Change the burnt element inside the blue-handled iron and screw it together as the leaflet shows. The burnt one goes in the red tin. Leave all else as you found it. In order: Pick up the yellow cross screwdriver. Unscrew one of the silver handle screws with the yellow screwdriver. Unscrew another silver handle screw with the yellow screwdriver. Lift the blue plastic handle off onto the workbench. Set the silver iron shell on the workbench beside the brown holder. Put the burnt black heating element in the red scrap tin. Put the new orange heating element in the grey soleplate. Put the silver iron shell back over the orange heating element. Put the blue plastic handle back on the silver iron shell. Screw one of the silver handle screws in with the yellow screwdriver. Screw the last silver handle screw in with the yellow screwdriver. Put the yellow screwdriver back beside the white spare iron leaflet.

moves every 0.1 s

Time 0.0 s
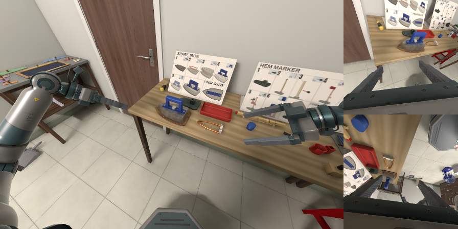C544 R576592327431564533462507408128e651610254 L436596367565568535571464439128e356599284

R500499499 L500499499
R500497499 L500497499
R500492499e500493501 L500492499e501493501
R500485499e500485500 L500484499e501486501
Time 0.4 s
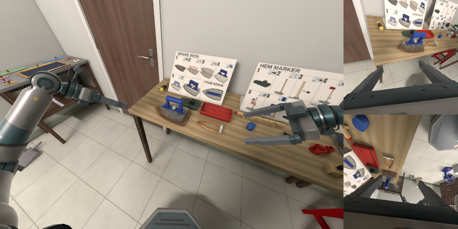C544 R576592327431564533462507408128e651611254 L436596367565568535571464439128e356599284

R500477499e500478501 L500476499e501478501
R500470498e501472503 L500470498e501474503
R500469498e501471503 L500469499e501473503
R500470499e501471502 L500470499e501473502
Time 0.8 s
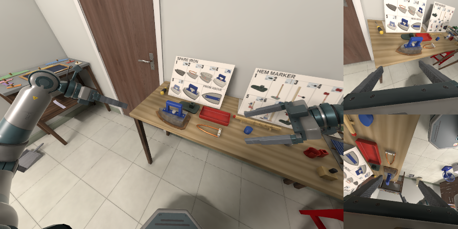C544 R576591327431564533462507408128e652610255 L436594367565568535571464439128e356599284

R500472499e500473501 L500473499e501474501
R500472499e500473502 L500472499e500473501
R500474499e499475501 L500474499e500475500
R500474499e500475501 L499474499e501475501
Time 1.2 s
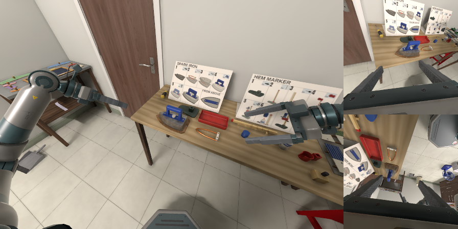C544 R576590327431564533462507408128e652610255 L436594367565568535571464439128e356599284

R500474499e500475501 L499474499e501476501
R500474499e500475501 L500474499e501476501
R499474499e500475501 L500474499e501476501
R499476499e499476500 L500476499e501476500
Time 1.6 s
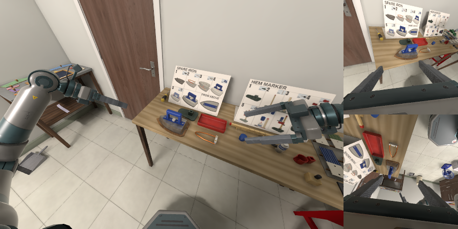C544 R576590327431564533462507408128e652610255 L436594367565568535571464439128e356599284

R500480499e497480498 L500480499e501478498
R500487499e497487498 L500487498e501485498
L500494498
hold
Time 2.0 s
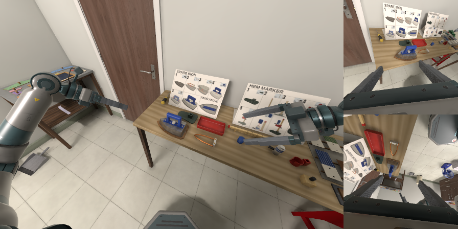C544 R576592327431564533462507408128e651611254 L436596367565568535571464439128e356599284

hold
B500501499
B502505493
B505512483
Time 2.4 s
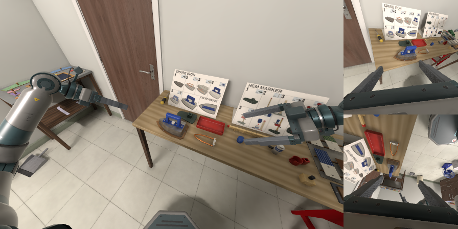C544 R575592327431564533462507408128e651610255 L436596367564568535571465439128e355599283

B509520471
R497499500 B512527460
B515534450
B518539442
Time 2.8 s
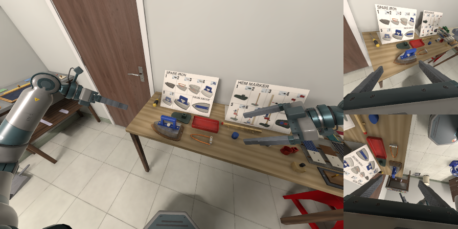C544 R575592327431564533462507408128e652610257 L436596367565568535571464439128e356599280

B521544434
B522547429
B524549426
B525550424
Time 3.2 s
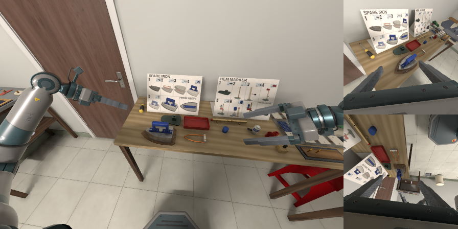C544 R576592327431564533462507408128e653611258 L436596367565568535571464439128e357599279

B524551424
B523549426
B522546430
B520543436
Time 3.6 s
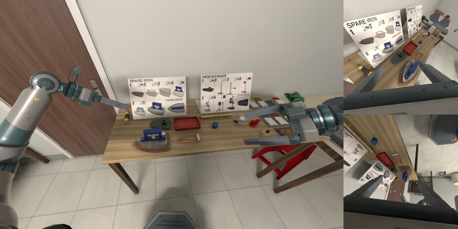C544 R576592327431564533462507408128e653610257 L436596367565568535571464439128e357599279

B518538443
B515532451
B511526462
B507518473
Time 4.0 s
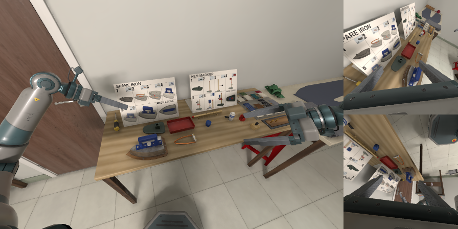C544 R576592326431564533462507408128e652610254 L436596367565568535571464439128e357599281

B504510484
hold
hold
hold
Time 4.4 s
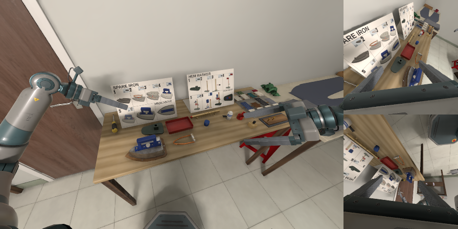C544 R575592327431564533462507408128e651610254 L436596367565568535571464439128e356599284

hold
hold
hold
hold
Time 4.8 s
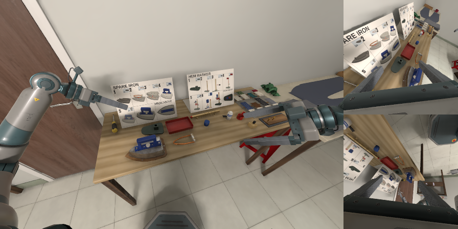C544 R576592327431564533462507408128e651610254 L436596367565568535571464439128e356599284

hold
R496498502502498499460 L497503500499498501500
R490497506504496498460 L493508502497495503500
R480494513507493497460 L487517506494491505500
R471491519510490495464 L482524509492487507500
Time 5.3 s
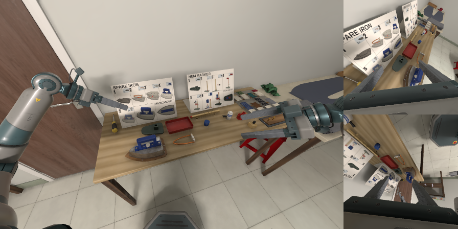C544 R572591329431564533467512406084e651610258 L434599368561571536575465444128e355598284

R465488522513487494500 L478530510491484509500
R462486522514486493500 L476532511490483510500
R461484520515486492500 L475532511491482510500
R461482519515486491500e475491558 L475532511492481510500
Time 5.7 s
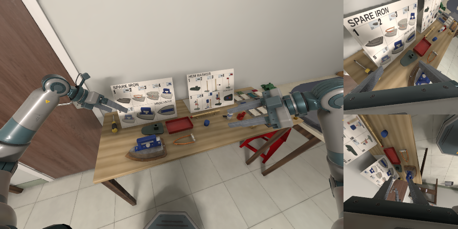C544 R560587337431565532484528406056e646606275 L426610372545581538588468464128e356597284

R461481517515486491500e472489557 L475532510493481510500
R462480515514487490500e470486556 L475532511493480510460
R464480514514488489500 L475531511494480510460
R465479512515488489500 L475531511496480510460
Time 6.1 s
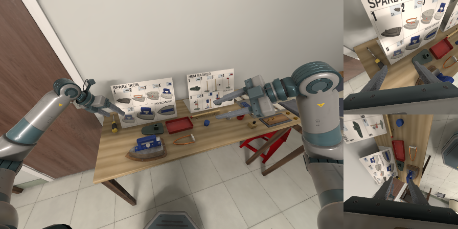C544 R546581343434568532504545411056e636601295 L417622376526589538597477489088e357598286

R466479510515488489500 L475531510497480510468
R467479509515488488500e478469540 L475531510498479510500
R469480508514489488500e482462535 L475530510499479510500
R471480507514490488500e482461532 L475529511500479510500
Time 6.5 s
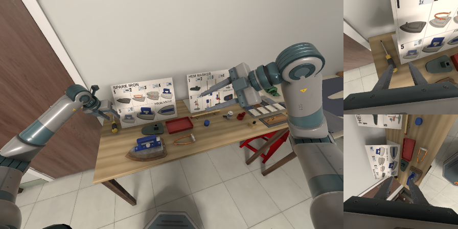C544 R534574347440572535524558422056e628590310 L408633380505592539598488514056e360601288

R472480506514490487500e482460530 L476528511501480509500
R473480504514491487500e483457527 L478527510501481509500
R475479504515491486500e479458526 L482521507501485507500
R477480503515492486500e481457522 L488514504501489506500
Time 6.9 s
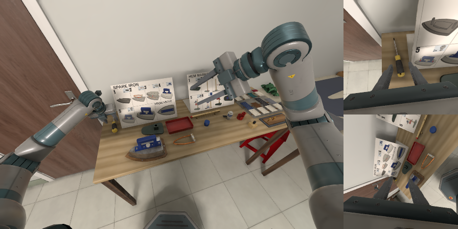C544 R525567349448575541542565436056e621575320 L400643384487591539593498536056e364606290

R478480503514492486500e482454519 L493507502
R479480503514493486500e485450515
R481480503514493486500e486450512
R483481503515493485500e481455511
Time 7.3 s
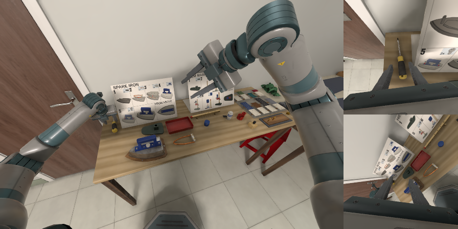C544 R517561351457575550559565452056e615558326 L399646385483591538591500541056e365607290

R485481502514494485500e482456509
R486483502513495486500e485455505
R489485501510496489500e489459501
R493490500507497493500e494473499
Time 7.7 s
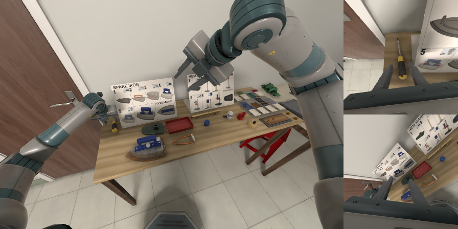C544 R512555352466573559573560467056e609541328 L399645385483591539591500541056e365607290

R498494499504499496500e497485499
hold
L501498499
R501499499
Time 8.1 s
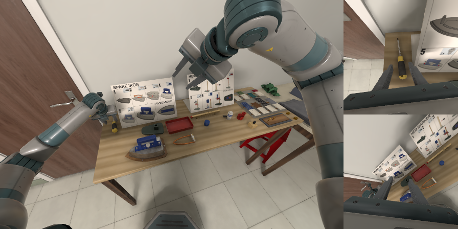C544 R511554352468572561575559470056e608537328 L399645385483591539591500541056e365607290

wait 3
R502499498
R502498497 L502498498
hold
hold
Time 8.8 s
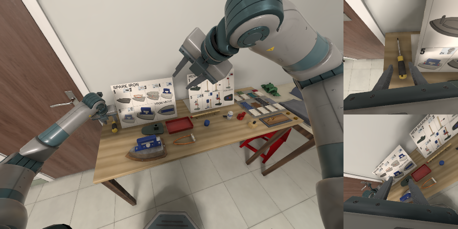C544 R511553352468572561575559470056e608537328 L399645385483591539591500541056e365607290

hold
hold
L499505502500499500494
L498512505
L496522508
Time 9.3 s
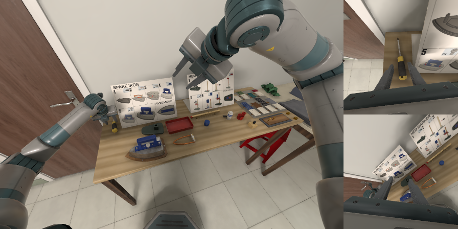C544 R511553352468572561575559470056e608536328 L398648386482591538591500542050e366607290

L495528510
L495530511
L495527511
L496520509
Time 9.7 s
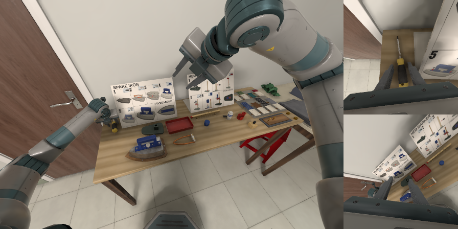C544 R511553352468572561575559470056e608536328 L396658390482591538591500542050e368610290

L498514506
L500508503
hold
hold
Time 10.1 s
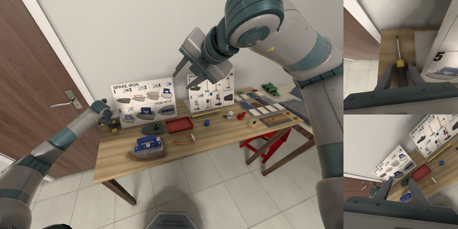C544 R511553352468572561575559470056e608536328 L396661392482591538591500542050e369612291

L500499499500500500460
L500499499500500500460
L501499499500500500460
L500499499500500500490
L500499499500500500490
L500499499500500500490
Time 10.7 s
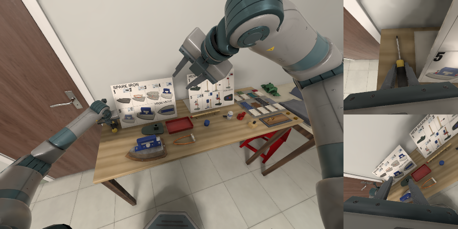C544 R511553352468572561575559470056e608537328 L396661392483591538591500542030e369612290

hold
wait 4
L501491499
L501483499
L501472499
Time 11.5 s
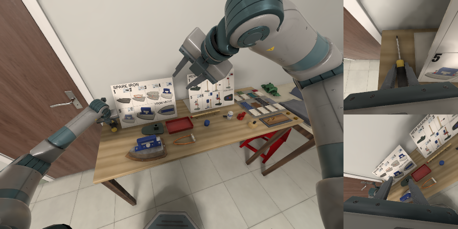C544 R511553352468572561575559469056e608536328 L396658391483591538591500542030e369611291

L502465499
R502499498 L504458499500499498500
L506452498499499497500
L507444498498498495500
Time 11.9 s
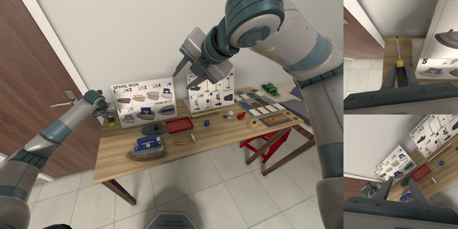C544 R511553352468572561575559470056e608536328 L397644391485591538591498542030e367606293

L509439497497498493500
L510436497496498493500e499468522
L511435497496498492500e496459522
L510435497496498493500e492449520
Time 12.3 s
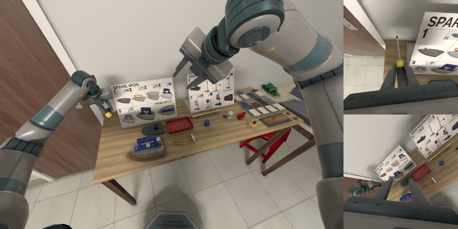C544 R511554352468572561575559470056e608537328 L400622391492594533589492545030e366596300

L510435497497497492500e490443517
L512435497497497492500e491441515
L513435496497497492500e493439513
L519437496497498492500e498442513
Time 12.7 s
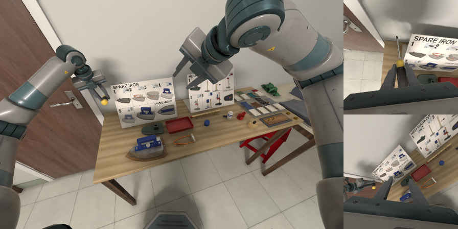C544 R511553352468572561575559470056e609536328 L404600390499596529586486548030e363575305

L525439495497498492500e503443514
L535444494496497492500e508446515
Re502502500 L542449493496497492500e512452516
L549454493496497492500e517456517
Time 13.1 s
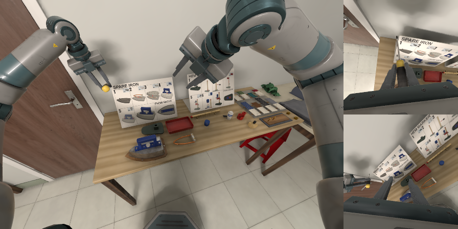C544 R511553352468572561575559470056e609536328 L416581388508597525583480552030e364556310

L553459492496498492500e521464519
L555462492496498492500e522464517
L556463492497498492500e525471519
L556464492497497493500e528475520
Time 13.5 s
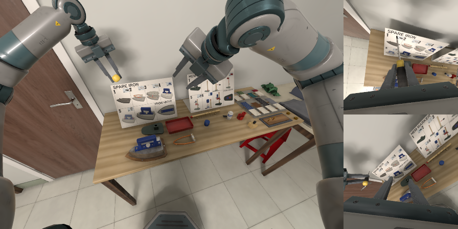C544 R511553352468572561575559469056e608536328 L435568386516596521579475555030e371543315

L558465491496497493500e530473519
L558466491496498493500e530472517
L559467491496498492500e532474517
L560468491496498492500
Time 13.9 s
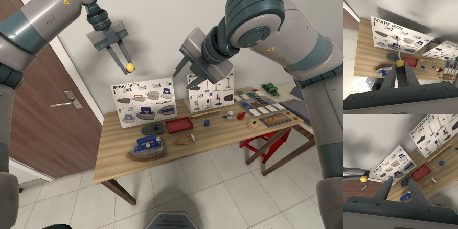C544 R511553352468572561575559469056e608536328 L455556383524596517575471559030e381533322

L560470491496497492500
L561472491496497493500
L561476491496497493500
L561488491495497492500
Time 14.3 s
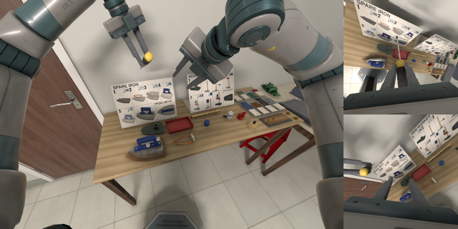C544 R511553352468572561575559469056e608536328 L476547381532594512570468564030e394527328

L559504491494497490500
L548526492494497490500
R499500500 L534545494494497490500
R497503502 L522556495495498491500
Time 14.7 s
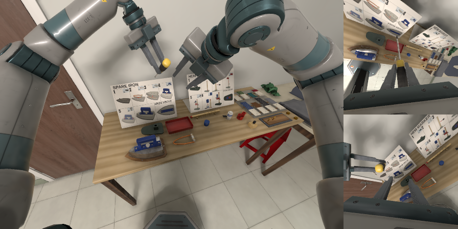C544 R511553352468572561575559470056e608536328 L492557379542591507564465569030e401532332

R495508506 L515560496495498492500
R493514511 L512560496495498493500
R491519515 L511557496495498494500
R490521518 L509546497497498495500
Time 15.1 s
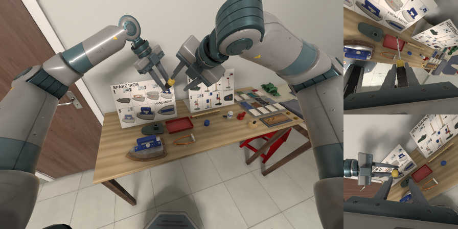C544 R508559356468573561575559469056e607540329 L497578378549587503559465572030e398548333

R490522519 L506532498498499496500
R492519515 L503517497
R493513510
R496507505 L501501498
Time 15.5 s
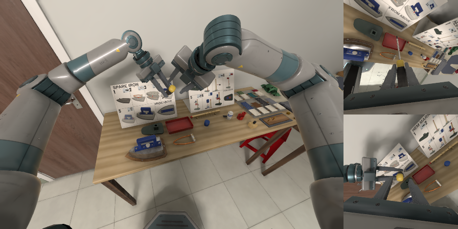C544 R505565362468573561575559469056e605546330 L498585377551586502558464573030e396555332

hold
hold
hold
R498504503
R495509507
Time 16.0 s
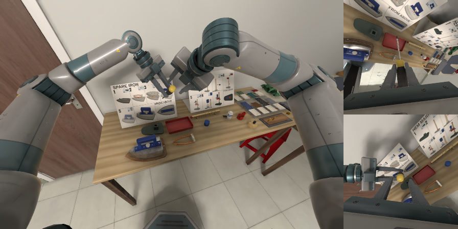C544 R505566363468572561575559470056e605547331 L498585377551586502558464573030e396555333

R492515512
R491518515
R491520516
R491520516
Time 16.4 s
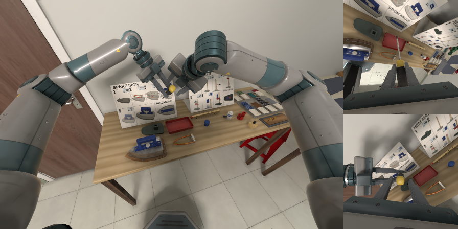C544 R502572368468573561575559469056e603551332 L498585377551586502558464573030e396555333

R492518514
R493514511
R496508506
hold
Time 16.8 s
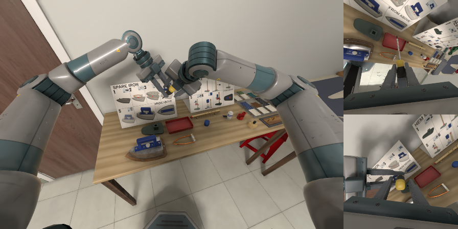C544 R500578372468573561575559469056e601556333 L498585377551586502558464573030e396555332

hold
R500499499500500500460
R500499499500500500460
R500499499500500500460
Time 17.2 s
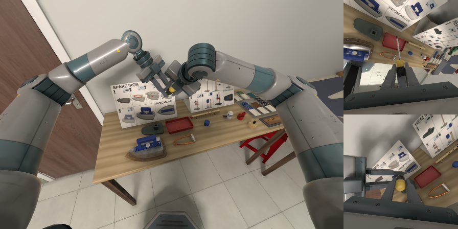C544 R499578373468573561575559470029e601556333 L498585377551586502558464573030e396555333

R501499499500500500490
R501499499500500500490
R501499499500500500490
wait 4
L500498498500500500526
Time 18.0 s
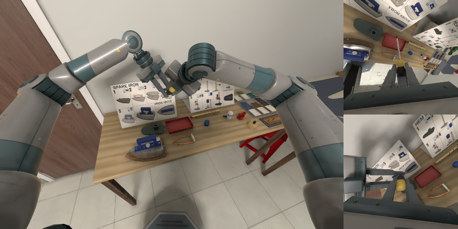C544 R499578373468573561575559470029e601556333 L498585377551586502558464573030e396555333

hold
hold
hold
L498496499
L495490499
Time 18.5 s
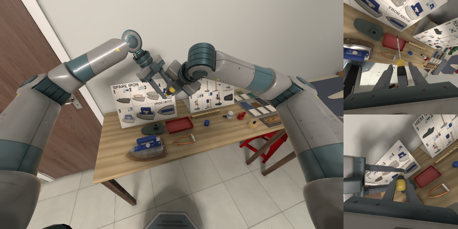C544 R499578373468573561575558469029e601556333 L498584377551586502558464573056e396555332

L488478499
L481466498
L475461497501501500500
L471464496503504500500
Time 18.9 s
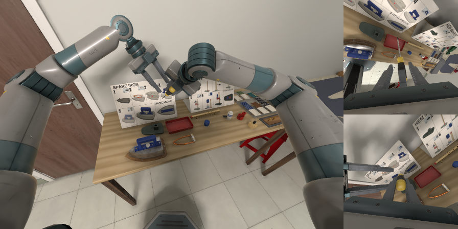C544 R499578373468573561575559469029e601556333 L491573377551586502558463573056e393550331

L470478496505509500500
L473496496508515501500
L476512496509518501500
L480521496511520501500
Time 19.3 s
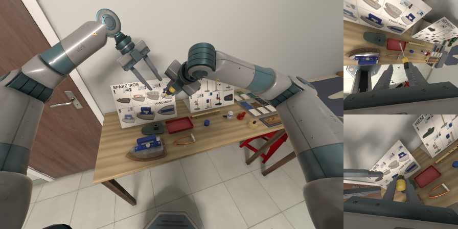C544 R499578373468573561575558469029e601556333 L482573376551586501570458557056e387549328

L481524496511520500503
L482525496511520500500
L482525496511520501500
L483525496511520501500
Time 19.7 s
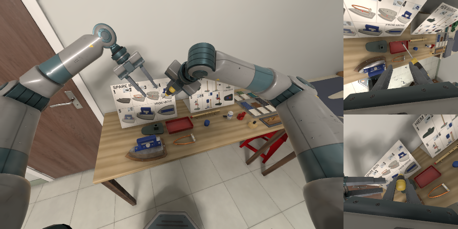C544 R499578373468573561575558469029e601556333 L475582375551586501581452532059e382556324

R499499497499500500500 L483525496511520501500
R495500493497501500500 L483525496511520500500
R486501487494503500500 L482525496511519500500
R476503481489506499500 L482525496511519500500
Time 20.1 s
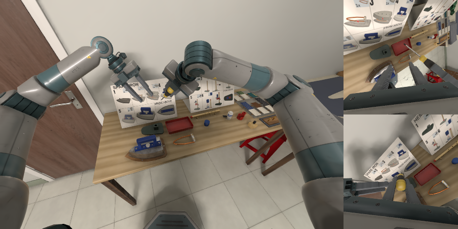C544 R496579370469576558574557465029e598555334 L469591374551586500586449505059e377562321

R468504475485508498500 L481526496511520500500
R464505471483509498500 L481526496511520501500
R462505469482509498500e449479510 L482525496511520501500
R462505468482510497500e450473507 L483525496510520500500
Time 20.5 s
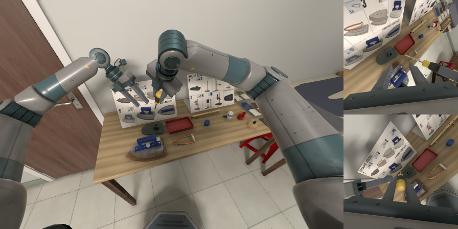C544 R484581361478587543571545446029e581550338 L462600373550587499584451477059e373568316

R463504468483510497500e451465503 L484525496510520500500
R463504467483511496500e449472501 L483525496511519500500
R463504467483511496500e450476499 L483525496511519500500
R463504467483511496500e450479497 L483525496511520500500
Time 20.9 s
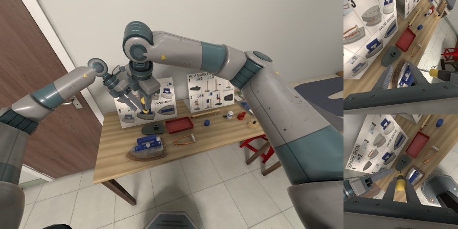C544 R470583350487596526564528429029e563539339 L456610373550586498575455452059e369573312

R463503469483511495500e448484495 L482525497511520500500
R463503469484511494500e447489493 L483525497511520500500
R465507469485511494500e451489491 L483525496511520500500
R468514472487510495500e456494491 L482525496511520500500
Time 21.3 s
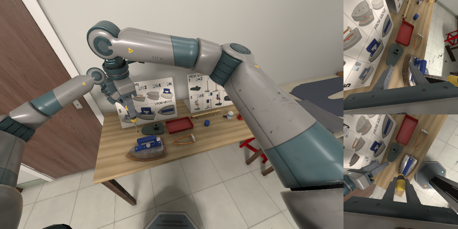C544 R457586339497600507555508417029e545534337 L449619372550587497560463429059e366577307

R477524479490508496500 L483524496511520500500
R487533487 L483525496511520500500
R495535494 L483525497511520500500
R500530498 L483525497510520500500
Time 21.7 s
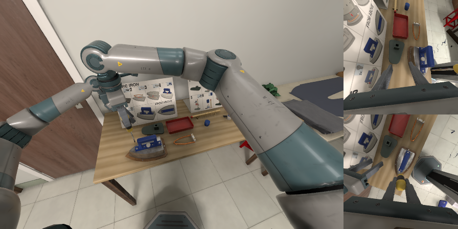C544 R452597336500600501551500414029e537537336 L443628371550587497540474412059e364581303

R501519498 L484525497510520500500
R501509498500500500500 L483525496511519500500
L484526496511519500500
L485526496511520500500
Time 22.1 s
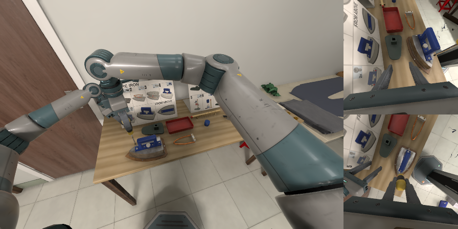C544 R452601335500600500551500414029e537540336 L437637370549587496518486403059e362585299

L487527497510520500500
L489527498510519500500
L491523498509516500500
L493517498507513500500
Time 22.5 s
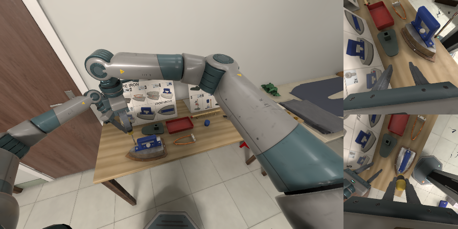C544 R452601335500600500551500414029e537540336 L433647370548587495496497400059e361588297

L496510498505508500500
hold
hold
L501499499500500500500
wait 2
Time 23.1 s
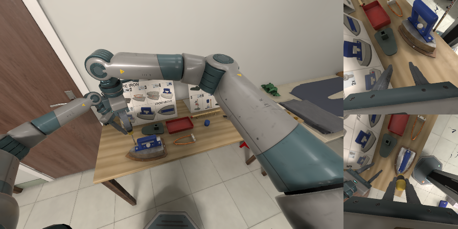C544 R452601335500600500551500414029e537540336 L432649370548587496491500400059e361589296

R501500499500502500500
R501502499500505500500
R501506498500509500500
R501509498500512500500
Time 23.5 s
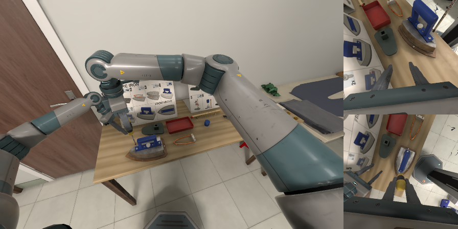C544 R452602335500600500546500411029e537541336 L432649370548587496491500400059e361589296

R501511498500514500500
R500511499500515501500
R500508499500512501500
R501505499500512500500
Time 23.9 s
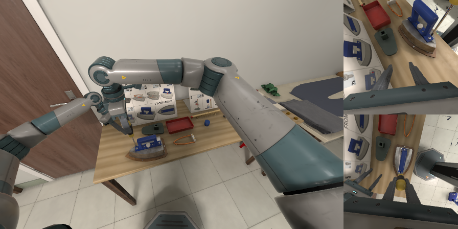C544 R452606335500600500531500405029e537543337 L432649370548587496491500400059e361589296

R501502499500526500500
R501500499500544500500
R501499499500556500500
R501499499500561500500
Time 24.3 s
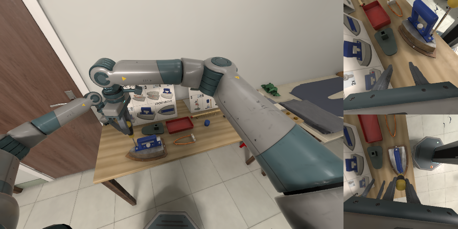C544 R452607335500600500487500401029e537542337 L432649370548587496491500400059e361589296

R502499499500562500500
R502499499500563500500
R502498498500563500500
R501498498501563500500
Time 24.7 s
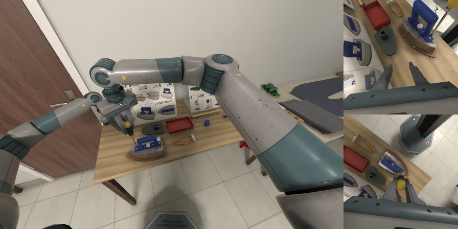C544 R452607335500600499422500438029e537540336 L432649370548587496491500400059e361589296

R501498499501563500500
R501499499500559500500
R501499499500541500500
R501499499500521500500
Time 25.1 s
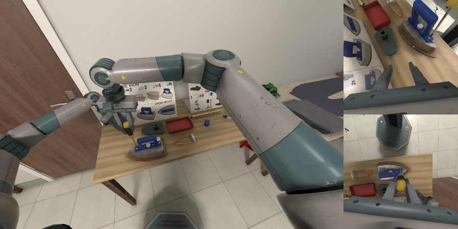C544 R452607335500600500400500502029e537537336 L432649370548587496491500400059e361589296

R501499499500507500500
hold
hold
R501502499
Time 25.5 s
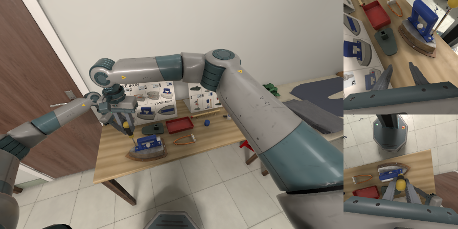C544 R452607335500600500400500508029e537537336 L432649370548587496491500400059e361589296

R501505499
R501507499
R501507499
R501506499
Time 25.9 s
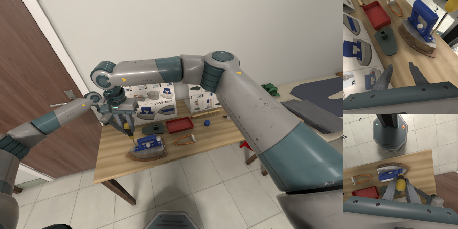C544 R452609336500600500400500508029e537538336 L432649370548587496491500400059e361589296

R501505498500496500500
R501504498500478500500
R501503497500460500500
R501503498500464500500
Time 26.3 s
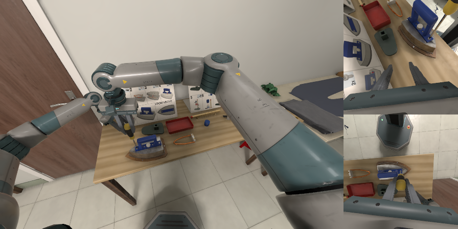C544 R452610336500600501401500486029e537540337 L432649370548587496491500400059e361589297

R501503498499479500500
hold
hold
hold
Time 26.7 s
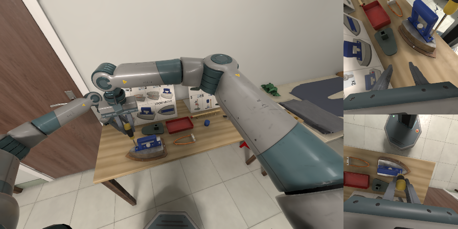C544 R452610336500600500405500468029e537540336 L432649370548587496491500400059e361589297

R501502498500479500500
R501502498500459500500
R501502498500444500500
R501502498500440500500
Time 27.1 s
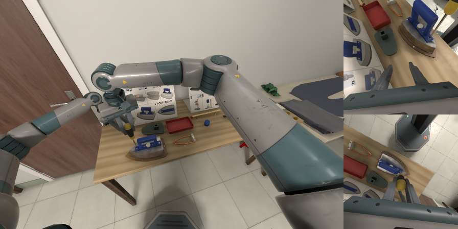C544 R452610336500600500424500435029e537541337 L432649370548587496491500400059e361589297

R502502498500439500500
R502502498500438500500
R502502498500438500500
R502502498500438500500
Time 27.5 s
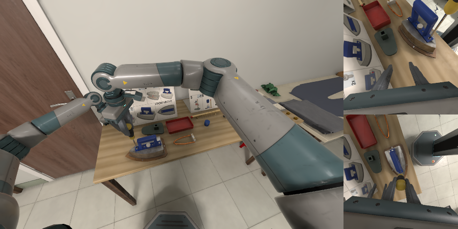C544 R452610335500600501488501401029e537543337 L432649370548587496491500400059e361589297

R502502498500439500500
R502502499500439500500
R502502499500438500500
R502502499499438500500
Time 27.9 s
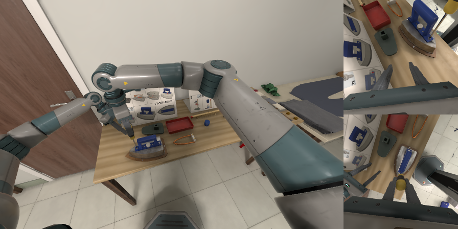C544 R452610335500600501559501419029e537545337 L432649370548587496491500400059e361589297

R502502499500438500500
R502502499500439500500
R502502499500439500500
R502502499500439500500
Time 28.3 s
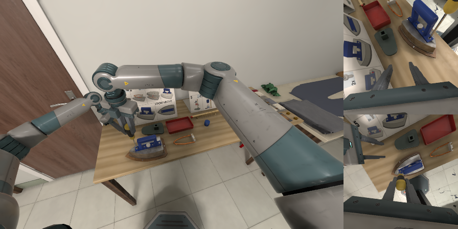C544 R452610335500600501598500480029e538546337 L432649370548587496491500400059e361589297

R501502499499438500500
R501502500499438500500
R501502499499438500500
R501501499500442500500
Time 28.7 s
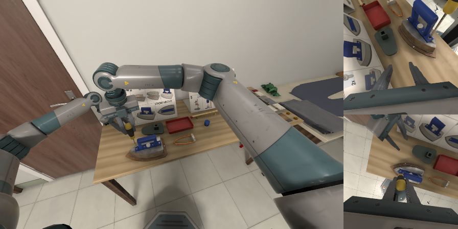C544 R453610336500600500585500552029e538547337 L432649370548587496491500400059e361589297

R501498498500459500500
R501494498500482500500
R501494498500515500500
R502494498500542500500
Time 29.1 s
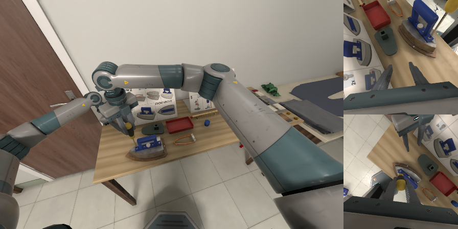C544 R453609335500600500568500574029e538547337 L432649370548587495491500400059e361589296

R502497498500559500500
R501498498500564500500
R501499498500566500500
R500499498500566501500
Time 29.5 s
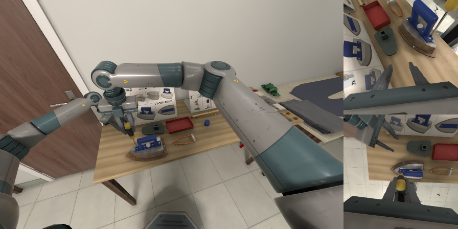C544 R453608335500600500600500509029e537545337 L432649370548587496491500400059e361589296

R500499498500566501500
R501499498500566501500
R501499498500566500500
R500499498500566500500
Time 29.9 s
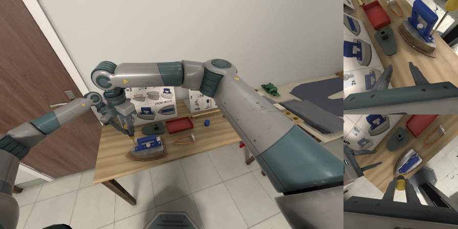C544 R452608335500600500575500434029e538544337 L432649370548587496491500400059e361589296

R500498499500566500500
R500498499500566500500
R500498499500567500500
R500499499500567500500
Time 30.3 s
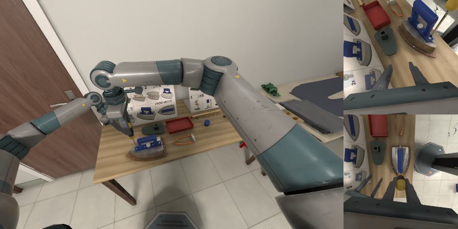C544 R452608335501600500504500400029e537541336 L432649370548587496491500400059e361589296

R500499500500566500500
R501499500501566500500
R501499500501566500500
R501499499501566500500
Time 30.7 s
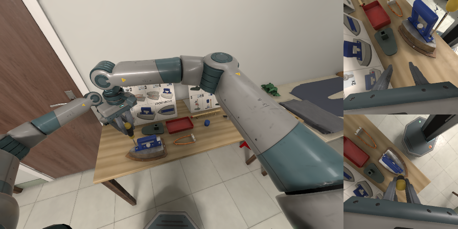C544 R452608335501600500430500428029e537539336 L432649370548587495491500400059e361589296

R501499499500566500500
R502498500500566500500e498496499
R502498500500566500500
R502498500500566500500
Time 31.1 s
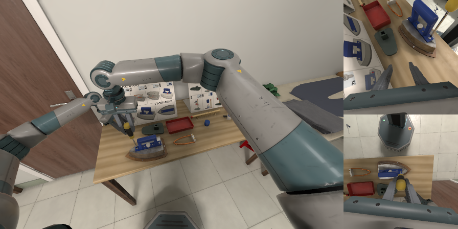C544 R452608336501600500400501500029e537537336 L432649370548587496491500400059e361589296

R502499499500566500500
R502500499500562500500
R501503499501540500500
R501506499501512500500
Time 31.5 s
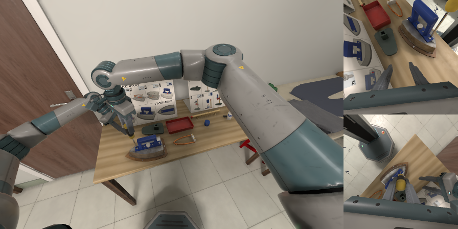C544 R452609336500600500425500566029e537534335 L432649370548587496491500400059e361589296

R501505499500479500500
R501503498500455500500
R501502498500441500500
R501502498500436500500
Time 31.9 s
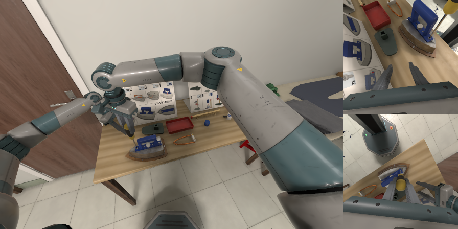C544 R452610336500600500405500532029e537536336 L432649370548587496491500400059e361589297

R501502498500434500500
R501502498499434500500
R501502498500434500500
R501502498500434500500
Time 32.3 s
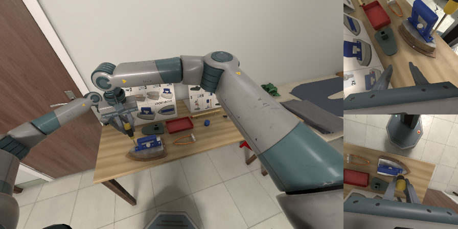C544 R452610336500600500411500455029e537539336 L432649370548587496491500400059e361589297

R501502497500434500500
R502502498500434500500
R502502498500433500500
R502502498499433500500
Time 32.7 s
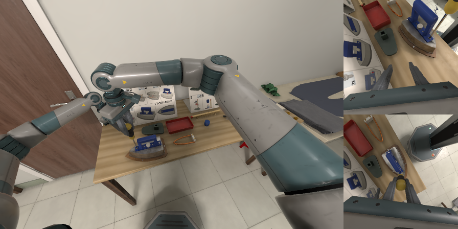C544 R452610335500600501470501405029e537541337 L432649370548587496491500400059e361589297

R502502498500434500500
R502502498500434500500
R502502498500434500500
R502502499499434500500
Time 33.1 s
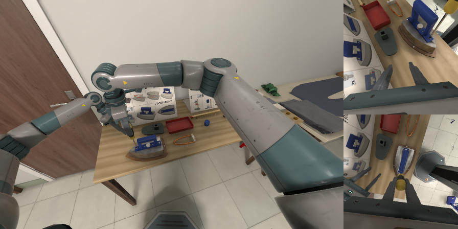C544 R452610335500600501547501412029e537543337 L432649370548587496491500400059e361589297

R502502499499434500500
R502502499500434500500
R502502498500433500500
R502502499500433500500
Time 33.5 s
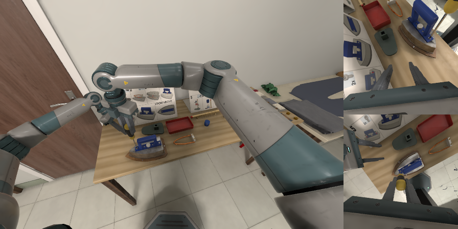C544 R452610335500600501596500472029e538545337 L432649370548587496491500400059e361589297

R502502499500434500500
R502502500499434500500
R502502500499434500500
R501502499500437500500
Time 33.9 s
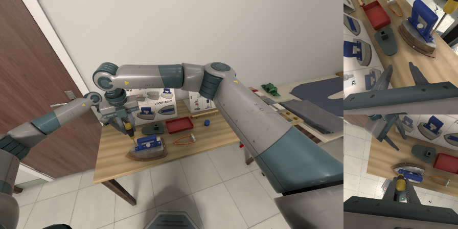C544 R453610336500600500587500549029e538547337 L432649370548587496491500400059e361589297

R501502498500456500500
R501502498500477500500
hold
hold
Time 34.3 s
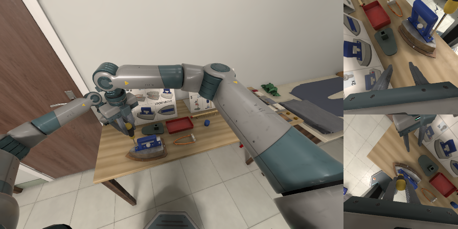C544 R452610336500600500562500578029e538547337 L432649370548587496491500400059e361589297

hold
R501498499
R501494499500503500500
R501494498500522500500
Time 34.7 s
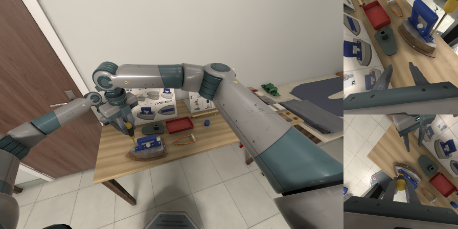C544 R452609336500600500564500577029e538547337 L432649370548587495491500400059e361589296

R501495498500543500500
R501497497500558500500
R501498498500564500500
R501498498500566500500
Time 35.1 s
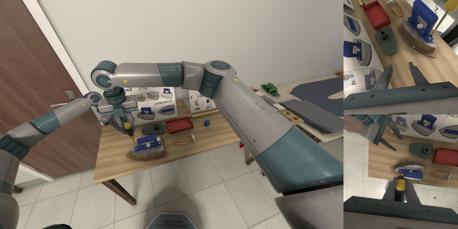C544 R452608335500600500598500519029e537545337 L432649370548587496491500400059e361589296

R501499499500566500500
R501499498500566501500
R501499498500566501500
R501499498500566501500
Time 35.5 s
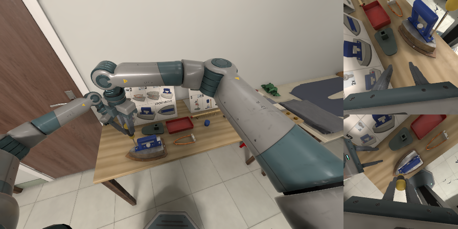C544 R452608335500600500581500442029e538543337 L432649370548587496491500400059e361589296

R501499498500566500500
R500498499500567500500
R500498499500567500500
R500499499500566500500
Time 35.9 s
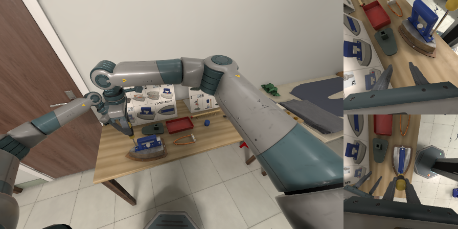C544 R452608335500600500514500401029e537541336 L432649370548587496491500400059e361589296

R501499499500566500500
R501499499500566500500
R500498499500566500500
R500499500501566500500
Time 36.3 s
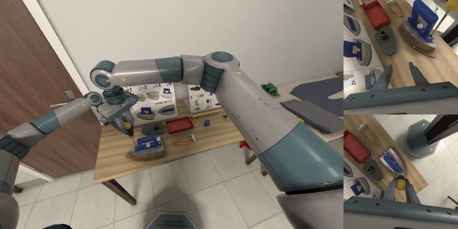C544 R452608335500600500438500421029e537539336 L432649370548587496491500400059e361589296

R501499499501566500500
R501499499500566500500
R501498499500566500500
R502498500500567500500
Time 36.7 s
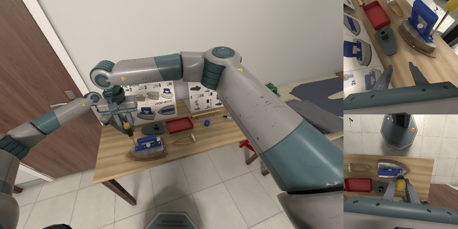C544 R452608335500600500400500490029e537536335 L432649370548587496491500400059e361589296

R502499500500567500500
R501499500500566500500
R502499499500562500500
R501503499500540500500
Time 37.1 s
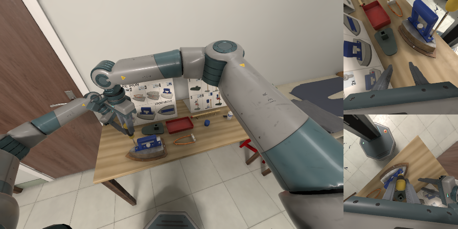C544 R452608336500600499422500563029e537532335 L432649370548587496491500400059e361589296

R501506499500512500500
R501506499500479500500
R501503497500454500500
R501502498500440500500
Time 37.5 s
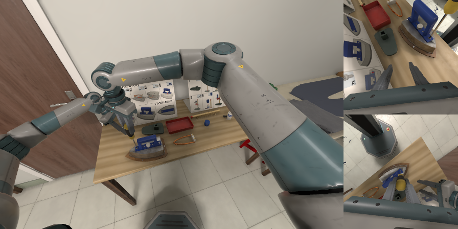C544 R452610336500600500409500540029e537533335 L432649370548587496491500400059e361589297

R501502498500435500500
R501502498499434500500
R501502498500434500500
R501502498500434500500
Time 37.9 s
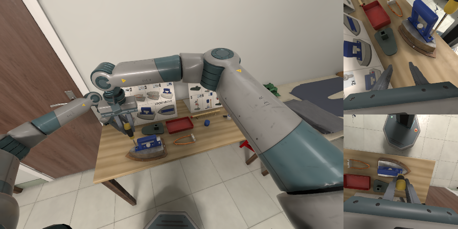C544 R452610336500600500407501463029e537536336 L432649370548587496491500400059e361589297

R502502498500433500500
R502502498499433500500
R502502498499433500500
R502502498500434500500
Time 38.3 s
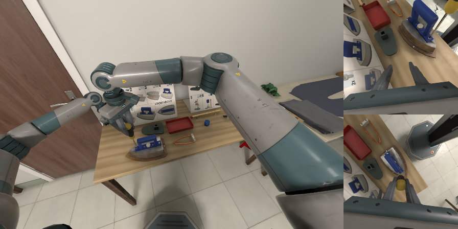C544 R452609335500600500462501408029e537539336 L432649370548587496491500400059e361589297

R502502498500434500500
R502502498500434500500
R502502499499433500500
R502502499499433500500
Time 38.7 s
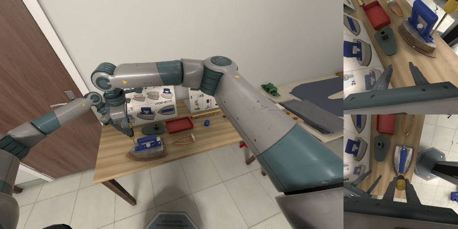C544 R452609335500600501539500408029e537542337 L432649370548587496491500400059e361589297

R502502499499433500500
R502502498500434500500
R502502498500434500500
R502502499500433500500
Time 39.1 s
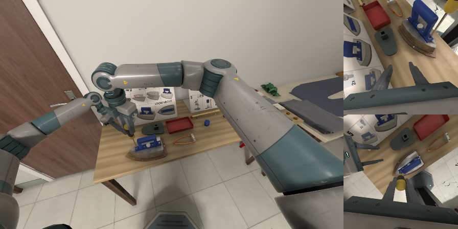C544 R452609335500600501593500464029e537544337 L432649370548587496491500400059e361589297

R502502499499433500500
R502502500499433500500
R502502499500434500500
R501502499500434500500
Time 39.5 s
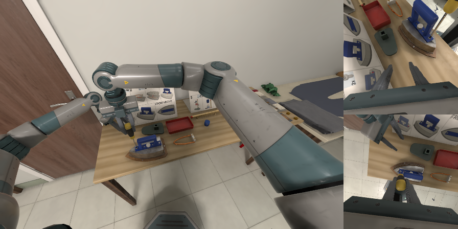C544 R452609336500600500591500542029e538546337 L432649370548587496491500400059e361589296

R501501499500437500500
R501498499500455500500
R501494499500480500500
R501494498500514500500
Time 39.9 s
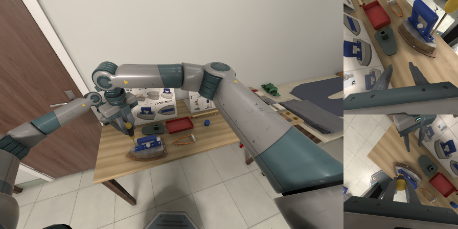C544 R452609336500600500563500578029e538546337 L432649370548587495491500400059e361589296

R501494498500542500500
R502497498500558500500
R502498498500564500500
R501499498500566500500
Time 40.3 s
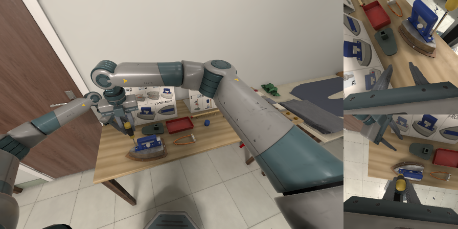C544 R453608335500600500598500520029e538545337 L432649370548587496491500400059e361589296

R501499498500566501500
R500499498500566501500
R501499498500566501500
R501499498500567500500
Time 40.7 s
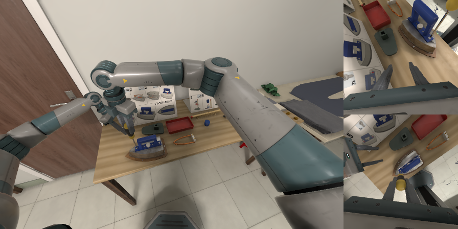C544 R452608335500600500582500443029e538543337 L432649370548587496491500400059e361589296

R501498499500567500500
R500498499500566500500
R500499499500566500500
R500499499500566500500
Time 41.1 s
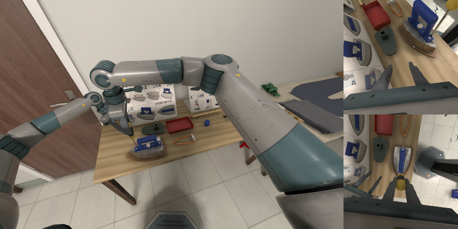C544 R452608335501600500516500401028e537540336 L432649370548587496491500400059e361589296

R501499499500566500500
R501498499501566500500
R501499499501566500500
R501499499500566500500
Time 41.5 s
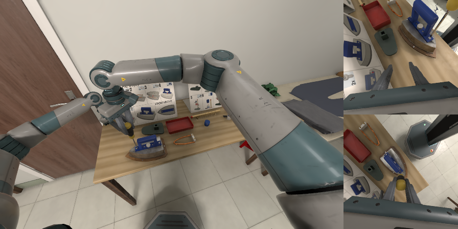C544 R452608335501600500440500420028e537538336 L432649370548587496491500400059e361589296

R501499499500566501500
R501498500500566501500
R501499500500566500500
R501499499500567500500
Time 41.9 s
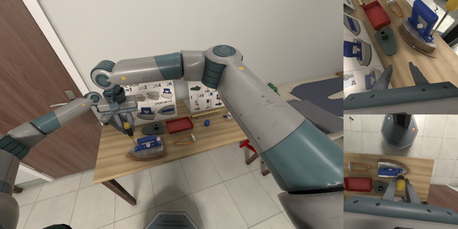C544 R452608335500600499401500489028e537535335 L432649370548587496491500400059e361589296

R501499499500567500500
R502498499500566500500
R502499499500562500500
R501502500500540500500
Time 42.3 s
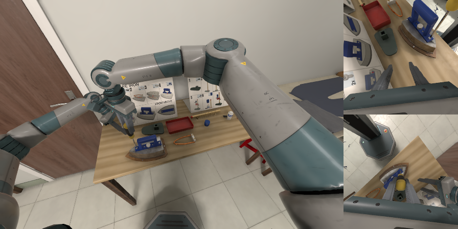C544 R452608336500600500421500562028e537530334 L432649370548587496491500400059e361589296

R501506499500515500500
R501506498
hold
R501502498500499500500
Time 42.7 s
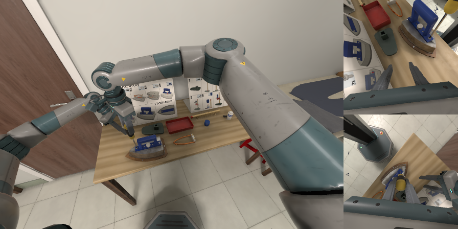C544 R452609336500600500425500566029e537530334 L432649370548587496491500400059e361589297

hold
R501502499
R501502499500496500500
R501502498500477500500
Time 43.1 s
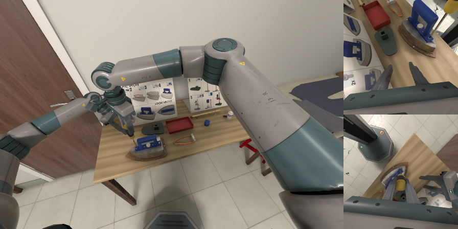C544 R452609336500600500423500564028e536530334 L432649370548587496491500400059e361589297

R501502498500457500500
R501502498500442500500
R501502498499436500500
R501502498499435500500
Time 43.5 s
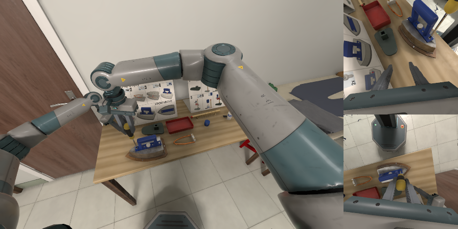C544 R452609336500600500400500502028e537533335 L432649370548587496491500400059e361589297

R501502498500434500500
R502502498500434500500
R502502498499434500500
R502502498499434500500
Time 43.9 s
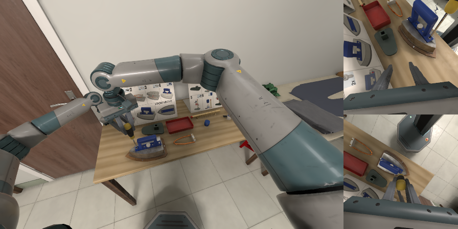C544 R452609335500600501429501430028e537537336 L432649370548587496491500400059e361589297

R502502498499434500500
R502502498499434500500
R502502498500434500500
R502502498500434500500
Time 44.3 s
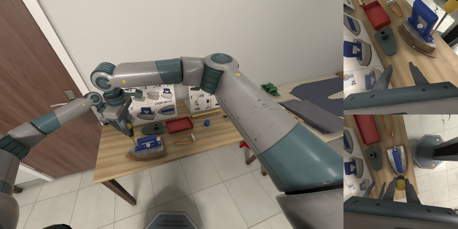C544 R452609335500600501500501400028e537540336 L432649370548587496491500400059e361589297

R502502498499435500500
R502502499499435500500
R502502499499434500500
R502502499499434500500
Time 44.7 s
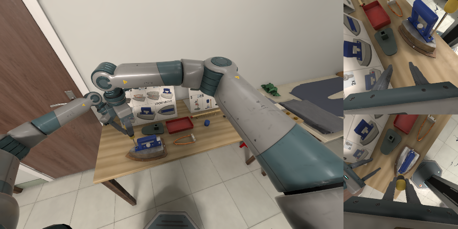C544 R452609335500600501571500429028e537542337 L432649370548587496491500400059e361589296

R502502499500434500500
R502502499500434500500
R502502499500434500500
R502502499500434500500
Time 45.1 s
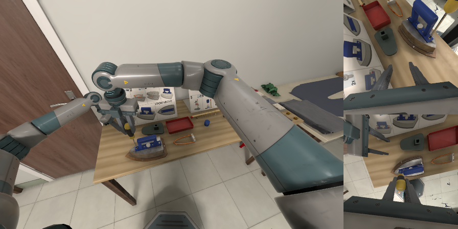C544 R452609336500600501600500501028e538544337 L432649370548587496491500400059e361589297

R501502499500434500500
R501502499500435500500
R501501499499438500500
R501498499499456500500
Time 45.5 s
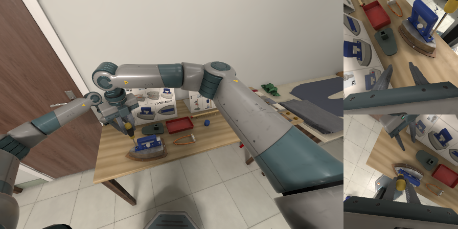C544 R452609336500600500572500569028e538546337 L432649370548587496491500400059e361589297

R501494499500480500500
R501494498500514500500
R502494498500542500500
R502497498500559500500
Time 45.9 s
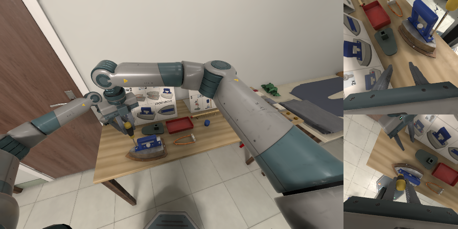C544 R452608335500600500585500553028e538545337 L432649370548587496491500400059e361589296

R502498498500564500500
R501499498500565500500
R501499498500566500500
R500499498500566501500
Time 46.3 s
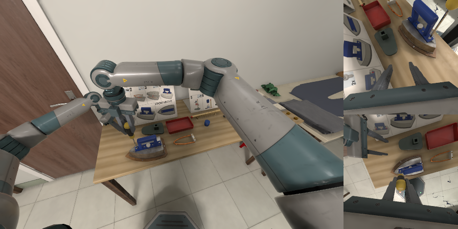C544 R452608335500600500597500476028e537543337 L432649370548587496491500400059e361589296

R501499498500566501500
R501499499500566500500
R501499499500567500500
R500499499500567500500
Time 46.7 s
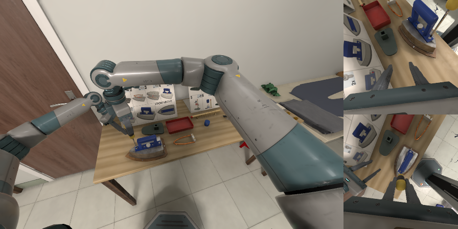C544 R452608335500600500550500413028e537541336 L432649370548587496491500400059e361589296

R500499498500566500500
R500498499500566500500
R501498499501566500500
R501498499501566500500
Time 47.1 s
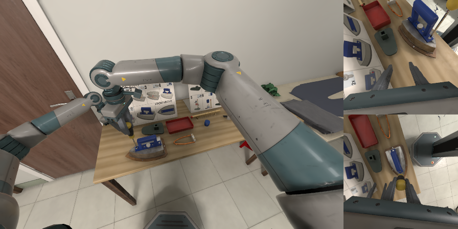C544 R452608335501600500472500404028e537538336 L432649370548587496491500400059e361589296

R501499499500566500500
R501499499500566500500
R500499500500566500500e498488497
R501499499501566500500
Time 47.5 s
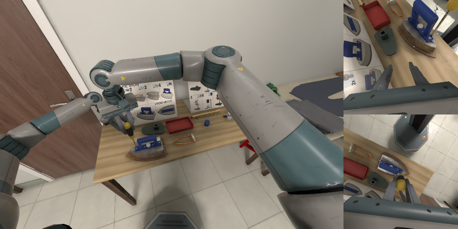C544 R452608335501600499411500454028e537535335 L432649370548587495491500400059e361589296

R501498499501566500500
R501498499500566500500
R501499499500567500500
R502499500500567500500
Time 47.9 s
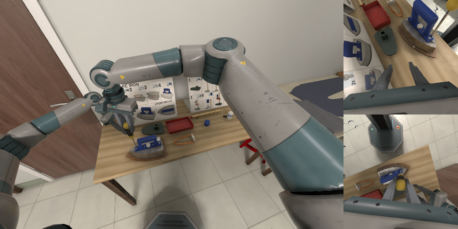C544 R452608335501600500406501533028e536530334 L432649370548587496491500400059e361589296

R502499499500562500500
R501502499500540500500
R501506499500512500500
R501506499500479500500
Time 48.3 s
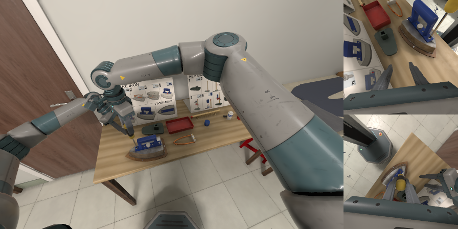C544 R452609336500600500426500567028e536527333 L432649370548587496491500400059e361589296

R501503498500454500500
R501502498500441500500
R501502498500435500500
R501502498499434500500
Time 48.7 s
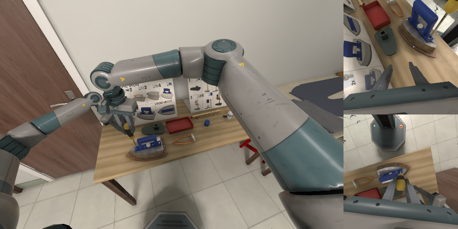C544 R452609336501600500400501505028e536531335 L432649370548587496491500400059e361589297

R502502498499434500500
R502502498499434500500
R502502498500434500500
R502502498500434500500
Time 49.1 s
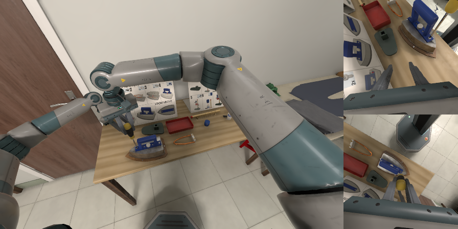C544 R452609335501600501427501432028e536535335 L432649370548587496491500400059e361589297

R502502498499434500500
R502502498499434500500
R502502498499433500500
R502502498499433500500
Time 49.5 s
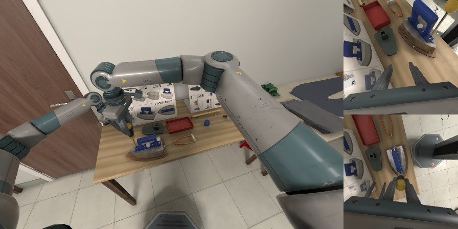C544 R452609335500600501497501400028e537538336 L432649370548587496491500400059e361589297

R502502498499434500500
R502502498499434500500
R502502499499434500500
R502502499499433500500
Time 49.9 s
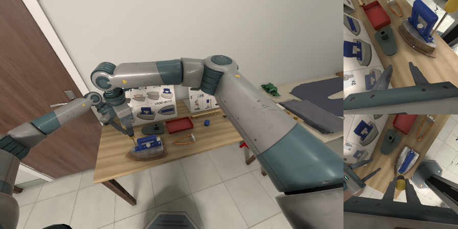C544 R452609335500600501570500428028e537541337 L432649370548587496491500400059e361589297

R502502499499434500500
R502502499499434500500
R502502499500434500500
R502502499500433500500
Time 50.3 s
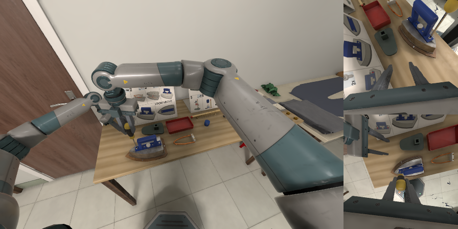C544 R452609336500600501600500499028e537544337 L432649370548587496491500400059e361589297

R502502499500433500500
R502502499499434500500
R501502499499438500500
R501502499500456500500
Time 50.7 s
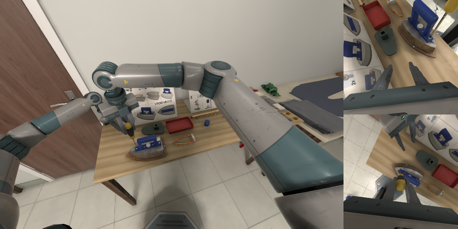C544 R452609336500600500573500569028e538545337 L432649370548587496491500400059e361589296

R501502499500477500500
hold
hold
hold
R501498499
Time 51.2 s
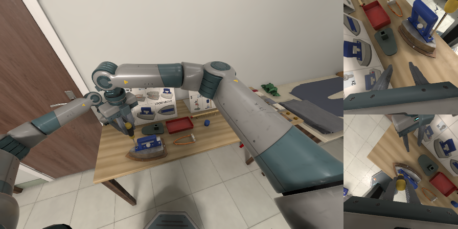C544 R452609336500600500564500577028e537546337 L432649370548587496491500400059e361589297

R501494499500503500500
R501494498500521500500
R502494498500543500500
R502497498500559500500
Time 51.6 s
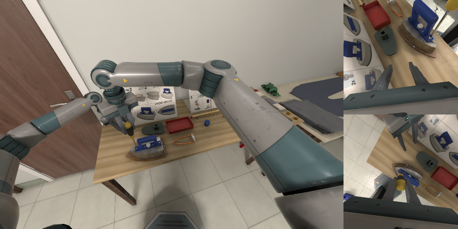C544 R452608335500600500579500561028e538544337 L432649370548587495491500400059e361589296

R502498498500564500500
R501499498500566500500
R501499498500566501500
R501499498500566501500
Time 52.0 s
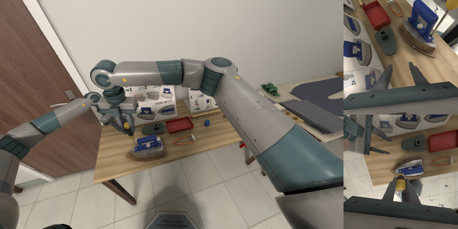C544 R452608335500600500599500486028e537542337 L432649370548587496491500400059e361589296

R501499498500566500500
R501499498500566500500
R500499499500566500500
R500499499500566500500
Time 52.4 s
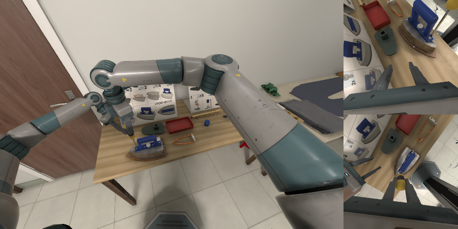C544 R452608335500600500559500419028e537540336 L432649370548587496491500400059e361589296

R501498499500566500500
R501498499500566500500e499489498
R501498499501567500500
R501499499501567500500
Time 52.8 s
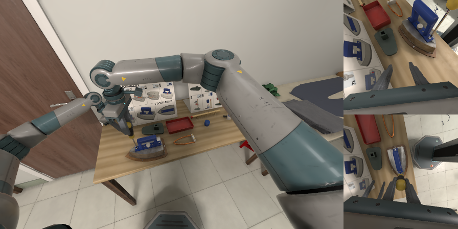C544 R452608335501600500482500402028e537537336 L432649370548587496491500400059e361589296

R500499499501566500500
R500499499500566501500
R501499499500566501500
R501498499500566500500
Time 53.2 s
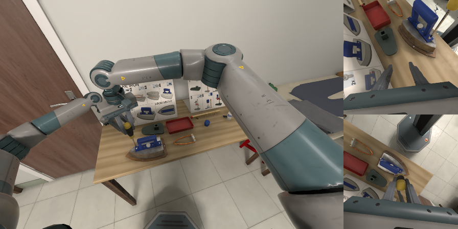C544 R452608335500600500416500445028e537533335 L432649370548587495491500400059e361589296

R502498499500566500500
R501498499500566500500
R501499500500566500500
R501499499500566500500
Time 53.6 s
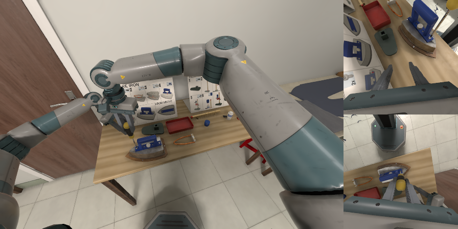C544 R452608335500600500403500523028e537529334 L432649370548587496491500400059e361589296

R501499499500562500500
R502503499500540500500
R502506499500512500500
R501506499500479500500
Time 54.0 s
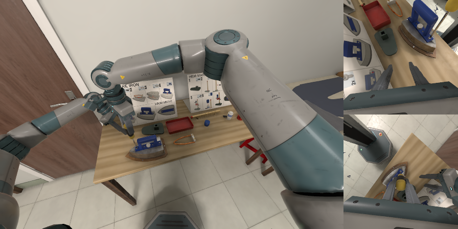C544 R452609336500600500427500569029e536526333 L432649370548587496491500400059e361589296

R501503498500455500500
R501502498500441500500
R501502498500436500500
R501502498500435500500
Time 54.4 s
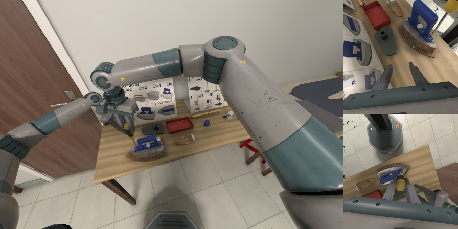C544 R452609336500600500401500515028e536530334 L432649370548587496491500400059e361589297

R501502498500435500500
R501502498499434500500
R501502498499434500500
R502502498499434500500
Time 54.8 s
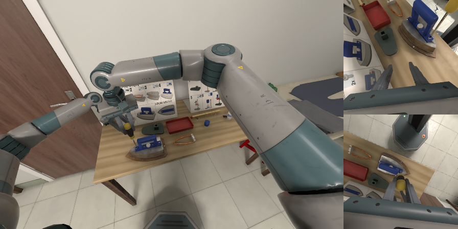C544 R452609335501600500420501440028e536534335 L432649370548587496491500400059e361589297

R502502498499434500500
R502502498499434500500
R502502498499434500500
R502502498499434500500
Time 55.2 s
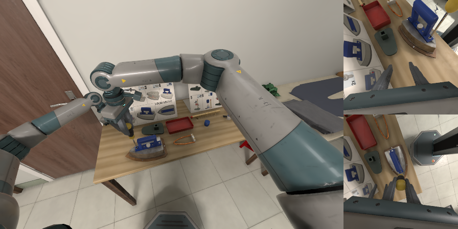C544 R452609335501600501486501401028e537538336 L432649370548587496491500400059e361589297

R502502498499434500500
R502502498499434500500
R502502499499434500500
R502502499499434500500
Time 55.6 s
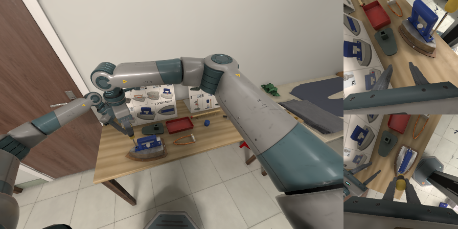C544 R452609335500600501561500421028e537541337 L432649370548587496491500400059e361589297

R502502499500434500500
R502502499500434500500
R502502499500434500500
R502502499499434500500
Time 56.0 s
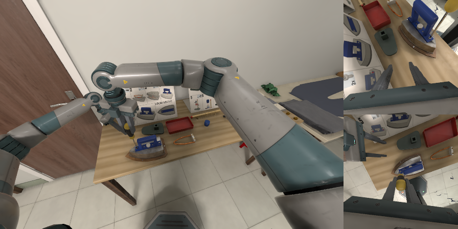C544 R452609335500600501599500488028e538543337 L432649370548587496491500400059e361589297

R502502500500434500500
R501502499500435500500
R501502499500438500500
R501502499500456500500
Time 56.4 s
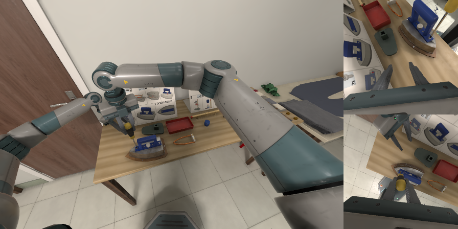C544 R452609336500600500579500561028e538545337 L432649370548587496491500400059e361589297

hold
hold
hold
R502502499500499500500
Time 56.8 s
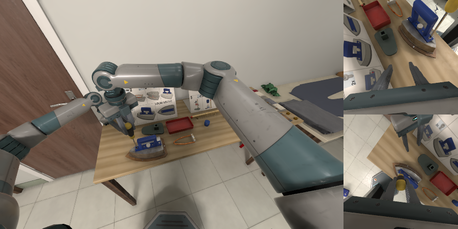C544 R452609336500600500565500576028e537545337 L432649370548587496491500400059e361589297

hold
R502501499
R501497499
R502493498
R506490493500501500500
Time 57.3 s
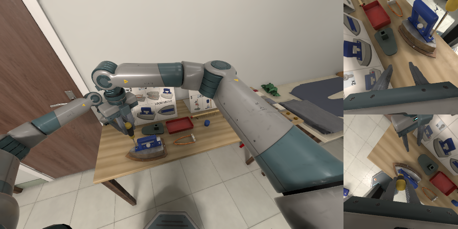C544 R452608335500600500565500576028e538545337 L432649370548587495491500400059e361589296

R511490486500503500500
R522490479500508500500
R531489476500514500500
R537491485499519500500
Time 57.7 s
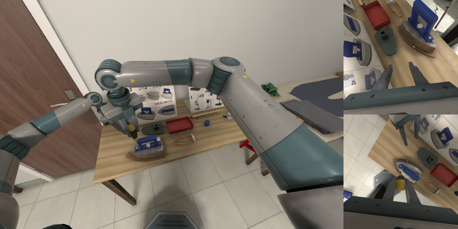C544 R460605329499600501573500568028e543543338 L432649370548587496491500400059e361589296

R539494496499521500500
R538497505499522500500
R537498508499523499500
R537499510500523499500
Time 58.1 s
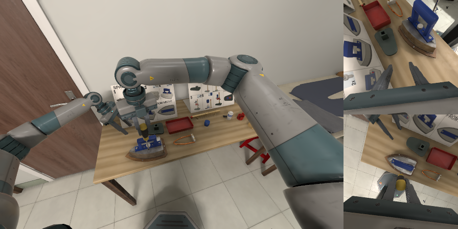C544 R473604331500600500589500546028e556542339 L432649370548587496491500400059e361589296

R536500512500523499500
R531503521500521500500
R524506530500519500500e524504500
R515507532500514500500e513505500
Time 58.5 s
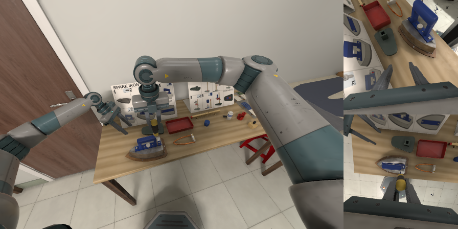C544 R483606339500600500598500522028e567542340 L432649370548587496491500400059e361589296

R507506527500512500500e505503500
R503504516501525500500
R501501506501542500500
R501499500501555500500
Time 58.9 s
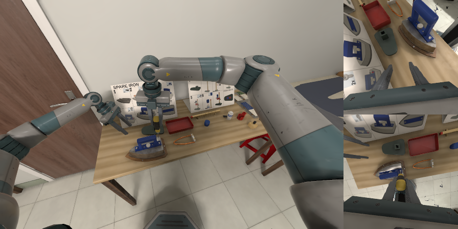C544 R484607344500600500599500486028e569542339 L432649370548587495491500400059e361589296

R501498498500560500500
R501499498500561500500
R501499499500561500500
R500499499500562500500
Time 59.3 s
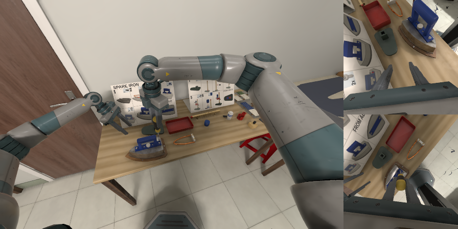C544 R484607344501600500564500423028e568540339 L432649370548587496491500400059e361589296

R500498499500562501500e498492499
R501498498501562501500
R501499499501561500500
R501499498500561500500
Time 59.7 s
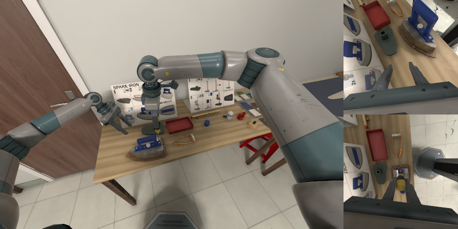C544 R483607344500600500494500400028e568537339 L432649370548587496491500400059e361589296

R500499499500561500500
R501499499500562500500e498489498
R501499499500562500500
R501498499500562500500
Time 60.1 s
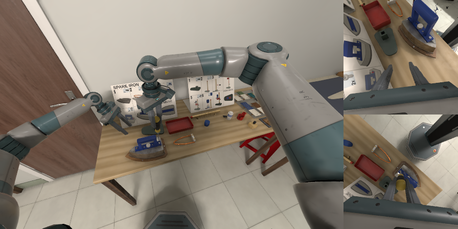C544 R483607344501600500427500432028e568533338 L432649370548587495491500400059e361589296

R501498499500561500500
R501498500501561500500
R501499500501558500500
R501499499500541500500
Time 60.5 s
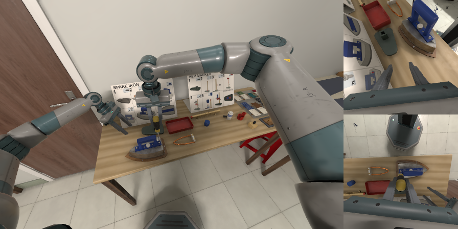C544 R483607345500600500400500497028e567529337 L432649370548587495491500400059e361589296

R501499498500521500500
hold
R501499499
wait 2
R501502499
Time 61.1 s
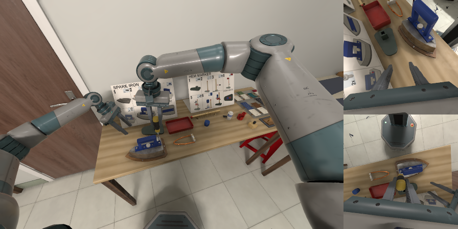C544 R483607345501600500400501508028e567528337 L432649370548587496491500400059e361589296

R501505498
R501507498
R501506498
R501505499
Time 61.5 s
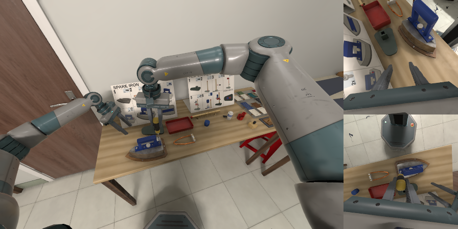C544 R483610345501600500400501508028e567530337 L432649370548587496491500400059e361589296

R501504499500497500500
R501503498500478500500
R501503498499460500500
R501503498499463500500
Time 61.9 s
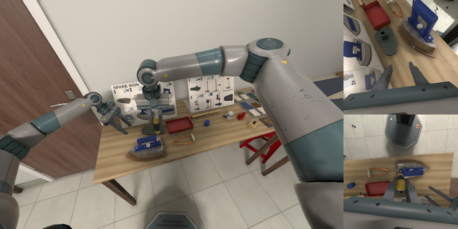C544 R483610345501600501401501486028e567531338 L432649370548587496491500400059e361589297

L501499499
hold
hold
hold
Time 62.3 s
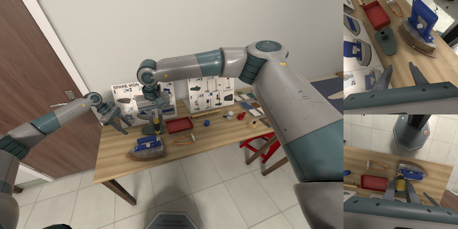C544 R483610345501600500405501469028e567532338 L432649370548587496491500400059e361589296

R502502498499477500500
R502502499499455500500e500510502
R502502499499439500500
R502502498499435500500
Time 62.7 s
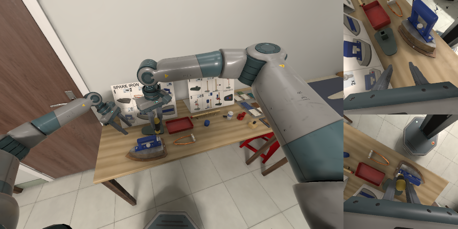C544 R483610345501600500426501432028e567534338 L432649370548587496491500400059e361589296

R502502498500434500500
R502502498500433500500
R502502499499433500500
R502502499499433500500e500512502
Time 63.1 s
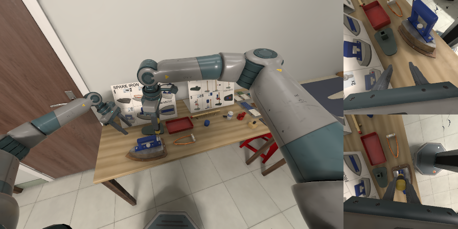C544 R483610345501600501498501400028e568538339 L432649370548587496491500400059e361589296

R502502499499433500500
R502502498499433500500
R502502498499433500500
R502502498499433500500
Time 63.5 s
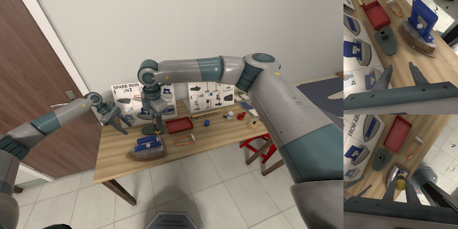C544 R483610345500600501571500429028e568541339 L432649370548587496491500400059e361589296

R502502498499433500500
R502502498499433500500e499509501
R502502498499433500500
R502502499499433500500
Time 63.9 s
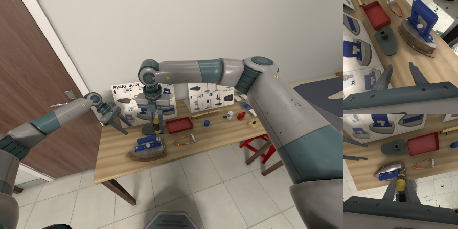C544 R483610345500600501600500503028e569543340 L432649370548587496491500400059e361589296

R501502499499433500500
R501501499499437500500
R501498498500456500500
R501494498500481500500
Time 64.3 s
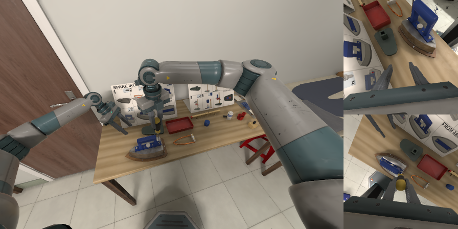C544 R483610345500600500573500569028e569545340 L432649370548587496491500400059e361589296

R502494498500515500500
R501494498499542500500e500491499
R501497498500558500500
R501498498500564500500
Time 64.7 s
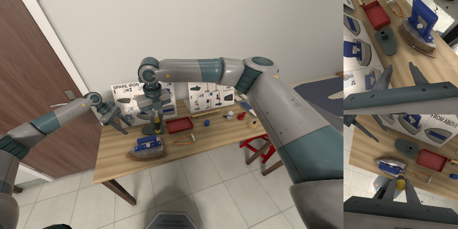C544 R483608345500600500592500539028e568543339 L432649369548587496491500400059e361589296

R501499498500566500500
R501499498500566501500
R501499499500566501500
R501499499500566500500
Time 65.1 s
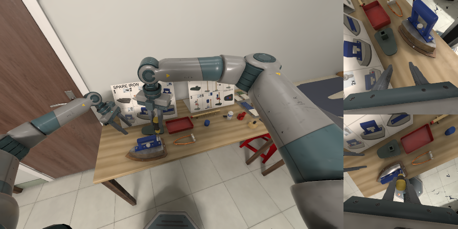C544 R483608345500600500592500461028e569540339 L432649370548587496491500400059e361589296

R501499499500566500500
R500499499500566500500e497491499
R500498499500566500500
R501498499500566500500
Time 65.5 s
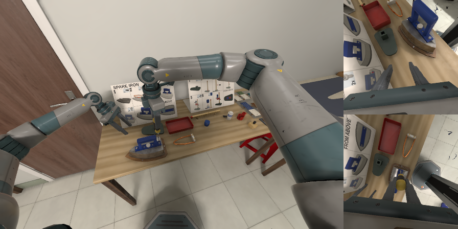C544 R483609345500600500535500406028e568537339 L432649370548587496491500400059e361589296

R501499498500566500500
R501499499501567500500
R501499499501567500500e498490498
R501499499500566500500
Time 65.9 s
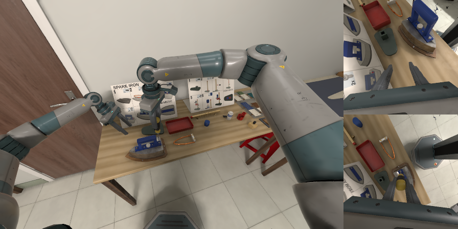C544 R483609345501600500456500410028e567534338 L432649369548587495491500400059e361589296

R501498499500566501500
R501498499500566500500
R501499499500566500500e497487497
R501499499500566500500
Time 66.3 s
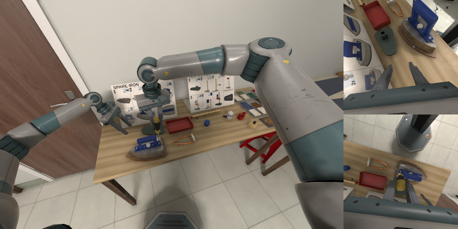C544 R483609345500600499405500469028e567530337 L432649369548587496491500400059e361589296

R501499499501566500500
R502499499500566500500
R502499499500566500500
R502499499500562500500
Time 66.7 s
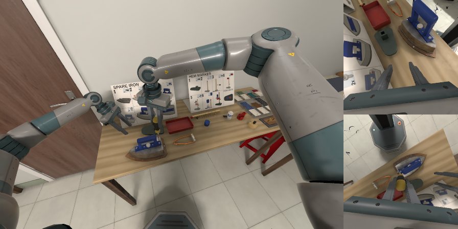C544 R483609345500600500412500548028e567525336 L432649370548587496491500400059e361589296

R501503499500540500500 L501499499
R501506499500512500500
R501506499500479500500
R501503498500455500500
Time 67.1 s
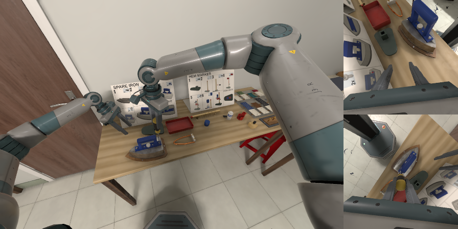C544 R483610345500600500427500568028e566524336 L432649370548587496491500400059e361589296

R501502498500441500500
R501502498500436500500
R501502499499434500500e501515504
R501502499499434500500
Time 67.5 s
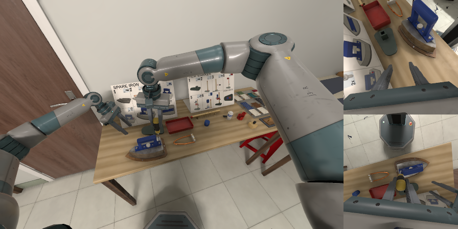C544 R483610345500600500400500502028e567528337 L432649370548587496491500400059e361589296

R501502498500434500500
R501502498500434500500
R502502498500433500500
R502502499499433500500
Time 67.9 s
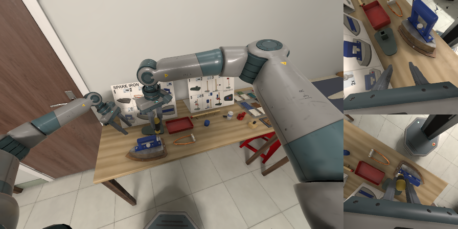C544 R483610345501600501429501430028e567532338 L432649370548587496491500400059e361589296

R502502499499434500500
R502502498499434500500
R502502498499434500500
R502502498499434500500e500512502
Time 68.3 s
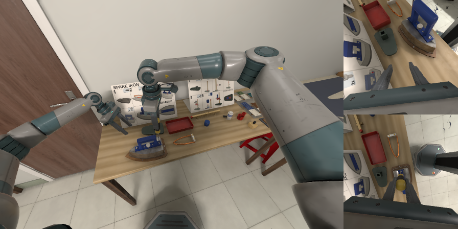C544 R483610345501600501501501400028e568536339 L432649370548587496491500400059e361589296

R502502498499434500500
R502502498499434500500
R502502498499433500500
R502502499499433500500
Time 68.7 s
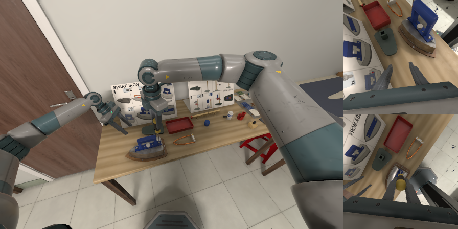C544 R483610345500600501572500431028e568539339 L432649370548587496491500400059e361589296

R502502499499434500500
R502502498499434500500e501509501
R502502498499434500500
R502502498499434500500
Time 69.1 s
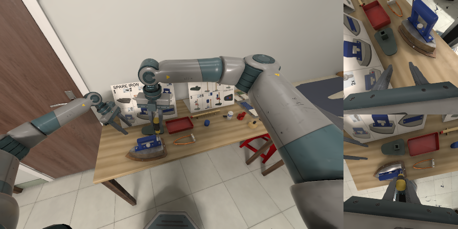C544 R483610345500600501600500503028e569541339 L432649370548587496491500400059e361589296

R501502498499434500500
R501502498499437500500
R501502498499455500500
hold
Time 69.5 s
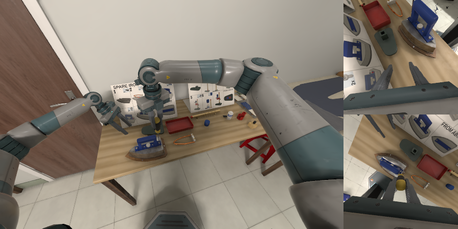C544 R483610345500600501573500568028e569544340 L432649370548587496491500400059e361589296

hold
hold
hold
R501498499
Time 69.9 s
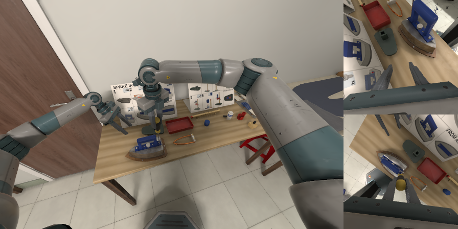C544 R483610345500600501568500573028e569544340 L432649370548587496491500400059e361589296

R501494499499503500500
R501494499499522500500
R501495498500543500500
R501497499500558500500e499491499
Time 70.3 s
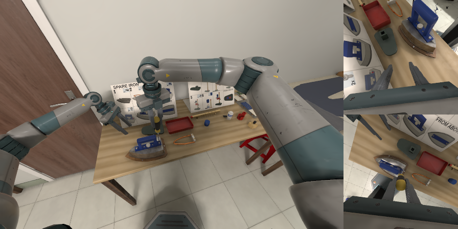C544 R483608345500600500588500548028e568543339 L432649369548587496491500400059e361589296

R501498499500564500500
R501498499500566500500
R501499498500566500500
R502499499500566500500
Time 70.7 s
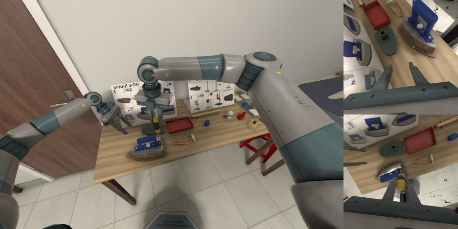C544 R483608345500600500595500470028e568540339 L432649370548587496491500400059e361589296

R501499499500566500500
R501499499501566500500
R501499498501566500500
R501499498500566500500e500488498
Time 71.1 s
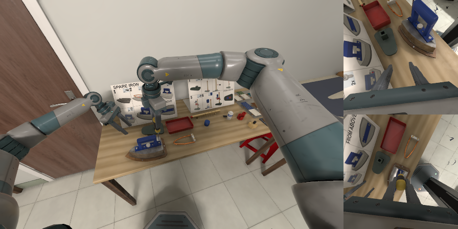C544 R483608345501600500545500410028e568537339 L432649370548587496491500400059e361589296

R501499498500567501500
R501498499500567501500
R501499499500566500500
R501498499500566500500
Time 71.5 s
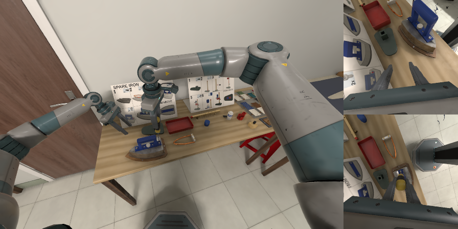C544 R483608345500600500466500406028e568533338 L432649370548587496491500400059e361589296

R501498499500566500500
R501499499500566500500
R501499499500566500500
R501499499500566500500
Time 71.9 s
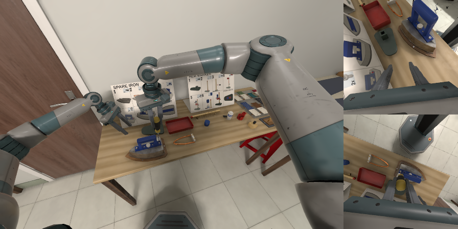C544 R483608345500600499413500451028e567529337 L432649370548587495491500400059e361589296

R501499499500566500500e495485496
R501498499500566500500
R501498499500567500500
R501499499500567500500
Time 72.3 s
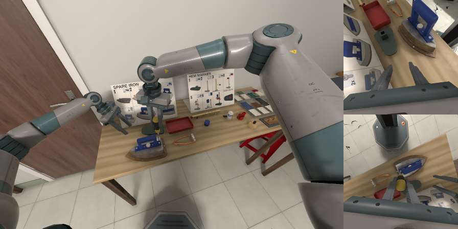C544 R483608345500600500408500539028e567523335 L432649370548587496491500400059e361589296

R501500498500562499500
R501503499500540499500
R501506499500512500500
R501506499500479500500
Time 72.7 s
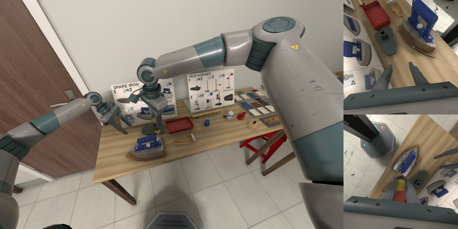C544 R483609345500600500431500572029e565520335 L432649370548587496491500400059e361589296

R501503498500454500500
R501502498500440500500
R502502498500435500500
R502502499500434500500
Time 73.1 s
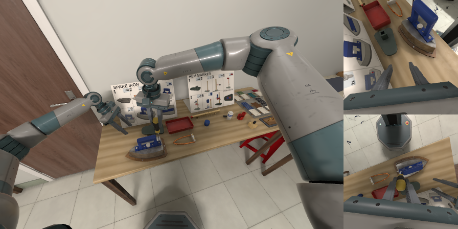C544 R483609345501600500401501511028e566525336 L432649370548587496491500400059e361589296

R502502499499433500500
R502502499499433500500e502516504
R502502499500433500500
R502502498500434500500
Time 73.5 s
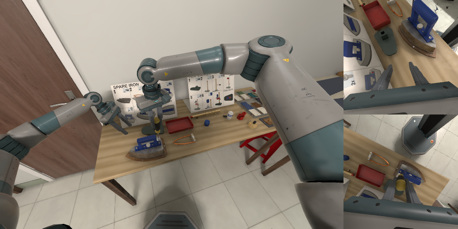C544 R483609345501600500423501436028e567529337 L432649370548587496491500400059e361589296

R502502499500434500500
R502502499500433500500
R502502499499433500500
R502502499500433500500e500514503
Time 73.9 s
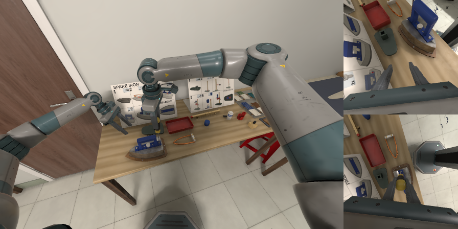C544 R483609345500600500492501400028e568534338 L432649370548587496491500400059e361589296

R501502499500434500500
R501502499500434500500
R501502499499433500500
R502502499499433500500
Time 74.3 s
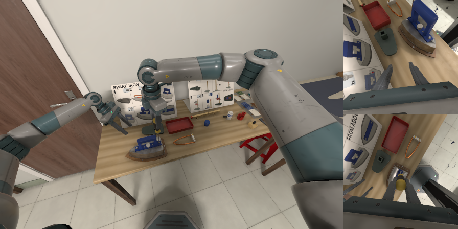C544 R483610345501600501566500425028e568538339 L432649370548587496491500400059e361589296

R502502499499433500500e502509501
R502502499499434500500
R501502499500433500500
R501502499500433500500
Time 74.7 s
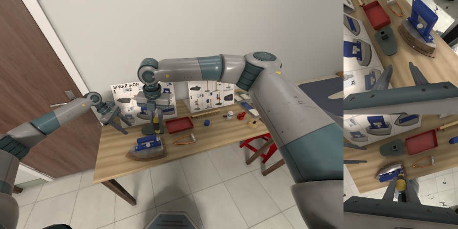C544 R483609345500600501600500495028e568540339 L432649370548587496491500400059e361589296

R501502499500433500500
R501502499499434500500
R501501499500437500500
R501498499500456500500
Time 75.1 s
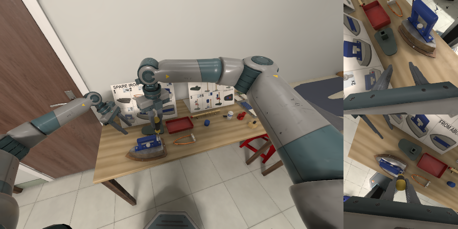C544 R483609345500600500575500566028e568543340 L432649370548587496491500400059e361589296

R501494499500480500500
R502494499500514500500
R502495498500541500500e501491499
R502497498500558500500
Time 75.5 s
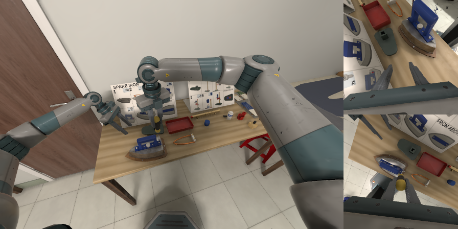C544 R483608345500600500587500550028e568542339 L432649369548587496491500400059e361589296

R501498498500564501500
R501499499500566501500
R501499499500567500500
R501499499500566500500
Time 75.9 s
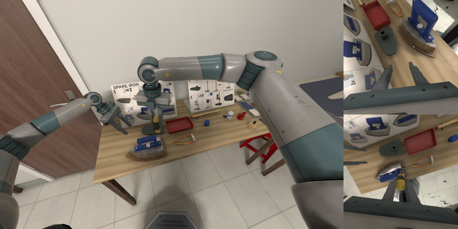C544 R483608345500600500596500472028e568539339 L432649370548587495491500400059e361589296

R501498498500566500500
R501498498500566501500e500489498
R501499498500566500500
R501499499500566500500
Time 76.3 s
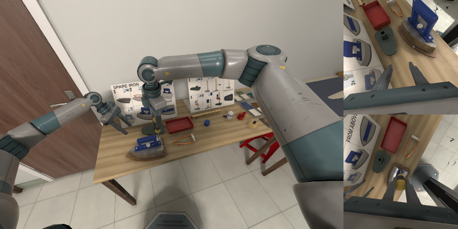C544 R483608345500600500547500412028e568535338 L432649369548587496491500400059e361589296

R501499499500566500500
R501499499500567500500
R501498499501567500500
R501498499501566500500
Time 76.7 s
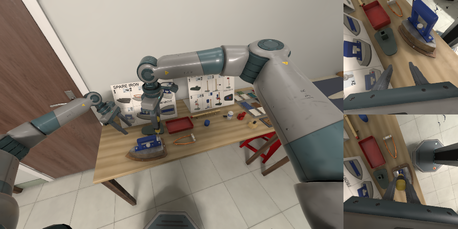C544 R483608345501600500468500405028e568532338 L432649369548587496491500400059e361589296

R501499498501566500500
R501499498500566500500e497487497
R501499499500566500500
R500499499500566500500
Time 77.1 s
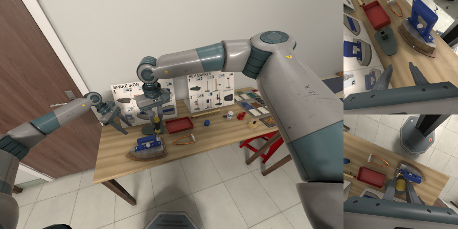C544 R483608345501600500409500458028e567527336 L432649370548587496491500400059e361589296

R500499499500566500500
R501499499500566500500
R501498499501566500500
R501498499501566500500
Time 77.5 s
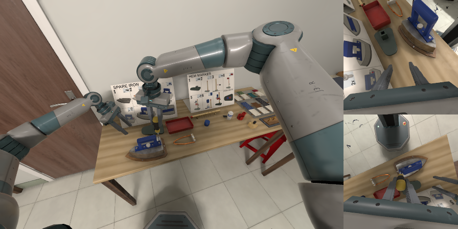C544 R483608345500600500407500536028e566522335 L432649369548587495491500400059e361589296

R501499499500562500500e494484495
R502503499500540500500
R502506499500516500500
R501506499500501500500
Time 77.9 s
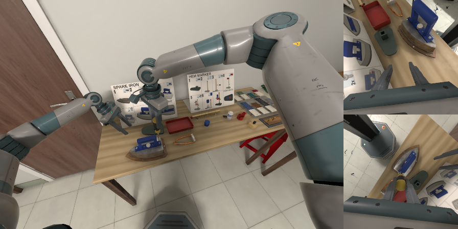C544 R483610345500600500431500572029e564518334 L432649370548587496491500400059e361589296

hold
hold
hold
R501502498500478500500
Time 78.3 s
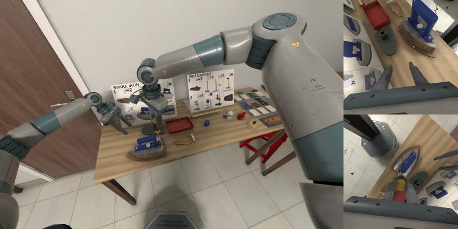C544 R483610345500600500429500571028e564518334 L432649370548587496491500400059e361589296

R502502498500456500500
R502502498500441500500
R502502499500436501500
R502502499500435500500
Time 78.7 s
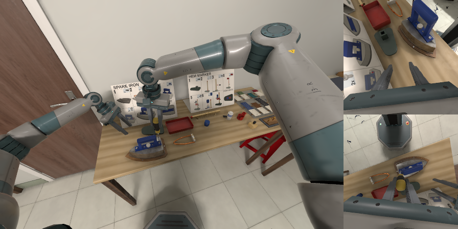C544 R483610345500600500401500510028e565523336 L432649370548587496491500400059e361589296

R502502499500435500500
R501502499500435500500
R501502499500435500500
R501502499500435500500e503514503
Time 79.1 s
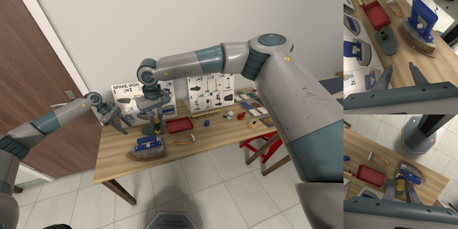C544 R483610345501600500422501437028e567528337 L432649370548587496491500400059e361589296

R502502499500435500500
R502502499500435501500
R502502499500435500500
R501502499499435500500
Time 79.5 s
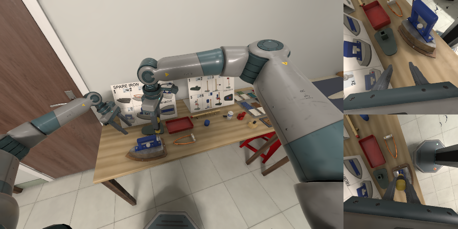C544 R483609345500600501489501401028e567532338 L432649370548587496491500400059e361589296

R501502499499435500500
R501502499500435500500
R502502499500434501500e503511502
R502502499500434501500
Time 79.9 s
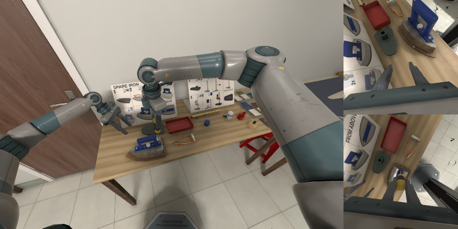C544 R483609345500600501563500422028e568536339 L432649370548587496491500400059e361589296

R501502499499435500500
R501502499500435500500
R501502499500435500500
R501502499500435500500
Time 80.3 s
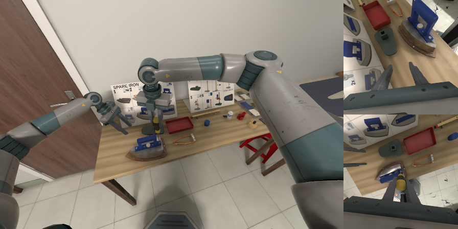C544 R483609345500600500599500489028e568539339 L432649370548587496491500400059e361589296

R501502499500435500500
R501502499500435500500
R501501499500438500500
R501498499500456500500
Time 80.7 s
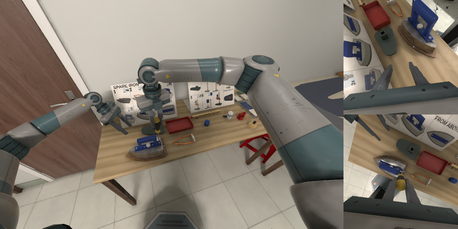C544 R483609345500600500580500560028e568542339 L432649370548587496491500400059e361589296

R501494499500481500500
R501494498500515500500e500492499
R501494498500542500500
R502497498500558500500
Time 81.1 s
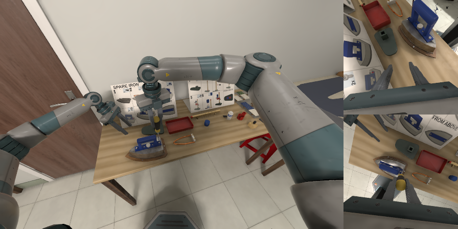C544 R483608345500600500591500542028e568540339 L432649369548587496491500400059e361589296

R502498498500564500500
R501499499500565500500
R501499499500566501500
R501499499500566501500
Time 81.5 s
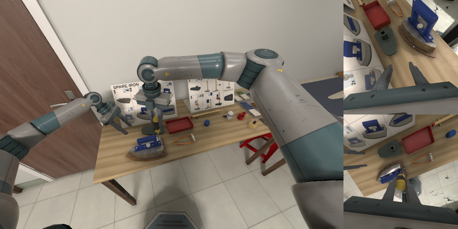C544 R483608345500600500593500464028e568538339 L432649369548587496491500400059e361589296

R502499498500566501500e500489498
R501499498500566500500
R501498498500566500500
R500499499500566500500
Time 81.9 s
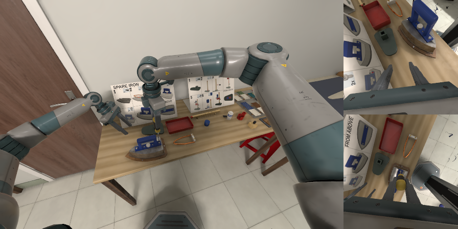C544 R483608345500600500539500408028e568533338 L432649370548587496491500400059e361589296

R501499499500567500500
R501499499500567500500
R501499499500566500500
R501498498501566500500
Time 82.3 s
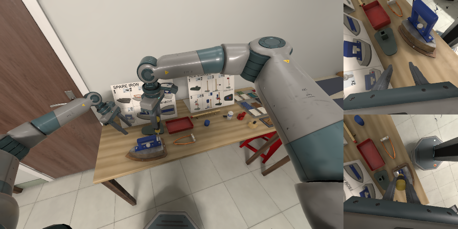C544 R483608345500600500460500408028e567530337 L432649369548587496491500400059e361589296

R501498498501566500500e497487497
R501499498500566500500
R501499499500566500500
R501499499500566500500e495485496
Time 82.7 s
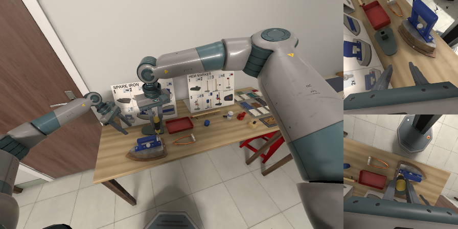C544 R483608345500600500406500466028e567525336 L432649370548587496491500400059e361589296

R501499499500566500500
R501498499500566500500
R501499499500566500500
R501498499501566500500
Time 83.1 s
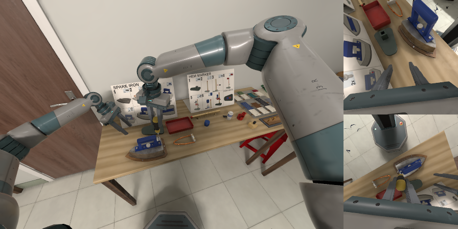C544 R483608345500600499410500544028e565520334 L432649370548587496491500400059e361589296

R501500499500562500500
R501502499500540500500
R501506499500512500500
R501505499500479500500e498509503
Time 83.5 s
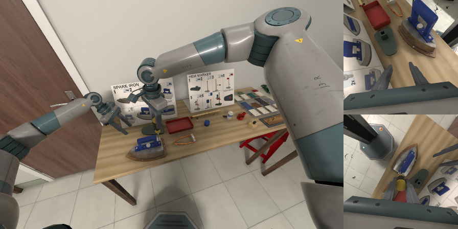C544 R483610345500600500435500576028e564516333 L432649370548587496491500400059e361589296

R501503499500455500500e501514505
R501502498500441500500
R502502498500436500500
R502502499500434500500
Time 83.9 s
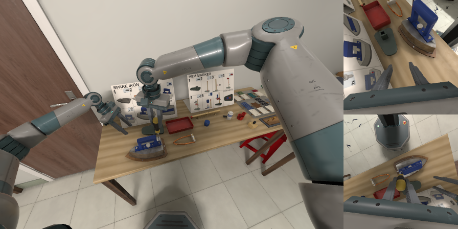C544 R483609345501600500402501517028e565520335 L432649370548587496491500400059e361589296

R502502499499434500500
R502502499499434500500
R502502499500434500500
R502502498500434501500e503516504
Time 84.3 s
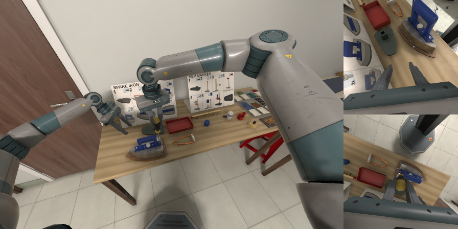C544 R483609345501600500419501442028e566526336 L432649370548587496491500400059e361589296

R502502499500434501500
R501502499500434500500
R501502499500433500500
R501502499500433500500
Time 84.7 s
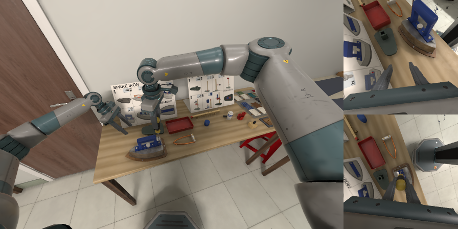C544 R483609345501600501485501401028e567530338 L432649370548587496491500400059e361589296

R502502499500434500500
R502502499499434500500
R502502499499434500500e500514503
R501502499499434500500
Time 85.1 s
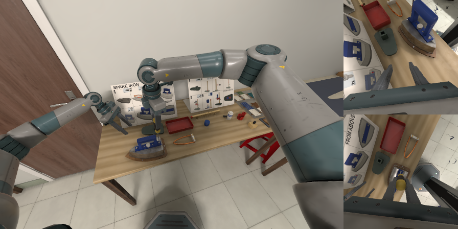C544 R483609345500600501560500420028e568535338 L432649370548587496491500400059e361589296

R501502499499434500500
R501502499500434500500
R501502499500434500500
R501502499499434500500e502510501
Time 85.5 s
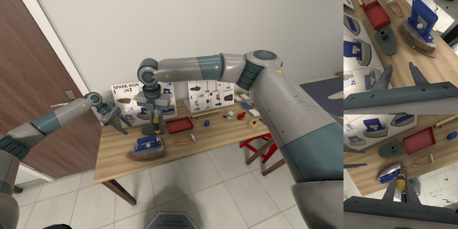C544 R483609345500600501599500487028e568538339 L432649370548587496491500400059e361589296

R501502499499433500500
R501502499500433500500
R501502498500437500500
R502502498500456500500
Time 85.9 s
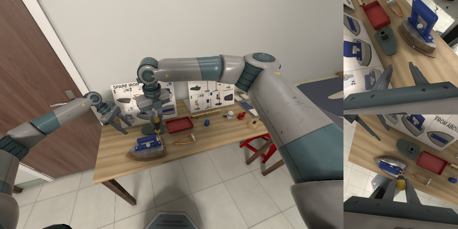C544 R483609345500600500580500560028e568540339 L432649370548587496491500400059e361589296

hold
R502502499499492500500
hold
hold
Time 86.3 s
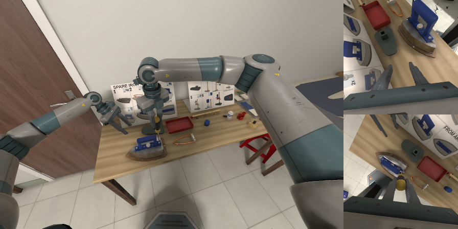C544 R483609345500600500573500569028e568541339 L432649370548587496491500400059e361589296

hold
R501498498
R501494498500503500500
R501494498500522500500
R502495498500544500500
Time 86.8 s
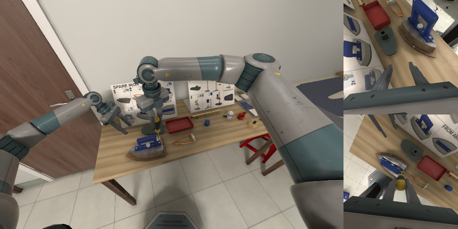C544 R483608345500600500578500563028e568540339 L432649369548587495491500400059e361589296

R502497499500559500500e500491499
R502498499500564501500
R501498499500566501500
R501499498500566500500
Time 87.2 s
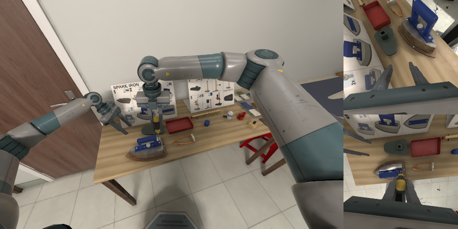C544 R483608345500600500600500494028e569538339 L432649370548587496491500400059e361589296

R501499499500566500500
R501499499500566500500e498489498
R501499499500566500500
R501498498500566500500
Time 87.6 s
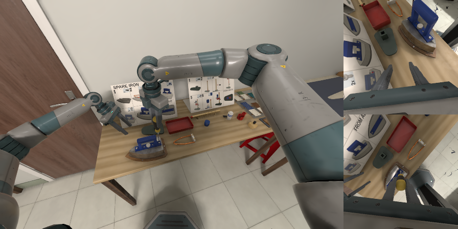C544 R483608345500600500564500424028e568534338 L432649369548587495491500400059e361589296

R501499498500566500500
R501498499501566500500
R501499499501566500500
R501499498501566500500e497487497
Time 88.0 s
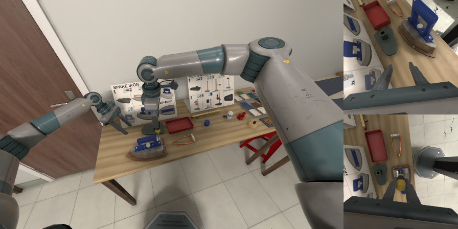C544 R483608345501600500489500401028e567530337 L432649369548587496491500400059e361589296

R501499498500567500500
R501499498500567501500
R501498499500566501500
R501499499500566500500e495486496
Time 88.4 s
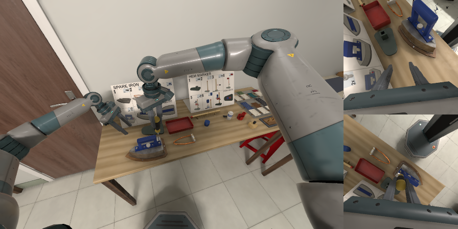C544 R483608345500600500420500439028e567525336 L432649370548587496491500400059e361589296

R501499499500566500500
R500499499500566500500
R500498499500566500500
R501498499500566500500e492482494
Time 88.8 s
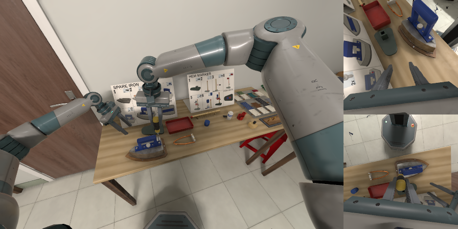C544 R483608345500600500401500515028e565519334 L432649370548587495491500400059e361589296

R502499499500566500500
R501499499500562500500
R501503499500540500500
R501506499500512500500
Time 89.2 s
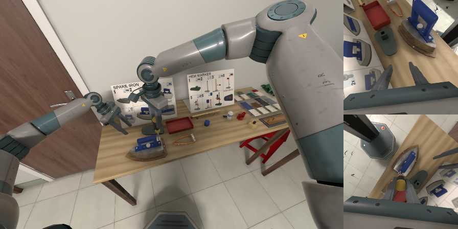C544 R483608345500600500436500577028e563513332 L432649370548587496491500400059e361589296

R501506499500478500500
R501503498500454500500
R502502498500440500500
R502502498500434500500
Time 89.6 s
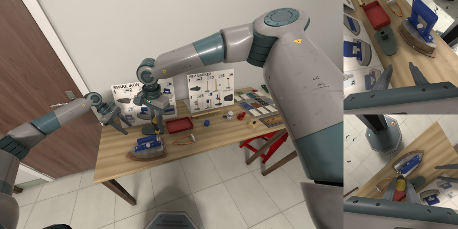C544 R483609345500600500410500545028e564517334 L432649370548587496491500400059e361589296

R502502499500433500500
R502502499500432500500
R502502499500433500500e504520506
R502502499500432500500
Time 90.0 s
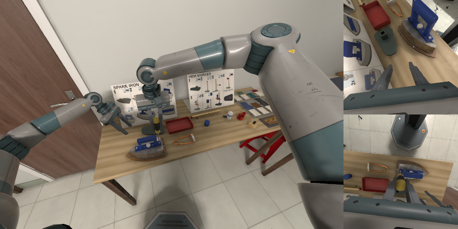C544 R483609345501600500406501466028e566524336 L432649370548587496491500400059e361589296

R502502499500432500500
R502502500499432500500e503516504
R502502500499433500500
R501502499500433501500
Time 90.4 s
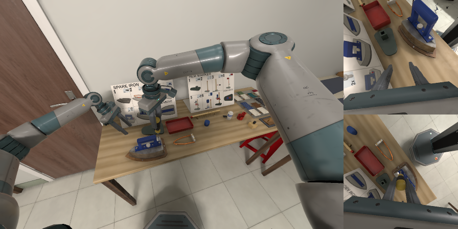C544 R483609345501600500460500408028e567528337 L432649370548587496491500400059e361589296

R501502499500432501500
R501502499500432501500
R501502499500432500500
R501502499500433500500
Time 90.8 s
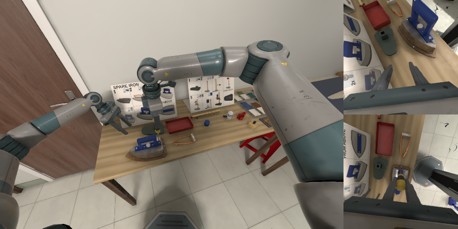C544 R483609345500600501540500408028e567533338 L432649370548587496491500400059e361589296

R501502499500433500500e502512502
R501502499499432500500
R501502499499432500500
R501502499499432500500
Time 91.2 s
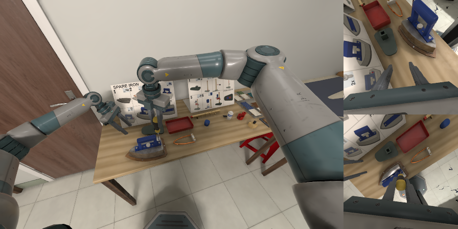C544 R483609345501600501594500466028e568536339 L432649370548587496491500400059e361589296

R501502499499432501500
R502502499499433501500e501512502
R501502499500433500500
R501502498500436500500
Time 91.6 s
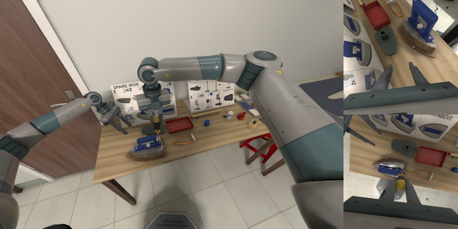C544 R483609345500600500590500545028e568539339 L432649370548587496491500400059e361589296

R501502498500455500500
R501502499500476500500
hold
hold
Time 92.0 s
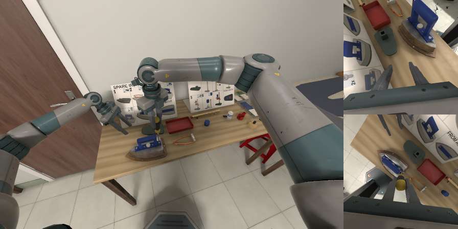C544 R483609345500600500565500576028e568541339 L432649370548587496491500400059e361589296

hold
R502497499 L504493497500499500500
R502492498 L507486493500497500500
R502485498 L512474488500494501500
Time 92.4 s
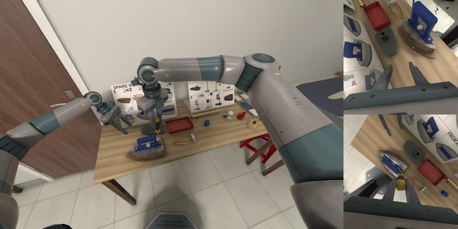C544 R483608345500600500565500576028e568540339 L433647369549587496492500400059e360589296

R504478499 L517464482500492501500
R513471506502503500500 L522458477500490501500
R525467515504505501500 L526457473500489500500e490482494
R537466523505508501500 L530461469500489500500
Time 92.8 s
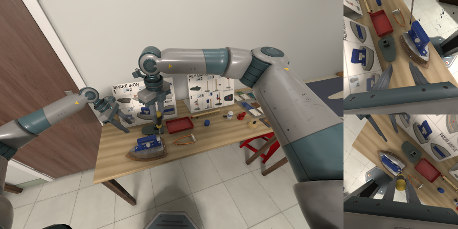C544 R487600347500600502567498574028e572535338 L439634362547588502504500400059e356583293

R544466527506509501500 L533465466500489500500
R547467529507510501500 L535469464500489500500
R547467529508510501500e538481487 L536472463500489499500
R547468529508510501500e537482486 L536482462499489499500
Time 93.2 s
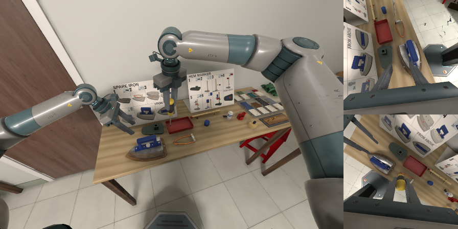C544 R502588358499599510575494566028e586529334 L451623350546588509518501402059e354579292

R547467529508510501500 L534493463499490498500
R547468530508510501500 L528501470499492499500
R547467530508510502500 L521504478500494499500
R547468530508510502500 L512503488
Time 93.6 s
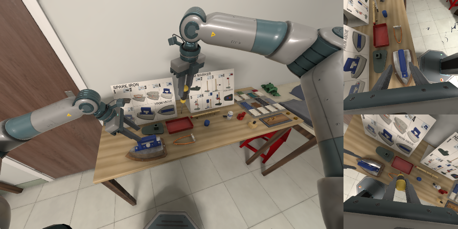C544 R518577369499598520583490555028e599524329 L461622340546588514528500404059e355581294

R547467530508510502500 L506501494
R547467529508510502500
R548466529508510503500
R548467529508510503500
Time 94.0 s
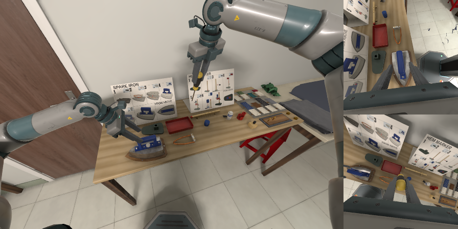C544 R534566379499596529589488544028e609521323 L462622338546587515529500404059e355581294

R548467529508510503500e522492484
R546468529507510503500
R544469527507509503500 L500499499
R535475521506507503500
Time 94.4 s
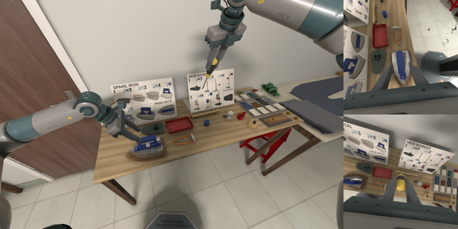C544 R548556389499593536594489533028e617518318 L462622338546587514529500404059e355581294

R525482515505505502500
R514490508
R506495503
hold
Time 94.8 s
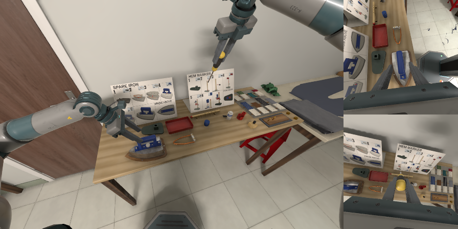C544 R557550394499591540596489527028e619518316 L462622338546587514529500404059e355581293

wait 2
R500499498
hold
R499499498
hold
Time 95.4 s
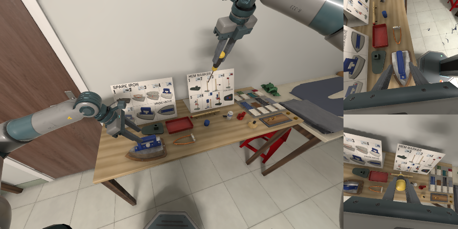C544 R557550394499591540596489527028e619518316 L462622338546587514529500404059e355581293

hold
hold
hold
L504505500
L507512501
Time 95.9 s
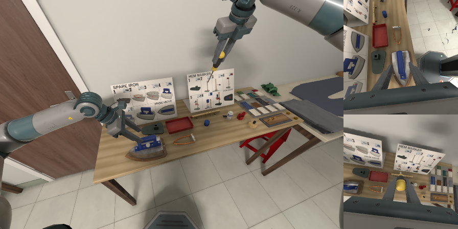C544 R556550394499591540596489527028e619518316 L462623339546587514529500404059e355581294

L512522503
L515527504500500500500
L516530504
L515527503
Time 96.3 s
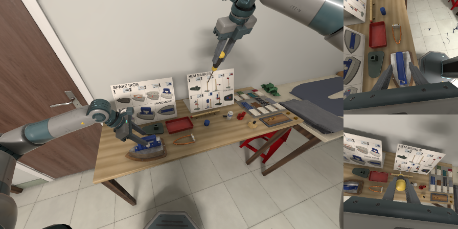C544 R556550394499591540596489527028e619518316 L467633340546587514529500404059e359587296

L512521502500500500500
L509514501
L505508500
hold
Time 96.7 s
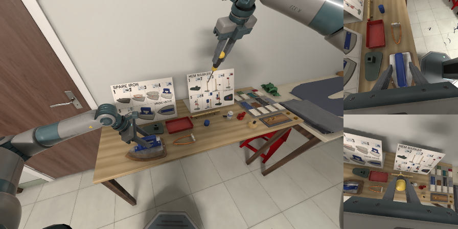C544 R556550394499591540596489527028e619518316 L470638341546588514529500404059e362592297

hold
L500499499500500500460
L500499499500500500460
L500499499500500500460
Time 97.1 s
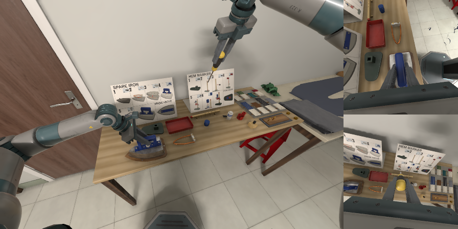C544 R556550394499591540596489527028e619518316 L470638341546588514529500404027e362592297

L500499499500500500471
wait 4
L501493499
L501488499
L501482499
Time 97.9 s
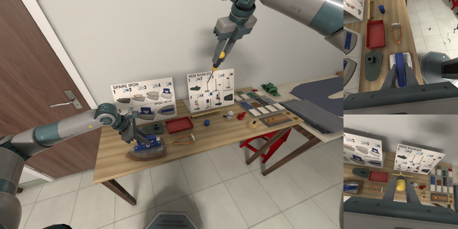C544 R556550394499591540596489527028e619518316 L470637341546588514529499404028e362591298

L500481499
L500485499
L500491499
hold
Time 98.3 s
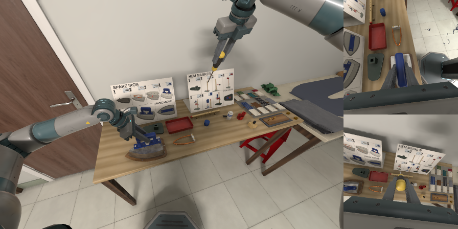C544 R556550394499591540596489527028e619518316 L470632341546588514529499404028e362589299

hold
hold
L508495500
L517492502
L534490506e528502530
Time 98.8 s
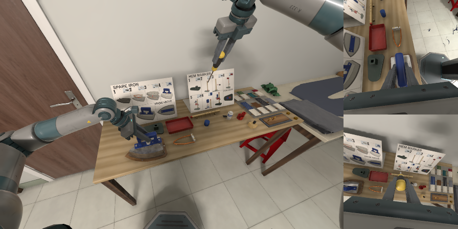C544 R556550394499591540596489527028e619518316 L472631341546588514529499404028e364589301

L548492509
L558496510
L562501511501500500500
L563505511
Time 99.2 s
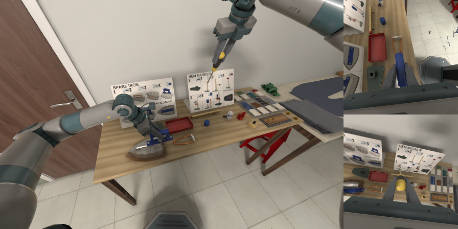C544 R556551394499591540596489527028e619518316 L490630345546588513529499404028e380592315

L564506511
L563506511
L563506511
L563506511
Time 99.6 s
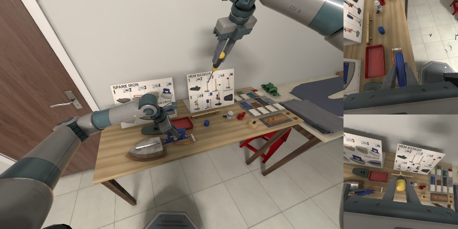C544 R556551394499591540596489527028e619518315 L513633350546588513529500404028e401597326

L563506511
L563506511
L563506512
L563506512
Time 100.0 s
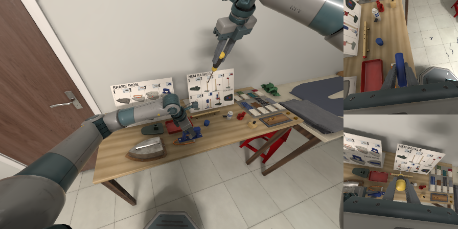C544 R556551394499591540596489527028e619518315 L535635354546588513529499404028e423598332

L563506512
L562507511
L560509511
L556515511
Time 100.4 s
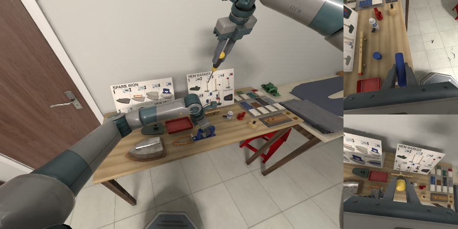C544 R556551394499591540596489527028e618518315 L557639358546588513529499404028e445598334

L548522509
L531527506
L515526503
L503520501
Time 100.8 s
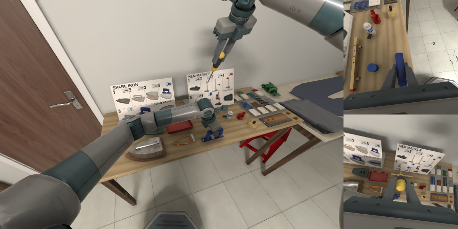C544 R556551394499591540596489527028e618518315 L571647361546588514529500404028e457600331

L500512499
L498506499
L499502499500500500530
hold
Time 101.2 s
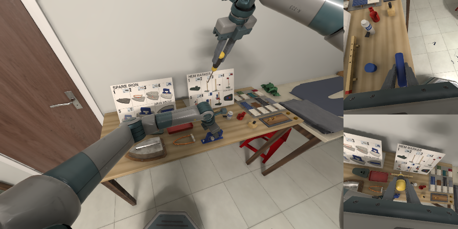C544 R556551394499591540596489527028e618518315 L571651361546587514529500404032e458602331

hold
hold
hold
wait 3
L498499499
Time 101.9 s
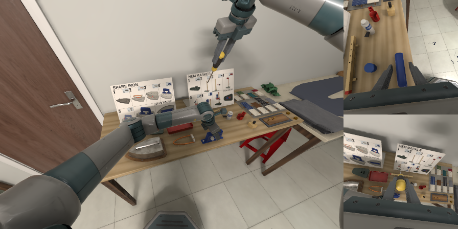C544 R556551394499591540596489527028e618518315 L571651361546588514529500404058e458602331

L497499499
hold
hold
L499498499
hold
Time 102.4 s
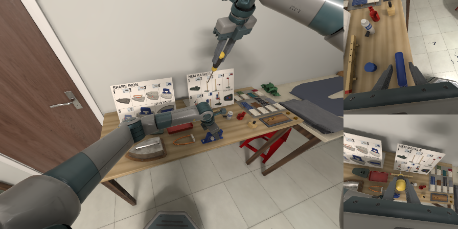C544 R556551394499591540596489527028e618518315 L571651361546588514529500404058e457602331

L499497499
L496493498
L492486497
L488479496
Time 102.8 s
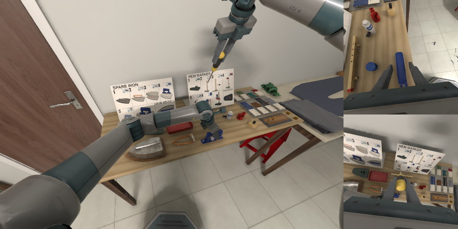C544 R556551394499591540596489527028e618518315 L569648361546588514529500404058e456601331

L484473495
L480472494
L475472492
L464475491
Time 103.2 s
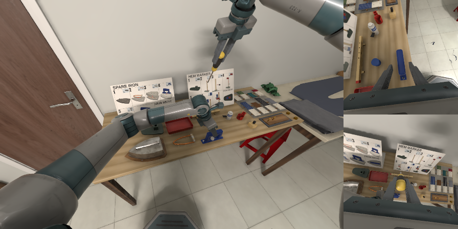C544 R556551394499591540596489527028e618518315 L562639359546587514529500404058e450598333

L453479489
L445486488
L441493486500500500540
L440497486500500500540
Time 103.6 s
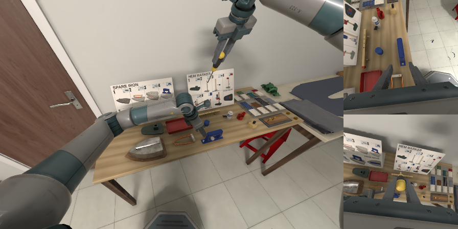C544 R556551394499591540596489527028e619518315 L544634355547587515529500404072e433597334

L439499486500500501540
L439500486499501501540
L439500486499501500530
L439500486
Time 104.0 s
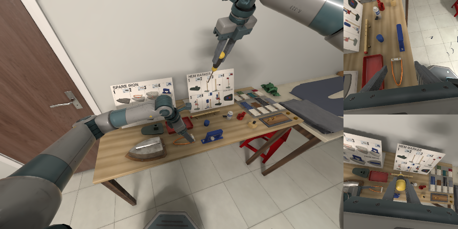C544 R556551394499591540596489527028e619518315 L522634351547587515529501404112e413598330

L439500486
L440500486
L440499486
L440499486
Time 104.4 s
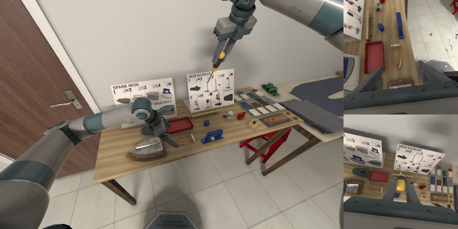C544 R556551394499591540596489527028e619518315 L502634346547587514529500404128e392598321

L440500486
L441499486
L441500486e447484462
L441499487
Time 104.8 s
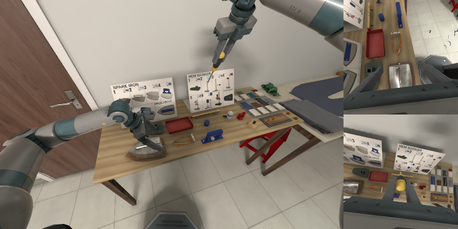C544 R556550394499591540596489527028e619518316 L481634342547587514529500404128e373594308

L440500487
L443504487
L447508487
L459509490
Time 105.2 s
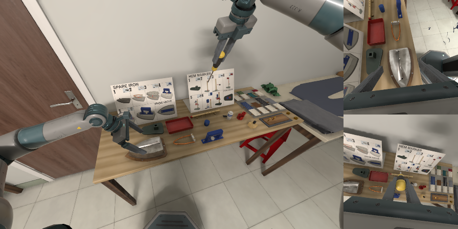C544 R556550394499591540596489527028e619518316 L461636338547587514529500404128e356587291

L471508492
L485505496
hold
L499500499
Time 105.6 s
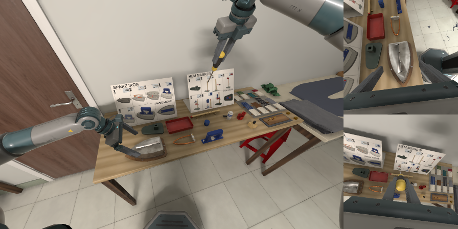C544 R556550394499591540596489527028e619518316 L455638337547587514529500404128e351585284

R501499498
hold
hold
hold
L502499499
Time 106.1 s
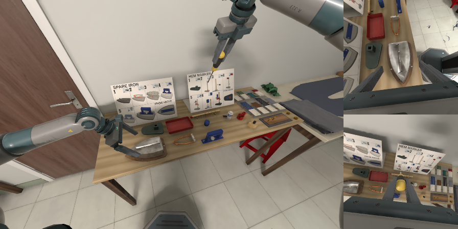C544 R556550394499591540596489527028e619518316 L455638337547587514529500404128e351585284

hold
L502500499
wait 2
L501499499
hold
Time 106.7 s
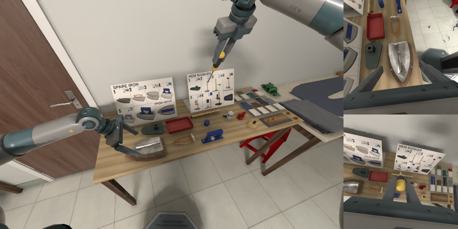C544 R556550394499591540596489527028e619518316 L456638337547587514529500404128e351585284

L502501500
L504506500
L508514501
L512522503
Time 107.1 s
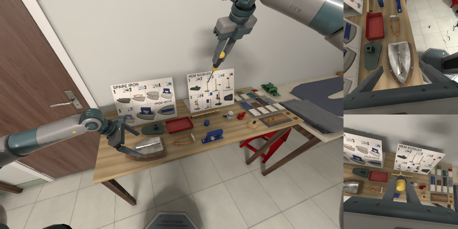C544 R556550394499591540596489527028e619518316 L457641337547587514529500404128e352587285

L515527504
L516528505500499501500
L515527504e514517510
L514524503e512514509
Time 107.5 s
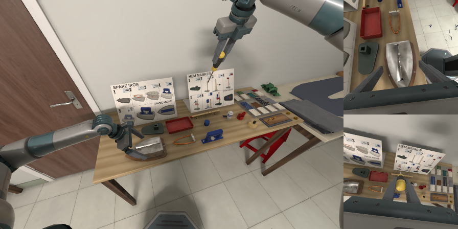C544 R556550394499591540596489527028e619518316 L463651339546588514529500404128e357594288

L511519502
L508514501
L505509500
L503504500
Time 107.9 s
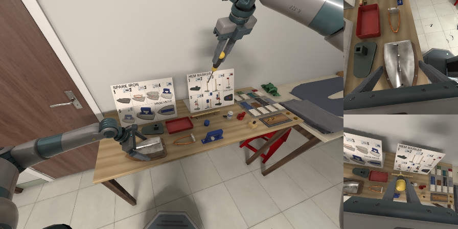C544 R556551394499591540596489527028e619518316 L465657340546588514529500404128e359597290

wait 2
L501499499500500500460
L501499499500500500460
L500499499500500500460
hold
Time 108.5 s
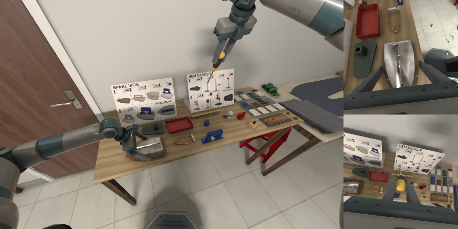C544 R556551394499591540596489527028e619518316 L466657340546588514529500404113e360598290

hold
L501499498500500500460
L501499498500500500490
L501499498500500500490
L501499498500500500490
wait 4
L500494498
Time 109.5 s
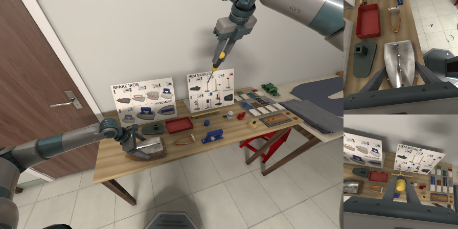C544 R556551394499591540596489527028e619518316 L466657340546588514530500404099e360598290

L500487498
L501476499
L501469500
L500468500
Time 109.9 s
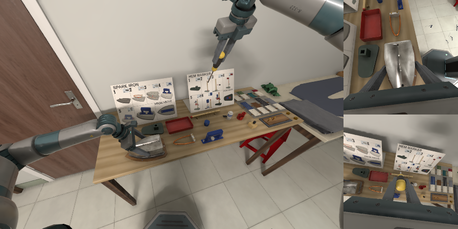C544 R556550394499591540596489527028e619518316 L466649340546588514530500405099e359595291

L500473499
L500483499
L500491499
hold
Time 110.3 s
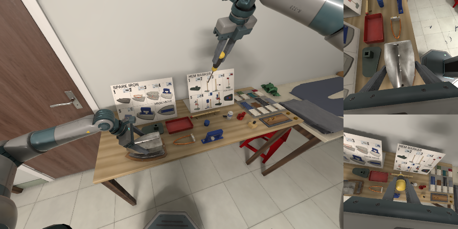C544 R556551394499591540596489527028e619518316 L465644340546588514530500404099e359592293

hold
hold
L494495501500498499500
L485490503500496499500
L470483506500492500500
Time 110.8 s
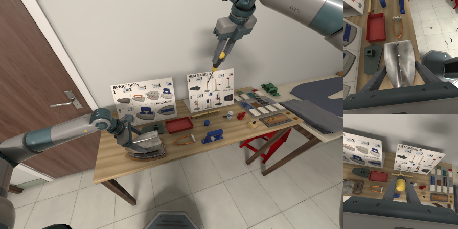C544 R556551394499591540596489527028e619518315 L462642340546588515532499405099e357591291

L456480508501488500500
L445485510501485500500
L439495511500484500500
L437504513500484500500
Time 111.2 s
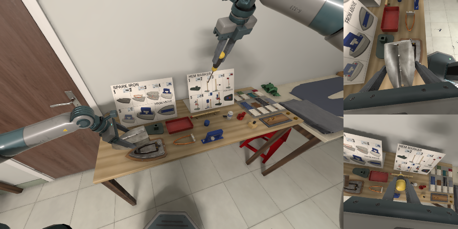C544 R556550394499591540596489527028e619518316 L443638345542588523549500413099e348583279

L438510513500484500500
L440517512500483501500
L443525511500483501500e488486473
L450531509501485501500e492491479
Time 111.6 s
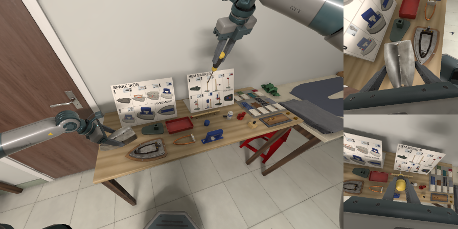C544 R556550394499591540596489527028e619518316 L422646349537588531565499424099e341576267

L458534508501487500500e495497484
L472532505501491501500e499503493
L485528502
L495520499500498501500
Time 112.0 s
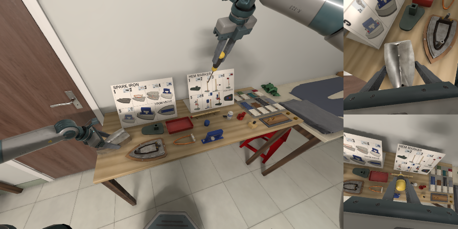C544 R556550394499591540596489527028e619518316 L413657351533588535572500431099e340576262

L500512499500499500500
hold
L501501499500500500529
hold
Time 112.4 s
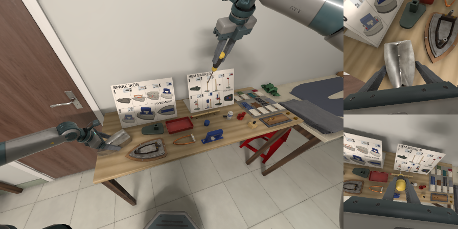C544 R556551394499591540596489527028e619518316 L413660352533588535573500431120e340577263

hold
hold
hold
hold
L499492496
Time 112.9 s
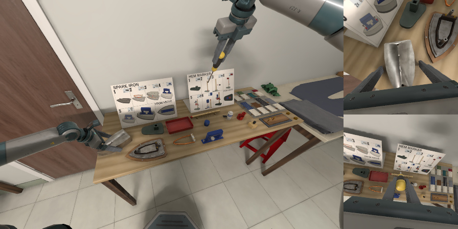C544 R556551394499591540596489527028e619518316 L413660351533588535573500431128e341578263

L496485493
L492477490
L492472488
L500471487500502500500
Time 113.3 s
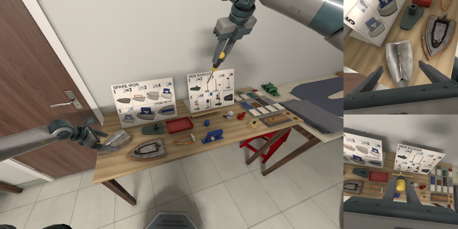C544 R556550394499591540596489527028e619518316 L410652348533588535573500431128e339573259

L513473488500505500500
L533479491500509500500
L550485493499512501500
L560490495499514501500
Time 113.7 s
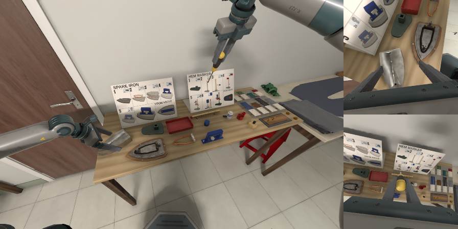C544 R557550394499591540596489527028e619518316 L422645346536588531565500424128e339573262

L564491495499515501460
L565491494500515500460e523528545
L565491494500515500462e525525547
L565491494500515499500
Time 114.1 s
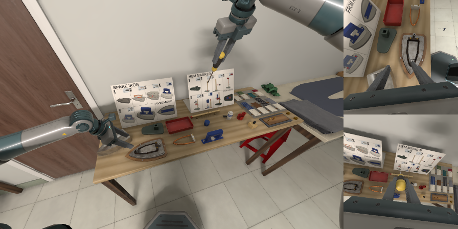C544 R556550394499591540596489527028e619518316 L444643344540588523550500413076e347583276

L565491494500515499500
L564491494500514499500
L560491494501514499500
L548493495501511499500
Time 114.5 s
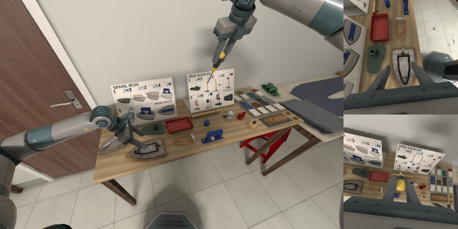C544 R556551394499591540596489527028e619518316 L466640342545588516534500406076e358591293

L534495496501508499500
L519497497
L508498498500502499500
hold
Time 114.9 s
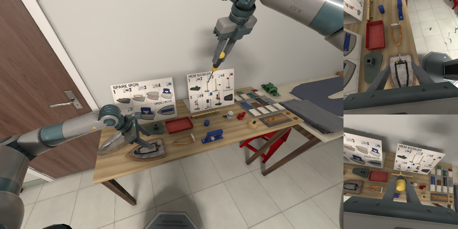C544 R556550394499591540596489527028e619518316 L472639341546588514529500404076e364593299

hold
hold
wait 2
L503505500
L507512502
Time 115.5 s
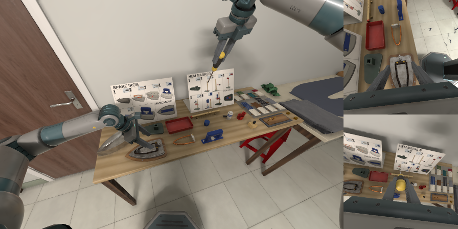C544 R556550394499591540596489527028e619518316 L473639342547587514529500404076e364594299

L512521503
L515527505
L516529504e515516506
L514527504
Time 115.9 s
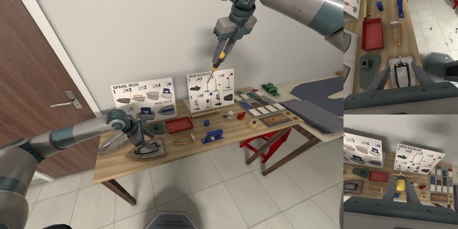C544 R556550394499591540596489527028e619518316 L477648343547587514529500404076e368599300

L511521502
L508515501
L505507500
hold
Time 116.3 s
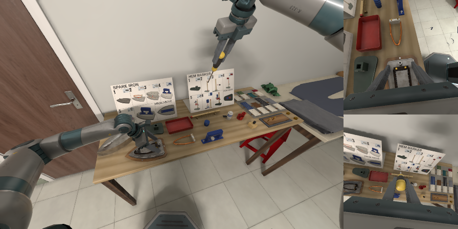C544 R556551394499591540596489527028e619518316 L481655344547587514529500404076e371603301

hold
L500499499500500501460
L500499499500500501460
L500499499500500500460
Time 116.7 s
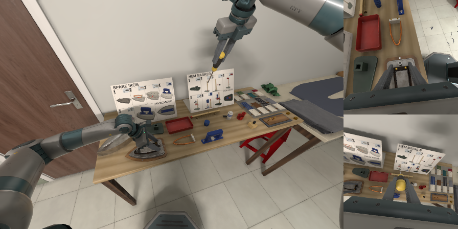C544 R556551394499591540596489527028e619518316 L481655344546588514529500404053e372603302

L500499499500500500490
L500499499500500500490
L500499499500500500490
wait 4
L500492499
L500483499
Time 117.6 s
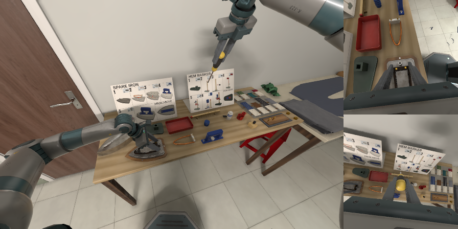C544 R556551394499591540596489527028e619518316 L481654344546588514529500404053e372603301

L502473501
L505468504
L516470514
L528476525
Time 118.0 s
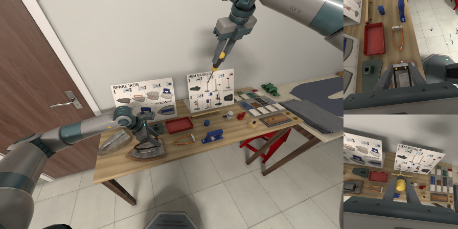C544 R556550394499591540596489527028e619518316 L484644348546588514529500404053e373599306

L539482535
L544486541
L546491543501499500500
L546495543
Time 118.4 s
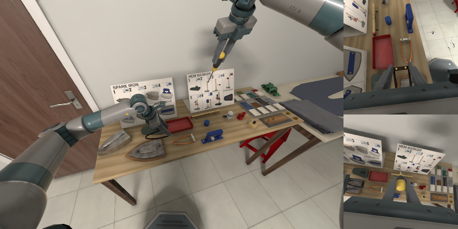C544 R556551394499592540596489527028e619518315 L499640362546588513529499404053e389598318

L546497543
L546498544
L546500544
L546502544
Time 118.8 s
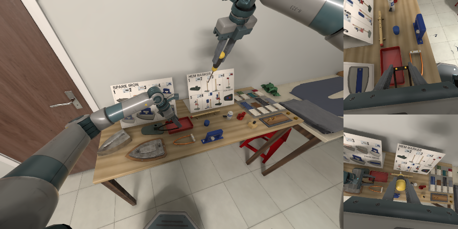C544 R556551394499591540596489527028e619518315 L515640377546588513529499404053e408597328

L545506543
L543507540
L534508532
L523505523
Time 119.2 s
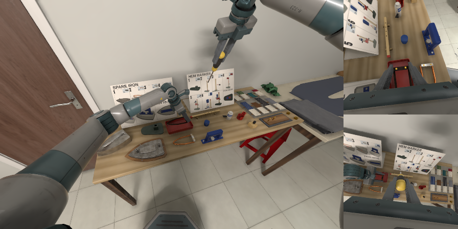C544 R556551394499591540596489527028e619518315 L529643391546588513529499404053e426594334

L511503512
L504501504501499500500
L500500500
L499499499
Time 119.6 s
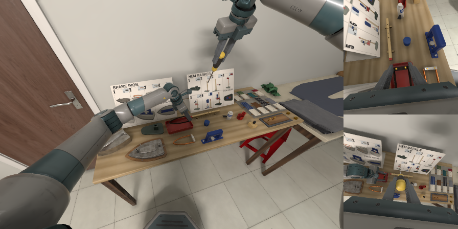C544 R556551394499591540596489527028e619518315 L532643393546588514530500405053e431594335

hold
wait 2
L498498499
L497498499
hold
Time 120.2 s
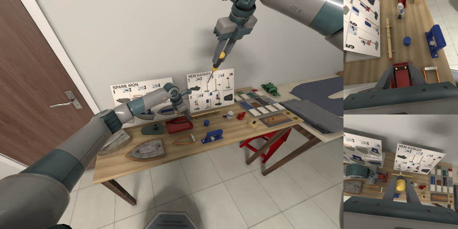C544 R556551394499591540596489527028e619518315 L531643393546588514530500405053e431594335

hold
hold
L499506499
L499513499
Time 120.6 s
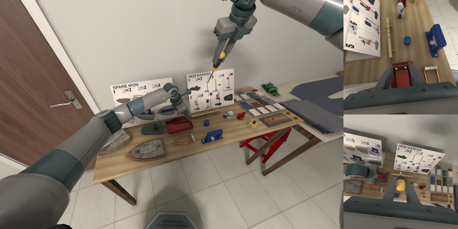C544 R556551394499591540596489527028e619518315 L531644393546588514530500405053e430594335

L499522499
L499526499
L499527499
L499525498
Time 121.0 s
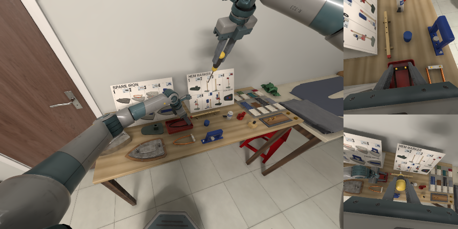C544 R556551394499591540596489527028e619518315 L531654393546588514530500405053e431598333

L499517498
L499511499
hold
L499502499500500500510
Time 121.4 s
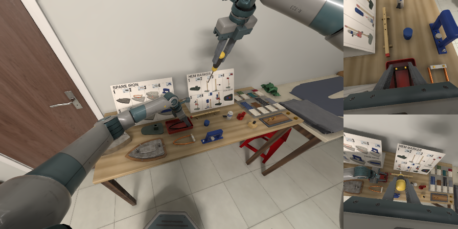C544 R556551394499591540596489527028e619518315 L531658393546588514530500405053e432601332

hold
hold
hold
hold
hold
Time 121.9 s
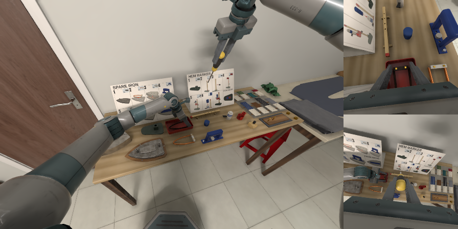C544 R556551394499591540596489527028e619518315 L531658393546588514530500405063e432601332

hold
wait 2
L496492498
L492485497
L488477495
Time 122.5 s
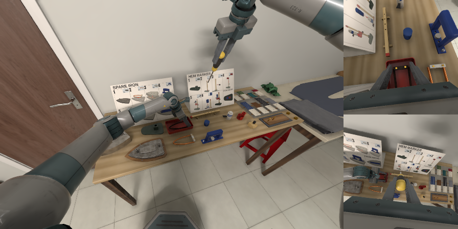C544 R556551394499591540596489527028e619518315 L530656393546588514530500405063e430600332

L487474491
L490475479
L495479466500501500500
L501484452500502500500
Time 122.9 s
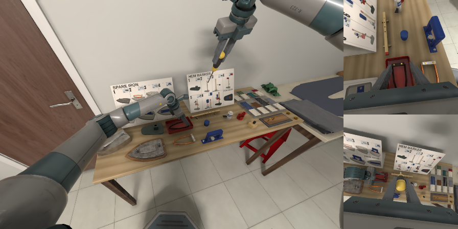C544 R556551394499591540596489527028e619518315 L527648387546588515530500405063e424598332

L505488444500503500515
L507490441
L507491443499503500500
L505493454
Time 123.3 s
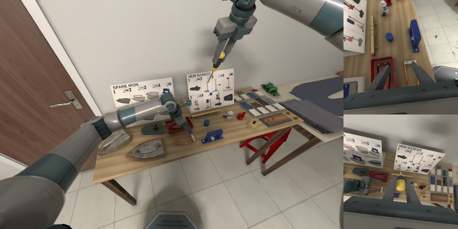C544 R556551394499591540596489527028e619518315 L529644368547587514527501404078e419600330

L503495467
L502497481
hold
L500499497500501500500
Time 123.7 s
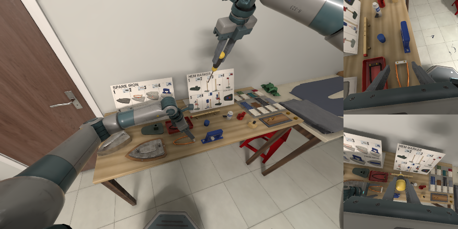C544 R556551394499591540596489527028e619518315 L530643360547588513527500404078e418601329

hold
hold
L502505499
L505512500
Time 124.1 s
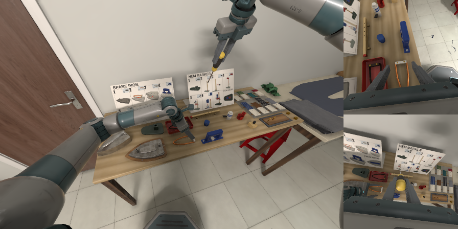C544 R556551394499591540596489527028e619518315 L530644360547588513526500403078e418601329

L510521502
L513527503
L515529503
L514526503
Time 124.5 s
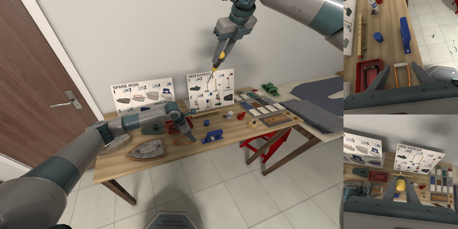C544 R556551394499591540596489527028e619518315 L535652361547588512526500403078e423606328

L510520502
L507514501
L504507500
hold
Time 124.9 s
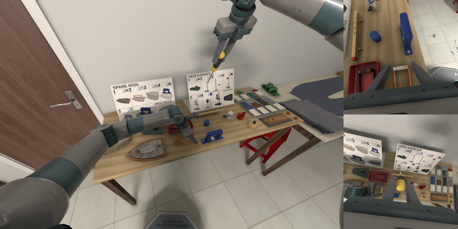C544 R556551394499591540596489527028e619518315 L538658361547588512526500403078e426609327

hold
L499499499500500500460
L499499499500500500460
L499499499500500500460
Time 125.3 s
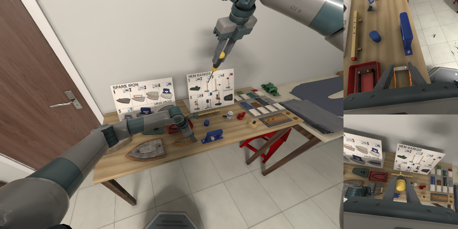C544 R556551394499591540596489527028e619518315 L538659362547588512526500403053e426609327

L499499499500500499490
L499499499500500499490
L499499499500500500490
hold
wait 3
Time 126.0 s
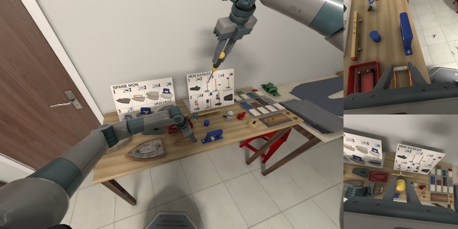C544 R556551394499591540596489527028e619518315 L538659362547588512526500403053e426609327

L499492499
L497484499
L489474496
L478468493
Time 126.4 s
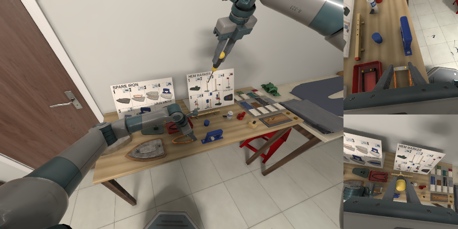C544 R556551394499591540596489527028e619518315 L536653361547587513526500403053e425607328

L466465488
L456465485500499500500
L448470484
L444477482
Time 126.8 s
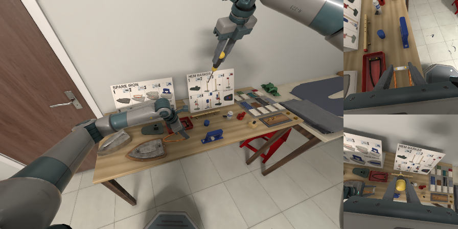C544 R556551394499591540596489527028e619518315 L521642357547587514527501404053e411602327

L441485481
L440490480499499500500
L440495480
L440499480
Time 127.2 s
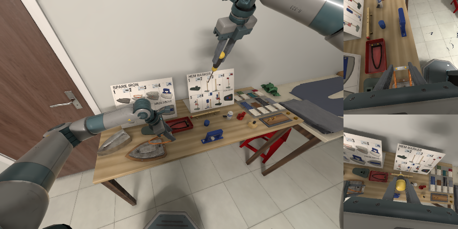C544 R556551394499591540596489527028e619518315 L500639350547587514528500404053e391599319

L442508481
L447515482499499500500
L458517486
L471513490
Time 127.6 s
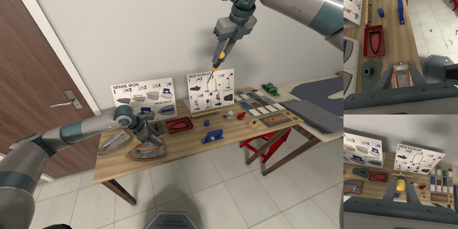C544 R556550394499591540596489527028e619518316 L483644345547587514529500404053e374599307

L485507495
L494503497
hold
hold
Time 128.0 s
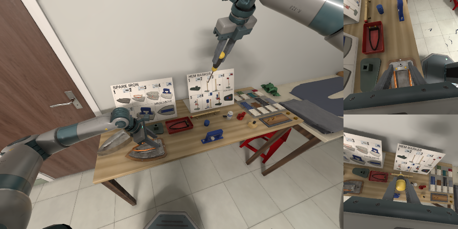C544 R556551394499591540596489527028e619518316 L480645344547587514529499404053e371599303

hold
hold
hold
L501499499
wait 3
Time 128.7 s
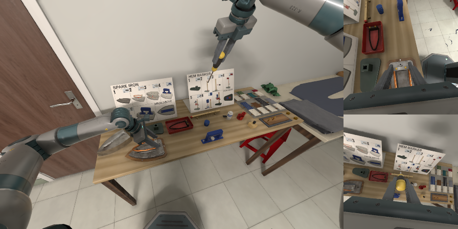C544 R556551394499591540596489527028e619518316 L480645344547587514529499404053e371599303

L501504500
L502510500501499500500
L502516500
L501518500e502506498
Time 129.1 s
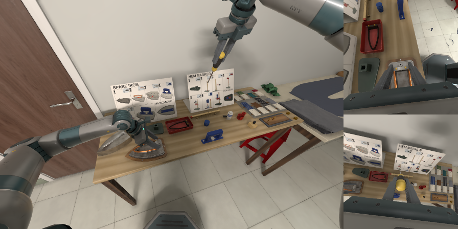C544 R556551394499591540596489527028e619518316 L481649344547587515530500405053e371601303

L501516499
L500512499
L500508498
L499506499
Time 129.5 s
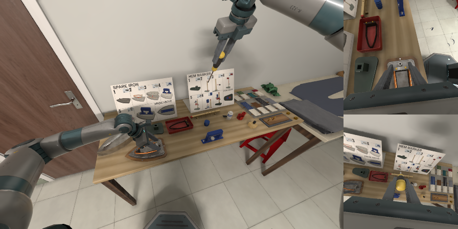C544 R556550394499591540596489527028e619518316 L481654344547587515530500405053e371602302

L498503499
L498502499
hold
hold
hold
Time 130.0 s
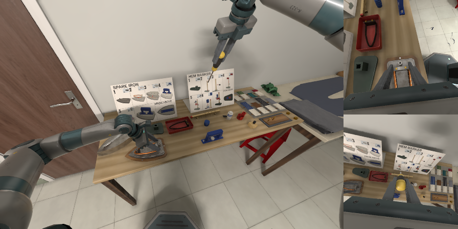C544 R556550394499591540596489527028e619518316 L481655345546587515530500405053e371602301

L500500499500500500525
hold
hold
hold
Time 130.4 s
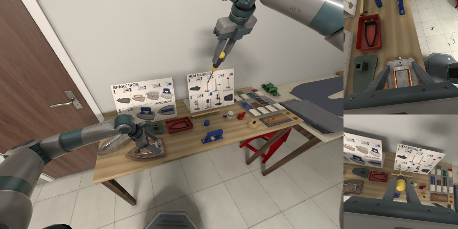C544 R556550394499591540596489527028e619518316 L481655344546587514530500405078e371602301

L498495498
L495489497
L490481496
L486474495
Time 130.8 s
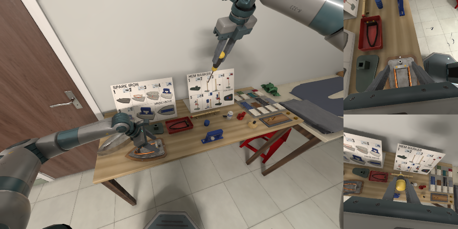C544 R556550394499591540596489527028e619518316 L478651344546587515530500405078e370601301

L478473495500498500500
L467479496500495501500
L455486497500492501500
L444491498500489501500
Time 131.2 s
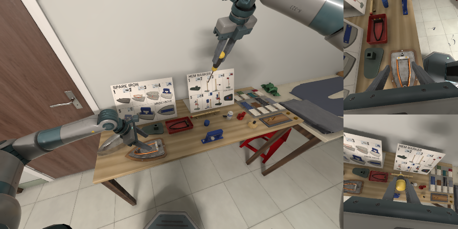C544 R556550394499591540596489527028e619518315 L466644343545588518536501407078e361594295

L438494499499487501540
L435496499499487501540
L435496500500486500540
L435496500500486500514
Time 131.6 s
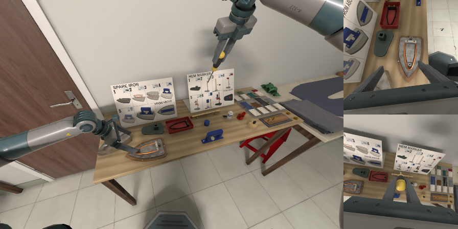C544 R556550394499591540596489527028e619518316 L443643343541588524551500414128e348585279

L435496500500486500500e473465454
L435496500500486500500
L435496500501486500500
L436496500501487500500
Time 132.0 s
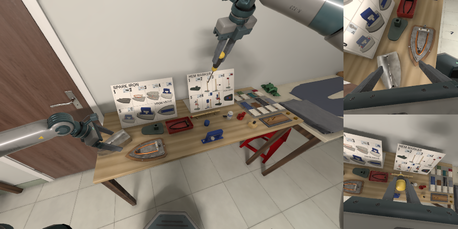C544 R556550394499591540596489527028e619518316 L420642344537588531565500424128e339572262

L444496499501489500500
L457496500500491500500
L474497499500494500500
L488498500
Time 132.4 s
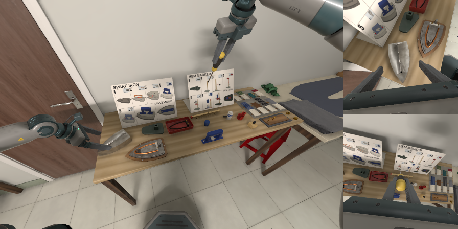C544 R557550394499591540596489527028e619518316 L406641344534587535572500431128e336563252

hold
hold
hold
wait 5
L504503501
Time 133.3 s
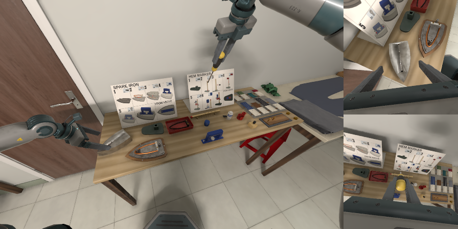C544 R556550394499591540596489527028e619518316 L405641344533588535573500431128e336563251

L506509503
L509518507
L511524510
L512528511
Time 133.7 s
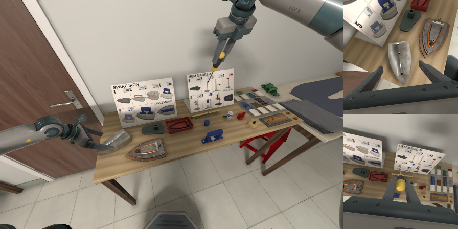C544 R557550394499591540596489527028e619518316 L408647346533588535573500431128e337568255

L513528511
L511525509
L510522507
L507516506
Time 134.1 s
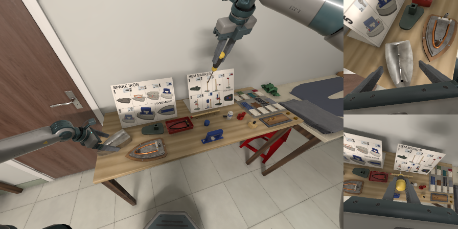C544 R556550394499591540596489527028e619518316 L412656350533588535572500431128e339575260

L506511504
L503506502
hold
hold
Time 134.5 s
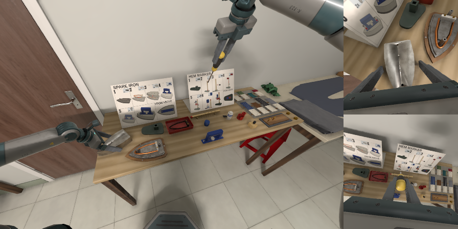C544 R556550394499591540596489527028e619518316 L413659351533588535573500431128e340578262

L501499499500500500460
L501499499500500500460
L501499499500500500460
L501498499500500500460
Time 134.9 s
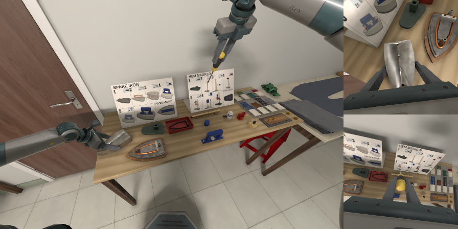C544 R556550394499591540596489527028e619518316 L413660351533588535572500431099e340578262

L501498499501500500490
L501498499501500500490
L501498499500500500490
hold
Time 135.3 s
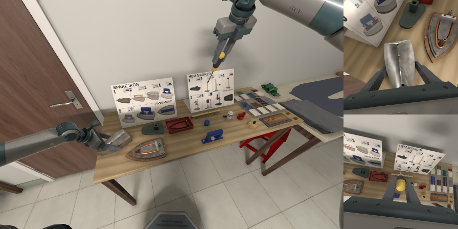C544 R556550394499591540596489527028e619518316 L413660351534588535573500431099e340578262

hold
hold
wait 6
L501491499
L502484499
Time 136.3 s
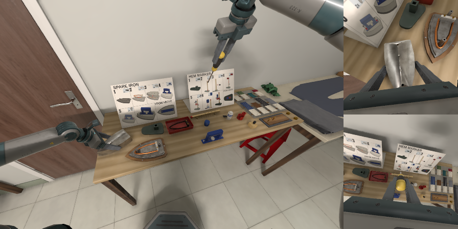C544 R556550394499591540596489527028e619518316 L413658351533588535572500431099e341578262

L508476498501502500500
L517470495501505500500
L529465493501509500500e502496511
L538464491500512500500e505500518
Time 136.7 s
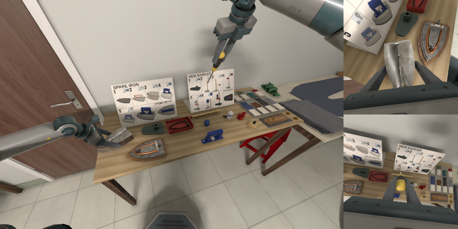C544 R557550394499591540596489527028e619518316 L419648350536587533568500426099e340576263

L547468489500514500500e509506525
L553474488500515500500e513511531
L556482487500515500500
L558487487500515499500
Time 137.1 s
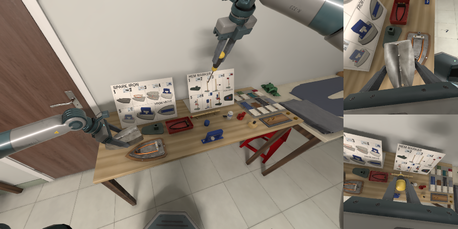C544 R556550394499591540596489527028e619518316 L437640346540588526553500415099e344578272

L558493486500515499500
L558498486500515500500
L554507487500514500500
L550514488500513499500
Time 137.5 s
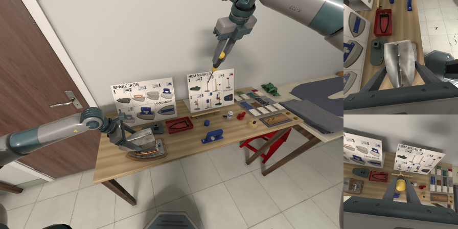C544 R556550394499591540596489527028e619518316 L457641342544588518538500407099e352587286

L538515490500511499500
L526511493500508499500
L513505495
L505502497
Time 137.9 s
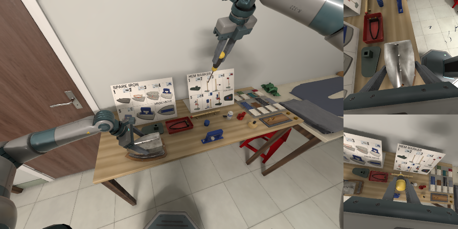C544 R556551394499591540596489527028e619518315 L465645340546588514529500404099e358593292

hold
hold
L501498499
L501499499
L500503499
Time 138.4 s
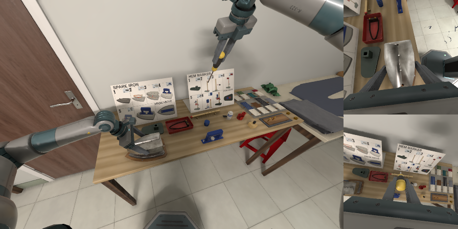C544 R556550394499591540596489527028e619518316 L466646340546587514529500404099e359593292

L499509499501500501500
L499516499
L500519499
L500518499
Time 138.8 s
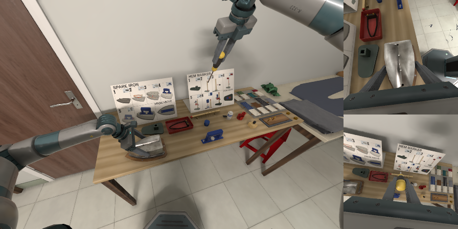C544 R556550394499591540596489527028e619518316 L465652340546588514529500404099e359595291

L500515499e502504499
L500511499
L500508499
L501505499
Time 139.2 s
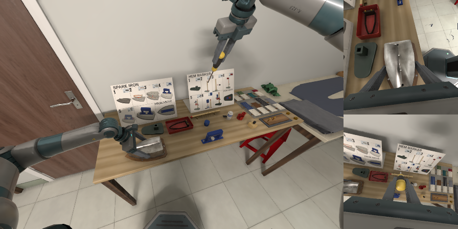C544 R556551394499591540596489527028e619518316 L465656340546588514529501404099e359597290

hold
L501500499
L501500499
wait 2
L501500499500500500529
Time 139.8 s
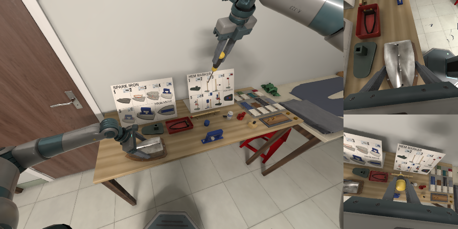C544 R556551394499591540596489527028e619518316 L466657340546588514529500404099e360597290

hold
hold
hold
L498496498
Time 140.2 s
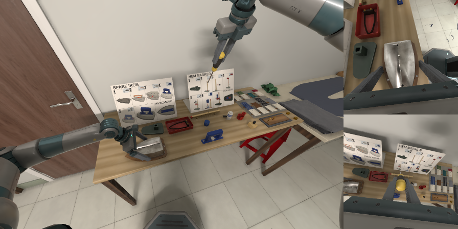C544 R556551394499591540596489527028e619518316 L466657340546588514529500404128e360598290

L495490497
L491482496
L488475495
L492472496
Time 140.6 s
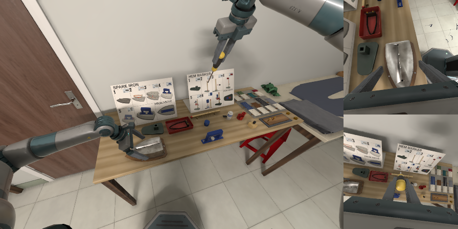C544 R556551394499591540596489527028e619518316 L462651339546588514529500404128e357594289

L500471498
L518476502
L537484506
L553490509
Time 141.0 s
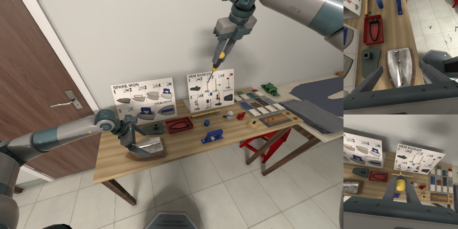C544 R556551394499591540596489527028e619518316 L470643340546588514529500404128e360593294

L560493511e549516548
L561493511
L561493511
L561493510
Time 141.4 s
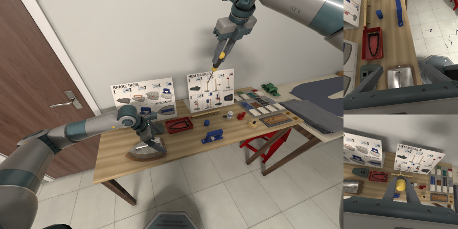C544 R556551394499591540596489527028e619518315 L491641344546588514529500404128e378598310

L561493511
L560493511501500500460
L560493511501500500460
L561493511501500499460
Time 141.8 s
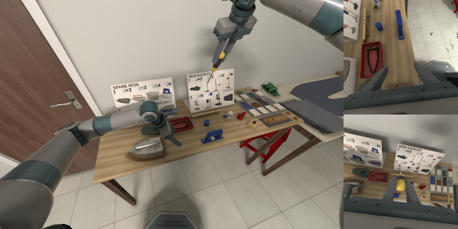C544 R556551394499591540596489527028e619518315 L512639348546588514529500404083e398601322

L561493510500500499466
L560493510
L560493511
L560494511
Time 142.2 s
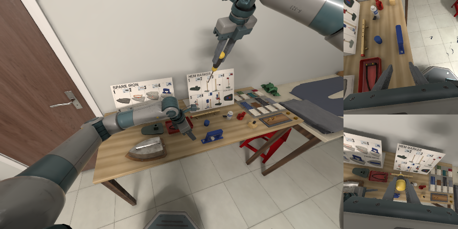C544 R556551394499591540596489527028e619518315 L534638353546588513529499404058e419601330

L560493511
L559493511
L557493510
L550493509
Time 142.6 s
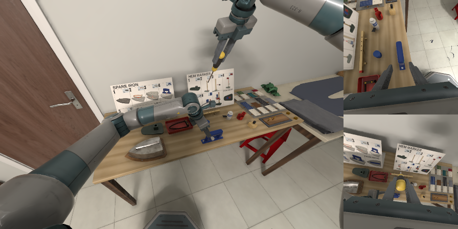C544 R556551394499591540596489527028e619518315 L554636357546588513529499404058e440598334

L537494507
L522496504
hold
L502498500
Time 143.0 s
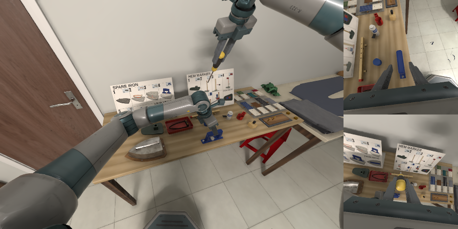C544 R556551394499591540596489527028e618518315 L562635358546588514529500404058e450596334

hold
L500499499
hold
L501503499
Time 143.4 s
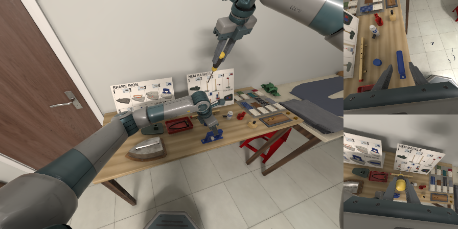C544 R556551394499591540596489527028e618518315 L563635358546588514529500404058e450596334

L504508500
L508516502501500499500
L513524504
L515529504
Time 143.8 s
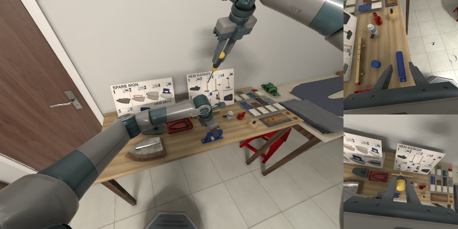C544 R556551394499591540596489527028e619518315 L566641359547587514529500404058e453598333

L515529504
L512524503
L509517502
L505511501
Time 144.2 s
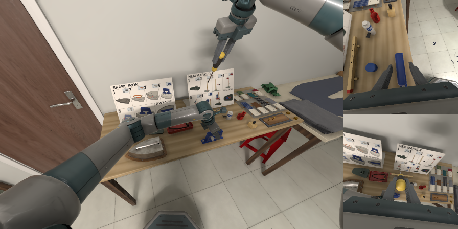C544 R556551394499591540596489527028e618518315 L571650361547587514529500404058e457602331

hold
L500501499
hold
L499499499500500500460
L499499499500500500460
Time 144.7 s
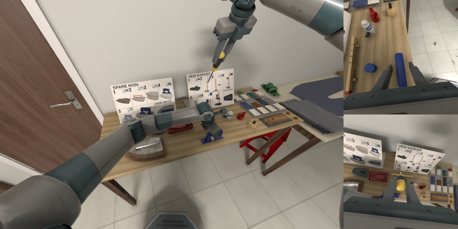C544 R556551394499591540596489527028e618518315 L571651361547587514529500404058e458603330

L499498499500500500460
L499498499500500500471
hold
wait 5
L497499498
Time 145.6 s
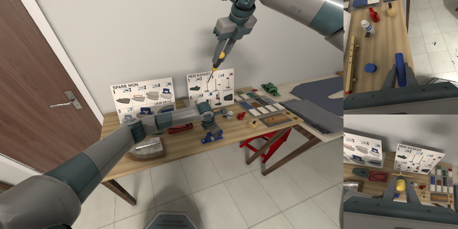C544 R556551394499591540596489527028e618518315 L571651361547587514529500404028e458603330

hold
hold
hold
hold
hold
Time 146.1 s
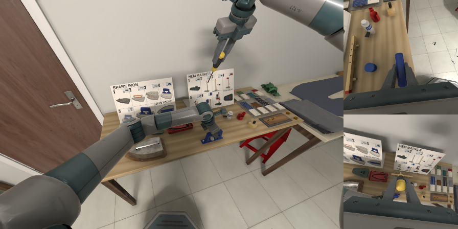C544 R556551394499591540596489527028e618518315 L571651361547587514529500404028e457603330

L499492499
L497485499
L488478497
L475477494
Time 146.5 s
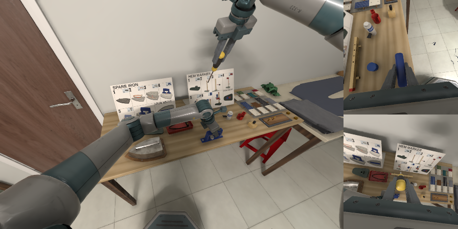C544 R556551394499591540596489527028e618518315 L569646360547587514529500404028e456601331

L460478491
L449480489
L444481488
L442484488
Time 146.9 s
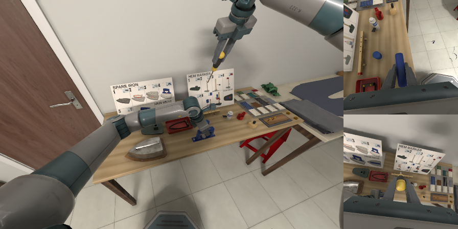C544 R556551394499591540596489527028e619518315 L552639357547587515529501404028e441600333

L441486487
L441488487
L440490487
L440491487
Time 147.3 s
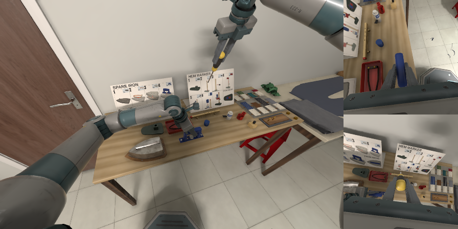C544 R556551394499591540596489527028e619518315 L531636353547587515529501404028e421600331

L439492487
L439492487
L439493487
L440493487
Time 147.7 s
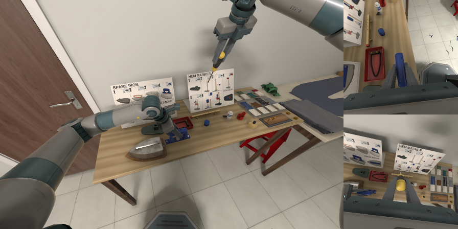C544 R556551394499591540596489527028e619518315 L511633349547587515529501404028e401598325

L440494487
L440495487
L440498487
L440500487
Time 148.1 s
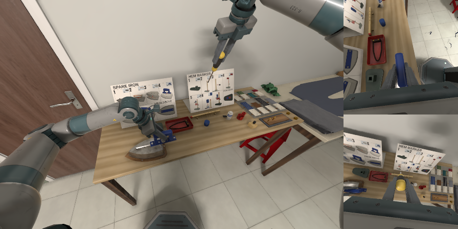C544 R556551394499591540596489527028e619518315 L490632345547587515529500404028e381595315

L442501487
L445502487
L457501490e463486468
L470502493
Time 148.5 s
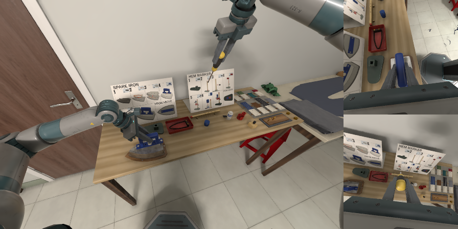C544 R557550394499591540596489527028e619518316 L472633341547587515529500404028e365591301

L484500496
hold
hold
hold
hold
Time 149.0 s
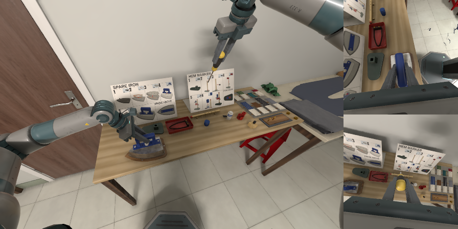C544 R556550394499591540596489527028e619518316 L469633341547587514529500404028e361589298

hold
hold
L501499499
L502500499
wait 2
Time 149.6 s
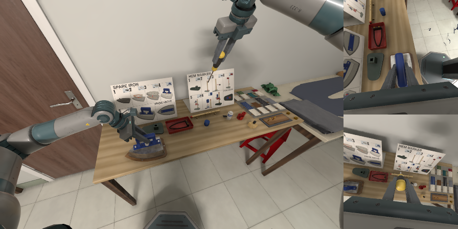C544 R556550394499591540596489527028e619518316 L470633341547587514529500404028e361590298

hold
L501503500
L502508500
L502510500
L501509499
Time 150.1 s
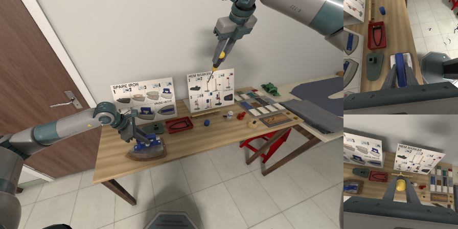C544 R556550394499591540596489527028e619518316 L470636341547587514529500404028e362591298

L500507498
L500506497
hold
hold
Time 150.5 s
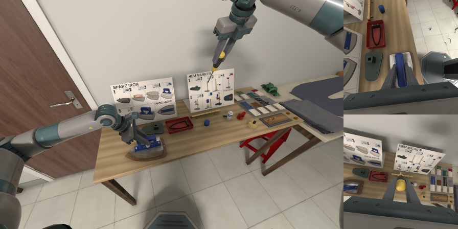C544 R556550394499591540596489527028e619518316 L470638341547587515529500404028e362592297

hold
L500500499500500500530
hold
hold
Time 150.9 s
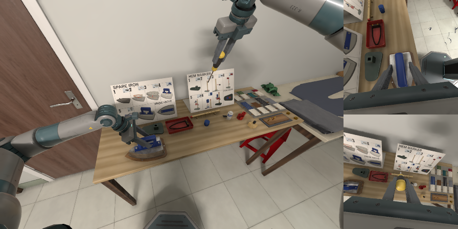C544 R556550394499591540596489527028e619518316 L470639341547587515529500404058e362592297

L500499499
R497500496500501501500 L498495498
R491503492499502501500 L495489497
R480509485497505502500 L491481496
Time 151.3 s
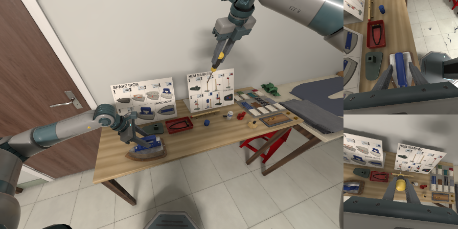C544 R555551393499592540596490526028e619518316 L469637341547587515529500404058e361591296

R468515477495508503500 L487475495
R458521471493510503500 L484471498
R453523467492511504500 L481468502499502500500
R451524466491512504500e472500516 L477466511499505500500
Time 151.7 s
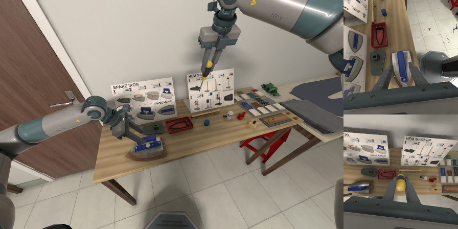C544 R540559383499595532599496514028e613518320 L463627341547587514528500404058e357585295

R451524466492512504500 L471466521499508501500
R451525465492512503500 L466476530500510501500
R451525465492512503500 L462494535500511500500
R451525465491512503500 L460512537500512500500
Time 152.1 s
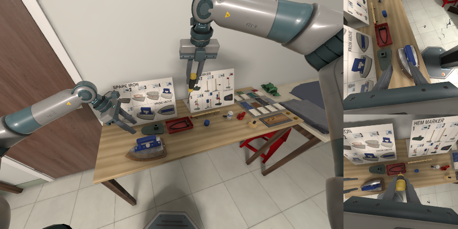C544 R523568372500597523600500499028e602518325 L451620352548588507516500401058e355579294

R450524465491512503500 L460523537500511500500
R451524465492512503500 L464531534501511500500
R451524465492512502500e460505514 L469540529501511500500
R452524465492512502500 L474546524501511501500
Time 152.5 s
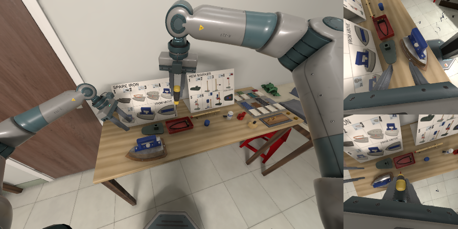C544 R505577360500599513599502484028e589520331 L438632363549587501502500400058e356583293

R452523465492513502500 L478550520501510501500
R452524466492513502500 L483546515501509501500
R454525467492512501500 L487536511501507501500
R462529472493509501500 L493522506
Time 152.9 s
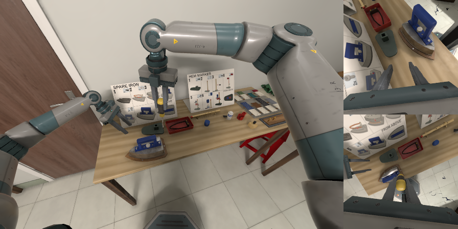C544 R488586348501600503595500469028e574523335 L432647369549587496491500400058e360589296

R475533481496506501500
R488533489498504501500 L500503500
R497529495 L501500499500500500500
R500520497
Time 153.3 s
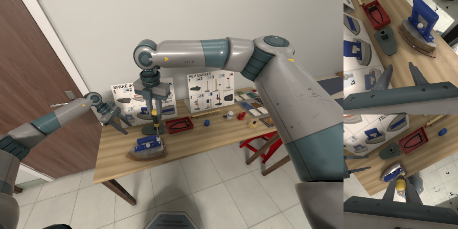C544 R483597345500600500594500465028e568529337 L432649370548587495491500400058e361590296

R501510499 L501499499
hold
hold
hold
hold
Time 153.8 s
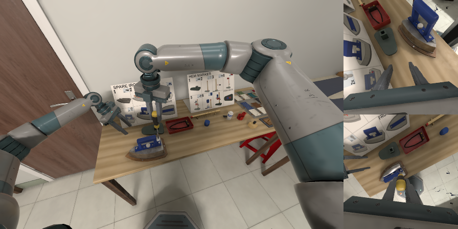C544 R483599345500600500594500465028e568531338 L432649370549587495491500400058e361590296

hold
hold
R502499499 L502498499
hold
R502499499
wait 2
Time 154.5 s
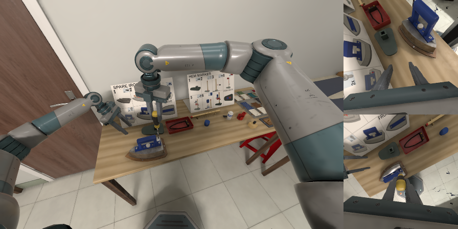C544 R483599345500600500594500465028e568531337 L432649370549587495491500400058e361590296

R501505499
R502512499
R502518499e499510502
R502519499e499510502
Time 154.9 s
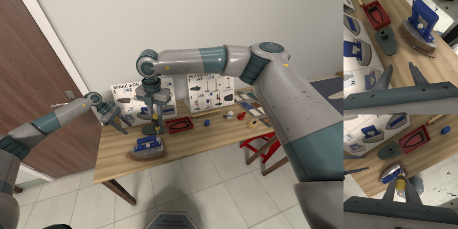C544 R484604345500600500594500465028e568533338 L432649370549587495491500400058e361590296

R501516499
R501513498
R501510499
R501507499500503500500
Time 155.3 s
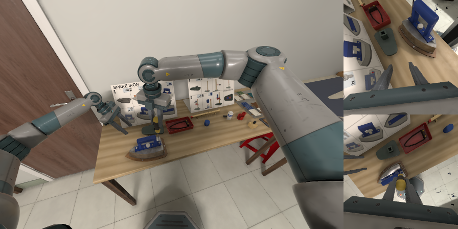C544 R483609345500600500594500465028e568536338 L432649370549587495491500400058e361590296

R501504499500522500500
R502503498500540500500
R502503499500536500500
R502503499500521500500
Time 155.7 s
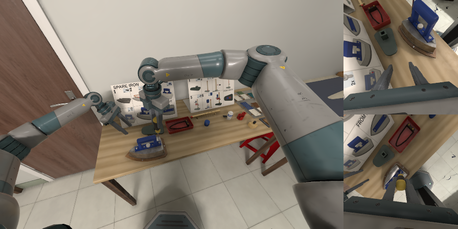C544 R484609345500600500575500434028e568535339 L432649370549587495491500400058e361590297

hold
hold
hold
R501502499500522500500
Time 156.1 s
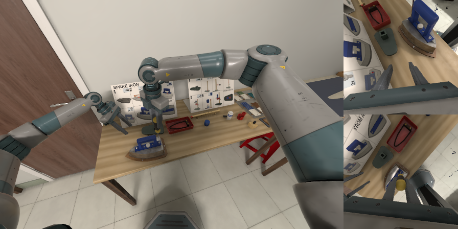C544 R484609345500600500572500430028e568535338 L432649370549587495491500400058e361590297

R501502499500544500500e498494499
R501502499500559500500
R501502499500563500500
R501502499500564500500
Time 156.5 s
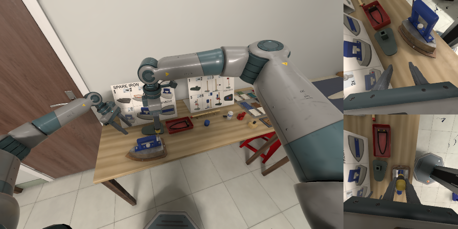C544 R483609345500600500512500401028e568532338 L432649370549587495491500400058e361590297

R501502499500565500500
R501502499500565500500e497487497
R501502499501565500500
R501502498501565500500
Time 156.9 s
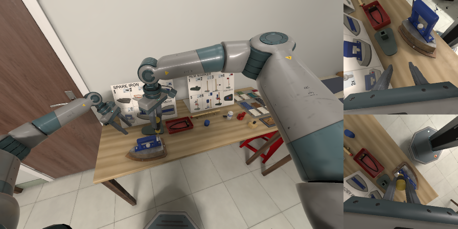C544 R483609345500600499438500422028e567528337 L432649370549587495491500400058e361590297

R501502499501565500500
R501502499500565500500
R501502499500564500500
R501502499500564500500
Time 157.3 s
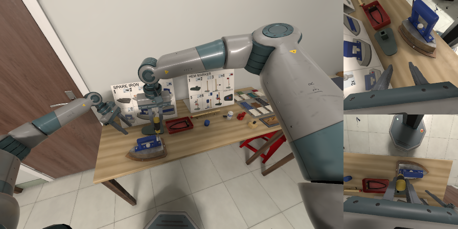C544 R483609345500600499401500488028e566523336 L432649370549587495491500400058e361590297

R501502499501565499500
R501502499500565499500e491484495
R501501499500561499500
R501498499500543499500
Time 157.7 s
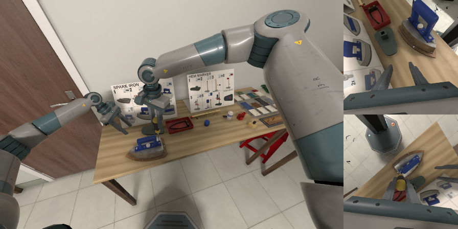C544 R483609345500600499419500559028e565517334 L432649370549587495491500400058e361590297

R501494499501519499500
R502493499501485500500
R502494499500458500500 L501498499
R502497498500442500500
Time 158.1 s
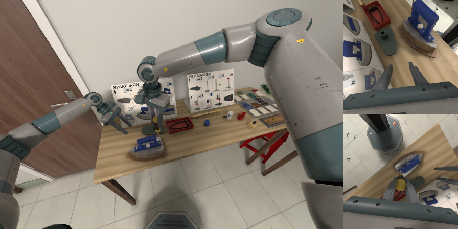C544 R483608345500600500409500541028e565517333 L432649370549587495491500400058e361590296

R501499499500436500500
R501499499500435500500
R501499499500434500500
R501499499500434500500e503517505
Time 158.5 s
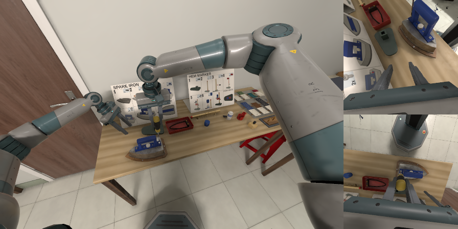C544 R484608345501600500407501464028e566523335 L432649370549587495491500400058e361590296

R502499498500434501500
R502499499500434501500
R501499499500434500500
R501500499500434500500e500513503
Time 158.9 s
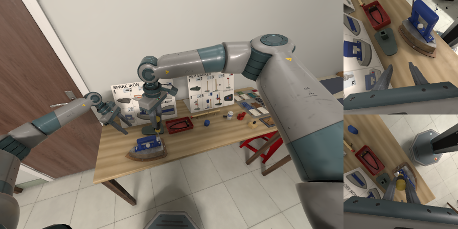C544 R484608345500600500462500408028e568529337 L432649370549587495491500400058e361590296

R501499499500434500500
R501499499500434500500
R501499499500434500500
R501499499500434500500
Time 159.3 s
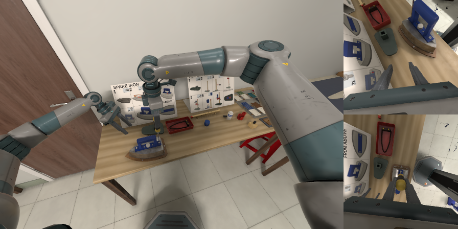C544 R484608345500600500540500409028e568532338 L432649370549587495491500400058e361590296

R501499499500434500500
R501499499500434500500e500510502
R501499499500434500500
R501499499500434500500
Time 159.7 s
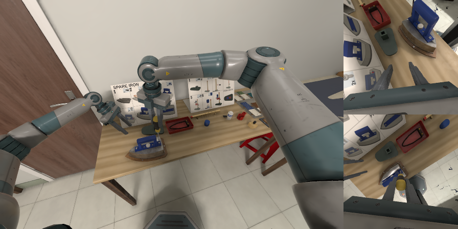C544 R484608345500600500594500466028e568536338 L432649370549587495491500400058e361590296

R501499499500434500500
R501499499500434500500
R501499499500434500500
R500499499500433500500e499507501
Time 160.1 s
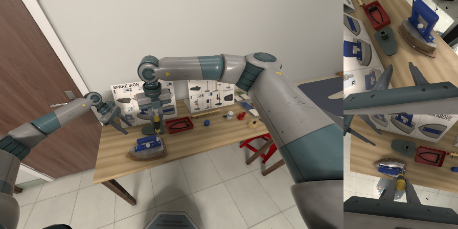C544 R483608345500600500590500544028e568540339 L432649370549587495491500400058e361590296

R500500498500438500500
R501503498501460500500
R501506498501488500500
R501505499500521500500
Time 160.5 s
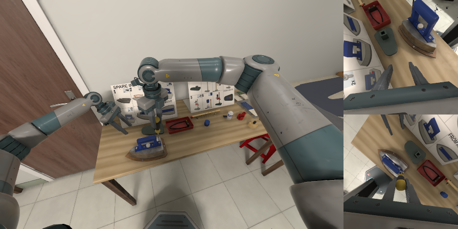C544 R483609345500600500565500576028e568542339 L432649370549587495491500400058e361590296

R502503499500545500500
R502502499500559500500
R502502499500564500500
R502502499500566500500
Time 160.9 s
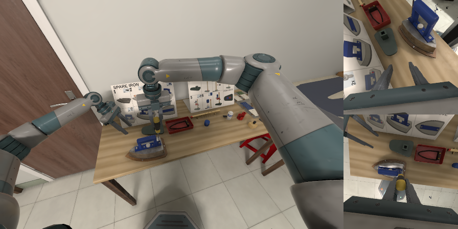C544 R483609345500600500598500518028e568541339 L432649370549587495491500400058e361590297

R502502499500566500500e499493499
R502502499500566500500
R502502499500566500500
R501502499500567500500
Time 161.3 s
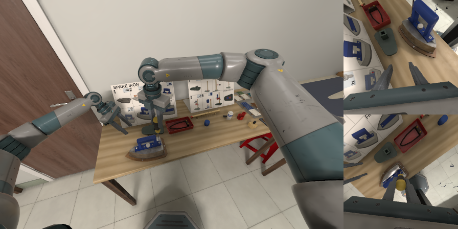C544 R483609345500600500582500442028e568538339 L432649370549587495491500400058e361590297

R501502499500567500500
R501502499500566500500e498489498
R501502499501566500500
R501502498501566500500
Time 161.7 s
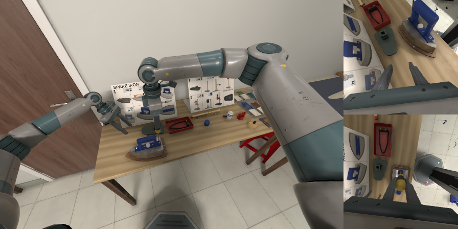C544 R483609345500600500516500401028e568534338 L432649370549587495491500400058e361590297

R501502498501566500500
R502502499501566500500
R501502499500566500500
R501502499500567500500
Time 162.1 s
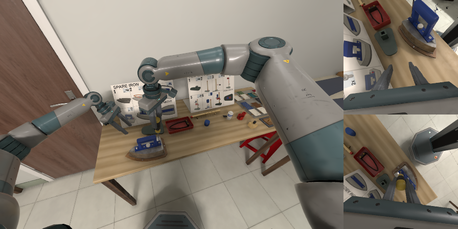C544 R483609345500600500441500420028e567530337 L432649370549587495491500400058e361590297

R501502499501567500500
R501502499501566500500e496487497
R501502499501566500500
R501502499500566500500
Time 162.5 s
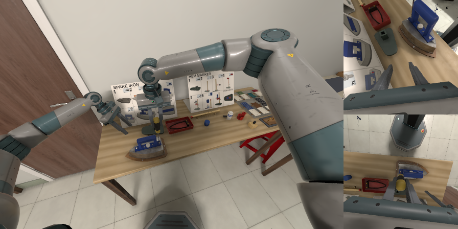C544 R483609345500600500401500487028e567526336 L432649370549587495491500400058e361590297

R501502499500566499500
R501502499500566499500
R501502499500563499500
R501502499501544499500
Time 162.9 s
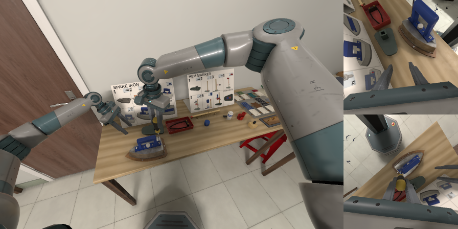C544 R483609345500600499419500559028e565521335 L432649370549587495491500400058e361590297

R502502499501523499500
hold
R502502499500503500500
hold
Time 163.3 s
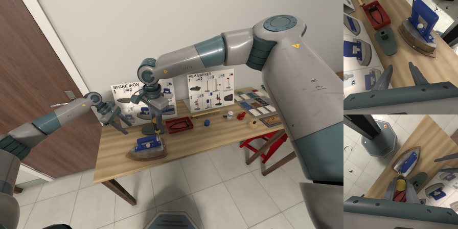C544 R483609345500600500427500568028e565519334 L432649370549587495491500400058e361590297

R502501499
R501498499
R501494499500496499500
R501493498500478499500e499500500
R501494498501456500500
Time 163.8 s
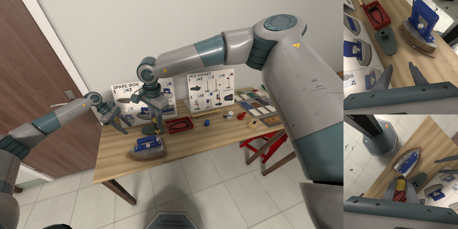C544 R483608345501600499422501562028e565519334 L432649370549587495491500400058e361590296

R501497498500441500500
R502499499500436500500
R502500499500435500500
R502500499500434501500
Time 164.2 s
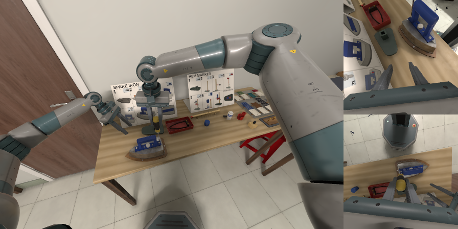C544 R483608345501600500400501493028e566524336 L432649370549587495491500400058e361590296

R501499498500434501500
R502499499500434500500
R502499499500434500500e501512503
R502499500500434500500
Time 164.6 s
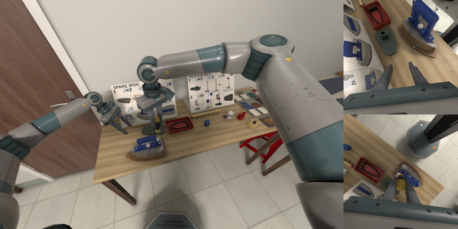C544 R484608345500600500436500423028e568529337 L432649370549587495491500400058e361590296

R501499499500434500500
R501499499500434500500
R501499499500434500500
R501499500500434500500
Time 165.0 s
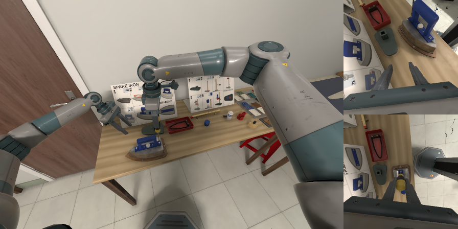C544 R484608345500600500511500401028e568533338 L432649370549587495491500400058e361590296

R501499500500434500500
R501499499500434500500
R501499499500434500500e498510502
R501499499500434500500
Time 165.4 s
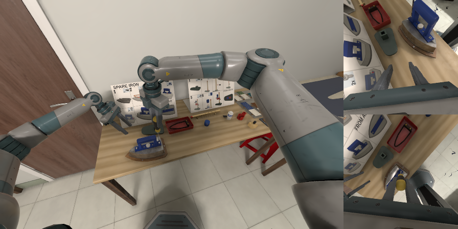C544 R483608345500600500580500439028e569538339 L432649370549587495491500400058e361590296

R501499499500434500500
R500499499500433500500
R500499499500433500500
R500499499500434500500e498507501
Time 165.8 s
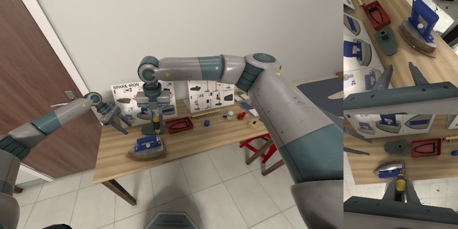C544 R483608345500600500599500516028e568541339 L432649370549587495491500400058e361590296

R501499498500434500500
R501499498500438500500
R501503498501460500500
R501506499501488500500
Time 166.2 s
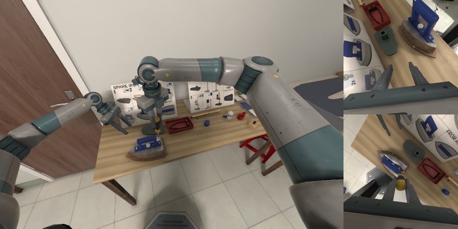C544 R483608345500600500564500577028e568543339 L432649370549587495491500400058e361590296

R501506499500521500500
R501503499500545500500
R502502499500560500500
R502502499500565500500e501493499
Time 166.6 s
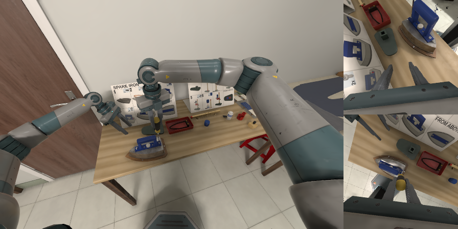C544 R483610345500600500589500546028e568543340 L432649370549587495491500400058e361590297

R502502499500567500500
R502502499500567500500
R502502499500567500500
R502502499500567500500
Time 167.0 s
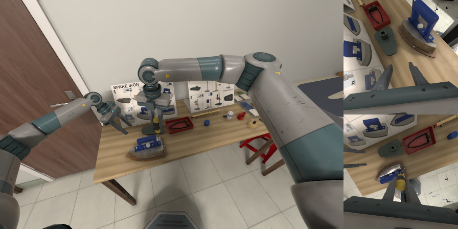C544 R483609345500600500595500467028e568540339 L432649370549587495491500400058e361590297

R502502499500567500500
R502502498500567500500
R502502498500567500500
R501502498500567500500e497492499
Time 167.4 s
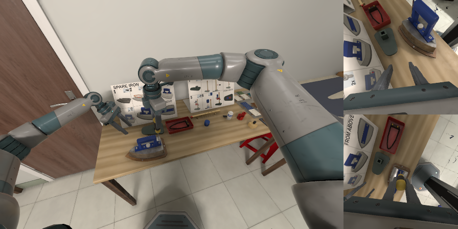C544 R484609345500600500542500409028e568537339 L432649370549587495491500400058e361590297

R501502498500567500500
R501502498500567500500
R501502498500567500500
R501502498500567500500
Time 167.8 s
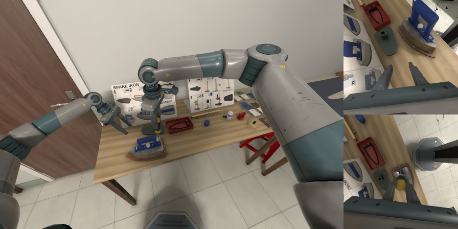C544 R483610345500600500463500407028e568534338 L432649370549587495491500400058e361590297

R501502498500567500500e495490498
R501502498500567500500
R500502498500567500500
R500502499500567500500
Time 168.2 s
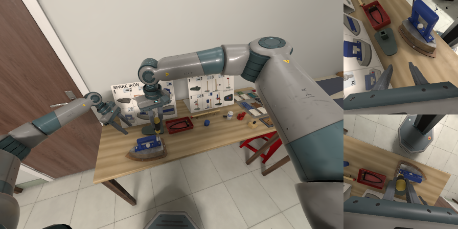C544 R483610345500600500407500462028e567530337 L432649370549587495491500400058e361590297

R500502499500567500500
R501502499500567500500e494488497
R501502499500567500500
R501501499500563500500
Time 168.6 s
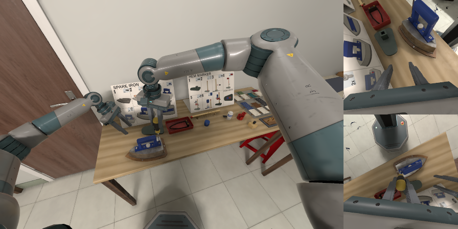C544 R483610345500600500409500541028e566525336 L432649370549587495491500400058e361590297

R501498499500544499500
R501494499500520499500
R501493498500486500500
R501494498500458500500
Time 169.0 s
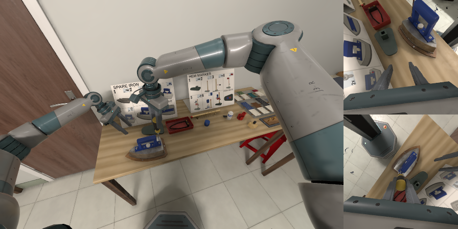C544 R483608345500600499426501567028e566522335 L432649370549587495491500400058e361590296

R502497498500441500500
R502499499500436500500e501514504
R501499499500435500500
R501499499501434501500
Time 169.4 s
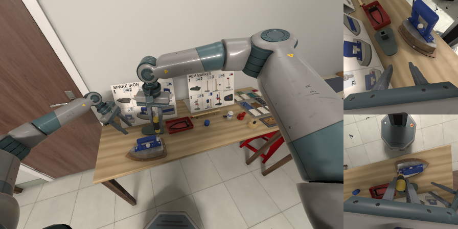C544 R483608345501600499400501499028e567526336 L432649370549587495491500400058e361590296

R501499498500434501500
R502499499500434501500
R502499499500434500500
R502500499500434500500
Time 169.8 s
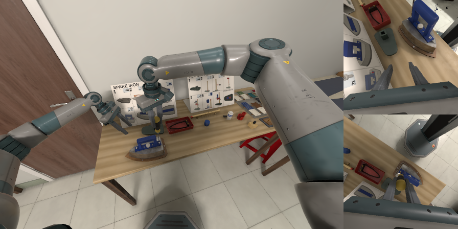C544 R483608345500600500432500427028e568532338 L432649370549587495491500400058e361590296

R501499499500434500500e501510502
R501499499500434500500
R501498500500434500500
R501499500500434500500
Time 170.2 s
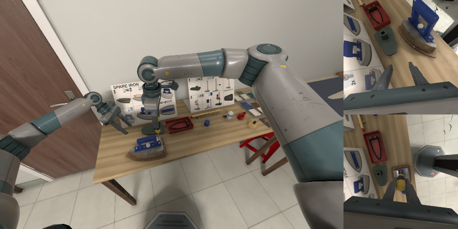C544 R483608345500600500506500400028e568535338 L432649370549587495491500400058e361590296

R502500500500434500500
R501499499500434500500
R501499499500434500500
R501499499500434500500
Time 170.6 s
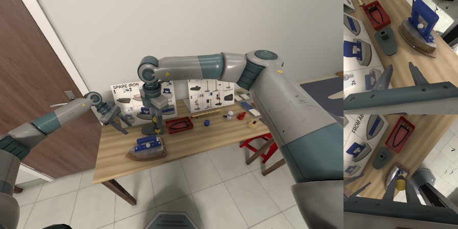C544 R484608345500600500576500435028e568539339 L432649370549587495491500400058e361590296

R500499499500433500500e500507501
R500499499500433500500
R500499499500434500500
R501499499500434500500
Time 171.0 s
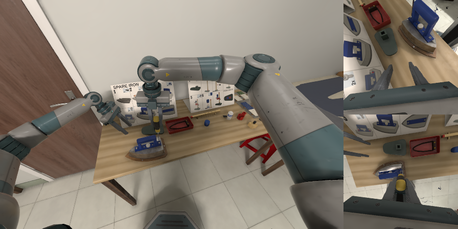C544 R483608345500600500599500510028e568541339 L432649370549587495491500400058e361590296

R501499499500434500500
R501500498500438500500
R501503498500460500500
R500506498501484500500
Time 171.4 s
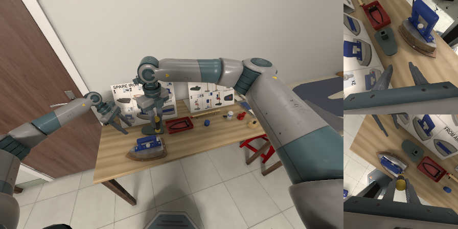C544 R483608345500600500568500573028e568544340 L432649370549587495491500400058e361590296

R501506499501499500500
R501503499
hold
hold
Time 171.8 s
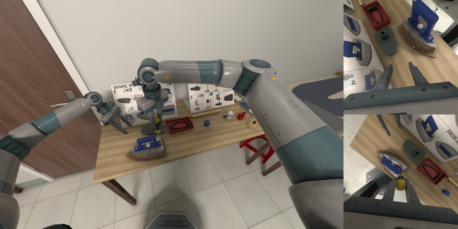C544 R483609345500600500567500574028e568545340 L432649370549587495491500400058e361590297

R502502500500522500500
R502502500500544500500e500498500
R502502499500560500500
R502502499500564500500
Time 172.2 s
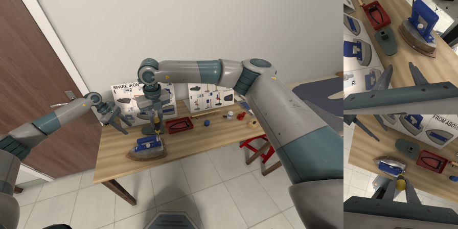C544 R483610345500600500591500541028e568544340 L432649370549587495491500400058e361590297

R502502499500565500500
R502502499500565500500e501494499
R502502499500565500500
R502502498500565500500
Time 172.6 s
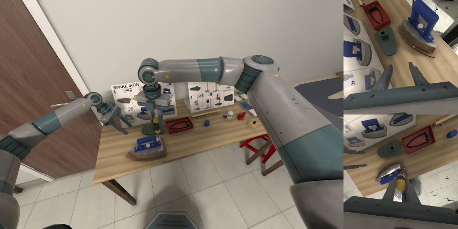C544 R483610346500600500594500465028e568541340 L432649370549587495491500400058e361590297

R502502498501566500500
R502502498501566500500
R502502498500566500500
R502502499500565500500
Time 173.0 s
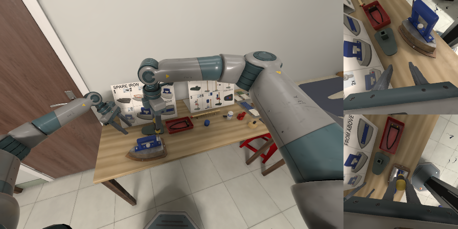C544 R483610345500600500541500409028e568539339 L432649370549587495491500400058e361590297

R501502499500565500500e499492499
R501502498500565500500
R501502498501565500500
R501502498501565500500
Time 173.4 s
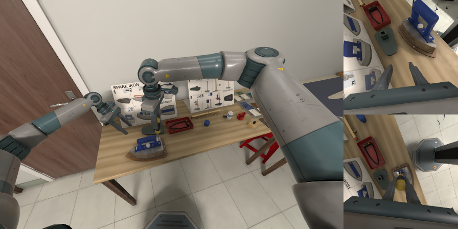C544 R483610345500600500465500406028e568536339 L432649370549587495491500400058e361590297

R501502499500566500500
R501502499500566500500
R501502499500566500500e497490498
R501502499500565500500
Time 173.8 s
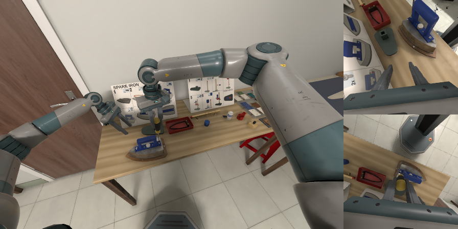C544 R483610345500600500409500459028e568533338 L432649370549587495491500400058e361590297

R501502499501565500500
R500502499500565500500
R500502499500565500500
R500501499500562500500
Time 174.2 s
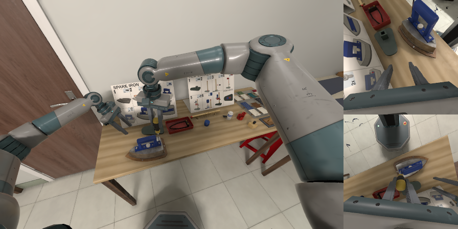C544 R483610345500600500406500535028e567528337 L432649370549587495491500400058e361590297

R501498499500544500500
R501494499500519500500
R501493499500486500500
R501495498500458500500
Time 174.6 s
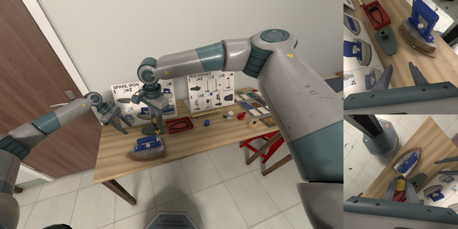C544 R483609345500600500421500561028e567526336 L432649370549587495491500400058e361590296

R502498498500442500500e500511503
R502499498501436500500
R502498499501434500500
R502499499500434500500
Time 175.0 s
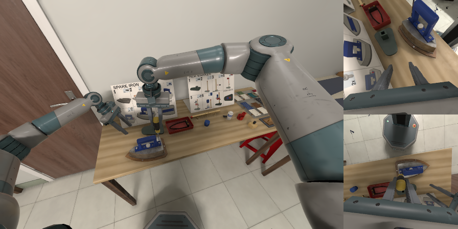C544 R483608345500600500400500492028e567530337 L432649370549587495491500400058e361590296

R502499499500434500500
R502499499500434500500
R501499499500434501500
R502499499500434500500
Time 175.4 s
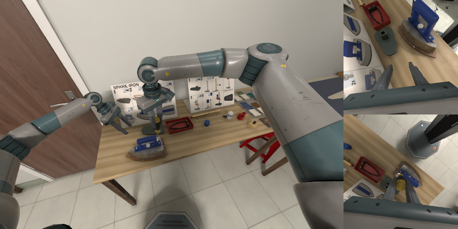C544 R484608345500600500437500422028e568534338 L432649370549587495491500400058e361590296

R501499500500434500500
R501499500500434500500e498510502
R501499499500434500500
R501499499500434500500
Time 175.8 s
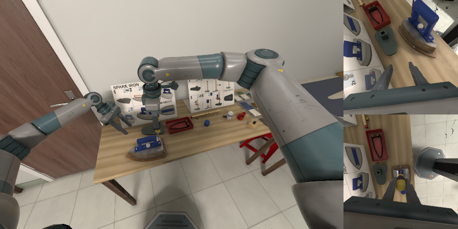C544 R483608345500600500513500401028e568538339 L432649370549587495491500400058e361590296

R501499499500434500500
R501499500500434500500
R501499500500434500500
R501499499500434500500
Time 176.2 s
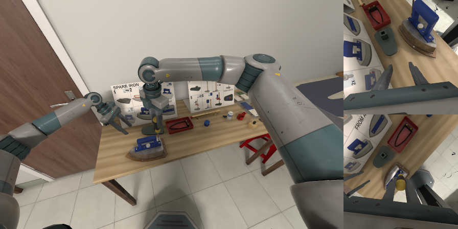C544 R483609345500600500580500440028e569541339 L432649370549587495491500400058e361590296

R500499499500433500500
R500499499500433500500e497506501
R500499499500434500500
R501499499500434500500
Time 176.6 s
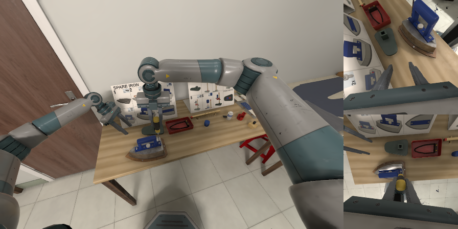C544 R483609345500600500598500517028e568544340 L432650370549587495491500400058e361590296

R501499498500434500500
R501499498501438500500
R500503498501460500500
R501506498500488500500
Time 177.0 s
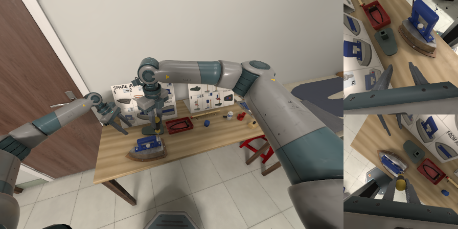C544 R483609345500600500563500578028e568546340 L432650370549587495491500400058e361590296

R501506499500521500500
R502503500500545500500
R502502499500559500500e502495499
R502502499500564500500 Le501500503
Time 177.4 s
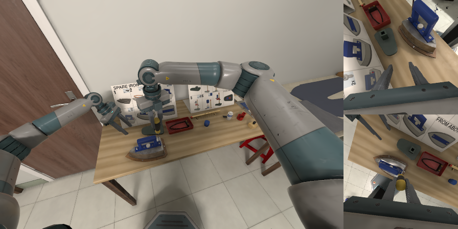C544 R483610345500600500588500547028e568546340 L432650370549587495491500400058e361590297

R502502499500566500500
R502502499500566500500
R502502499500566500500
R502502499500566500500
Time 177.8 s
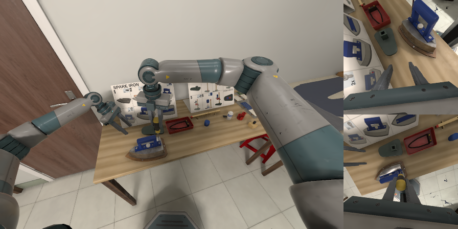C544 R483610345500600500596500470028e568543340 L432649370549587495491500400058e361589297

R502502499500567500500
R502502498500567500500
R502502498501566500500
R502502498501566500500
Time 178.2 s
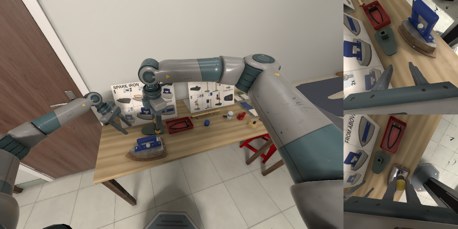C544 R484610345500600500545500411028e568541339 L432649370549587495491500400058e361589297

R501502498500566500500
R501502499500566500500
R501502499500566500500
R501502498500566500500e498493499
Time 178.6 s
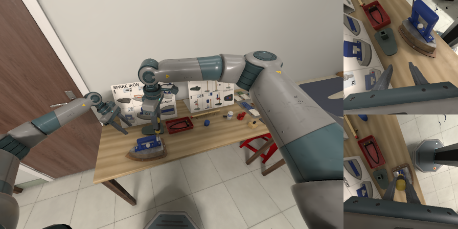C544 R483610345500600500468500405028e568539339 L432649370549587495491500400058e361589297

R501502498501567500500
R501502498501566500500
R501502499500566500500
R501502499500566500500
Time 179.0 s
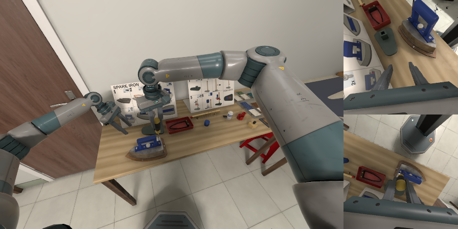C544 R483610345500600500410500457028e568535339 L432649370549587495491500400058e361589297

R500502499500566500500e496490498
R500502499500566500500
R500502499500567500500
R501502499500563500500
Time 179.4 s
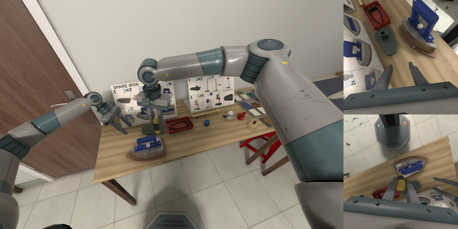C544 R483610345500600500406500534028e567531338 L432649370549587495491500400058e361589297

R501502499500544500500
R501502499500523500500
hold
hold
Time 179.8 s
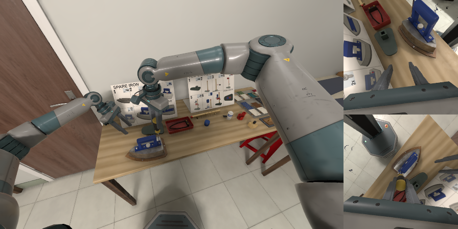C544 R483610345500600500426500567028e567529337 L432649370549587495491500400058e361589297

hold
R501498499
R501494499500497500500
R501493499500478500500
R502494498500456500500
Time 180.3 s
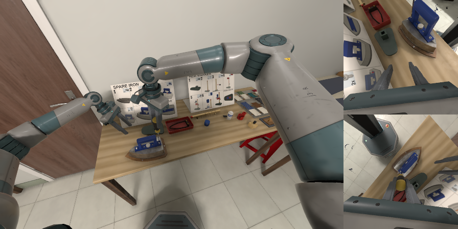C544 R483609345500600500421500561028e567529337 L432649370549587495491500400058e361589296

R502498498500441500500
R502499498500436500500
R502499499500435500500
R501499499500434501500e501509502
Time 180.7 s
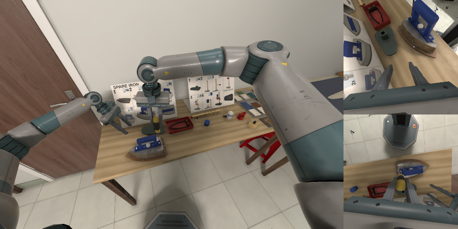C544 R483608345501600500400501492028e568533338 L432649370549587495491500400058e361589296

R502499499500434501500
R502498499501434501500
R502499499501434500500
R501500499500434500500
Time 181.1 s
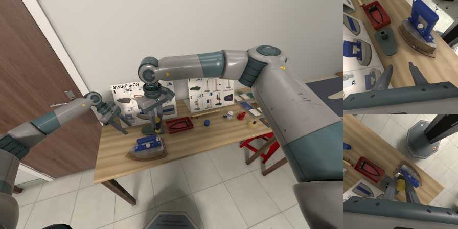C544 R484608345500600500437500422028e569536338 L432649370549587495491500400058e361589296

R501499499500434500500
R501499499500434500500
R502499499500434500500
R501499499500433500500
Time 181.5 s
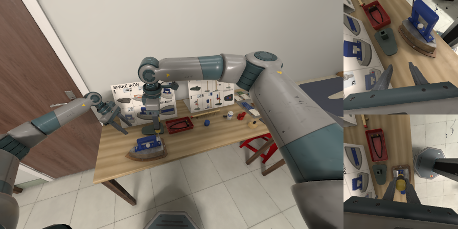C544 R484608345500600500512500401028e569540339 L432649370549587495491500400058e361589296

R501499500500434500500
R501499500500434500500
R500499499500434500500
R500499499500434500500e497506501
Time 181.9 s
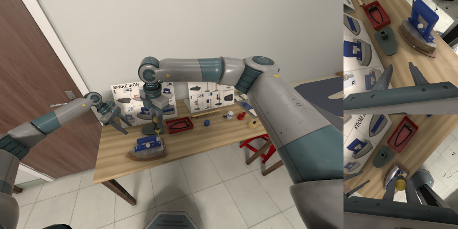C544 R484608345500600500580500441028e569543339 L432649370549587495491500400058e361589296

R500499499500434500500
R501499499500434500500
R501499499500433500500
R501499499501433500500
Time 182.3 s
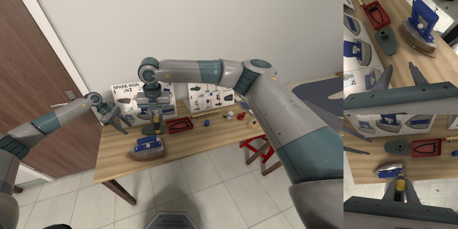C544 R483609345500600500599500517028e568545340 L432649370549587495491500400058e361589296

R500499499501434500500
R500499498500438500500
R501503498500460500500
R501506499500488500500
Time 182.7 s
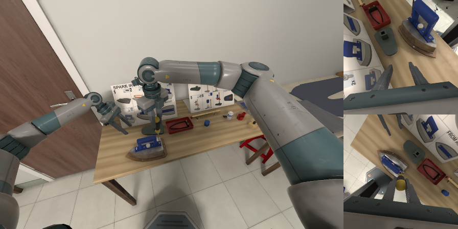C544 R483609345500600500563500578028e568547340 L432649370549587495491500400058e361589296

R501506499500521500500
R502503499500544500500
R502502499500557500500e500497500
R502502499500562500500
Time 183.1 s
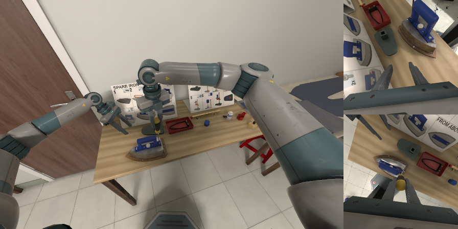C544 R483610345500600500588500548028e568548340 L432650370549587495491500400058e361589297

R502502499500564500500
R502502499500565500500
R502502499500565500500
R502502499500564500500e500494499
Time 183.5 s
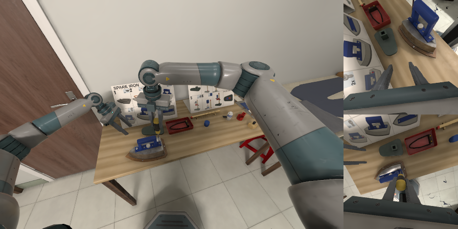C544 R483611345500600500596500473028e568546340 L432650370549587495491500400058e361590297

R502502498500564500500
R502502498500564500500
R502502498501565500500
R501502498500565500500
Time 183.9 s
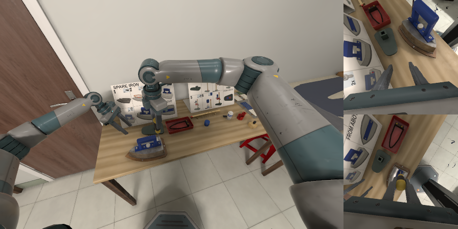C544 R484610345500600500550500414028e568543340 L432649370549587495491500400058e361589297

R501502498500564500500
R501502498500564500500
R501502498500564500500
R501502498500565500500
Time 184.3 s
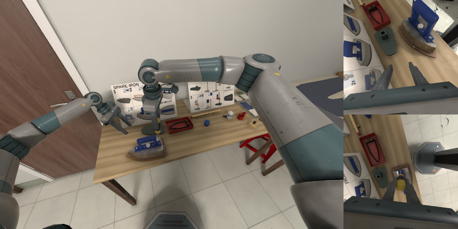C544 R483610345500600500476500403028e568541339 L432649370549587495491500400058e361589297

R501502498500565500500
R501502498500564500500
R501502499500564500500
R501502499500564500500
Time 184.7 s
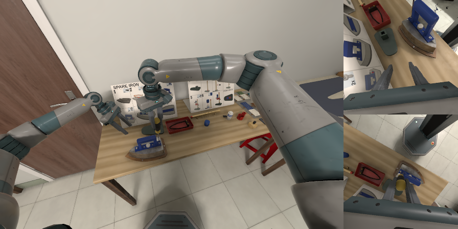C544 R483610345500600500415500448028e568538339 L432649370549587495491500400058e361589297

R500502499500565500500e496492499
R500502499500561500500
R501502499500543500500
R501502499500523500500
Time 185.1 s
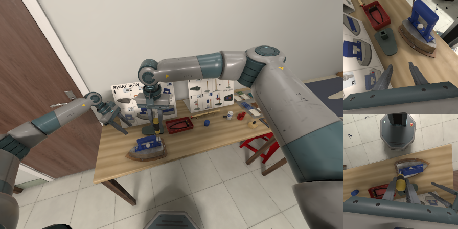C544 R483610345500600500401500514028e568535339 L432649370549587495491500400058e361589297

hold
hold
hold
R501501499500496500500
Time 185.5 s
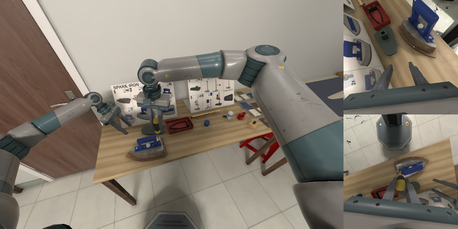C544 R483610345500600500402500520028e568535338 L432649370549587495491500400058e361589297

R501500499500490500500
R502496499500490500500
R502492497500493500500
R502489491500496500500
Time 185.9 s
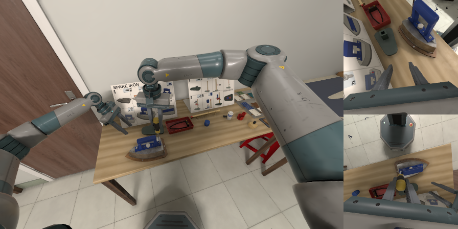C544 R483609344500600499400500510028e568535338 L432649370549587495491500400058e361589296

R500487483501496500500
R495486471500492500500
R489484464500487500500
R479487467500482500500
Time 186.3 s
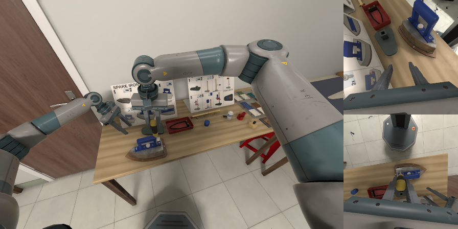C544 R481604335500600500400500499028e566532338 L432649370549587495491500400058e361589296

R472492476500479500500
R467497483499477500500
R466498487499477500500
R465499488500477501500
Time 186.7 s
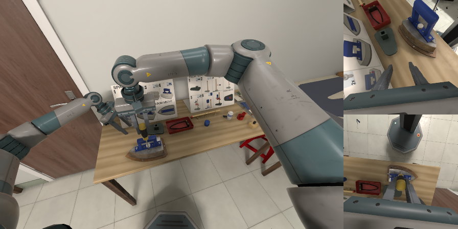C544 R469603329501600499404501471028e555532337 L432649370549587495491500400058e361589296

R465499490501477501500
R464503500501478501500
R464506512500481501500
R471507519500486501500
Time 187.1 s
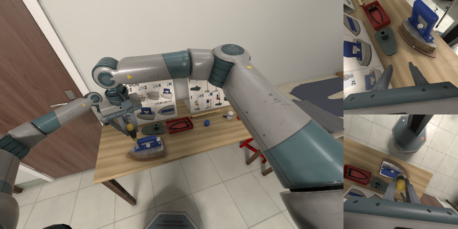C544 R456605331501600499415500448028e542534337 L432649370549587495491500400058e361589297

R480506519500488501500
R491504513501474501500
R498501506501455500500
R501499501501441500500
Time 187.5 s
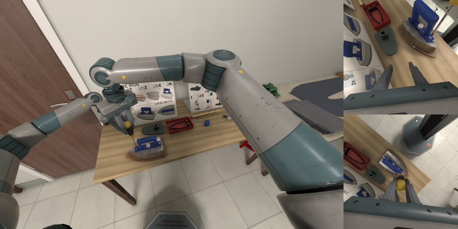C544 R453606335500600500440500420028e538538336 L432649370549587495491500400058e361589296

R501499499501435500500
R501499499500434500500
R501499500500434500500
R502499500500434500500
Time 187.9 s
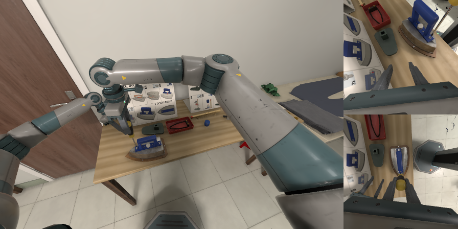C544 R452606335500600500516500401028e538540336 L432649370549587495491500400058e361589297

R502499500500434500500
R501499499500434500500
R501499499500434500500
R500499499500434500500
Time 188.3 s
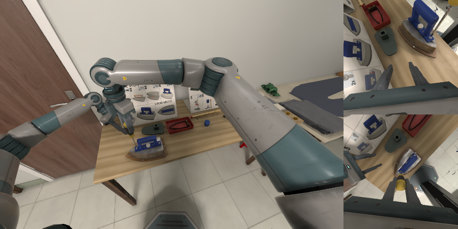C544 R452606336500600500582500443028e538543337 L432649370549587495491500400058e361589297

R500499499500433500500
R500498499500433500500
R501498499500433500500
R501499499500434500500
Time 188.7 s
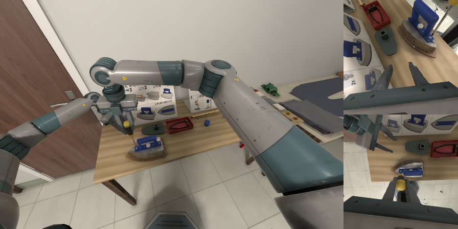C544 R452606336500600500598500521028e537545337 L432649370549587495491500400058e361589297

R501499499500434500500
R500499498500434500500
R500499498501437500500
R501499498501456500500
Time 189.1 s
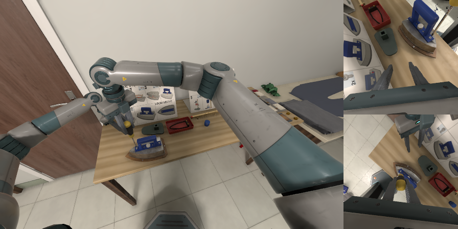C544 R452606336500600500555500583028e537546337 L432649370549587495491500400058e361589296

hold
R501498499500493500500
hold
hold
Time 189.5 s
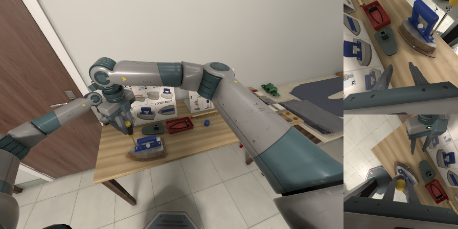C544 R452606336500600500545500589028e537546337 L432649370549587495491500400058e361589297

hold
R501502498
R501505497
R501507498
R501506498
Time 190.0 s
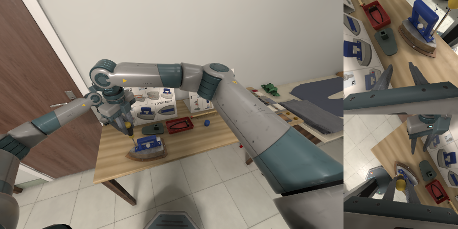C544 R452608335500600500545500589028e537547337 L432649370549587495491500400058e361589297

R502506499
R502505499500503500500
R502503498500522500500
R502503499499539500500
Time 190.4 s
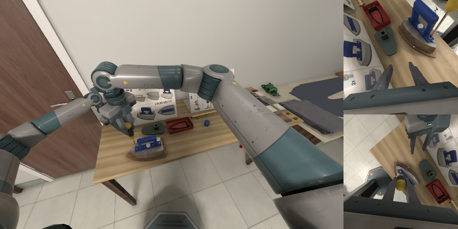C544 R452609336500600501552500586028e537548337 L432649370549587495491500400058e361589297

R501503499499536500500
R501502499499521500500
hold
hold
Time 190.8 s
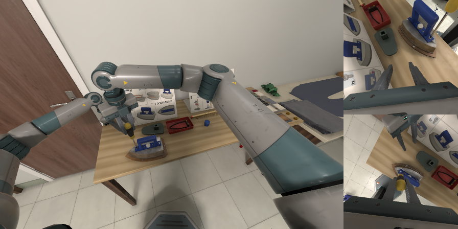C544 R452609336500600500576500565028e537548337 L432649370549587495491500400058e361589297

hold
R501502499500521500500
R502502500499541500500
R502502500499556500500
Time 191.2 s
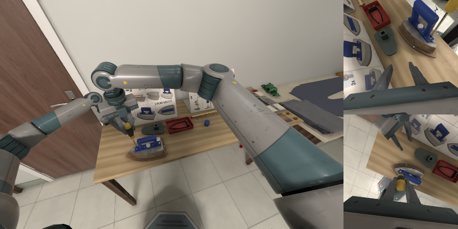C544 R452609336500600500588500548028e537547337 L432649370549587495491500400058e361589297

R502502499500560500500
R502502499500562500500
R502502498500562500500
R502502498500562500500
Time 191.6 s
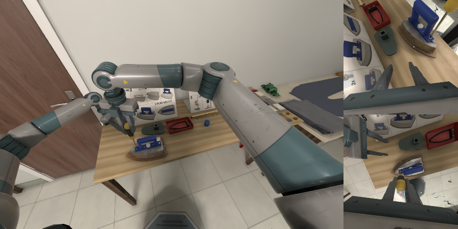C544 R452609336500600500597500476028e537546337 L432649370549587495491500400058e361589297

R502502498500562500500
R502502498500562500500
R502502498500562500500
R502502498500562500500
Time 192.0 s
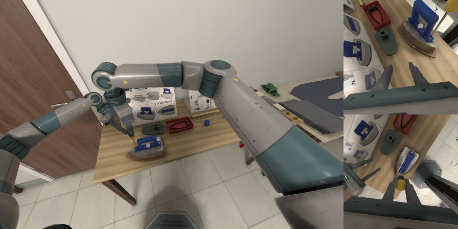C544 R452609336500600500555500416028e537545337 L432649370549587495491500400058e361589297

R502502498500562500500
R502502498500562500500
R502502498500562500500
R502502498500562500500
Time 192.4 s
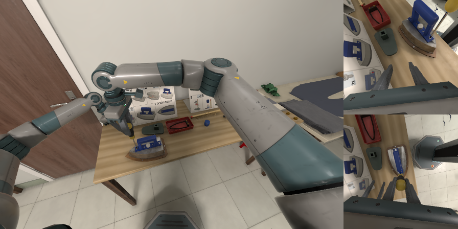C544 R452609335500600500483500401028e538543337 L432649370549587495491500400058e361589297

R501502498500562500500
R501502498500562500500
R501502498500562500500
R501502498499562500500
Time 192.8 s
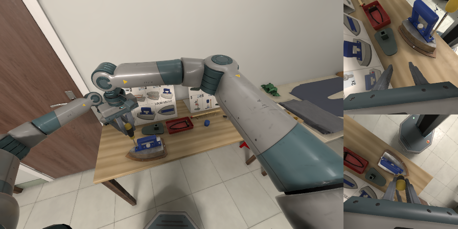C544 R452609335500600500420500439028e537541337 L432649370549587495491500400058e361589297

R501502498499562500500
R500502498499562500500
R500502498500562500500
R500502498500562500500
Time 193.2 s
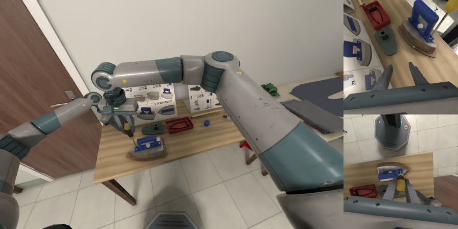C544 R452609335500600500400500510028e537538336 L432649370549587495491500400058e361589297

R500501499499559500500
R501498499499541500500
R501494499499518500500
R501493498500485500500
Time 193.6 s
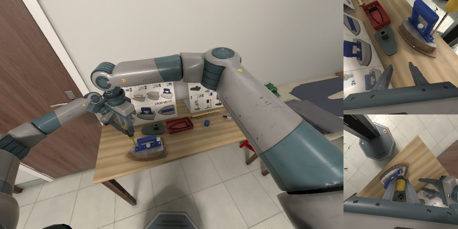C544 R452609335500600500419500559028e537536335 L432649370549587495491500400058e361589297

R502494498500458500500
R502497498500441500500
R502499498500436500500
R502499499500435500500
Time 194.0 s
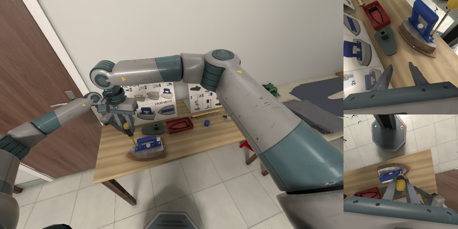C544 R452608335500600500400501503028e537538336 L432649370549587495491500400058e361589297

R502499499500434501500
R502499499500434501500
R502499499500434501500
R502499500501434500500
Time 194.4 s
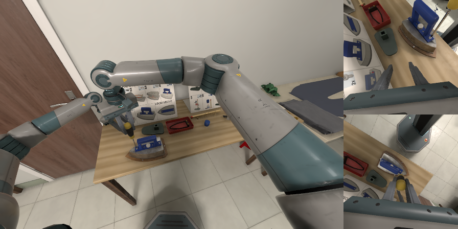C544 R452608335500600500429500430028e538541336 L432649370549587495491500400058e361589297

R502499500501434500500
R502499499500434500500
R501499499500434500500
R501499500500434500500
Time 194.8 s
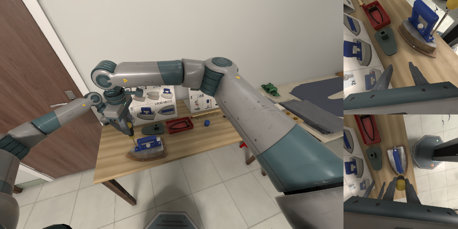C544 R453608335500600500501500400028e538543337 L432649370549587495491500400058e361589297

R501498500500434500500
R501498500500434500500
R501499499500434500500
R501499499500433500500
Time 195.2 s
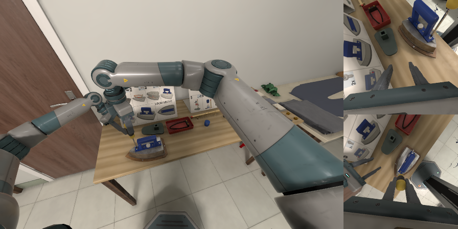C544 R453608336500600500573500432028e538545337 L432649370549587495491500400058e361589297

R500499499500433500500
R500499500500434500500
R500499499500434500500
R500499499501434500500
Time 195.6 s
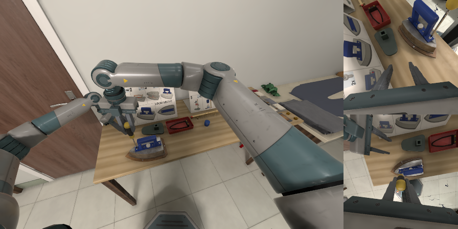C544 R452608336500600500600500506028e537546337 L432649370549587495491500400058e361589297

R500499499501434500500
R500499498500434500500
R501499498500438500500
R501503498500460500500
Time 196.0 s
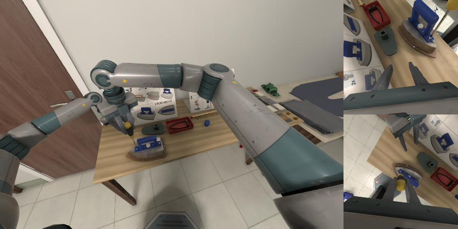C544 R452608336500600500566500575028e537547337 L432649370549587495491500400058e361589297

R501506499500488500500
R501506499500521500500
R502503499500545500500
R502502499500559500500
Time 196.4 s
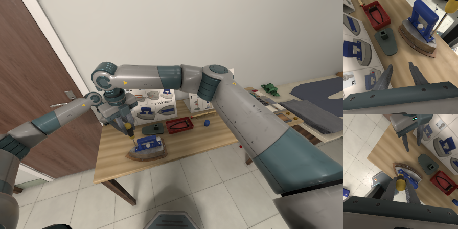C544 R452609336500600500572500569028e537548337 L432649370549587495491500400058e361589297

R502502499500564500500
R502502499500566500500
R502502499500566500500
R503502499500566500500
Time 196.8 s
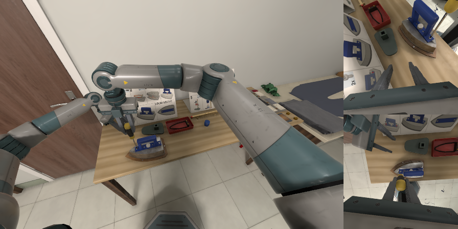C544 R452609336500600500600500498028e537547337 L432649370549587495491500400058e361589297

R503502499500566500500e499502500
R503502498500566500500
R502502498500567500500
R502502498500567500500
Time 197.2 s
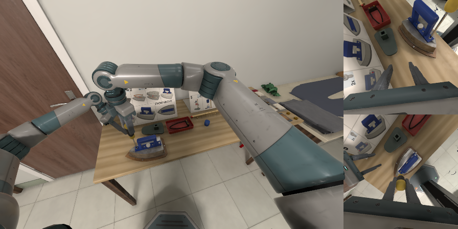C544 R452609336500600500569500427028e538546337 L432649370549587495491500400058e361589297

R502502498500566500500
R502502498500566500500
R502502498500566500500
R501502498500566500500
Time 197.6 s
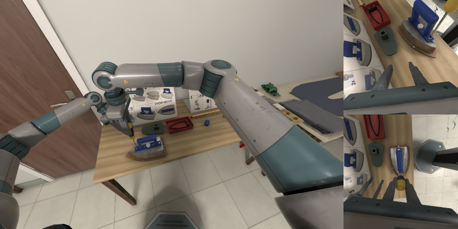C544 R452609336500600500496500400028e538544337 L432649370549587495491500400058e361589297

R501502498500566500500
R501502498500566500500
R501502498500566500500
R501502498500566500500
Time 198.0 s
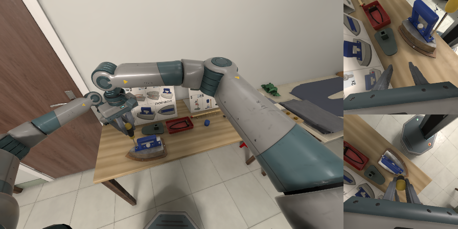C544 R452609335500600500426500433028e537542337 L432649370549587495491500400058e361589297

R501502498500566500500
R500502498500567500500e499502500
R500502498500567500500
R500502499499566500500
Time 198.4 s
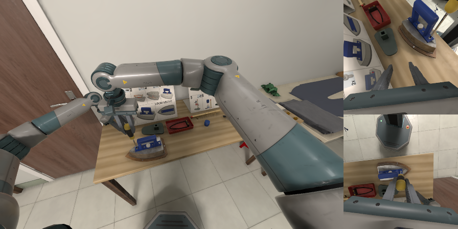C544 R452610335500600501400500507028e537542337 L432649370549587495491500400058e361589297

R500502499499562500500
R501502499500544500500
R501502498500523500500
hold
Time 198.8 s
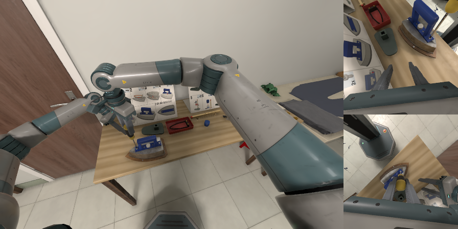C544 R452610335500600500419500559028e537540336 L432650370549587495491500400058e361589297

hold
hold
R501498499
R502494499500497500500
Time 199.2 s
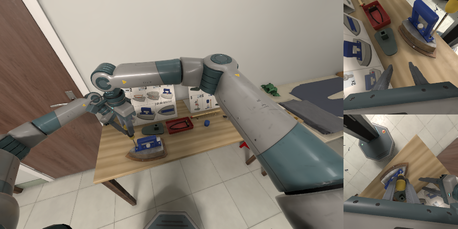C544 R452610335500600500420500560028e537540336 L432650370549587495491500400058e361589297

R502493499500478500500
R502494498500457500500
R502497498500442500500
R502499499500436500500
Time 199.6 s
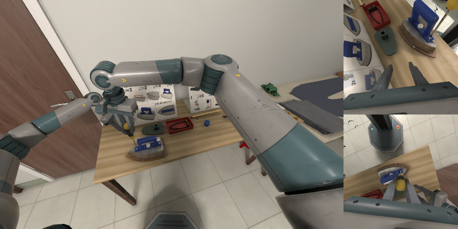C544 R452608335501600500401501513028e537541336 L432649370549587495491500400058e361589297

R502499499500434500500
R502499499500434500500
R502499499500434500500
R502499499500434500500
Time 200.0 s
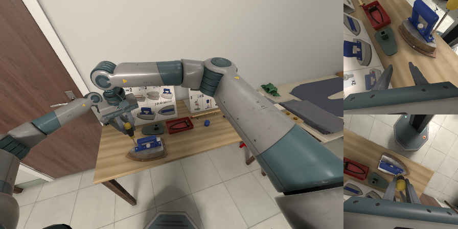C544 R452608335501600500422501438028e537543337 L432649370549587495491500400058e361589296

R502499499500434500500
R501499499500434500500
R501499500500434500500
R501499500499434500500
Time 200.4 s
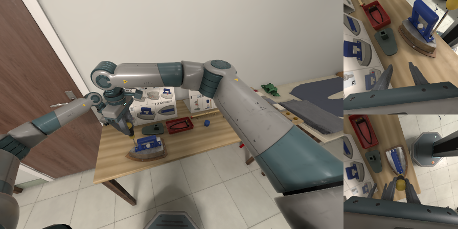C544 R452608335500600500491501400028e537545337 L432649370549587495491500400058e361589297

R501499500499434500500
R501499499500434500500
R501498499500433501500
R501498499500433500500
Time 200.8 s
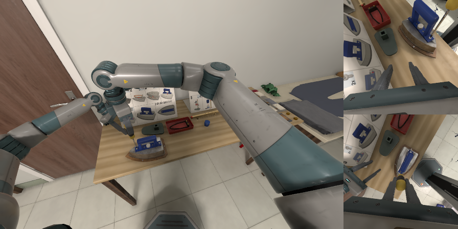C544 R452608336500600500566500425028e538546337 L432650370549587495491500400058e361589296

R501498499500434500500
R500499499500434500500
R500499499500434500500
R500499499500434500500
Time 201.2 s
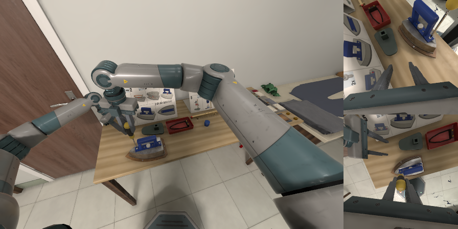C544 R452608336500600500600500496028e537547337 L432650370549587495491500400058e361589296

R500499499500434500500
R501499498500434500500
R501499498500434500500
R501500498501438500500
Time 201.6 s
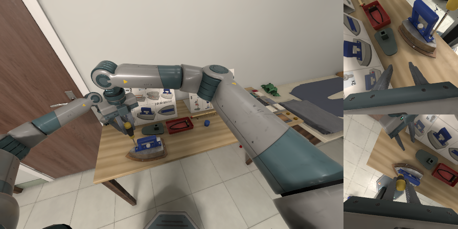C544 R452608336500600500572500569028e537548337 L432650370549587495491500400058e361589296

R501503499501460500500
R501506499500488500500
R501505499500521500500
R502503499500545500500
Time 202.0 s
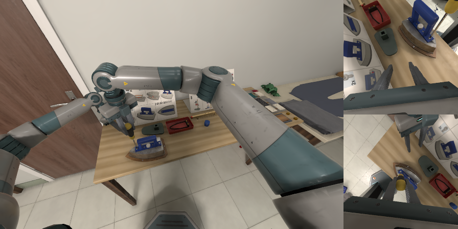C544 R452610336500600500566500575028e537549337 L432649370549587495491500400058e361589297

R502502499500559500500
R502502499500564500500
R502502499500566500500
R502502499500566500500e500504500
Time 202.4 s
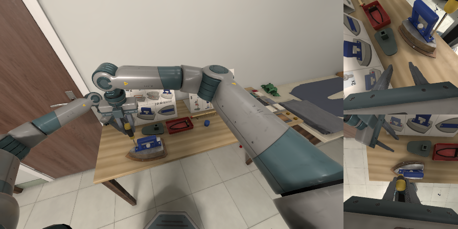C544 R452610336500600500600500508028e537549337 L432650370549587495491500400058e361589297

R502502499500566500500
R502502499500566500500
R502502499500567500500
R502502499500567500500
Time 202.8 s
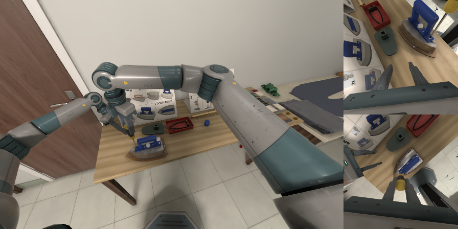C544 R452610336500600500575500434028e537548337 L432649370549587495491500400058e361589297

R502502498500567500500
R502502498500566500500
R502502498500566500500
R502502498500566500500
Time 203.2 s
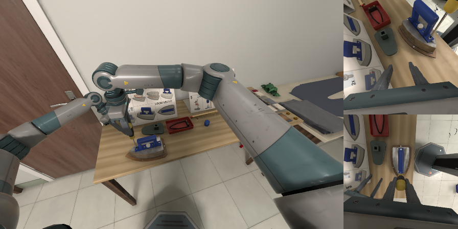C544 R452610336500600500506500400028e537547337 L432649370549587495491500400058e361589297

R502502498500567500500
R501502498500567500500
R501502498500566500500
R501502498500566500500
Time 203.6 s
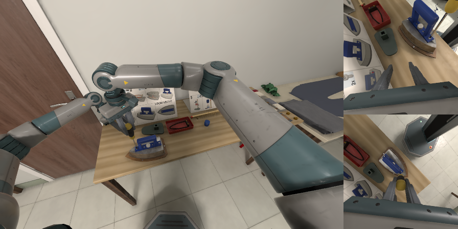C544 R452610335500600500432500426028e537546337 L432649370549587495491500400058e361589297

R501502498500566500500
R501502498500567500500
R501502498500566500500
R501502499500566500500
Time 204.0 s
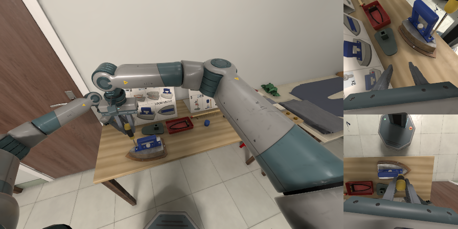C544 R452610335500600500400500497028e537544337 L432649370549587495491500400058e361589297

R500502499500566500500
R500501499500563500500e496500499
R501498499500545500500
R501494499500520500500
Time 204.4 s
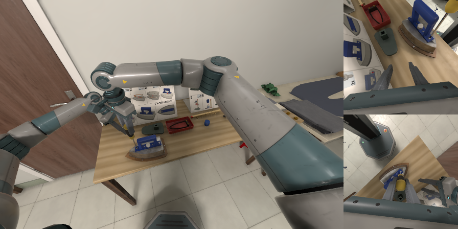C544 R452609335500600500419500559028e537542337 L432649370549587495491500400058e361589297

R502493499500486500500
R502495498500458500500
R502498498500441500500
R502499498500436500500
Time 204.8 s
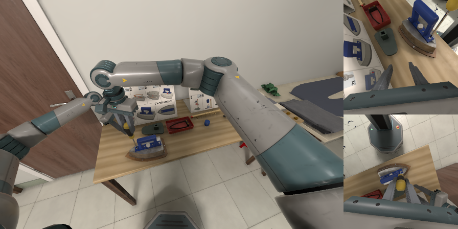C544 R452608335500600500401500514028e537542337 L432649370549587495491500400058e361589297

R502498499500434500500
R502498499500434500500
R502499499500434500500
R501499499500434500500
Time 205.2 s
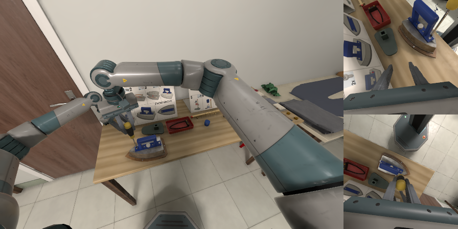C544 R453608335501600500421501438028e537544337 L432649370549587495491500400058e361589297

R501499499500434500500
R501499499500434500500
R502499500500434501500
R502499500500434501500
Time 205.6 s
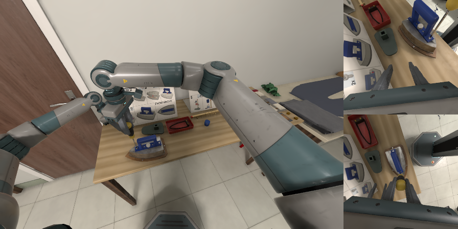C544 R453608335500600500490500400028e537546337 L432649370549587495491500400058e361589297

R501499500500434500500
R501499499500434500500
R500499499500434500500
R500499499500434500500
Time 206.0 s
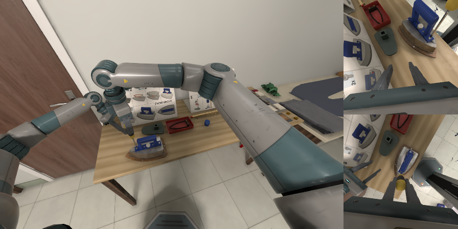C544 R452608336500600500565500424028e538547337 L432649370549587495491500400058e361589297

R501499499500434500500
R501499499500434500500
R501499499500433500500
R500498499500433500500
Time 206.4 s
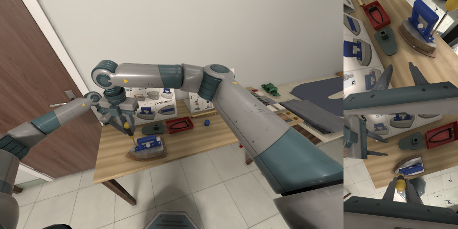C544 R452608336500600500600500495028e537548337 L432649370549587495491500400058e361589297

R500498499501434500500
R500498499501434500500
R501499498500434500500
R501500498500438500500
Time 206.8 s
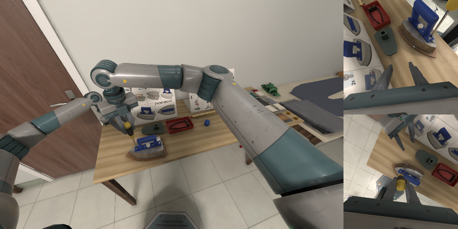C544 R452608336500600500573500568028e537549337 L432649370549587495491500400058e361589297

R501503498500460500500
R501506499501484500500
R501506499500499500500
R501503499500502500500
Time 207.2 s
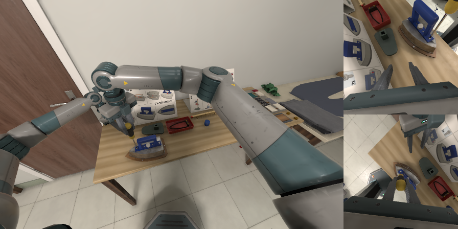C544 R452609336500600500555500583028e537550337 L432649370549587495491500400058e361589297

hold
hold
R501502499500523500500
R501502499500545500500
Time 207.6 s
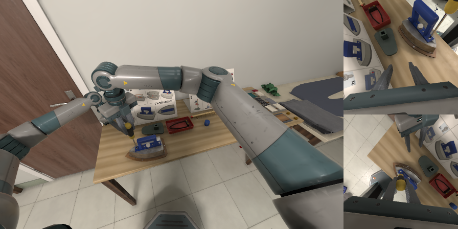C544 R452609336500600500567500575028e537550337 L432649370549587495491500400058e361589297

R502502499500560500500
R502502499500564500500
R502502499500566500500e500503500
R502502499500566500500
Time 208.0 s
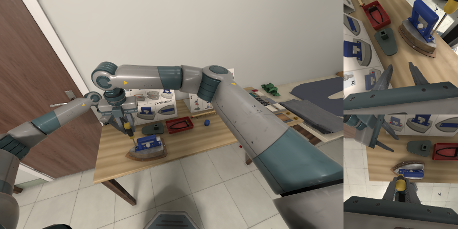C544 R452609336500600500600500507028e537549337 L432649370549587495491500400058e361589297

R502502499500566500500
R502502499500566500500
R502502499500567500500
R502502498500567500500
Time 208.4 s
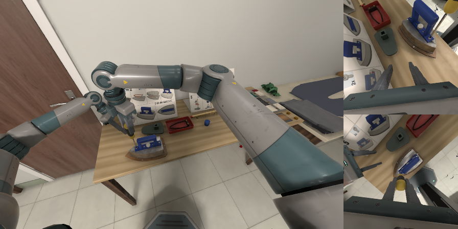C544 R452609336500600500575500434028e537548337 L432648370549587495491500400058e361589297

R502502498500566500500e499504500
R502502498500566500500
R502502498500566500500
R502502498500566500500
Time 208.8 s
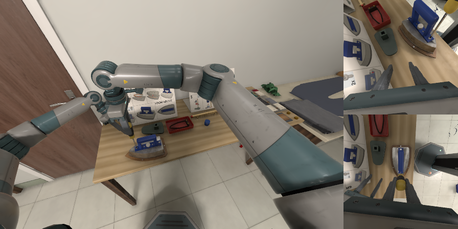C544 R452609336500600500505500400028e537548337 L432648370549587495491500400058e361589297

R502502498500566500500
R502502498500566500500
R501502498500567500500
R501502498500567500500
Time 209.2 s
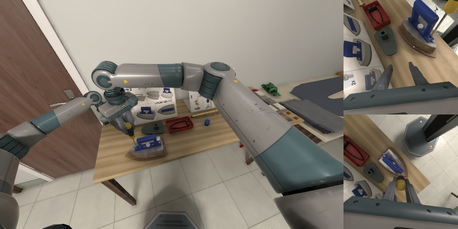C544 R452609335500600500432500427028e537546337 L432648370549587495491500400058e361589297

R501502498500566500500e497501500
R501502498500566500500
R501502498500566500500
R501502499500566500500
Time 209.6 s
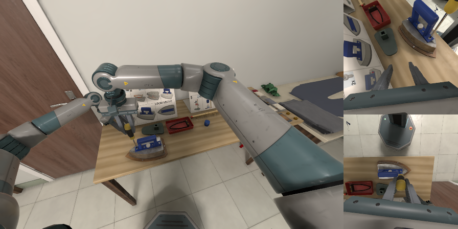C544 R452610335500600500400500497028e537547337 L432649370549587495491500400058e361589297

R500502499500566500500
R500501499500563500500
R501498499500545500500
R501494499500520500500
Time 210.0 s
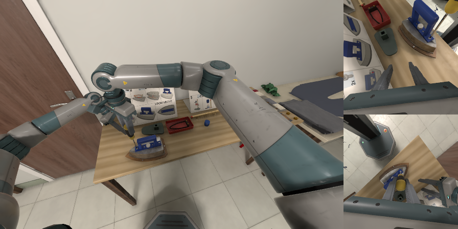C544 R452610335500600500419500559028e537545337 L432649370549587495491500400058e361589297

R502493499500486500500
R502494498500458500500
R502497498500441500500
R502499498500436500500
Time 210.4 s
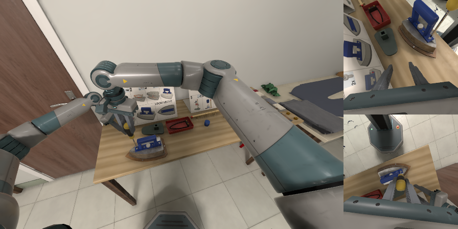C544 R452608335500600500401500514028e537545337 L432649370549587495491500400058e361589297

R502499499500434500500
R502499499500434500500
R502499499500434500500
R502499499500434500500
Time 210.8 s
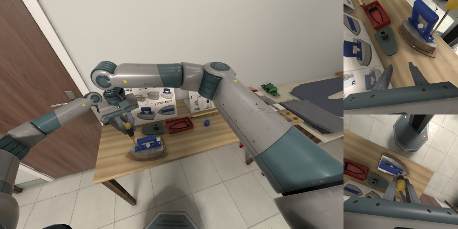C544 R453608335501600500421500438028e537546337 L432649370549587495491500400058e361589296

R501499499500434501500
R501499500500434501500
R501499500500434500500
R501499500500434500500
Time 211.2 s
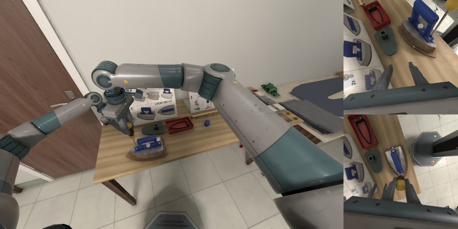C544 R452608335500600500490500400028e537547337 L432649370549587495491500400058e361589296

R501499499500434500500
R501499499500434500500
R501499499500434500500
R501498500500434500500
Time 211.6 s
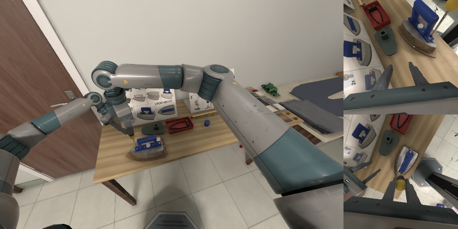C544 R452609336500600500565500424028e537548337 L432649370549587495491500400058e361589297

R501498499500434500500
R500498499500433500500
R500499499500433500500
R500499499500434500500
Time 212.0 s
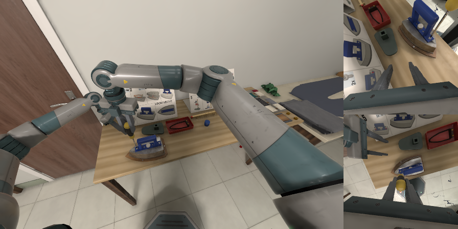C544 R452608336500600500600500495028e537549337 L432649370549587495491500400058e361589297

R500499499500434500500
R500499498500434501500
R501499498500434501500
R501499498501438500500
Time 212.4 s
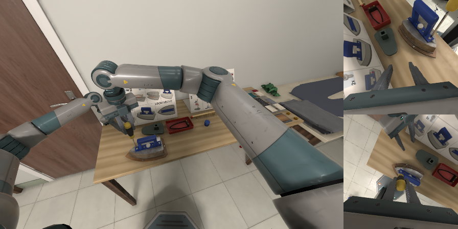C544 R452608336500600499573501568028e537550337 L432649370549587495491500400058e361589297

R501503499501460500500
R501506499500488500500
R501506499500521500500e499509500
R502503499500545500500
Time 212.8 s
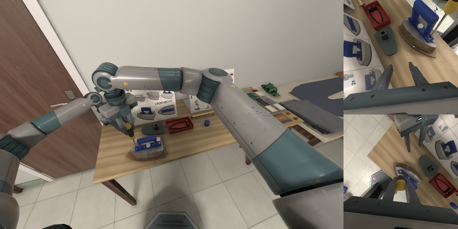C544 R452610336500600500567500574028e537551337 L432649370549587495491500400058e361589297

R502502499500559500500
R502502499500564500500
R502502499500566500500
R502502499500566500500
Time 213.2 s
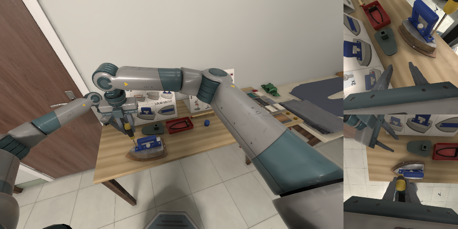C544 R452610336500600500600500507028e537551337 L432649370549587495491500400058e361589297

R502502499500566500500
R502502499500566500500
R502502499500566500500
R502502499500566500500
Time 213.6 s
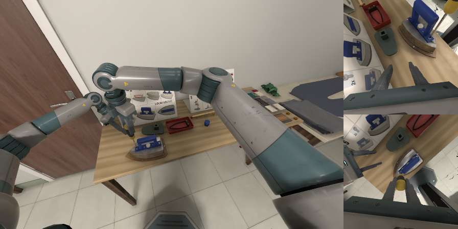C544 R452610336500600500575500434028e537550337 L432649370549587495491500400058e361589297

R502502498500566500500
R502502498500567500500e499504500
R502502498500567500500
R502502498500566500500
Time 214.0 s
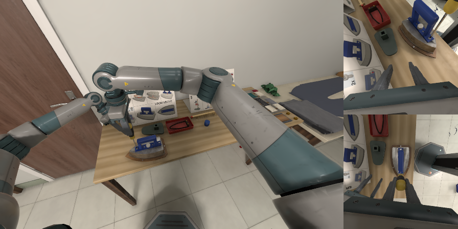C544 R452610336500600500505500400028e537550337 L432649370549587495491500400058e361589297

R502502498500566500500
R501502498500566500500
R501502498500566500500
R501502498500566500500
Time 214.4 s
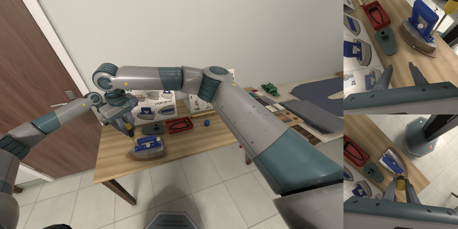C544 R452610335500600500432500426028e537550337 L432649370549587495491500400058e361589297

R501502498500566500500
R501502498500566500500
R501502498500566500500
R501502499500566500500e499505500
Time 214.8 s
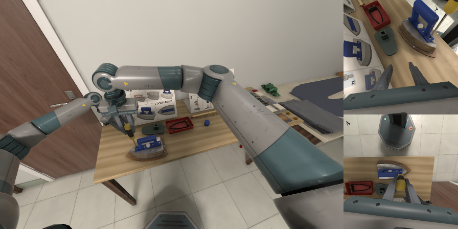C544 R452610335500600500400500497028e537548337 L432649370549587495491500400058e361589297

R500502499500566500500
R500502499500563500500
R501502499500545500500
hold
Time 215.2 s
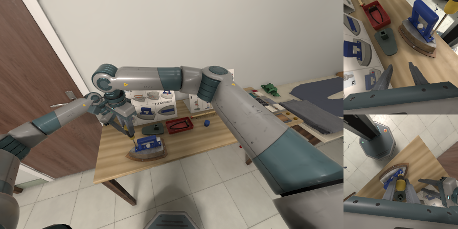C544 R452611335500600500419500559028e537549337 L432650370549587495491500400058e361589297

hold
hold
hold
R501498499
R501494499500497500500
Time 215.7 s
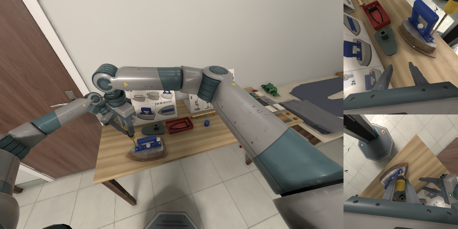C544 R452610335500600500421500561028e537549337 L432650370549587495491500400058e361589297

R501493499500480500500
R502494498500461500500
R502497498500447500500
R502499498500442500500
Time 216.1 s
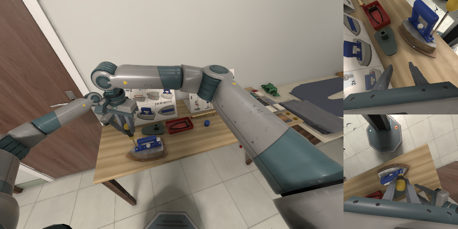C544 R452609335500600500402500519028e537548337 L432650370549587495491500400058e361589297

R502499499500441500500
R502499499500441500500
R502499499500441500500
R502499499500440500500
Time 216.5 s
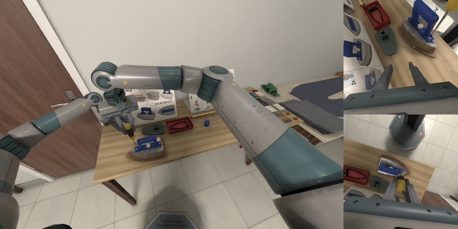C544 R452609335501600500414500449028e537549337 L432650370549587495491500400058e361589296

R501498499500440501500
R501498499500440501500
R501499500500441501500
R502499500500441500500
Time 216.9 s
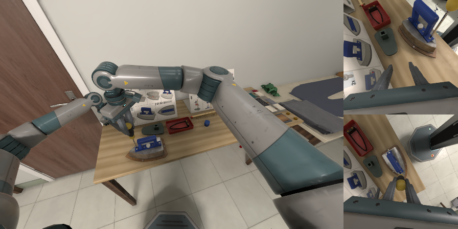C544 R452609335500600500470500405028e537549337 L432650370549587495491500400058e361589297

R501499499500441500500
R501499499500440500500
R501499499500440500500
R501499499500440500500
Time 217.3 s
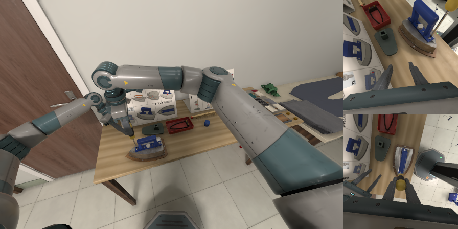C544 R453609336500600500541500409028e537550337 L432650370549587495491500400058e361589297

R501499499500440500500
R501499499500444500500
R501503499
R501506499500490500500
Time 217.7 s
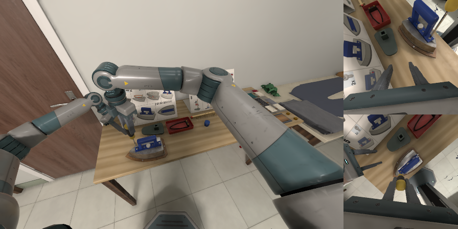C544 R452610336500600500584500445028e537550337 L432650370549587495491500400058e361589297

R501506499500520500500e500510500
R502503499500541500500
R502502498500554500500
R502502498500558500500
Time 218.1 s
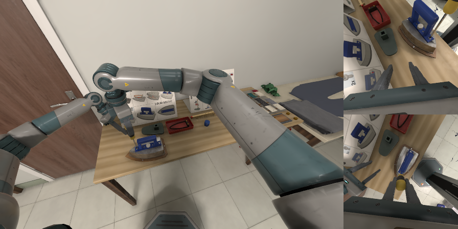C544 R452610336500600500550500413028e537552337 L432649370549587495491500400058e361589297

R501502498500559500500
R501502498500559500500
R501502498500560500500
R501502498500560500500
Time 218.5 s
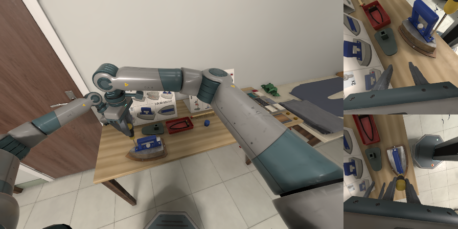C544 R452610335500600500481500402028e537551337 L432649370549587495491500400058e361589297

R501502498500560500500
R501502499500560500500
R501502499500560500500
R501502499500560500500
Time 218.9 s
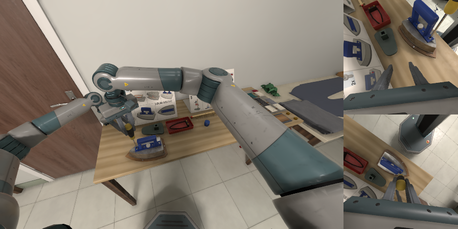C544 R452610335500600500421500439028e537550337 L432649370549587495491500400058e361589297

R501502498500559500500
R501502498500560500500
R501502498500560500500e499505500
R501502499500557500500
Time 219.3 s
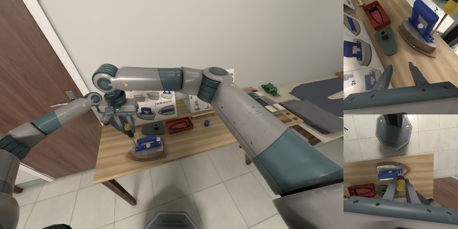C544 R452611335500600500400500505028e537550337 L432650370549587495491500400058e361589297

R501502499500541500500
hold
hold
hold
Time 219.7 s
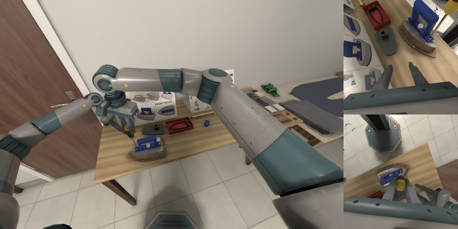C544 R452611335500600500404500530028e537551337 L432650370549587495491500400058e361589297

hold
R501501499500496500500 L502495501499498500500
R501500499500490500500 L503489504497495501500
R501496499500490500500 L505480509495489501500
R502493499500491500500 L507472514492485501500
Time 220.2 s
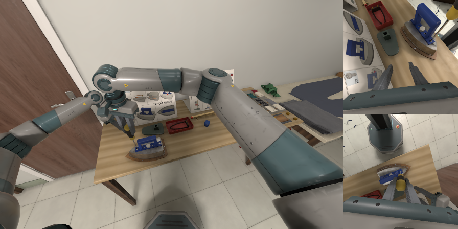C544 R452611335500600500402500522028e537551337 L433647371548587495496497400058e362588298

R502492499500478500500 L509467517491482501500
R502494498500461500500 L510464518490480501500
R502497498500448500500 L510464517490480501500
R501498499500443500500 L511463517490480500500
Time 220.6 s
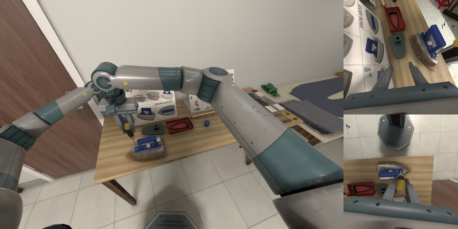C544 R452609335500600500402500483028e537550337 L436636378549587496519485403058e365584304

R501499499500442500500 L511463516490480500500
R501499499500441500500 L514463514489480500500
R502499499500441500500 L515464512489480501500
R502499499500441500500 L517464511489480501500
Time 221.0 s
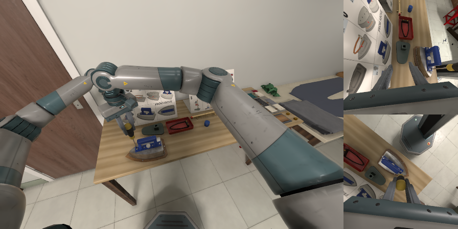C544 R452609335501600500437500422028e537550337 L440623383549587496542472414058e369579310

R502499499500442501500 L518465509490480501500
R502498499500445501500 L519465507490479500500
R501491499500461500500e498500499 L521465505490479500500
R501481499e497492499 L523464504489480500500e514485516
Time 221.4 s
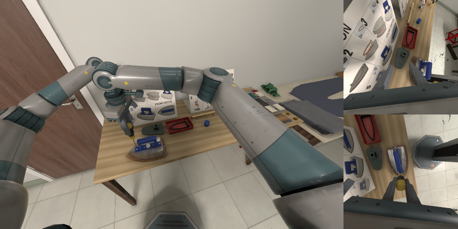C544 R452608335500600500496500400028e537550337 L446611386550587498562463431058e373573315

R501465499e498470497 L524464503489480500500e515482517
R502452498501498500500e499456495 L524464503489480500500
R506450489503495502500 L524466501490480501500
R511456480506491503500 L525465501490480500500
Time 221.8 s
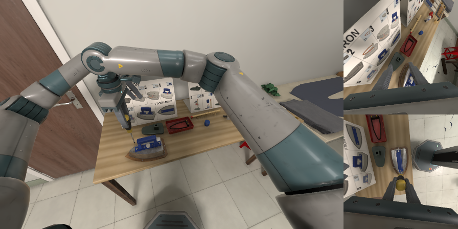C544 R453594334500600501504501400028e538537336 L454598388550587498577455454058e378566320

R519470477509487504500 L525464502489480500500
R525483482511484504500 L525464502489480500500
R531491496512483503500 L525465502489480500500
R535492511513482503500 L525466502489480500500
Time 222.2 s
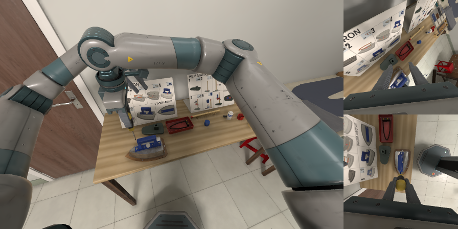C544 R460586329493599514521515403028e547531337 L462586389550587499585451481058e383559325

R538492521513482502500 L524466502489480500500
R540492526514482502500 L524465502489480500500
R541492528514483501500 L524465502490480500500
R540492529515483500500 L525465502490480500500
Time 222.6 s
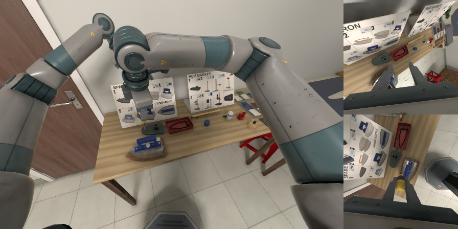C544 R473584338486595528541531414028e565530337 L470574390550586500586450509058e389551329

R540491529515483500500 L524466501490480500500
R540491529516484499500 L524468500489480499500
R538491531516484499500 L523474496489480499500
R535492533516484498500 L522481491489480499500
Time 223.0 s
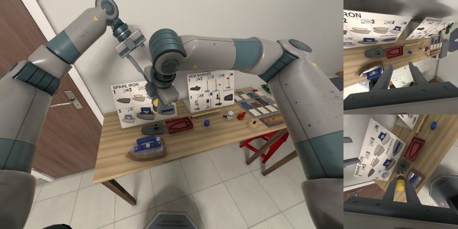C544 R487581349479588542557546432028e583532335 L478563391551586500580452536058e395543331

R530493537516484498500 L520492484489480500500
R525493540517485497500 L518502479489480500500
R520494542517486497500 L515511474489481500500
R515494542516487497500 L514515472490482499500
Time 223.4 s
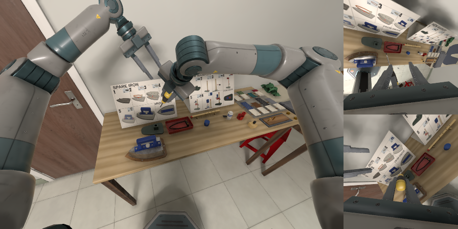C544 R496579363472580554570555454028e598535332 L484563384551586502568459560058e395542331

R511495535513490498500 L511514476492485499500
R508496525510493498500 L507510482494490499500
R505497513506496499500 L504505489496495499500
L502502494498498500500
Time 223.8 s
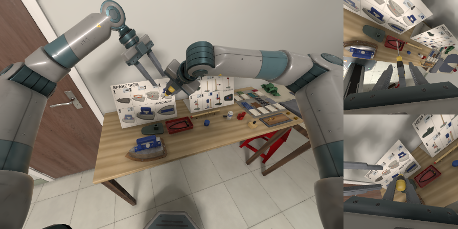C544 R499578373469573561575558469028e604538330 L487567378551586502558464573058e391545330

hold
hold
R500499498
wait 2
R499499498 L500499498
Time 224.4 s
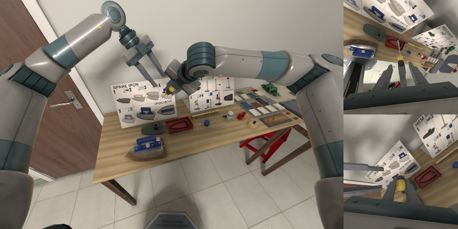C544 R499578373468573561575558470028e605538330 L488567378551586502558464573058e392545330

L499499498
R499499498
hold
hold
hold
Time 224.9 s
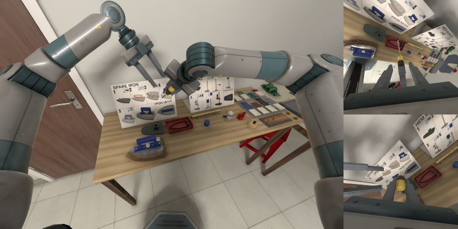C544 R499578373468573561575558470028e604538330 L487567377551586502558464573058e391545330

L505506499
L509514500
L514524500
L517529500
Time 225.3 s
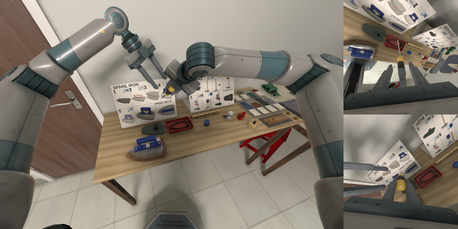C544 R499578373468573561575558470028e604538330 L490572378551586502558464573058e392547330

L519531499
L519530499
L516524499
L512518499
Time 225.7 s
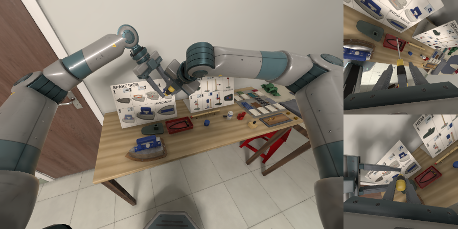C544 R499578373468573561575558470028e604538330 L496582378551586501558464573058e395553332

L507509499
hold
hold
L500500499501500500460
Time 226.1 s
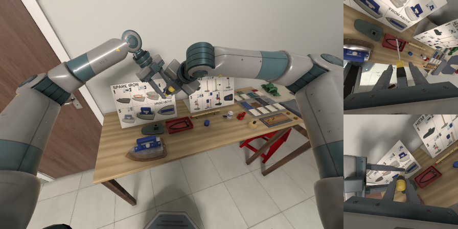C544 R499578373468573561575558470028e604538330 L498585378551586502558464573058e396554332

L500500499500500500460
L500499499500500500460
L500499499500500500490
L500499499500500500490
L500499499500500500490
hold
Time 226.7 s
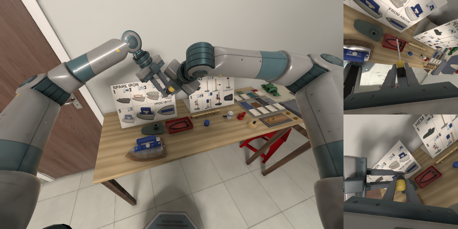C544 R499578373468572561575559469028e604538330 L498585378551586502558464573029e396554332

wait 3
R500499498500499500532
hold
hold
L501498498
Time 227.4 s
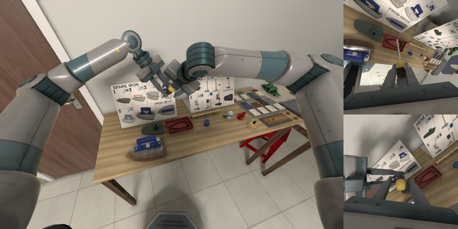C544 R499578373468573561575558470060e604539330 L497585378551586502558464573029e396554332

R502496496
R504491492
R508482485
R511474477
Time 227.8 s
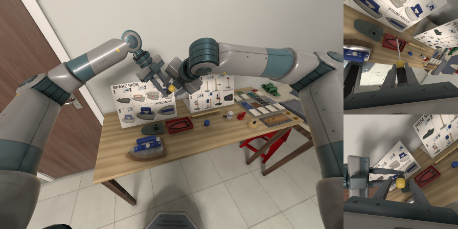C544 R500574370468573561575559470060e606537329 L498585378551586502558464573029e396554332

R514468472
R515466470
R516465469500500500539e515475486 L498500495501500500500
R518464468e516473483 L495502489501501501500
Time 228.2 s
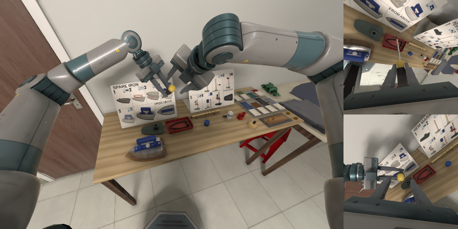C544 R506562360468572561575559470084e610529325 L497585377551586502558464573029e395554332

R518466470 L490505478503501503500
R514473475 L484509464504502506500
R509482483 L477512454505502507500
R504491491 L472516449505503508500
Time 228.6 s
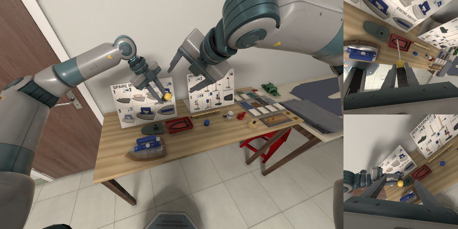C544 R510554353468572561575559470099e614521320 L491589366545589506562464570029e388554329

L466520453505504509500
L460525460506504510500
L454529472506504511500
L450532484506504510500
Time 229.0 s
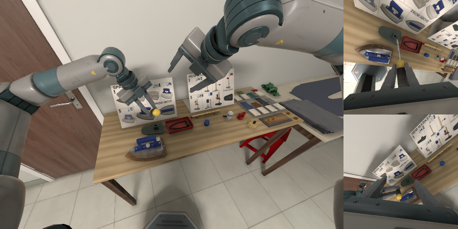C544 R511553353468572561575559470099e615520320 L477598353535593512569466564029e377556321

L447533494505504510500e468507473
L446533500505503510500e470510473
L446533504505503510500e472510473
L446534505505503510500e473511472
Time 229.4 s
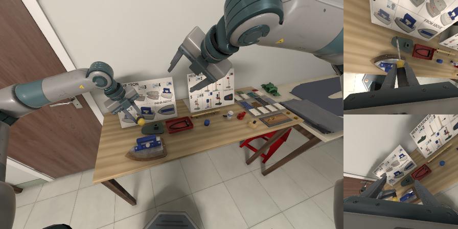C544 R511553353468572561575559470099e615520320 L461608353526595516574470560029e366559311

L446533506505503509500
L446534505505503509500
L447534505506503510500
L447533506506503510500
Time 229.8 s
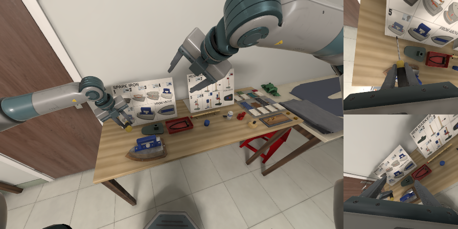C544 R511554353468572561575559470099e615521320 L439623356515596522580475554029e357563300

L447533506505503510500
L447532506505503510500
L447532508505503510500
L448532512505503510500e489505480
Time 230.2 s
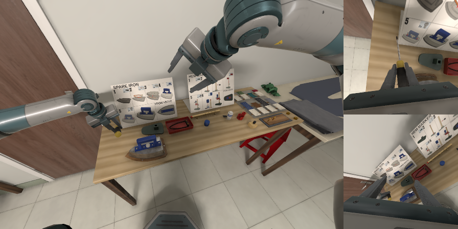C544 R511554353468572561575559470099e615521320 L420635359505596527585482550029e350567290

L451530521505503511500e494504489
L455527531505504511500
L461523540505504511500
L468518548505503511500
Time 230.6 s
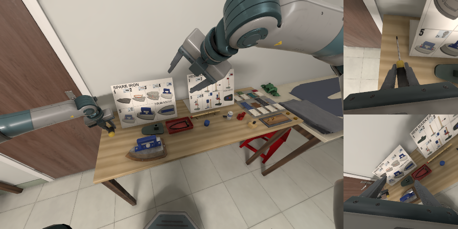C544 R511554353468572561575559470099e615521320 L404645371494595531589491545029e349569288

L474515553505503511500
L478513555505503510500
L483515547505503509500e519509526
L489519533504502506500e516510520
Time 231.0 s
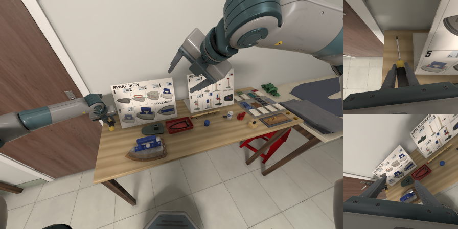C544 R511554353468572561575559470099e615520320 L396651388485592536591499542029e355572296

L495523519503501504500e512512513
L498525508e509513508
L501522503e507511506
L502516500
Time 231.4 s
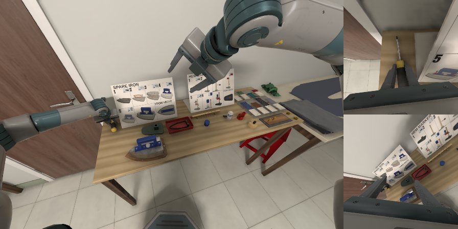C544 R511553353468572561575559470099e615520320 L395660392483591538591500541029e358576299

L502508500
hold
L501500499500500500521
hold
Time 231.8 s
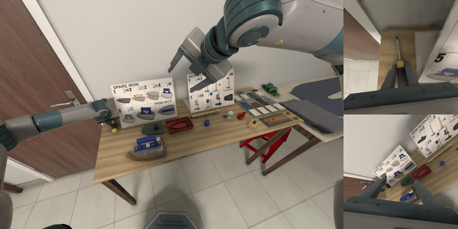C544 R511553353468572561575559470099e615520320 L395661392483591538591500541043e359577300

hold
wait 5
R502499499
hold
R502499499
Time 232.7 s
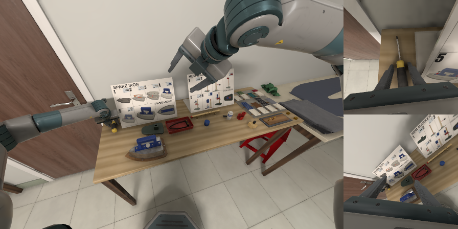C544 R511553353468572561575559470099e615521320 L395661392483591538591500541050e359577300

R502499499
hold
hold
L503493496
L504485493
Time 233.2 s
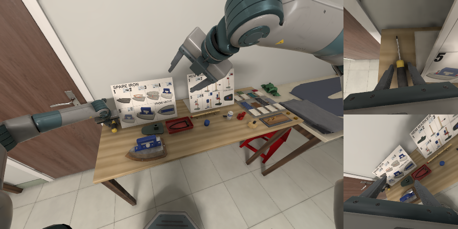C544 R511553353468572561575559470099e615521319 L396660391483591538591500541050e359576300

L506473489
L506464485
L508458483
L508456480
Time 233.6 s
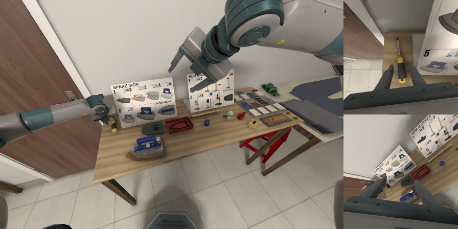C544 R511553353468572561575559470099e615520320 L398648387483591538591500541050e356572297

L508451478e491479492
L508447477e491476492
L508444476
L508447476500500500540
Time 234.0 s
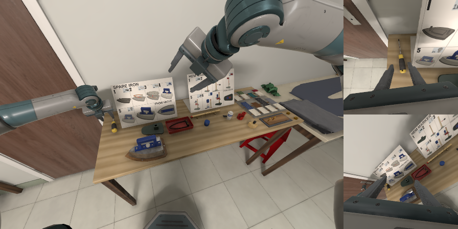C544 R511553353468572561575559470099e615521319 L400630379483591539591500541050e352564293

L506457481500500500540
L505469486499500500540
L503483492499500500514
L502492496
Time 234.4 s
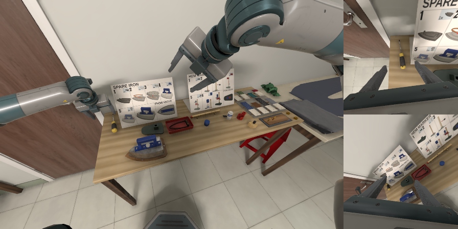C544 R511553353468572561575559470099e615521320 L402620374483591538591500541100e350560291

hold
hold
hold
hold
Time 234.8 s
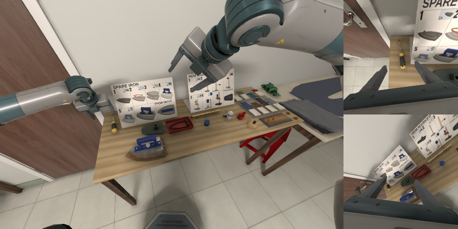C544 R511553353468572561575559470099e615521320 L402620374483591538591500541100e350560291

hold
hold
hold
hold
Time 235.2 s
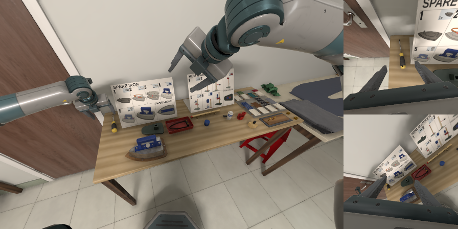C544 R511553353468572561575559470099e615520320 L402620374483591538591500541100e350560291

hold
hold
hold
hold
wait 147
done
